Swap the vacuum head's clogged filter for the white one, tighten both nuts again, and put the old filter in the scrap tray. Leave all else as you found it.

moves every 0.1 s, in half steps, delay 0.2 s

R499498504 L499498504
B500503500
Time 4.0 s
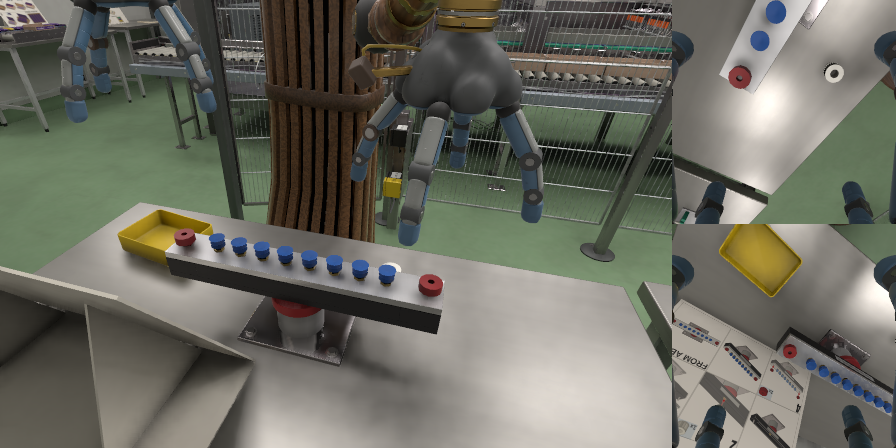C533 R432532391500600500589500453195t500390679i609500679m500609679r391500679e359470466 L532554357500600500412500547195t500610679i610500679m500390679r390500679e520515456

B500510500
B500520500
B500530500
B500539500
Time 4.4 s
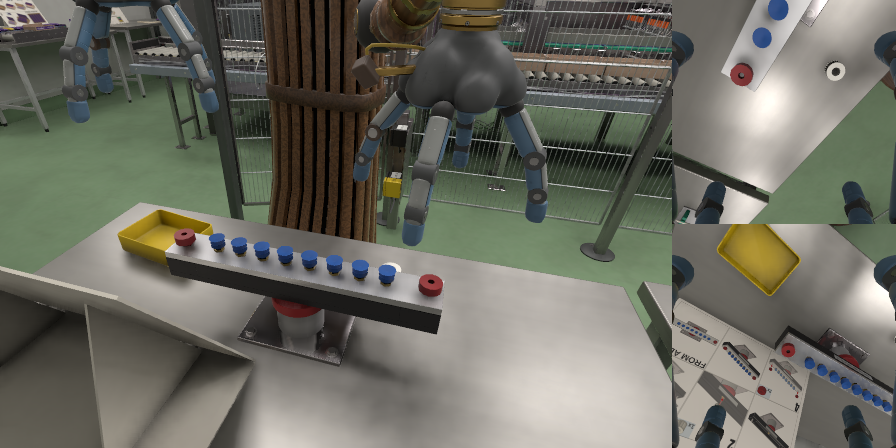C533 R434532391500600500589500453195t500390679i609500679m500609679r391500679e361470465 L534553356500600500412500547195t500610679i610500679m500390679r390500679e522515455

B500545499
B500549499
B500552500
B500553500
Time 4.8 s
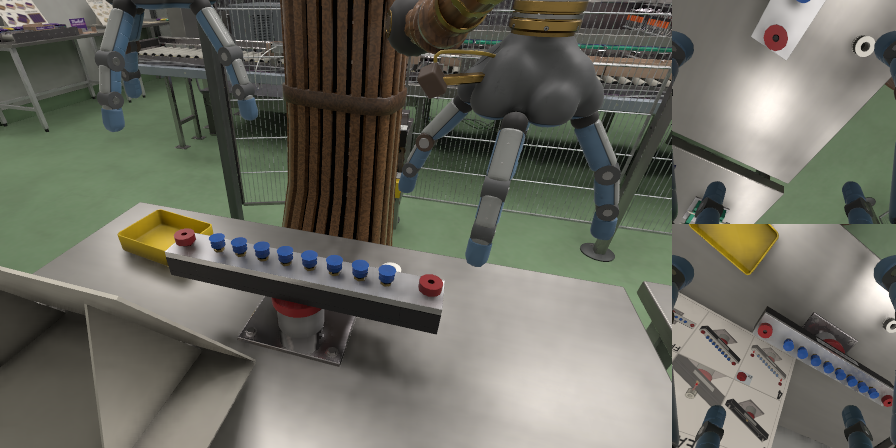C533 R450532382500600500588500453195t500390679i609500679m500609679r391500679e375470458 L550554347500600500412500547195t500610679i610500679m500390679r390500679e536515447

B500551499
B500547500
L497496503 B500542500
B500535500
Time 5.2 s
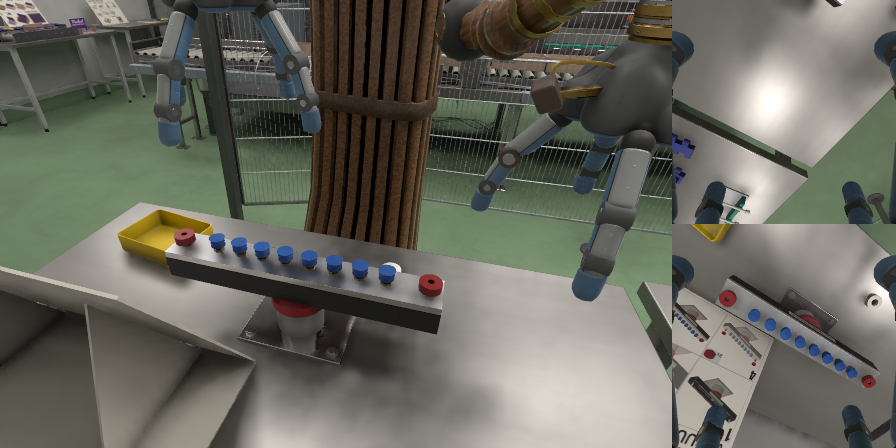C533 R471532371500600500588500453195t500390679i609500679m500609679r391500679e396470447 L571554336500600501412500547195t500610679i610500679m500390679r390500679e557515437

B500527500
B500517500
B500507500
hold
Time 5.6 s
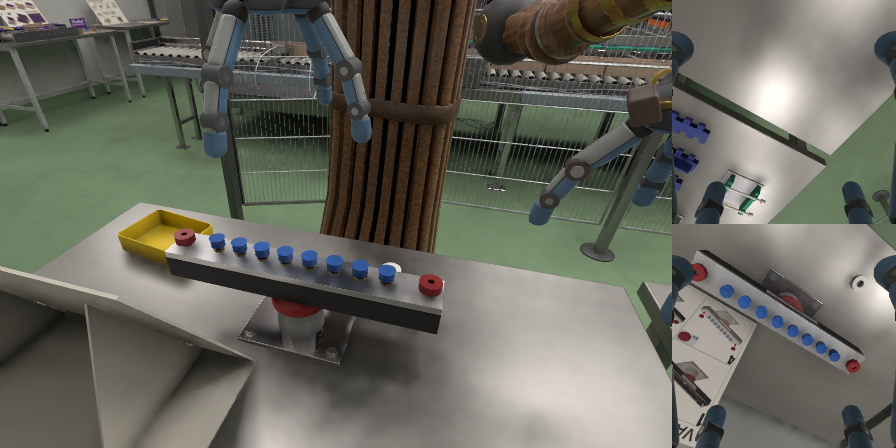C533 R483532364500600500588500453195t500390679i609500679m500609679r391500679e409470440 L584554329500600501412500547195t500610679i610500679m500390679r390500679e571515429

hold
hold
hold
hold
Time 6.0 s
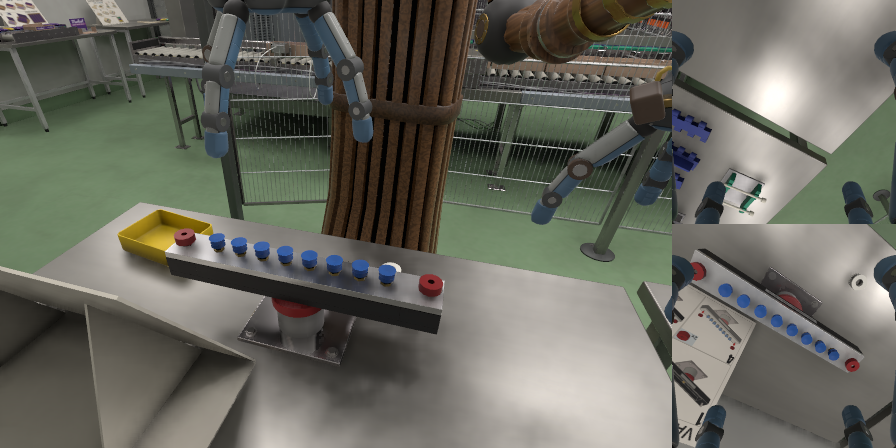C533 R483532365500600500588500453195t500390679i609500679m500609679r391500679e411470439 L583553330500600500412500547195t500610679i610500679m500390679r390500679e572515428

hold
hold
hold
hold
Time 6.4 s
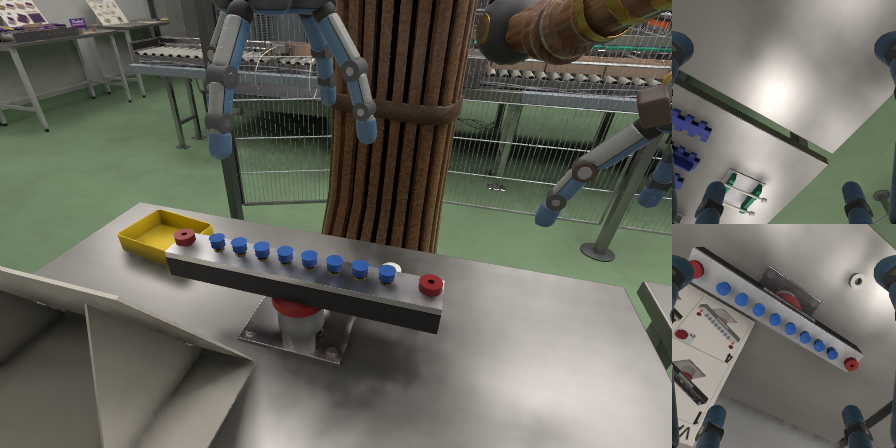C533 R484532364500600500588500453195t500390679i609500679m500609679r391500679e412470439 L584554329500600501412500547195t500610679i610500679m500390679r390500679e572515428

R482506503500514500500t500502500i498500500m500498500r502500500 L475498508500524500500t500498500i498500500m500502500r502500500
R468516504500530500500t500508500i493500500m500492500r507500500 L449500511500552500500t500492500i492500500m500508500r508500500
R453524506500548500500t500512500i488500500m500488500r512500500 L434502515500574500500t500488500i488500500m500512500r512500500
R444530507500562500500t500510500i489500500m500489500r511500500 L427502517500590500500t500489500i489500500m500511500r511500500
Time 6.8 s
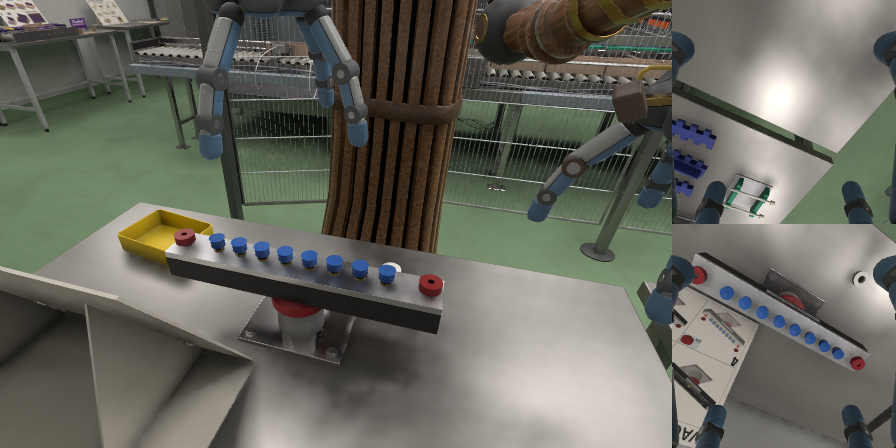C533 R481534364500600500584500446195t500392679i608500679m500608679r392500679e411471440 L580554330500600501419500558195t500608679i608500679m500392679r392500679e572515429

R440530506498570499500t500508500i489500500m500489500r511500500e493536540 L427500517500598500500t500492500i489500500m500511500r511500500
R443530505498576499500t500505500i489500500m500489500r511500500e498534539 L431500516500600500500t500495500i489500500m500511500r511500500
R446528506500578500500t500505500i489500500m500489500r511500500 L436500515500600500500t500495500i489500500m500511500r511500500
R448528506499576502500t500506500i489500500m500489500r511500500 L438502514500598500500t500494500i489500500m500511500r511500500
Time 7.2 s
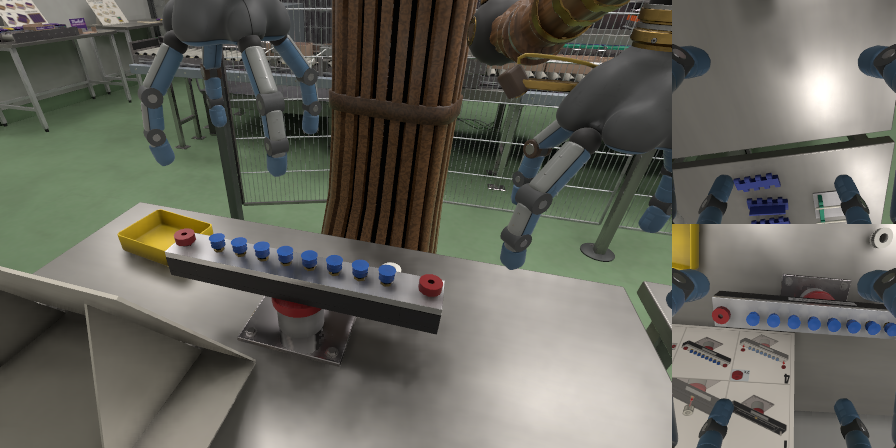C533 R469540365501600500549500413167t500406679i593500679m500593679r407500679e409479449 L565554333501600500476500597168t500594679i593500679m500407679r407500679e570516432

R448528506499576502500t500507500i489500500m500489500r511500500 L438502514499598502500t500493500i489500500m500511500r511500500
R449526505500578500500t500508500i489500500m500489500r511500500e510530530 L438500514499600502500t500492500i489500500m500511500r511500500
R446528506499578502500t500509500i489500500m500489500r511500500e511526528 L436500513500598500500t500491500i489500500m500512500r511500500
R443530505499576502500t500509500i489500500m500489500r511500500e513526527 L434502515500598500500t500491500i488500500m500512500r512500500
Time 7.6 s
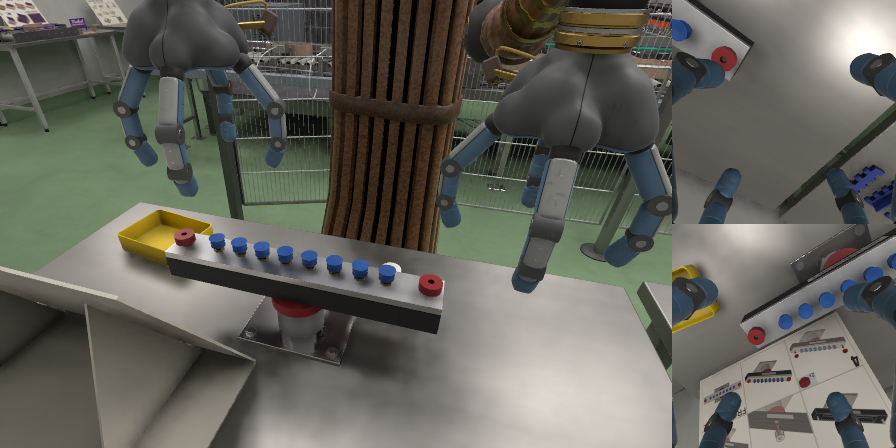C533 R457547365501600500490500401146t500413679i579500679m500579679r421500679e411487458 L551555336500600500551500586146t500586679i579500679m500421679r421500679e569516434

R445532505499570502500t500509500i488500500m500488500r512500500e514524525 L429504516500598500500t500491500i488500500m500512500r512500500
R446532506499562502500t500509500i488500500m500488500r512500500e513520522 L429506516500594500500t500491500i488500500m500512500r512500500
R460530503498548501500t500509500i488500500m500488500r512500500 L438510514500578500500t500491500i488500500m500512500r512500500
R474526503498532501500t500511500i487500500m500487500r513500500 L453514512500556500500t500489500i488500500m500512500r512500500
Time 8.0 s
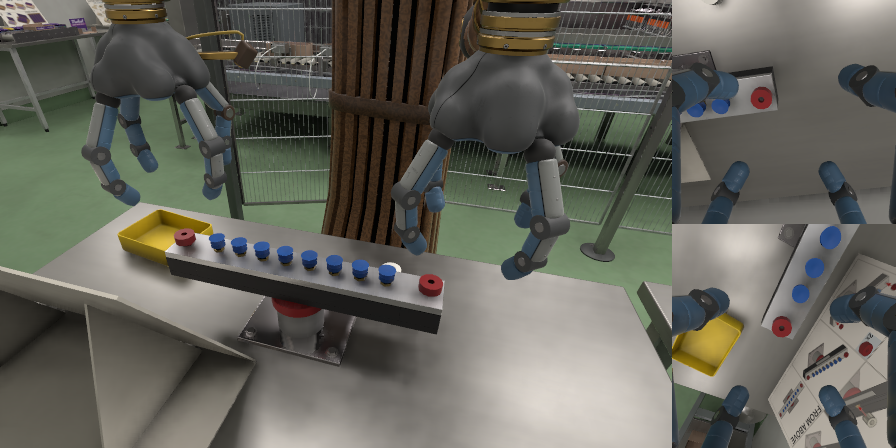C533 R445554366500600500438501422120t500425679i565500679m500565679r435500679e414494464 L535556338501600500597499526120t500575679i565500679m500435679r435500679e567517434

R491514504500516500500t500512500i487500500m500487500r513500500 L477510508499528502500t500488500i487500500m500513500r513500500
R497502503t500512500i487500500m500487500r513500500 L495502503499508502500t500488500i487500500m500513500r513500500
Rt500513500i487500500m500487500r513500500 Lt500487500i487500500m500513500r513500500
R501498502t500513499i487500499m500487499r513500499 L501498502t500487500i487500500m500513500r513500500
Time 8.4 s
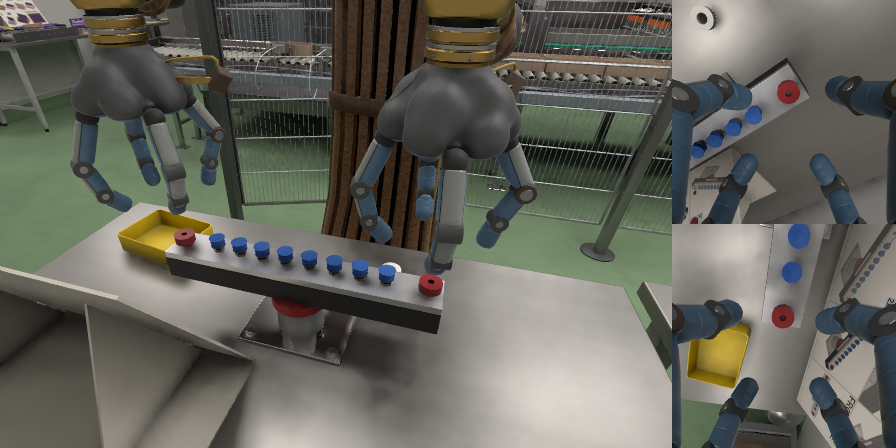C533 R440559366501600500422501437091t500439679i550500679m500550679r450500679e416497468 L527559340501600500600499491091t500561679i550500679m500450679r450500679e566516434

Rt500513499i494500499m500494499r506500499 Lt500487500i494500500m500506500r506500500
Rt500513500i494500500m500494500r506500500 Lt500487499i494500499m500506499r506500499
Rt500511500i496500500r504500500 Li498500499m500502499r502500499
R501496504t500502499i494500498m500494498r506500498 L501496504t500493497i485500495m500515495r515500495
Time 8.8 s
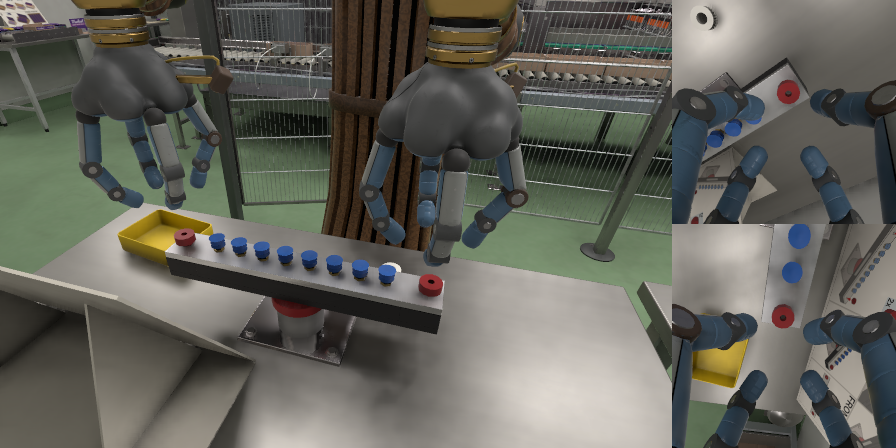C533 R440559366501600500423500437062t500456679i537500679m500537679r463500679e416497468 L527559340500600500600500491062t500544679i538500679m500463679r462500679e566516434

Rt500513494i478500490m500478490r522500490 Lt500499500i498500500m500502500r502500500
Rt500502500i499500500m500499500r501500500 L501498502t500497501
Rt500510497i489500495m500489495r511500495 Lt500499502
Rt500495503i511500505m500511505r489500505 Lt500498499i496500499m500503499r504500499
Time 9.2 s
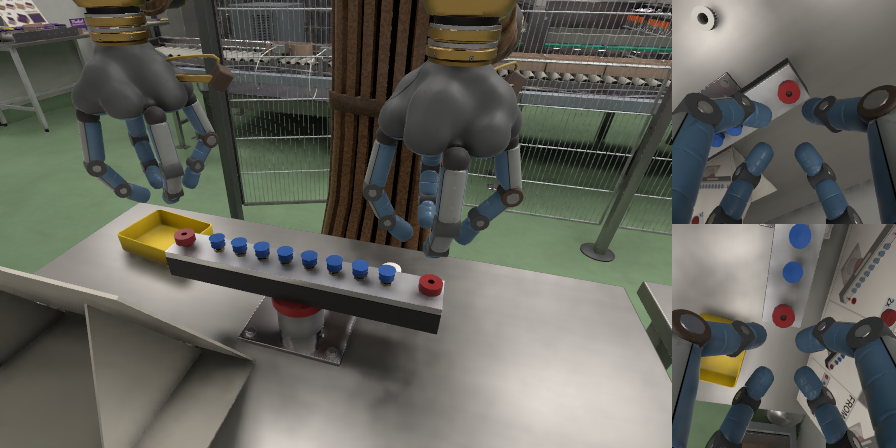C533 R440558366501600500423500437035t500468676i523500674m500523674r477500674e416497468 L527558340500600500600500491047t500536678i530500677m500470677r470500677e566516434

R503508503500522500500t500497502 L503508503500520500500t500499500i501500500m500499500r499500500
R506526502500562500500t500496503 L507524504500554500500
R510534503500588500500e541520503 L509534505500578500500i503500501r497500501
R510532503499596502500e538518504 L509534507500586500500
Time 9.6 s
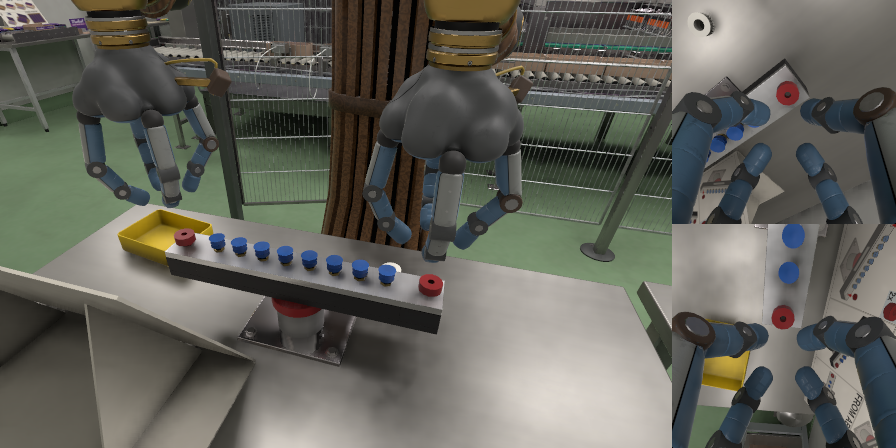C533 R440560366501600500415501448045t500466678i531500678m500531678r469500678e417497468 L528560340500600500598500479046t500534678i532500678m500468678r468500678e566516434

R507530504499596502500e538518504 L507532506500588500500
R505530504499594502500e538518504 L505532504498590499500
R503532503499592502500e535514501 L505530504498586499500
R505538504498586499500e531512502 L505536504498574499500
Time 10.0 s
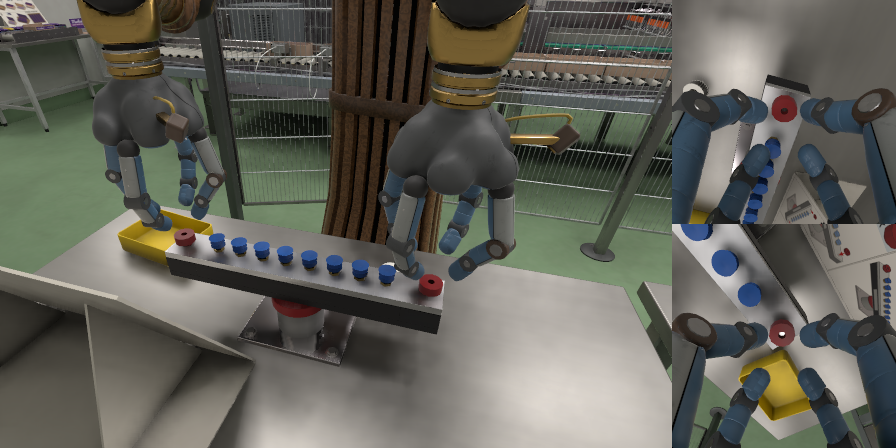C533 R442568366501600500402501519047t500466679i533500679m500533679r467500679e426502470 L529568341500600501563500423048t500534679i534500679m500467678r466500679e567517436

R505540504498570499500 L503538503500558500500
R501532502499538502500 L503532505500530500500
R501524502499512502500 L501522504
hold
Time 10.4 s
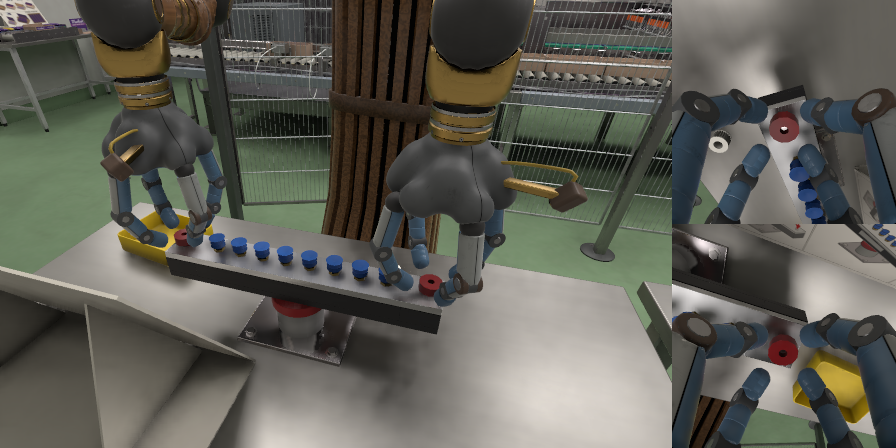C533 R443576367501600500429500570047t500466679i533500679m500533679r467500679e434505471 L530576341500600501517501401048t500534679i534500679m500467678r466500679e567517438

R501502504 L499500502
hold
hold
R499496502500498500500t500503500i497500500m500496500r503500500 L499496502t500497500i497500500m500502500r503500500
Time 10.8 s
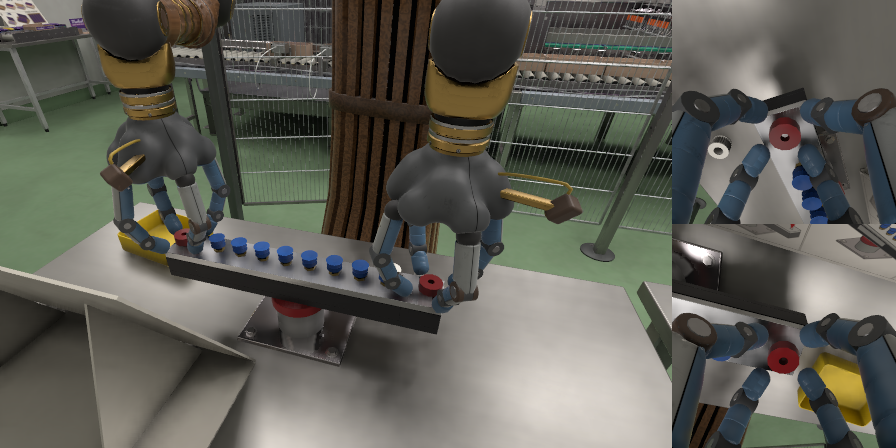C533 R443578366500600500430500572047t500467679i533500679m500533679r467500679e435506471 L530578341500600500517500401048t500534679i534500679m500467678r467500679e567517439

R499492502t500505500i495500500m500495500r505500500 L499492502t500495500i495500500m500504500r504500500
R499492502500498500500t500505500m500495500r505500500 L499492504t500495500i495500500r505500500
R501494502500496500500t500505500i495500500m500494500r505500500 L499494504500498500500t500495500i495500500m500504500r505500500
R501496502500496500500t500505500i495500500m500495500r505500500 L501498504500496500500t500495500i495500500m500504500r505500500
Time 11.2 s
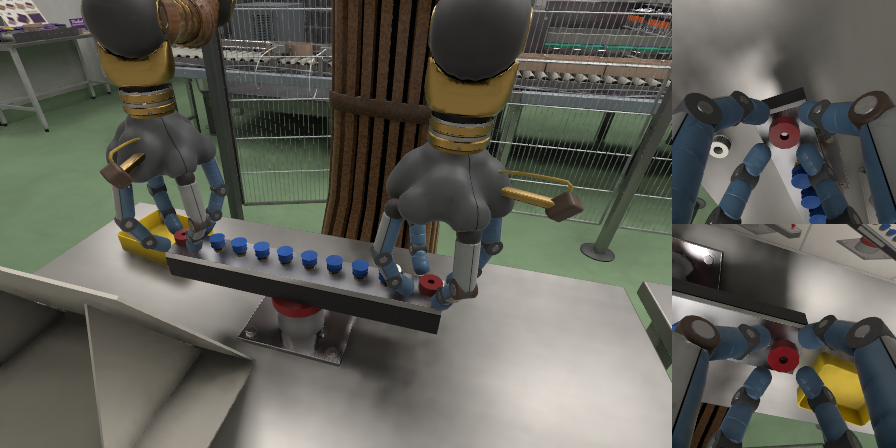C533 R443578366500600500430500571040t500470679i530500679m500530679r470500679e435506471 L530578341500600500517500401042t500530679i531500679m500469678r469500679e567517438

R499498502500496500500t500505500i495500500m500494500r505500500 L501498502500494500500t500495500i495500500m500504500r505500500
R499498502500490500500t500505500i495500500m500494500r505500500 L499498502500490500500t500495500i495500500m500504500r505500500
R499498504500482500500t500505500i495500500m500494500r505500500 L499498502500482500500t500495500i495500500m500504500r505500500
R499498504500466500500t500501500i495500500m500494500r506500500 L501500502500466500500t500501500i494500500m500504500r505500500
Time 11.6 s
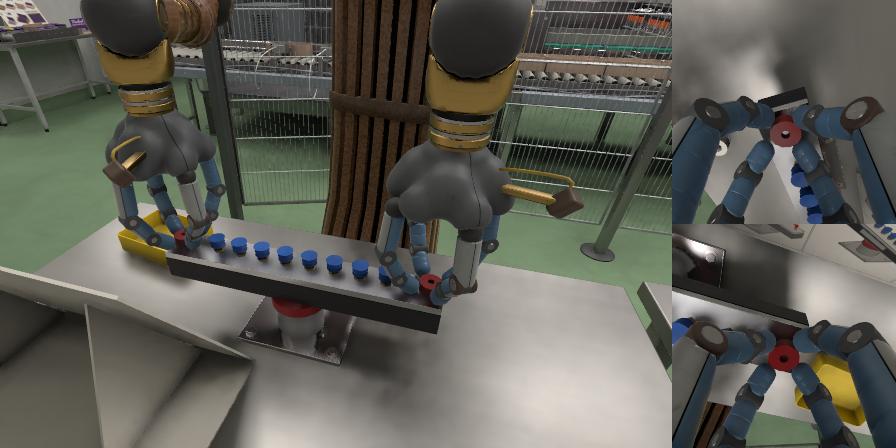C533 R443577366500600500427500569028t500476679i525500679m500524679r475500679e434506471 L530577341500600500521500402032t500525679i525500679m500473679r475500679e567517439

R499500504500450500500t500500499i499500499m500499499r506500499 L501498504500450500500t500501499i499500499m500504500r505500500
R501500504500430500500t500507497i492500496m501491495r508500496e475488493 L499498504500430500500i500500499m500505500r500501499
R501500502500414500500t500513494i485500492m501484491r514501492 L499500504500414500500m500505500
R499498502500408500500t500517492i477498487m501477487r519501488 L499500502500408500500t500498499i496499498m500502499r505501498
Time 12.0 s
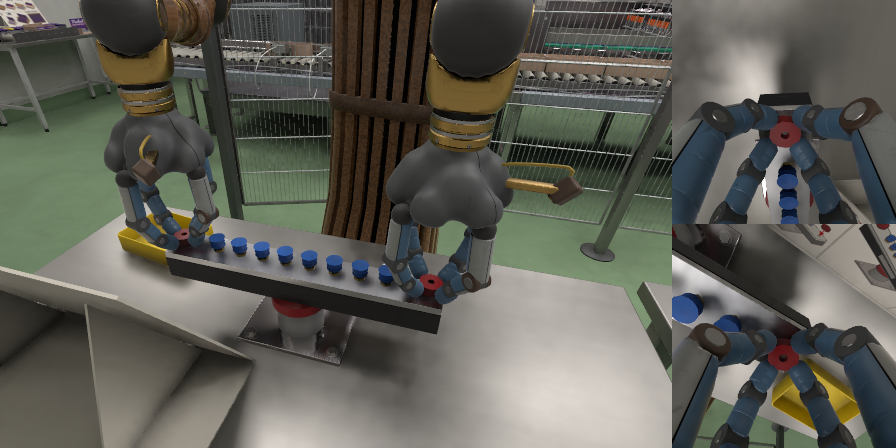C533 R443577366500600500409500542025t500477679i523501680m499521680r479499680e433505471 L530577341500600500550500413028t500525679i523501680m500478679r477499680e567517439

R499498502498406499500e467484491 L501498502500408500500t500492497i488499495m500508495r514500495
R499498502501406498500t500515492 L501498502500408500500t500487494i481500491m499515491r521500490
R499498502501408498500 L501498502500406500500t500486492i479501488m499520488r524501486
R499498502500408500500e464478486 L501498502500406500500m500519489r524501487
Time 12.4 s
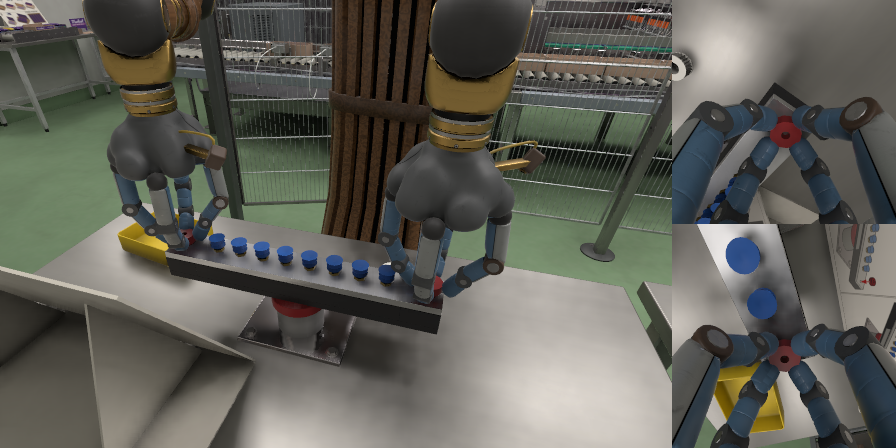C533 R443577366500600500404500472022t500479679i522501679m500520679r480500678e426502470 L530577341500600500594500467025t500524679i522500679m500479679r478499680e567517439

R501498502500406500500 L501498502500406500500t500487493r523501487
R501498502500406500500 L501498504500406500500t500488494i480502489
R501498502501408498500e464470482 L501498504500408500500
R501498504501408498500 L501498504500408500500
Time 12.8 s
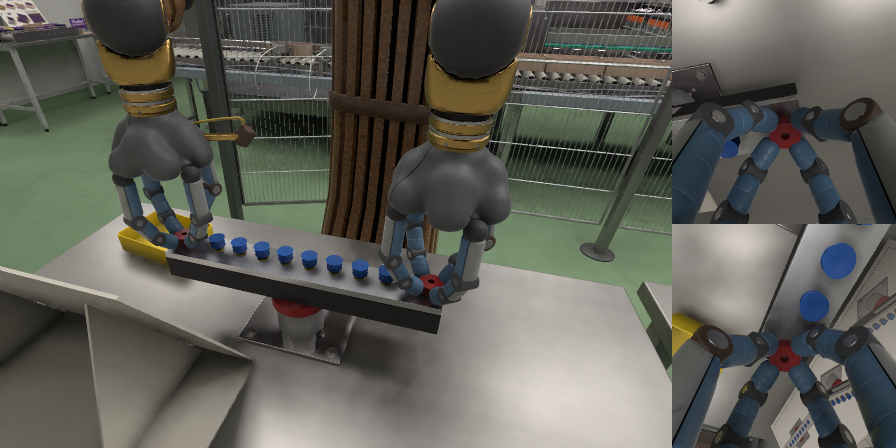C533 R443577366500600500446500416022t500479679i522501679m499520679r480500678e419498468 L530577341500600500592500538023t500522678i521499678m500480678r479499679e567518439

R501498504500406500500i479497488m502478487r519501489 L501498504500406500500
R501498504500406500500e468466479 L503498505502406501500
R501498504500408500500 L503498505501406502500
R501498504500408500500 L501498504500406500500
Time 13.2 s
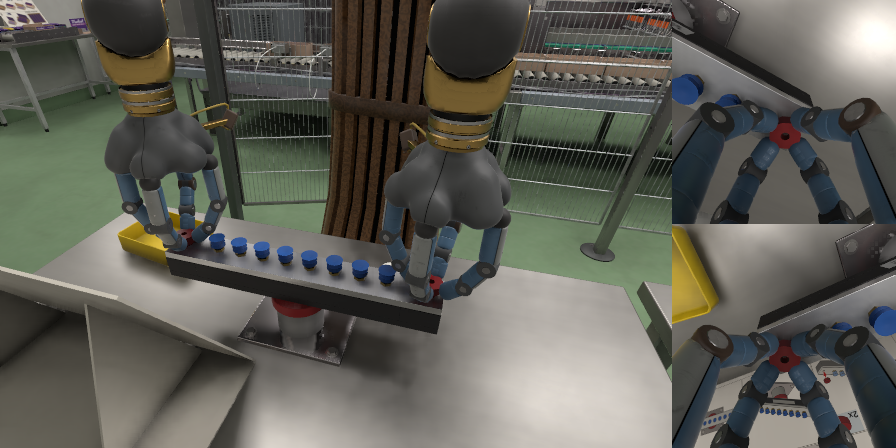C533 R443577366500600499516499401022t500479679i521501679m499521679r480500678e411493466 L530577341501600499544500590023t500522678i521499678m500480678r479499679e566518439

R501498504500406500500e472464474 L500498506500408500500
R501498504502406501500 L500498506500408500500
R501498504502406501500i479496488m503478487r519502489 L500498506500406500500i480503489
R501498504501408498500 L500498506499406502500m499520488
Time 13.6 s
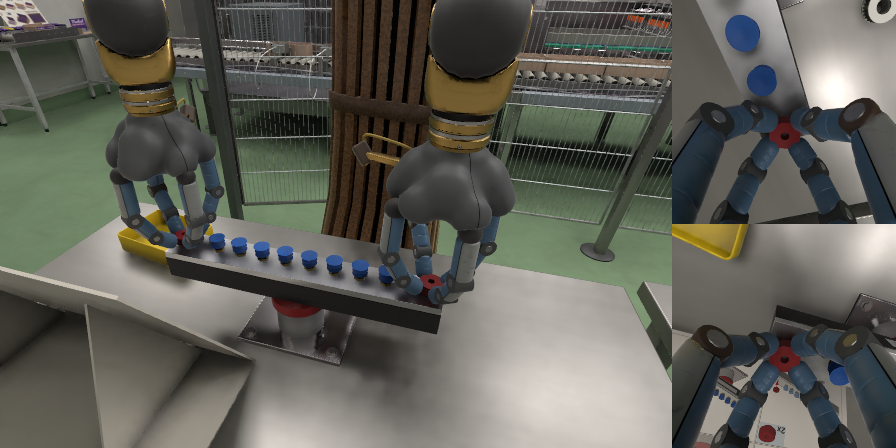C533 R443577366500600499578500437021t500479679i521501678m499521679r480500678e404485462 L530577341500600500473500596023t500522678i521499679m500479678r479499679e566517439

R500498506501408498500e480462476 L500498506499408502500
R500498506500406500500 L500498506500408500500
R500498506500406500500 L498498506500406500500
R500498506500406500500 L498498506500406500500
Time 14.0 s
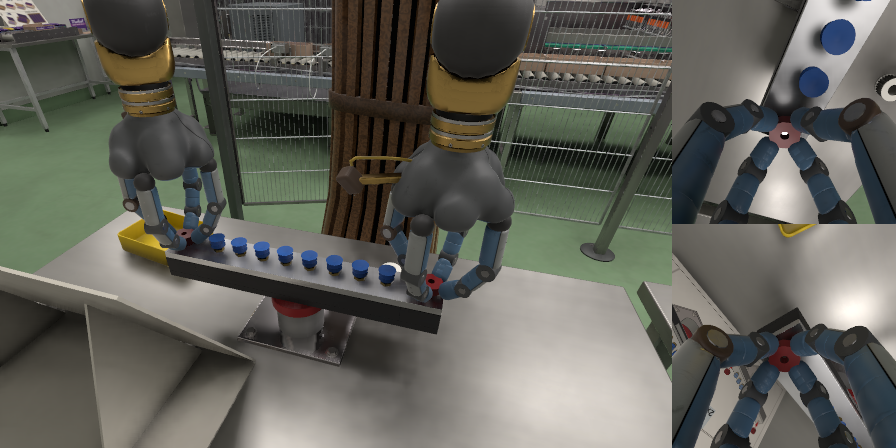C533 R443577366500600500600500504021t500479679i521501678m500520679r480500678e399477457 L531577341500600500416500554023t500522678i521500679m501480678r479499679e566517440

R498498506500408500500e489464472 L498498506499408502500
R498498506500408500500 L498498506499408502500
R499498504500414500500 L498498506500414500500
R499498504502426501500 L496498505500426500500
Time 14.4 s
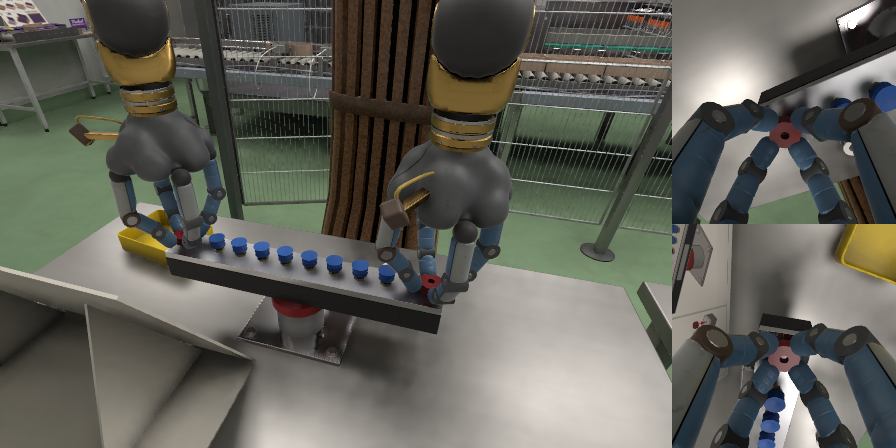C533 R443577366500600499572500569021t500479679i521500678m500520679r480500678e396470452 L531577341500600500401500485023t500523678i521500679m501480678r479499679e565517440

R499498504500452500500 L497498503500454500500
R497498503500482500500 L497498503500482500500
hold
hold
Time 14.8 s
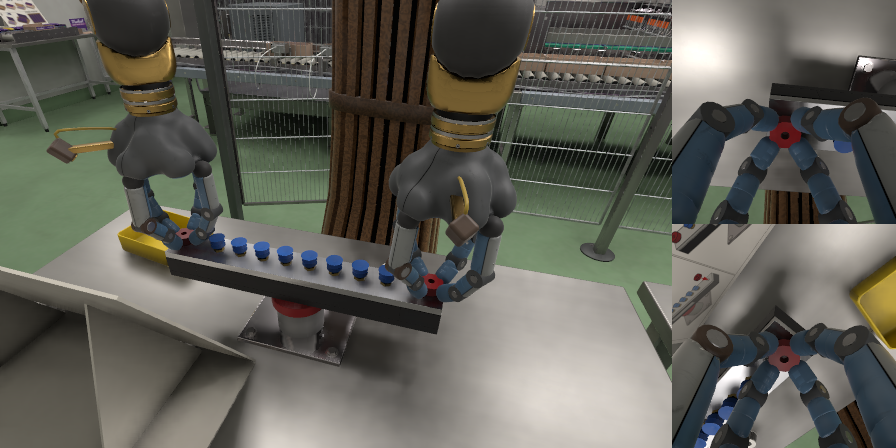C533 R443577366500600499533500594021t500479679i521500678m500520679r480500678e394465449 L531577341500600500418500442023t500523678i521500679m500480678r479499679e565517440

R499498504500500500500
Li479503488m498519489r522500488
hold
hold
R499498504500502500500t500511494i484498492m502484491r514501492 Lt500490495i484502491m499514492r517500491
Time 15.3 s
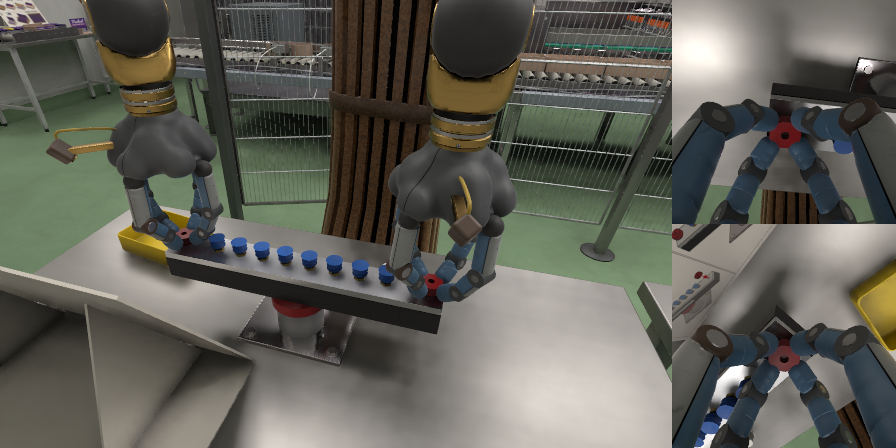C533 R443577366500600500532500595021t500479679i522500678m500520679r480500678e394464449 L531577341500600500419500441023t500523678i521501679m500480678r479499679e565517440

R497498503500504500500t500504498i495499497m501494497r505500497 L499498504500504500500t500497499i494501498m500505498r506500498
R497496503500508500500t500499500i501500500m500501500r499500500 L499496504500508500500t500501500i501500500m500499500r499500500
R497496503500512500500t500499500i501500500m500501500r499500500 L497496503500512500500t500501500i501500500m500499500r499500500
R499496502500526500500t500499500i502500500m500502500r499500500 L498496501500524500500t500501499i501500499m500498499r498500499
R499494502500544500500t500499499i502500499m500502499r499500499 L499494502500542500500t500502499i501500499m500498499r498500499
R499494502500566500500t500495499i506500500m500506500r495500499 L499494502500564500500t500506500i506500499m500494500r493500500
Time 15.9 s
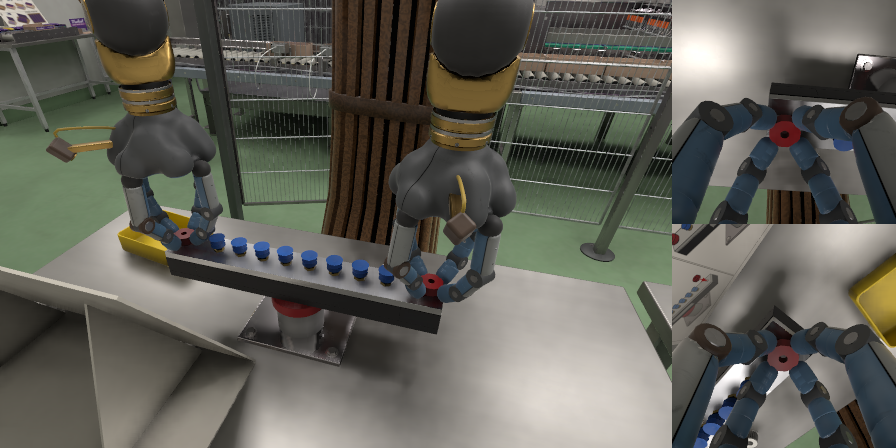C533 R443577366500600500537500593026t500476680i523500679m500522679r477500679e394465449 L531577341500600500416500446027t500524679i524500680m501478679r478500680e565518440

R501498502500582500500t500492499i506500500m500508500r493500499e511526511 L499498502500582500500t500505501i508500500m500493501r493500501
R499498502500590500500t500494500r493500500 L501498502500590500500i505500500r494500500
R502498501500592500500t500498500r496500500 L501498502500592500500
R501498502500592500500m500501500r499500500 L499498502500592500500
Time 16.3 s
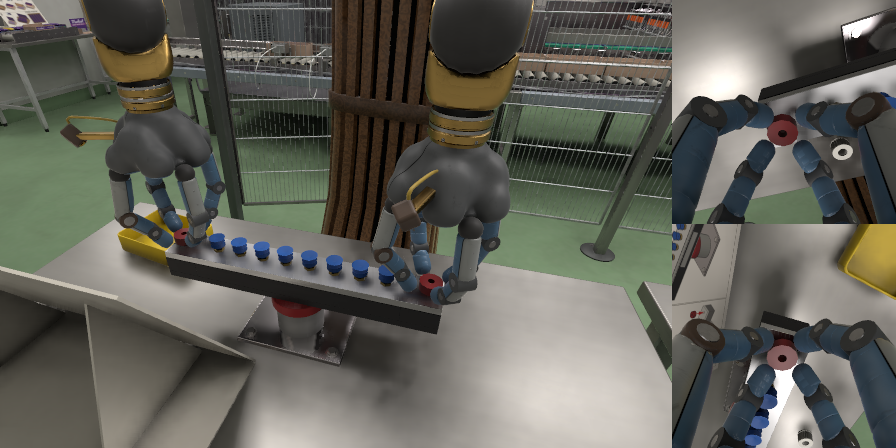C533 R443576367500600500576500565036t500471679i528500678m500527679r473500678e395470452 L530577341500600500401500490037t500529678i528500678m500473678r472500679e565518440

R501500502499590502500t500501500r501500500e522530512 L500500500500592500500
R501500502499590502500 L502498501500590500500
R501500502500590500500 L501498502500590500500
R499500502500592500500e524530511 L501498502500592500500
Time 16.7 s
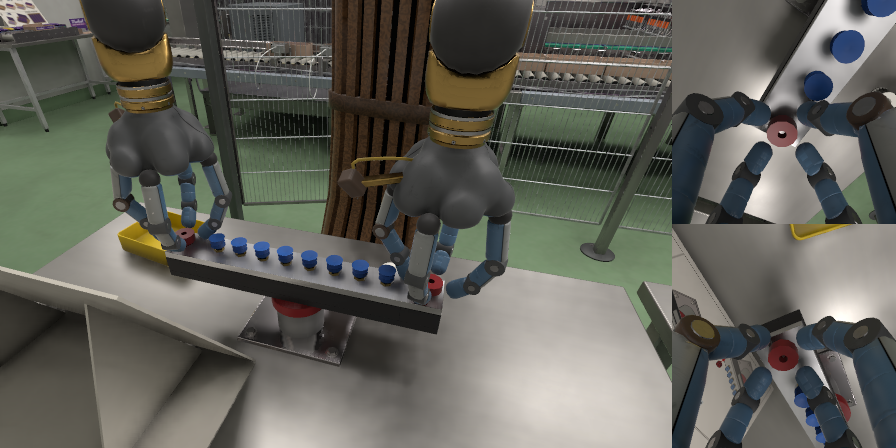C533 R443576366500600500600500491041t500469679i530500678m500530679r469500678e400479458 L530577341500600500424500565040t500530679i530500679m500470679r469500679e565517439

R500498500500592500500 L499498502500592500500
R502498501500590500500 L499498502500590500500
R501500502500590500500 L501500502500590500500
R501500502499590502500e528526510 L501500502500590500500
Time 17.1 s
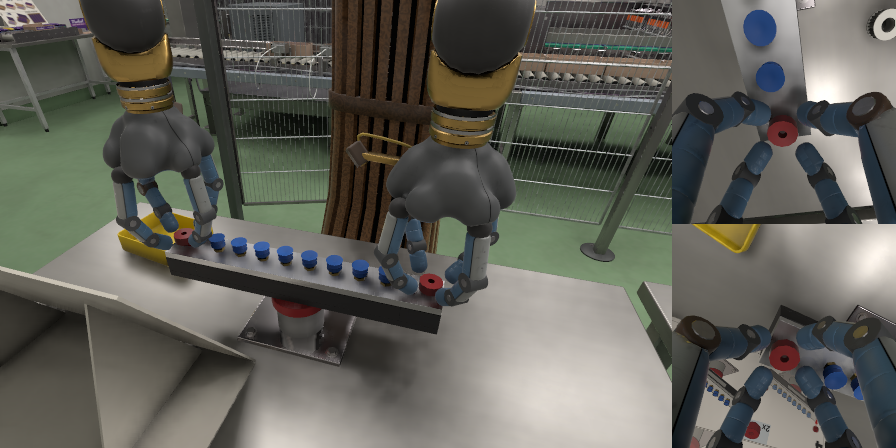C533 R443576366501600500576499435040t500470679i530500678m500530679r470500678e404484461 L530576341500600500476500597040t500530679i530500679m500470679r469500679e566517439

R501498504499590502500 L501498502498590499500
R501498502500592500500 L499500502499592498500i502501501
R501500502500592500500 L499498502501592498500
R499500502499590502500e530520504 L499498502500590500500
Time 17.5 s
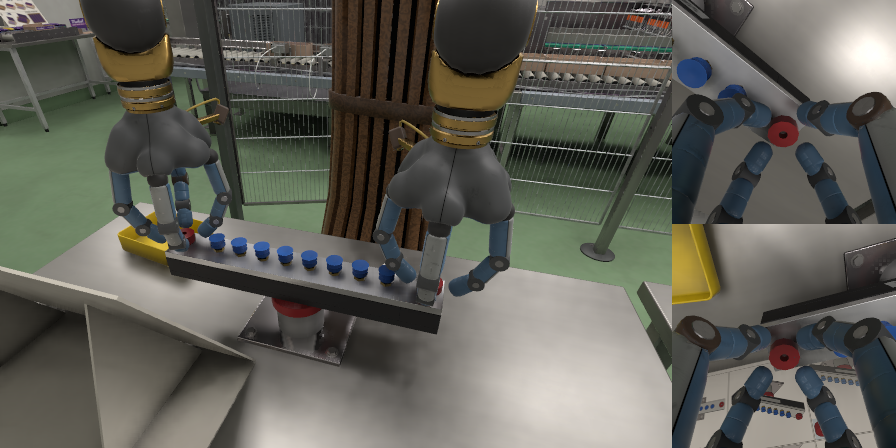C533 R443576366500600500515500401040t500470679i530500678m500530679r470500678e410492465 L531577341500600500544500590040t500530679i530500678m500470679r469500679e566517440

R499498502499590502500 L499498502500590500500
R501498502500590500500 L501498502500592500500
R501500502500590500500e532518503 L501498502500592500500
R501500502499590502500 L501498502498590499500
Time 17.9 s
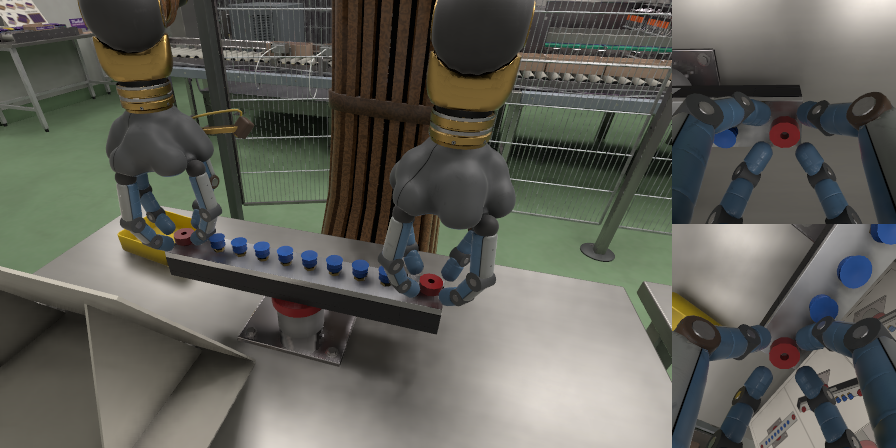C533 R443576366500600500447500415040t500470679i529499678m500530679r470500678e418497468 L530577341500600500592500539040t500530679i530500679m500470679r469500679e566517439

R501498502499592502500 L499498502498590499500
R501498502500592500500e527512501 L499498504501592498500
R499498502500590500500 L499500504501592498500m500498501
R499500502499590502500 L499498502500590500500
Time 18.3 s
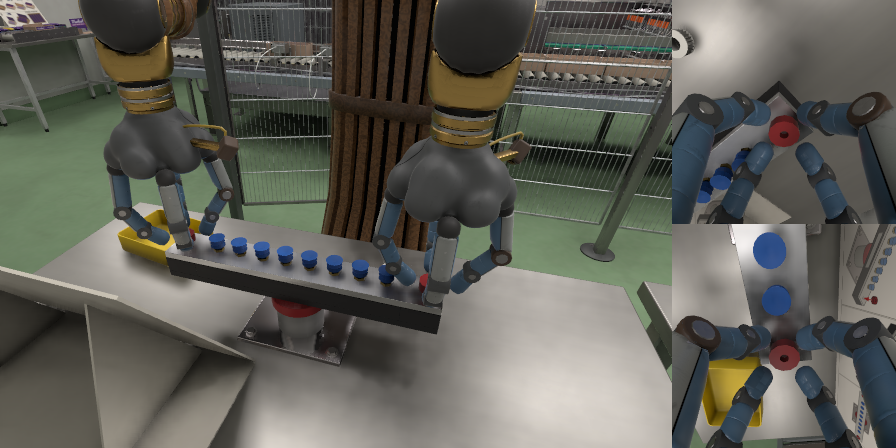C533 R443576366500600500404500471040t500470679i529500678m500530679r470500678e426502470 L530576341500600500595500470039t500530679i530500679m500471678r469500679e566518439

R501500502499590502500 L499498502500590500500
R501500504499584502500e519504499 L501500502498584499500
R499502504500574500500 L501502502498574499500
R499502502500550500500 L499502502500550500500
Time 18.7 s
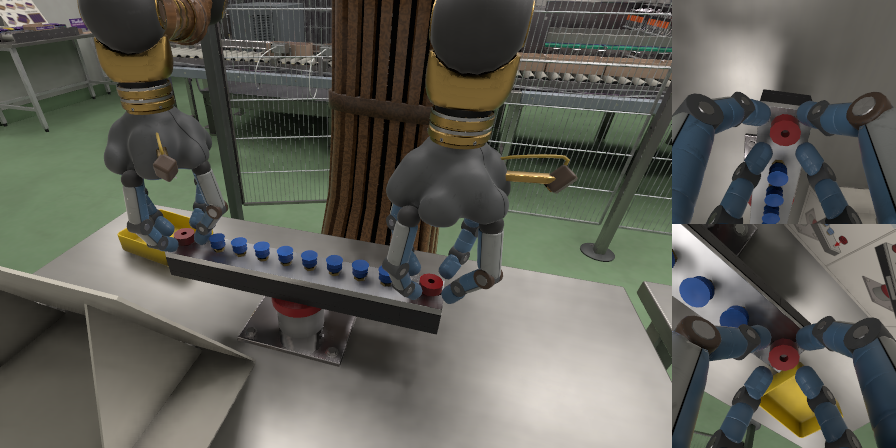C533 R443577366501600500408500540040t500470679i529500678m500530679r470500678e432505470 L530577341500600500552500415041t500530679i530500679m500470679r469500679e567518439

R501500502500520500500 L499500502500520500500
L499498502500504500500
hold
Lt500499500m500501500
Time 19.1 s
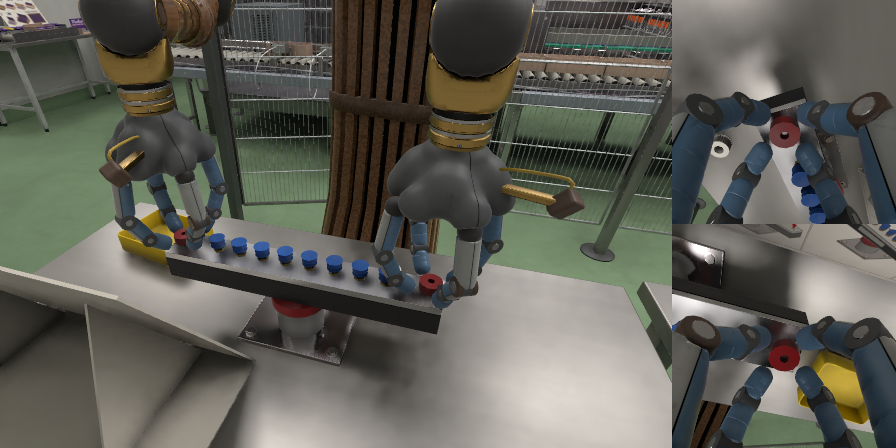C533 R443577366501600500430500572040t500470679i529500678m500530679r470500678e435506471 L530577341500600500516500401041t500530679i530500679m500470679r469500679e567517439

Rt500505500i496500500m500495500r504500500 L501500504t500495500i495500500m500506500r505500500
R499500502 Lt500495500
Rt500505500m500495500r504500500 L499500502500498500500t500495500i495500500m500506500r505500500
R499500502499498502500t500505500i496500500m500495500r504500500 Lt500495500i495500500m500506500r505500500
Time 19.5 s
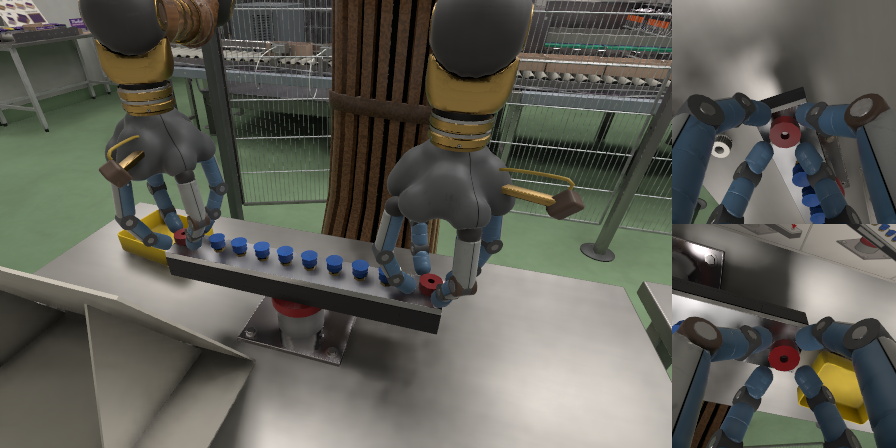C533 R443577366501600500430500571036t500472679i528500678m500528679r472500679e435506471 L531577341500600500516500401035t500527679i528500679m500472679r471500679e567517439

R499500504499496502500t500505500i496500500m500495500r504500500 L499498502500496500500t500495500i495500500m500506500r505500500
R501498504500496500500t500500499i496500500m500495500r505500500 Lt500500499i495500500m500506500r505500500
R501498504500492500500t500499499i496500500m500500499r505500500 L501498504500492500500i494500500m500502499r501500500
R499500504500486500500t500506498i495500498m500493497r504500498 L501500504500486500500t500494497i494500497m500508496r506500497
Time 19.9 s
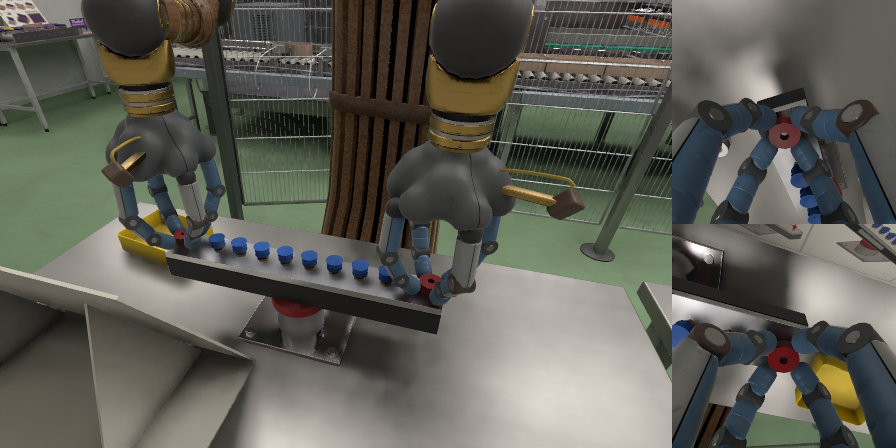C533 R443577366500600500429500570027t500477680i524500679m500523680r476500679e435506471 L530577341500600500519500402025t500523680i523500679m500478680r476500679e567517439

R499500502498474499500t500512495i488500493m500486492r511500493 L499500502500474500500t500487495i488500492m500515491r514500492
R499500502500458500500t500516493i480500489m500479489r518501489 L499500502500458500500t500483493i481499488m500521488r521500488
R499498502500438500500t500515492i480499489m501479488r519501489e477488492 L499498502498438499500t500484492m499522487r521501488
R499498504500418500500i481498489 L501498504500418500500i481499489r520502489
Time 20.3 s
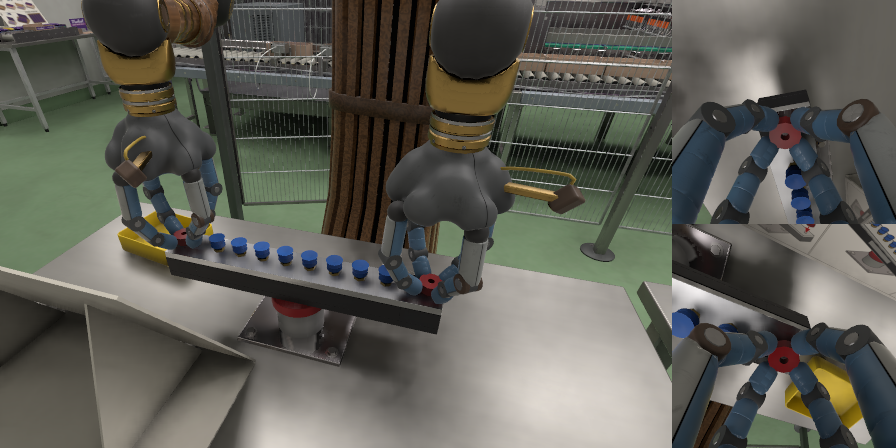C533 R443577366500600500418500557024t500478679i522501678m499522679r478499678e434506471 L530578341500600500534500406022t500522679i521501678m501480679r478499679e567517439

R499498504500408500500m503479489 L501498504500408500500r519503489
R499496504501408498500i482497490r518502490e466484488 L501498504500406500500
R499496504501408498500 L501496504500406500500
R499498504500406500500 L501496502500408500500
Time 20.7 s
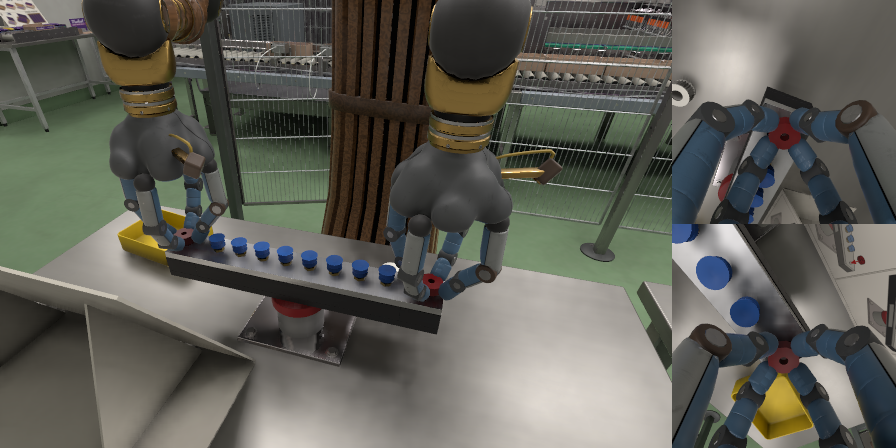C533 R443577366500600500400500498023t500479678i521501678m498522679r478499678e429504470 L530578341500600500583499445022t500521679i521501678m501480679r479499678e566517439

R499496504500406500500e464476486 L501498502500408500500
R499496504500406500500i482496490m504479489r518503490 L501498504499406502500
R499498504500408500500e463472484 L501498504499406502500i481499489m497522487r520504489
R499498504500408500500 L501498504500406500500
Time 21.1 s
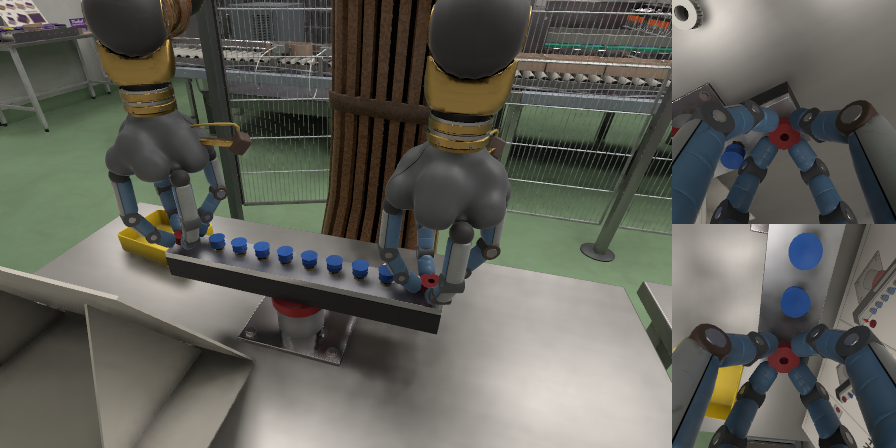C533 R443577366500600500427500432023t500479678i522501678m499522679r478499678e422500469 L530578341500600500599500513022t500521679i520500678m501480679r479498678e566518439

R499498504501406498500 L501498504500406500500
R499498502501406498500e465468478 L501498504500408500500
R499498502500408500500 L501498504502408501500
R499498504500408500500 L501498504501406502500
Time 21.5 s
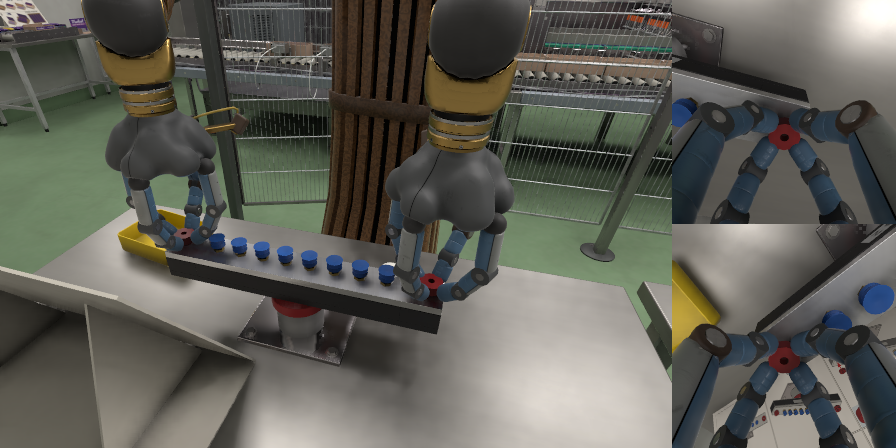C533 R443577366500600499500499400023t500479678i522501678m499522679r478500678e412493466 L530578341501600499558500581022t500521678i520500678m500479679r478499678e566517440

R499498504500406500500i482495489m504479488r518503490e470464475 L501498504499406502500
R499498502500406500500 L501498504500406500500
R499498502500406500500 L501498504500406500500
R499496504500406500500 L501498504500408500500
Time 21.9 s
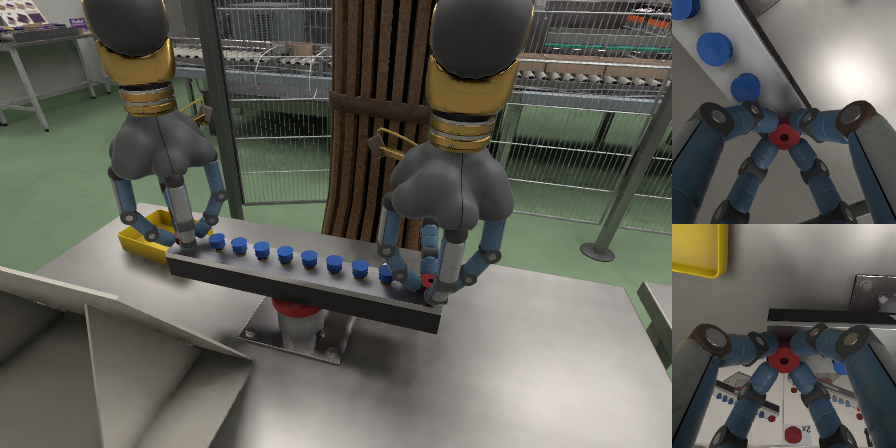C533 R443577366500600499559500419023t500479678i521500678m499522679r478500678e407488463 L530577341500600500498500600022t500521679i520500678m500479679r479499678e565517440

R501496504500408500500e476462473 L501498504500408500500
R501498502500408500500 L501498504500406500500
R501498502500406500500t500513493i483498490 L501498504499406502500
R501496504500406500500 L501498504499408502500
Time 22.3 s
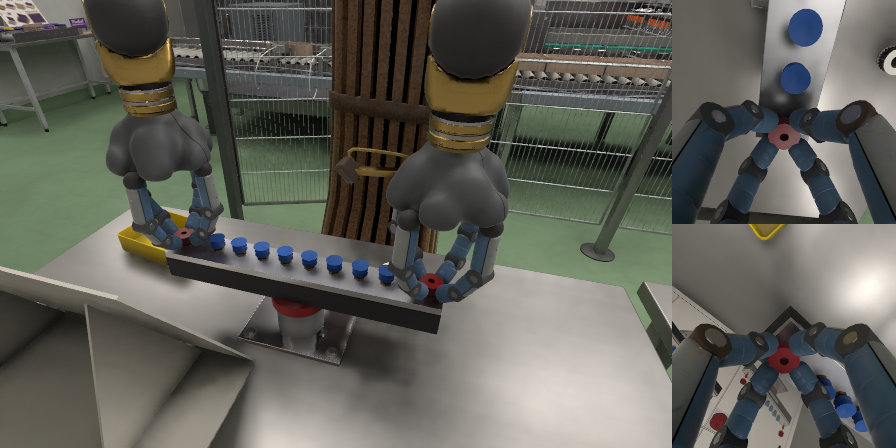C533 R443577366500600499598500479023t500479678i521498677m500522679r478500678e401481459 L530577341501600500432500574022t500521679i521500678m500479679r479499678e565517439

R501496504500406500500e487462472 L500498506500408500500
R501498502500408500500 L500498506500406500500t500486493i481499489m497522487r519505489
R501498502500408500500 L501498504500406500500
R499496504500410500500 L501498504500412500500
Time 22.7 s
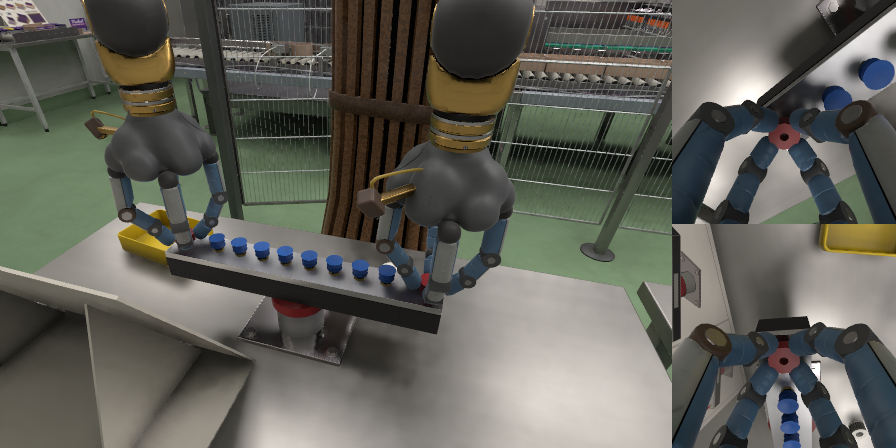C533 R443577366500600499587500549023t500479678i521499677m500521679r478500678e397473454 L530577341500600500401500510022t500521679i521500678m501480679r479499678e565517440

R499498504500420500500i483499491 L498498506500422500500
R499498502500440500500e498476479 L498498506500440500500
R501496504500470500500 L499498504500470500500
hold
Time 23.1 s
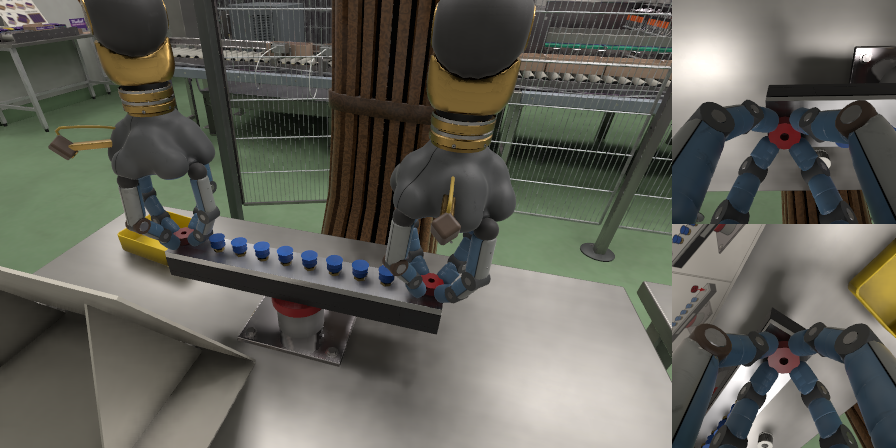C533 R443577366500600500540500591023t500479678i521499677m500521679r478500678e395466450 L531577341500600500414500449022t500521679i521500678m500480679r479500678e565517440

hold
R499498504500500500500
hold
hold
Ri483500491 Li481498489m496521488
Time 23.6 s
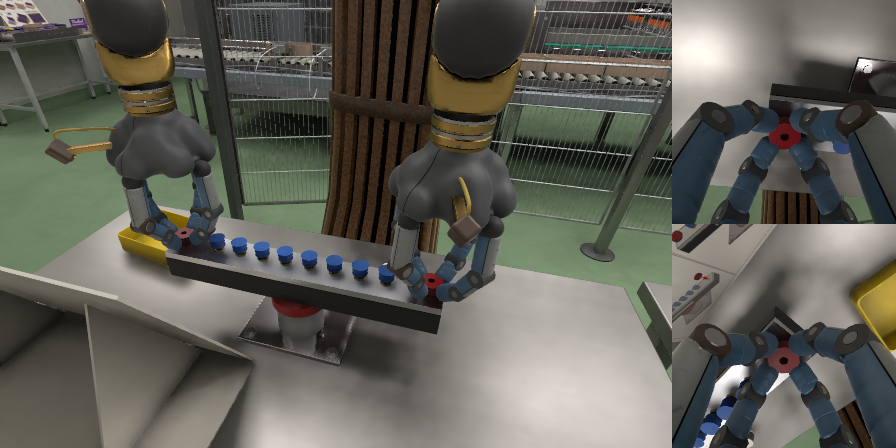C533 R443577366500600500532500595023t500479678i521499677m500521679r478500678e394464449 L531577341500600500419500442022t500521679i521500678m500480679r479500678e565518440

Ri484500491r517502490 Lt500486493i482498490m496520489r519504490
R499498504500502500500t500506497i492500496m501490495r508501496 Lt500493497i491499496m498510495r509502496
R501498504500504500500t500499500i500499500m500499500r500500501 Lt500501500i500501500m501500500r501500500
R501496504500506500500i501500500m500501500r499500500 L499498504500504500500i501500500m500499500r499500500
R499496502500508500500t500499500i502500500m500502500r499500500 L499498504500508500500t500501499i501500499m500499499r499500499
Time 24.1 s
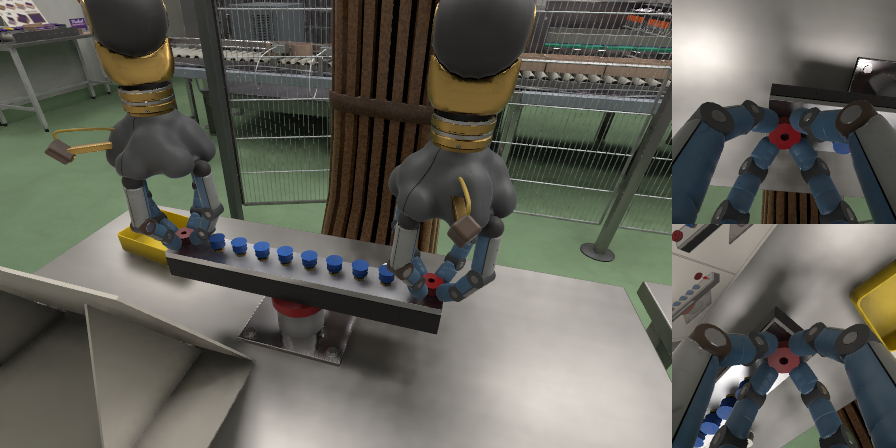C533 R443577366500600500533500595023t500478679i521499677m500521679r478500678e394464449 L531577341500600500419500442022t500522679i521500678m500480679r478500679e565517440

R499496502500520500500t500499500i502501500m500502500r499500499 L499496504500520500500t500502499i501500499m499498499r498500499
R501496502500536500500t500498499i503500500m500503500r498500499 L499494504500534500500t500503499i502500499m500497499r497500499
R502496501500556500500t500494499i506501501m500507500r495500499 L499494502500554500500t500507500i507501500m500492500r493500501
R502496501500576500500r494500500 L499496502500576500500i508501500
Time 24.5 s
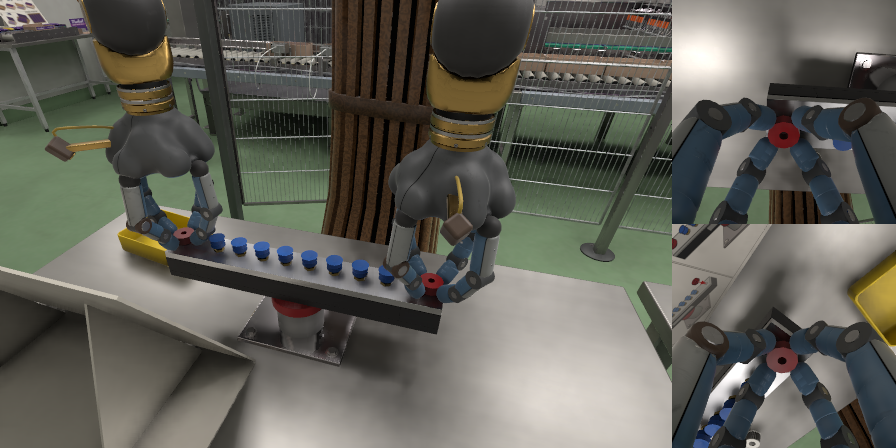C533 R443577367500600500540500591029t500475679i523498678m500524679r475500679e394465450 L530577341500600500414500449027t500524679i524500679m500477679r477499678e565518440

R501498502500588500500i504501501r496500500e513528512 L499498502498588499500t500503500
R501498502500592500500r499500501 L501498502498592499500i501500500m500498500r498501500
R501498502500592500500 L502498501500592500500
R501500502500590500500 L502498501500592500500
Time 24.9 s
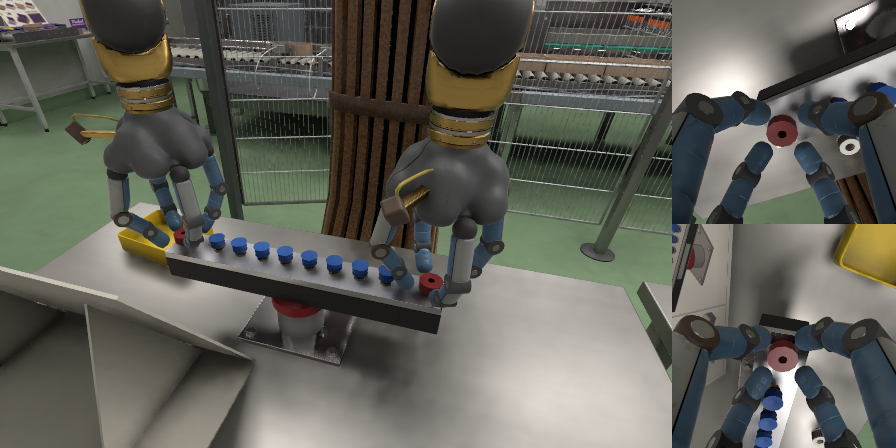C533 R443576366501600500582499557041t500470678i529499679m500530679r469500678e396471453 L530577341500600500400500500041t500531679i532500679m500470679r471499679e565518440

R501500502499590502500e520528510 L499498502500590500500
R501498502499592502500i501500500 L499500502501590498500
R502498501500592500500 L499500502501592498500
R501500502500590500500 L501498502500592500500
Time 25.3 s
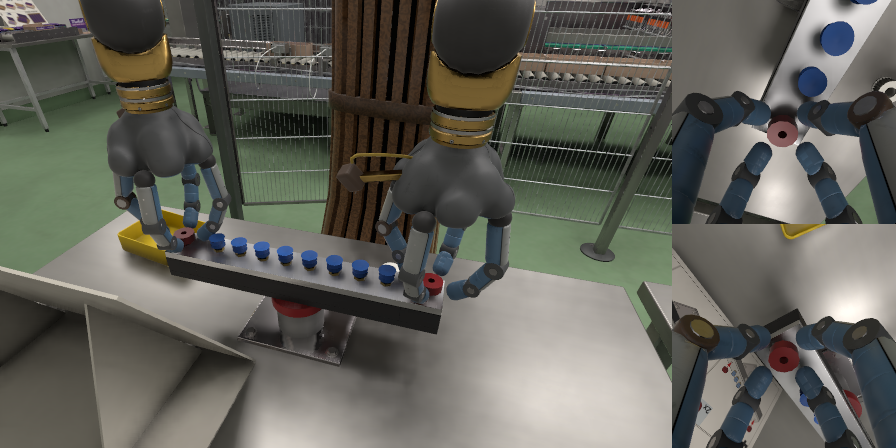C533 R443576366500600500598500481041t500469678i529499679m500530679r470500679e400480459 L530577341500600500431500572041t500530679i531500679m500470679r470500679e565518440

R499500502500590500500e526528511 L501498502500590500500
R501500502500590500500 L501498502500590500500
R501498502499590502500 L499498502500590500500
R501500502499592502500 L499498502500590500500
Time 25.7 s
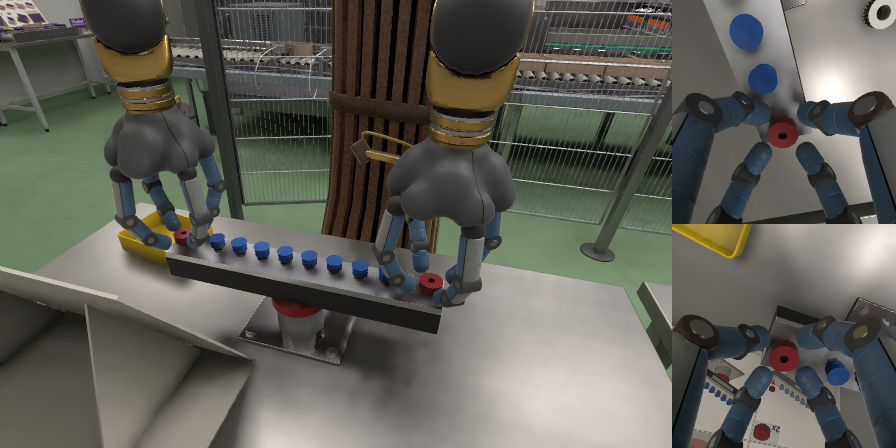C533 R443576366501600500562499421041t500469678i530499679m500530679r470500679e406487463 L530577341500600500495500600041t500530679i531500679m500470679r470500679e565517440

R499498502500592500500e529526508 L499500502500592500500
R501500502500590500500 L501500502501592498500
R501498502500590500500 L501498502499590498500
R501498502500590500500e534520505 L499498502500590500500
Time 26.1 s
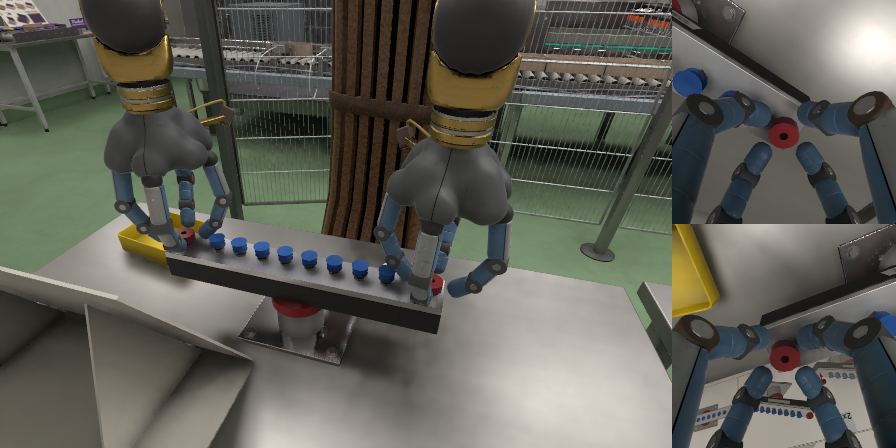C533 R443576366501600500495500400041t500469678i530499679m500530679r470500679e413494466 L530577341500600500561500579041t500530679i530500678m500470679r470500679e565518439

R501500502499590502500 L499498502500592500500
R501500502499590502500 L501498502500592500500
R501500502500590500500e531518502 L501500502500590500500
R499498502500592500500 L499498502498590499500
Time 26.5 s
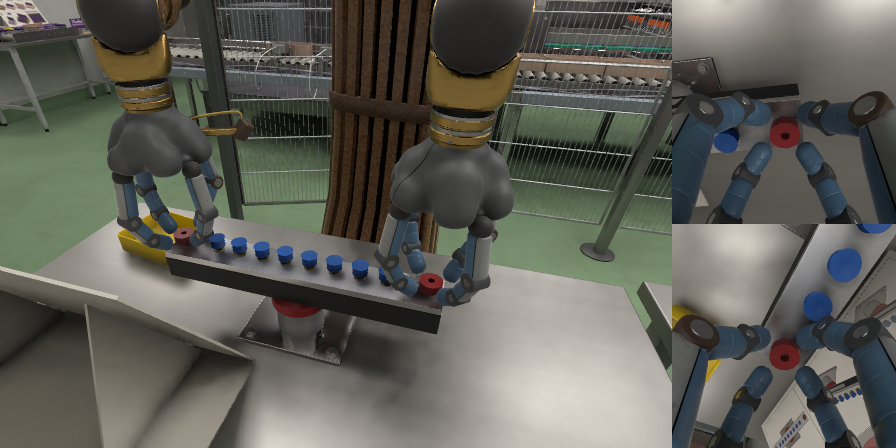C533 R443576366501600500438500421041t500469678i530499679m500530679r470500679e419498468 L530577341500600500596500529041t500530679i530500678m500470679r470500679e566517439

R499498502499592502500 L499498502498592499500
R501498504499590502500e527510501 L499500504501592498500
R501498502499590502500 L501498504501590498500
R499498502500590500500 L499498502500590500500
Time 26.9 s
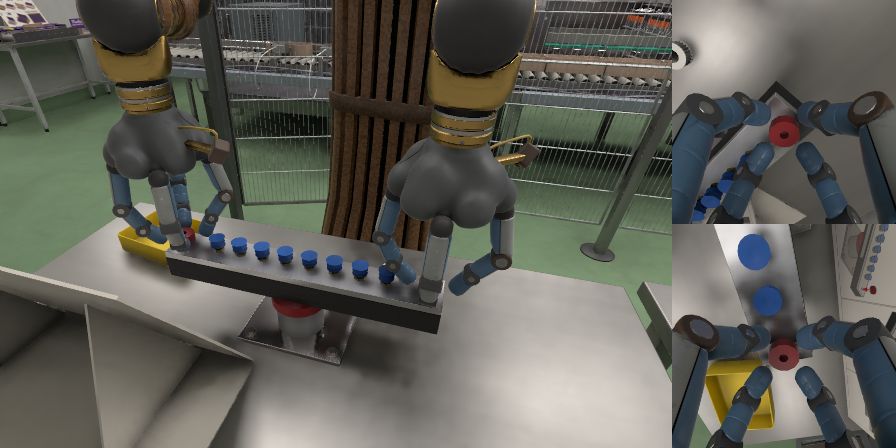C533 R443576366501600500402501481041t500469678i530499679m500530679r470500679e427503470 L530577341500600500591500459040t500530679i530500678m500471678r470500679e566518439

R501500502500588500500 L499500502500588500500
R501502502499578502500e517506498 L501500502498578499500
R499502502499562502500 L501502502498562499500
R499502504500532500500 L499500504500534500500
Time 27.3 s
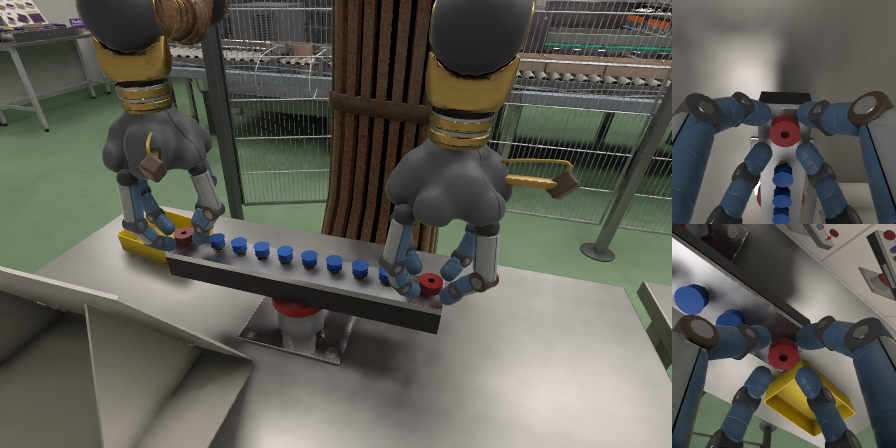C533 R443576366501600500413501549041t500469678i530499679m500530679r470500679e433505471 L530577341500600500544500410041t500530679i530500678m500470678r470500679e566517439

R501500504500508500500 L499498502
hold
hold
R499498502t500503501i497501500m500496500r505500500 Lt500497500i497500500m500503500r504500500
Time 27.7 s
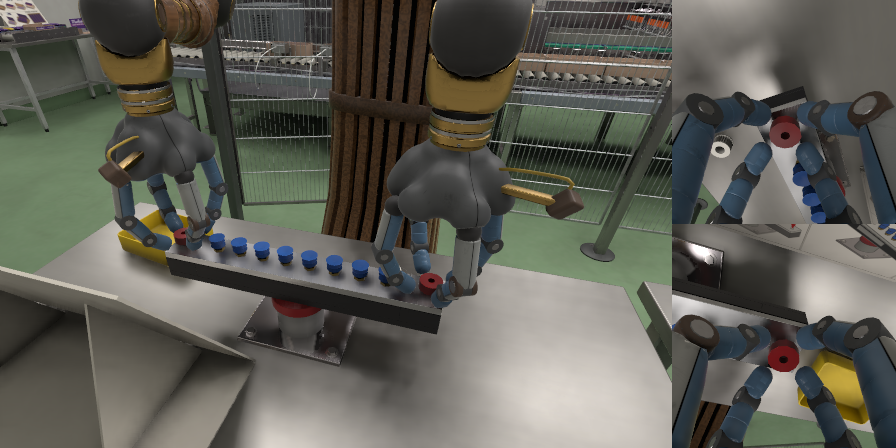C533 R443577366501600500430500572041t500469678i530499679m500530679r470500679e435506471 L530577341500600500516500401041t500530679i530500678m500470678r470500679e566518439

Rt500504501i496501500m500495500r506500500 L499500504500498500500t500496500i496500500m500504500r505500500
R499498502500498500500t500504500i495500500m500495500r506500500 Lt500496500i496500500m500504500r505500500
R499498502500496500500t500506500i495500500m500494500r506500500 L499498502500498500500t500496500i496500500m500504500r505500500
R499500502500496500500t500505500i495500500m500494500r506500500 L499498502500496500500t500496500i496500500m500504500r505500500
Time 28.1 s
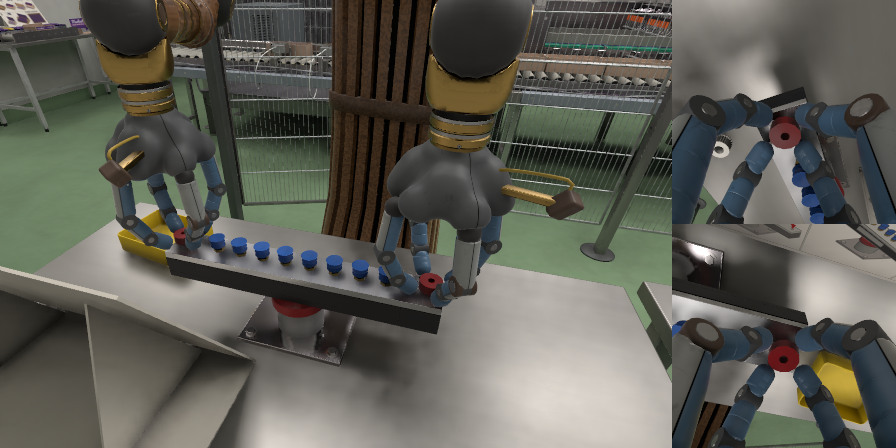C533 R443577366500600500430500571035t500472679i527500679m500527679r474500679e435506471 L530577341500600500517500401035t500527679i527500679m500472679r473500679e566518439

R499500502500496500500t500505500i495500500m500494500r506500499 L501498502500494500500t500496500i496500500m500505500r505500500
R501498502498490499500t500501500i495500500m500494500r501500499 L501498502500490500500t500501500i495500500m500505500r506500500
R499498502498482499500t500503498i497500498m501495497r506500497 L499498502500482500500t500501500i495500500m500505500r501500499
R499500504500466500500t500508496i490499494m501488493r514500493 L499500504500466500500t500496498i496500498m500503498r505500497
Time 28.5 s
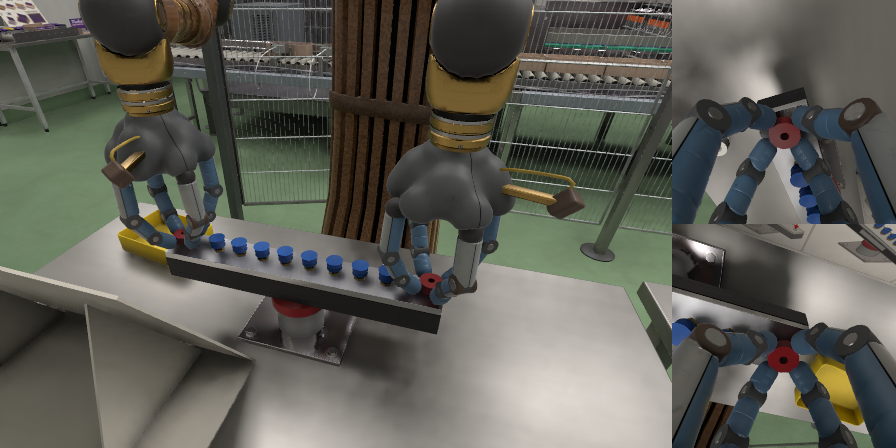C533 R443577366500600500427500569025t500477680i523500679m499522680r478500680e434506470 L530577341500600500520500402027t500524679i524500679m500477679r477500680e566517439

R501500502500450500500t500512494i485500491m501483490r520500490 L501500502498450499500t500490496i489499494m499510494r513500493
R499498502500430500500m500484491r518500491e475488491 L501500502500430500500t500486494i483499490m499516491r520500490
R499496502500414500500t500513493i482500490m500481489r520500489 L501498502500414500500t500485493i480500489m500520489r523500488
R499496502500408500500t500514492i480500489m500479488r521500488e467482491 L499498502500408500500r522500487
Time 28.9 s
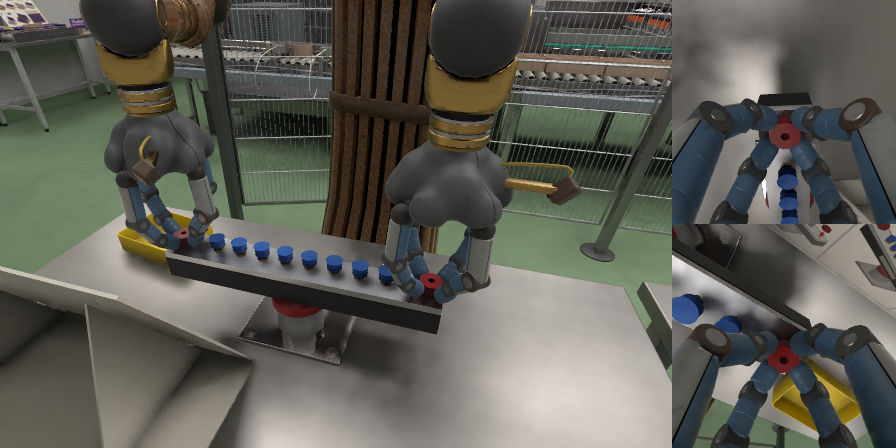C533 R443577366500600500409500542022t500479679i522500678m500521679r479500679e433505471 L530577341500600500550500413024t500523679i522500679m500479678r478500679e566518439

R499498502498406499500r522500488 L501498504500406500500t500487493r522500487
R499496502498406499500 L501498504500406500500m501519489
R499496502500408500500e464478486 L501498504500408500500
R499496502500408500500 L501498504500408500500
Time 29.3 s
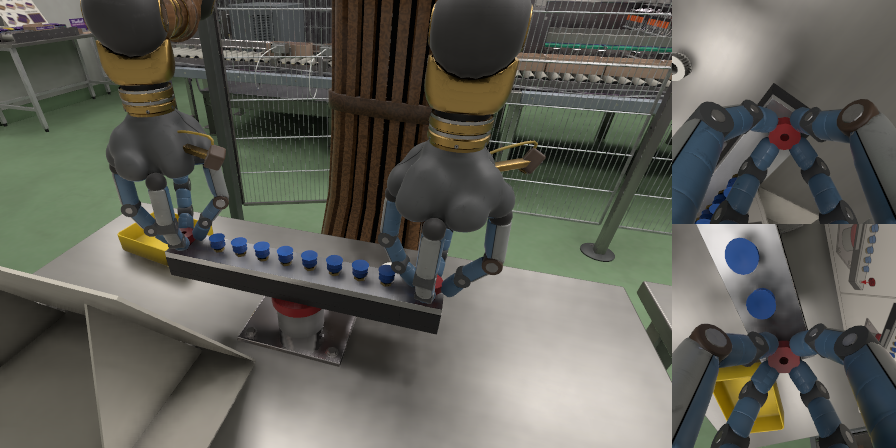C533 R443577366500600500404500472022t500479678i521500678m500520679r480500679e426503470 L530577341500600500595500467023t500522678i521500678m500479678r479500679e566517439

R499496502500406500500 L501498504499406502500
R501496502501406498500e464472482 L501498504499406502500
R501496502501408498500 L501498504502406501500
R501496502500408500500e464468480 L501498504502406501500
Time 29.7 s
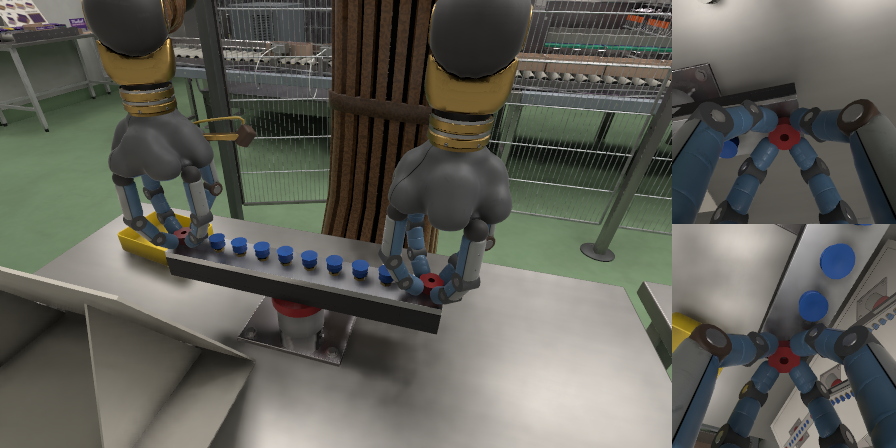C533 R443577366500600500447500415022t500479678i521500678m500520679r480500679e419499468 L530577341500600499592500538023t500521678i521499678m500479678r479499679e565518440

R501496502500406500500 L501498504500408500500
R499496504501406498500 L501498504500408500500
R499496504501408498500m499479488e468466479 L501498504499406502500
R501496504500408500500 L501498504499406502500
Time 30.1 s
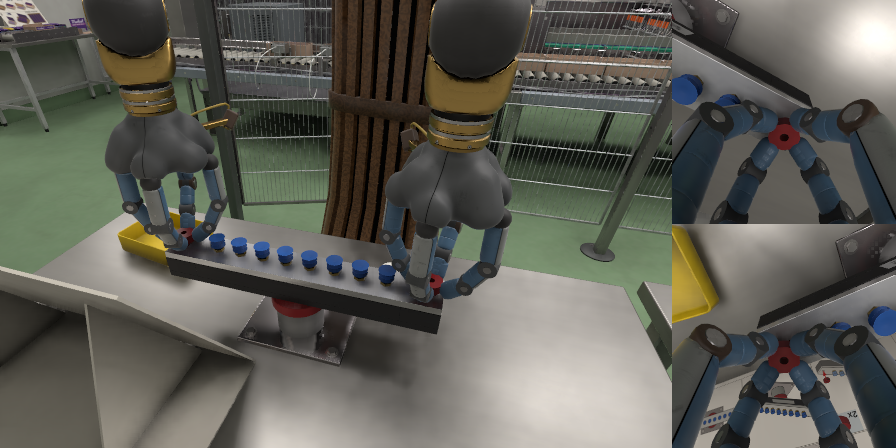C533 R443577366500600500516500401022t500479678i521500678m500520679r480500679e411492465 L530577341501600500544500590023t500521678i521499678m500479678r479499679e565517440

R501496504500406500500 L501496504500408500500
R499496504500406500500e474462474 L501496504500408500500
R499496504500408500500 L501498504500406500500
R499496504500408500500 L501498504500406500500i482501490r522499488
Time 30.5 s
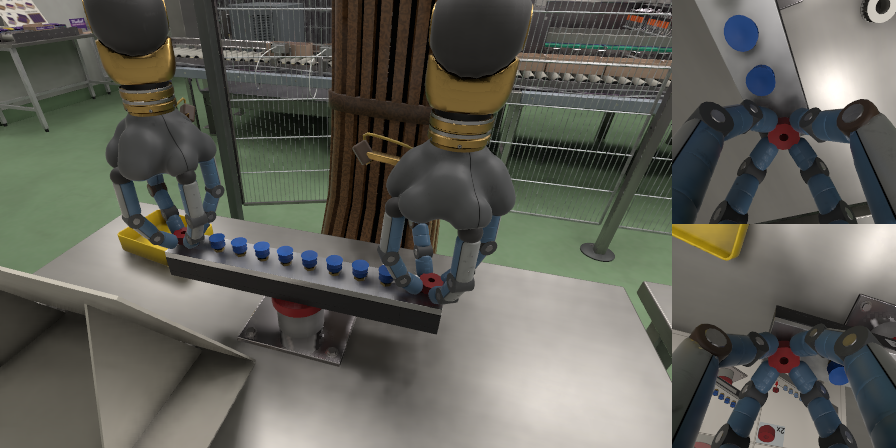C533 R443577366500600499578500437022t500479678i521500678m500520679r479500679e405486462 L530577341501600500473500596023t500521678i521500678m500479678r479499679e565518440

R499496504501406498500 L501496504499406502500
R499496504502406501500e483462470 L501496504499406502500
R499496504500408500500 L499498504500408500500
R499496502500408500500 L499498504500408500500
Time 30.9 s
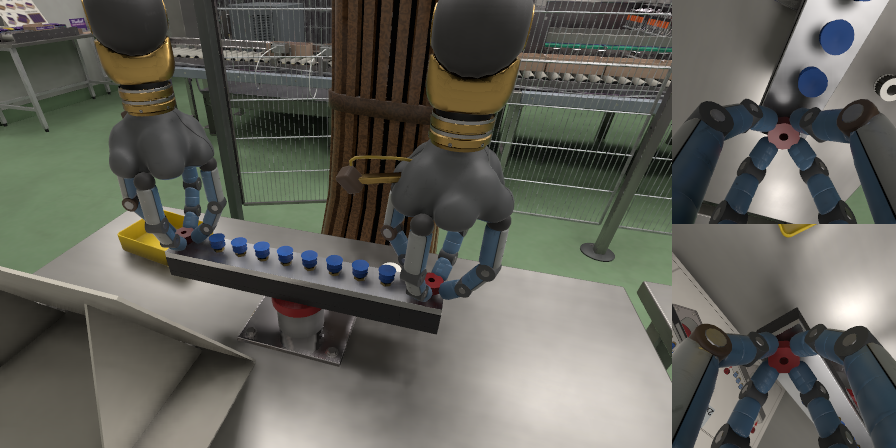C533 R443577366500600499600500504022t500479678i521500678m499521679r479500679e399478458 L530577341500600500416500554023t500521678i522500679m501479678r480499679e565517440

R499496504500406500500e491462473 L501496504500406500500
R499496504500406500500 L501498504500406500500
R499496502500416500500 L499498504500416500500i480499489r521500488
R499496502500428500500 L501496504500428500500
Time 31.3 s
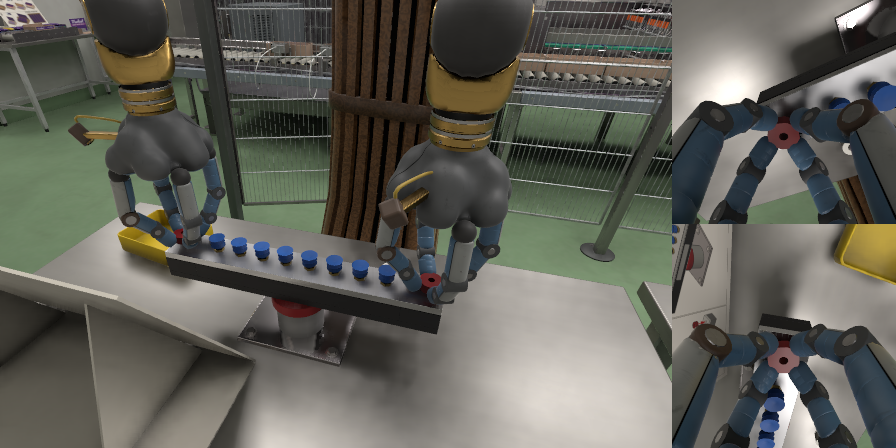C533 R443577366500600500572500570022t500479678i521500678m499520679r479500679e396470453 L530577341500600500401500484023t500522678i522500679m501479678r480499679e564517440

R499496502500452500500 L501498504500452500500
L499498504500480500500
R499498504499498502500
Rt500513494i482499490r521500488
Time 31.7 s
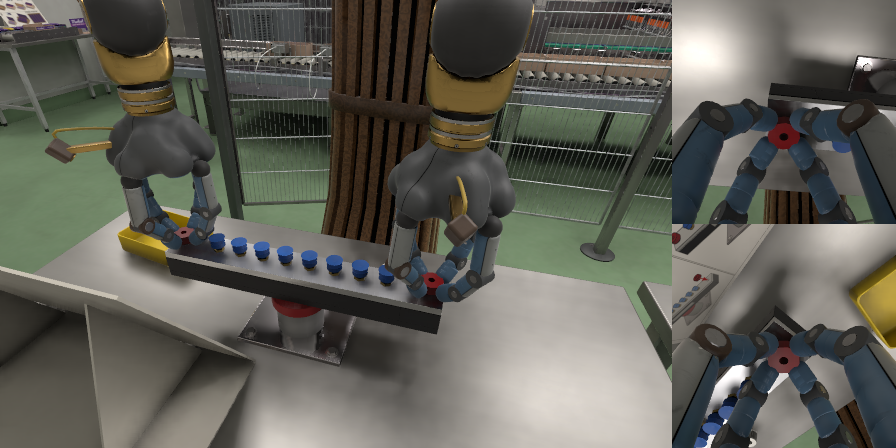C533 R443577366501600500534500594022t500479678i521500678m499520679r479500679e394465449 L530577341500600500419500442023t500522678i522500679m501479678r480499679e564517440

R499496502500500500500t500511495i485499492m500483490r518500490 Lt500488493i483499490m499517490r519500489
Rt500505498i493500497m500492496r508500496 Lt500495497i492500496m500508496r509500496
Rt500500499i500501500m499500500r499500500 L501496504500504500500t500501500i500500501m500499500r499500500
R499496502500504500500t500499500i501500500m500501500 L501496502500506500500t500501500i501500500
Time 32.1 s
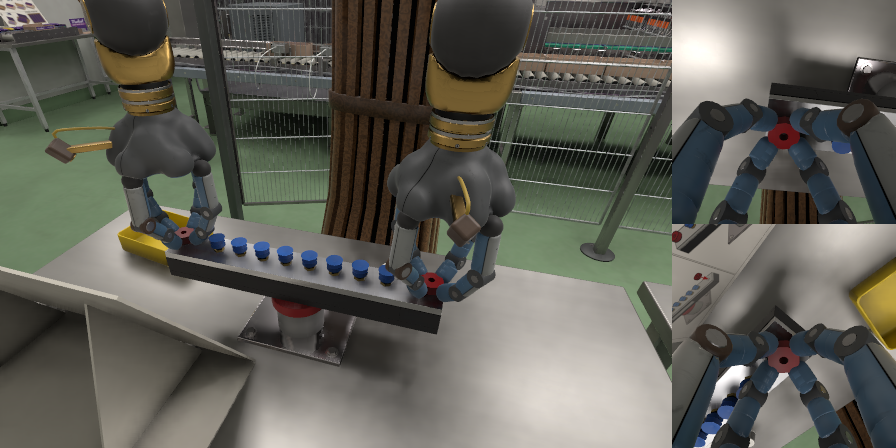C533 R443577366500600500533500594022t500479679i521500678m500520679r479500679e394465449 L530577341500600500419500441023t500522678i522500678m501479678r480499679e564517440

R499496502500508500500t500499499i501500499m500501499r499500499 L499496502500508500500t500501500i501500500m500498500r498499500
R499496502500520500500t500498499i502500499m500501499r499500499e503502497 L499496502500520500500t500501499i502500499m500498499r498500499
R499496502500536500500t500496499i504500499m500503499r497500499 L499496502500536500500t500503500i503500500m500496500r497500500
R501498502500558500500t500493500i507500500m500509499r491500499 L499498502500558500500t500506500i506500499m499494500r493500500
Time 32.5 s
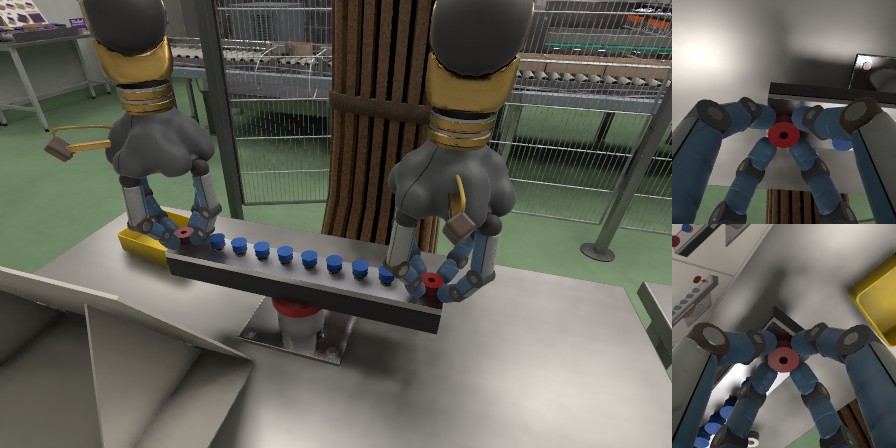C533 R443577366501600500538500592026t500477679i523500678m499523679r477500680e394465449 L530577341500600500416500446027t500524679i525500679m501477678r478499679e564517440

R501498502500578500500t500495501i506500501m501508500r493500500 L499498502500580500500i505500500m499494501r493501500
R503500505500588500500m501505501r496500500e513528512 L501498502500590500500i503500500
R501500504500592500500 L501498502500590500500
R499498502499592502500m500499500 L501498502500590500500
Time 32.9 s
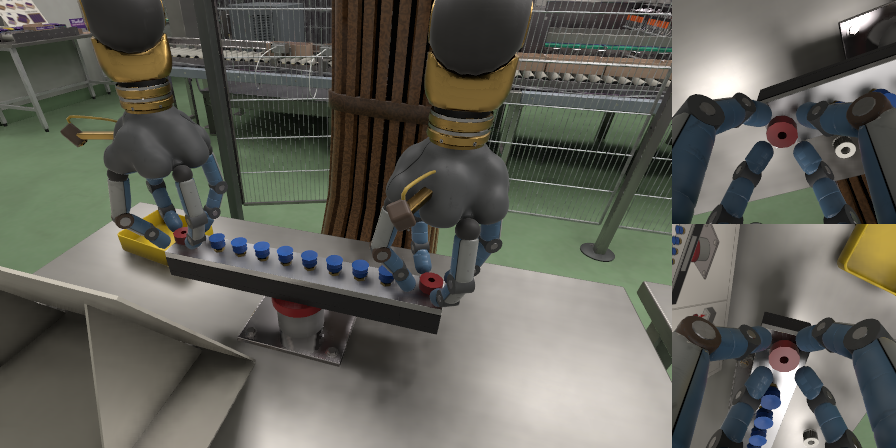C533 R443576366501600500578499563040t500470679i529500678m500530678r470500679e395469452 L530577341500600500400500494039t500530678i530500679m500471678r471500679e564518440

R501498502500590500500m500499500 L499498502500592500500
R501500502500590500500 L500498500500592500500
R501500502502590501500e522528510 L502498501500590500500
R501500502500590500500 L501500502500590500500
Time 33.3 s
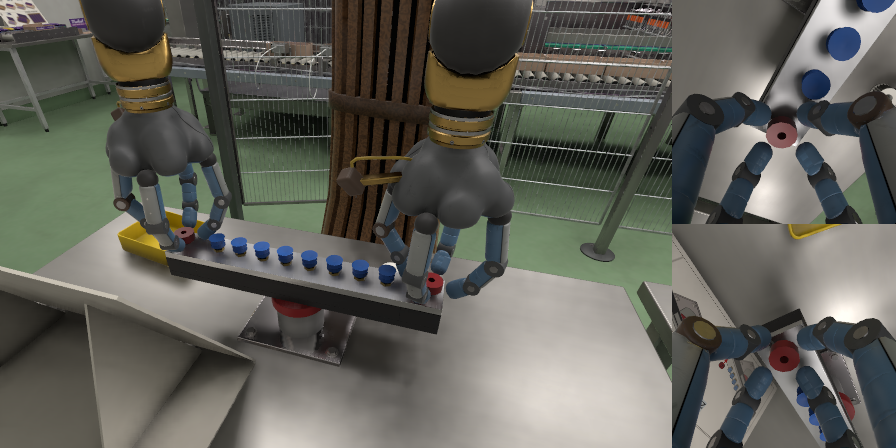C533 R443576366501600500599499488041t500470679i530500679m500530679r469500679e399479458 L530577341500600500426500567040t500530678i530500679m500470679r470500679e564518440

R502500501499592502500 L499500502500590500500
R501498502499592502500 L499498502500590500500
R501498502500590500500e526526511 L501498502500592500500
R501500502500590500500 L501498502500592500500
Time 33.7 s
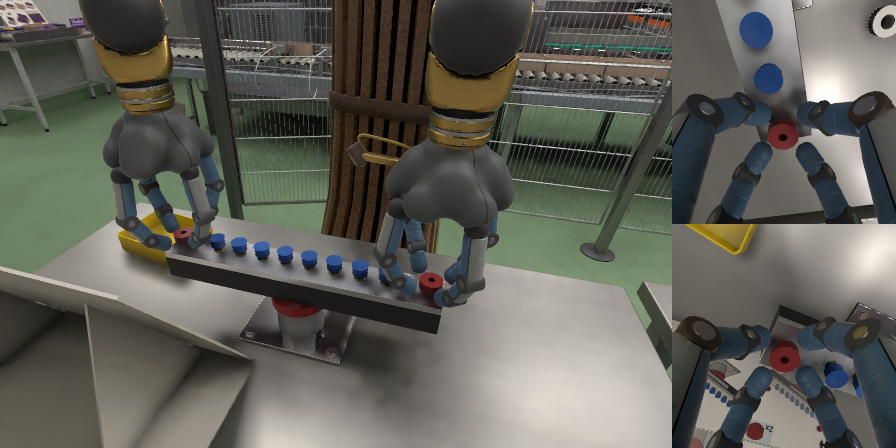C533 R443576366500600500573500432040t500470679i530500679m500530679r469500679e403484461 L530577341500600500478500598040t500530678i530500679m500470679r470500679e565518440

R499498502499590502500 L499498502500590500500
R501500502500590500500e531528509 L499500504500590500500
R501500502500592500500 L501500502501592498500i502501501
R501498502499592502500 L499498502499592498500
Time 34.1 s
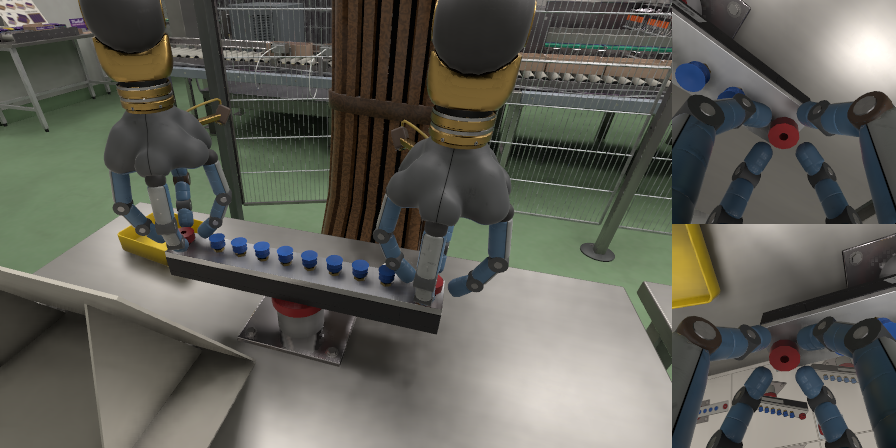C533 R443576366501600500512500401040t500470679i530500679m500530679r469500679e410491465 L530577341500600500547500588040t500530678i529500678m500470679r470500679e565517440

R501498502499590502500e533520507 L499498502498590499500
R501500502500590500500 L501498502500590500500
R501498502500590500500 L501498502500592500500
R501498502499590502500e531516502 L499498502500592500500
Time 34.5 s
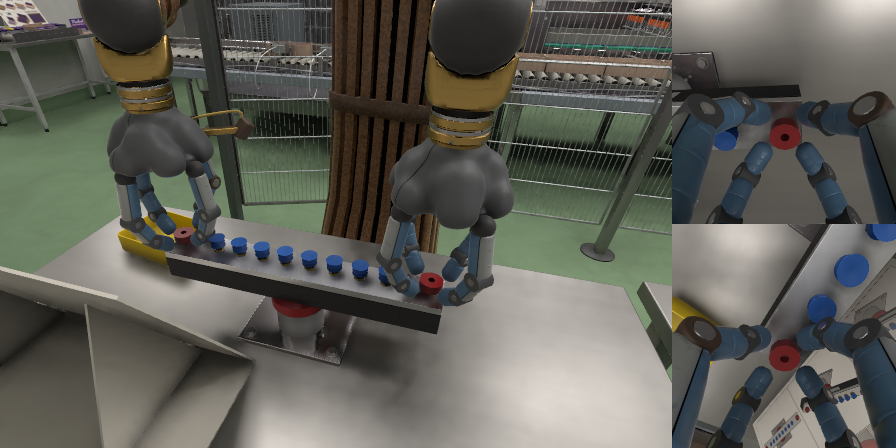C533 R443576366501600500444500417040t500470679i530500679m500530679r469500679e417497467 L530577341500600500593500536040t500530678i530500679m500470679r470500679e565518440

R499498502499592502500 L499498502500590500500
R499500502500592500500 L499498502500590500500
R501500504500590500500e527512501 L501500504501592498500
R501498502499590502500 L501498502499592498500
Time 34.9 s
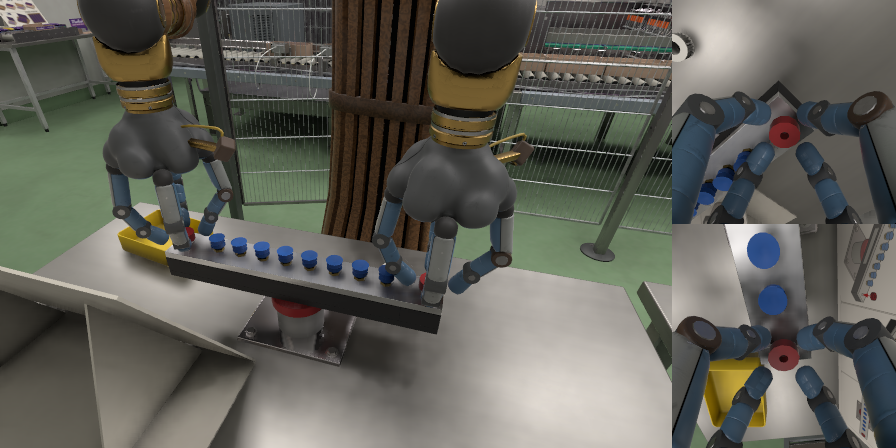C533 R443576366501600500403501474040t500470679i530500679m500530679r469500679e424501469 L530577341500600500594500466039t500530678i530500679m499472678r470500679e565517439

R499498502499590502500 L499498502498590499500
R499500502499586502500 L499500502500586500500
R501500502499578502500e517504498 L499500502500578500500
R501500502499560502500 L499500502500560500500
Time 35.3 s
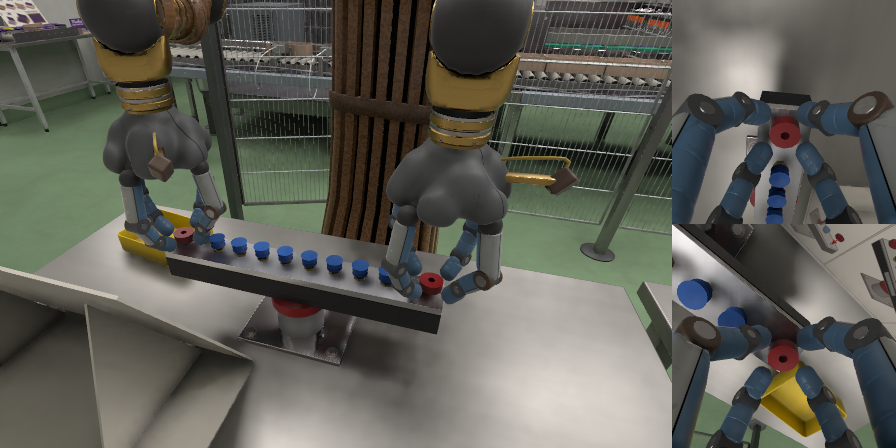C533 R443576366501600500410500543040t500470679i530500679m500530679r469500679e431504470 L530577341500600500550500413040t500530678i530500679m500470679r470500679e566517439

R499500504500530500500 L501500504500528500500
L501498502500506500500
hold
L499498502
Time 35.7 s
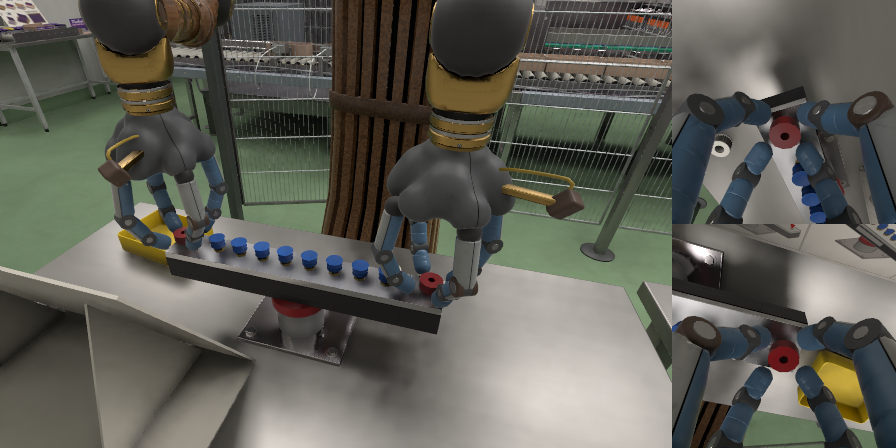C533 R443577366500600500431500572040t500470679i530500679m500530679r469500679e434506471 L530577341500600500516500401040t500530678i530500679m500470679r470500679e566517439

Rt500505500i496500500m500495500r504500500 Lt500496500i495500500m500504500r504500500
Rr505500500 Lm500505500r505500500
R502498501498498499500t500506500i495500500m500494500r505500500 Lt500496500i494500499m500505500
Rt500506500i495500500m500494500r505500500 L499500502498498499500t500496501i494500500m500505500r505500500
R499500504500496500500t500505500i495500500m500494500r505500500 L499498502498496499500t500496500i495500500m500505500r505500500
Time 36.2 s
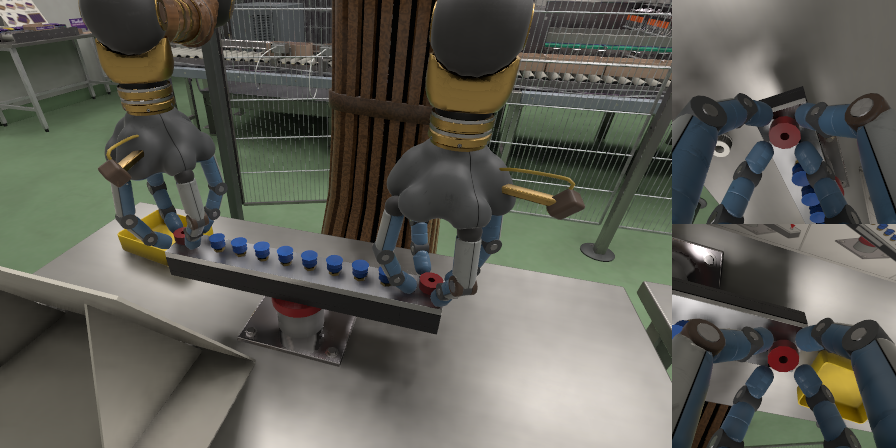C533 R443577366500600500430500572033t500474679i527500679m500527679r472500679e434506471 L530577341500600500516500401035t500527678i527500679m500473679r472500679e566517439

Rt500501500i495500500m500499500r505500500 L499498504500496500500t500495500i495500500m500505500r505500500
R499500502500494500500t500503499i499500500m500497499r501500500 L499498502500494500500t500499500i499500500m500506500r505500500
R499500502500488500500t500508496i492500496m500490495r508500496 L499498502500488500500t500496498i493499497m500506497r506500497
R499500504500478500500t500513493i485500491m500482490r515500491 L501500502500478500500t500490495i485499492m500513492r513500492
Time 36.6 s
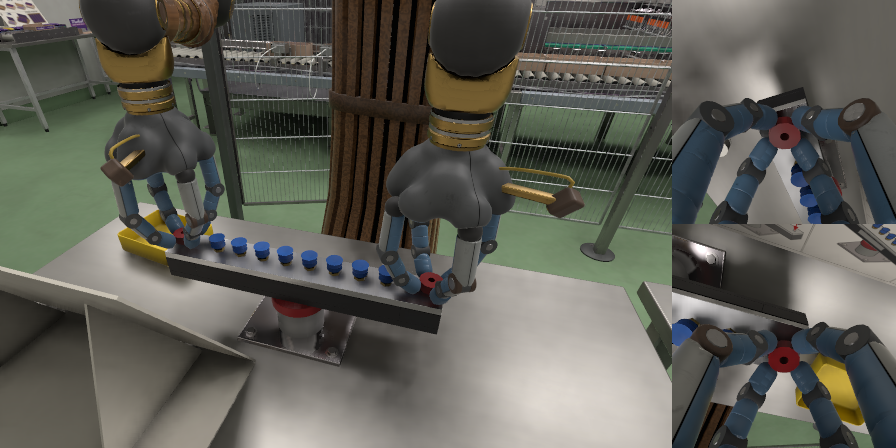C533 R443577366500600500429501570027t500477680i523500680m500523680r477500680e434506471 L530577341500600500519500402026t500524679i523501680m500478679r477500679e566517439

R499500504500462500500t500516491i479499488m501477487r521500488 L501500502500462500500t500488493i482499490m499516490r516500490
R499498504500444500500 L501496502500444500500t500490494i485499491m499514492r514501492
R499496504500424500500i481498489r520502489e471486492 L501496504499424502500t500490494i483499491m499515491r515502492
R499494504500412500500i482498490 L499494504499412502500t500488494i482499490m499518490r517502491
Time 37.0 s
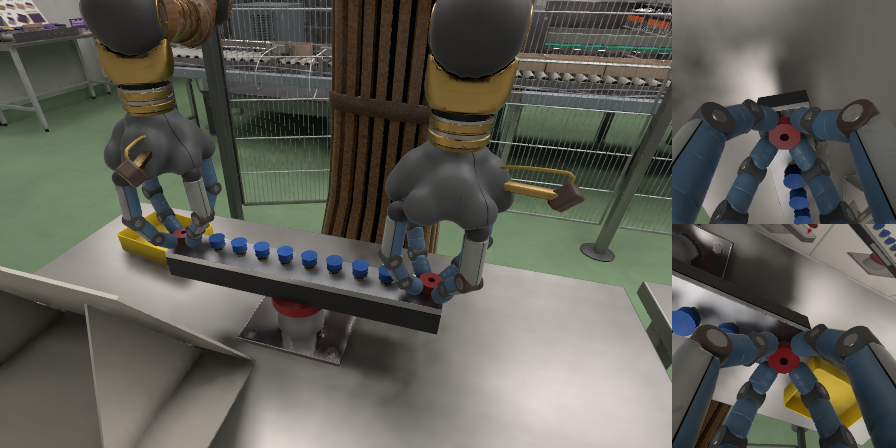C533 R443577366500600500417500556023t500479679i521501678m499522679r478499678e433505471 L530577341500600500536500407023t500522679i521501679m501479679r479499678e566517439

R499494504500408500500m503479489 L499492502500408500500t500487493i480499489m499519489r519502489
R499494502498406499500e466482488 L501492502500406500500
R499494502498406499500 L501492502500406500500
R499494504500406500500 L501492504500406500500
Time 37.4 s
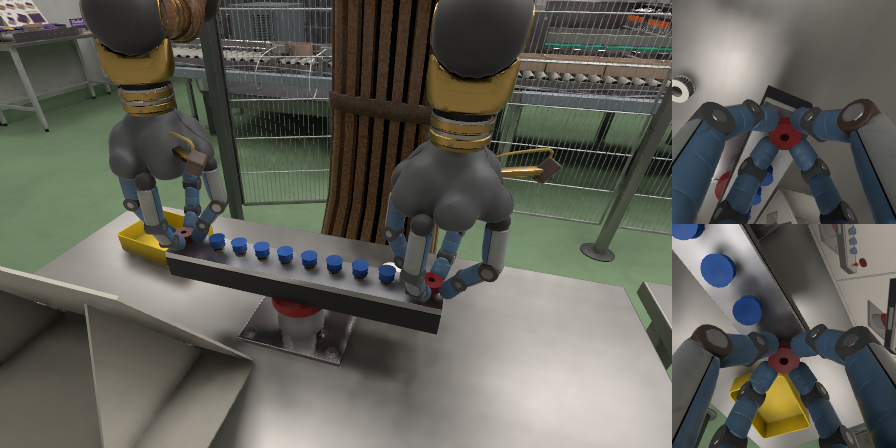C533 R443577366500600500400500494023t500479679i521501678m499521679r478499678e428503470 L530577341500600500585500447022t500522678i521501679m501480678r479499678e566518440

R499494502500406500500e461472483 L501492504500406500500
R499494502500408500500i481497489m503479488r519503489 L501492504500408500500
R499494504500408500500 L501492504500408500500
R499494502501406498500e464470480 L501492504500406500500
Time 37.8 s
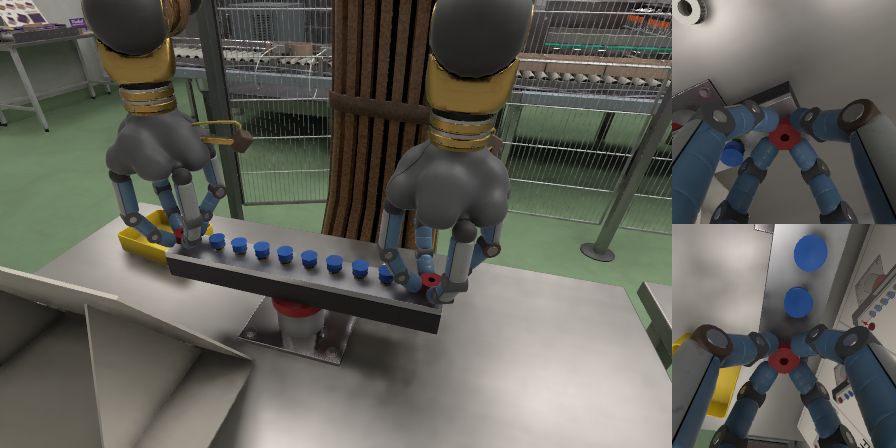C533 R443577366500600500430500429023t500479679i521501678m499521679r478499678e420499468 L530577341500600500598500517022t500522678i520500678m500479678r478499678e565518440

R499494502501406498500 L501492504500406500500
R499494502500408500500e465466478 L501492504500406500500
R499492502500408500500 L501492504499406502500
R499494502500406500500 L501492504499408502500
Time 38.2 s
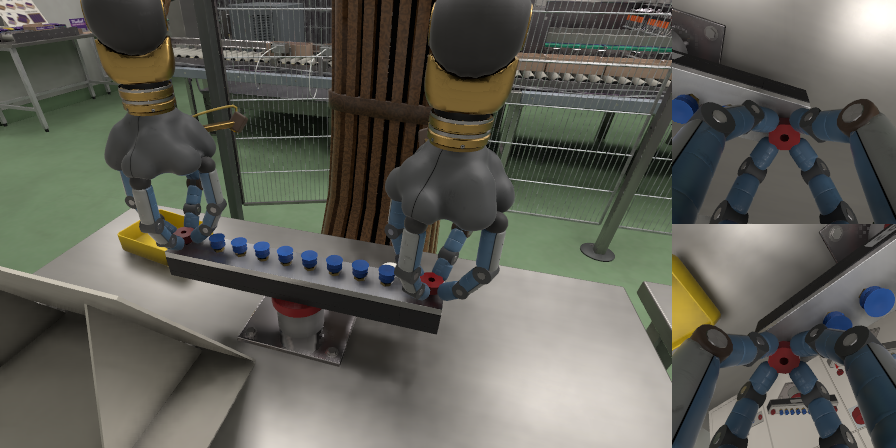C533 R443577366500600500494500400023t500479679i521501678m500521679r478500678e412494466 L530577341500600500562500578022t500521678i521500679m500479678r479499678e565518440

R499494502501406498500e471462476 L501492504500408500500
R499492502501408498500 L501492504500406500500
R499494502498408499500 L501492504500406500500
R499492502498406499500e476460475 L501492504500408500500m498520488r519503489
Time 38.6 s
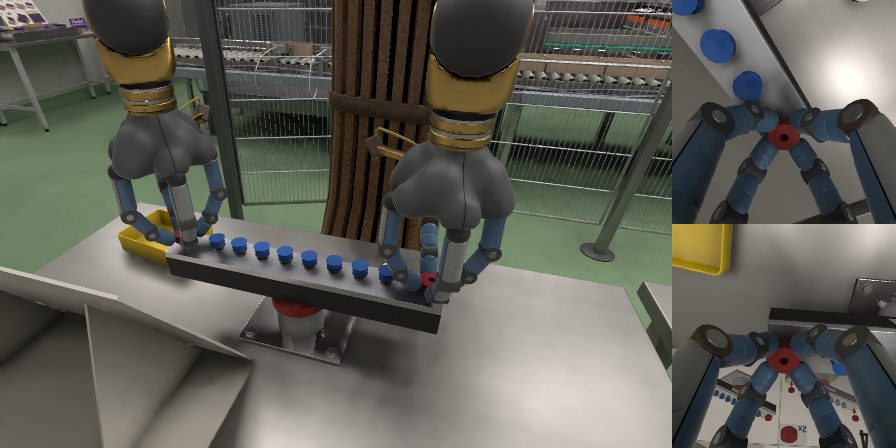C533 R443577366500600500562500422023t500479679i521501678m500521679r478500678e405486462 L530577341500600500495500600022t500521678i521500679m501479678r479499678e565518440

R499492502500406500500e477456471 L501492504500408500500
R499492502500408500500e481460472 L501492504499406502500
R501492502500408500500e484464475 L500490506499406502500
R501494502500406500500e489466474 L499494504500406500500
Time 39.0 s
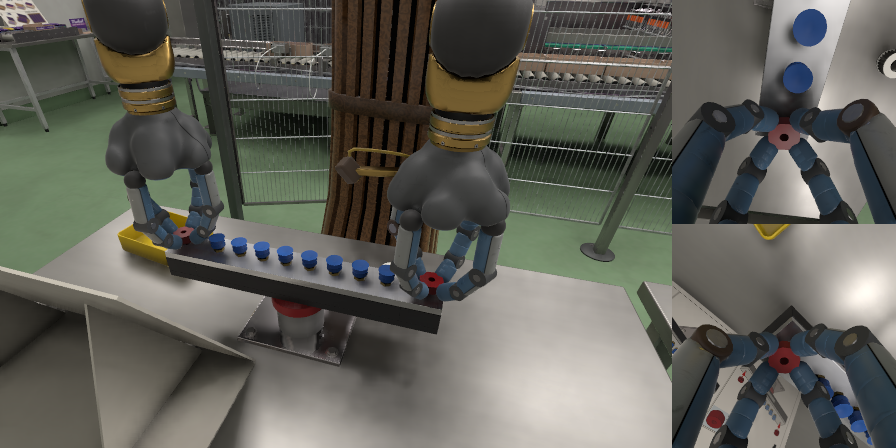C533 R443577366500600500598500483023t500479679i521501678m500522679r478500678e400478458 L530577341500600500430500571022t500521678i521500679m501479678r479499678e564517440

R501496502500406500500 L499496504500408500500
R499496502500408500500i481497489m503479488r519503489 L499496504500408500500m498519489
R499496502501410498500e492466475 L499496504500408500500
R499496502500418500500 L501496504500418500500
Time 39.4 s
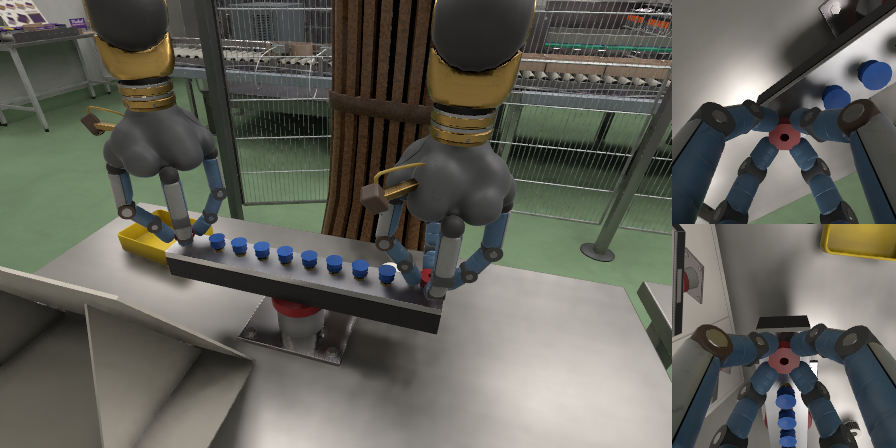C533 R443576366500600500585500552023t500479679i521500678m500522679r479500678e396471453 L530576341500600500400500506022t500522678i521500679m500480678r479500678e564517440

R499496502500432500500 L501498502500434500500
R501496504500462500500 L499498502500462500500
R499496502500488500500 L499498502500488500500
hold
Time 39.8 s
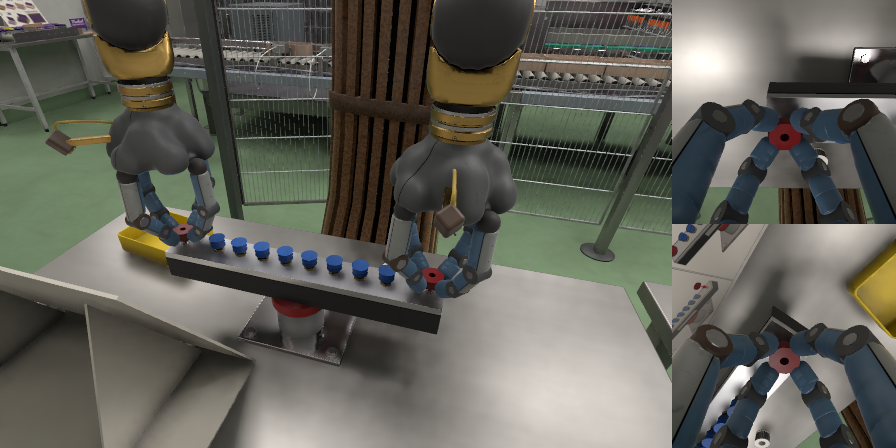C533 R443576366500600500538500592023t500479679i521500678m501522679r479501678e394464449 L530576341500600500415500447022t500522678i521500679m500480678r479500678e564517440

Lt500491496i485499493m498513494r513503494
R501498504 L499496502
R501492504 L499490504i485499492
R501484502 L499484504m499513493
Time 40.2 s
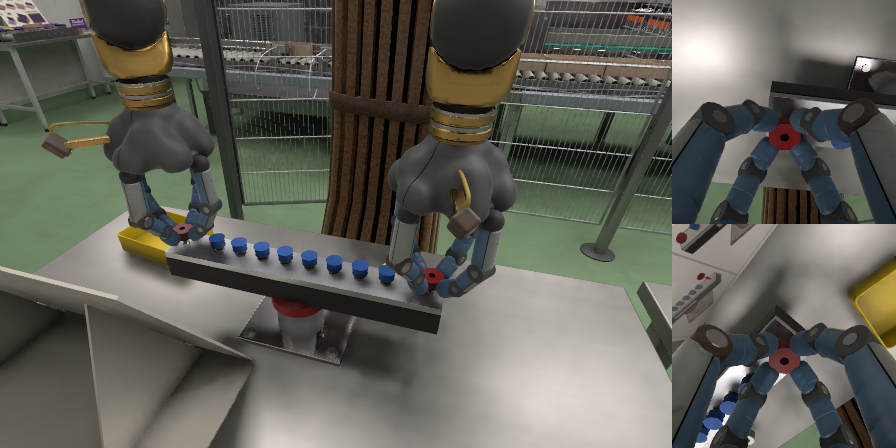C533 R443575366500600500533500594023t500479679i521500678m501522679r479501678e394464449 L530576341500600500419500442023t500522678i521500679m500480678r479500678e564517440

R499476502 L501478502i486500492r514501493
R502476507500502500500 L506476502t500490495
R510488524500510500500 L522488496500504500500r514501492
R520502547500520500500e490512522 L542506491500508500500
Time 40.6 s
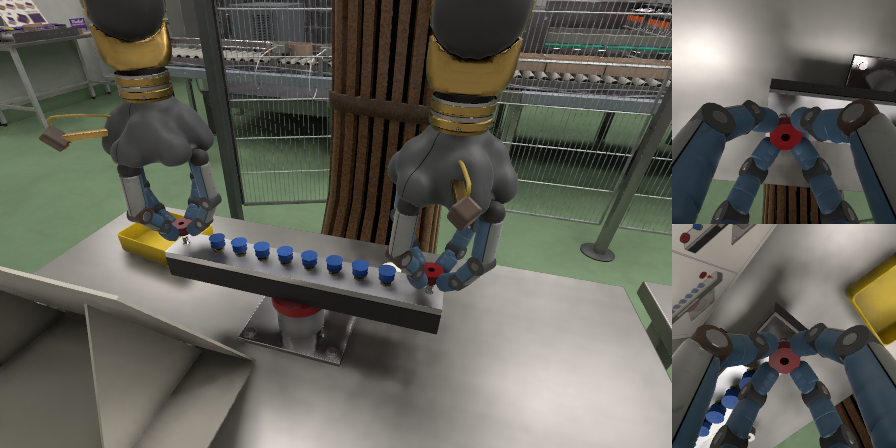C533 R443573366500600500533500594023t500479679i521500678m501522679r479501678e393462449 L530573341500600500418500442023t500522679i520500679m499480678r478501679e564517440

R529512566500534500500e488526536 L562516486500512500500
R534518578500544500500e491538549 L573520483500518500500
R537522585500552500500e497548557 L575528483500522500500t500489494i484500492m500514492r516501492
R535528584500558500500 L573538483500522500500t500487493i482500490m500516491r518501490
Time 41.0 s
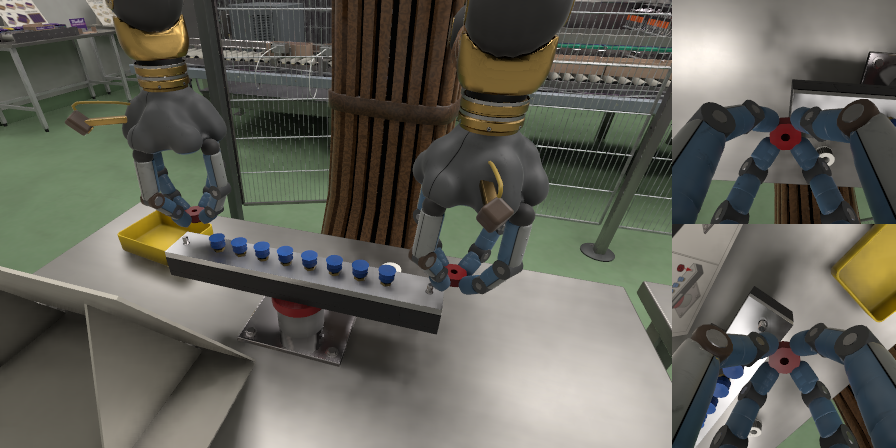C533 R447572375500600500548500588023t500479679i521500678m501522679r479501678e390465455 L539573339500600500415500447023t500522679i520500679m499480678r478501678e565518440

R532546573502562499500m502478488r518501490 L562552486498524499500t500486492i480500489m500518490r520501489
R527564561502562499500 L548564491498524499500
R517578542500558500500 L531576494498522499500
R511584526500554500500 L516580496498522499500
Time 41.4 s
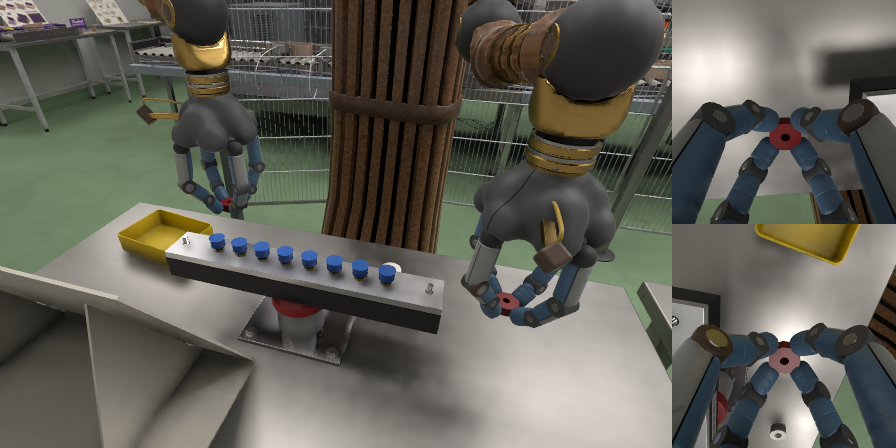C533 R454580393500600500581500559023t500479679i521500678m501522679r479501678e390478469 L554582335500600500407500463022t500522678i520501679m500480678r478501678e567517438

R507580512500546500500 L506572502498518499500
R501570504499536502500 L501560502498514499500
R499552502499524502500 L499546502498510499500
R501534502500514500500 L498530501498506499500
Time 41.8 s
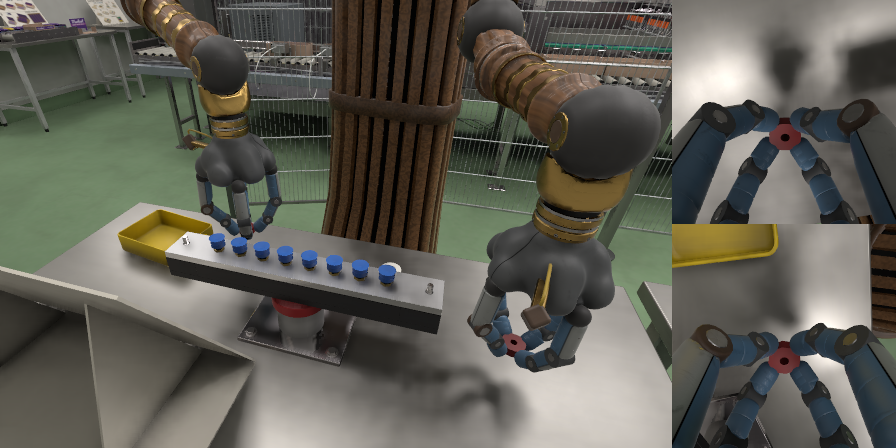C533 R457598399501600500598499521023t500479679i521500678m501521679r479500678e400491479 L559599334500600501402500478022t500522678i520501679m500480678r479500678e567517437

R499518502498506499500 L498516501
R499508502 L499508504t500489494i483501491m499515492r516501492
Lt500491495i486501492m499512493r513502493
Lt500490495i485501492m499513493r514502493
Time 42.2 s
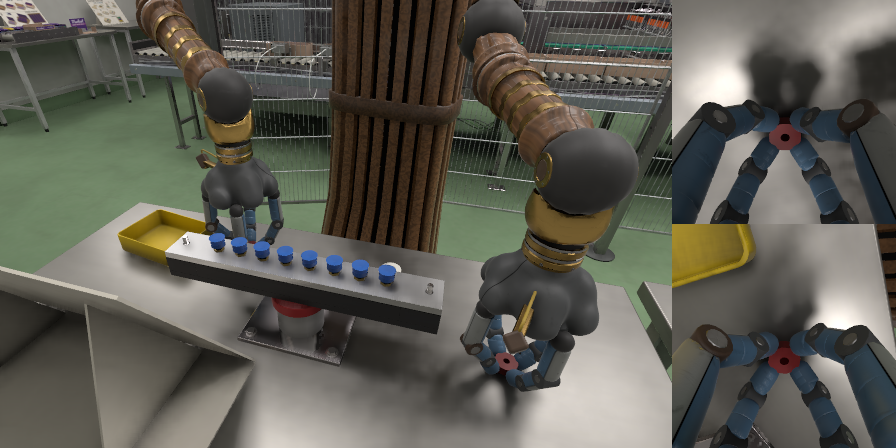C533 R457607399501600500600499508023t500479679i521500678m501521679r479500678e405496480 L559608333500600500401500484022t500522678i520501679m500480678r478500678e567517436

Lt500488494i483500491m499515492r516501492
Lt500487493i481500490m499517491r518501490
Rt500511494i485499492m501483491r514501492 Lt500490495i485500492m500514493r515501493
R499498502500502500500t500504499i495500498m500494498r505500498 Lt500497499i495500498m500505498r505501498
Rt500499500i501500500m500501500r499500500 Lt500501500i501500500m500499500r499500500
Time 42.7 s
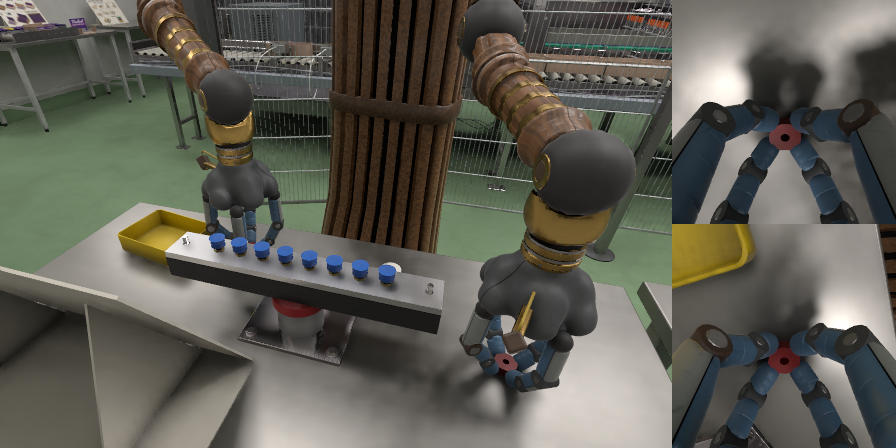C533 R457607399500600500600500508023t500479679i521500678m501521679r479500678e405496480 L559608333500600500401500484022t500522678i521501679m500480678r478500678e567517436

Rt500499500r499500500 L499498502500502500500t500501500i501500500m500499500r499500500
R501494502t500498499i501500499m501501499r499500499 L499496502t500502500i502500500m500498500r498500500
R501486502t500498499i502500499m501502499r498500499 L499486502t500502500i502500500m500498500r498500500
R501476502500502500500t500494500i506500500m500506500r495500500 L499476502t500506499i507500499m500494499r494500499
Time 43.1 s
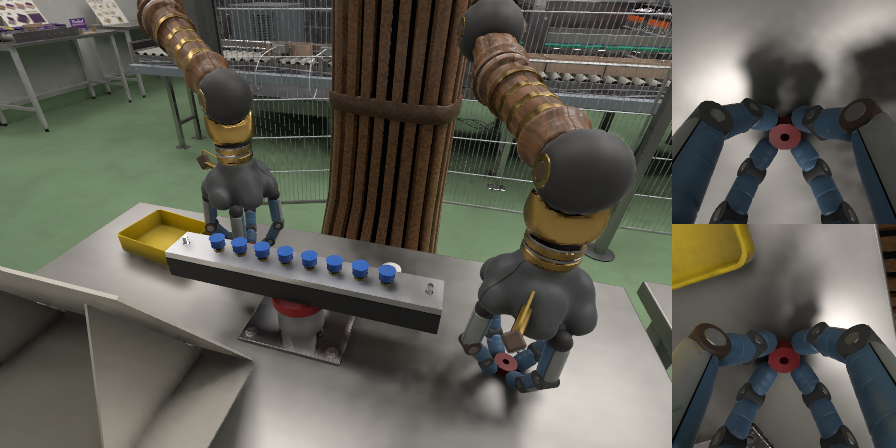C533 R457607399501600500600500507027t500477679i523500679m500524680r476500679e405496480 L559608334500600500401500484026t500524679i523501679m500478679r477500679e567517436

R507466498500510500500t500489500i512500500m500511500r489500500 L501474502t500511500i512500500m500488500r489500500
R514456494500520500500t500486500i516500501m499515500r484500501 L501472502t500515500i516500500m500484500r484500500
R528444487500532500500t500484500i518500501m500517500r482500501 L499468502t500517501i518499501m500481501r482500501
R544434477500546500500t500483500i518500501m500518500r481500501 L499462502t500517500i518499500m500481500r481500500
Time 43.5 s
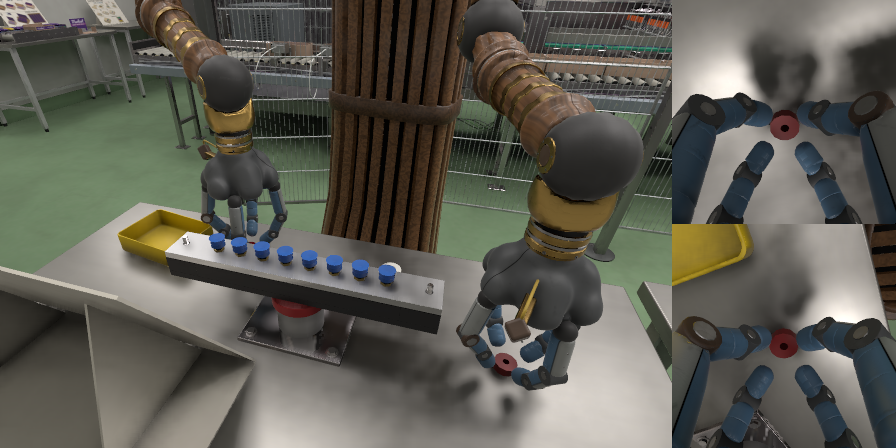C533 R458601398500600500600500502043t500468679i532500678m501531679r469500678e404495481 L559603334500600500401500484044t500533679i531501679m500470678r469500678e567517437

R554428471502556501500t500483500i518500500m500518500r481500500 L501454502t500517500i519500500m500481500r481500500
R558426470502564501500t500484500i517500500m500518500r483500500e548520476 L501446502t500517500i519500500m500481500r482500500
R559424468499568502500i511500500e553518473 L501442502500504500500t500512500i514500500m500486500r486500500
R559426467499568502500e557516468 L499440504500510500500r492500500
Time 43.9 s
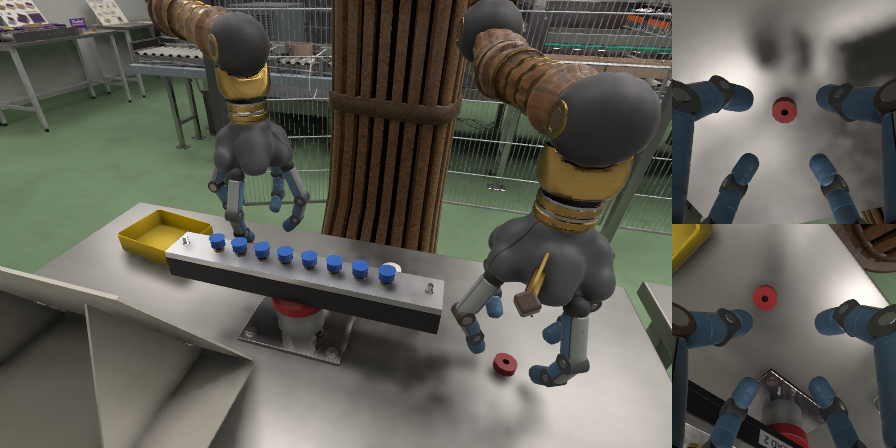C533 R468586393501600500594499465087t500446679i554500679m500553679r446500679e410499480 L559594334500600500401500484089t500555679i554500679m500447678r446500679e567517438

R557432460500564500500r498500500e556508455 L498440506502512499500
R552440448500558500500e549496441 L499442510502514499500t500501500
R542458431500544500500e542478424 L496446522500518500500
R530476415498530499500e534464414 L494456536502520501500
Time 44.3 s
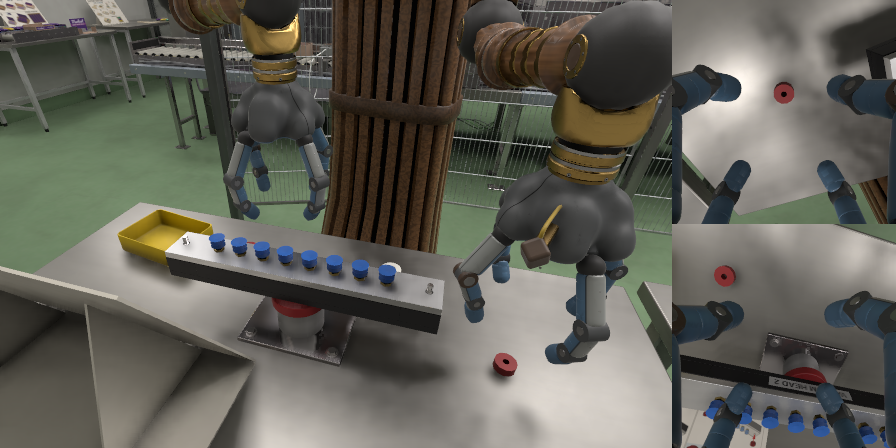C533 R481570384500600500565500424103t500439679i561500679m500562679r438500679e422502473 L559581334500600499400500492109t500564679i564500679m500436678r436500679e568518439

R519496408498516499500e528458414 L493480548502520501500
R509514409e527456418 L491502556502520501500
R503526422 L490518559501520498500
R499534442 L491524556501518498500
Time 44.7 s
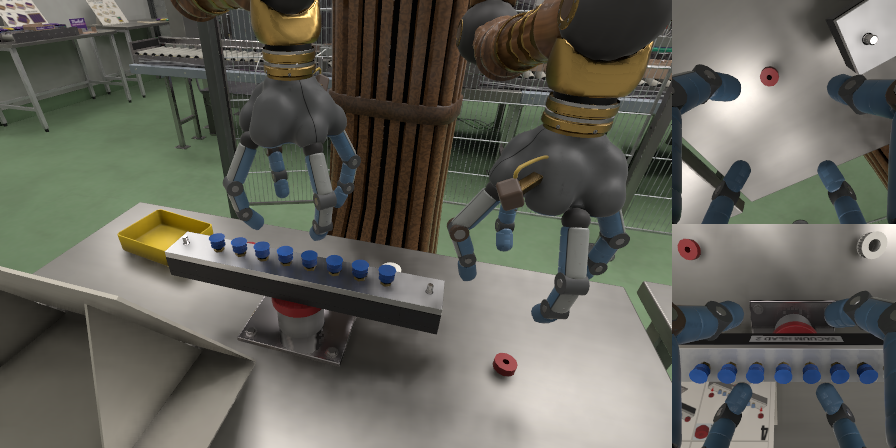C533 R487567364500600502548502412104t500439679i561500679m500562679r438500679e430495454 L558574342500600499400500507109t500565679i564500679m500436678r436500679e569518444

R497540472 L492528550502516501500
R498540493 L494530544501514502500
R498538501 L495530534500512500500
R497532503 L496528522500510500500e496498515
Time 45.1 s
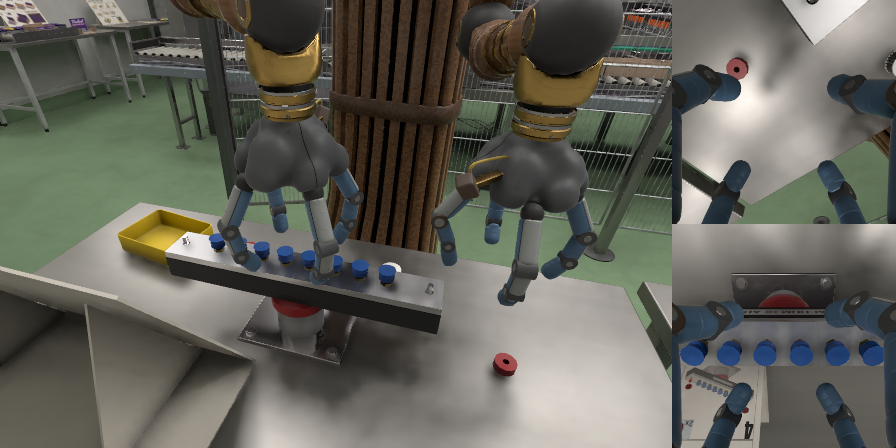C533 R487575354500600502548501412104t500439679i561500679m500562679r438500679e437489443 L556580353500600500402500521109t500565679i564500679m500436678r436500679e572519456

R498522501 L499524512500506500500
R498514501 L499520504
R499506502 L497510503500502500500
hold
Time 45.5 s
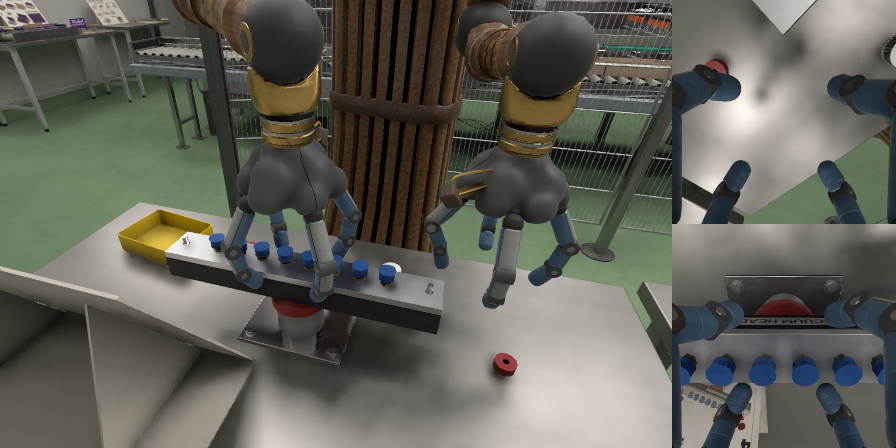C533 R487582354500600501548500412104t500439679i561500679m500562679r438500679e439490444 L555586357500600500404500527109t500565679i564500679m500436678r435500679e572519461

hold
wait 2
R499498504
R497498503
hold
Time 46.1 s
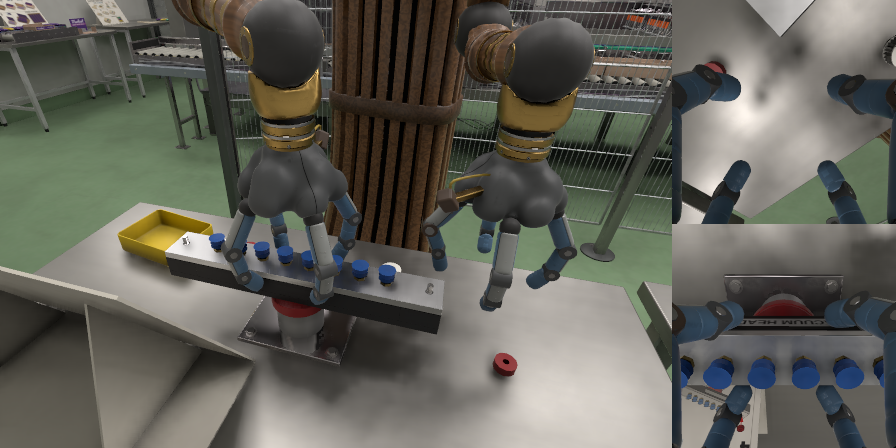C533 R487582354500600500548500412104t500439679i561500679m500562679r438500679e439490444 L555587357500600500404500528109t500565679i564500679m500436678r435500679e572519461

R499498504
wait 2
Lt500502501i505500501m500497501r495500501
Lt500513503i519500501m500486503r479500502
Lt500527503i555500495m500471503r454500499
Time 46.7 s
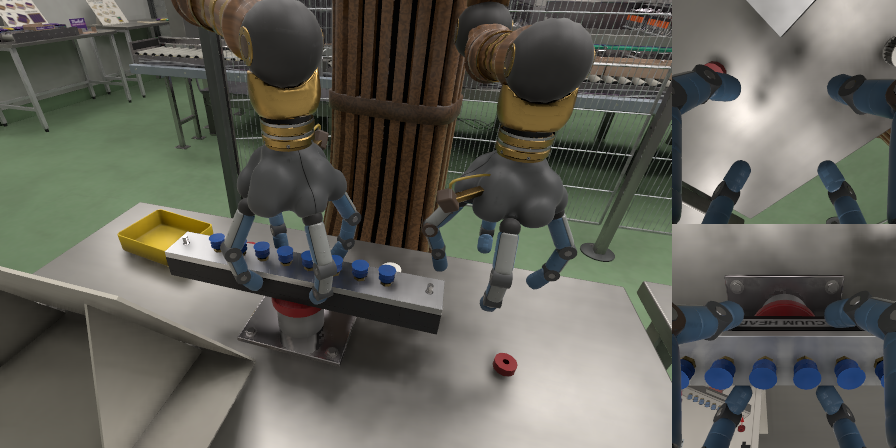C533 R487582354500600500548500412104t500439679i561500679m500562679r438500679e439490444 L555587357500600500404500528109t500565679i564500679m500436678r435500679e572519461

Lt500534500i564500486m500462500r436500486
Lt500531497i549500484m500469497r449500482
Lt500518497i525500486r467500481
Lt500508498i514500490r484500488
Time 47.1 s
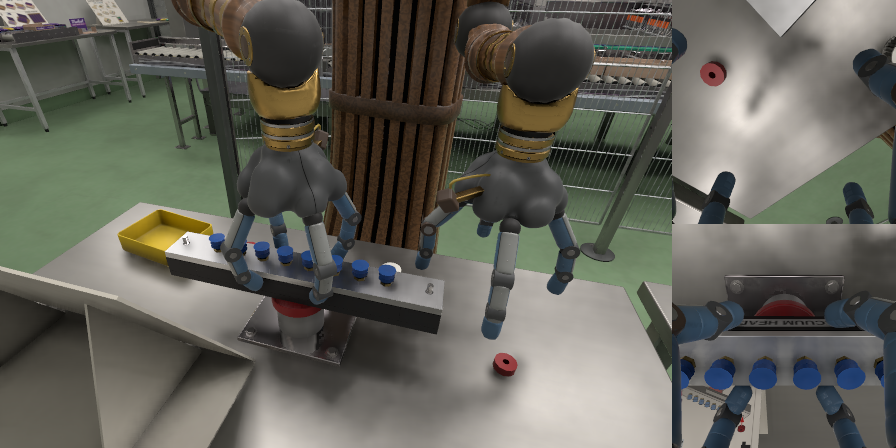C533 R487582354500600500548500412104t500439679i561500679m500562679r438500679e439490444 L555587357500600500404500528176t500597682i624500673m500401682r378500674e572519461

Li511500492r491500493
hold
Rt500505500i495500500m500495500r505500500 Lt500489500m500505500
Lt500487500m500511500
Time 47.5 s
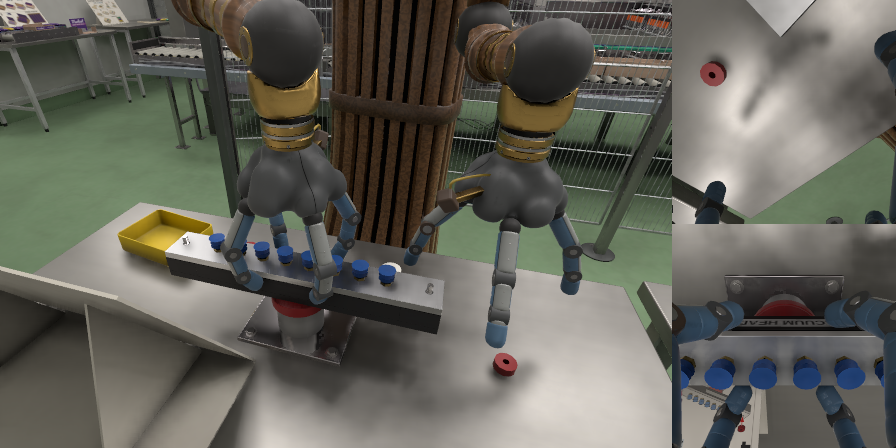C533 R487582354500600500548500412104t500439679i561500679m500562679r438500679e439490444 L555587357500600500404500528195t500610679i645500659m500391679r355500658e572519461

Rt500505500i495500500m500495500r505500500 Lt500489500m500512500
Rt500505500i494500500m500495500r505500500 Lt500493500m500511500
Rt500505500i494500500m500495500r505500500 Lt500495500m500511500
Rt500505500i494500500m500495500r505500500 Lt500496500m500511500
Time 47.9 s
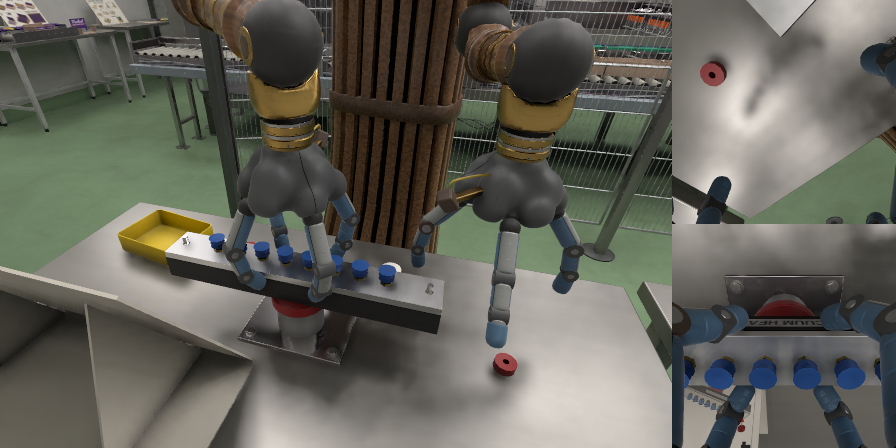C533 R487582354500600500548500412093t500444679i557500679m500557679r443500679e439490444 L555587357500600500404500528174t500597679i645500658m500403679r354500658e572519461

Rt500505500i494500500m500495500r505500500 Lt500495500m500511500
Rt500502500i494500500m499500500r501500500 Lt500493500m500511500
Rt500507498i489500497m500489497r511500497 Lt500492500m500511500
Rt500515495i479500493m501478493r522500493 Lt500492500m500511500
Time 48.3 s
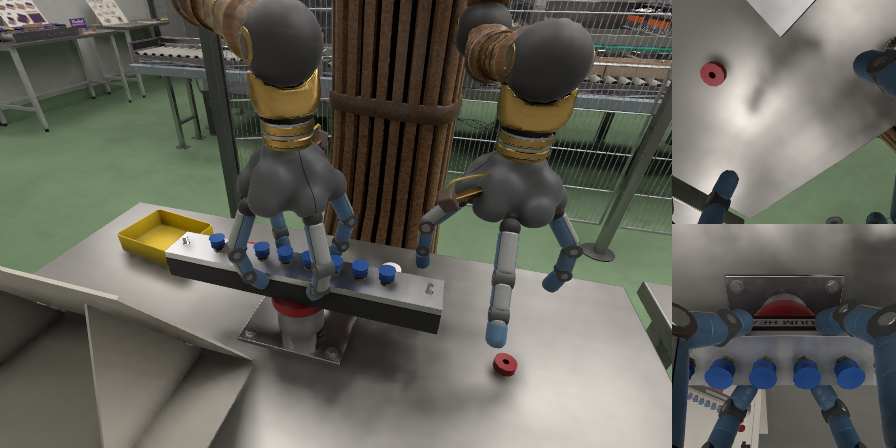C533 R487582354500600500548500412084t500449679i551500679m500553679r447500679e439490444 L555587357500600500404500528154t500590679i645500658m500416679r354500658e572519461

Rt500521492i471501488m501469489r531499488 Lt500492500m500511500
Ri474503490m503473490r528497490 Lt500492500m500512500
R499496502i478507491m506476491r524493491 Lt500492500m500512500
R499490502i479508491m508477491r523491491 Lt500492500m500512500
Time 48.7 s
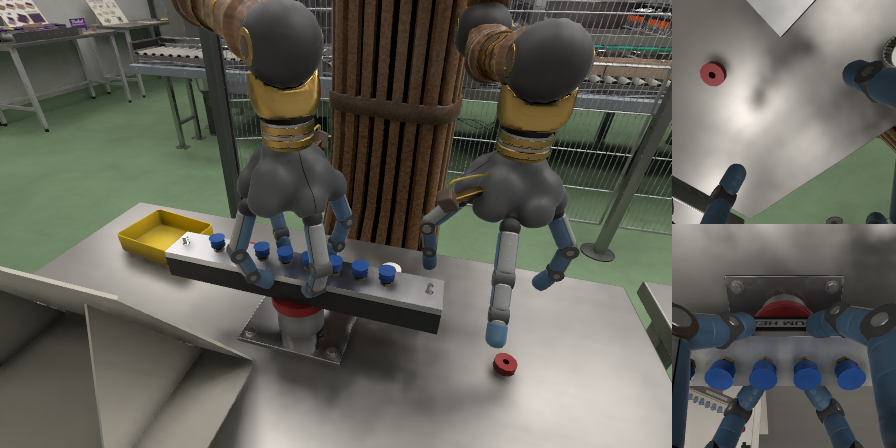C533 R487583354500600500548500412074t500453678i543496677m495546677r454505677e439490444 L555587357500600500404500528130t500579679i645500658m500430679r354500658e572519461

R499484502i479509491m509477491r523490491 Lt500492500m500512500
R499476502i479510491r523489491 Lt500489500m500513500
R499470504m510477491r523488491 Lt500488500m500513500
R499464504 Lt500488500m500513500
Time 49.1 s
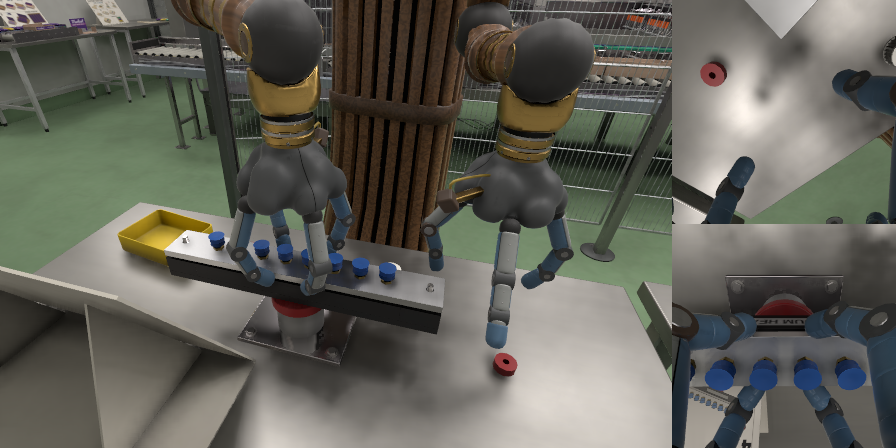C533 R487581354500600500548500412074t500453678i543496677m495546677r454505677e439490444 L555587357500600500404500528105t500569679i645500658m500444679r354500658e572519461

R493462504i479512491m511477491r523486491 Lt500487500m500513500
R481466507 Lt500487500m500507500
R463474513i478513491m512477491r523484491e470500510 Lt500487499m500506499
R445484520e463504523 Lt500487499m500504499
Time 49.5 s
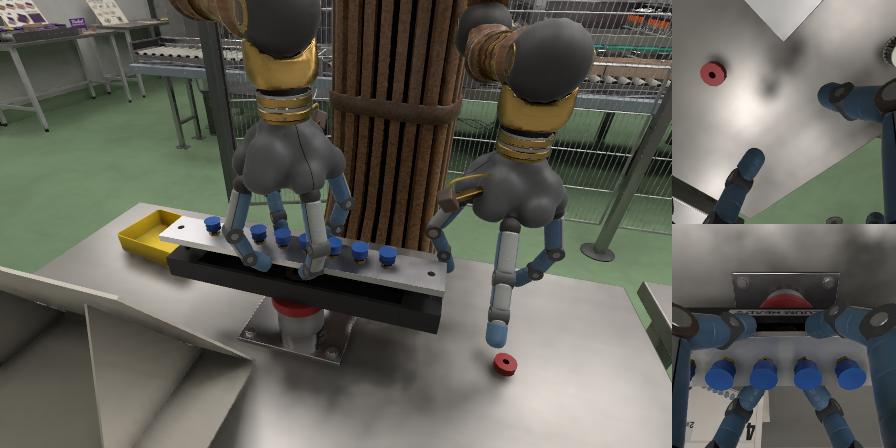C533 R486574354500600500548500412074t500453678i543496677m496546677r454505677e436490445 L555587357500600500404500528072t500552679i645500658m500460679r354500658e572519461

R427492523i478514491m513477491r523482491e458508532 L495488503t500498499m500505499
R416496527500500500500e456510538 L485468502t500494497i498500501m500514495r502500502
R409496529i478515491m514477491r523481490e458510540 L466456501t500496500i501500499m500501500r500500499
R409496529e460506541 L444456499t500498501
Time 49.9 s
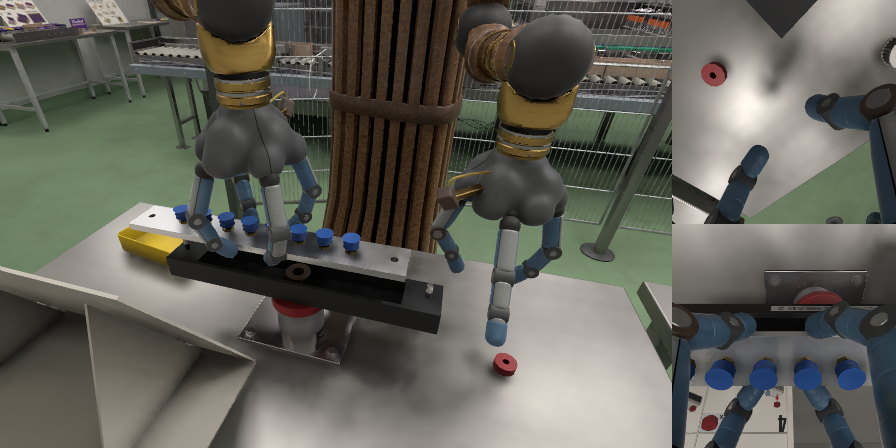C533 R472572358501600500548500412074t500453678i543496677m496546677r454504677e428492451 L555585357500600500404500528055t500541678i645500659m500466678r354500658e572519461

R411496529i478516490m515477491e460504539 L426462498t500499502
R411496529e463504537 L418466498t500499499i503500497m500502499r497500497
R410494527i478517490m516477491e463502535 L416470497t500491496i499500501m500514494r499500499
R409496529e466500534 L416470497t500499500i502500498m500501500r495500496
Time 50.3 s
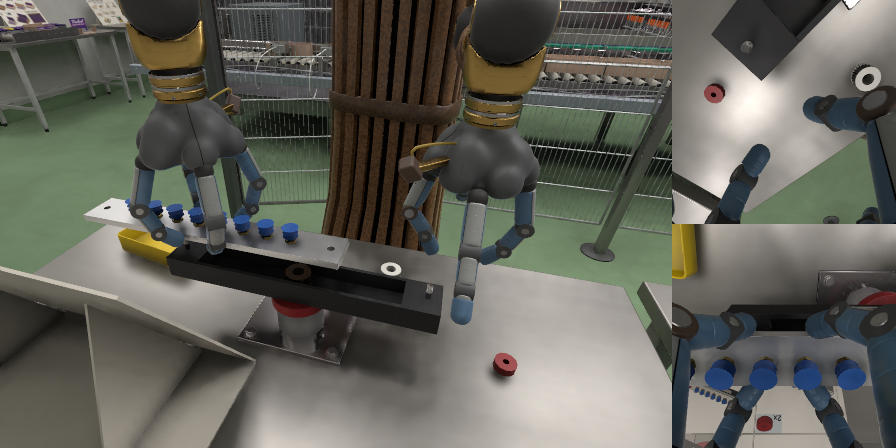C533 R452573364501600500549499413074t500453678i544496677m496546677r454504677e419495462 L541576357500600500404501527051t500537679i644500660m500467678r359500662e571519457

R411496529e468498533 L418472498t500494499i501500499m500506498r497500497
R411494529i478518490m517477490e469496531 L418472498t500503503i504500496m500491504r495500496
R412494527e467494528 L418472498r495500496
R412494527t499519493i477518490m518477490e468492526 L418472498r495500496
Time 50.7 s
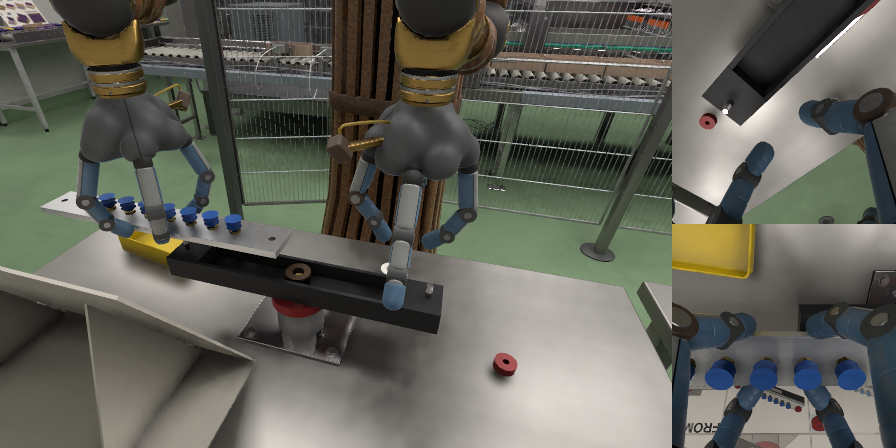C533 R432573370501600500549499413074t500453678i544497677m496546677r454504677e411496471 L522570356501600500404501527038t500531677i642500661m500473676r359500662e567519450

R418494525e473490524 L418472498t500501500i505500496r497500497
R427494523t499519493m519476490e476490518 L418470496
R441494519e480490513 L419476499i503500497r498500498
R455494514e483492508 L422484497
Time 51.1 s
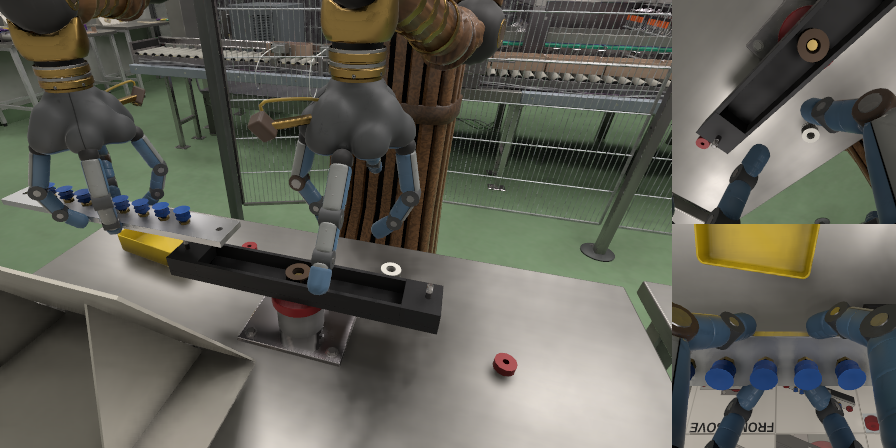C533 R413573375501600500549499413074t500453678i544497677m496547677r454504677e405495479 L503564355501600500404501527049t500535679i645500659m500466679r356500659e561517440

R472494511e489494501 L437498497
Re495494496 L465516499
R501494502 L487520503
L499510502
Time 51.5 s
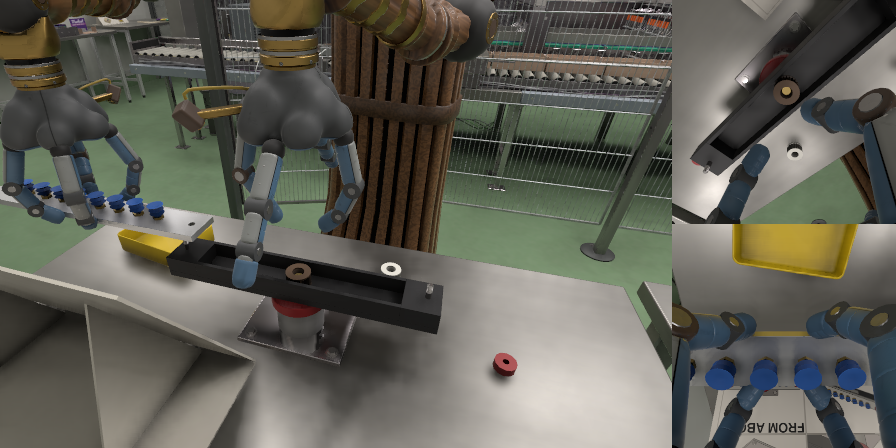C533 R403573378501600500548500413074t500453678i544497678m496547678r454504677e401494482 L487562354501600500404501527049t500535679i646500657m500466679r356500659e554515432

hold
L504498501
hold
hold
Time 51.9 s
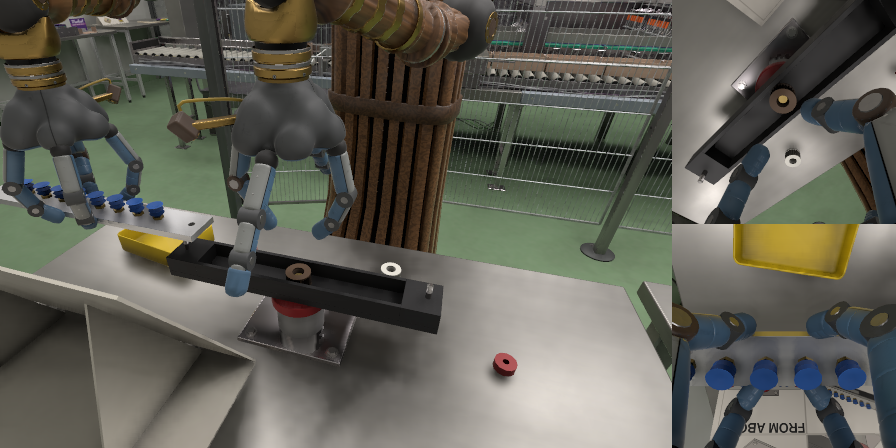C533 R403573378500600500548500412074t500453678i544497678m496547678r454504677e401494482 L486565354501600500404501528049t500535679i646500657m500466679r356500659e554515431

hold
R504494499 L504498501
R506494500
hold
L504500501
hold
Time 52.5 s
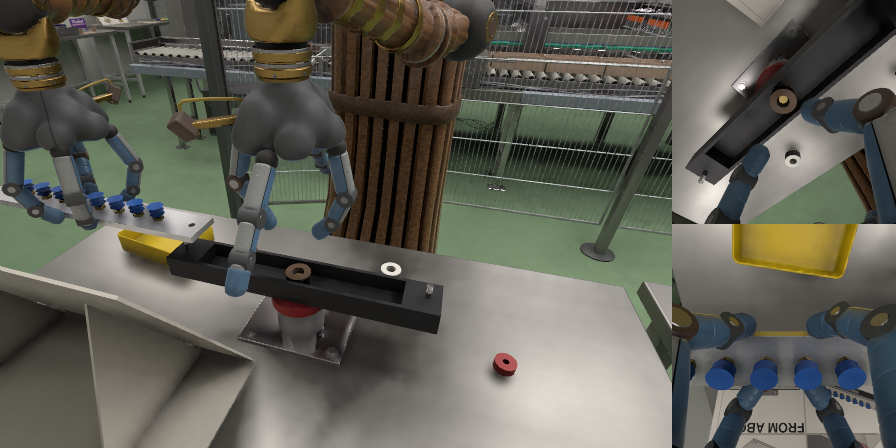C533 R404573377500600500548500412074t500453678i544497678m496547678r454504677e401494482 L486565354501600500404501528049t500535679i646500657m500466679r356500659e554515432

L504502501
L504518501
L504536501
L502552501
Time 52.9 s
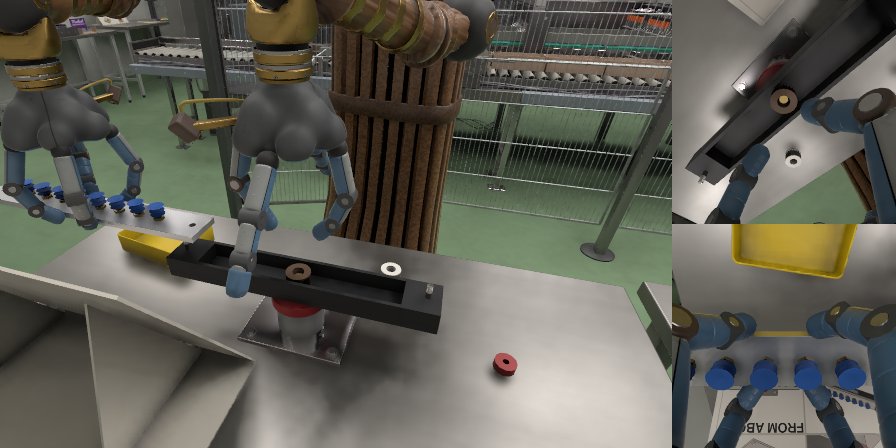C533 R404573377500600500548500412074t500453678i544497678m496547678r454504677e401494482 L487565354501600500404501528049t500535679i646500657m500466679r356500659e554515432

L504562501
L503560503
Rt499519493i478518490r524481490 L503550503
Rt499519493 L503536503
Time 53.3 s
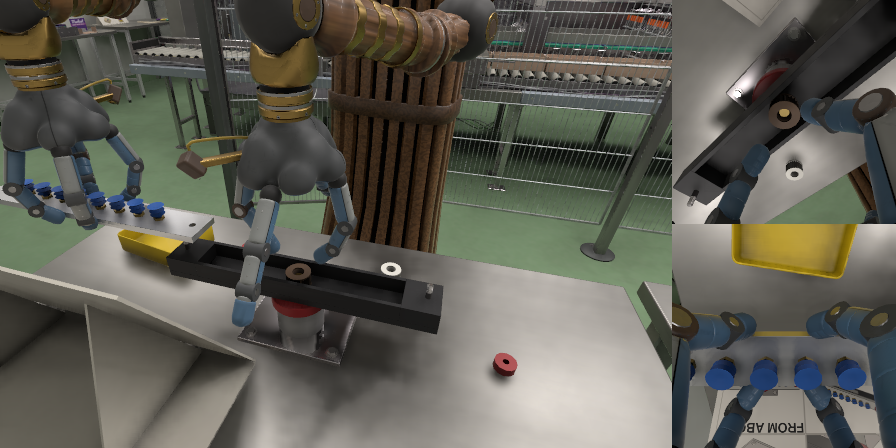C533 R404573377500600500548500412074t500453678i544497678m496547678r454504677e401494482 L487576353501600500404501528049t500535679i646500657m500466679r356500659e554515433

Rt499519493 L504524501
Rt499519493 L502512501
Rt499519493
Rt499519493
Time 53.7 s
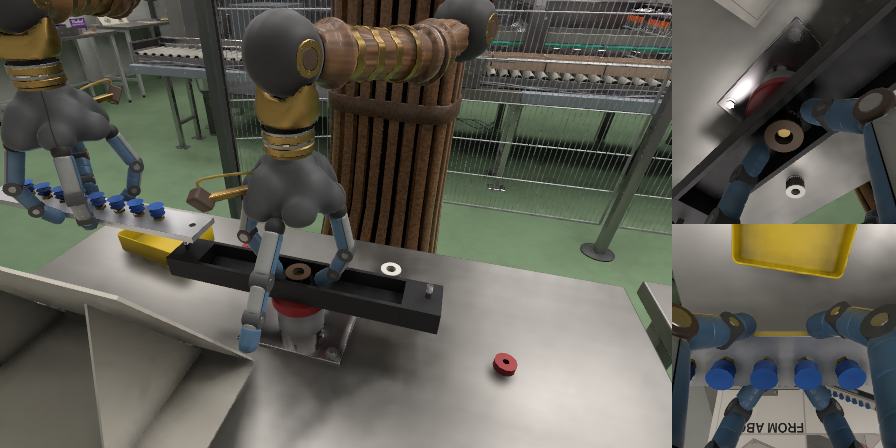C533 R404573377500600500548500412074t500453678i544497678m496547678r454504677e401494482 L487585354501600500404501528049t500535679i646500657m500466679r356500659e555515433

Rt499519493
Rt499519493 Lt500498500m500503500r498500498
Rt499519493 Lt500495500m500505500
Rt499519493 Lm500505500
Rt499519493 L502498501500502500500t500495500m500506500
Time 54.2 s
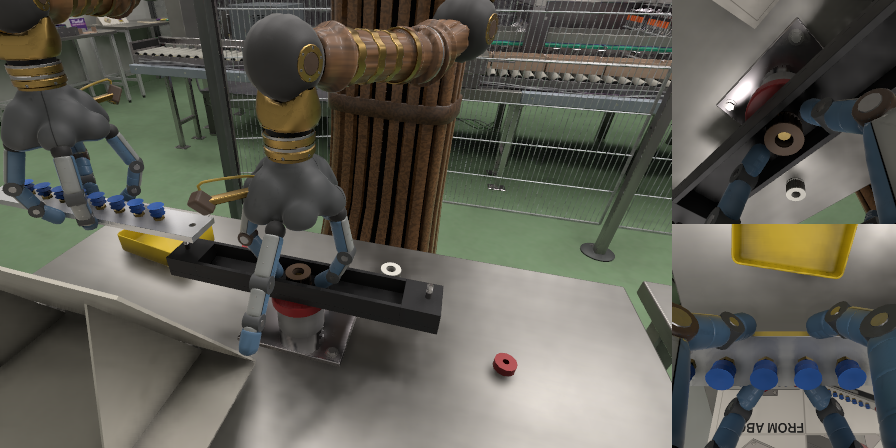C533 R404573377500600500548500412074t500453678i544497678m496547678r454504677e401494482 L487586354501600500404501528047t500533679i646500657m500467679r356500660e555515433

Rt498519493 Lt500495500m500506500
Rt498519493 Lt500495500m500506500
Rt498519493 Lt500495500m500503500
Rt498519493 Lt500496498i498500502m500507496r498500498
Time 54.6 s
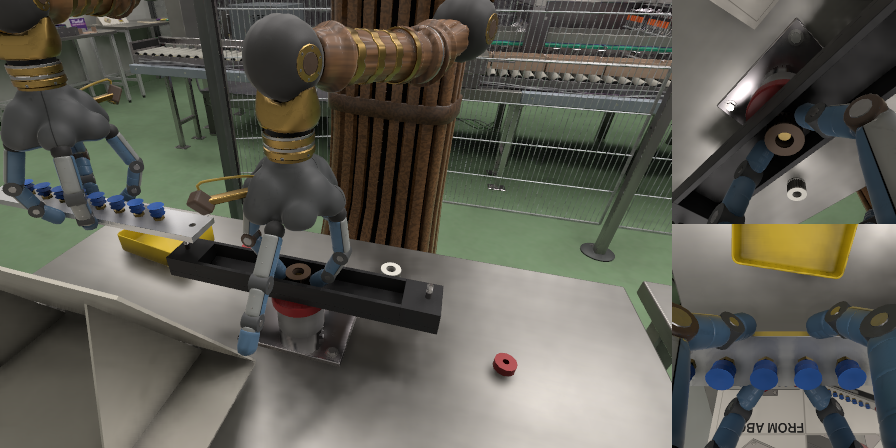C533 R404573377500600500548500412074t500453678i544497678m496547678r454504677e401494482 L487586353501600500404501528034t500527679i646500657m500473680r357500660e555515433

Rt498519493 Lt500492495i493500506m500514492r502500501
Rt498519493 Lt500489493i493500506m500520489r506500505
Rt498519493 L503496503i492500506m500517491r507500506
Rt498519493 L503494503t500488494i492500506r506500504
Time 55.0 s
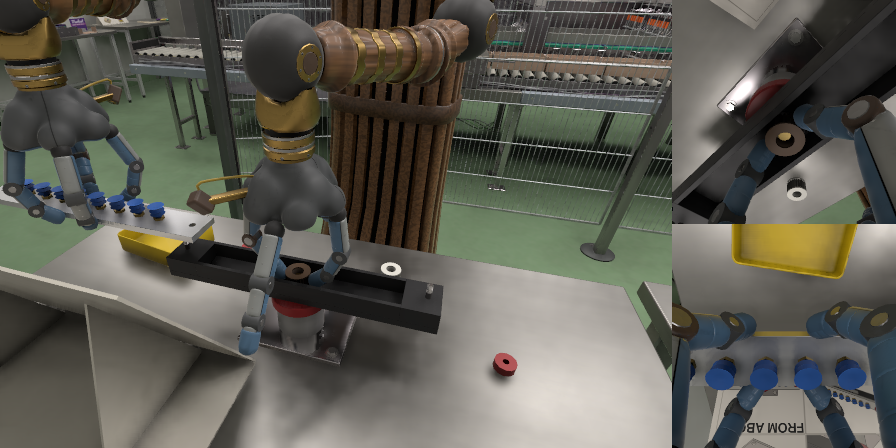C533 R404573378500600500548500412074t500453678i544497678m496547678r454504677e401494482 L487586353501600500404501528031t500526679i642500661m500475678r360500663e555515433

Rt498519493 L502490501i492500506r505500503
Rt498519493 L502484501i492500505r505500503
Rt498519493 L501476502i492500505r508500505
Rt498519493 L501466502i492500505r508500505
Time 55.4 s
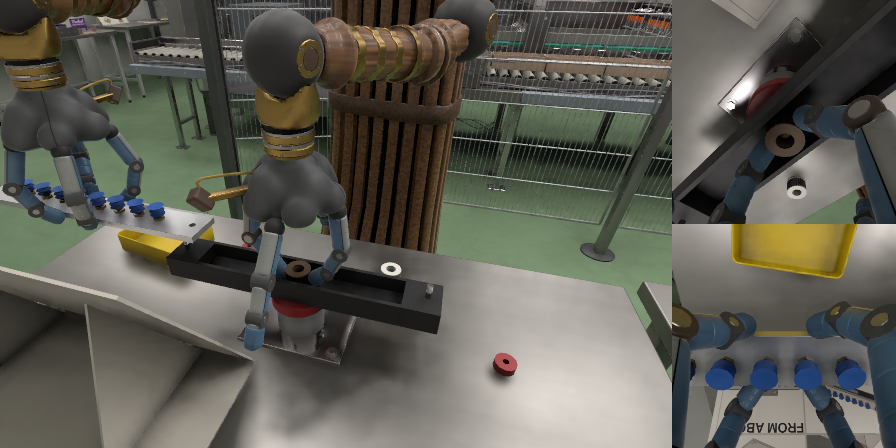C533 R404573377500600500548500412074t500453678i544497678m496547678r454504677e401494482 L487585353501600500404501528031t500526678i633500668m500475678r369500669e555515433

Rt498519493 L505460505i492500505
Rt498519493 L513460522500504500500i492500504r504500502
Rt498519493 L523466546500514500500
Rt498519493 L532480573500546500500
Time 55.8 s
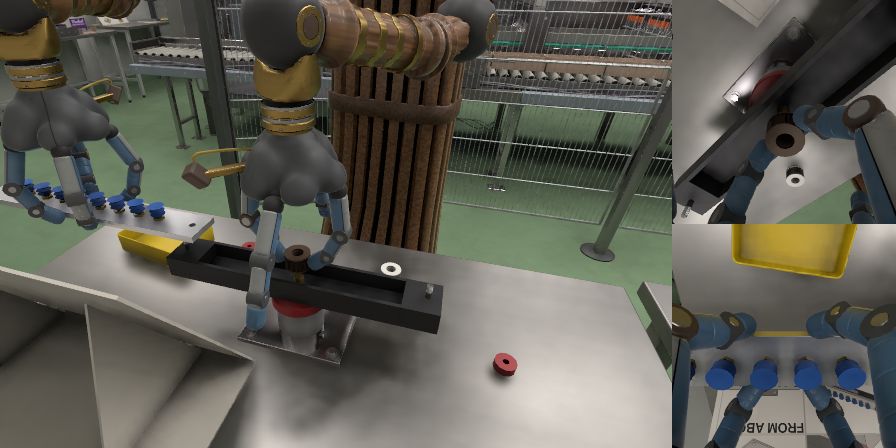C533 R404573377500600500548500412074t500453678i544497678m496547678r454504677e401494482 L487577354500600500404500529031t500526678i623500674m500475678r377500674e555515434

Rt498519493 L539496592500578500500i496500501r502500501
Rt498519493 L535514597501592498500
Rt498519493 L526530594501596498500
Rt498519493 L506550585502586499500
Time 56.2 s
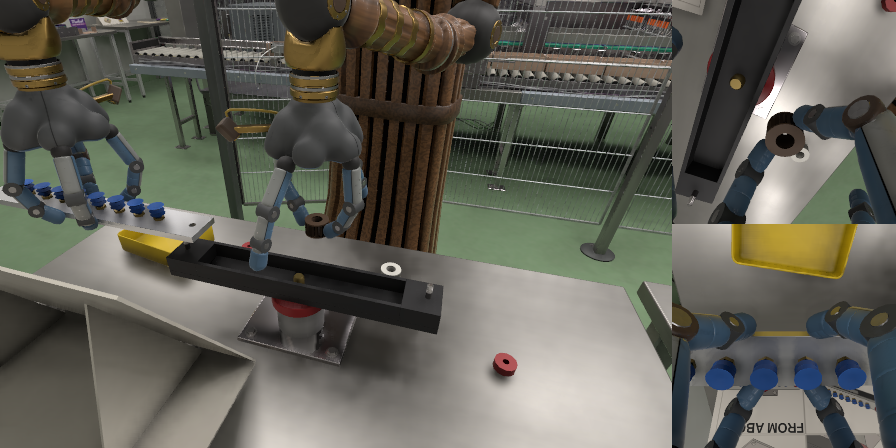C533 R404573378500600500548500412074t500453678i544497678m496547678r454504677e401494482 L494574371499600499425500566031t500526678i616500676m500475678r379500675e562518447

Rt498519493 L484566572501566498500
Rt498519493 L458572547501538498500
Rt498519493 L439572518
Rt498519493 L443568503
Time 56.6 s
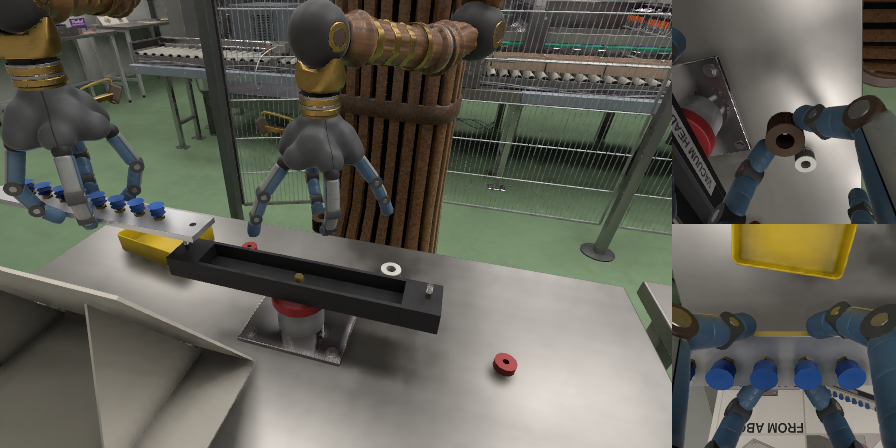C533 R404573378500600500548500412074t500453678i544497678m496547678r454504677e401494482 L493586388501600499474501597031t500526678i615500677m500475678r380500676e569519460

Rt498519493 L461560500
Rt498519493 L481548501
Rt498519493 L498536501
Rt498519493 L504524501
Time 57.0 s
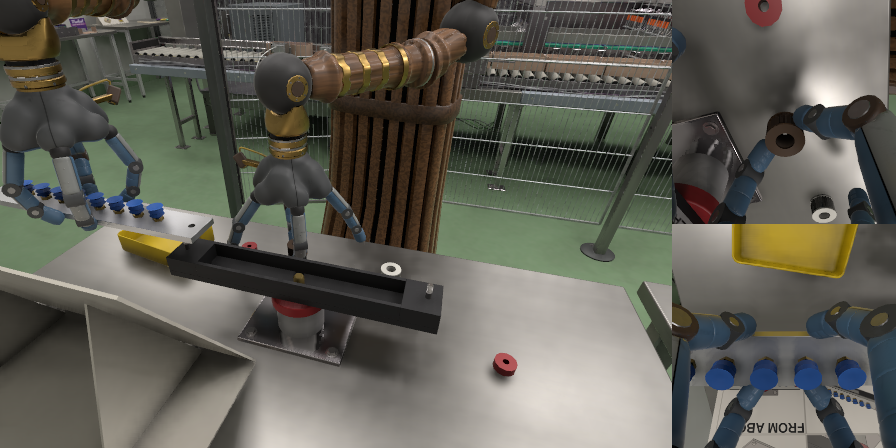C533 R404573377500600500548500412074t500453678i544497678m496547678r454504677e401494482 L481601389502600500476500597031t500526678i615500677m500475678r380500676e563519453

Rt498519493 L504518501
R502494501t498519493 L504512501
Rt498519493 L502506499
Rt498519493
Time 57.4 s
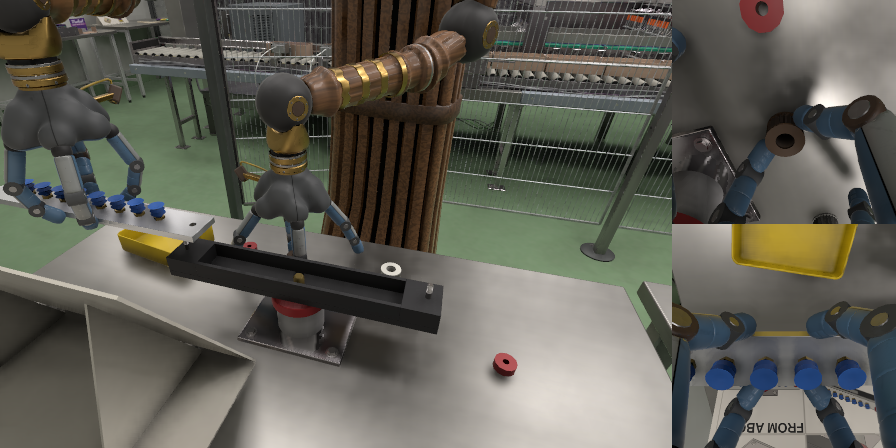C533 R404573378500600500548500412074t500453678i544497678m496547678r454504677e401494482 L481607389501600500476500597031t500526678i615500677m500475678r380500676e563519452

Rt498519493
Rt498519493 L503500503
Rt498519493
Rt498519493 Lt500491496m500514494r501500500
Rt498519493 Lt500496499m500505498
Rt498519493 Lt500501500m500499500r499500500
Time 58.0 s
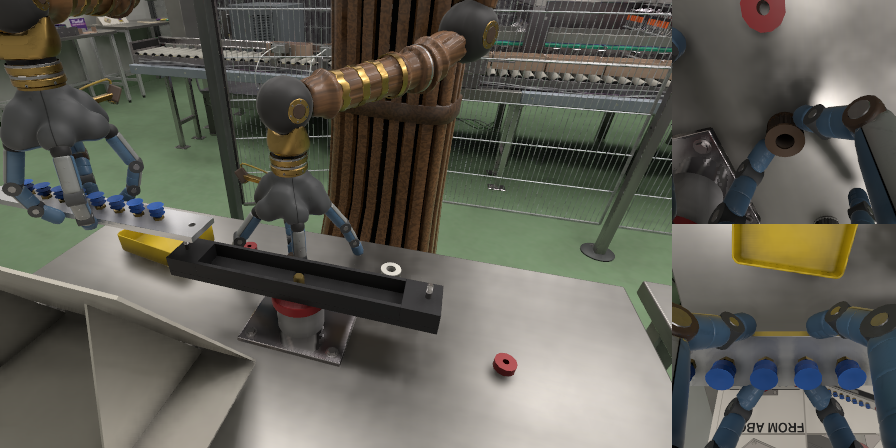C533 R404573378500600500548500412074t500453678i544497678m496547678r454504677e401494482 L481607389501600500475500597031t500526678i615500677m500475678r381500676e563519452

Rt498519493 L504498501t500501500r499500500
Rt498519493 L504496501500498500500t500502499m500499499
Rt498519493 L502488501t500502499m500498499
Rt498519493 L502476501t500505500i507500497m500494500r494500497
Rt498519493 L502468501t500508501i515500492m500492501r486500491
Rt498519493 L502462501t500506501i522500488r482500488
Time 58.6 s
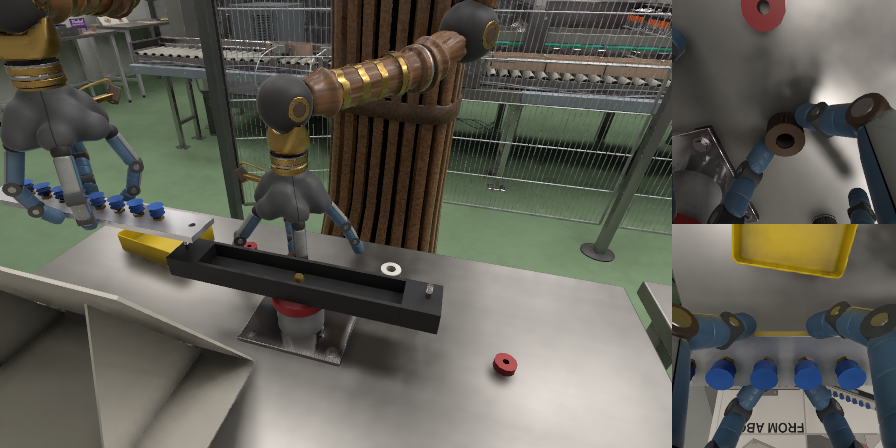C533 R404573377500600500548500412074t500453678i544497678m496547678r454504677e401494482 L481606389501600500475500597036t500528678i615500677m500473678r380500676e563519452

Rt498519493 L502450501i520500488m500496500r484500488
Rt498519493 L506440500i514500490r488500490
Rt498519493 L526432497i507500494r492500494
Rt498519493 L550430493i505500496r495500496
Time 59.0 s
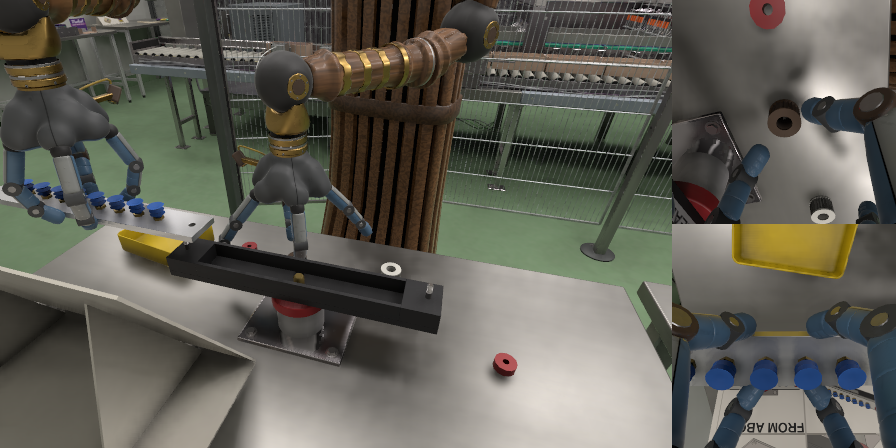C533 R404573377500600500548500412074t500453678i544497678m496547678r454504677e401494482 L481598389500600500475500597051t500535679i638500665m500465679r363500665e564519454

Rt498519493 L575450490500502500500
Rt498519493 L594474484
Rt498519493 L602490483
Rt498519493 L604498483
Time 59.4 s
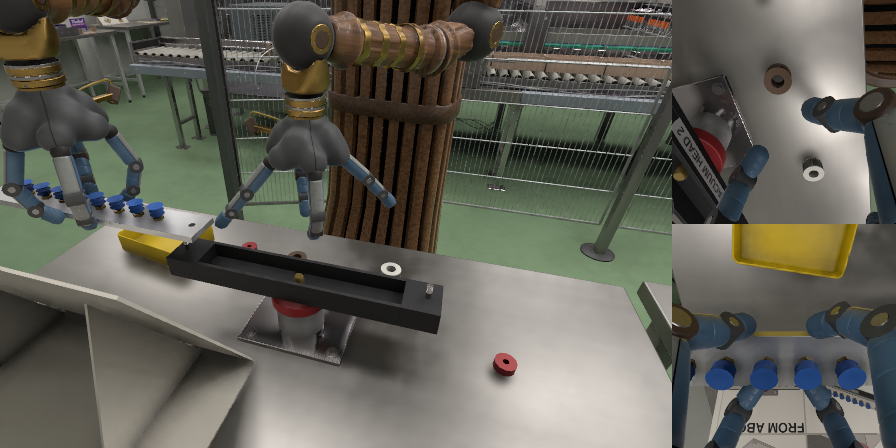C533 R404573377500600500548500412074t500453678i544497678m496547678r454504677e401494482 L491584387500600499475501597051t500536679i644500659m500465679r355500658e568519459

Rt498519493 L600504484
Rt498519493 L594506484
Rt498519493 L576510488
Rt498519493 L554514492
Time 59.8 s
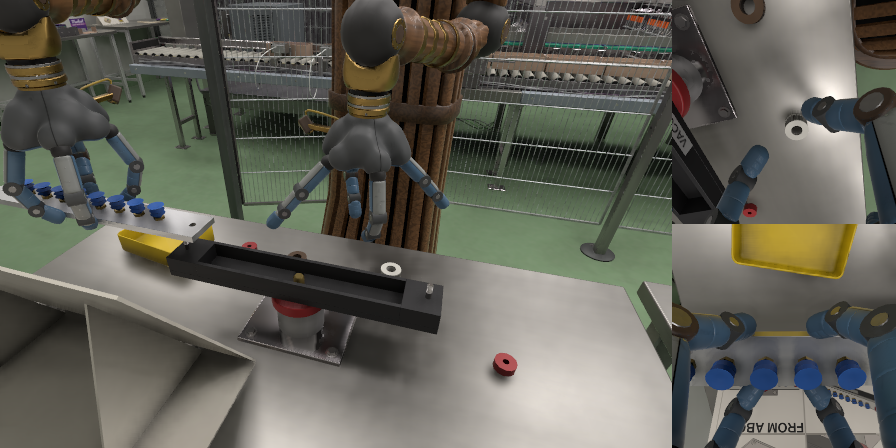C533 R404573377500600500548500412074t500453678i544497678m496547678r454504677e401494482 L513583383499600500476500597051t500536679i646500658m500464679r355500658e574519469

Rt498519493 L530512498
Rt498519493
Rt498519493
Rt498519493
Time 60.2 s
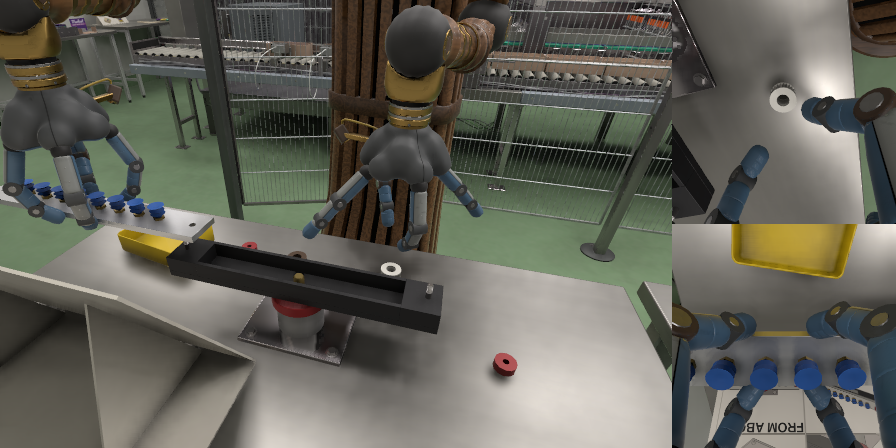C533 R404573377500600500548500412074t500453678i544497678m496547678r454504677e401494482 L525586381500600500476500597051t500536679i646500658m500464679r355500658e576518473

Rt498519493 L502500501
Rt498519493 L500518500
Rt498519493 L498538501
Rt498519493 L499552502
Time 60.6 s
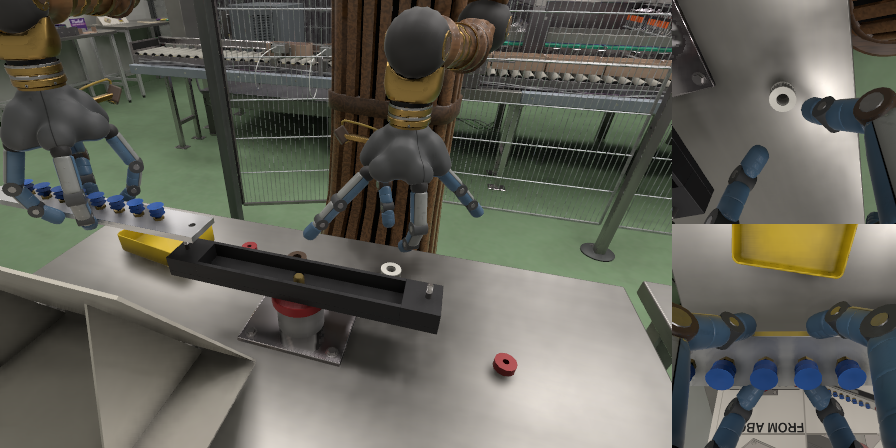C533 R404573377500600500548500412074t500453678i544497678m496547678r454504677e401494482 L525586381500600500476500597051t500536679i646500658m500464679r355500658e576518473

Rt498519493 L500558500
Rt498519493 L500554500
Rt498519493 L501546502
Rt498519493 L501534502
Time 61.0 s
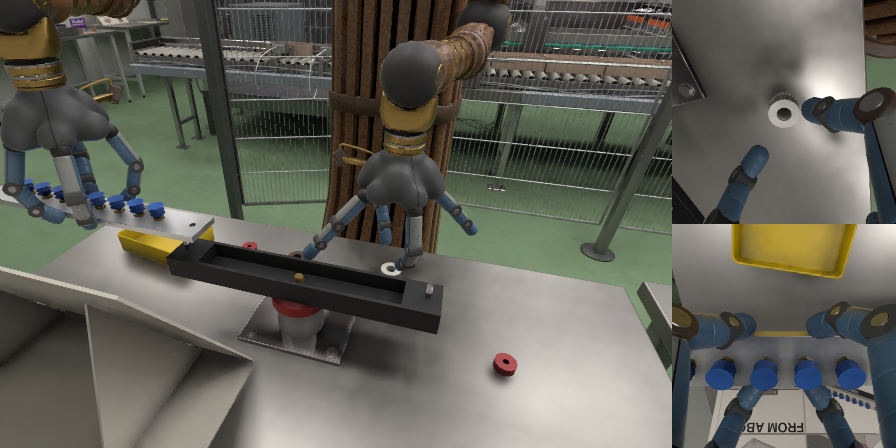C533 R404573377500600500548500412074t500453678i544497678m496547678r454504677e401494482 L525597381501600500475500597051t500536679i646500658m500464679r355500658e576518472

Rt498519493 L501524502
Rt498519493 L501516502
Rt498519493 L502508501
Rt498519493 L502502501
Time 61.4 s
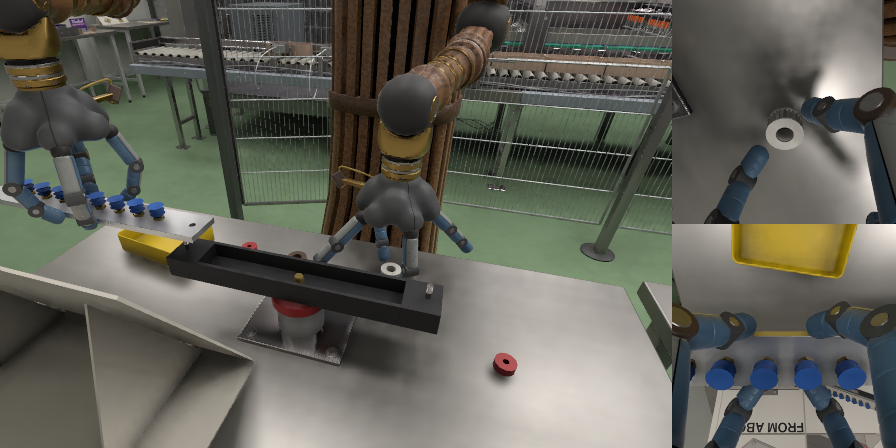C533 R404573377500600500548500412074t500453678i544497678m496547678r454504677e401494482 L524605381500600500475500597051t500536679i646500658m500464679r355500658e576518471

Rt498519493
Rt498519493
Rt498519493
Rt498519493 Lt500498500m500502500
Rt498519493 Lt500495500m500504500
Rt498519493 Lt500495500m500504500
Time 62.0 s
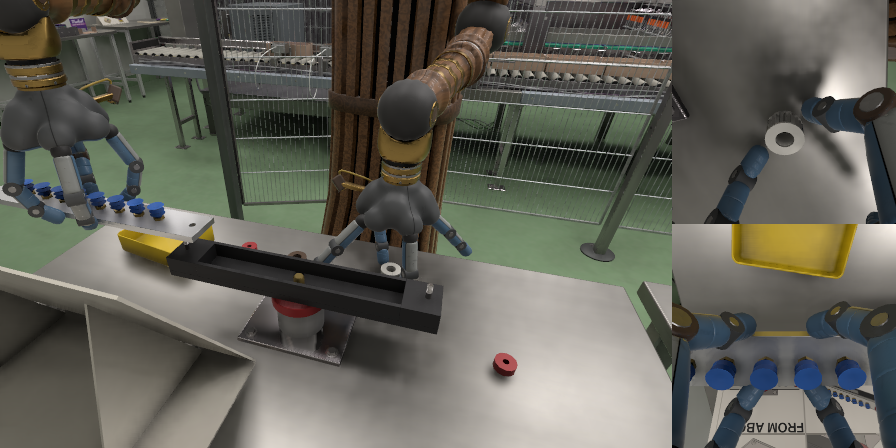C533 R404573377500600500548500412074t500453678i544497678m496547678r454504677e401494482 L524607381500600500475500597051t500536679i646500658m500464679r355500658e576518471

Rt498519493 Lt500495500m500505500
Rt498519493 L502500501500498500500t500495500m500505500
Rt498519493 Lt500495500m500505500
Rt498519493 Lt500495500m500505500
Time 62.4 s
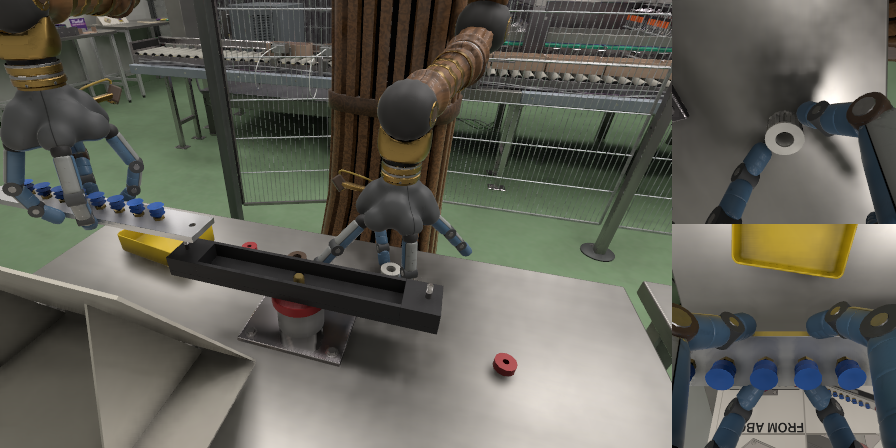C533 R404573377500600500548500412074t500453678i544497678m496547678r454504677e401494482 L524607381500600500475500597040t500529679i646500658m500469679r355500658e576518471

Rt498519493 L501498502t500495500m500505500
Rt498519493 Lt500497498m500504498
Rt498519493 Lt500493496i496500503m500511494r505500504
Rt498519493 L504498501t500489493i493500506m500517490r508500506
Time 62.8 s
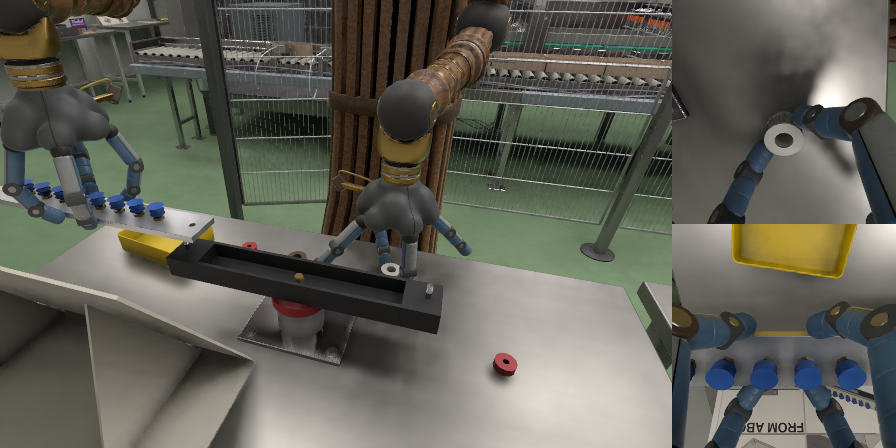C533 R404573377500600500548500412074t500453678i544497678m496547678r454504677e401494482 L524607381500600500475500597033t500525680i646500658m500472680r355500658e576518471

Rt498519493 L502496501i492500506m500517491r508500506
Rt498519493 L502492501t500488494i492500506r508500506
Rt498519493 L501484502i492500506r508500506
Rt498519493 L501476502i492500505r508500505
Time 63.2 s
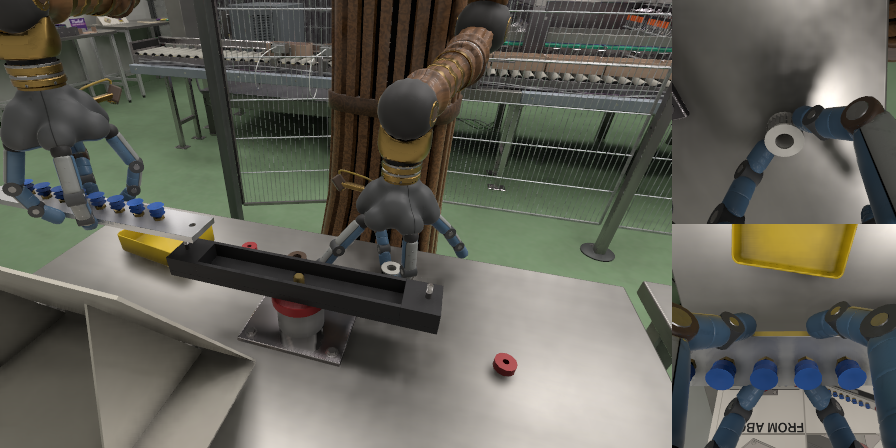C533 R404573377500600500548500412074t500453678i544497678m496547678r454504677e401494482 L524606381500600500475500597030t500524678i638500664m500474678r362500664e576518471

Rt498519493 L501468502i492500505r508500505
Rt498519493 L502462501i492500505r508500505
Rt498519493 L502450501i492500505r508500505
Rt498519493 L502438501i491500505r509500504
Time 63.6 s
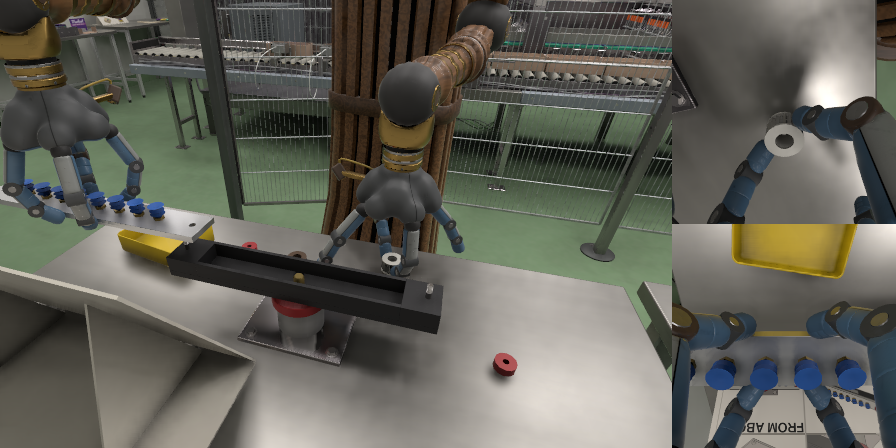C533 R404573377500600500548500412074t500453678i544497678m496547678r454504677e401494482 L524600381500600500475501597030t500524678i628500670m500474678r372500671e576518472

Rt498519493 L496424499500498500500r507500504
Rt498519493 L489414493502494501500i495500502r506500503
Rt498519493 L470418479502476501500i496500502
Rt498519493 L450434463501456498500
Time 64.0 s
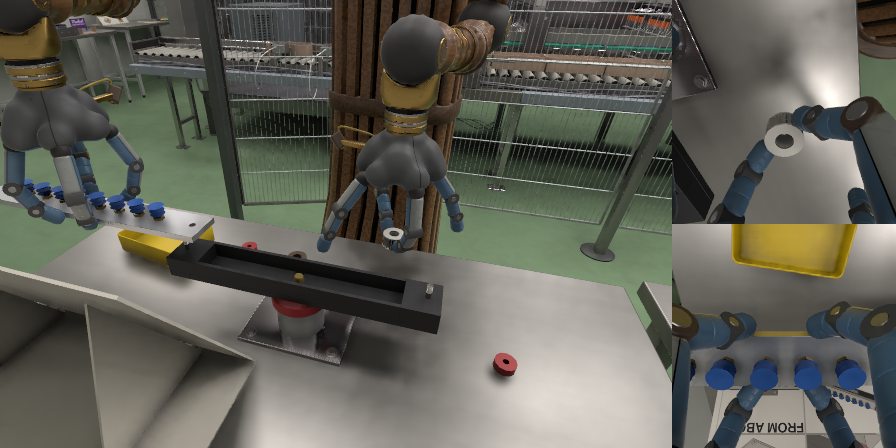C533 R404573377500600500548500412074t500453678i544497678m496547678r454504677e401494482 L524585380500600499473501596030t500524678i619500676m500474678r382500676e576518472

Rt498519493 L433460450501442498500
Rt498519493 L424482444502436501500
Rt498519493 L422496443501432502500
Rt498519493 L422500443499432502500
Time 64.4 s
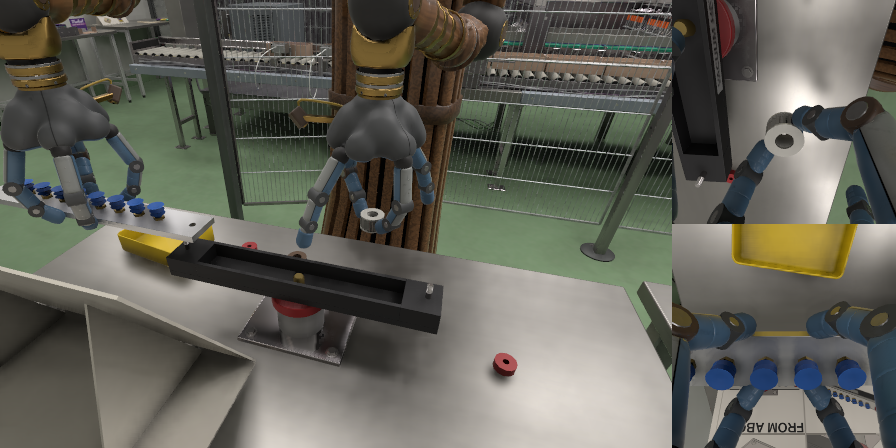C533 R404573377500600500548500412074t500453678i544497678m496547678r454504677e401494482 L511574371501600500441501581030t500524678i616500677m500474678r384500677e570519460

Rt498519493 L426502446499438502500
Rt498519493 L433502450499448502500
Rt498519493 L446504462498462501500
Rt498519493 L464506473497476503500
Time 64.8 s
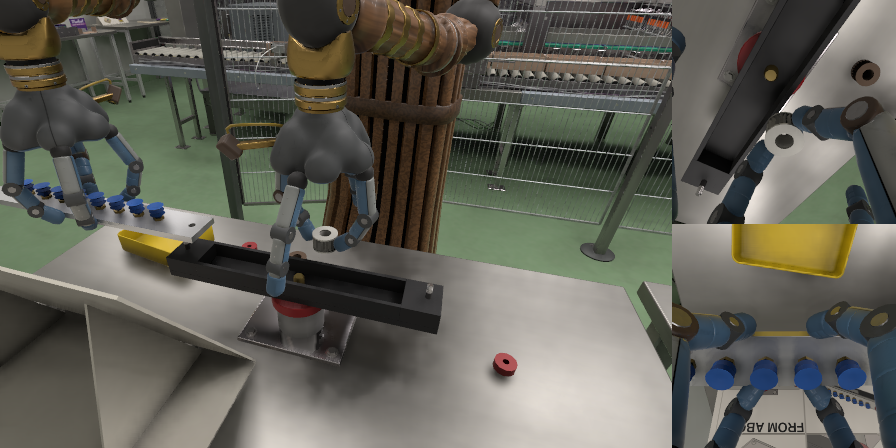C533 R404573377500600500548500412074t500453678i544497678m496547678r454504677e401494482 L494574359501600501410501543030t500524678i616500677m500474678r384500677e560517441

Rt498519493 L482504489499488504500
Rt498519493 L497500497
Rt498519493
Rt498519493
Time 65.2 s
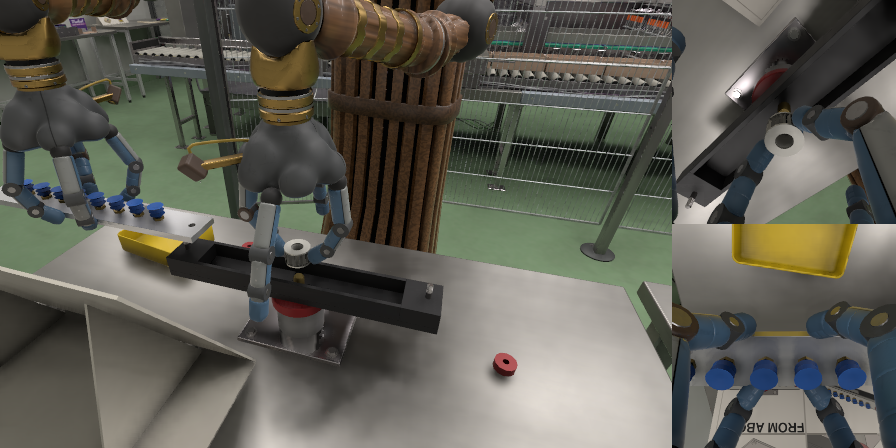C533 R404573377500600500548500412074t500453678i544497678m496547678r454504677e401494482 L487575353501600500404501527030t500524678i616500677m500474678r384500677e554515433

Rt498519493
Rt498519493 L500508500
Rt498519493 L498516499
Rt498519493 L500520500
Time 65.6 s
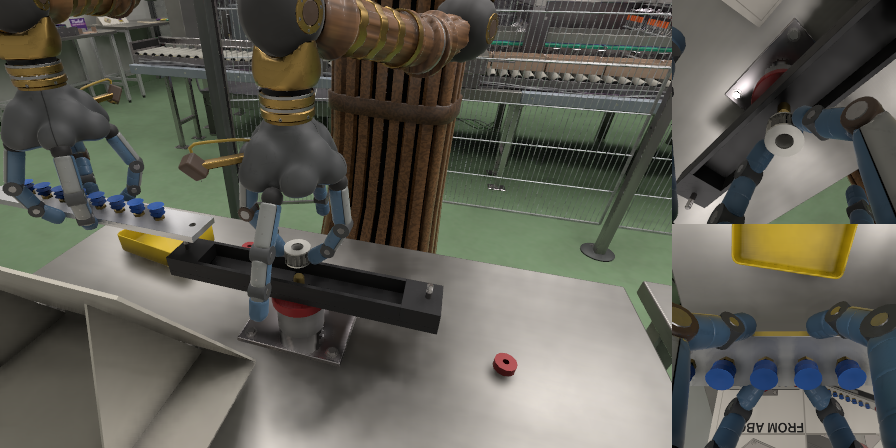C533 R404573377500600500548500412074t500453678i544497678m496547678r454504677e401494482 L487576353500600500404500527030t500524678i616500677m500474678r384500677e555515433

Rt498519493 L502522501
Rt498519493 L503524503
Rt498519493 L504522501
Rt498519493 L504518501
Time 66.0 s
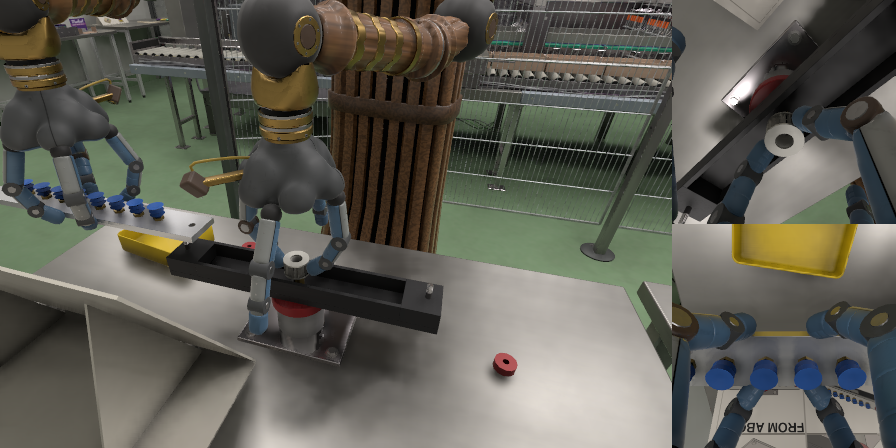C533 R404573377500600500548500412074t500453678i544497678m496547678r454504677e401494482 L486581353500600500404500527030t500524678i616500677m500474678r384500677e554515433

Rt498519493 L502516501m498516492
Rt498519493 L501512502
Rt498519493 L501506502
Rt498519493 L501502502
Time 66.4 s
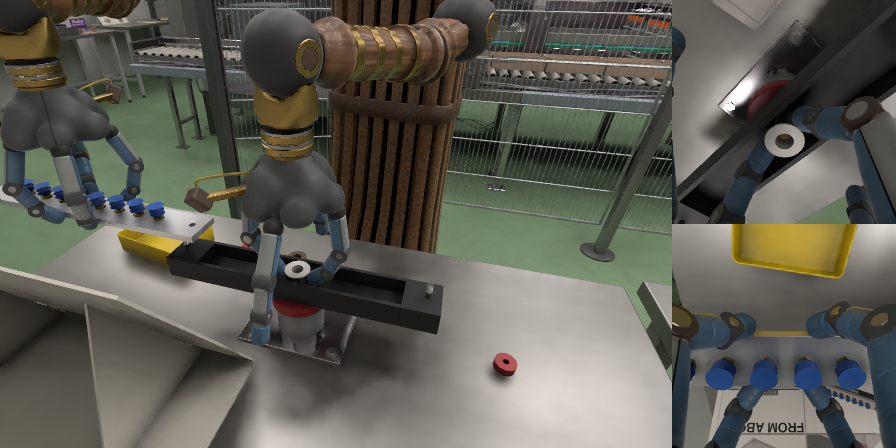C533 R404573377500600500548500412074t500453678i544497678m496547678r454504677e401494482 L486585353500600500404500527030t500524678i616500677m499474678r384500677e554515433

Rt498519493 L502500501
Rt498519493 Lm501516492
Rt498519493
Rt498519493 Lt500491496m501513494
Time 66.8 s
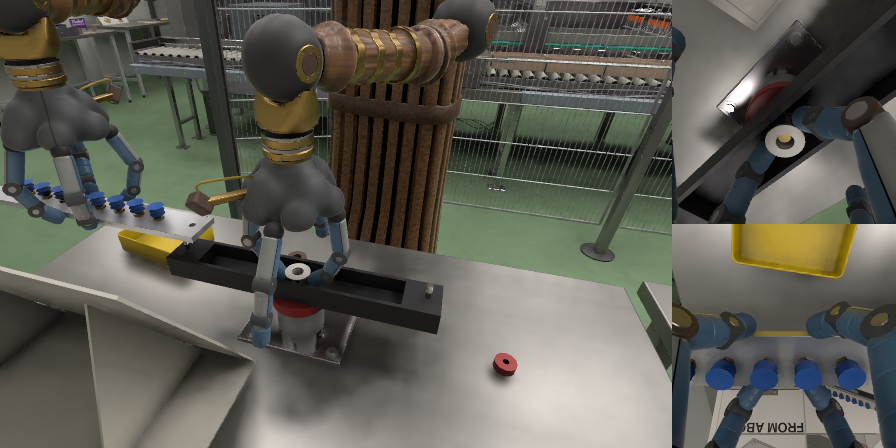C533 R404573377500600500548500412074t500453678i544497678m496547678r454504677e401494482 L486586353500600500404500527030t500524678i616500677m499474678r384500677e554515433

Rt498519493 Lt500496498m500505498
Rt498519493 Lt500501500m499500500
Rt498519493 L501496502500498500500t500501500m499499500
Rt498519493 L501494502t500502500m500499500
Rt498519493 L504486501t500502499m500498499
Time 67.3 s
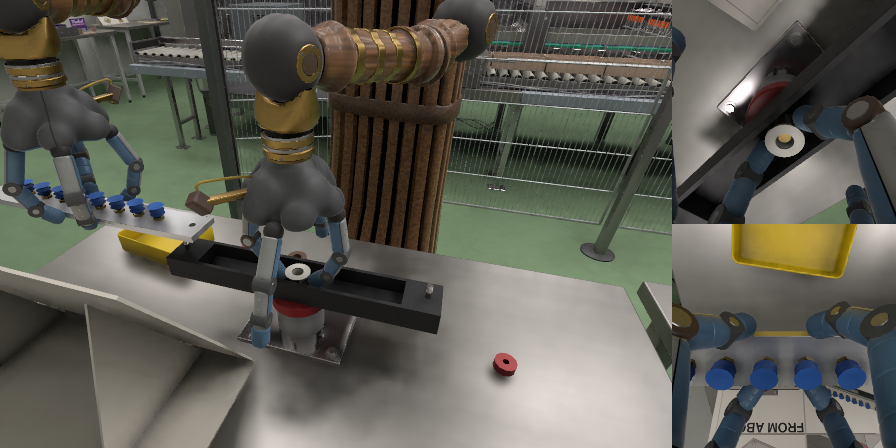C533 R404573377500600500548500412074t500453678i544497678m496547678r454504677e401494482 L486586353500600500404500527033t500526679i616500677m499473679r384500677e554515433

Rt498519493 L504476501t500506499i504500498m500495499r496500498
Rt498519493 L503464503t500507500i517500491m501493500r484500491
R504494501t498519493 L504452501t500506501i521500488m501495501r483500491
R517494498t498519493 L513442497i520500486r483500490
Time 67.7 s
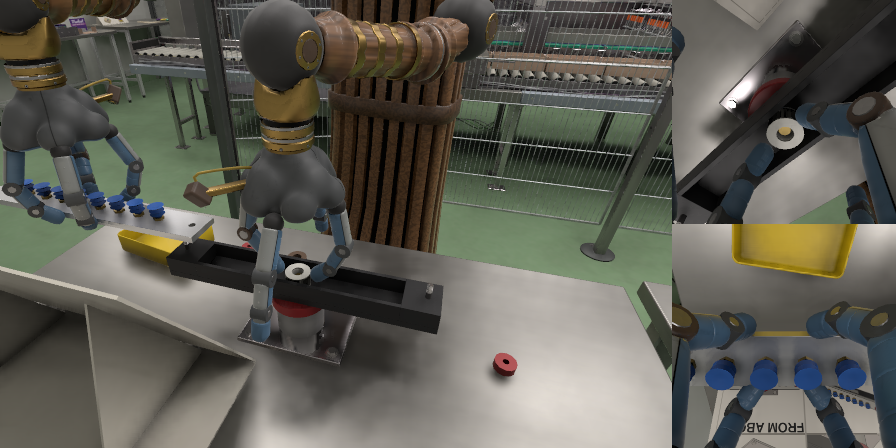C533 R404573377500600500548500412074t500453678i544497678m496547678r454504677e401494482 L486582353500600500404500527041t500530678i618500676m499469678r382500676e555515433

R535494493t498519493 L529438493i513500489r485500489
R556494486t498519493 L558456487i509500493r488500491
R569494482t498519493 L587478478r492500493
R581494479t498519493 L601494474i505500496
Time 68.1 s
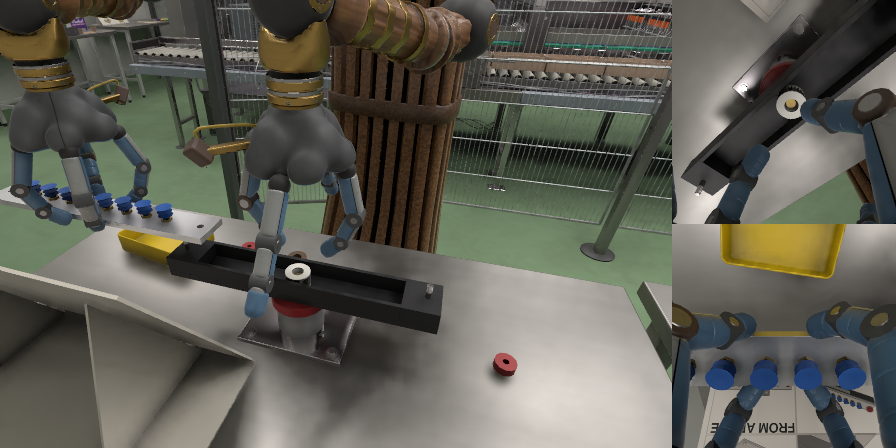C533 R408573376500600500548500412074t500453678i544497678m496547678r454504677e403494481 L490570352500600500404500527049t500534679i638500664m500466679r360500663e555515433

R589492477t498519493e523498463 L603502474i503500497r498500498
R594494476t498519493e524498459 L601504474
R592494476t498519493e528498458 L599506473
R591494477t498519493e533496457 L599506473499500498500
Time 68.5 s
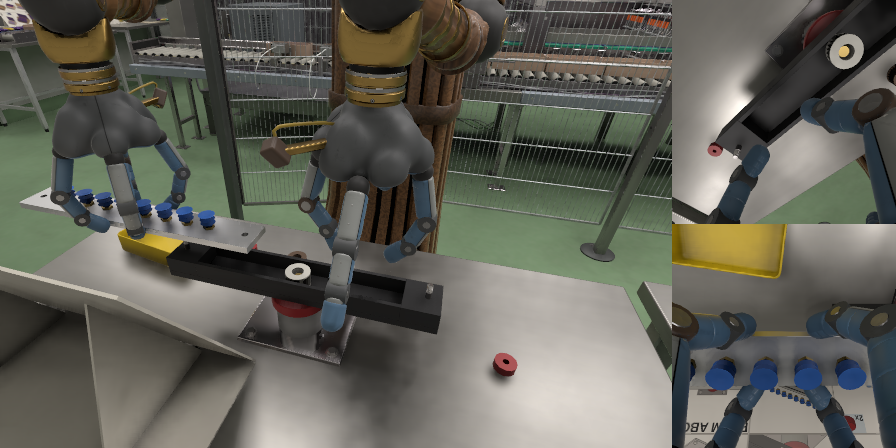C533 R429573370500600500548500412074t500453678i544497678m496547678r454504677e409495473 L515569345499600500404499527049t500534679i645500658m500465679r354500658e562517437

R592494476t498519493e533494455 L598506475
R594494476t498519493e534492453 L598506477
R594492476499498498500t498519493e536492454 L598506475
R591492477t498519493e538490454 L598506475
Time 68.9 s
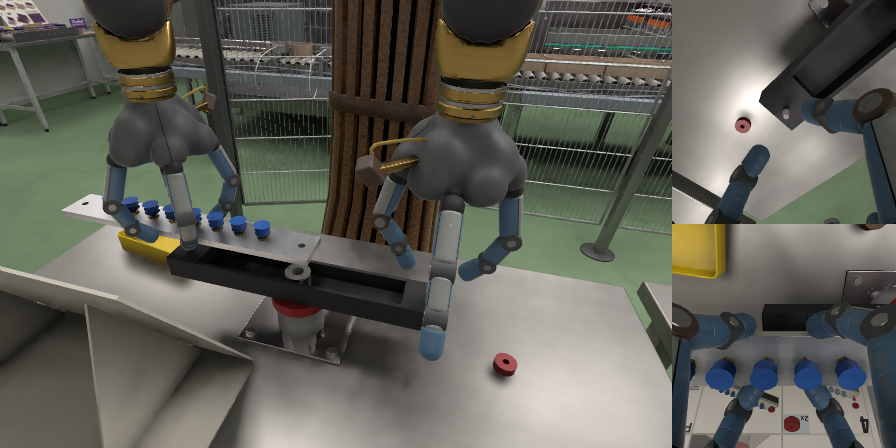C533 R447573365500600500548500412074t500453678i544497678m496547678r454504677e415495466 L534570340500600500404500527049t500534679i646500657m500465679r354500658e565517438

R591494477t498519493e541488451 L598506477
R589494477498500499500t498519493e543484450 L596510477
R587494476t498519493e544484452 L591520477
R576494480t498519493e541484457 L576536481
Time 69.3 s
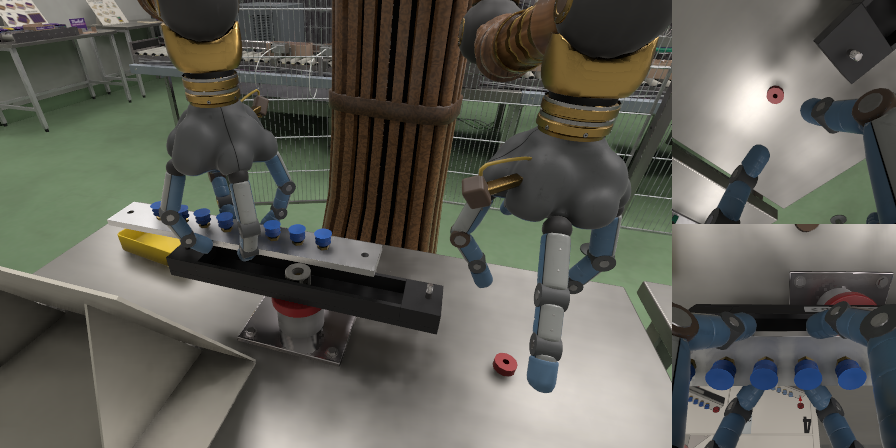C533 R468573359501600501549500413074t500453678i544497678m496547678r454504677e424493455 L556572334500600500404500527049t500534679i646500657m500465679r354500657e568517437

R564496485t498519493e537486465 L553552488
R544504491t498519493e530490475 L528552495
R526510497t498519493e521494485 L508542502498502499500
R510506501t498519493e511496491 L497524503
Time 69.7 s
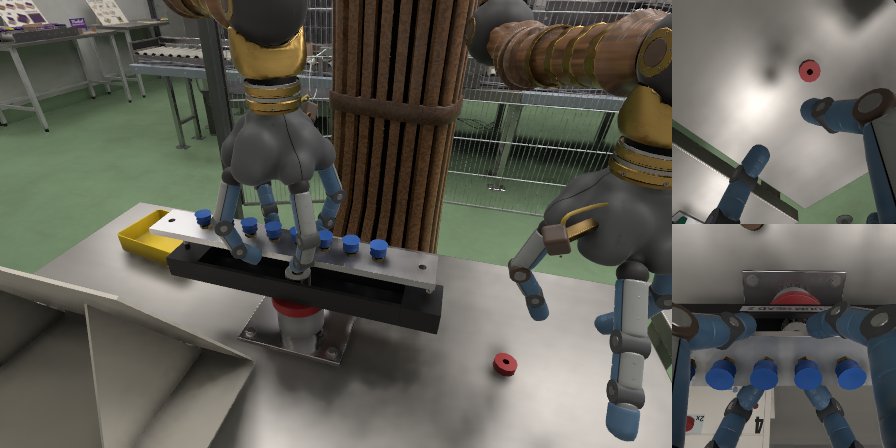C533 R484573354500600500549500413074t500453678i544497678m496547678r454504677e433490446 L571582329500600501404499527049t500534679i646500657m500465679r354500657e570517434

Rt498519493
Rt498519493
Rt498519493
Rt498519493
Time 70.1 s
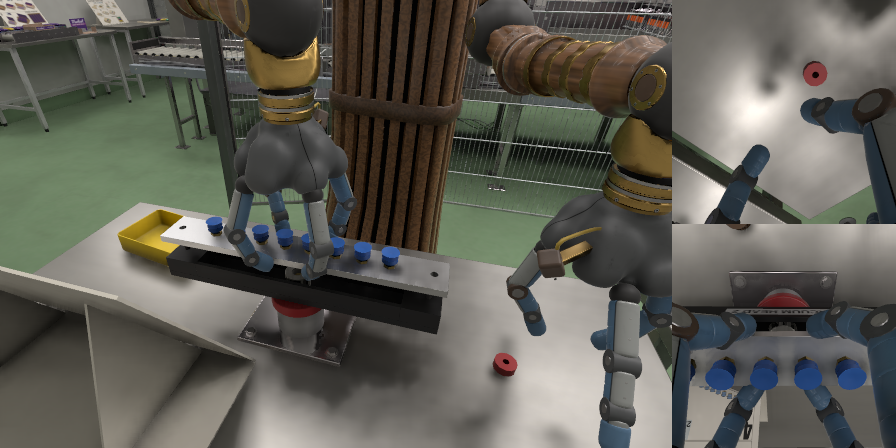C533 R487575353501600500549500413074t500453678i544497678m496547678r454504677e436490444 L571587329500600500404500528049t500534679i646500657m500465679r354500657e570517434

Rt498519493
Rt498519493 L499496504
R496494505t498519493 L496496505
Rt498519493
Rt498519493
Rt498519493
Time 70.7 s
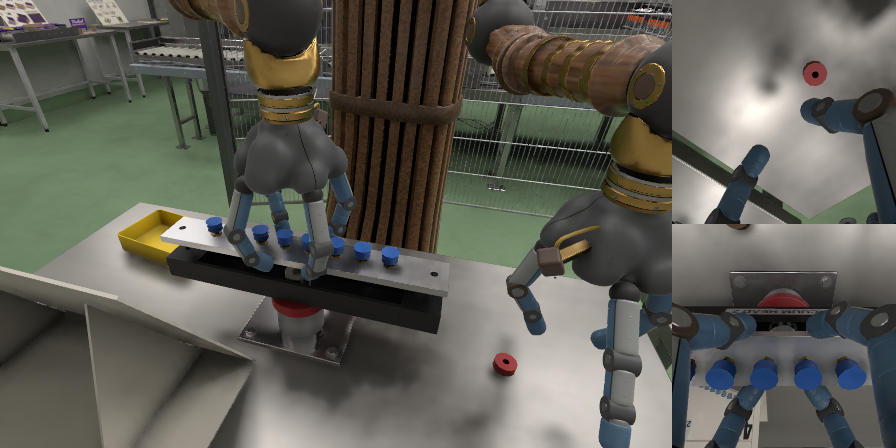C533 R487575354501600500549500413074t500453678i544497678m496547678r454504677e436490445 L571587329500600500404500528049t500534679i646500657m500465679r354500657e570517435

Rt498519493
Rt498519493 Lt500503501i499500501m500497501r501500501
Rt498519493 Lt500520505i491500507m500481505r509500507
Rt498519493 Lt500543507i479500515m500454506r521500515
Rt498519493 Lt500559501i470500518m500437500r530500518
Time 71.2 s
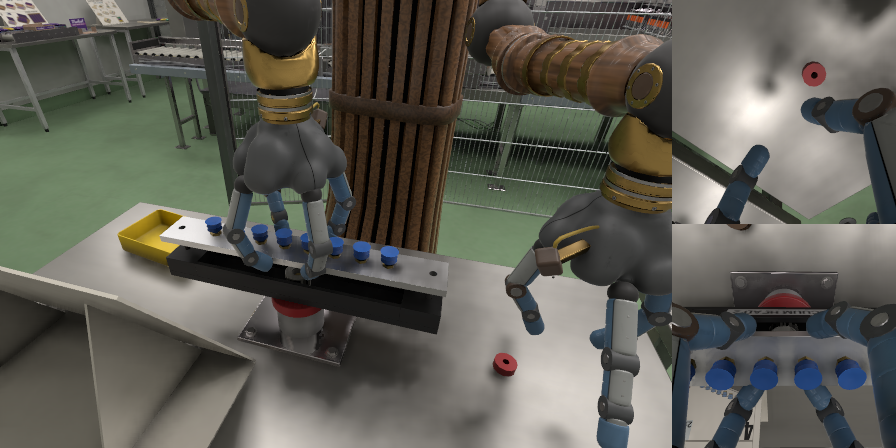C533 R487575354501600500549500413074t500453678i544497678m496547678r454504677e436490445 L571587329500600500404500528053t500537680i645500658m500464679r355500658e570517435

Rt498519493 Lt500550495i473500514m500445494r527500514
Rt498519493 Lt500532493m500467493
Rt498519493 Lt500516496
Rt498519493 Lt500507498
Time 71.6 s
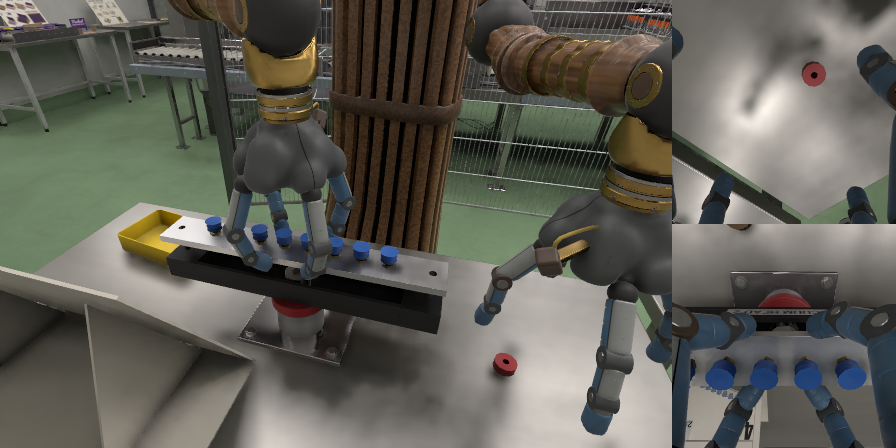C533 R487575354501600500549499413074t500453678i544497678m496547678r454504677e436490445 L571587330500600500404500528190t500605680i612500678m500395680r388500678e570517435

Rt498519493
Rt498519493 Lt500498500
R499496504t498519493 Lt500490500i494500500m500505500r506500500
R497498503500502500500t498519493 Lt500487500i489500500m500511500r511500500
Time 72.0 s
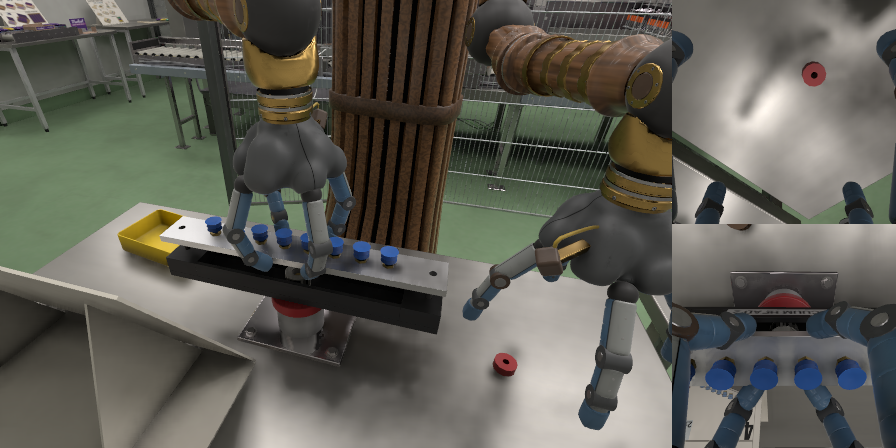C533 R487575354501600500549499413074t500453678i544497678m496547678r454504677e436490445 L571587330500600500404500528195t500612679i610500679m500391679r390500679e570517435

R497500503t498519493 Lt500489500i488500500m500512500r512500500
R499502504t498519493 Lt500492500i488500500m500511500r512500500
R499504504t498519493 Lt500495500i488500500m500512500r512500500
R499506504t498519493 Lt500496500i488500500m500512500r512500500
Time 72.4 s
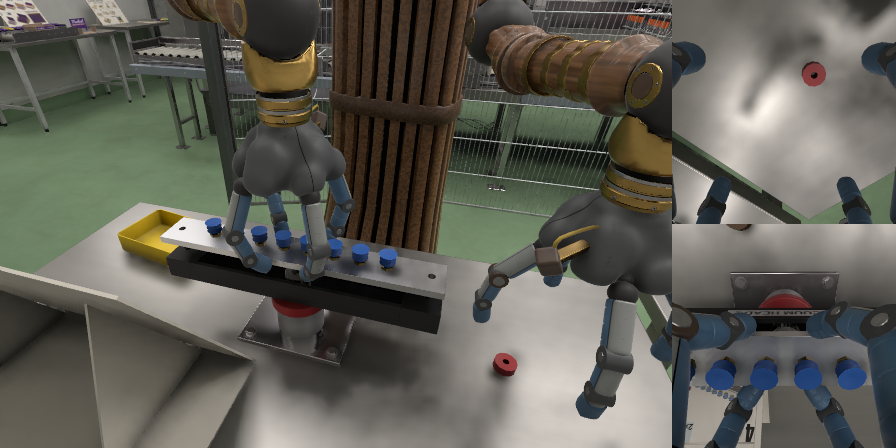C533 R486576354501600500548500412074t500453678i544497678m496547678r454504677e436490445 L571587330500600500404500528175t500597679i598500679m500403679r403500679e570517435

R499506502t498519493 Lt500495500i488500500m500512500r512500500
R499504502t498519493 Lt500493500i488500500m500512500r512500500
R499504504t498519493 Lt500492500i488500500m500512500r512500500
R499504504t498519493 Lt500491500i488500500m500512500r512500500
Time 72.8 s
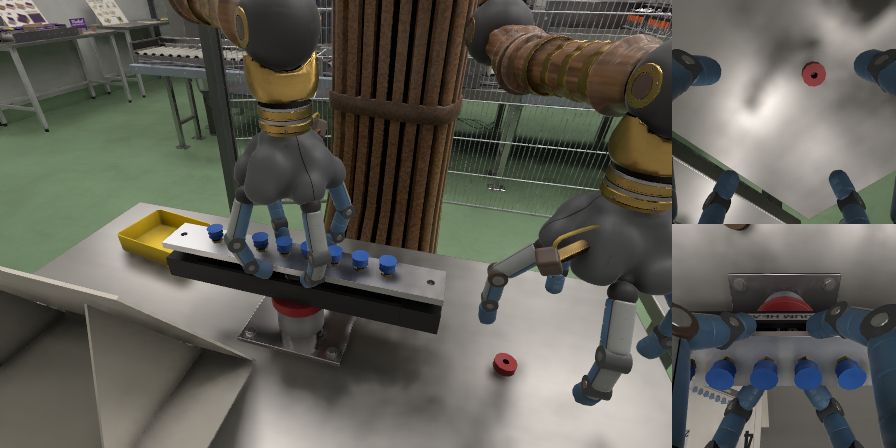C533 R486579354501600500548500412074t500453678i544497678m496547678r454504677e437490445 L571587330500600500404500528153t500590679i583500679m500417679r417500679e570517435

R499502504t498519493 Lt500491500i488500500m500512500r512500500
R498498501t498519493 Lt500490500i488500500m500512500r512500500
R500496500t498519493 Lt500490500i488500500m500512500r512500500
R502494501t498519493 Lt500491500i488500500m500512500r512500500
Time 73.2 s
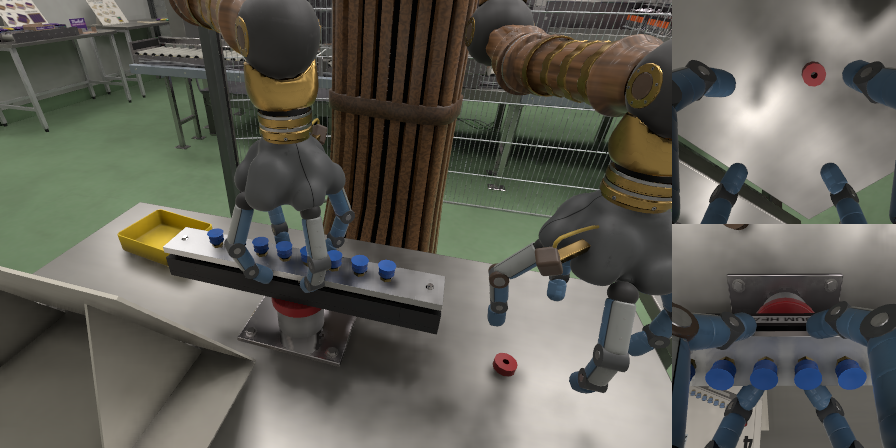C533 R486581354501600500548500412074t500453678i544497678m496547678r454504677e438490445 L571587330500600500404500528127t500579679i568500679m500432679r432500679e570517435

R503494503t498519493 Lt500489500i488500500m500512500r512500500
R500494506t498519493 Lt500488500i488500500m500512500r512500500
Rt498519493 Lt500488500i488500500m500512500r512500500
R498494508t498519493 Lt500488500i488500500m500512500r512500500
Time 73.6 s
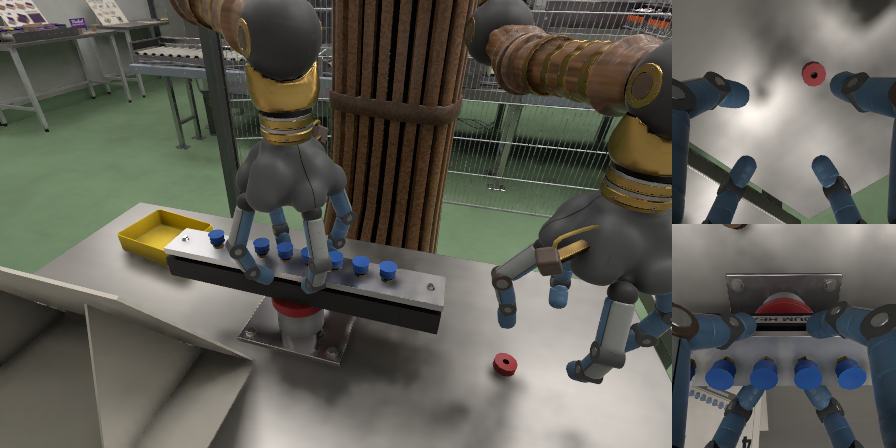C533 R487581354501600500548500412074t500453678i544497678m497547678r454504677e438490445 L571587330500600500404500528099t500565679i553500679m500447679r447500679e570517435

R496494505t498519493 Lt500487500i488500500m500513500r512500500
R495496503t498519493 Lt500487500i490500500m500511500r507500500
R496496501t498519493 Lt500487500i494500500m500506500r506500500
R498496499t498519493 Lt500487500i496500500m500503500r504500500
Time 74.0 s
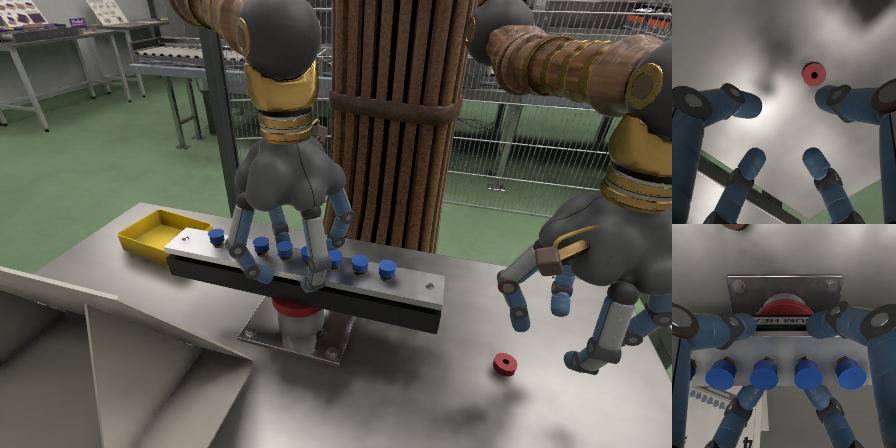C533 R486581354501600500548500412074t500453678i544497678m497547678r454504677e437491445 L571587329500600500404500528068t500549679i539500679m500461679r461500679e570517435

R500496500t498519493 Lt500497499i494500498m500506498r507500498
R501498502t498519493 Lt500498500i499500500m500501500r502500500
R501498504t498519493 Lt500497499i498500499m500502499r502500499
Rt498519493 Lt500492498i493500497m500507497r507500497
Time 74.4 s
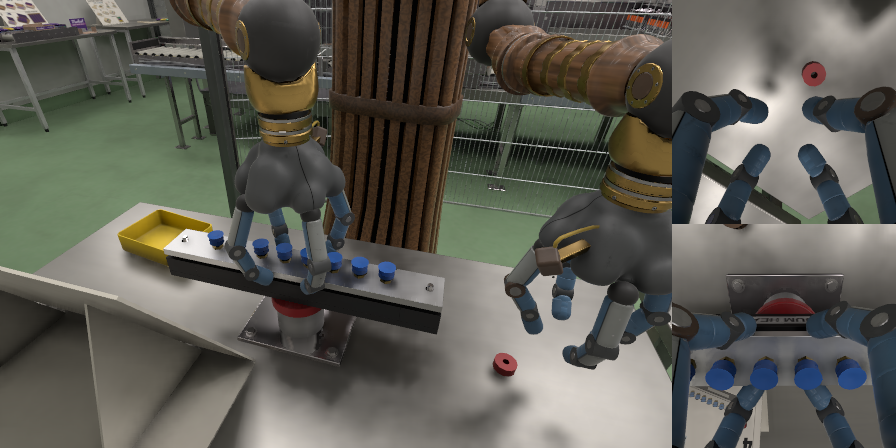C533 R486581354501600500548500412074t500453678i544497677m497547678r454504677e438490445 L571587330500600500404500528050t500538679i532500678m500468678r467500678e570517435

Rt498519493 Lt500497500i501500500m500498500r499500500
Rt498519493 Lt500500501
Rt498519493 Li505500502
R499494504t498519493 Lr498500501
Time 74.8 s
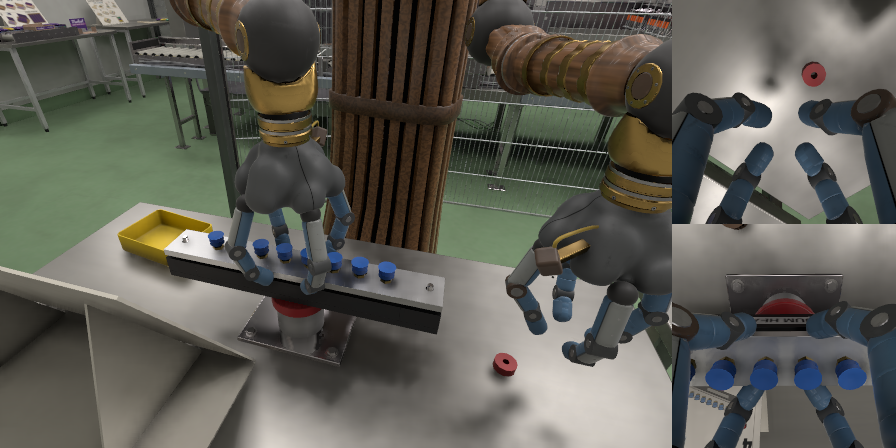C533 R486581354501600500548500412074t500453678i544497677m497547678r454504677e438491445 L571587330500600500404500528043t500532678i530500677m500470677r470500677e570517435

Rt498519493
Rt498519493
Rt498519493
Rt499518493i478516490m516476490r523484490
R499498502t499509497i489504497m504489497r511495497 L497498503500498500500
R499500502t500499500i500500501m500500501r500500501 L495496503500496500500
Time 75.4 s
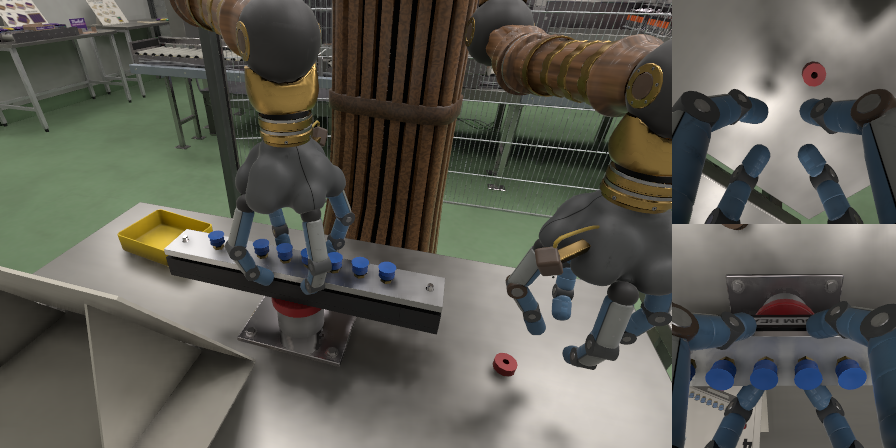C533 R486581354501600500548500412074t500453678i544497677m497547678r454504677e438491445 L571587330500600500404500528048t500534679i533500679m500466678r466500679e570517435

Ri501500500m500501500r499499500 L495496505500496500500
R499494504498498499500t500499500i502501500m501501500r499499500 L494496507500496500500
R499494504t500499500i502501499m501502499r499499499 L492496506500494500500
R499496504t500498499i503501499m501503499r497499499 L490496506498492499500
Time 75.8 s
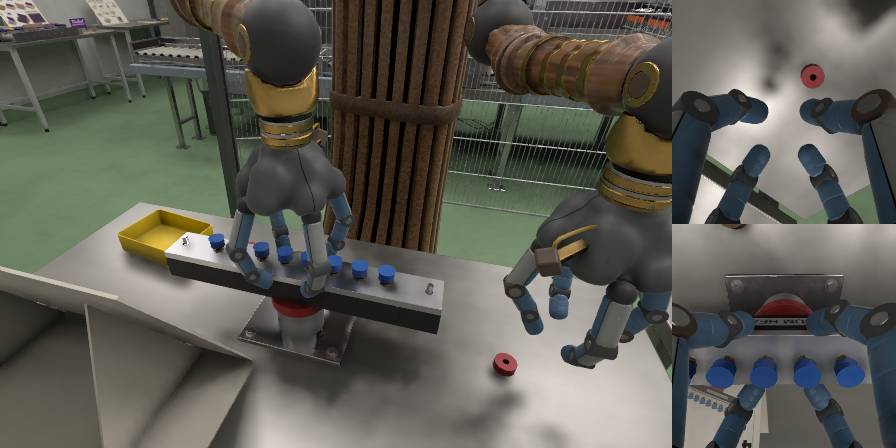C533 R486582354501600500548500412078t500450678i546495678m495548678r452505678e438491445 L570587330500600500403500525048t500534679i533500679m500466678r466500679e570517435

R499490504t500491500i511503500m503509500r490497500 L490496506498492499500
R499480504t500489500i511503501m504510501r489495501 L491496504500492500500
R499470504t500494501m503507501r493497501 L491496504500490500500
R499462504t500499501i504501501m502502501r498498501 L490496506500490500500
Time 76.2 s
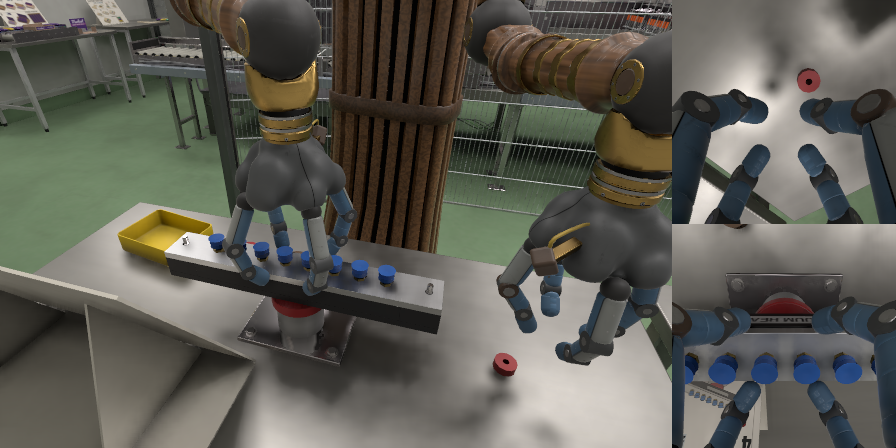C533 R486580354501600499549499413091t500444678i553498678m497554678r446503678e438491445 L568586331500600500402500519048t500534679i533500679m500466678r466500679e570517436

R499456504m501500500 L488496507500488500500
R497454503t500501500i501501500 L488496507500488500500
R490460514502492501500 L488496507500486500500
R478468533502482501500 L488496507500486500500
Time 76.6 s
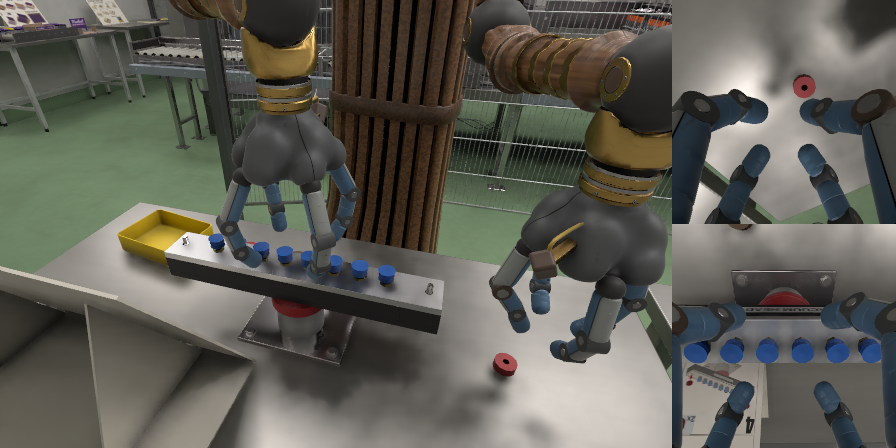C533 R486572354501600499549499413098t500441679i558499679m500559679r441500679e435490446 L566586331500600500401500511048t500534679i533500679m500466678r466500679e569517436

R466482557500472500500e456514540 L488496507500486500500
R454498577500462500500e447520558 L488496507500486500500
R446506585502452501500e446522568 L488496507500488500500
R445510586502448501500e446518568 L488498507500488500500
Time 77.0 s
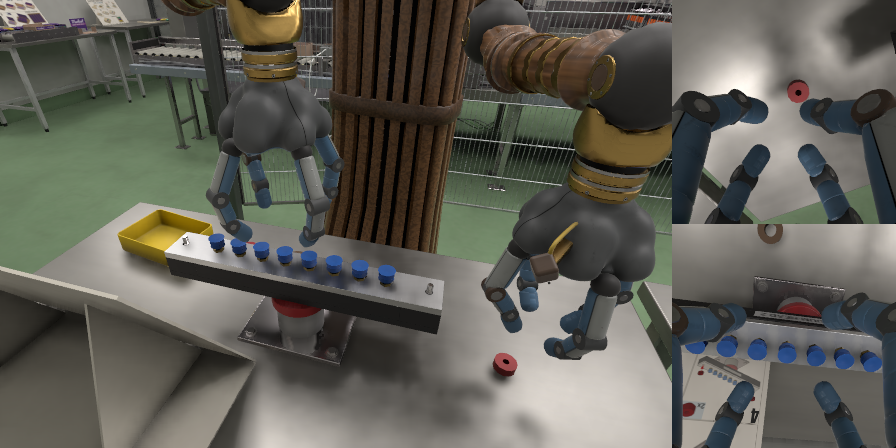C533 R481566362501600499563499422097t500441679i559500679m500558679r441500679e428492451 L563586332500600500400500500048t500534679i533500679m500466678r466500679e569517437

R447512585502446501500e444510568 L490498506500490500500
R447512585502442501500e443502565 L490498506500492500500
R448518583504442501500e441496563 L492500506500492500500
R449528581504446501500e442488559 L493500504498492499500
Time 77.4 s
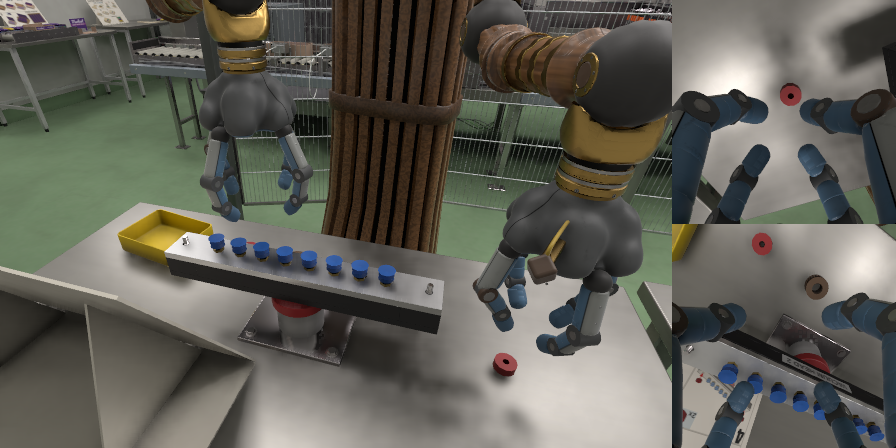C533 R469568381501600498588499453097t500441679i559500679m500558679r441500679e416497469 L561585333500600500400500492048t500534679i533500679m500466678r466500679e569517437

R456544569501450502500 L493500504498492499500
R467562551502456501500 L495502505500494500500
R479566532504466501500 L497506503500496500500
R492556514502476501500 L500506500500496500500
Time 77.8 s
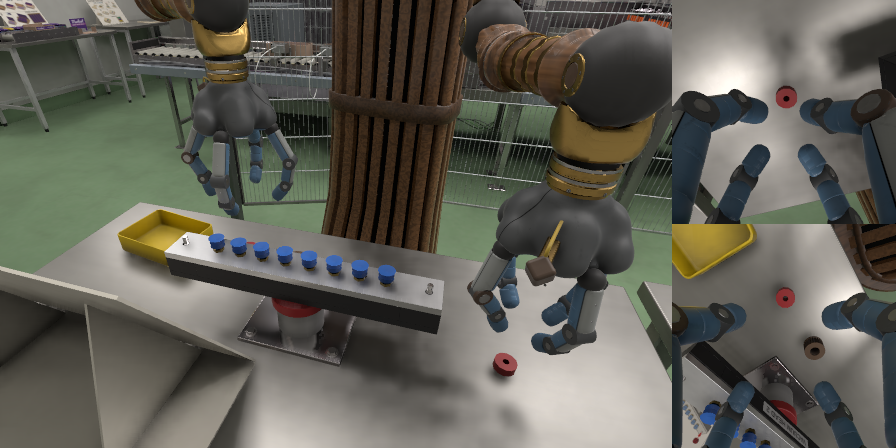C533 R459576396500600499600500492097t500441679i559500679m500558679r441500679e403495483 L559586334501600500401500485048t500534679i533500679m500466678r466500679e568517438

R501536504500486500500
R499514502
hold
hold
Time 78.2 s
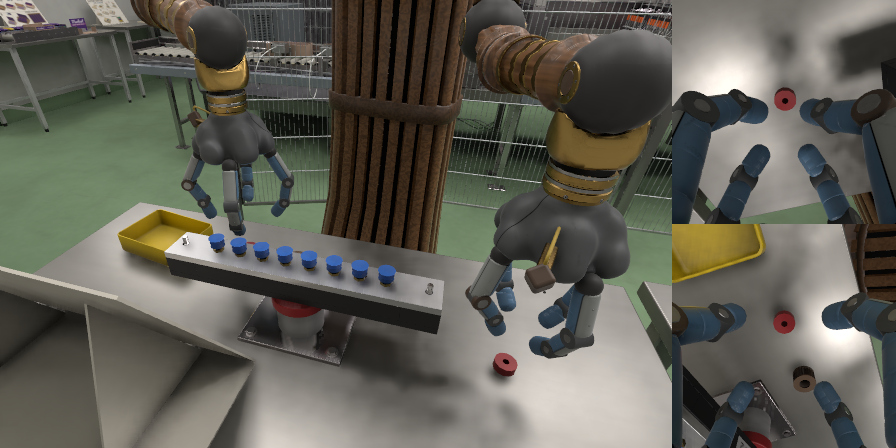C533 R457587399500600500600500508097t500441679i559500679m500558679r442500679e401495485 L559587333501600500401501483048t500534679i533500679m500466678r466500679e568517438

R501502504t500501500r501500500 L499502504
R501518502t500506500i494500500m500494500r506500500 L499518504
R499536502t500512500i489500500m500489500r512500500 L499536502
R501550502t500512500i488500500m500488500r512500500 L499550502
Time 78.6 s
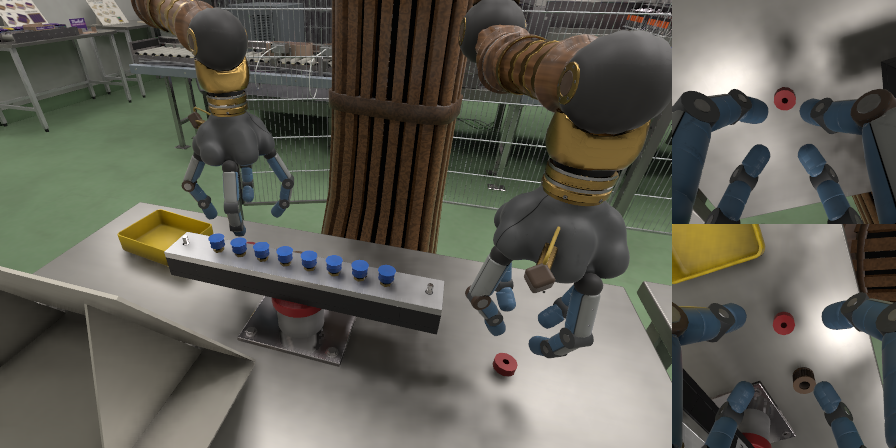C533 R457588399500600500600500508097t500442679i559500679m500558679r442500679e401495485 L559588334501600500401501483048t500534679i533500679m500466678r466500679e568517438

R501556502t500512500i488500500m500488500r513500500 L499556502
R501552502t500512500i488500500m500488500r513500500 L499552502
R499542502t500511500i488500500m500488500r512500500 L501542502
R501532504t500505500i495500500m500495500r506500500 L501532502
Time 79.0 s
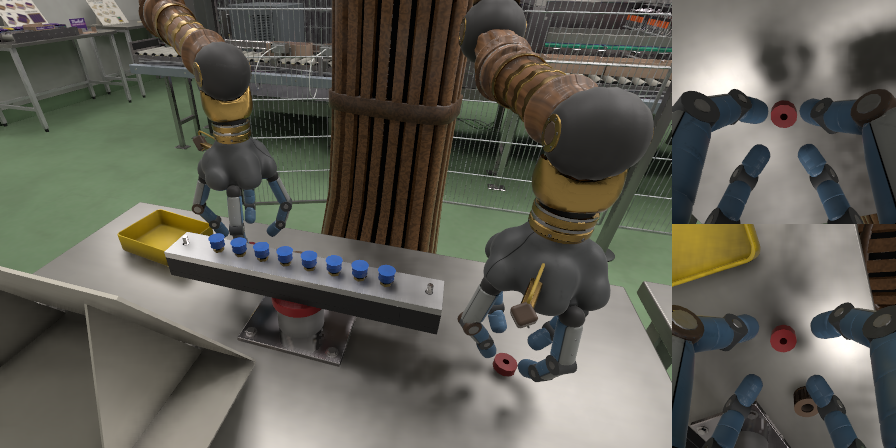C533 R457599399500600500600500508067t500457679i544500679m500544679r457500679e405497484 L559600334501600501401501483048t500534679i533500679m500466678r466500679e568517437

R501524504t500503500i495500500m500495500r504500500 L499522502
R499514502t500503499i496500499m500496499r505500498 L499514502
R498508499t500508497i489500496m500489496r512500495 L499506502
Rt500501499i498500499m500498499r502500499 L499502502
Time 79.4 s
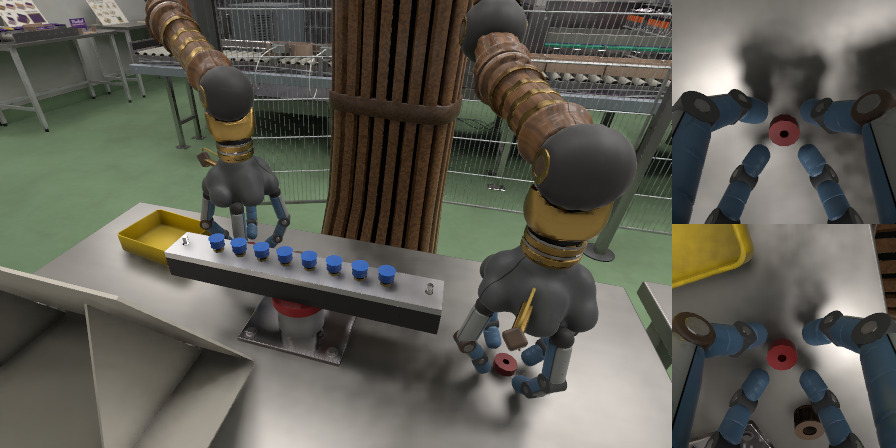C533 R457607399500600500600500508050t500466679i536500679m500536679r466500679e408499484 L559607334501600500401501483048t500534679i533500679m500466678r466500679e568517436

R501500502t500498501i502500501m500502501r496500501
Rt500496502r494500503
hold
Rt500502501i499500501m500499501r501500501 Lt500497500i498500500m500502500r502500500
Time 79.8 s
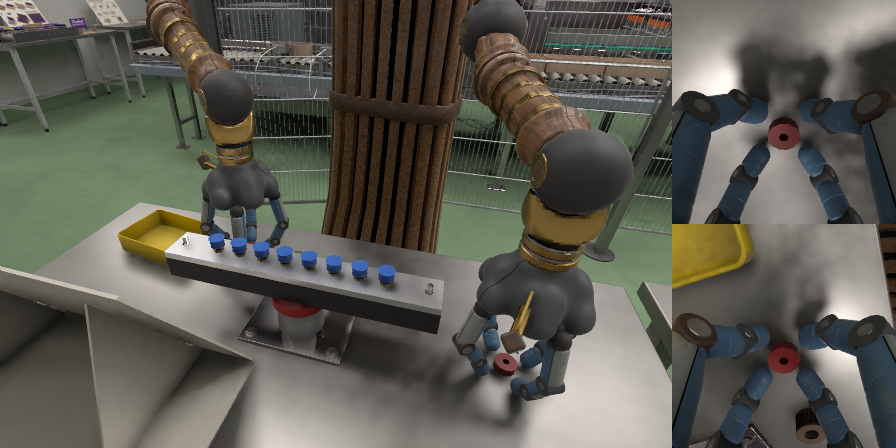C533 R457607399500600500600500508045t500468678i532500678m500532678r469500678e408499484 L559608334501600500401501483048t500534679i533500679m500466678r466500679e568517436

Rt500505500i496500501m500496501r505500500 Lt500495500i495500500m500504500r505500500
R499498502500498500500t500506500r506500500 L501498502500498500500t500495500
Rt500506500i494500500m500494500r506500500 Lt500495500i495500500m500504500r505500500
Rt500505500i494500500m500494500r506500500 Lt500495500i495500500m500504500r505500500
Rt500506500i494500500m500494500r506500500 Lt500495500i495500500m500504500r505500500
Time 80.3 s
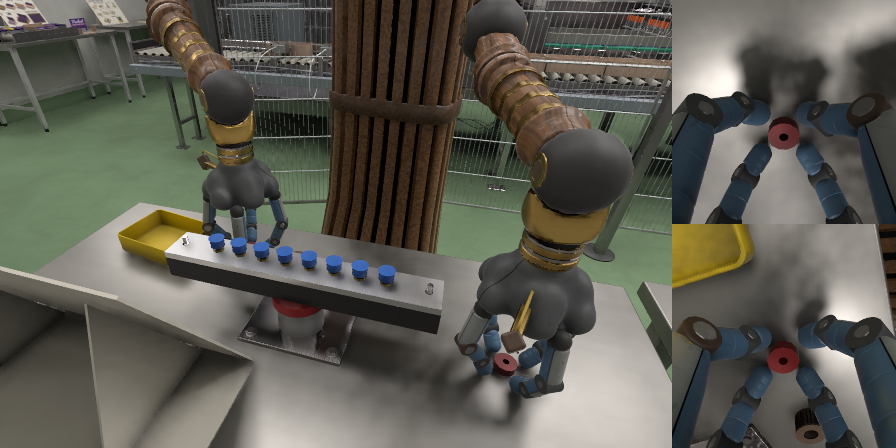C533 R457607399500600500600500508040t500471679i531500679m500531679r471500679e408499483 L559608334501600500402501483040t500529679i530500679m500469678r470500679e568517436

Rt500506500i494500500m500494500r506500500 Lt500495500i495500500m500504500r505500500
Rt500506499i494500499m500493499r506500499 Lt500495500i495500500m500504500r505500500
Rt500501499i494500499m500496499r504500499 Lt500494500i495500500m500504500r505500500
Rt500504498i495500497m500494497r505500497 Lt500494500i494500500m500504501r506500500
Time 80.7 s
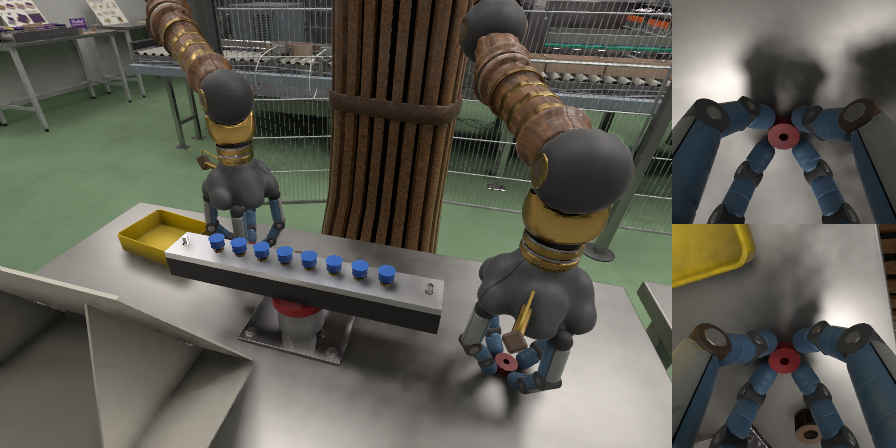C533 R457607399500600500600500509026t500478679i524500680m500524680r477500680e408499483 L559608334501600500402501482030t500523679i524500679m500474679r476500679e568517436

R499498502t500509495i488500493m500487493r513500493 L499496502t500498499i497500499m500501500r503500499
R499494502t500515493i481500489m500480489r520500489 L499494502t500493495i490500494m500509495r510500494
R501490502t500513493i482500491r519500490 L499492502t500488492i482501489m500517490r518500489
R501484502i483500491 L501484502t500485491i478501487m500521488r522500487
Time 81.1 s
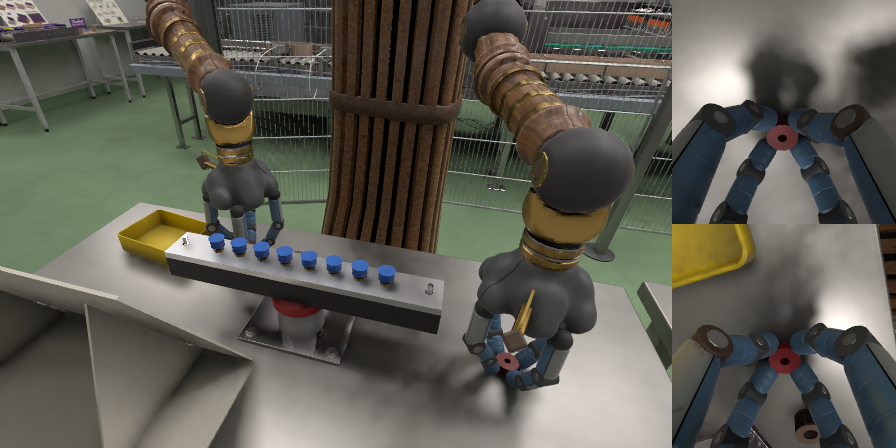C533 R457607399500600500600500509023t500479679i522500679m500522679r479500679e408499483 L559607334501600500402501482025t500520680i522500680m500475680r478500680e568517436

R499476502 L501476502t500486492i479500488r521500488
R499468502 L499466502
R499460502500498500500 L499460502500498500500t500487493r520501488
R498450499500486500500 L497452503500494500500
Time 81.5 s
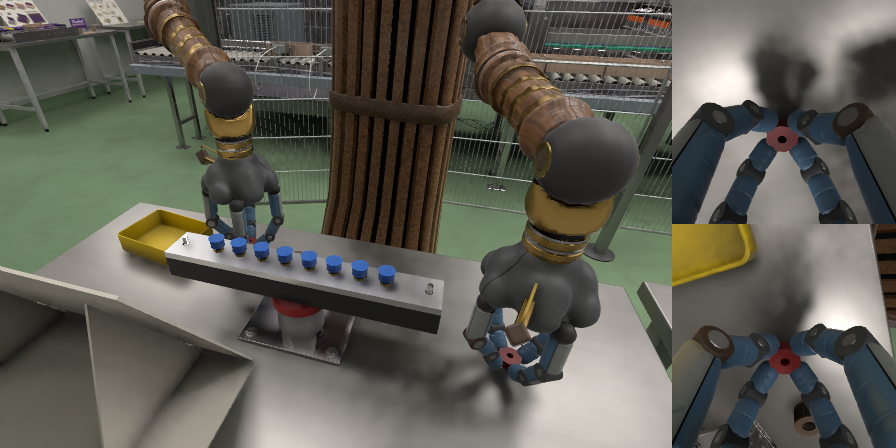C533 R457604399500600500600500509022t500480679i521500679m500522679r479500679e407498484 L559604334501600500402500482022t500518678i521500679m500477678r479500679e568517437

R494440490500472500500 L492444506500488500500
R485432471500456500500t500514493i481499490m500479489r520500489 L477436508500482500500
R480430453502442501500t500514492i480499489m500478488r521500488 L459432512502476501500
R473434439502432501500 L444434514502472501500
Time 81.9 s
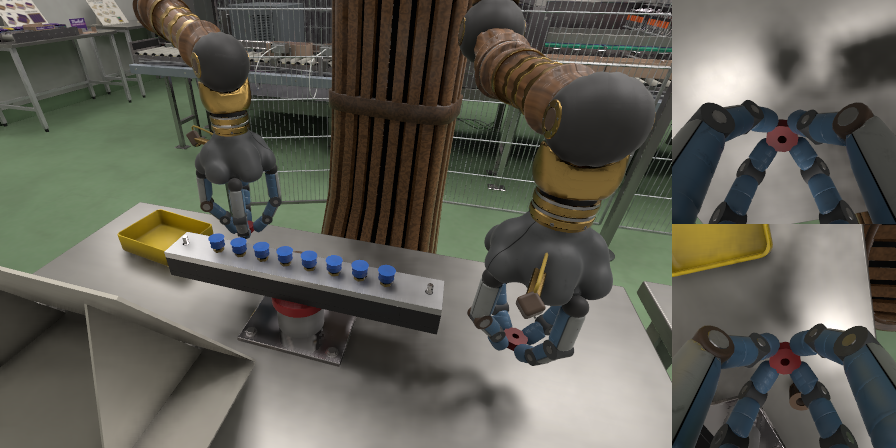C533 R457593398500600499598500520022t500480679i521500679m500522679r479500679e402494482 L558594334500600499403500477022t500518678i521500679m500477678r479500678e568517439

R469438431501428498500 L438436516500468500500
R468442429501426498500 L435440517500468500500
R468446429500428500500 L435444519502470501500
R470454429500438500500 L435456519502474501500
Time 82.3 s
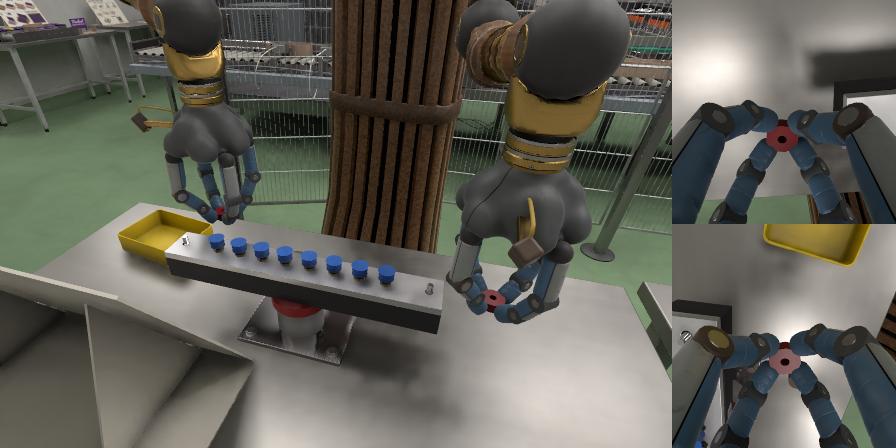C533 R451579385500600500576500565022t500480679i521500679m500522679r479500679e393479467 L547579337500600499410500457022t500518678i521500679m500477678r479500678e567518440

R472470436498450499500 L439474518502480501500
R481500457498464499500 L461502512502486501500
R490522483500476500500 L486522506501490502500
R499520498498488499500 L499518504
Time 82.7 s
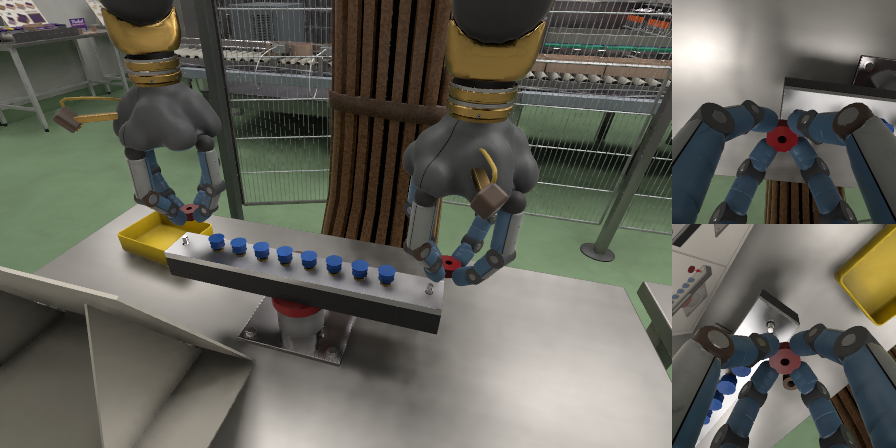C533 R444569369500600500537500593022t500480679i521500679m500522679r479500679e392466453 L532570341501600499420500440022t500518678i521500679m500477678r479500678e564517439

L501504502
hold
hold
R500504500 L498502499
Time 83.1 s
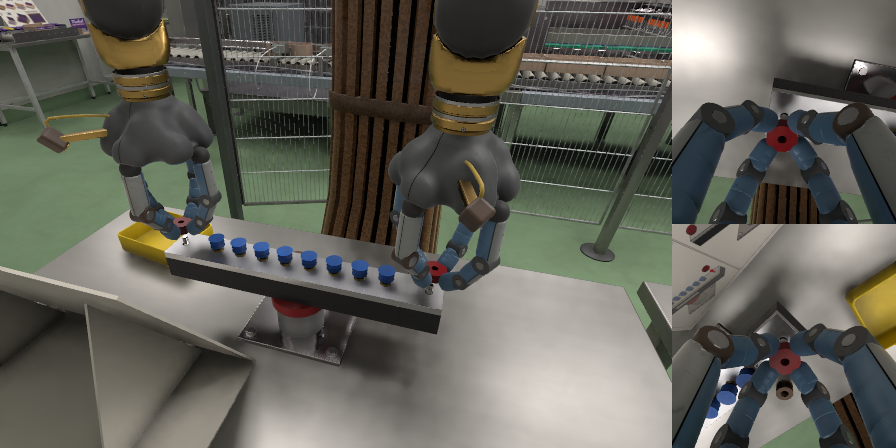C533 R443573366500600500526500596022t500480679i521500679m500522679r479500679e393466451 L530573341500600500423500437022t500518678i521500679m500477678r479500678e564517439

R501508498 L495506496
R500508500 L497508497
R499508502 L500510500
R501510502 L501510502498500499500
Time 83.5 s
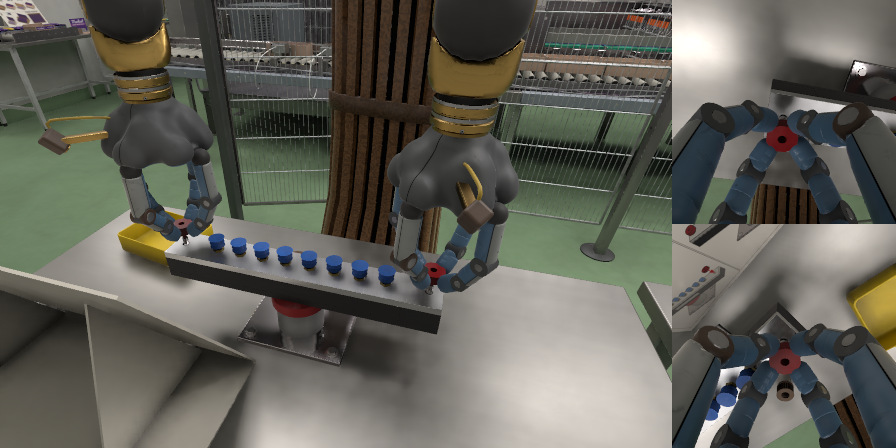C533 R443574366500600500527500596022t500480679i521500679m500522679r479500679e394467451 L530574341500600500423500437022t500518678i521500679m500477678r479500678e564517439

R501508502 L501508504
R501506502 L501510504
R501506502500502500500 L501512504
R499504502500510500500 L501512504500510500500
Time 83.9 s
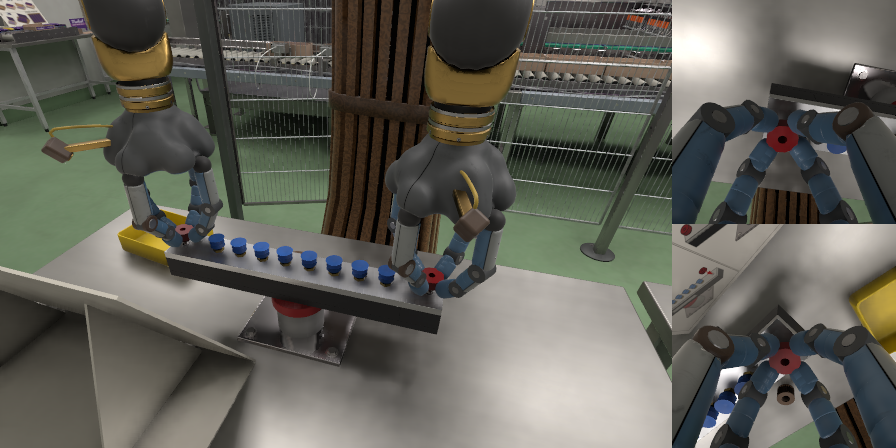C533 R443576366500600500527500596022t500480679i521500679m500522679r479500679e395468451 L530575340500600499423500437022t500519679i521500679m500477678r480500678e564517439

R499500502500522500500 L501512504500522500500
R499498502500540500500e503508503 L501512504502542501500
R499500502500560500500 L500512506502562501500
R499500502500578500500 L500512506500576500500i480501489m501518491r520499490
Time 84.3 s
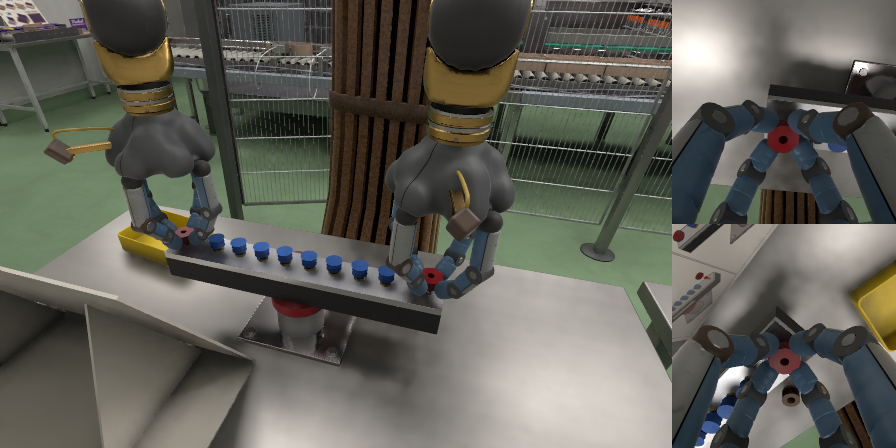C533 R443577366501600500535500594022t500480679i521499679m500521679r479500679e396469452 L530576340500600499418500443021t500519679i520500678m499478677r479501678e564517439

R499498502500588500500 L500512506500588500500
R499498504502590501500 L502512507500592500500
R499500504502590501500e517528513 L502512507500592500500
R499500504499592502500 L502512507500594500500
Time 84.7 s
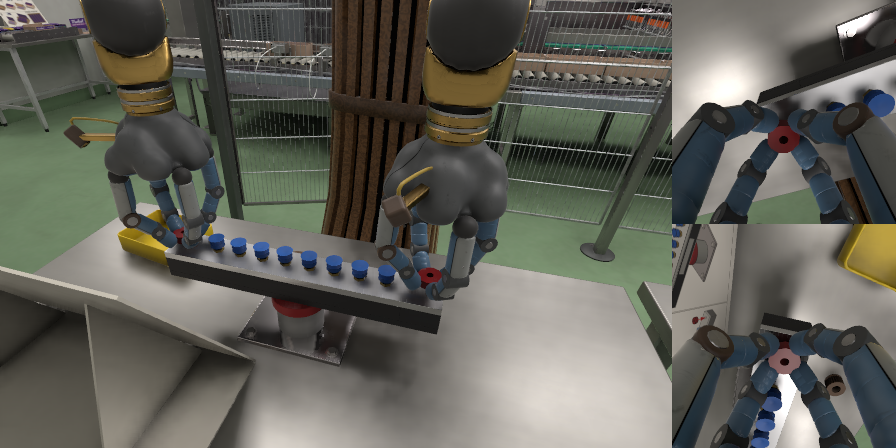C533 R443577366501600499580500560022t500480679i521499679m500521679r479500679e398475455 L529576341500600500400500496021t500519679i520500678m499478677r479501678e564517439

R499498504499592502500 L502512507500594500500
R499498504500592500500 L502512507500592500500
R499500504500592500500e525528513 L503512505502592501500m503517491r520498489
R499500504502590501500 L505512505502592499500
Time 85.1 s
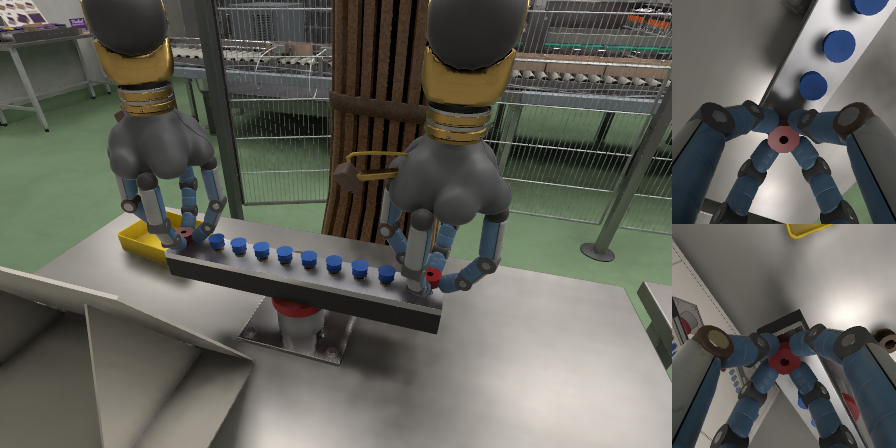C533 R443577366500600499600500494022t500480679i521500678m499522679r479500679e402482460 L529576341500600499422501562021t500519679i520500678m499478677r479501678e565518440

R499500504502590501500 L503512505501594498500
R499498504500592500500 L503510505500594500500
R501498504499592502500e530528512 L503500505500592500500i480502488m500519490r520501489
R501498504499590502500 L503498505500592500500
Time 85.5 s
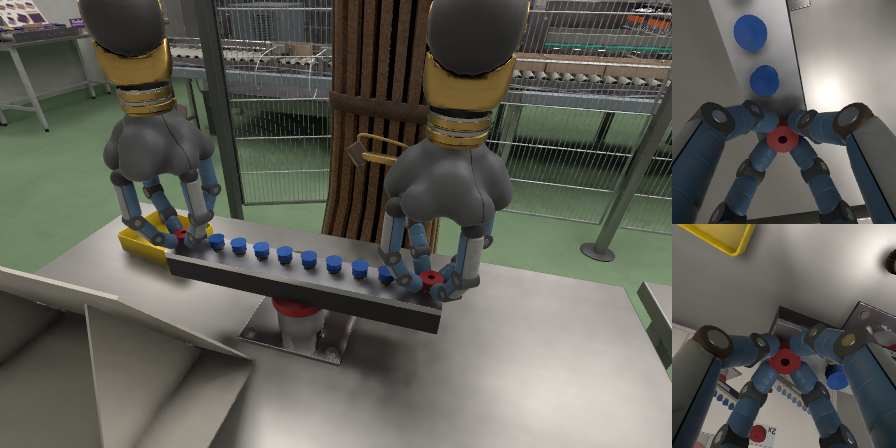C533 R443577366501600500572499430022t500480678i521500679m500522679r480500679e408489464 L530577342501600499481501598022t500518679i521500678m500477678r479499678e565517440

R501500504500590500500 L501498504500592500500
R501498504500592500500e534520505 L501498504500592500500
R501498504500592500500 L503498505501592498500
R501500504500592500500 L501498502501594498500
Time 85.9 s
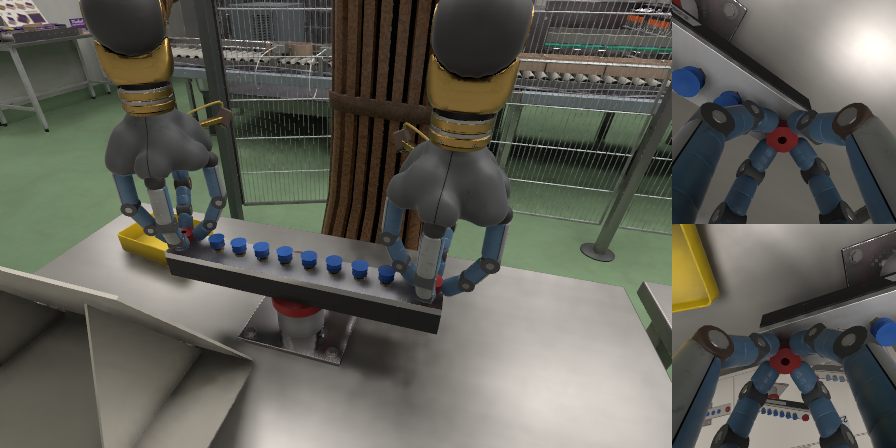C533 R443577366501600500509500400022t500480678i521500679m500522679r480500679e415496467 L531577341500600499550501587022t500518678i520500678m500477678r479499678e566518440

R501498504500590500500 L501498502500594500500
R501498504499590502500e527514499 L501498502500592500500
R501500502499592502500 L501498502500592500500
R501498502500592500500 L501498502500592500500
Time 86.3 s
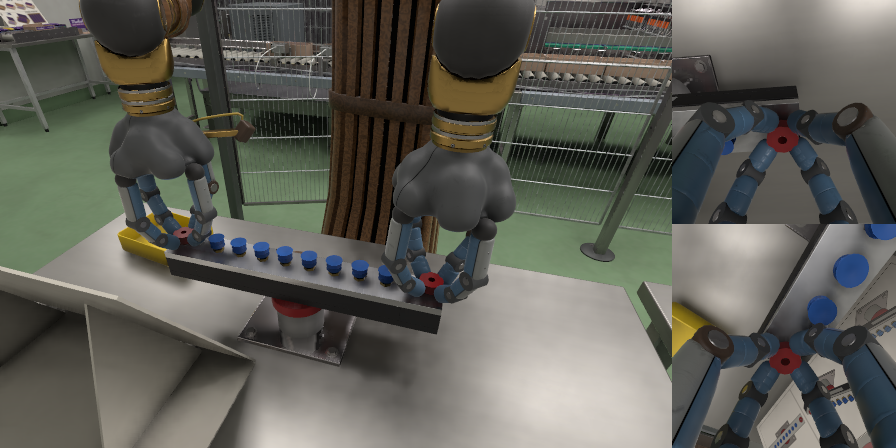C533 R443577366501600500441500419022t500480678i521499679m501522679r480500679e423501470 L531577341500600500594500533022t500518678i520500678m500477678r479500678e566517440

R501498502500590500500 L501498502499592498500
R501500502500590500500e524506496 L499498502499592498500
R501498502500592500500 L500498500500592500500
R501498502500592500500 L500498500500592500500
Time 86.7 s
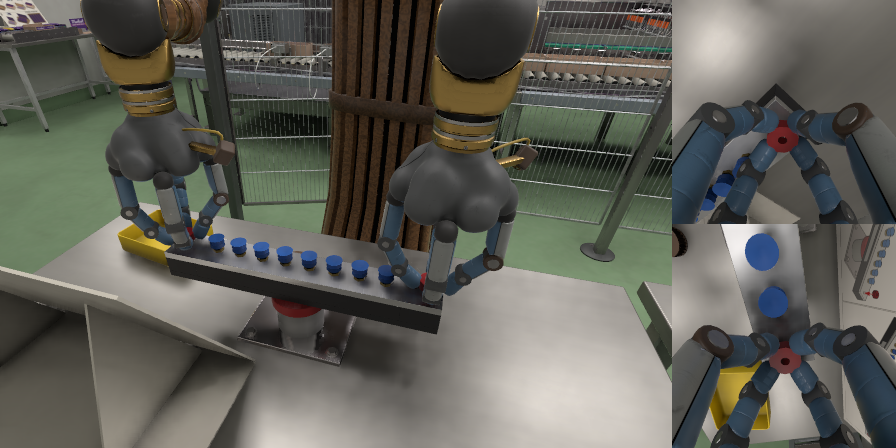C533 R443577366500600500403500477022t500480679i521499679m501522679r480500679e430504471 L531578341500600500593500463022t500518678i520500678m499477678r479500679e566518440

R501500502500590500500 L499498502500592500500
R501498502500584500500e514502495 L499498502500584500500
R501498502499574502500 L499498502498574499500i480501489
R499500502499550502500 L499498502498552499500
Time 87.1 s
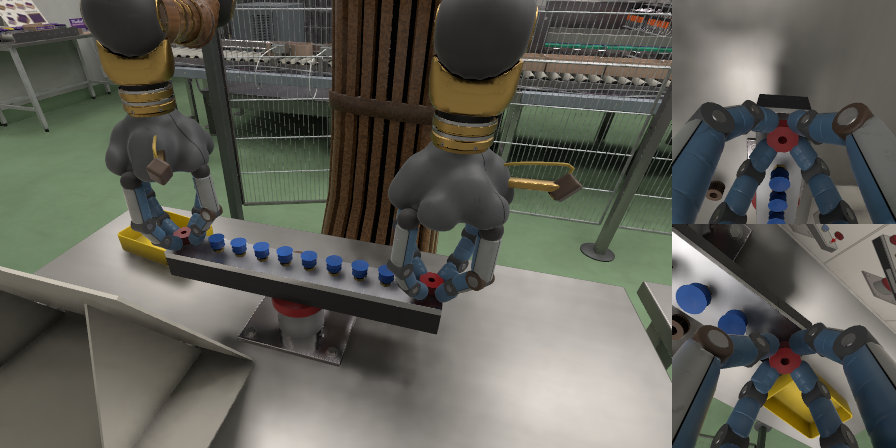C533 R443577366501600500411501546022t500480679i521499679m501521679r480500679e436506471 L531578340500600500546500411022t500518679i520500678m500477678r479500679e566517439

R499498502500520500500
L499498502500504500500
Ri480502488m498479487r520499489
Rt500514493i481502489m498480488r519499490 Li481501490
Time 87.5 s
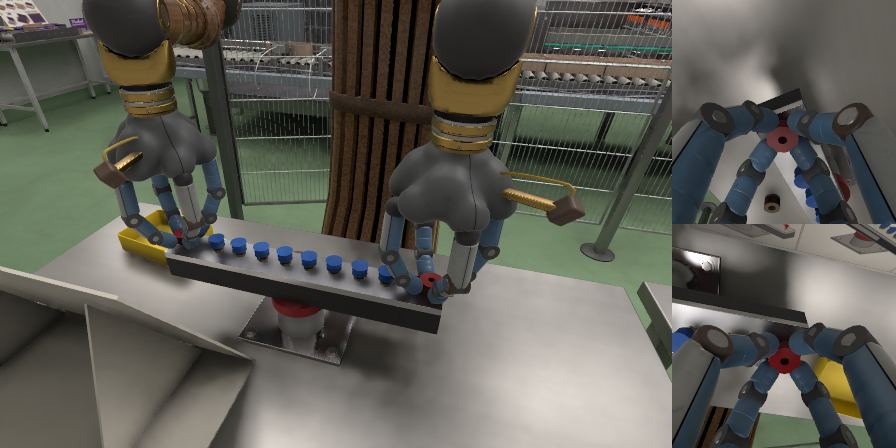C533 R443577366500600500435500576022t500480679i521499679m500521679r480500679e438507471 L531578340500600500509500400022t500518678i520500678m499477678r479500679e566517439

Rt500507497i491501496m499490495r509500496 L499498504500498500500t500494497i491501496m501509496r510500496
R499498504t500500499i500499500m501500500r500501500 L498498508t500501500i499500500m499500500r500500501
R499496504500496500500t500499499i501499500m501501500r499501499 L498496508500496500500i501500500m500499500r499500500
R499496504500492500500t500499499i502500500m501502500r499501499 L498496508500492500500t500501499i501499499m500498500r499500499
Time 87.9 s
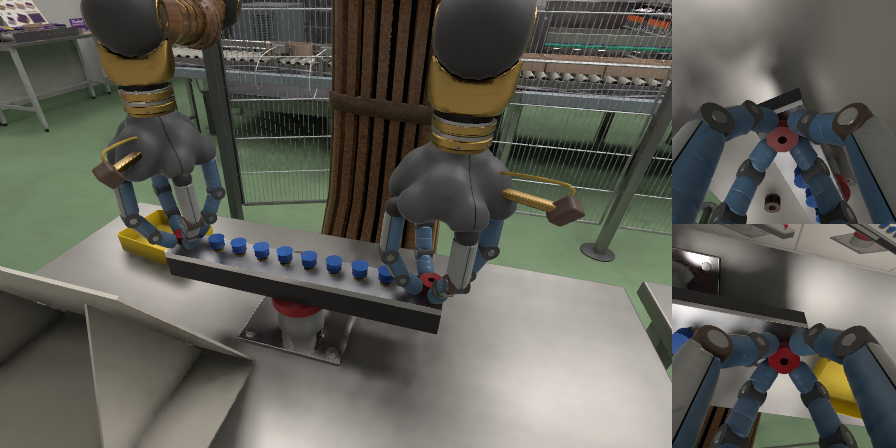C533 R443577366500600500435500576022t500479679i521499679m499521679r479499679e438507471 L531578340500600500509500400022t500519679i521500679m500477678r479500679e566517439

R499494502498480499500t500499500i502500500m501502500r499501500 L498496506500482500500t500501499i502499499m500498500r498499499
R499494502498464499500t500498500i503500500m500503500r497500500 L499494504500466500500t500502499i503499499m500496500r497499499
R499496504500444500500t500492500i507500500m500507500r492500500 L501494504500444500500t500508499i508500500m500492500r493500500
R499496502500422500500t500493500i506501500e475488491 L501496502500422500500t500509499m500494500
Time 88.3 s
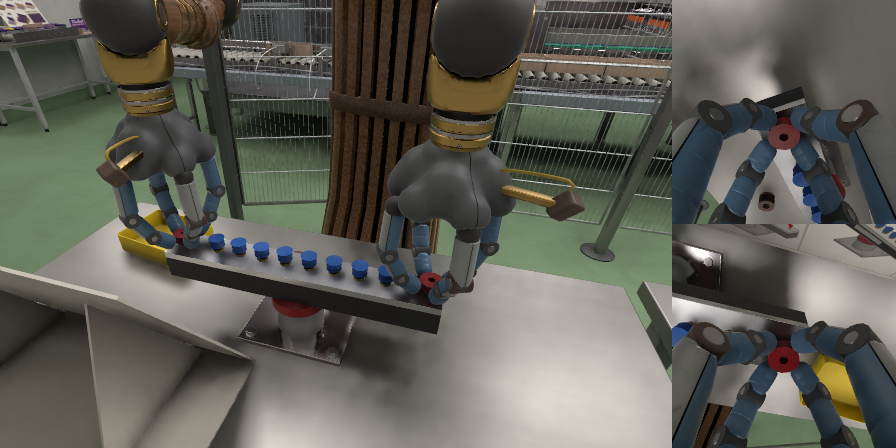C533 R443577366500600500430500571027t500477679i524499679m500523679r477500679e437507471 L530577341500600500517500401028t500523679i523500679m500475678r477500679e566518439

R501498502500408500500t500496500r495500500 L499498502500410500500t500507500i504500501m500497501
R499498502500406500500 L498498501500406500500t500501501m500501501
R499500502500406500500e467486491 L499500502500406500500
R499498502500406500500 L501498502500406500500
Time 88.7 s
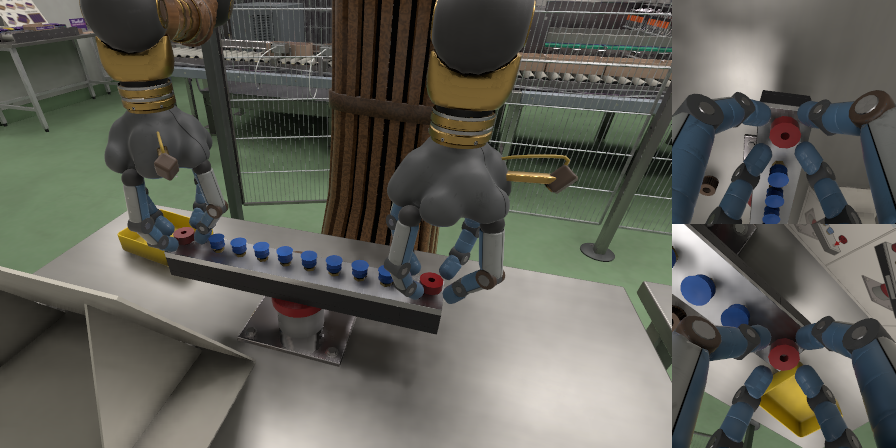C533 R443576366500600500403500522040t500470679i530500679m500530679r470500679e433505471 L530577341500600500567500425043t500532678i530500679m500469678r470500679e566517439

R499496502501408498500 L499498502500406500500
R499498502501408498500e466480488 L498500501500406500500m499498500
R499498502500406500500 L499500502500406500500
R499498504500406500500 L501498502499406502500
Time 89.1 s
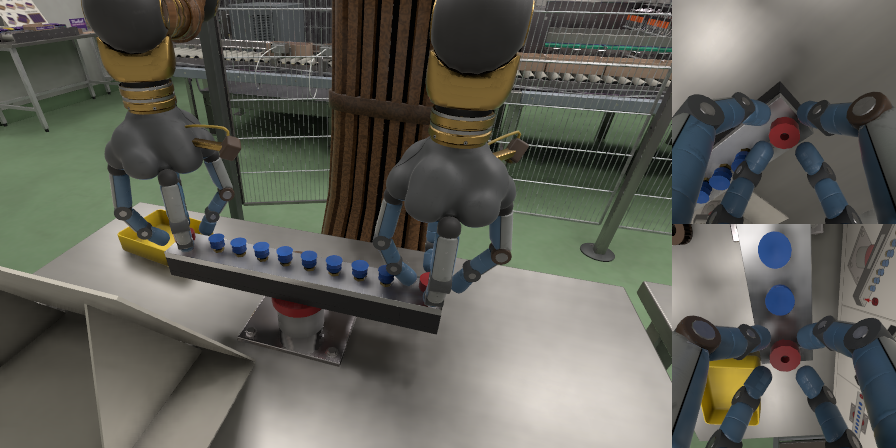C533 R443576366500600500412500452041t500470679i530500679m500530679r470500679e427503470 L530577341500600500599500489039t500530679i530500679m500471679r470500679e566518439

R499498504501406498500e464476486 L501498504499406502500
R499498502501406498500 L501498504500408500500
R501500502500406500500i501499500e464470482 L499498502500408500500
R501498502500408500500 L500498500499406502500
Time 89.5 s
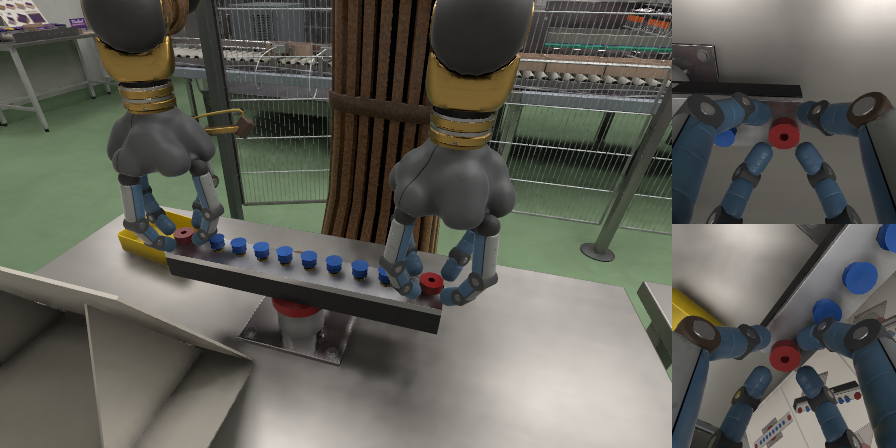C533 R443576366500600500467500406041t500470679i529501679m500530679r470500679e419499468 L530577341500600500581500559041t500530679i530500679m500470679r470500679e565518440

R499496502500408500500 L500498500499406502500
R499498502501406498500 L499498502500406500500
R499498502501406498500e465464476 L499500502500406500500i503499501
R499498502500406500500 L501500502500406500500
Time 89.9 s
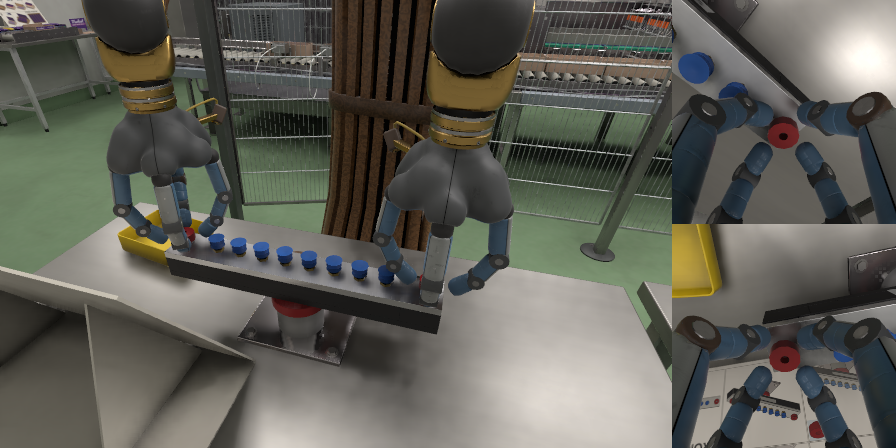C533 R443577366500600499538500408041t500470679i530500679m500530679r470500679e412493466 L530577341500600500522500598041t500530679i528501678m500470679r470500679e565517440

R499498502500406500500 L501498502500406500500
R501498502501408498500 L501496502499406502500
R501496502501408498500m500501500e476462475 L501498502499406502500
R501498504500406500500 L499500504500408500500
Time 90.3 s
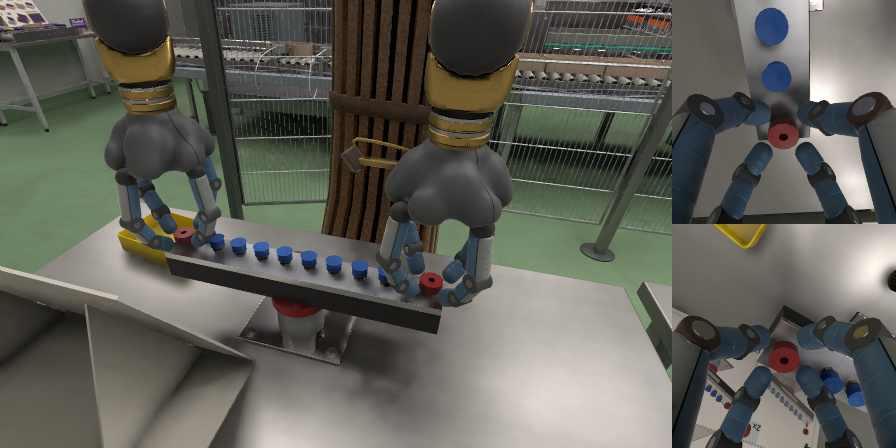C533 R443577366500600500590500457040t500470679i530500679m500530679r470500679e405486462 L530577341501600500451500587041t500530679i530500679m500470679r470500679e565518439

R499498502500406500500 L499498502500408500500
R501498502500406500500 L501498502500406500500
R501498502500406500500e485462473 L501498502500406500500
R501498502500406500500 L501498502498406499500
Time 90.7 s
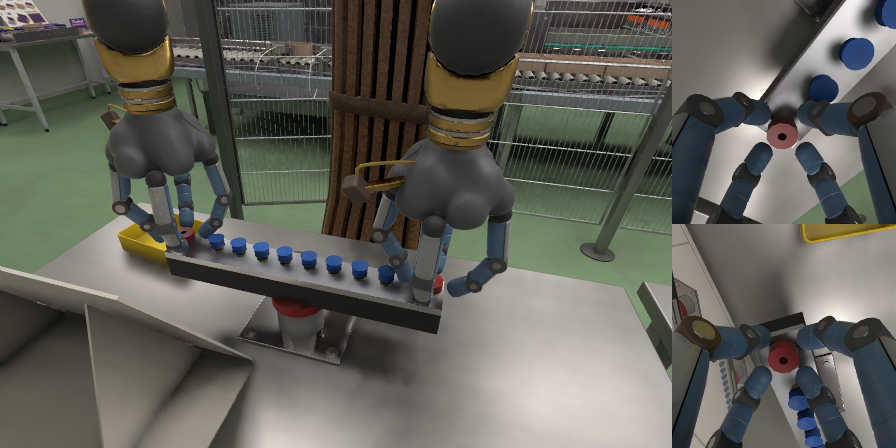C533 R443577366500600500596500528041t500470679i530500679m500530679r470500679e399478457 L530577341500600500405500532041t500530679i530500679m500470679r470500679e564517440

R499496502500410500500 L501498502498410499500
R499498502501420498500 L499502502500420500500
R499502502501438498500 L499502502499438502500
R501502502500468500500 L501500502499468502500
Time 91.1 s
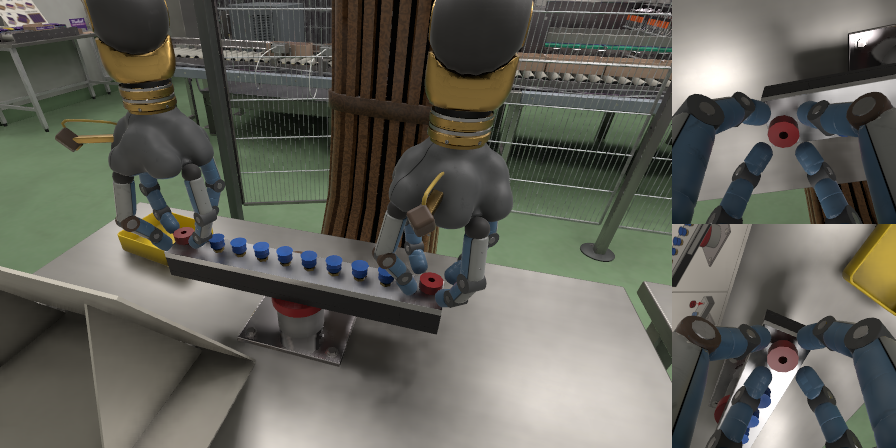C533 R443577366500600500553500585041t500470679i530500679m500531679r470500679e396470453 L530577341501600500408500461041t500530679i530500679m500470679r470500679e564517440

R503500505500492500500r498502501 L501498502500492500500
hold
Rr496502502
Rt500504500i496500500m500496500r501501501 L501500502t500495500i495500500m500503500r504500500
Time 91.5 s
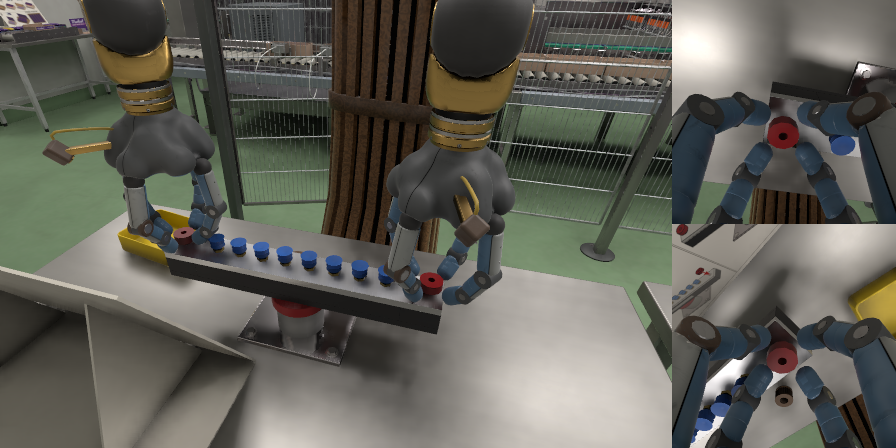C533 R443577367500600500526500596041t500470679i530500679m500531679r472499678e395468451 L530577341500600500423500436041t500530679i530500679m500470679r470500679e564517440

R502500501t500505500i495500500m500495500r503500501 Lt500494500i494500500m500504500r505500500
Rt500505500i495500500m500495500r504500501 Lt500494499i494500499m500504500r505500500
R502498501500502500500t500505500i495500500m500495500r504500500 L502498501500502500500t500494499i494500499m500505500r505500500
R502498501500504500500t500505500i495500500m500495500r505500500e502494494 Lt500495500i494500500m500505500r505500500
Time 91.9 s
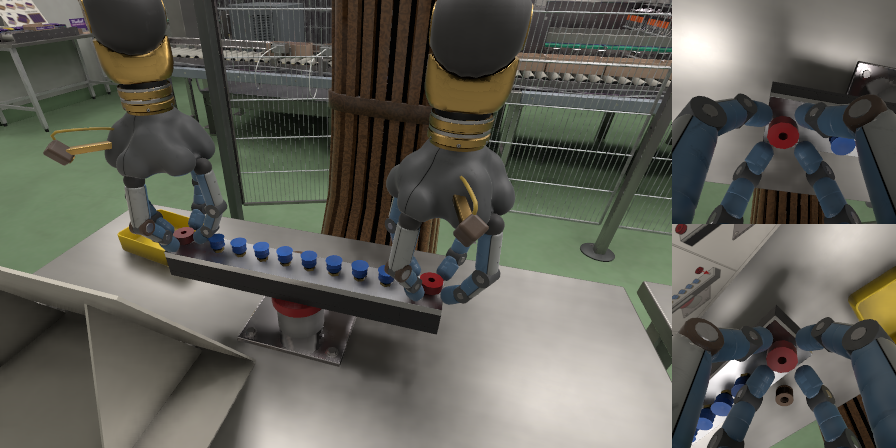C533 R443577366501600500527500596035t500473679i528500679m500528679r473500679e395468451 L530577341500600500423500437035t500526679i527500679m500472679r473500679e564517440

R499498502499504502500t500505500i495500500m500494500r506500500 L501498502500504500500t500501500m500505500r505500500
R499498502499506502500t500500499i500500499m500494500r502500500 L501500504500506500500i501500500m500505500r503500500
R501500502500512500500t500505497i493500496m500493496r507499496 L501500504500512500500t500496498i496500497m500502498r504500498
R499500502500522500500t500511494i485500492m500486491r514499491 L501500502500520500500t500489496i487500493m500508495r510499494
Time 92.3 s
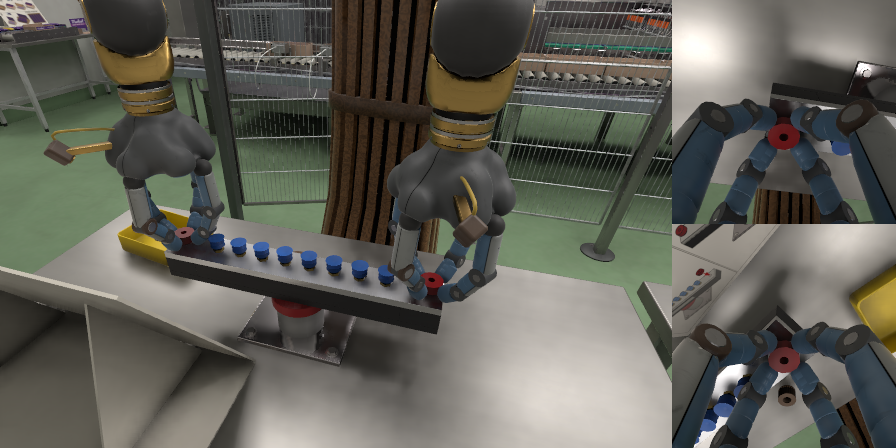C533 R443577366500600500529500596026t500477680i523500680m500523680r477501680e395467451 L530577341500600500421500438027t500523680i523500680m500477679r477500680e564517440

R499498502500536500500t500516492i478501488m499480487r520500488 L499500502500536500500t500486494i481501490m500513492r515499491
R499498502500554500500i479500489 L501498502500554500500t500487494i481501491m500514493r516499492
R501496504500572500500m501480489 L501498502500574500500t500487493i480501489m500516491r517501490
R501496504500586500500 L501498502500586500500t500485492i478501488m500519490r520501489
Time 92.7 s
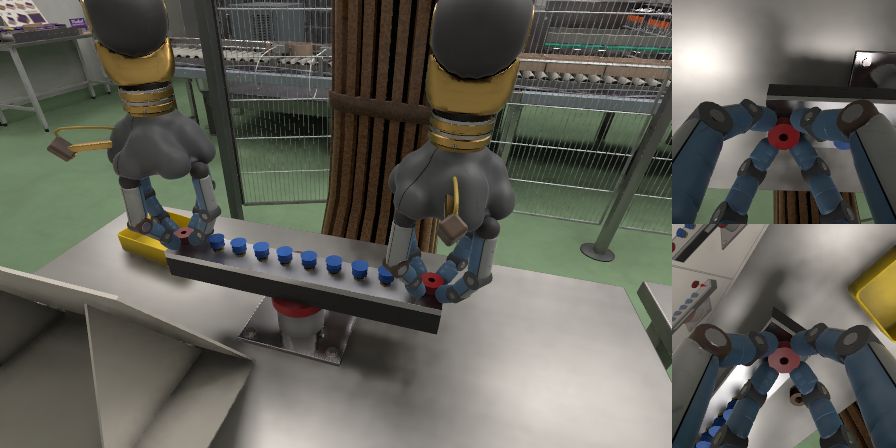C533 R443577366500600500545500589023t500479679i522500678m499522679r479500678e396469452 L530577341500600500412500453024t500522679i522499679m500478678r479500678e564518440

R501498502500592500500i481498490r520500489e517530515 L501498502500592500500
R501496502500592500500 L501498502498592499500
R501496502500592500500 L501498502500592500500i478502488r519501489
R501498502499592502500 L501498502500592500500
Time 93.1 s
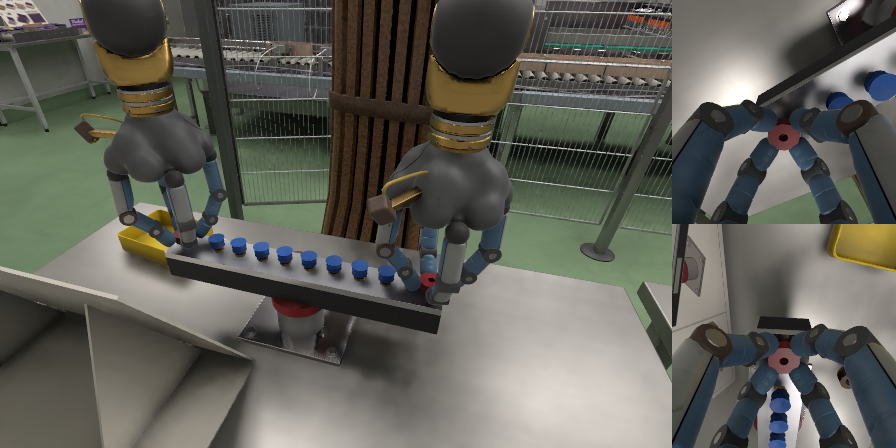C533 R443577366501600500593499537023t500479679i521501678m499521679r479500678e399478457 L530577341500600500403500523023t500521679i522499679m500479678r479500678e564518440

R501498502499592502500e523528513 L501498502500592500500
R501498502500592500500 L501496502500592500500
R501498502500592500500 L499498502501592498500
R501496502500592500500 L499498502501592498500
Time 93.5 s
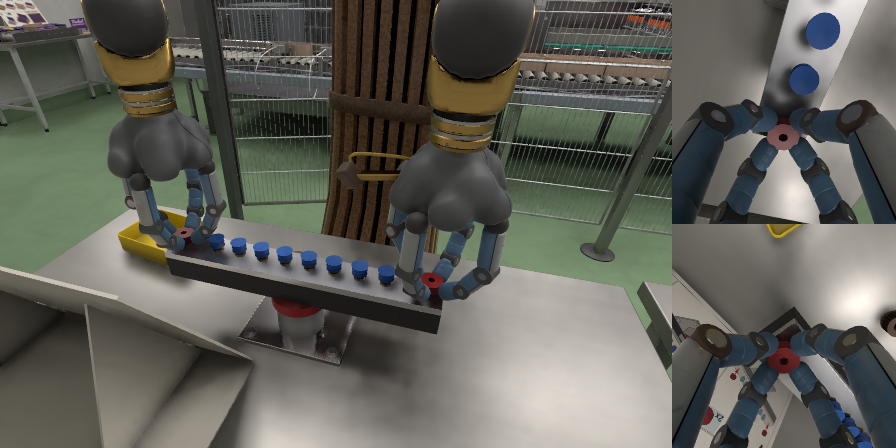C533 R443577366500600500597500476023t500479679i521500678m500521679r479500678e403484460 L530578341500600500435500576023t500521679i522500679m500479678r479500678e565518440

R501496502500592500500e528526510 L499496504500592500500
R501498502499592502500 L501498504500592500500
R501496502499592502500 L501498504500592500500
R501496502500592500500e533522509 L499498504500592500500
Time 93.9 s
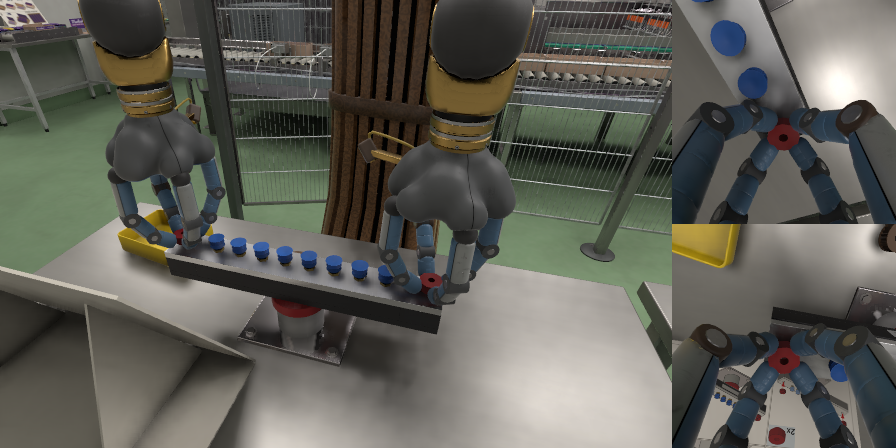C533 R443577366501600500557500418023t500479679i521500679m500521678r479500678e410491464 L530577341500600500500500600023t500521678i522499679m500478678r479500678e565518440

R501498502498592499500 L499498504500592500500
R501496502499592502500 L499498504500592500500
R501496502499592502500e531516502 L499498504500594500500
R501498502500592500500 L499498504498594499500
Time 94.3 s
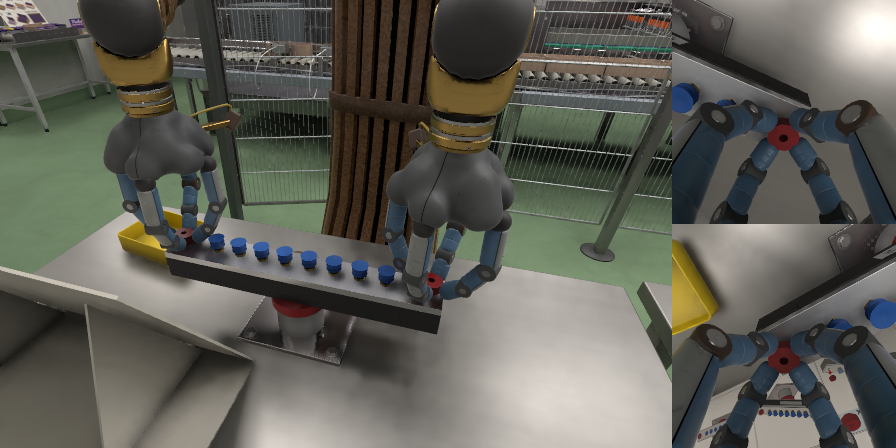C533 R443577366501600500489500401023t500479679i521500678m499521678r479500678e417497467 L530578341500600500566500575023t500521678i521499679m500478678r479500678e565518440

R501498502500592500500 L499498504498592499500
R501496502499590502500 L501498504500592500500
R501496502499590502500e526512503 L501498504501592498500
R501498502498592501500 L499498504501592498500t500486493m502519490r520502489
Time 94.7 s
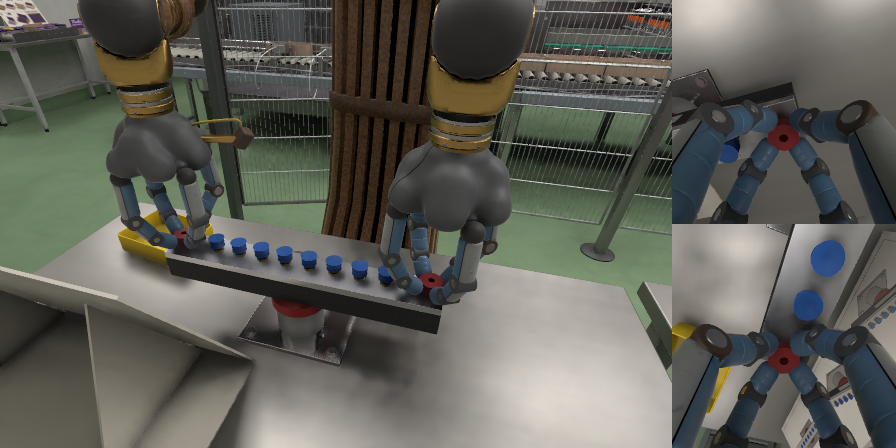C533 R443577366501600501426501433023t500479679i521500678m499521678r479500678e425501469 L530578341500600500599500513023t500521678i521499679m499479678r479500678e565518440

R501498502499592502500 L501498504500592500500
R501496502500592500500i481497489m502480489r520501489e521504498 L501498504500592500500
R501496502500592500500 L501498504500592500500
R499498502500592500500 L501498504500592500500
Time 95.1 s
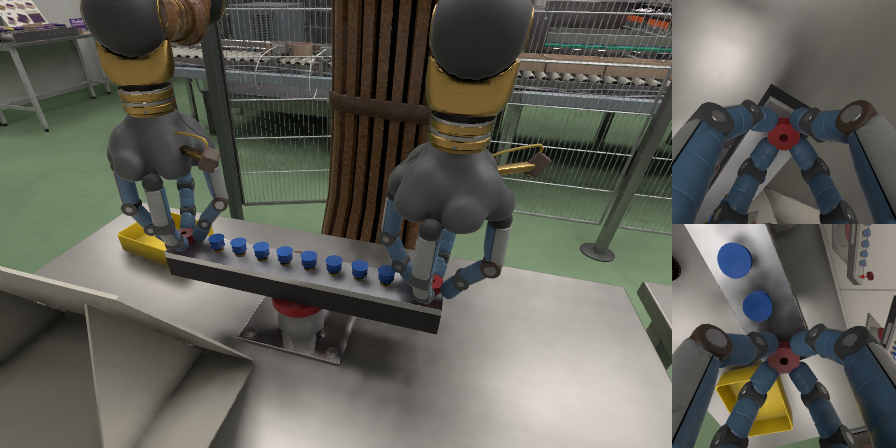C533 R443577366500600500400500497023t500479679i521500678m499521678r479500678e432505470 L530578341500600500583500445023t500521679i521500679m500479678r479500678e565518439

R501498502499584502500 L501498504500584500500
R501496502499570502500e511502497 L501498504500570500500
R499496502500544500500 L501498504500544500500
R499498502500516500500
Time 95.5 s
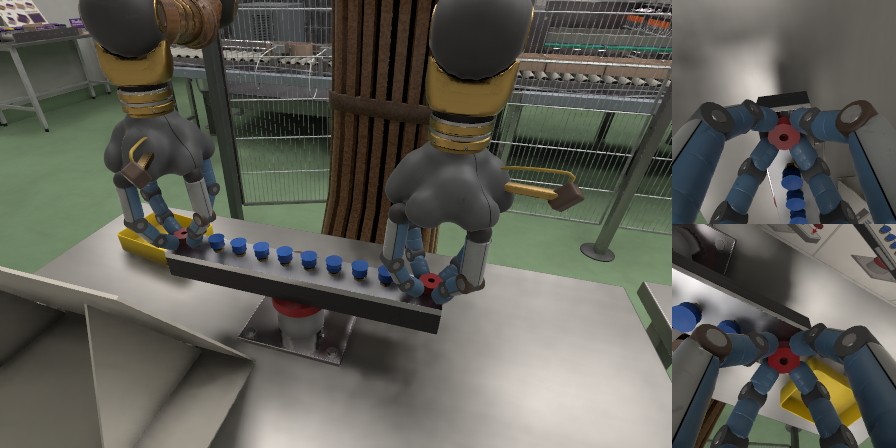C533 R443577366500600500421500562023t500479679i521500678m500521679r479501678e437506471 L530578341500600500529500404023t500521679i521500679m500479678r479500678e566517439

Rt500512493i482498490m501482490r518500490 L501498504500502500500
Rt500509495i487498493m501486492r513500493
Rt500508496i489498494m501488494r512500494 Lt500487493i481501490m501515492r516501491
Rt500503499i495499498m500495498r505500498 L501498502500498500500t500495498i492501497m500506497r507501497
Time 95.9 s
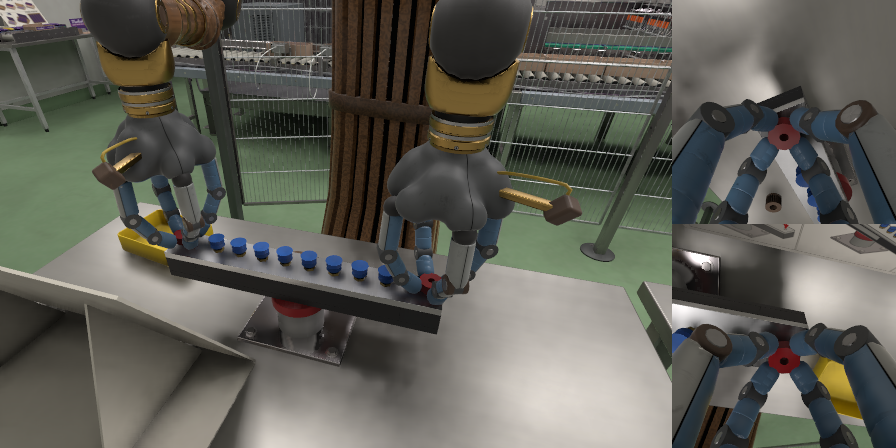C533 R443578366500600500435500576023t500479679i521500678m500521679r479501678e438507471 L530578341500600500509500400023t500522679i521500679m500479678r479500678e566518439

R499496502498498499500t500499500i499500500m501500500r500501500 Lt500501500i501500500m500499500r499500500
R499496502498496499500i501500500m500501500r499500500 L501496502500494500500t500501500m500499500
R501496502500492500500t500499499i501500499m500501499r499500499 L501496502500490500500t500501499i502500499m500499499r499500499
R501496502500478500500t500498499i502500499m500502499r498500499 L501496502500478500500t500502499i502500499m500498499r499500499
R499494504500462500500t500496500i504500500m500504500r496500500 L501494502500462500500t500504500i505500500m500496500r496500500
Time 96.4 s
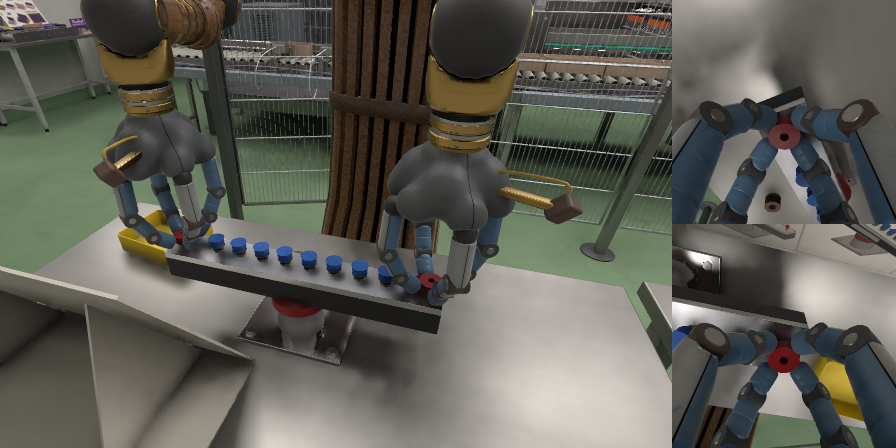C533 R443577366500600499434501575027t500477679i523500679m500523679r477501679e438507471 L530577341500600500511500401026t500524680i523500679m500477679r477500679e566518439

R499494504500440500500t500494500i507500500m500507500r494500500 L499494504500440500500t500507500i507500500m500493501r492500500
R499496502500418500500i505500500m500505500r495500500e474488491 L499496504500418500500t500505500r494500500
R499498502500408500500t500497500 L499498502500408500500i503500500
R498498501500406500500 L499498502500406500500
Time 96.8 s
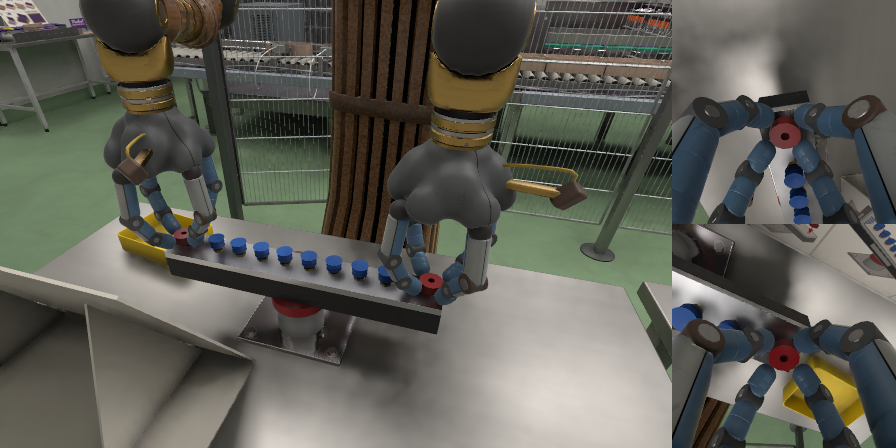C533 R443576366500600500415500552035t500473679i527500678m500527679r474501678e436506471 L531577341500600500540500408035t500528679i527500679m500474678r473500679e566518439

R501500502500406500500e469484491 L499498502500406500500
R499498504500406500500 L499498502500406500500
R499498504501408498500 L499498502500406500500
R499498502501408498500e466482488 L499500502500406500500
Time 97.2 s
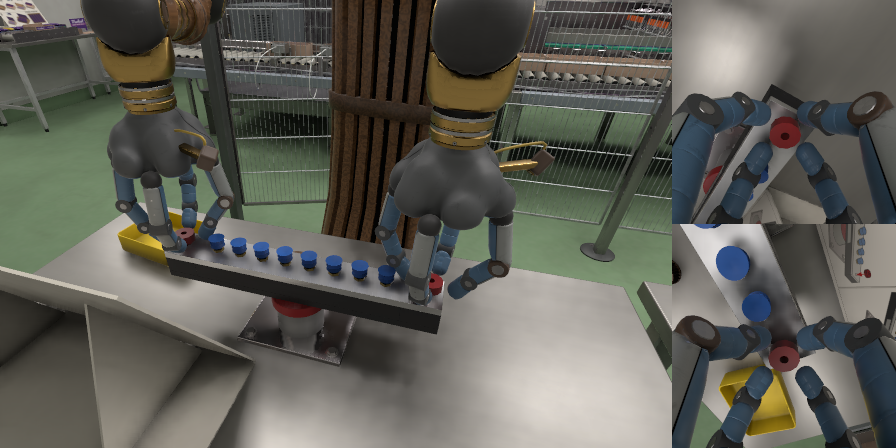C533 R443577366500600500402500482040t500470678i530500678m500530679r471501678e430504470 L531577341500600500591500458041t500530679i530500679m500470679r469500679e565517439

R499498502500406500500 L499500502500406500500
R499498502500406500500 L499498502500406500500
R501498502501406498500e463474485 L499498502500408500500
R501498502501406498500 L501498502500408500500
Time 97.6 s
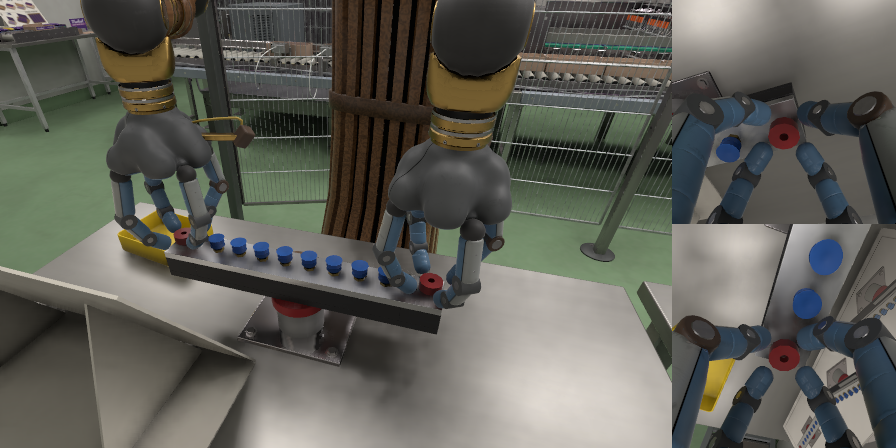C533 R443577366500600500438500421040t500470679i530500678m500530679r470501678e423501469 L530577341500600500596500529041t500530679i530500679m500470679r469500679e565518439

R499498504500406500500i503498501 L501498502500406500500
R499498502500408500500e466468482 L501498502500406500500
R499498502500408500500 L501498502498406501500
R499498502500406500500 L499498502498406501500
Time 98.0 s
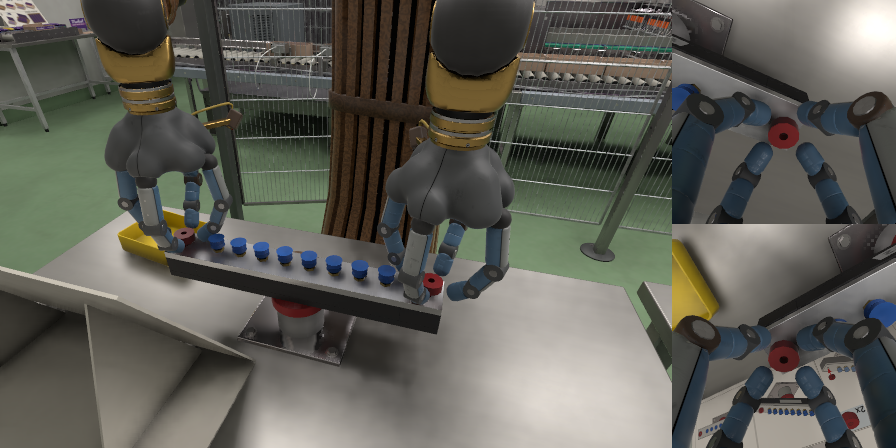C533 R443577366500600500507500400040t500470679i530500678m500530679r470501678e415496467 L530577341500600500552500585041t500530679i530500679m500470679r469500679e565518439

R501498502501406498500e467466476 L499500502500406500500
R499496502501406498500 L499498502500406500500
R499498502500406500500 L499498502500406500500
R501498502500408500500 L501498502500406500500
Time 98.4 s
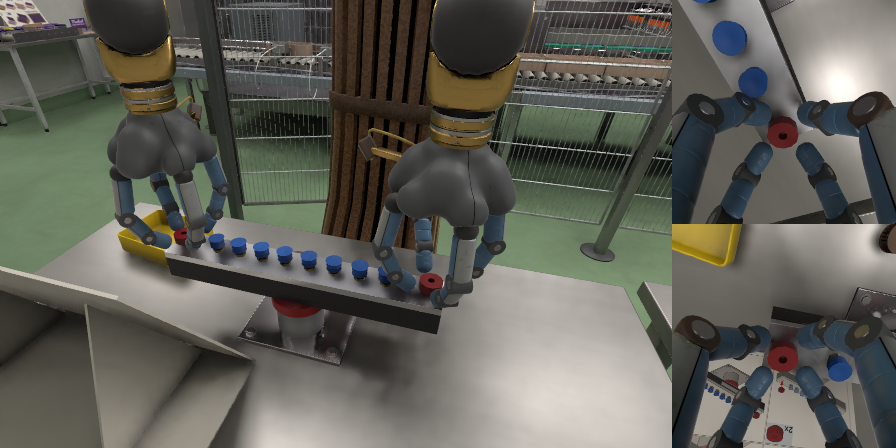C533 R443577366500600500572500430040t500470679i531500678m500530679r470501678e408489463 L530577341500600500481500598041t500530679i530500679m500470679r469500679e564518440

R501498502500408500500e476462475 L501498502499406502500
R501498502500406500500m501503501 L501498502499408502500
R499496502500406500500 L501498502500408500500
R501498502501406498500m500501500 L499498502500406500500
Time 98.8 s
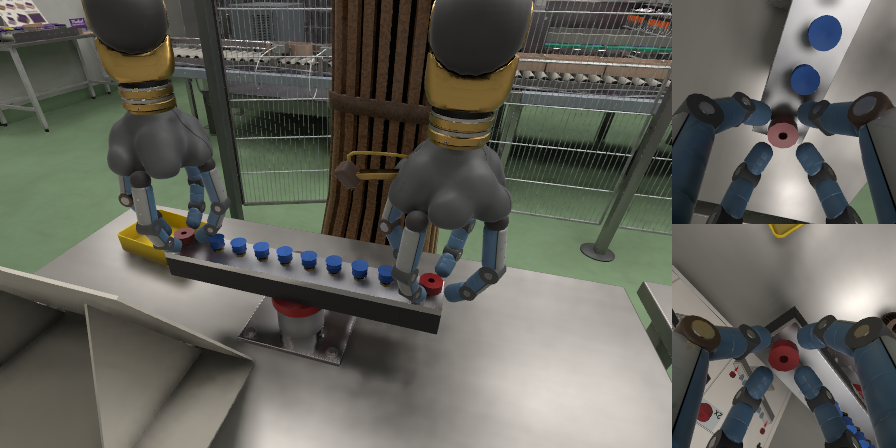C533 R443577366500600500600500505040t500470679i531500678m500530678r470501678e400479458 L530577341500600500415500553041t500530679i530500679m500470679r469500679e564518440

R501498502501406498500e487462473 L499498502500406500500
R499498502500406500500 L501498502500406500500
R499498502500412500500 L501500502498412499500
R501500502500424500500 L501502502498422499500
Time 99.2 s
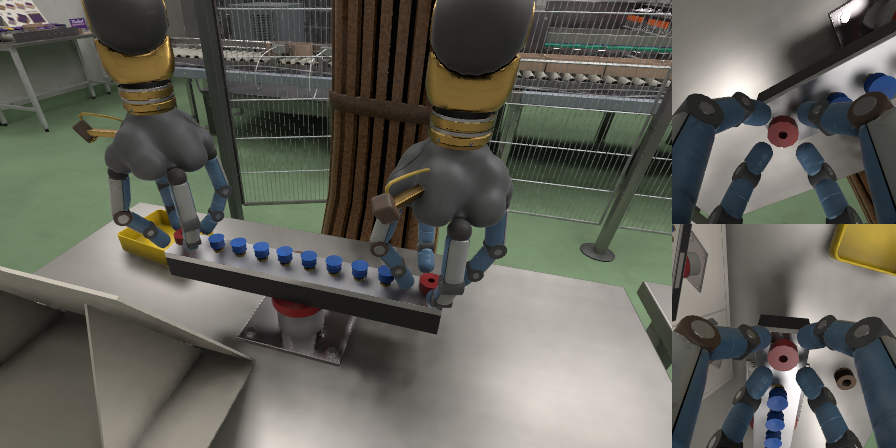C533 R443577366500600500577500564041t500470679i531500678m500531678r470501678e397473454 L530577341500600500400500492041t500530679i530500679m500470679r469500679e564517440

R499500502500444500500 L501502502500444500500
R501502504500472500500i500501500r498501501 L501500502500474500500
Rr496501502
hold
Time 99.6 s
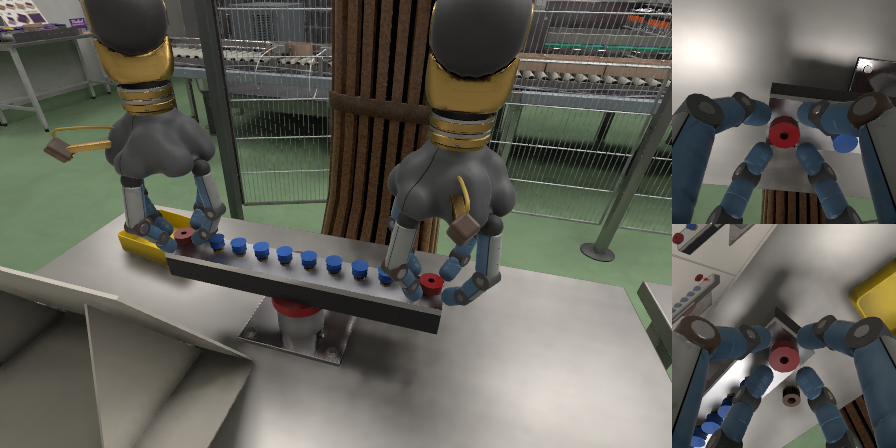C533 R443577366500600500530500596041t500470679i531500678m500531678r473499677e395468451 L530577341500600500421500439041t500530679i530500679m500470679r469500679e564517440

Rr495501502
R504500501500502500500t500504500i496500500m500496500r501501501 Lt500495500i496500500m500504500r504500500
Rr502501501 L499500502
R504500501500502500500t500504500i496500500m500496500r502501501 Lt500495500i495500500m500505500r504500500
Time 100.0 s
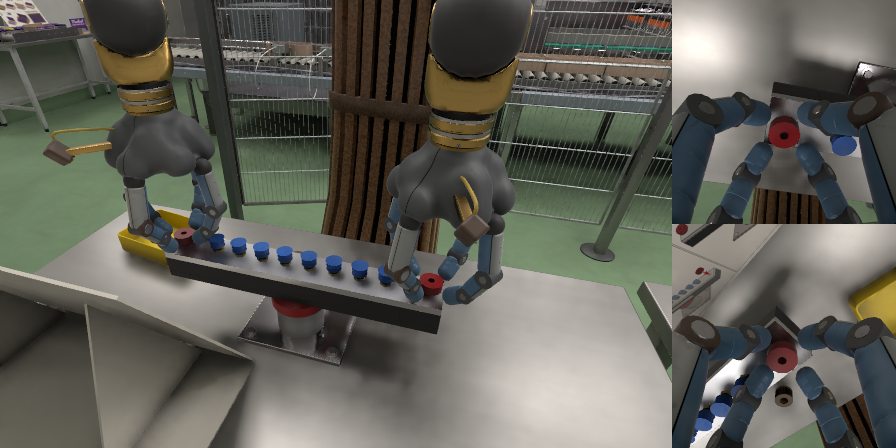C533 R443577366500600500526500596041t500470679i531500678m500531678r473499678e395468451 L530577341501600500423500437040t500530679i530500679m500470679r469500679e564517440

Rt500504500i496500500m500496500r503500501 L499500502500502500500t500495500i495500500m500505500r505500500
R499500502499504502500t500504500i496500500m500496500r503500500 L501498502500504500500t500495500i495500500m500505500
R499500502499506502500t500504500i496500500m500496500r504500500 L501498502500504500500t500499500i498500500m500505500r505500500
R501498502500508500500t500499500i495500500m500495500r500499500 L501500502500506500500t500500499i500500499m500501500r505500500
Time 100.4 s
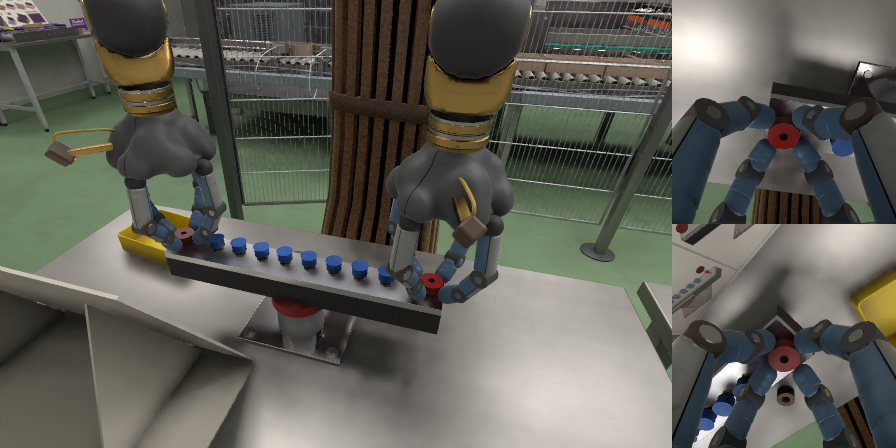C533 R443577366501600500527500596030t500476679i526500679m500526679r477500679e395468451 L530578341501600500422500438028t500524679i525500679m500476679r475500679e564517440

R501498502500512500500i500499500m500498500r499499500 L501500502500512500500r502500500
R499500502500524500500t500506497i493500496m500494496r507499496e505504497 L501500502500524500500t500492497i491500496m500508496r506500496
R501500502500540500500t500511496i487500493m500487493r514500493 L501498502500540500500t500488495i484500493m500515493r512500493
R501498502500558500500m500488494 L500498500500558500500t500487494i481501491m501517491r515500491
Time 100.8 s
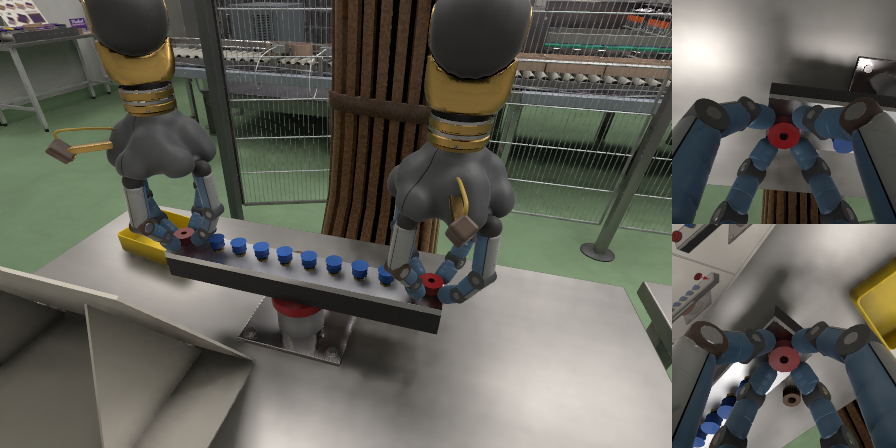C533 R443577366500600500536500593028t500475679i524500679m500523679r476500679e396469451 L530578341501600500417500444028t500524679i525500679m500477679r478500679e564517440

R501498502500576500500t500509495i487501493m499487493r514499493 L499498502500576500500t500486493i481502490m502519490r516499491
R501498502500588500500t500510495i485502492m498485492r515498493 L501496502500588500500t500486492i480503489m504521488r518499489
R501498504500592500500t500511494i483502491m497483491r517498491e517528513 L501496502500592500500t500486493i481503490
R501498504500592500500t500513493i481502489m497481489r518498490 L499498504500592500500r518498490
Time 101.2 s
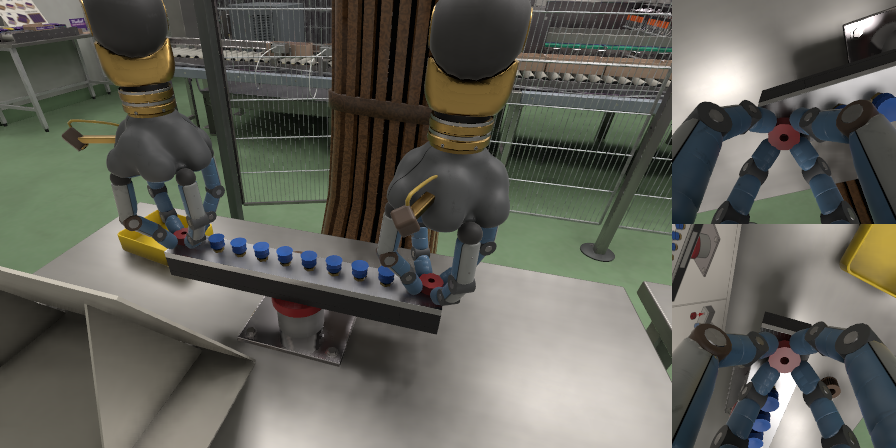C533 R443577366500600500576500565023t500479678i522499678m502522678r479501678e397473454 L530578341501600500400501491023t500521679i522498678m498479679r479501678e564518440

R501498502500592500500 L499496504500592500500e507498491
R501498502500592500500 L501496502500592500500
R501496502500592500500m497482490 L501498502500596500500i480504489m504521488
R501498502500592500500 L499496504500594500500
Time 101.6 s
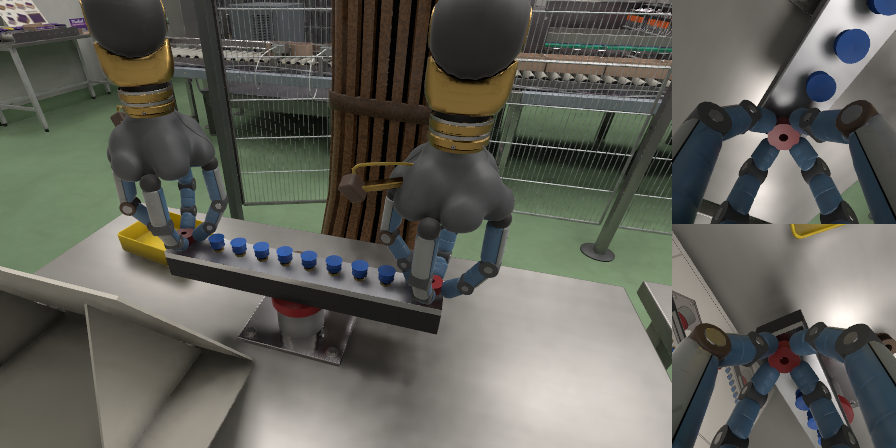C533 R443578366500600500600500499022t500479678i522499678m501521678r479501678e401480458 L531578341500600500418501557023t500521679i522499678m499479679r479500678e565518440

R501498502500592500500e528528510 L499496504500592500500
R503496503500592500500i482503490 L499498504500592500500
R503496503500592500500 L499496504501592498500
R501496502500592500500e531526507 L499496504501592498500
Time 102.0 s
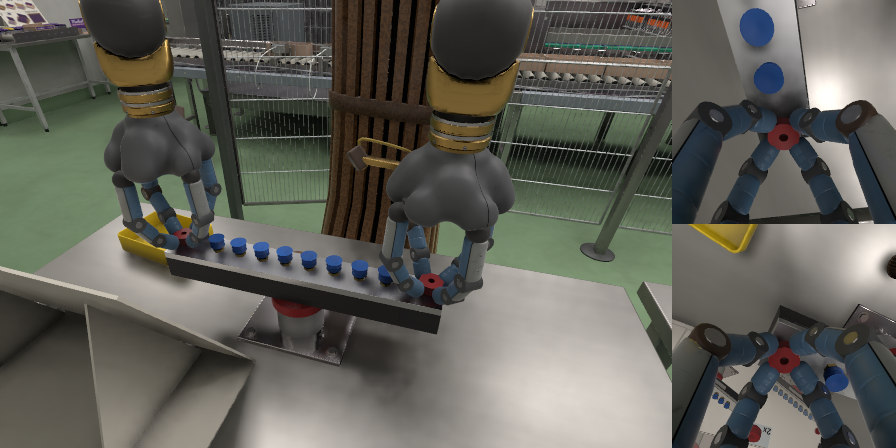C533 R443578366501600500575500433022t500479678i522499678m501521678r479501678e407488463 L530578341500600499477501597023t500521679i522499678m499479679r479500678e565518440

R501496502500592500500 L499498504500592500500i481505490m505521488r518498490
R503498503499592502500 L501498504500592500500
R503496503499592502500e534520505 L501496504501594498500
R501496502500592500500 L499496504501594498500
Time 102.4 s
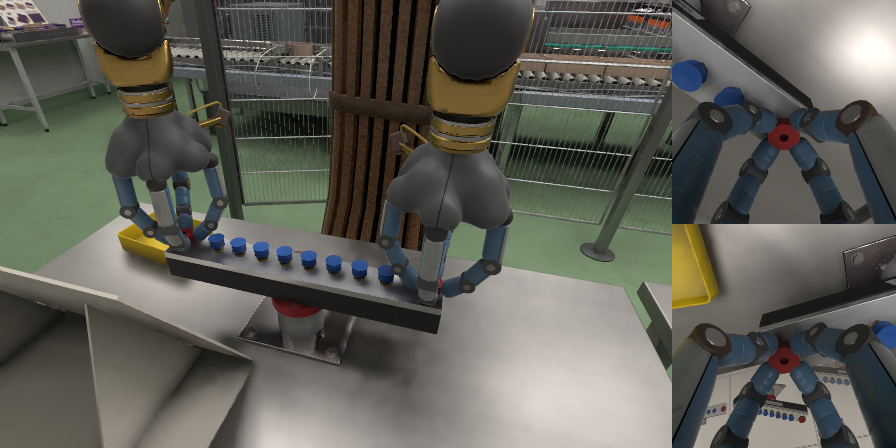C533 R443578366501600500512500401023t500479678i522500678m501521678r479501678e414494466 L530578341500600499547501588023t500521679i522499678m499479679r479500678e566518440

R501496502500592500500 L499498504500592500500
R501498502498592499500e531516502 L501496504500592500500
R501496502498592501500 L501496504500592500500
R501496502499592502500 L501498504500592500500
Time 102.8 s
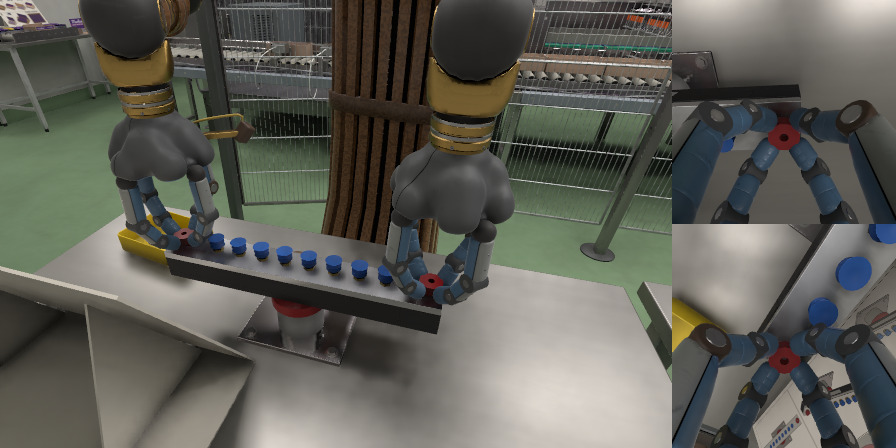C533 R443578366501600501444501417022t500479678i522500678m501521678r479501678e422500468 L530578341500600500593500536023t500521679i522499678m499479679r479500678e566517439

R502496501500592500500 L501496504498592499500
R501496502498592499500e523510498 L501496504498592499500
R501496502498592501500 L501498504501592498500
R501496502499592502500 L501496504501592498500
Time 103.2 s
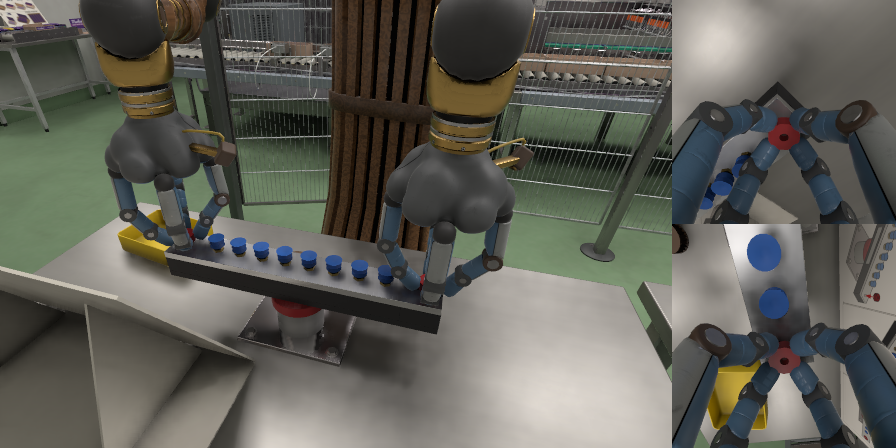C533 R443578366501600500403501475022t500479678i522500678m501521678r479501678e429503470 L530578341500600500594500465023t500521679i522499678m499479679r479500678e566517439

R501496502500592500500i482503490m497482490r519498489 L501496504498592499500
R501496502500590500500e518504497 L501498504498590499500
R501496502499580502500 L501496504500582500500
R499496502499566502500 L501496502500566500500t500486492i481505489m506521488
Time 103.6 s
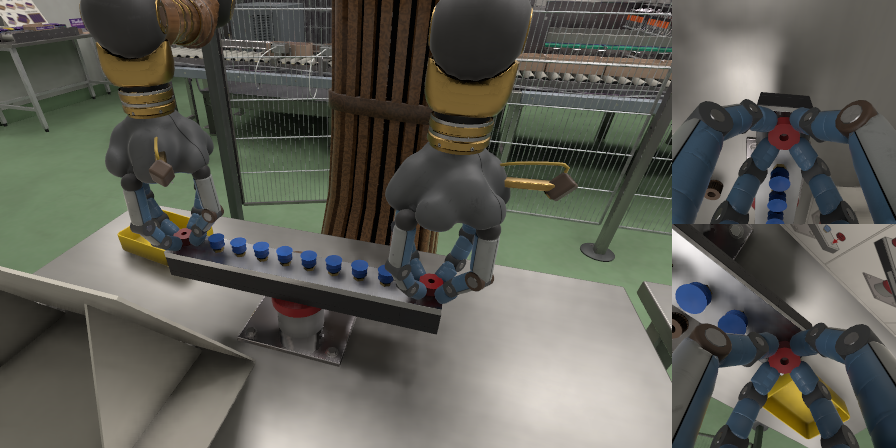C533 R443578366501600500410501544022t500479678i522500678m501521678r479501678e435506471 L530578341500600500548500412023t500521679i522500678m499479679r479500678e566517439

R501496502498538499500 L501496502500538500500
R501496502498512499500
hold
hold
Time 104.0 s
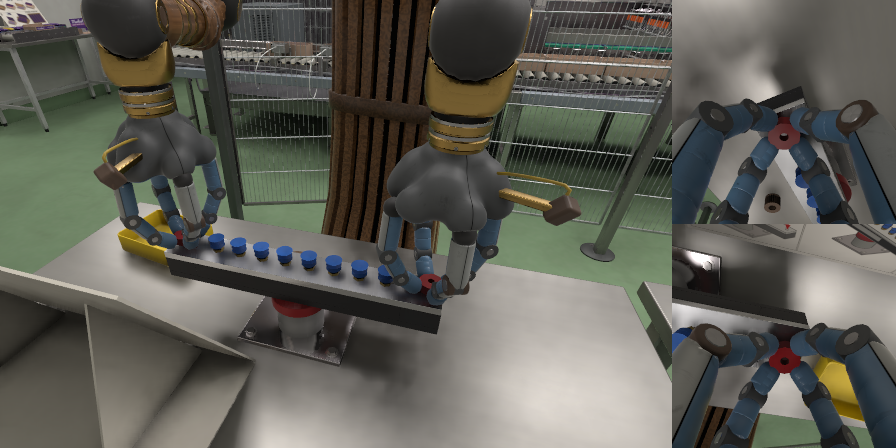C533 R443578366501600500435501576022t500479678i522500678m501521678r479501678e438507471 L530578341500600500509500400023t500522679i522500678m500479678r479500678e566518439

Rt500507497i491502496m498491496r510499495 Lt500493496i490502495m502510494r509499495
R499496502500498500500t500499500i499500500m500499500r501500500 Lt500501500i499500500m499500500r501500500
R499496502500494500500i501500500m500501500r499500500 L501496502500496500500i501500500m500499500r499500500
R501496502500490500500t500499499i501500499m500501499r499500499 L501494502500488500500t500501500i501500500m500499500r499500500
R501494502500476500500t500498499i502500499m500501499r499500499 L501494502500474500500t500501499i502500499m500498499r499500499
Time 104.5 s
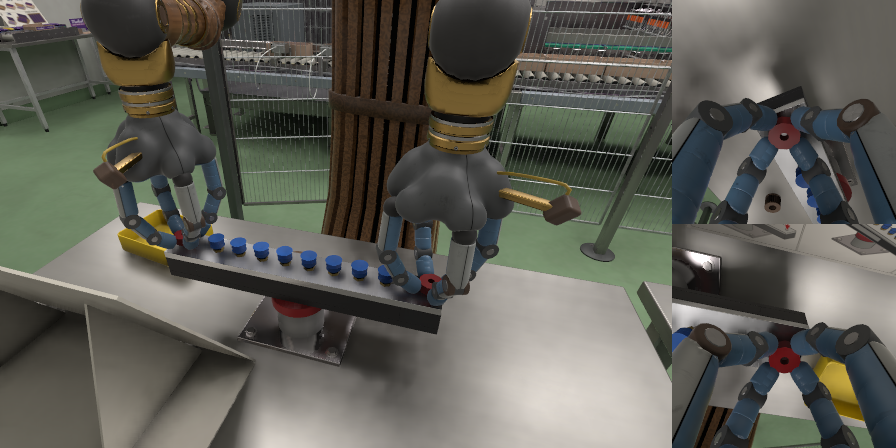C533 R443577366500600500434500575025t500478679i523500679m501523679r478501679e438507471 L530578341500600500510500401026t500523679i523500679m500478679r478500679e566518439

R499492502500458500500i502500499m500502499r498500499 L501494502500458500500t500502499i502500499m500498499r498500499
R499494504500434500500t500494501i506500500m500506500r493500500e477490494 L499494502500436500500t500507500i506500500m500492500r493500500
R499496504500416500500m500506500 L499496502500416500500t500506500m499493500r492501500
R499498502498408499500t500496501i504500501m500504501r495499501 L499498504500408500500t500503500r495500500
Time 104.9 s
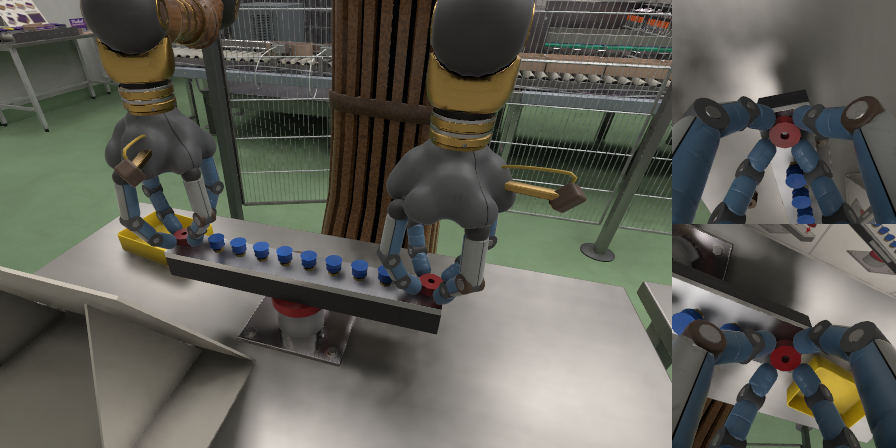C533 R443577366500600500417500556031t500476678i526500678m500526678r476501678e437506471 L531577341500600500536500407030t500526679i525500678m501476678r475500678e566518439

R499500502498406499500t500498500e469486491 L499500504500406500500m500499500r499500500
R499498504500406500500 L499498502500406500500
R497498503500406500500 L499498502500406500500r501500501
R499498502500406500500 L499498502500406500500m499499501
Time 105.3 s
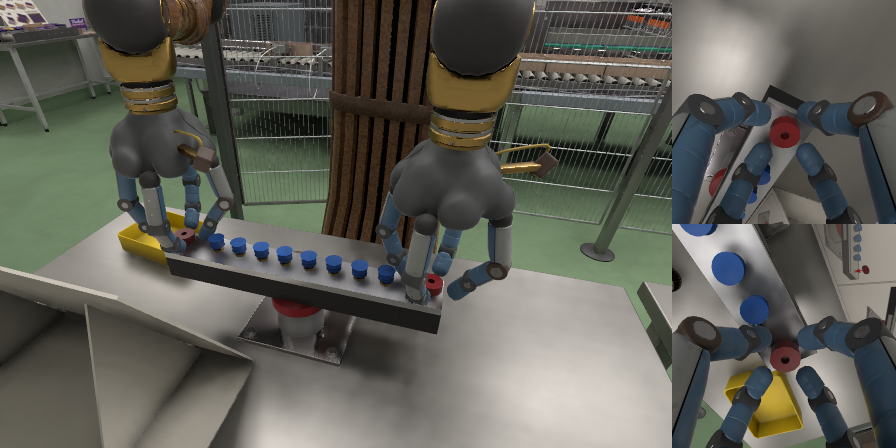C533 R443577366500600499401500488041t500470679i530500679m500531679r470500678e431505471 L531577341500600500588500453041t500530679i530500679m500470678r469500678e566517439

R499498502500406500500e463478484 L499500502500406500500
R499498502501408498500 L499498502500406500500
R499498502501408498500 L499498502500406500500
R501498502500406500500e466476482 L501498502500406500500
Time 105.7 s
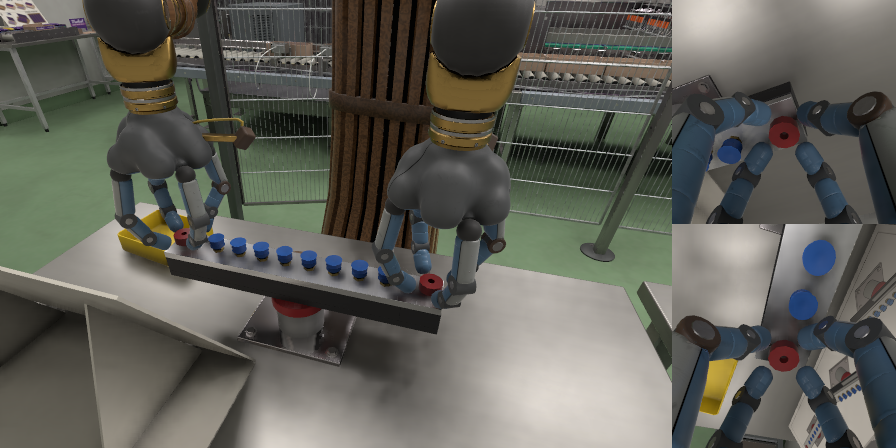C533 R443577366500600499441500419041t500470679i530500679m500531679r470500678e422500469 L530577341500600500595500533041t500530679i530500679m500470679r470500679e565517439

R501498504500406500500 L501498502500406500500
R501498504500406500500i503497502 L501498502500408500500
R501498502500406500500e465468478 L501498502500408500500
R499498502500406500500 L499498502498406501500
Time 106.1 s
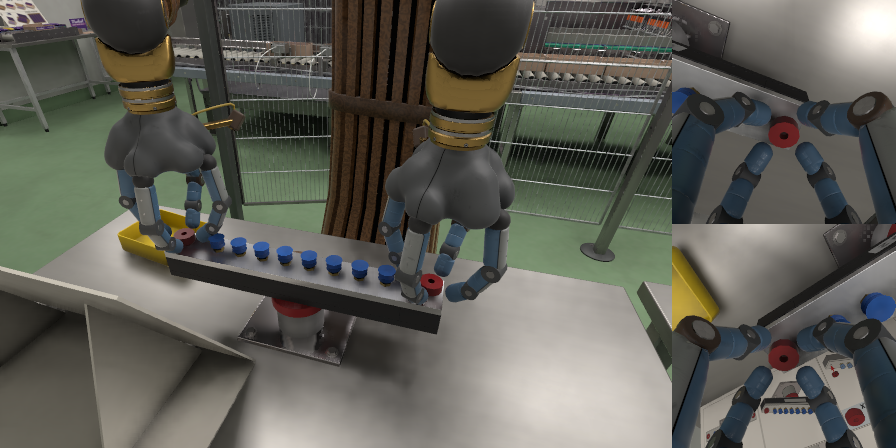C533 R443577366500600499501499400041t500470679i530501678m500531679r470500678e417497468 L530577341500600500556500583041t500530679i530500679m500470679r470500679e565517439

R498498501500408500500i500501500 L499498502498406501500
R499498502500408500500 L499500504500406500500
R499496502502406501500e470462473 L499498502500406500500
R501496502502406499500 L501498502500406500500
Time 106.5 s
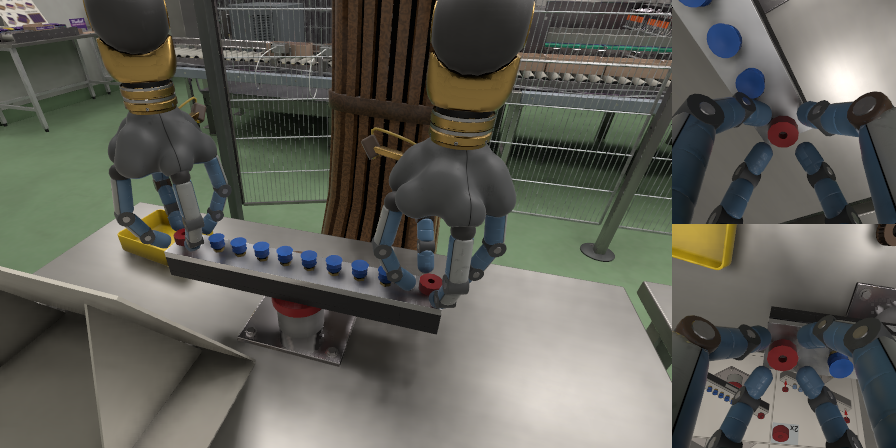C533 R443577366500600499567500426041t500470679i531500679m500531679r470500678e409491464 L530577341500600500487500599041t500530679i530500679m500470679r470500679e565518440

R499498502501406498500 L501498502499406502500
R501500502500406500500e477462477 L501498502499406502500
R501498502500406500500 L501498502500406500500
R499496502500406500500 L499498502500408500500
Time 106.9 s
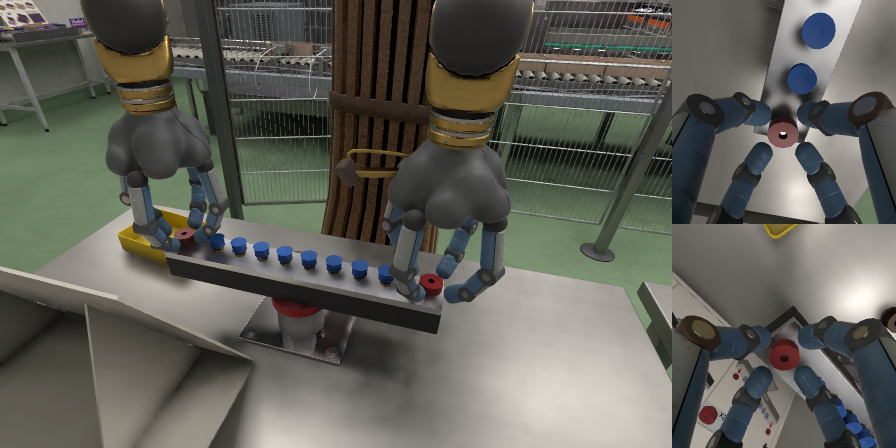C533 R443577366500600500600500491039t500470679i531500679m500529678r470500678e403483460 L530577341500600500424500565041t500530679i530500679m500470679r470500679e565518440

R501498502500406500500 L499498502500408500500
R501498502500408500500e484462475 L501498502500406500500
R499498502501408498500 L501498502500406500500
R499498502501414498500 L499500502498414499500
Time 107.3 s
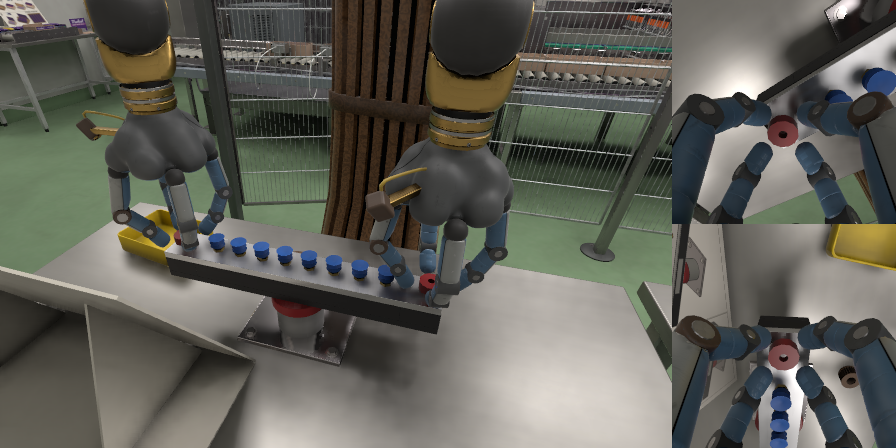C533 R443577366500600500580500560040t500470679i531500679m500530679r470500678e398475455 L530577341500600500400500498041t500530679i530500679m500470679r470500679e564517440

R501500502500424500500 L501502502498424499500
R501500502500450500500 L501502502500450500500
R503502505500480500500r498502501 L501500502500480500500
Rr496503502
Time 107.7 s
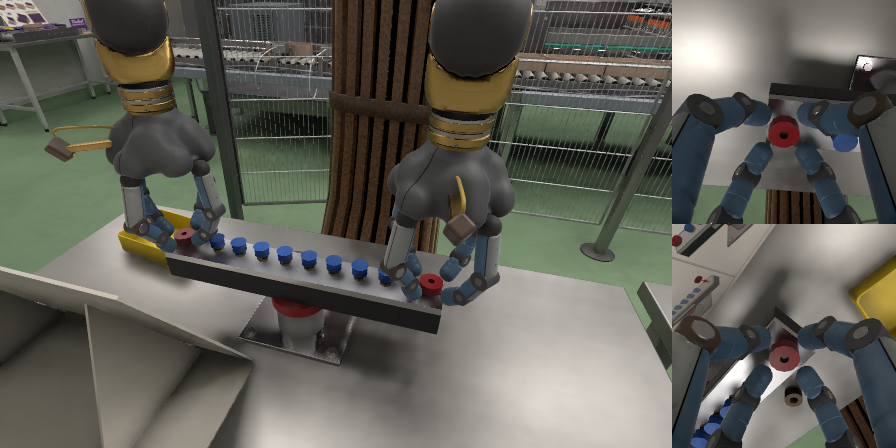C533 R443577366500600500531500595040t500470679i531500679m500530679r472498677e395468451 L530577341501600500420500440041t500530679i530500679m500470679r470500679e564517440

R501500502500500500500r495503502
Rr494504502
Ri498500499m500499500r495503502 Lm500501500r501500500
R503502503t500504500i494500499m500495500r502501501 Lt500495500i496500500m500505500r506500500
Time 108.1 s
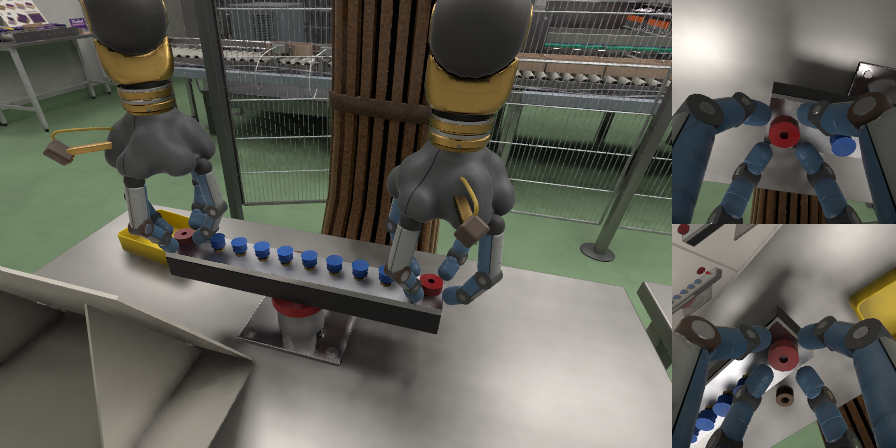C533 R443577366500600500526500596040t500470679i531500679m500530679r473499678e395468451 L530577341501600500423500436041t500530679i530500679m500470679r470500679e564517440

R503504503500502500500 L500500500
Rt500504500i495500500m500495500r502500501 L500500500499502502500t500495500i495500500m500506500r506500500
Rt500504500i496500500m500495500r503500501 Lt500495500i495500500m500506499r506500499
R499500502499504502500t500504500i496500500m500495500r503500501 L501498502500502500500t500495500i495500500m500506499r506500499
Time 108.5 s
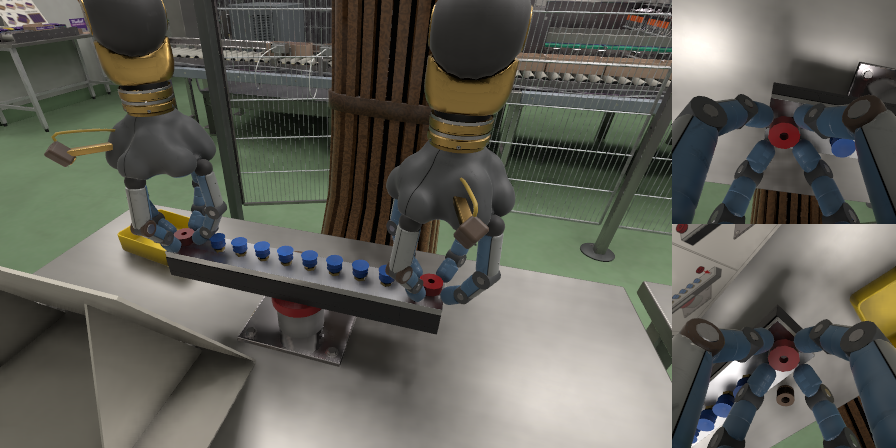C533 R443577366501600500527500596033t500474679i526500679m500526679r476500678e395468451 L530578341500600500422500437032t500526679i527500679m500474679r475500679e564517440

R499500502499506502500t500504500i495500500m500494500r504500501 L501498502500504500500t500495500i495500500m500505500r506500500
R501498502500508500500t500502500i500499500m500494500r500501500 L499498502500508500500t500501500i495500500m501500500r500500499
R501498502500514500500t500503498i495500497m500494497r505500497 L501500502500514500500t500496497i494500497m500506497r507500496
R501500502500528500500t500508495i487500493m499487492r513500492e507506496 L501500502500528500500t500490494i487500492m500514492r515500491
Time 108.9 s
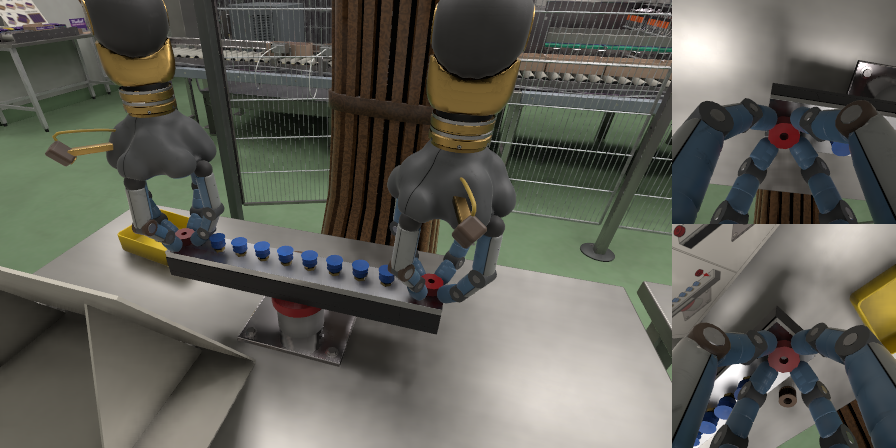C533 R443577366500600500530500595025t500477679i523500679m500522680r478500680e395468451 L530577341500600500421500439025t500522680i523500680m500478680r478500680e564517440

R499500502500544500500t500513493i480501489m499481488r520499489 L499500502500542500500t500489495i486501492m500515492r516499492
R499498502500562500500t500513493i480501489m499480488 L499498502500562500500t500489495i486501492r516499492
R501498502500580500500 L501496504500580500500t500488494i484501491m501517491r518499490
R501498502500590500500 L501498502498590499500t500487493i481501489m501519489r521500489
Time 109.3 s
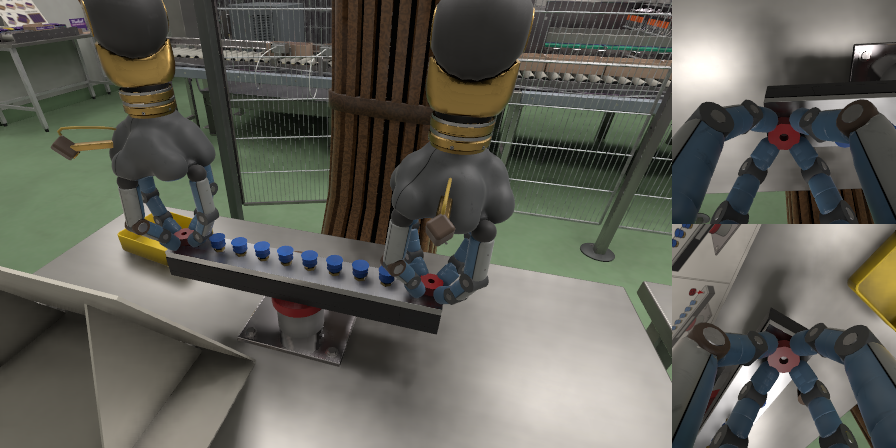C533 R443578366501600500554500584022t500478678i521500678m501520679r480500678e396470452 L530578341500600500407500462022t500521678i521500678m499479678r479500679e564518440

R499496502500592500500e518528511 L501498502500592500500m500520489
R501498502500592500500 L499496502500592500500
R501498502499592502500 L499498502500592500500
R501496502499592502500 L501498502500592500500
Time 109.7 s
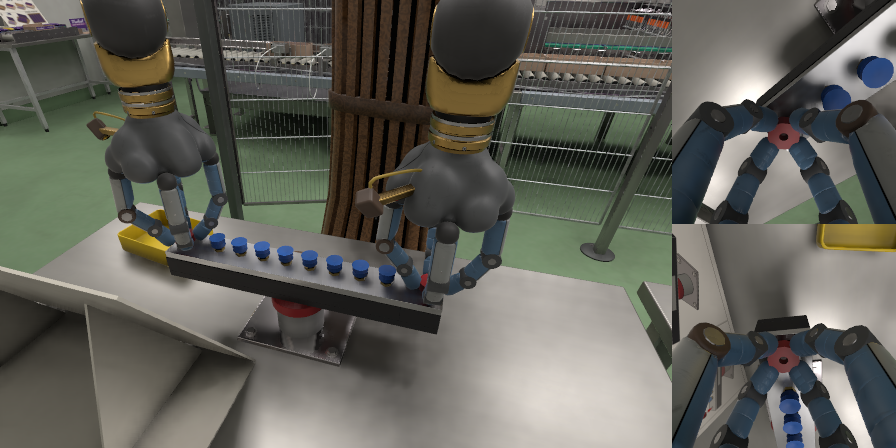C533 R443578366501600500595499530022t500478678i521500678m500520679r480500678e399477456 L530578341500600500405500530022t500521678i521500678m500479678r480500679e564518440

R501496502500592500500e526528511 L499496502500592500500
R501496502500592500500 L499496504500592500500
R501498502500592500500 L499498504500592500500
R501496504500592500500 L499498504500592500500
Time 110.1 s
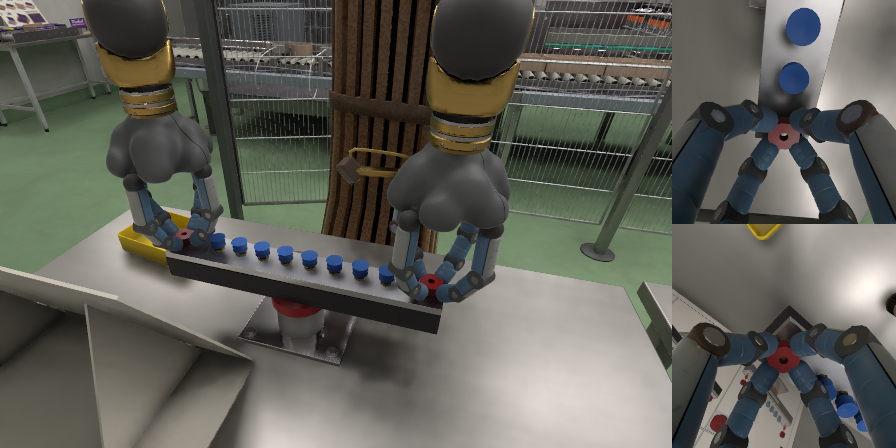C533 R443578366500600500592500460022t500478678i521500678m500520679r480500678e404485461 L530578341500600500448500585022t500521678i521500678m500479678r480500679e565517440

R501496504500592500500e529526508 L499496504500592500500
R501498502500590500500 L499496504500592500500
R501496502500590500500 L499498504500592500500
R501496504500592500500e531522507 L501498504500592500500i481503489r521499488
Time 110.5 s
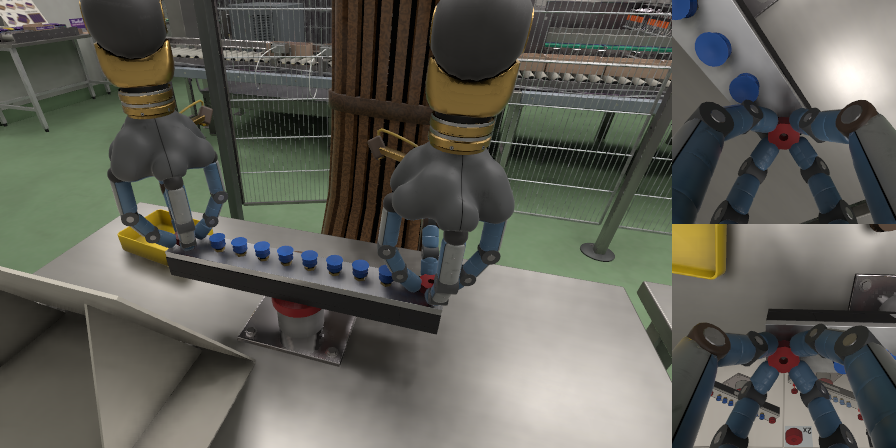C533 R443578366500600500543500410022t500478678i521500678m500520679r479500678e411492465 L530578341500600500516500599022t500521678i521500678m500479678r480500679e565517440

R503496505499592502500 L501496504500592500500
R503496503499592502500 L499496504500592500500
R503496503500592500500e532516503 L499496504500594500500
R503496503500592500500 L501496504500594500500
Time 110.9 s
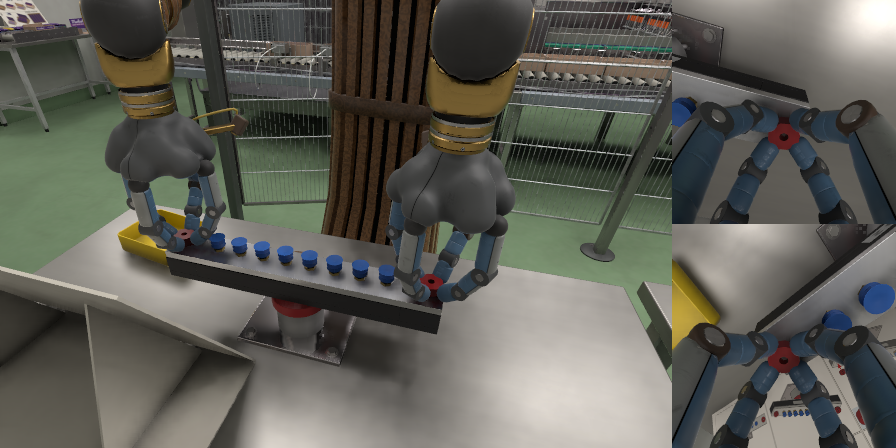C533 R443578366500600500473500404022t500478678i521500678m500520679r479500678e418498467 L530578341500600500577500564022t500521678i521500678m500479678r480500679e565518440

R503496503500592500500 L501496504500592500500
R503496503499592502500e527512501 L501496504500592500500
R503496503499592502500 L501496504500592500500
R503496503498592499500 L501496504500592500500
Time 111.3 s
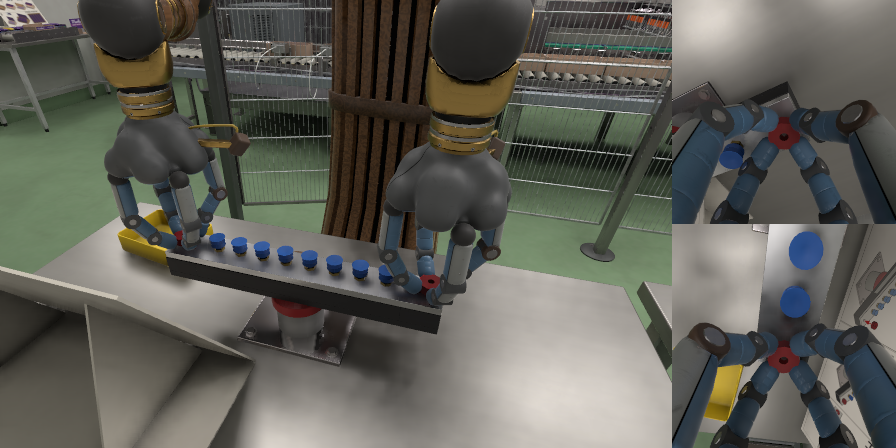C533 R443578366501600501416501445022t500479678i521500678m500520679r479500678e426502469 L530578341500600500600500497022t500521678i521500678m500479678r479500679e565517439

R503496503498592499500i481503489m496480488r518496489 L501498504498592499500
R502496501499592502500e520504495 L501496504498592499500
R502496501499592502500i480505489m494480488r517493490 L501496502501592498500
R502496501500590500500 L501496502501588498500
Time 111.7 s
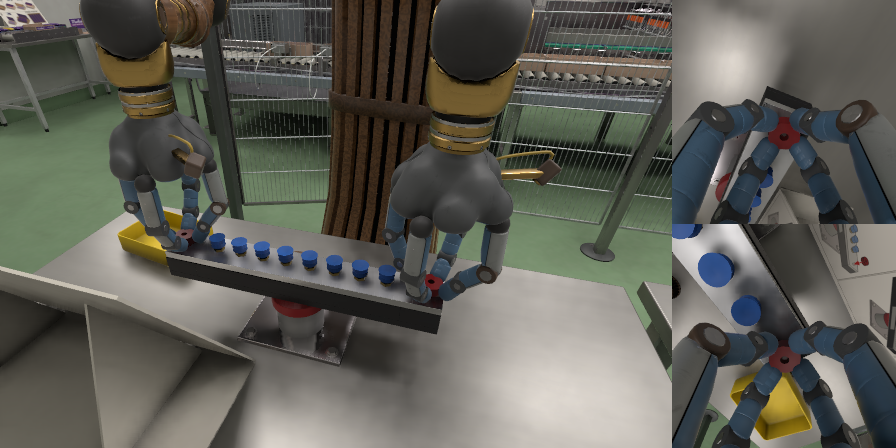C533 R443578366501600500401501513022t500478678i522497678m504520678r481503678e432505471 L530578341500600500573500432022t500521679i521500678m500480678r479500679e566518440

R502496501500582500500i480508489m491480489r517491491 L501496502500578500500
R502496501500564500500i481512489m488481489r517487490 L501496502500562500500
R503496503498534501500i482515489m485481489r518482489 L501496502500534500500
Ri483512490m484483489r519481489
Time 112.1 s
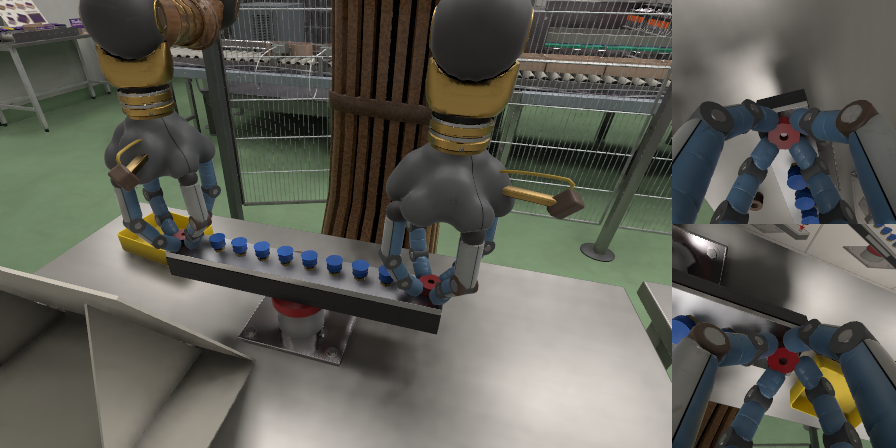C533 R443578366501600500428500570021t500479678i520493677m508519678r480509678e437507471 L530578341500600500518500402022t500521678i521500678m500480678r480500679e566518439

R506496502500502500500 Lt500489495i485501492m499515492r517499491
Rm491484490 Lt500491495i487501493m499513493r515499492
hold
hold
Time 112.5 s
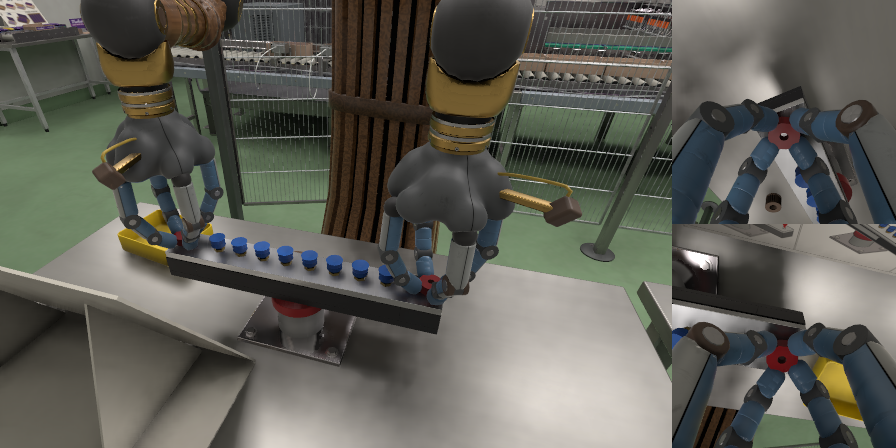C533 R443578366500600500435500576022t500477678i520499677m501519677r480508678e438507471 L530578341500600500509500400022t500521679i521500678m500479678r480500679e566518439

Ri483511490
L501496502
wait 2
Lt500494497i491501495m499509495r510500495
L501494502498498499500t500499499i498500499m500502499r502500499
L501494502498494499500t500501500i501500500m500499500r499500500
Rt501514492i483510490m492484491 L501494502500490500500t500501500i501500500m500499500r499500500
L501492502500476500500t500502500i502500500m500498500r499500500
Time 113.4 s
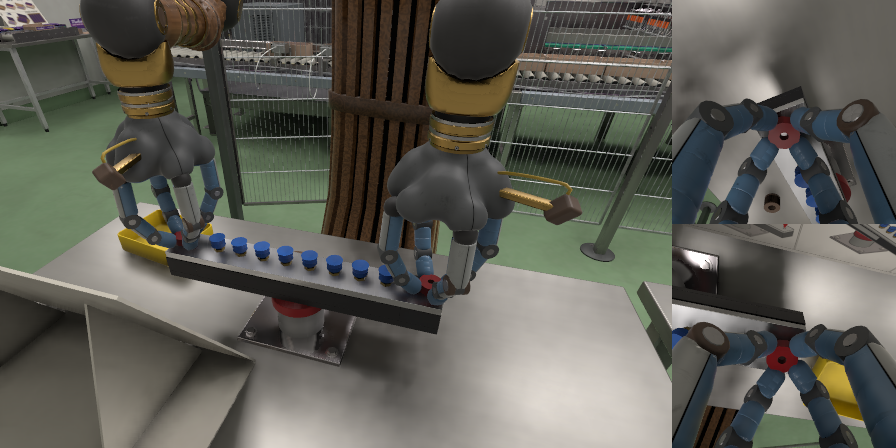C533 R443578366500600500435500576022t500477678i520501678m501519677r480508677e438507471 L530578341500600500511500401024t500523679i522500679m500478679r478500679e566518439

L501492502500458500500i502500499m500498499r498500499
L501496502500436500500t500506500i507500500m500493500r492500499
L501498502500416500500t500506500i506500500r491500499
L501498502500408500500t500504500r494500500
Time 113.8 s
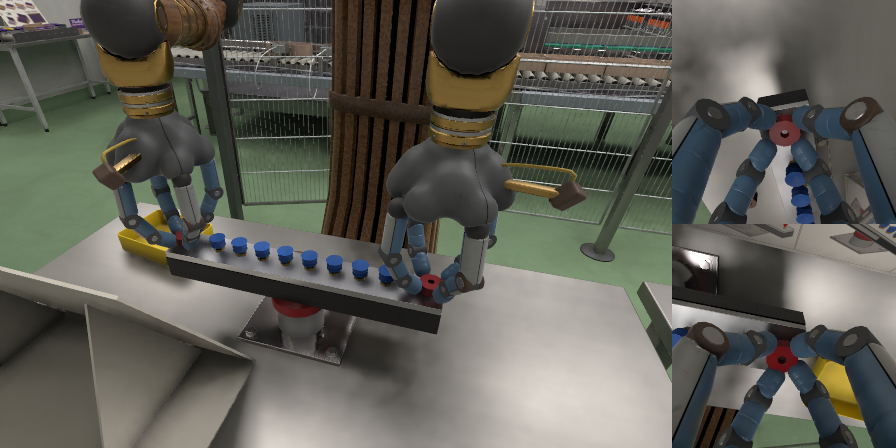C533 R443578366500600500435500576022t500477678i520501678m500519678r480508677e438507471 L530577341500600500535500406029t500525679i524500678m500476678r476500679e566518439

L499498502500408500500r498500500
L499498502499408502500r501500500
L501498502499408502500
L501498502500408500500
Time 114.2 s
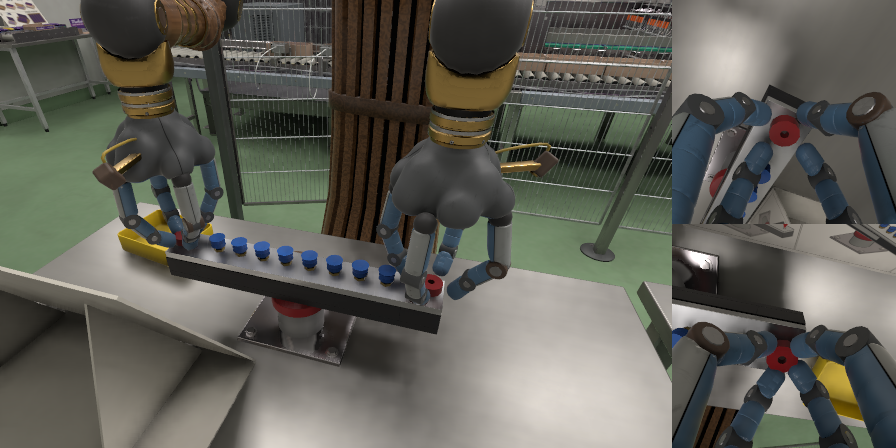C533 R443578366500600500435500576022t500477678i520502678m500519678r480508677e438507471 L530577341501600500588499452040t500530679i530500679m500470679r469500679e566518439

L499500502500410500500
L499502502500418500500
L501502502500432500500
L502500501500462500500
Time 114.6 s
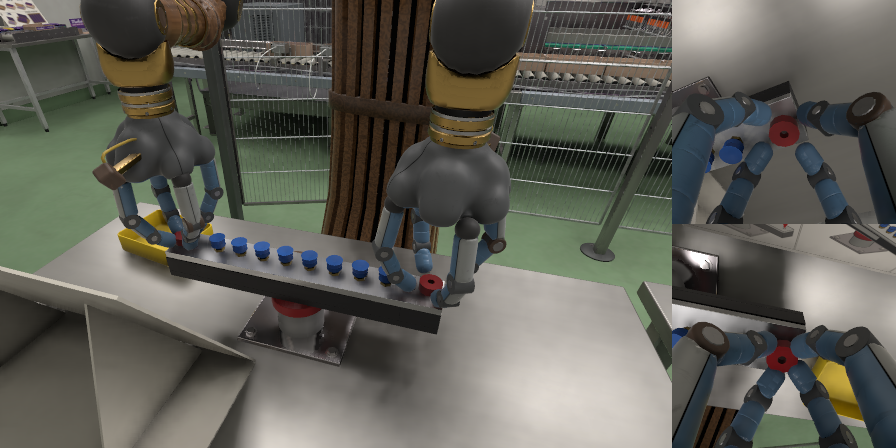C533 R443578366500600500435500576022t500477678i520502678m500519678r480508678e438507471 L530577341500600500598500520040t500530679i530500679m500470679r470500679e565518440

Rt501515492
hold
L501500502499500502500
hold
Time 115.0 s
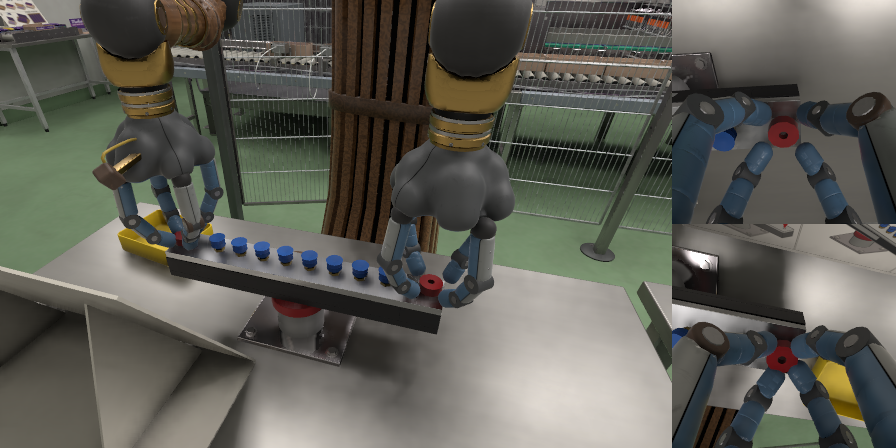C533 R443578366500600500435500576022t500477678i520502678m500519678r480508678e438507471 L531577341501600500590499543040t500530679i530500679m500470679r470500679e565518439

L501498502500500500500
Lt500497500i498500500m500503500r502500500
L499498504t500495500i496500500m500505500r504500500
L499500504500502500500t500495500m500505500r504500500
Ri483507491m493485492 Lt500495500i496500500m500505500r504500500
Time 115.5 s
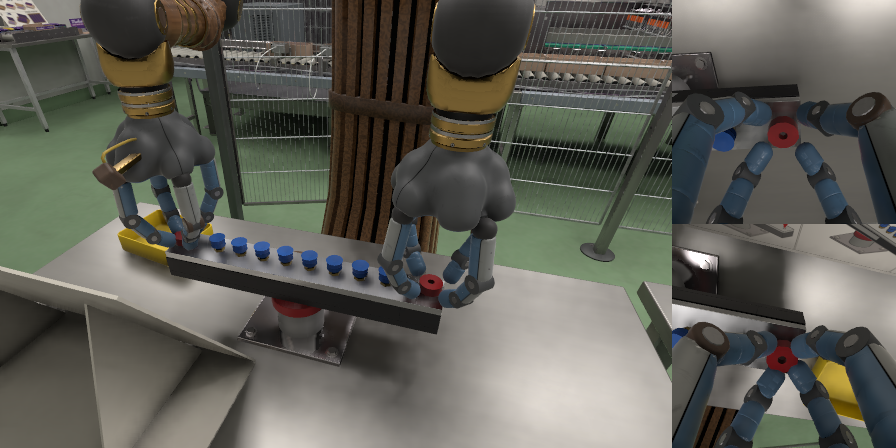C533 R443578366500600500435500576022t500477678i520502678m500519678r480508678e438507471 L531577341500600500590500543037t500528679i529500679m500472679r471500679e565518440

L501498502500502500500t500495500i495500500m500505500r505500500
L501498502500504500500t500495500m500505500
L501498502500506500500t500500499i495500500m500501499r502500500
L499500502500510500500i495500500m500500499r499500500
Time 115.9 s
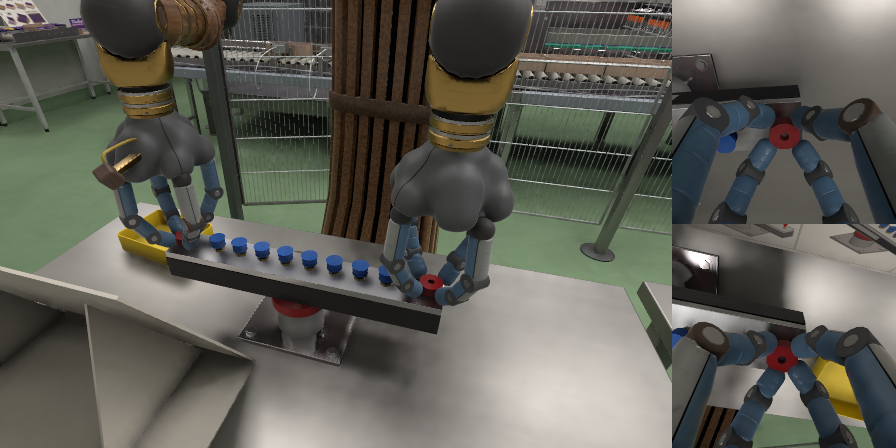C533 R443578366500600500435500576022t500477678i521502678m500519678r480508678e438507471 L530577341500600500591500542027t500523679i525500679m500476679r475500679e565518440

L499500502500518500500t500497499i499500499m500504498r502500499
L502498501500534500500t500491497i493499496m500511496r510500496
L502498501500548500500t500487495i487500492m500517492r517500492
Rt500516491i483507490 L501498502500566500500t500484492i480500489m500522488r521500489
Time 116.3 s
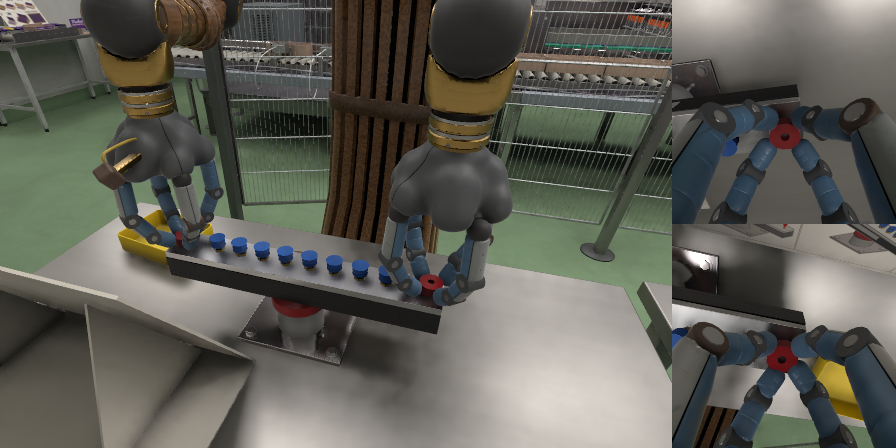C533 R443578366500600500435500576022t500477678i521502678m500519678r480508678e438507471 L530577341500600500594500534027t500523679i521500679m500477679r475500679e565518439

L499498502500580500500t500485492i481501489
L499498502500586500500m501522488
L499498502498588499500i482502490r519499489
L499498502498586499500m503521488r519497489
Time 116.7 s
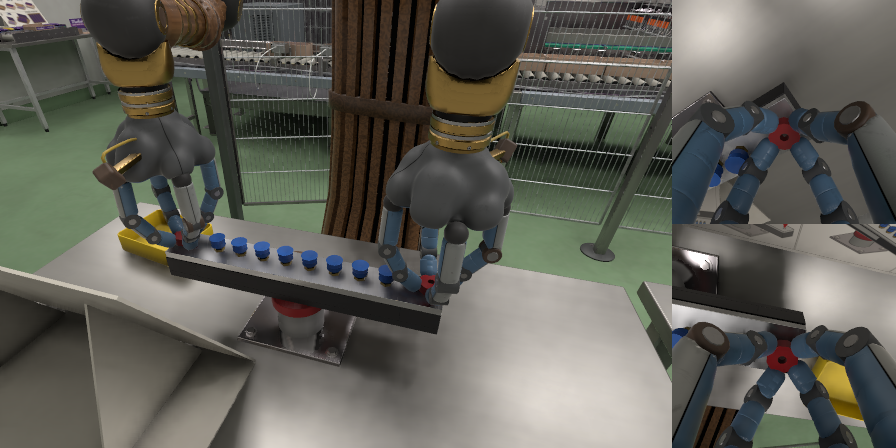C533 R443578366500600500435500576022t500477678i521502678m500519678r480508678e438507471 L531578341500600500599500485022t500520679i520499678m499479679r478501678e565518439

L499498502500586500500
L499498502500588500500
L499498502500586500500i483504490r519496489
L499496504500578500500
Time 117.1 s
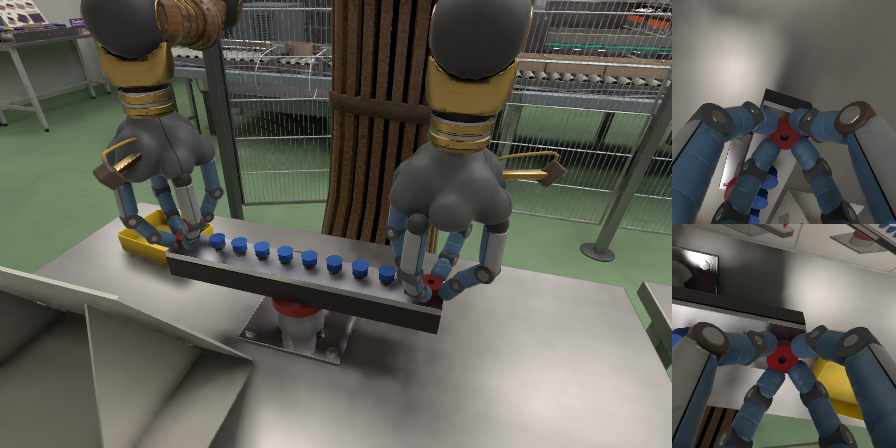C533 R443578366500600500435500576022t500477678i521502678m500519678r480508678e438507471 L531578341501600500568499427022t500520679i520499678m498479679r478502678e566518439

L499496504500568500500i483508490m508521488r519492489
L499498504500542500500
Li484511491m511521488r519489490
hold
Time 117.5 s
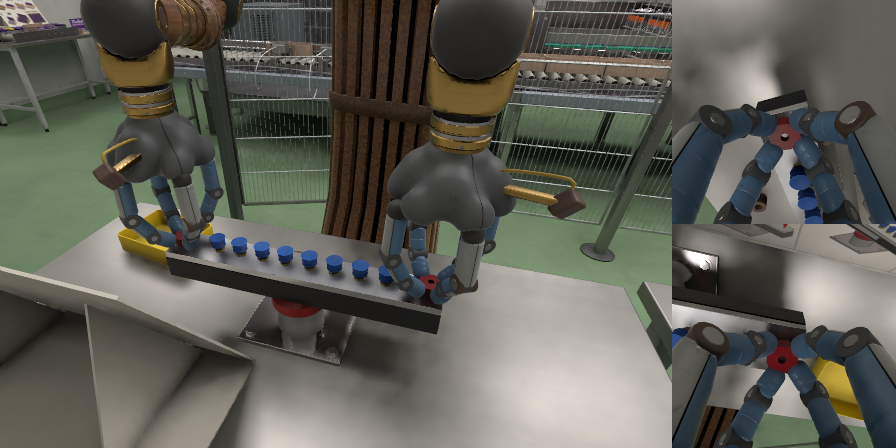C533 R443578366500600500435500576022t500478678i521502678m500519678r480508678e438507471 L531578341500600500516500401021t500520679i519496677m495479678r478505678e566518439

Li484513491m512521488r518487490
R501498502500500500500
Lt499486492i484514490m513521488r518486489
R501498502m494486492
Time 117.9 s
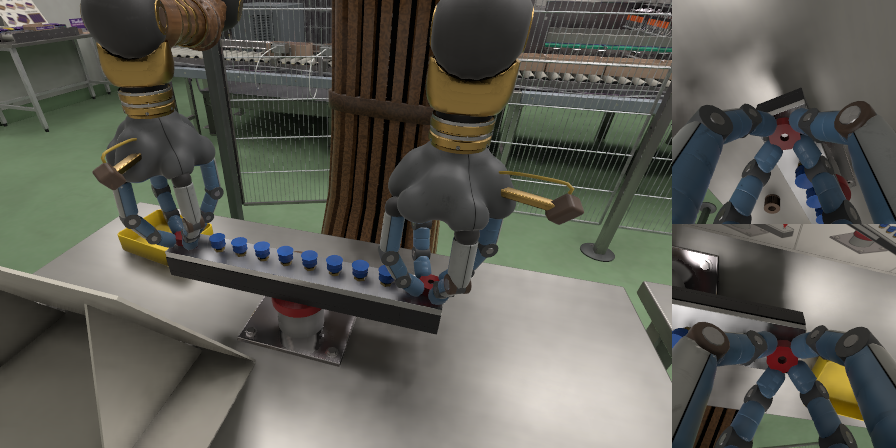C533 R443578366500600500435500576022t500477678i520502678m500519678r480508678e438507471 L531578341500600500510500401021t500521679i519496678m495479678r479504678e566518439

L499496504
Rt500514492i485504492m496488494r516485491 Lt499487493i485511491m511519489r516488491
Rt500506497i494503497m498495498r507496497 Lt500495497i494504497m504508496r507496497
R504496501t500499500i501500500m500501500r499500500 Lt500501500i500499500m499500500r500501500
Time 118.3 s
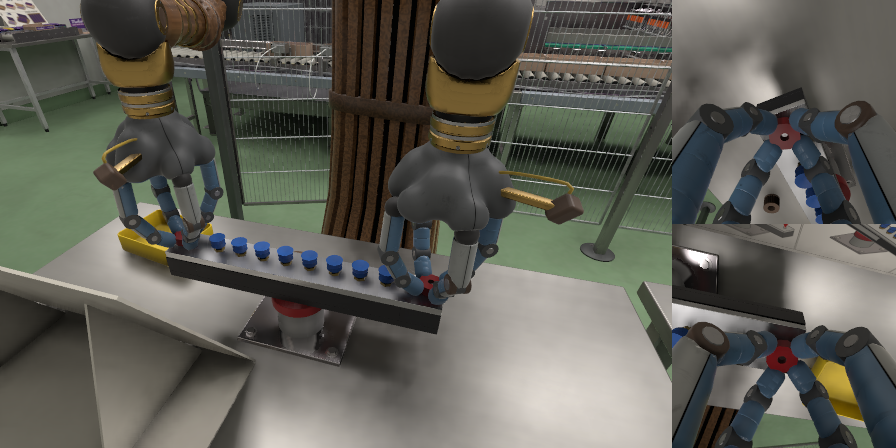C533 R443578366500600500434500575022t500477678i520502678m500519678r480507678e438507471 L531578341500600500511500401022t500521679i520498678m496479678r479503678e566518439

R506494500t500499500 L499496504500502500500i501500500m500499500r499500500
R504494501498500499500t500498500i501500500m499501500r498498500 L499494504t500501500i501500500m501498500r498499500
R501486502t500497500i501500499m499501499r498499500 L499486502t500501499i502501499m501497499r498499499
R501478502t500495500i504500499m499503499r495499500 L499476502t500504499i504501499m501495500r496499499
R499468502t500490500i511499499m500513499r488496500 L499468502t500510499i511502500m502490500r490498500
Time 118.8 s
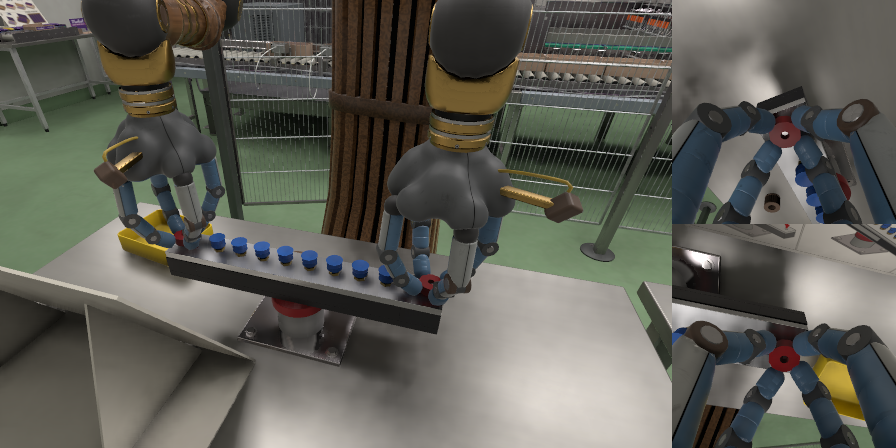C533 R443577366500600500434500575027t500476678i523502679m501522679r478508678e438507471 L530577341501600500510500401026t500524680i522497678m495478679r477504679e566518439

R501464502t500490501i512498501m500514501r487494501 L501464502t500512500i513502501m503488501r487497501
R514466510r490495501 L506456502r491498501
R533472524r495497501 L513448499m502494500r495498501
R556484536502490501500r498498500 L518448497
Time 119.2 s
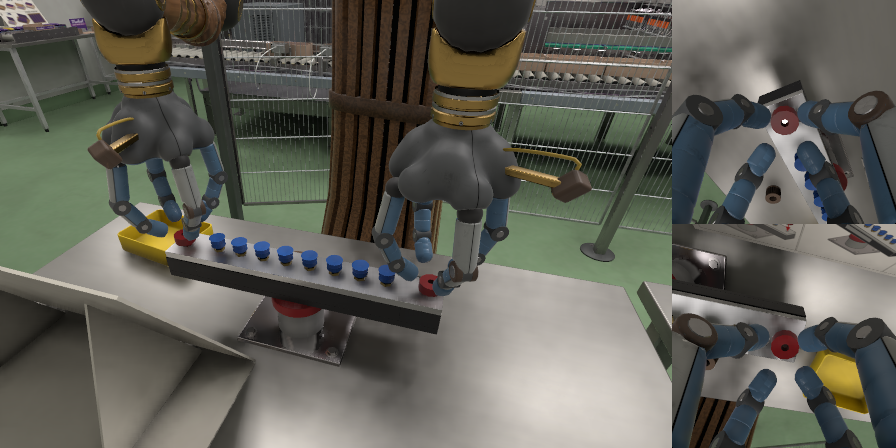C533 R443571366500600499434501575046t500466679i532501678m500532678r468504678e438507471 L530571341500600500510500400044t500533679i531499678m498469678r468502678e566517439

R577494546502474501500i501500500 L522456496m501499500
R582502550500448500500 L515472498
R574506547500420500500e511512528 L506488502500502500500i501501500
R567508543502406501500 L499498502
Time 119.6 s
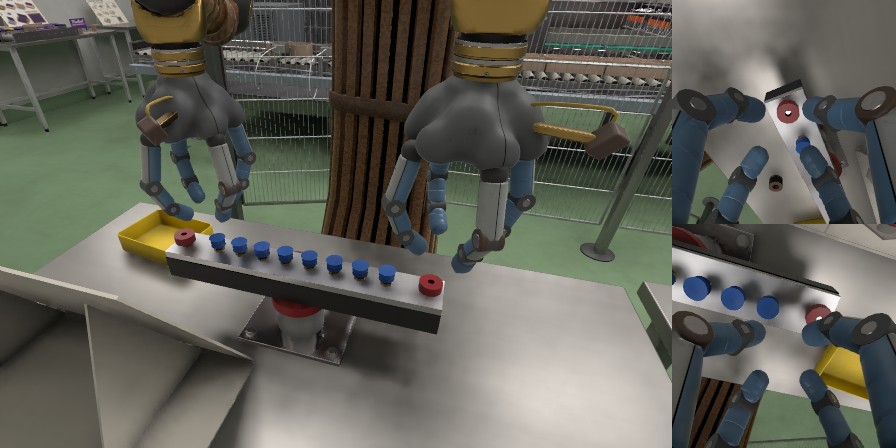C533 R455567373500600500427500569054t500463679i536500679m500536679r464501679e443511477 L534560340500600499510499401054t500537679i536499678m500463678r463500679e566517437

R558508537502402501500
R554516536501402498500
R553524535501404498500e502504517
R546540529500404500500e495502511
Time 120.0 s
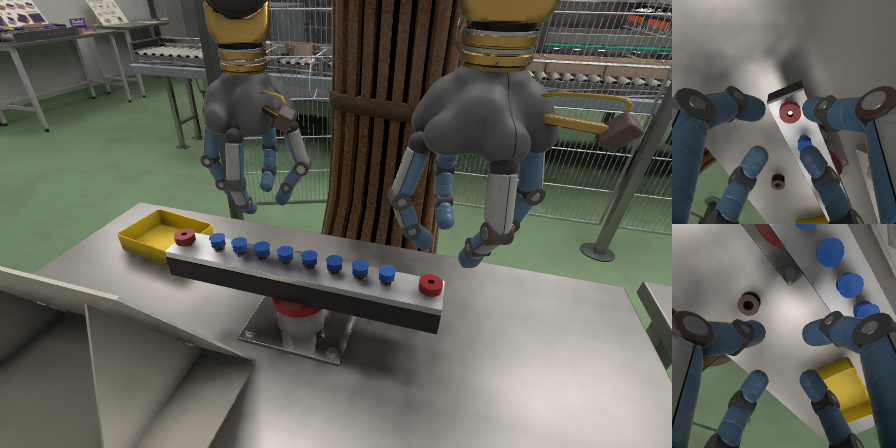C533 R471569382499600500400499508054t500463679i536500678m500536679r463500679e447513483 L535559340500600500509500400054t500537679i537500678m500463679r463500679e566517436

R535556524500406500500e494502507
R520558516500422500500
R507552506501442498500
R499532502501468498500
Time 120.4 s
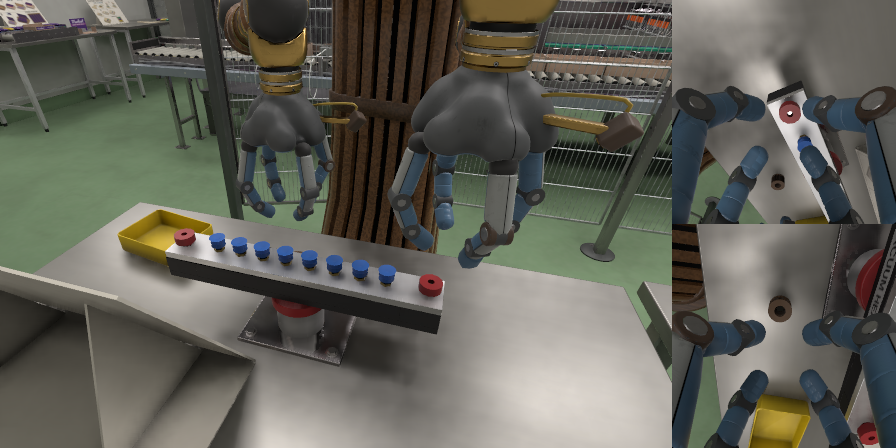C533 R481578388500600500422500438054t500463679i536500678m500536679r463500679e447515487 L535559340500600500509500400054t500537679i537500678m500463679r463500679e566517436

R497510503500490500500
hold
hold
hold
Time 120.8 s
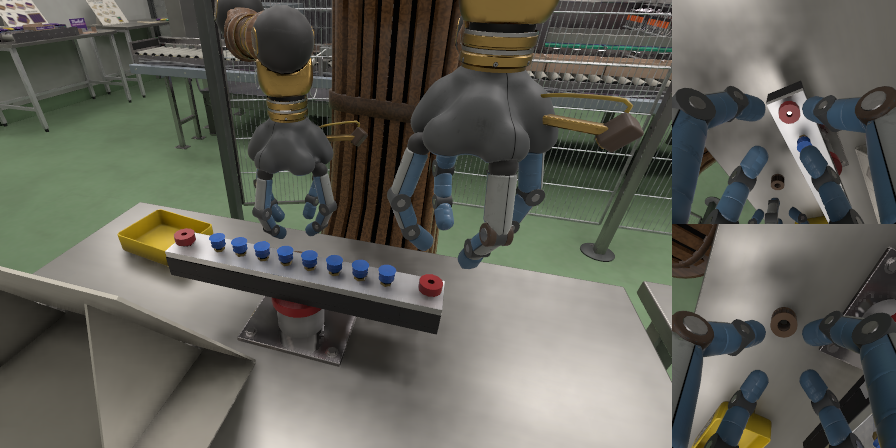C533 R482586389500600500443500418054t500463679i536500678m500536679r463500679e446514487 L535559340500600500509500400054t500537679i537500679m500463679r463500679e566517436

hold
R499500502
L498498501
hold
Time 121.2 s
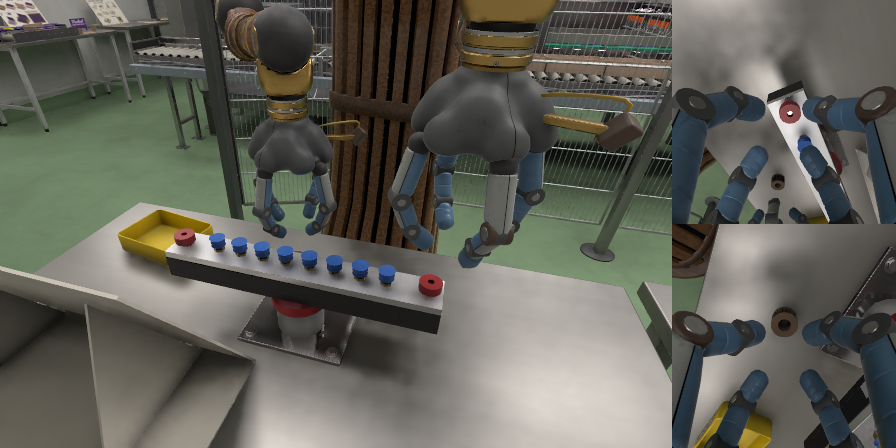C533 R482586389500600500442500418054t500463679i536500678m500536679r463500679e446514487 L535559340500600500509500400054t500537679i537500678m500463679r463500679e566517436

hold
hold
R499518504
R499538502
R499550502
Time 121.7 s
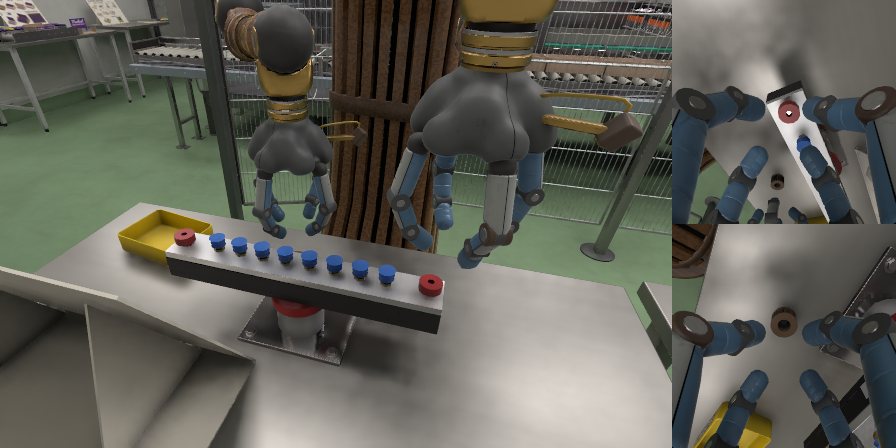C533 R482586389500600500442500419054t500463679i536500678m500536679r463500679e446514487 L535559340500600500509500400054t500537679i537500678m500463679r463500679e566517436

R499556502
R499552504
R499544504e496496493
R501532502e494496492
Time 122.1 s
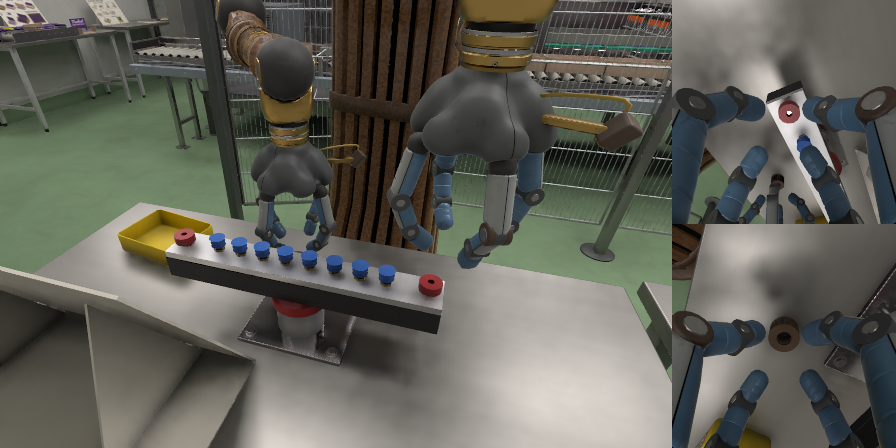C533 R482597389500600501442500419054t500463679i536500678m500536679r463500679e447514486 L535559340500600500509500400054t500537679i537500679m500463679r463500679e566517436

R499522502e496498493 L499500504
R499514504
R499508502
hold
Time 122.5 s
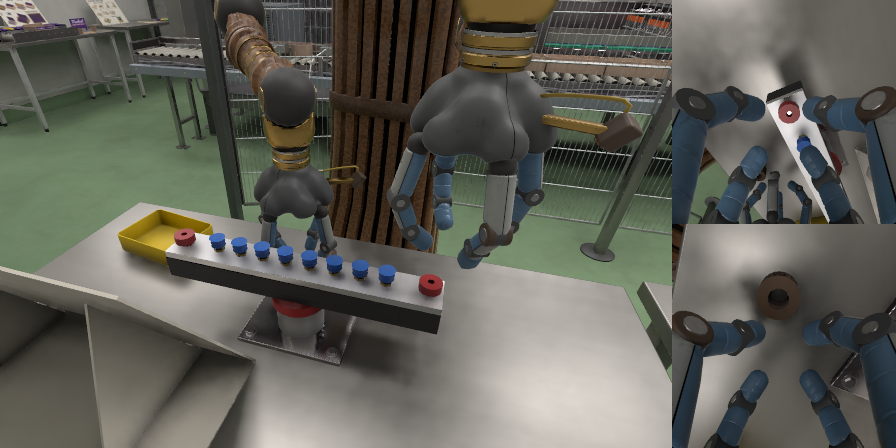C533 R482605389500600500442500419054t500463679i536500678m500536679r463500679e447514485 L535559340500600500509500400054t500537679i537500679m500463679r463500679e566517436

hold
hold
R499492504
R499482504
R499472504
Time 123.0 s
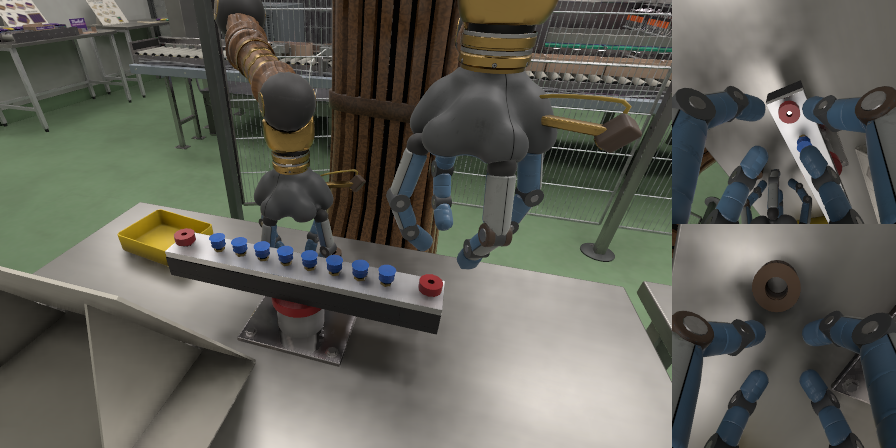C533 R482606389500600500442500419054t500463679i536500678m500536679r463500679e447514485 L535560340500600500509500400054t500537679i537500679m500463679r463500679e566517436

R501464502
R513456506
R528448510
R548442515
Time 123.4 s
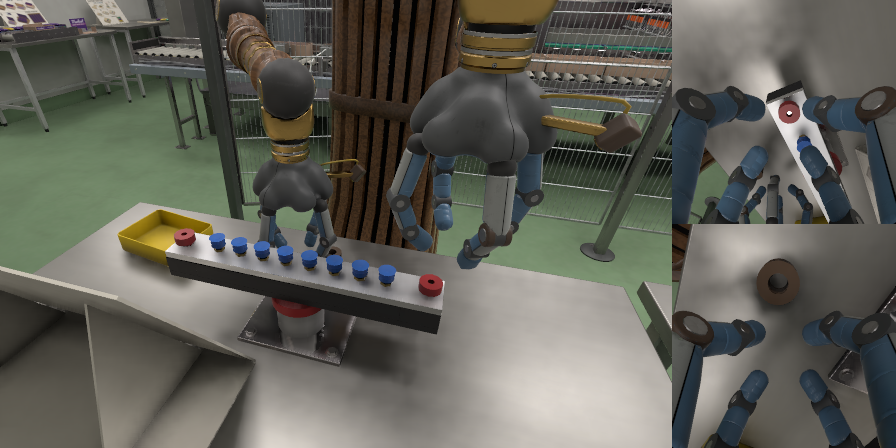C533 R482601389500600500442500418054t500463679i536500678m500536679r463500679e447514486 L535560340500600500509500400054t500537679i537500679m500463679r463500679e566517436

R564442518e505496489
R562458517e502496484
R544478514e502496486
R525492509
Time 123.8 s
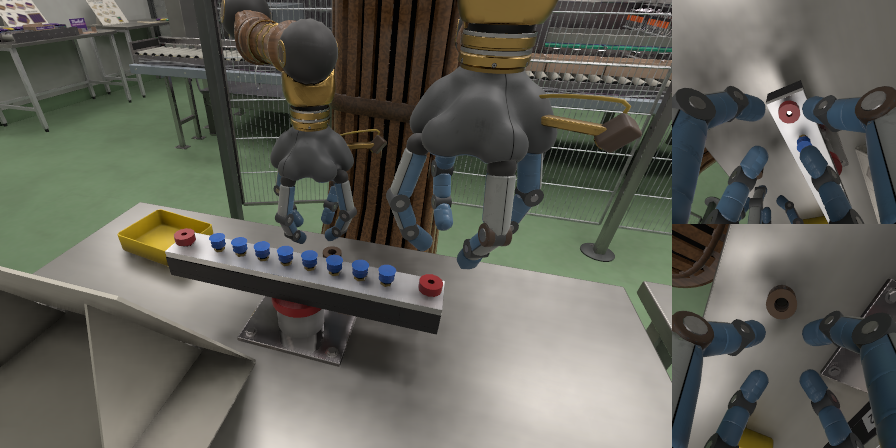C533 R492588391500600500442500419054t500463679i536500678m500536679r463500679e449515487 L535560340500600500509500400054t500537679i537500678m500463679r463500679e566517436

hold
hold
hold
R499520504
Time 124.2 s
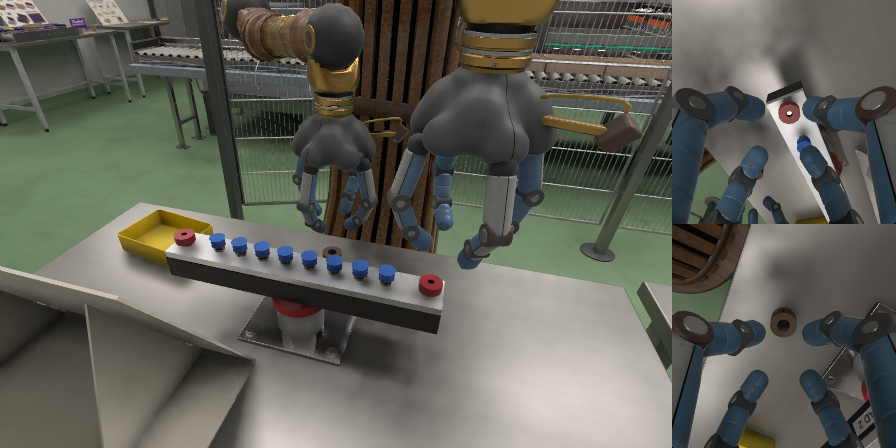C533 R498586393500600500442500419054t500463679i536500678m500536679r463500679e450514485 L535560340500600500509500400054t500537679i537500679m500463679r463500679e566517436

R499540504
R497552503
R497556503
R499552504
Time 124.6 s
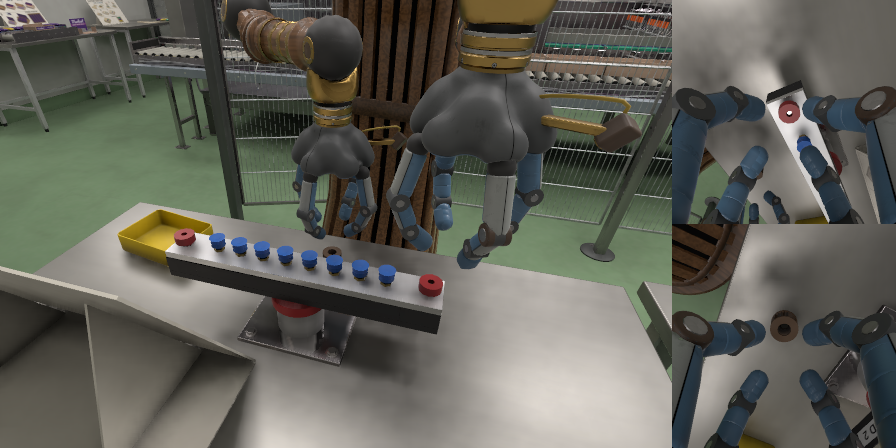C533 R498590393500600500442500419054t500463679i536500678m500536679r463500679e450514485 L535560340500600500509500400054t500537679i537500679m500463679r463500679e566517436

R499542502
R499532502
R499524502
R499514504
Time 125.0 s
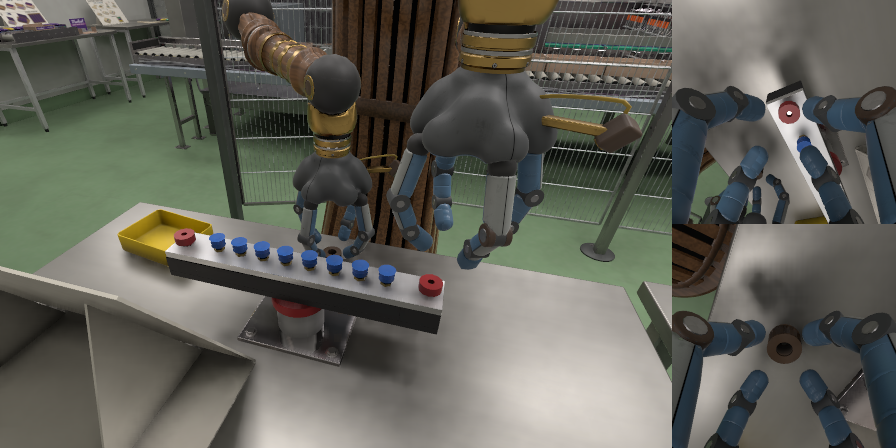C533 R498602393500600501442500419054t500463679i536500678m500536679r463500679e451514484 L535560340500600500509500400054t500537679i537500679m500463679r463500679e566517436

R499508502
hold
hold
hold
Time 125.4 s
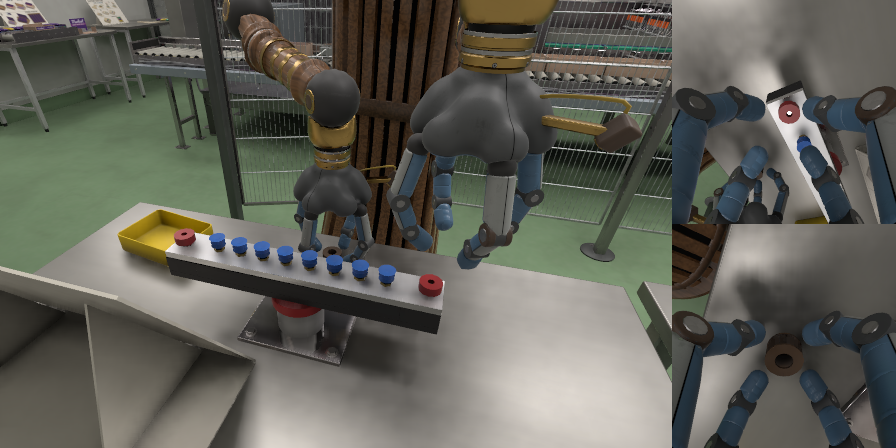C533 R498606393500600500442500419054t500463679i536500678m500536679r463500679e452514484 L535560340500600500509500400054t500537679i537500679m500463679r463500679e566517436

R499498504t500506499i496500500m500495500r504500500
hold
R499498504500502500500t500506500i496500500m500495500r504500500
Rt500504500i496500500m500495500r504500500
Rt500504500i496500500m500495500r504500500
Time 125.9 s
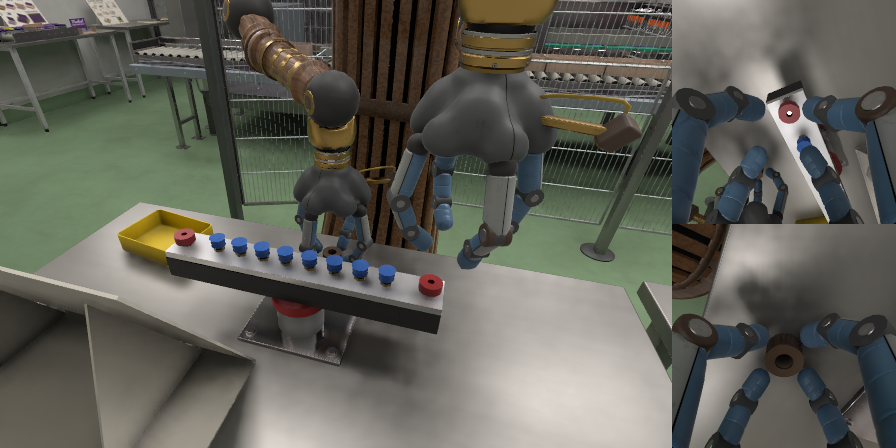C533 R498606393500600500442500419044t500468678i533500679m500533679r466500679e452514484 L535560340500600500509500400054t500537679i537500679m500463679r463500679e566517436

Rt500505500i496500500m500495500r504500500
Rt500504500i496500500m500494500r505500500
Rt500505500i496500500m500494500r505500500
R499498502t500499500i495500500m500499499r505500500
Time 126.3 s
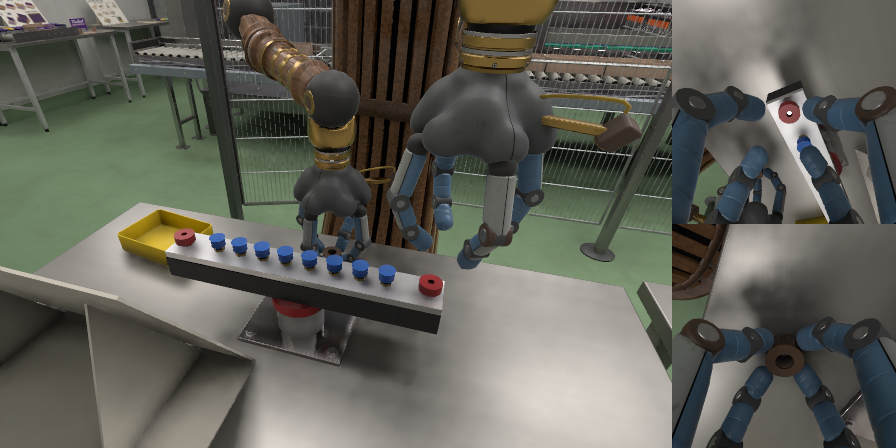C533 R498606393500600500441500419034t500474679i529500679m500528679r471500679e452514484 L535560340500600500509500400054t500537679i537500678m500463679r463500679e566517436

Ri500499500r502500500
R499496502t500506497i494500497m500490496r506500497
R499492502t500512495i487500493m500483493r513500493e493498496
R499484504t500515493i482500490m500479490r518500490e492500500
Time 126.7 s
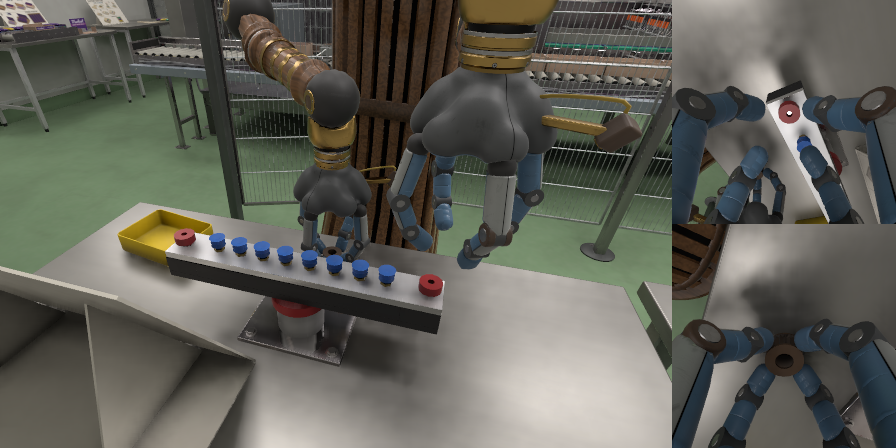C533 R498606393500600500441500419034t500473679i527500679m500527679r474500679e452514484 L535560340500600500509500400054t500537679i537500678m500463679r463500679e566517436

R497476503r517500491e495500503
R499466502t500513494i483500492e496500501
R495462503e495500503
R476462506500504500500e497504518
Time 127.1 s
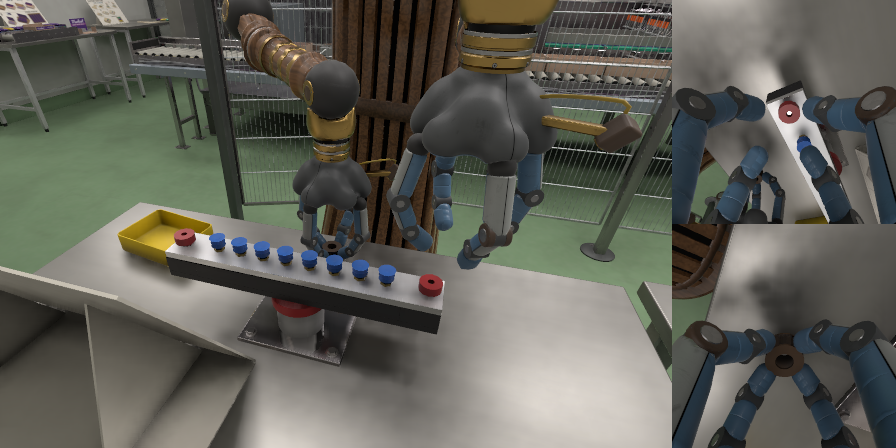C533 R498602393500600500441500419030t500475679i526500678m499525679r475500678e451515485 L535560340500600500509500400054t500537679i537500679m500463679r463500679e566517436

R449466511500508500500e502506532
R421474516500514500500e510510546
R402484518500518500500
R393490518502520501500
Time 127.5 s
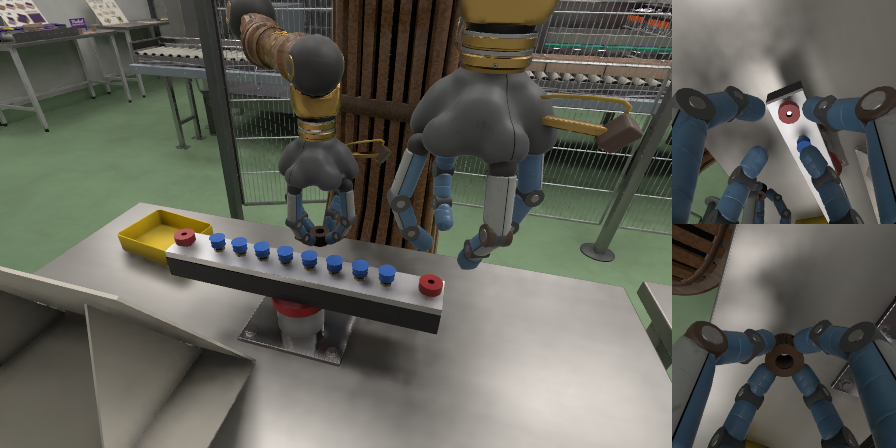C533 R490594394501600499438500422030t500475679i526500678m499525679r475500678e451516490 L535560340500600500509500400054t500537679i537500679m500463679r463500679e566517436

R391490520501522502500i484499492m502479489r516501492
R389490519501522502500
R391492520501522502500
R389492519501524502500
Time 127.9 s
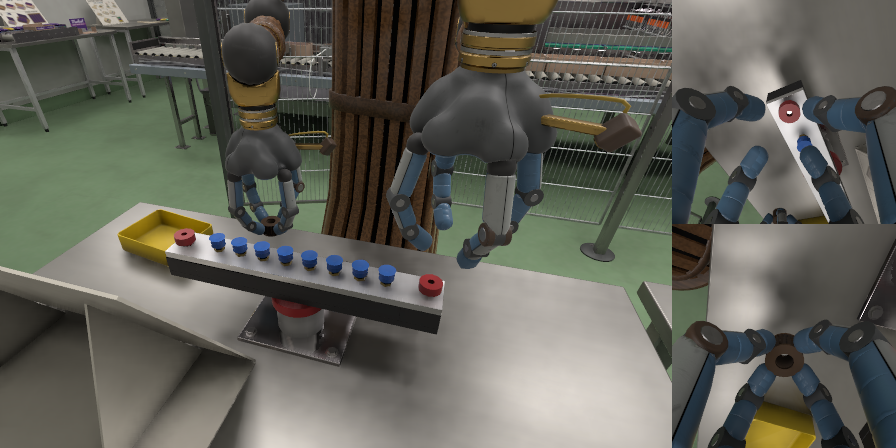C533 R467591397501600500426501432030t500475679i526500678m500525679r475500678e459518501 L534560340500600500509500400054t500537679i537500679m500463679r463500679e566517436

R389492519499524502500
R391490518499522502500
R391490518501522502500
R393492518501520502500
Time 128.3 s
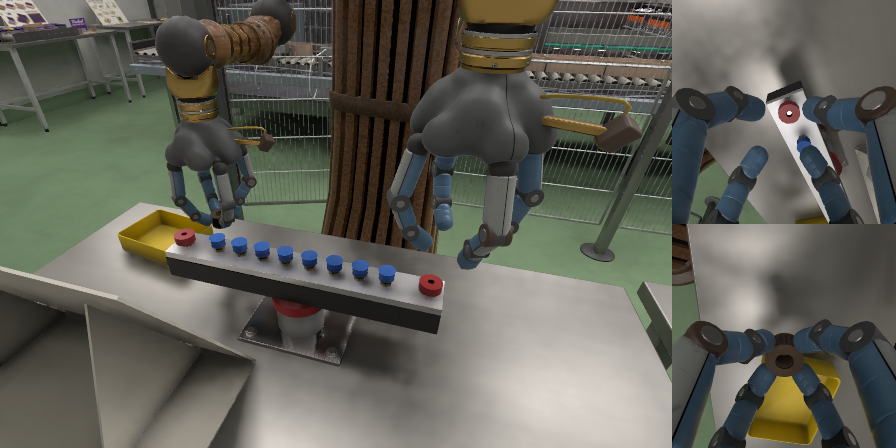C533 R443590401501600499416501446030t500475679i526500678m500525679r475500678e461519504 L535560340500600500509500400054t500537679i537500678m500463679r463500679e566517436

R402494518499516502500
R422496514499512502500
R443500511500508500500e460496495
R471502507500504500500
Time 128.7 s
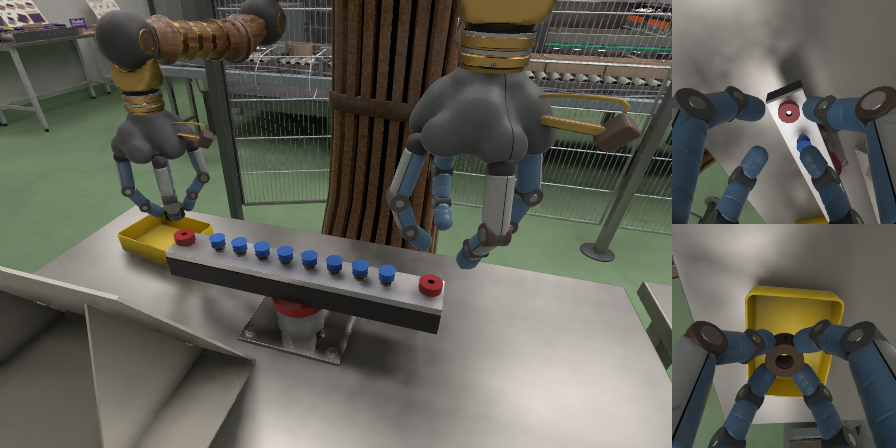C533 R420588404501600499409500459030t500475679i526500678m500525679r475500678e455518503 L534560340500600500509500400054t500537679i537500678m500463679r463500679e566517436

R489500503
hold
hold
Rt500513493r515501493
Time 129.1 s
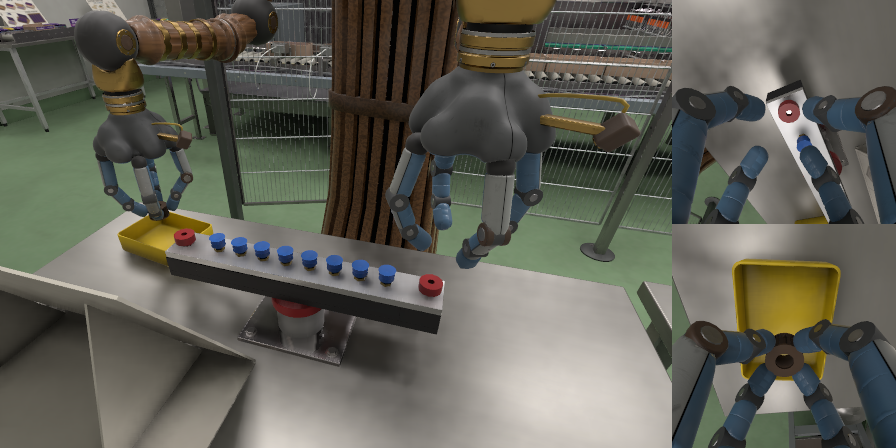C533 R414589405501600500408501461030t500475679i526500678m500525679r475500678e451518503 L534559340500600500509500400054t500537679i537500678m500463679r463500679e566517436

hold
hold
R501500502
hold
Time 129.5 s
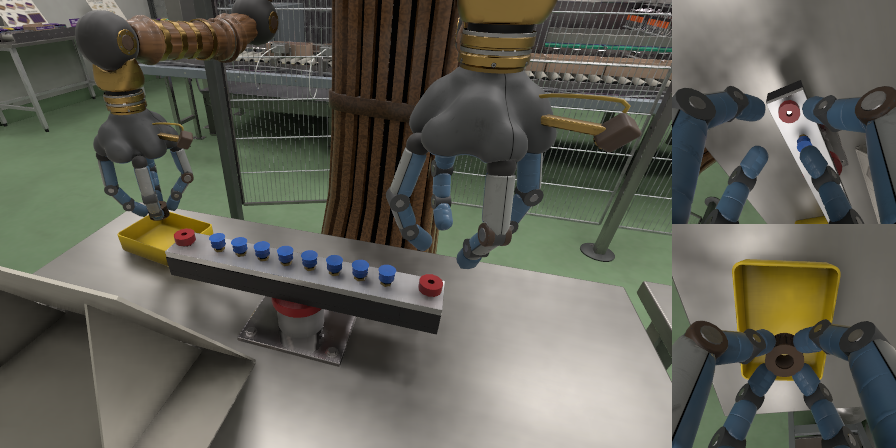C533 R414589405501600500408500461030t500475679i526500678m500525679r475500678e451518503 L534560340500600500509500400054t500537679i537500678m500463679r463500679e566517436

hold
R501498502
hold
R504510501500502500500m501478488
R509534498500506500500
R509546498500508500500
R504546501
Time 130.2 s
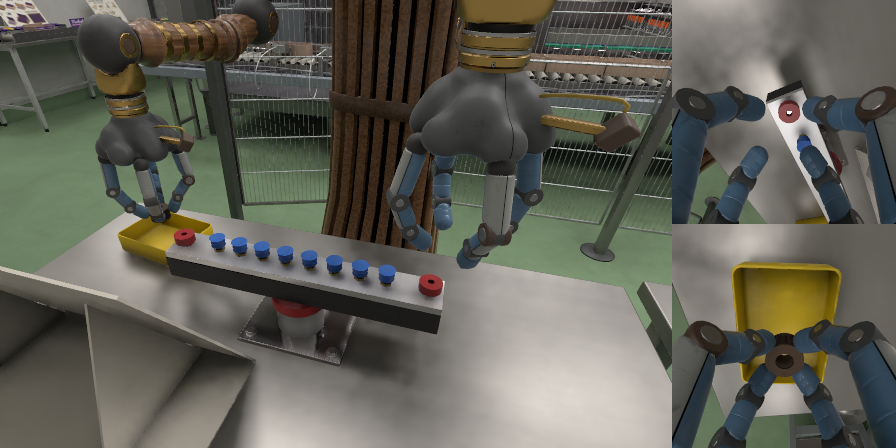C533 R415591405501600500407500462030t500475679i526500678m500525679r475500678e451518503 L534559340500600500509500400054t500537679i537500679m500463679r463500679e566517436

R501540502
R501534502
R499526502
R499518502
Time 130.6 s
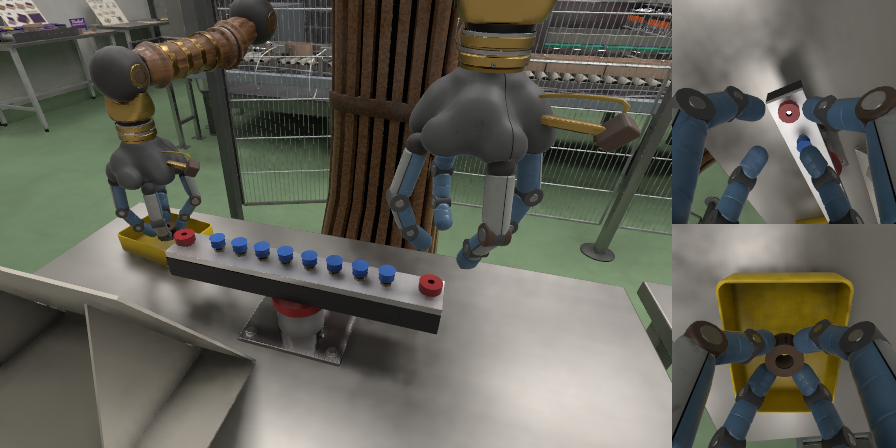C533 R416601404501600500406501465030t500475679i526500678m500525679r475500678e450518502 L534560340500600500509500400054t500537679i537500678m500463679r463500679e566517436

R501512502
R501506502
R499502502
hold
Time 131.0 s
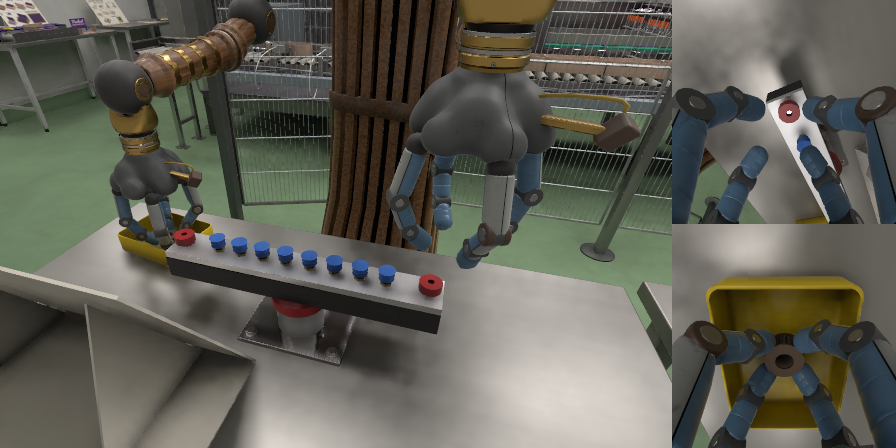C533 R416605404501600500406501465030t500475679i526500678m500525679r475500678e449518502 L534559340500600500509500400054t500537679i537500679m500463679r463500679e566517436

hold
R499498502
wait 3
R501500502t500508496i491500496m501486493r509501496
R501502502500498500500t500501499i498500499m500498499r502500499
R501500502t500499500i501500500m500501500r499500500
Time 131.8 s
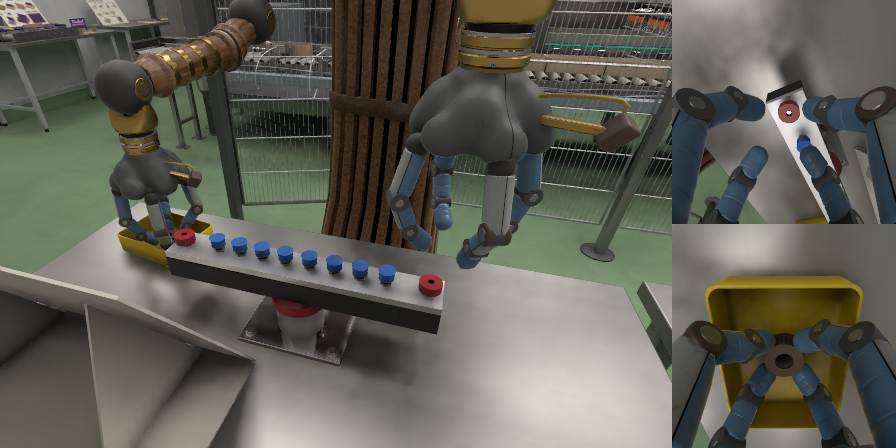C533 R416605404501600500406500465030t500475679i526500678m500525679r475500678e449518502 L534560340500600500509500400054t500537679i537500678m500463679r463500679e566517436

R501496502t500499500i501500500m500501500r499500500
R499488502t500498500i502500500m500502500r498500500
R499478502t500498500i502500500r498500500
R501466502t500493500i507500500m500508500r493500500
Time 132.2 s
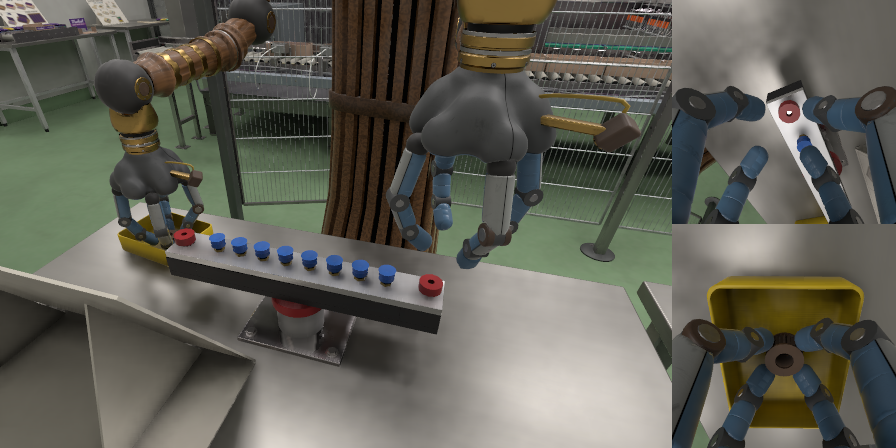C533 R416605404501600500407501464035t500473679i528500679m500527680r473500679e449518502 L534560340500600500509500400054t500537679i537500679m500463679r463500679e566517436

R501456504r493500500
R501442504i504500500
R501428502
R501412502m500500499
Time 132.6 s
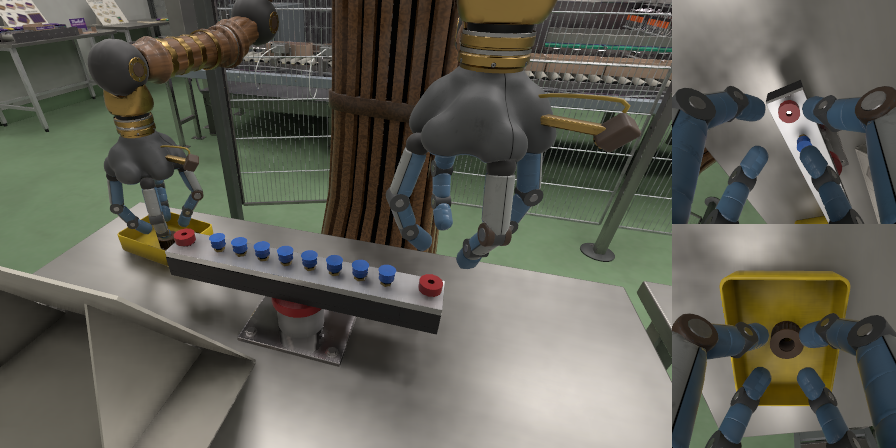C533 R416596405501600499407500464048t500466679i534500679m500534679r467500679e451518503 L534559340500600500509500400054t500537679i537500679m500463679r463500679e566517436

R501398504
R501396504
R499400504502502501500
R499418504e460494489
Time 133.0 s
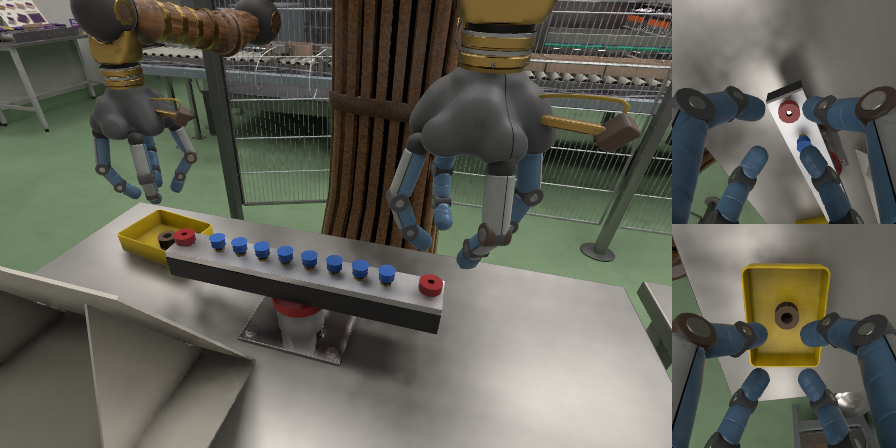C533 R416576405500600499407500464049t500466679i534500679m500534679r466500679e452518503 L534560340500600500509500400054t500537679i537500678m500463679r463500679e566517436

R501440502
R499468502
R501490502
hold
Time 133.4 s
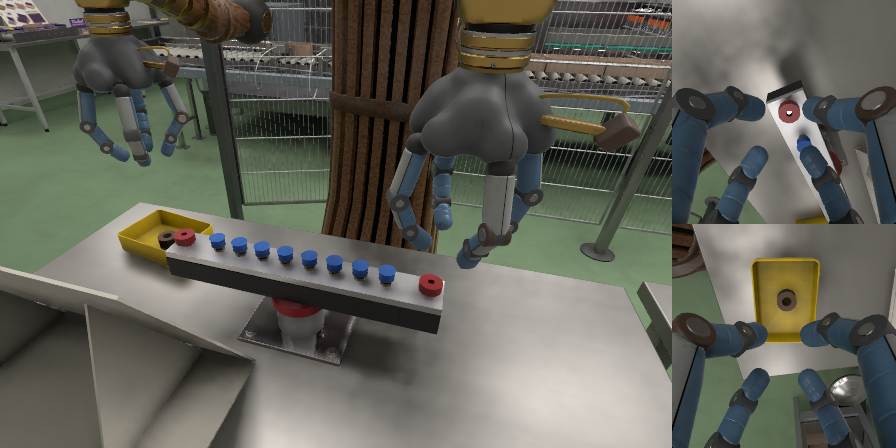C533 R416560405500600499406499465049t500466679i534500679m500534678r466500679e447517502 L534560340500600500509500400054t500537679i537500679m500463679r463500679e566517436

L501498502
hold
hold
hold
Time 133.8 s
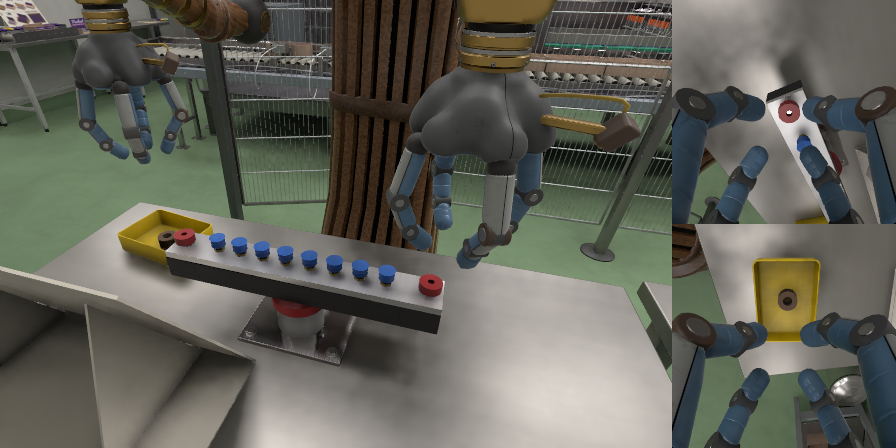C533 R416560405500600500406500465049t500466679i534500679m500534678r466500679e446517501 L534559340500600500509500400054t500537679i537500678m500463679r463500679e566517436

hold
hold
hold
hold
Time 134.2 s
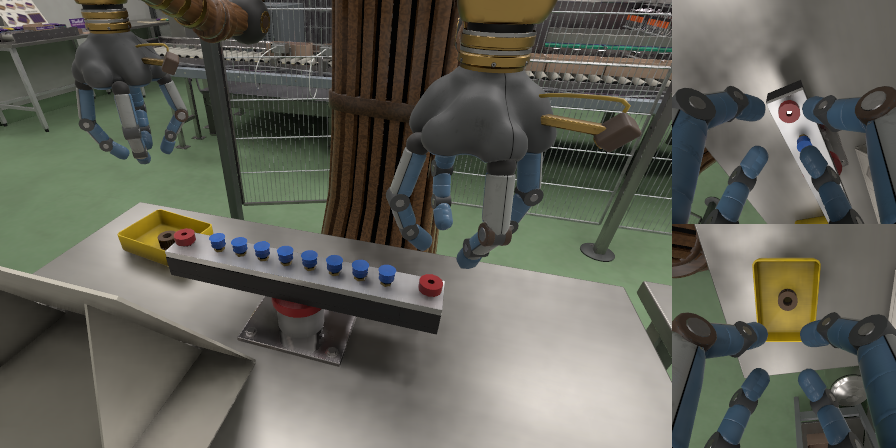C533 R416560405500600500406500465049t500466679i534500679m500534678r466500679e446517501 L534559340500600500509500400054t500537679i537500678m500463679r463500679e566517436

done
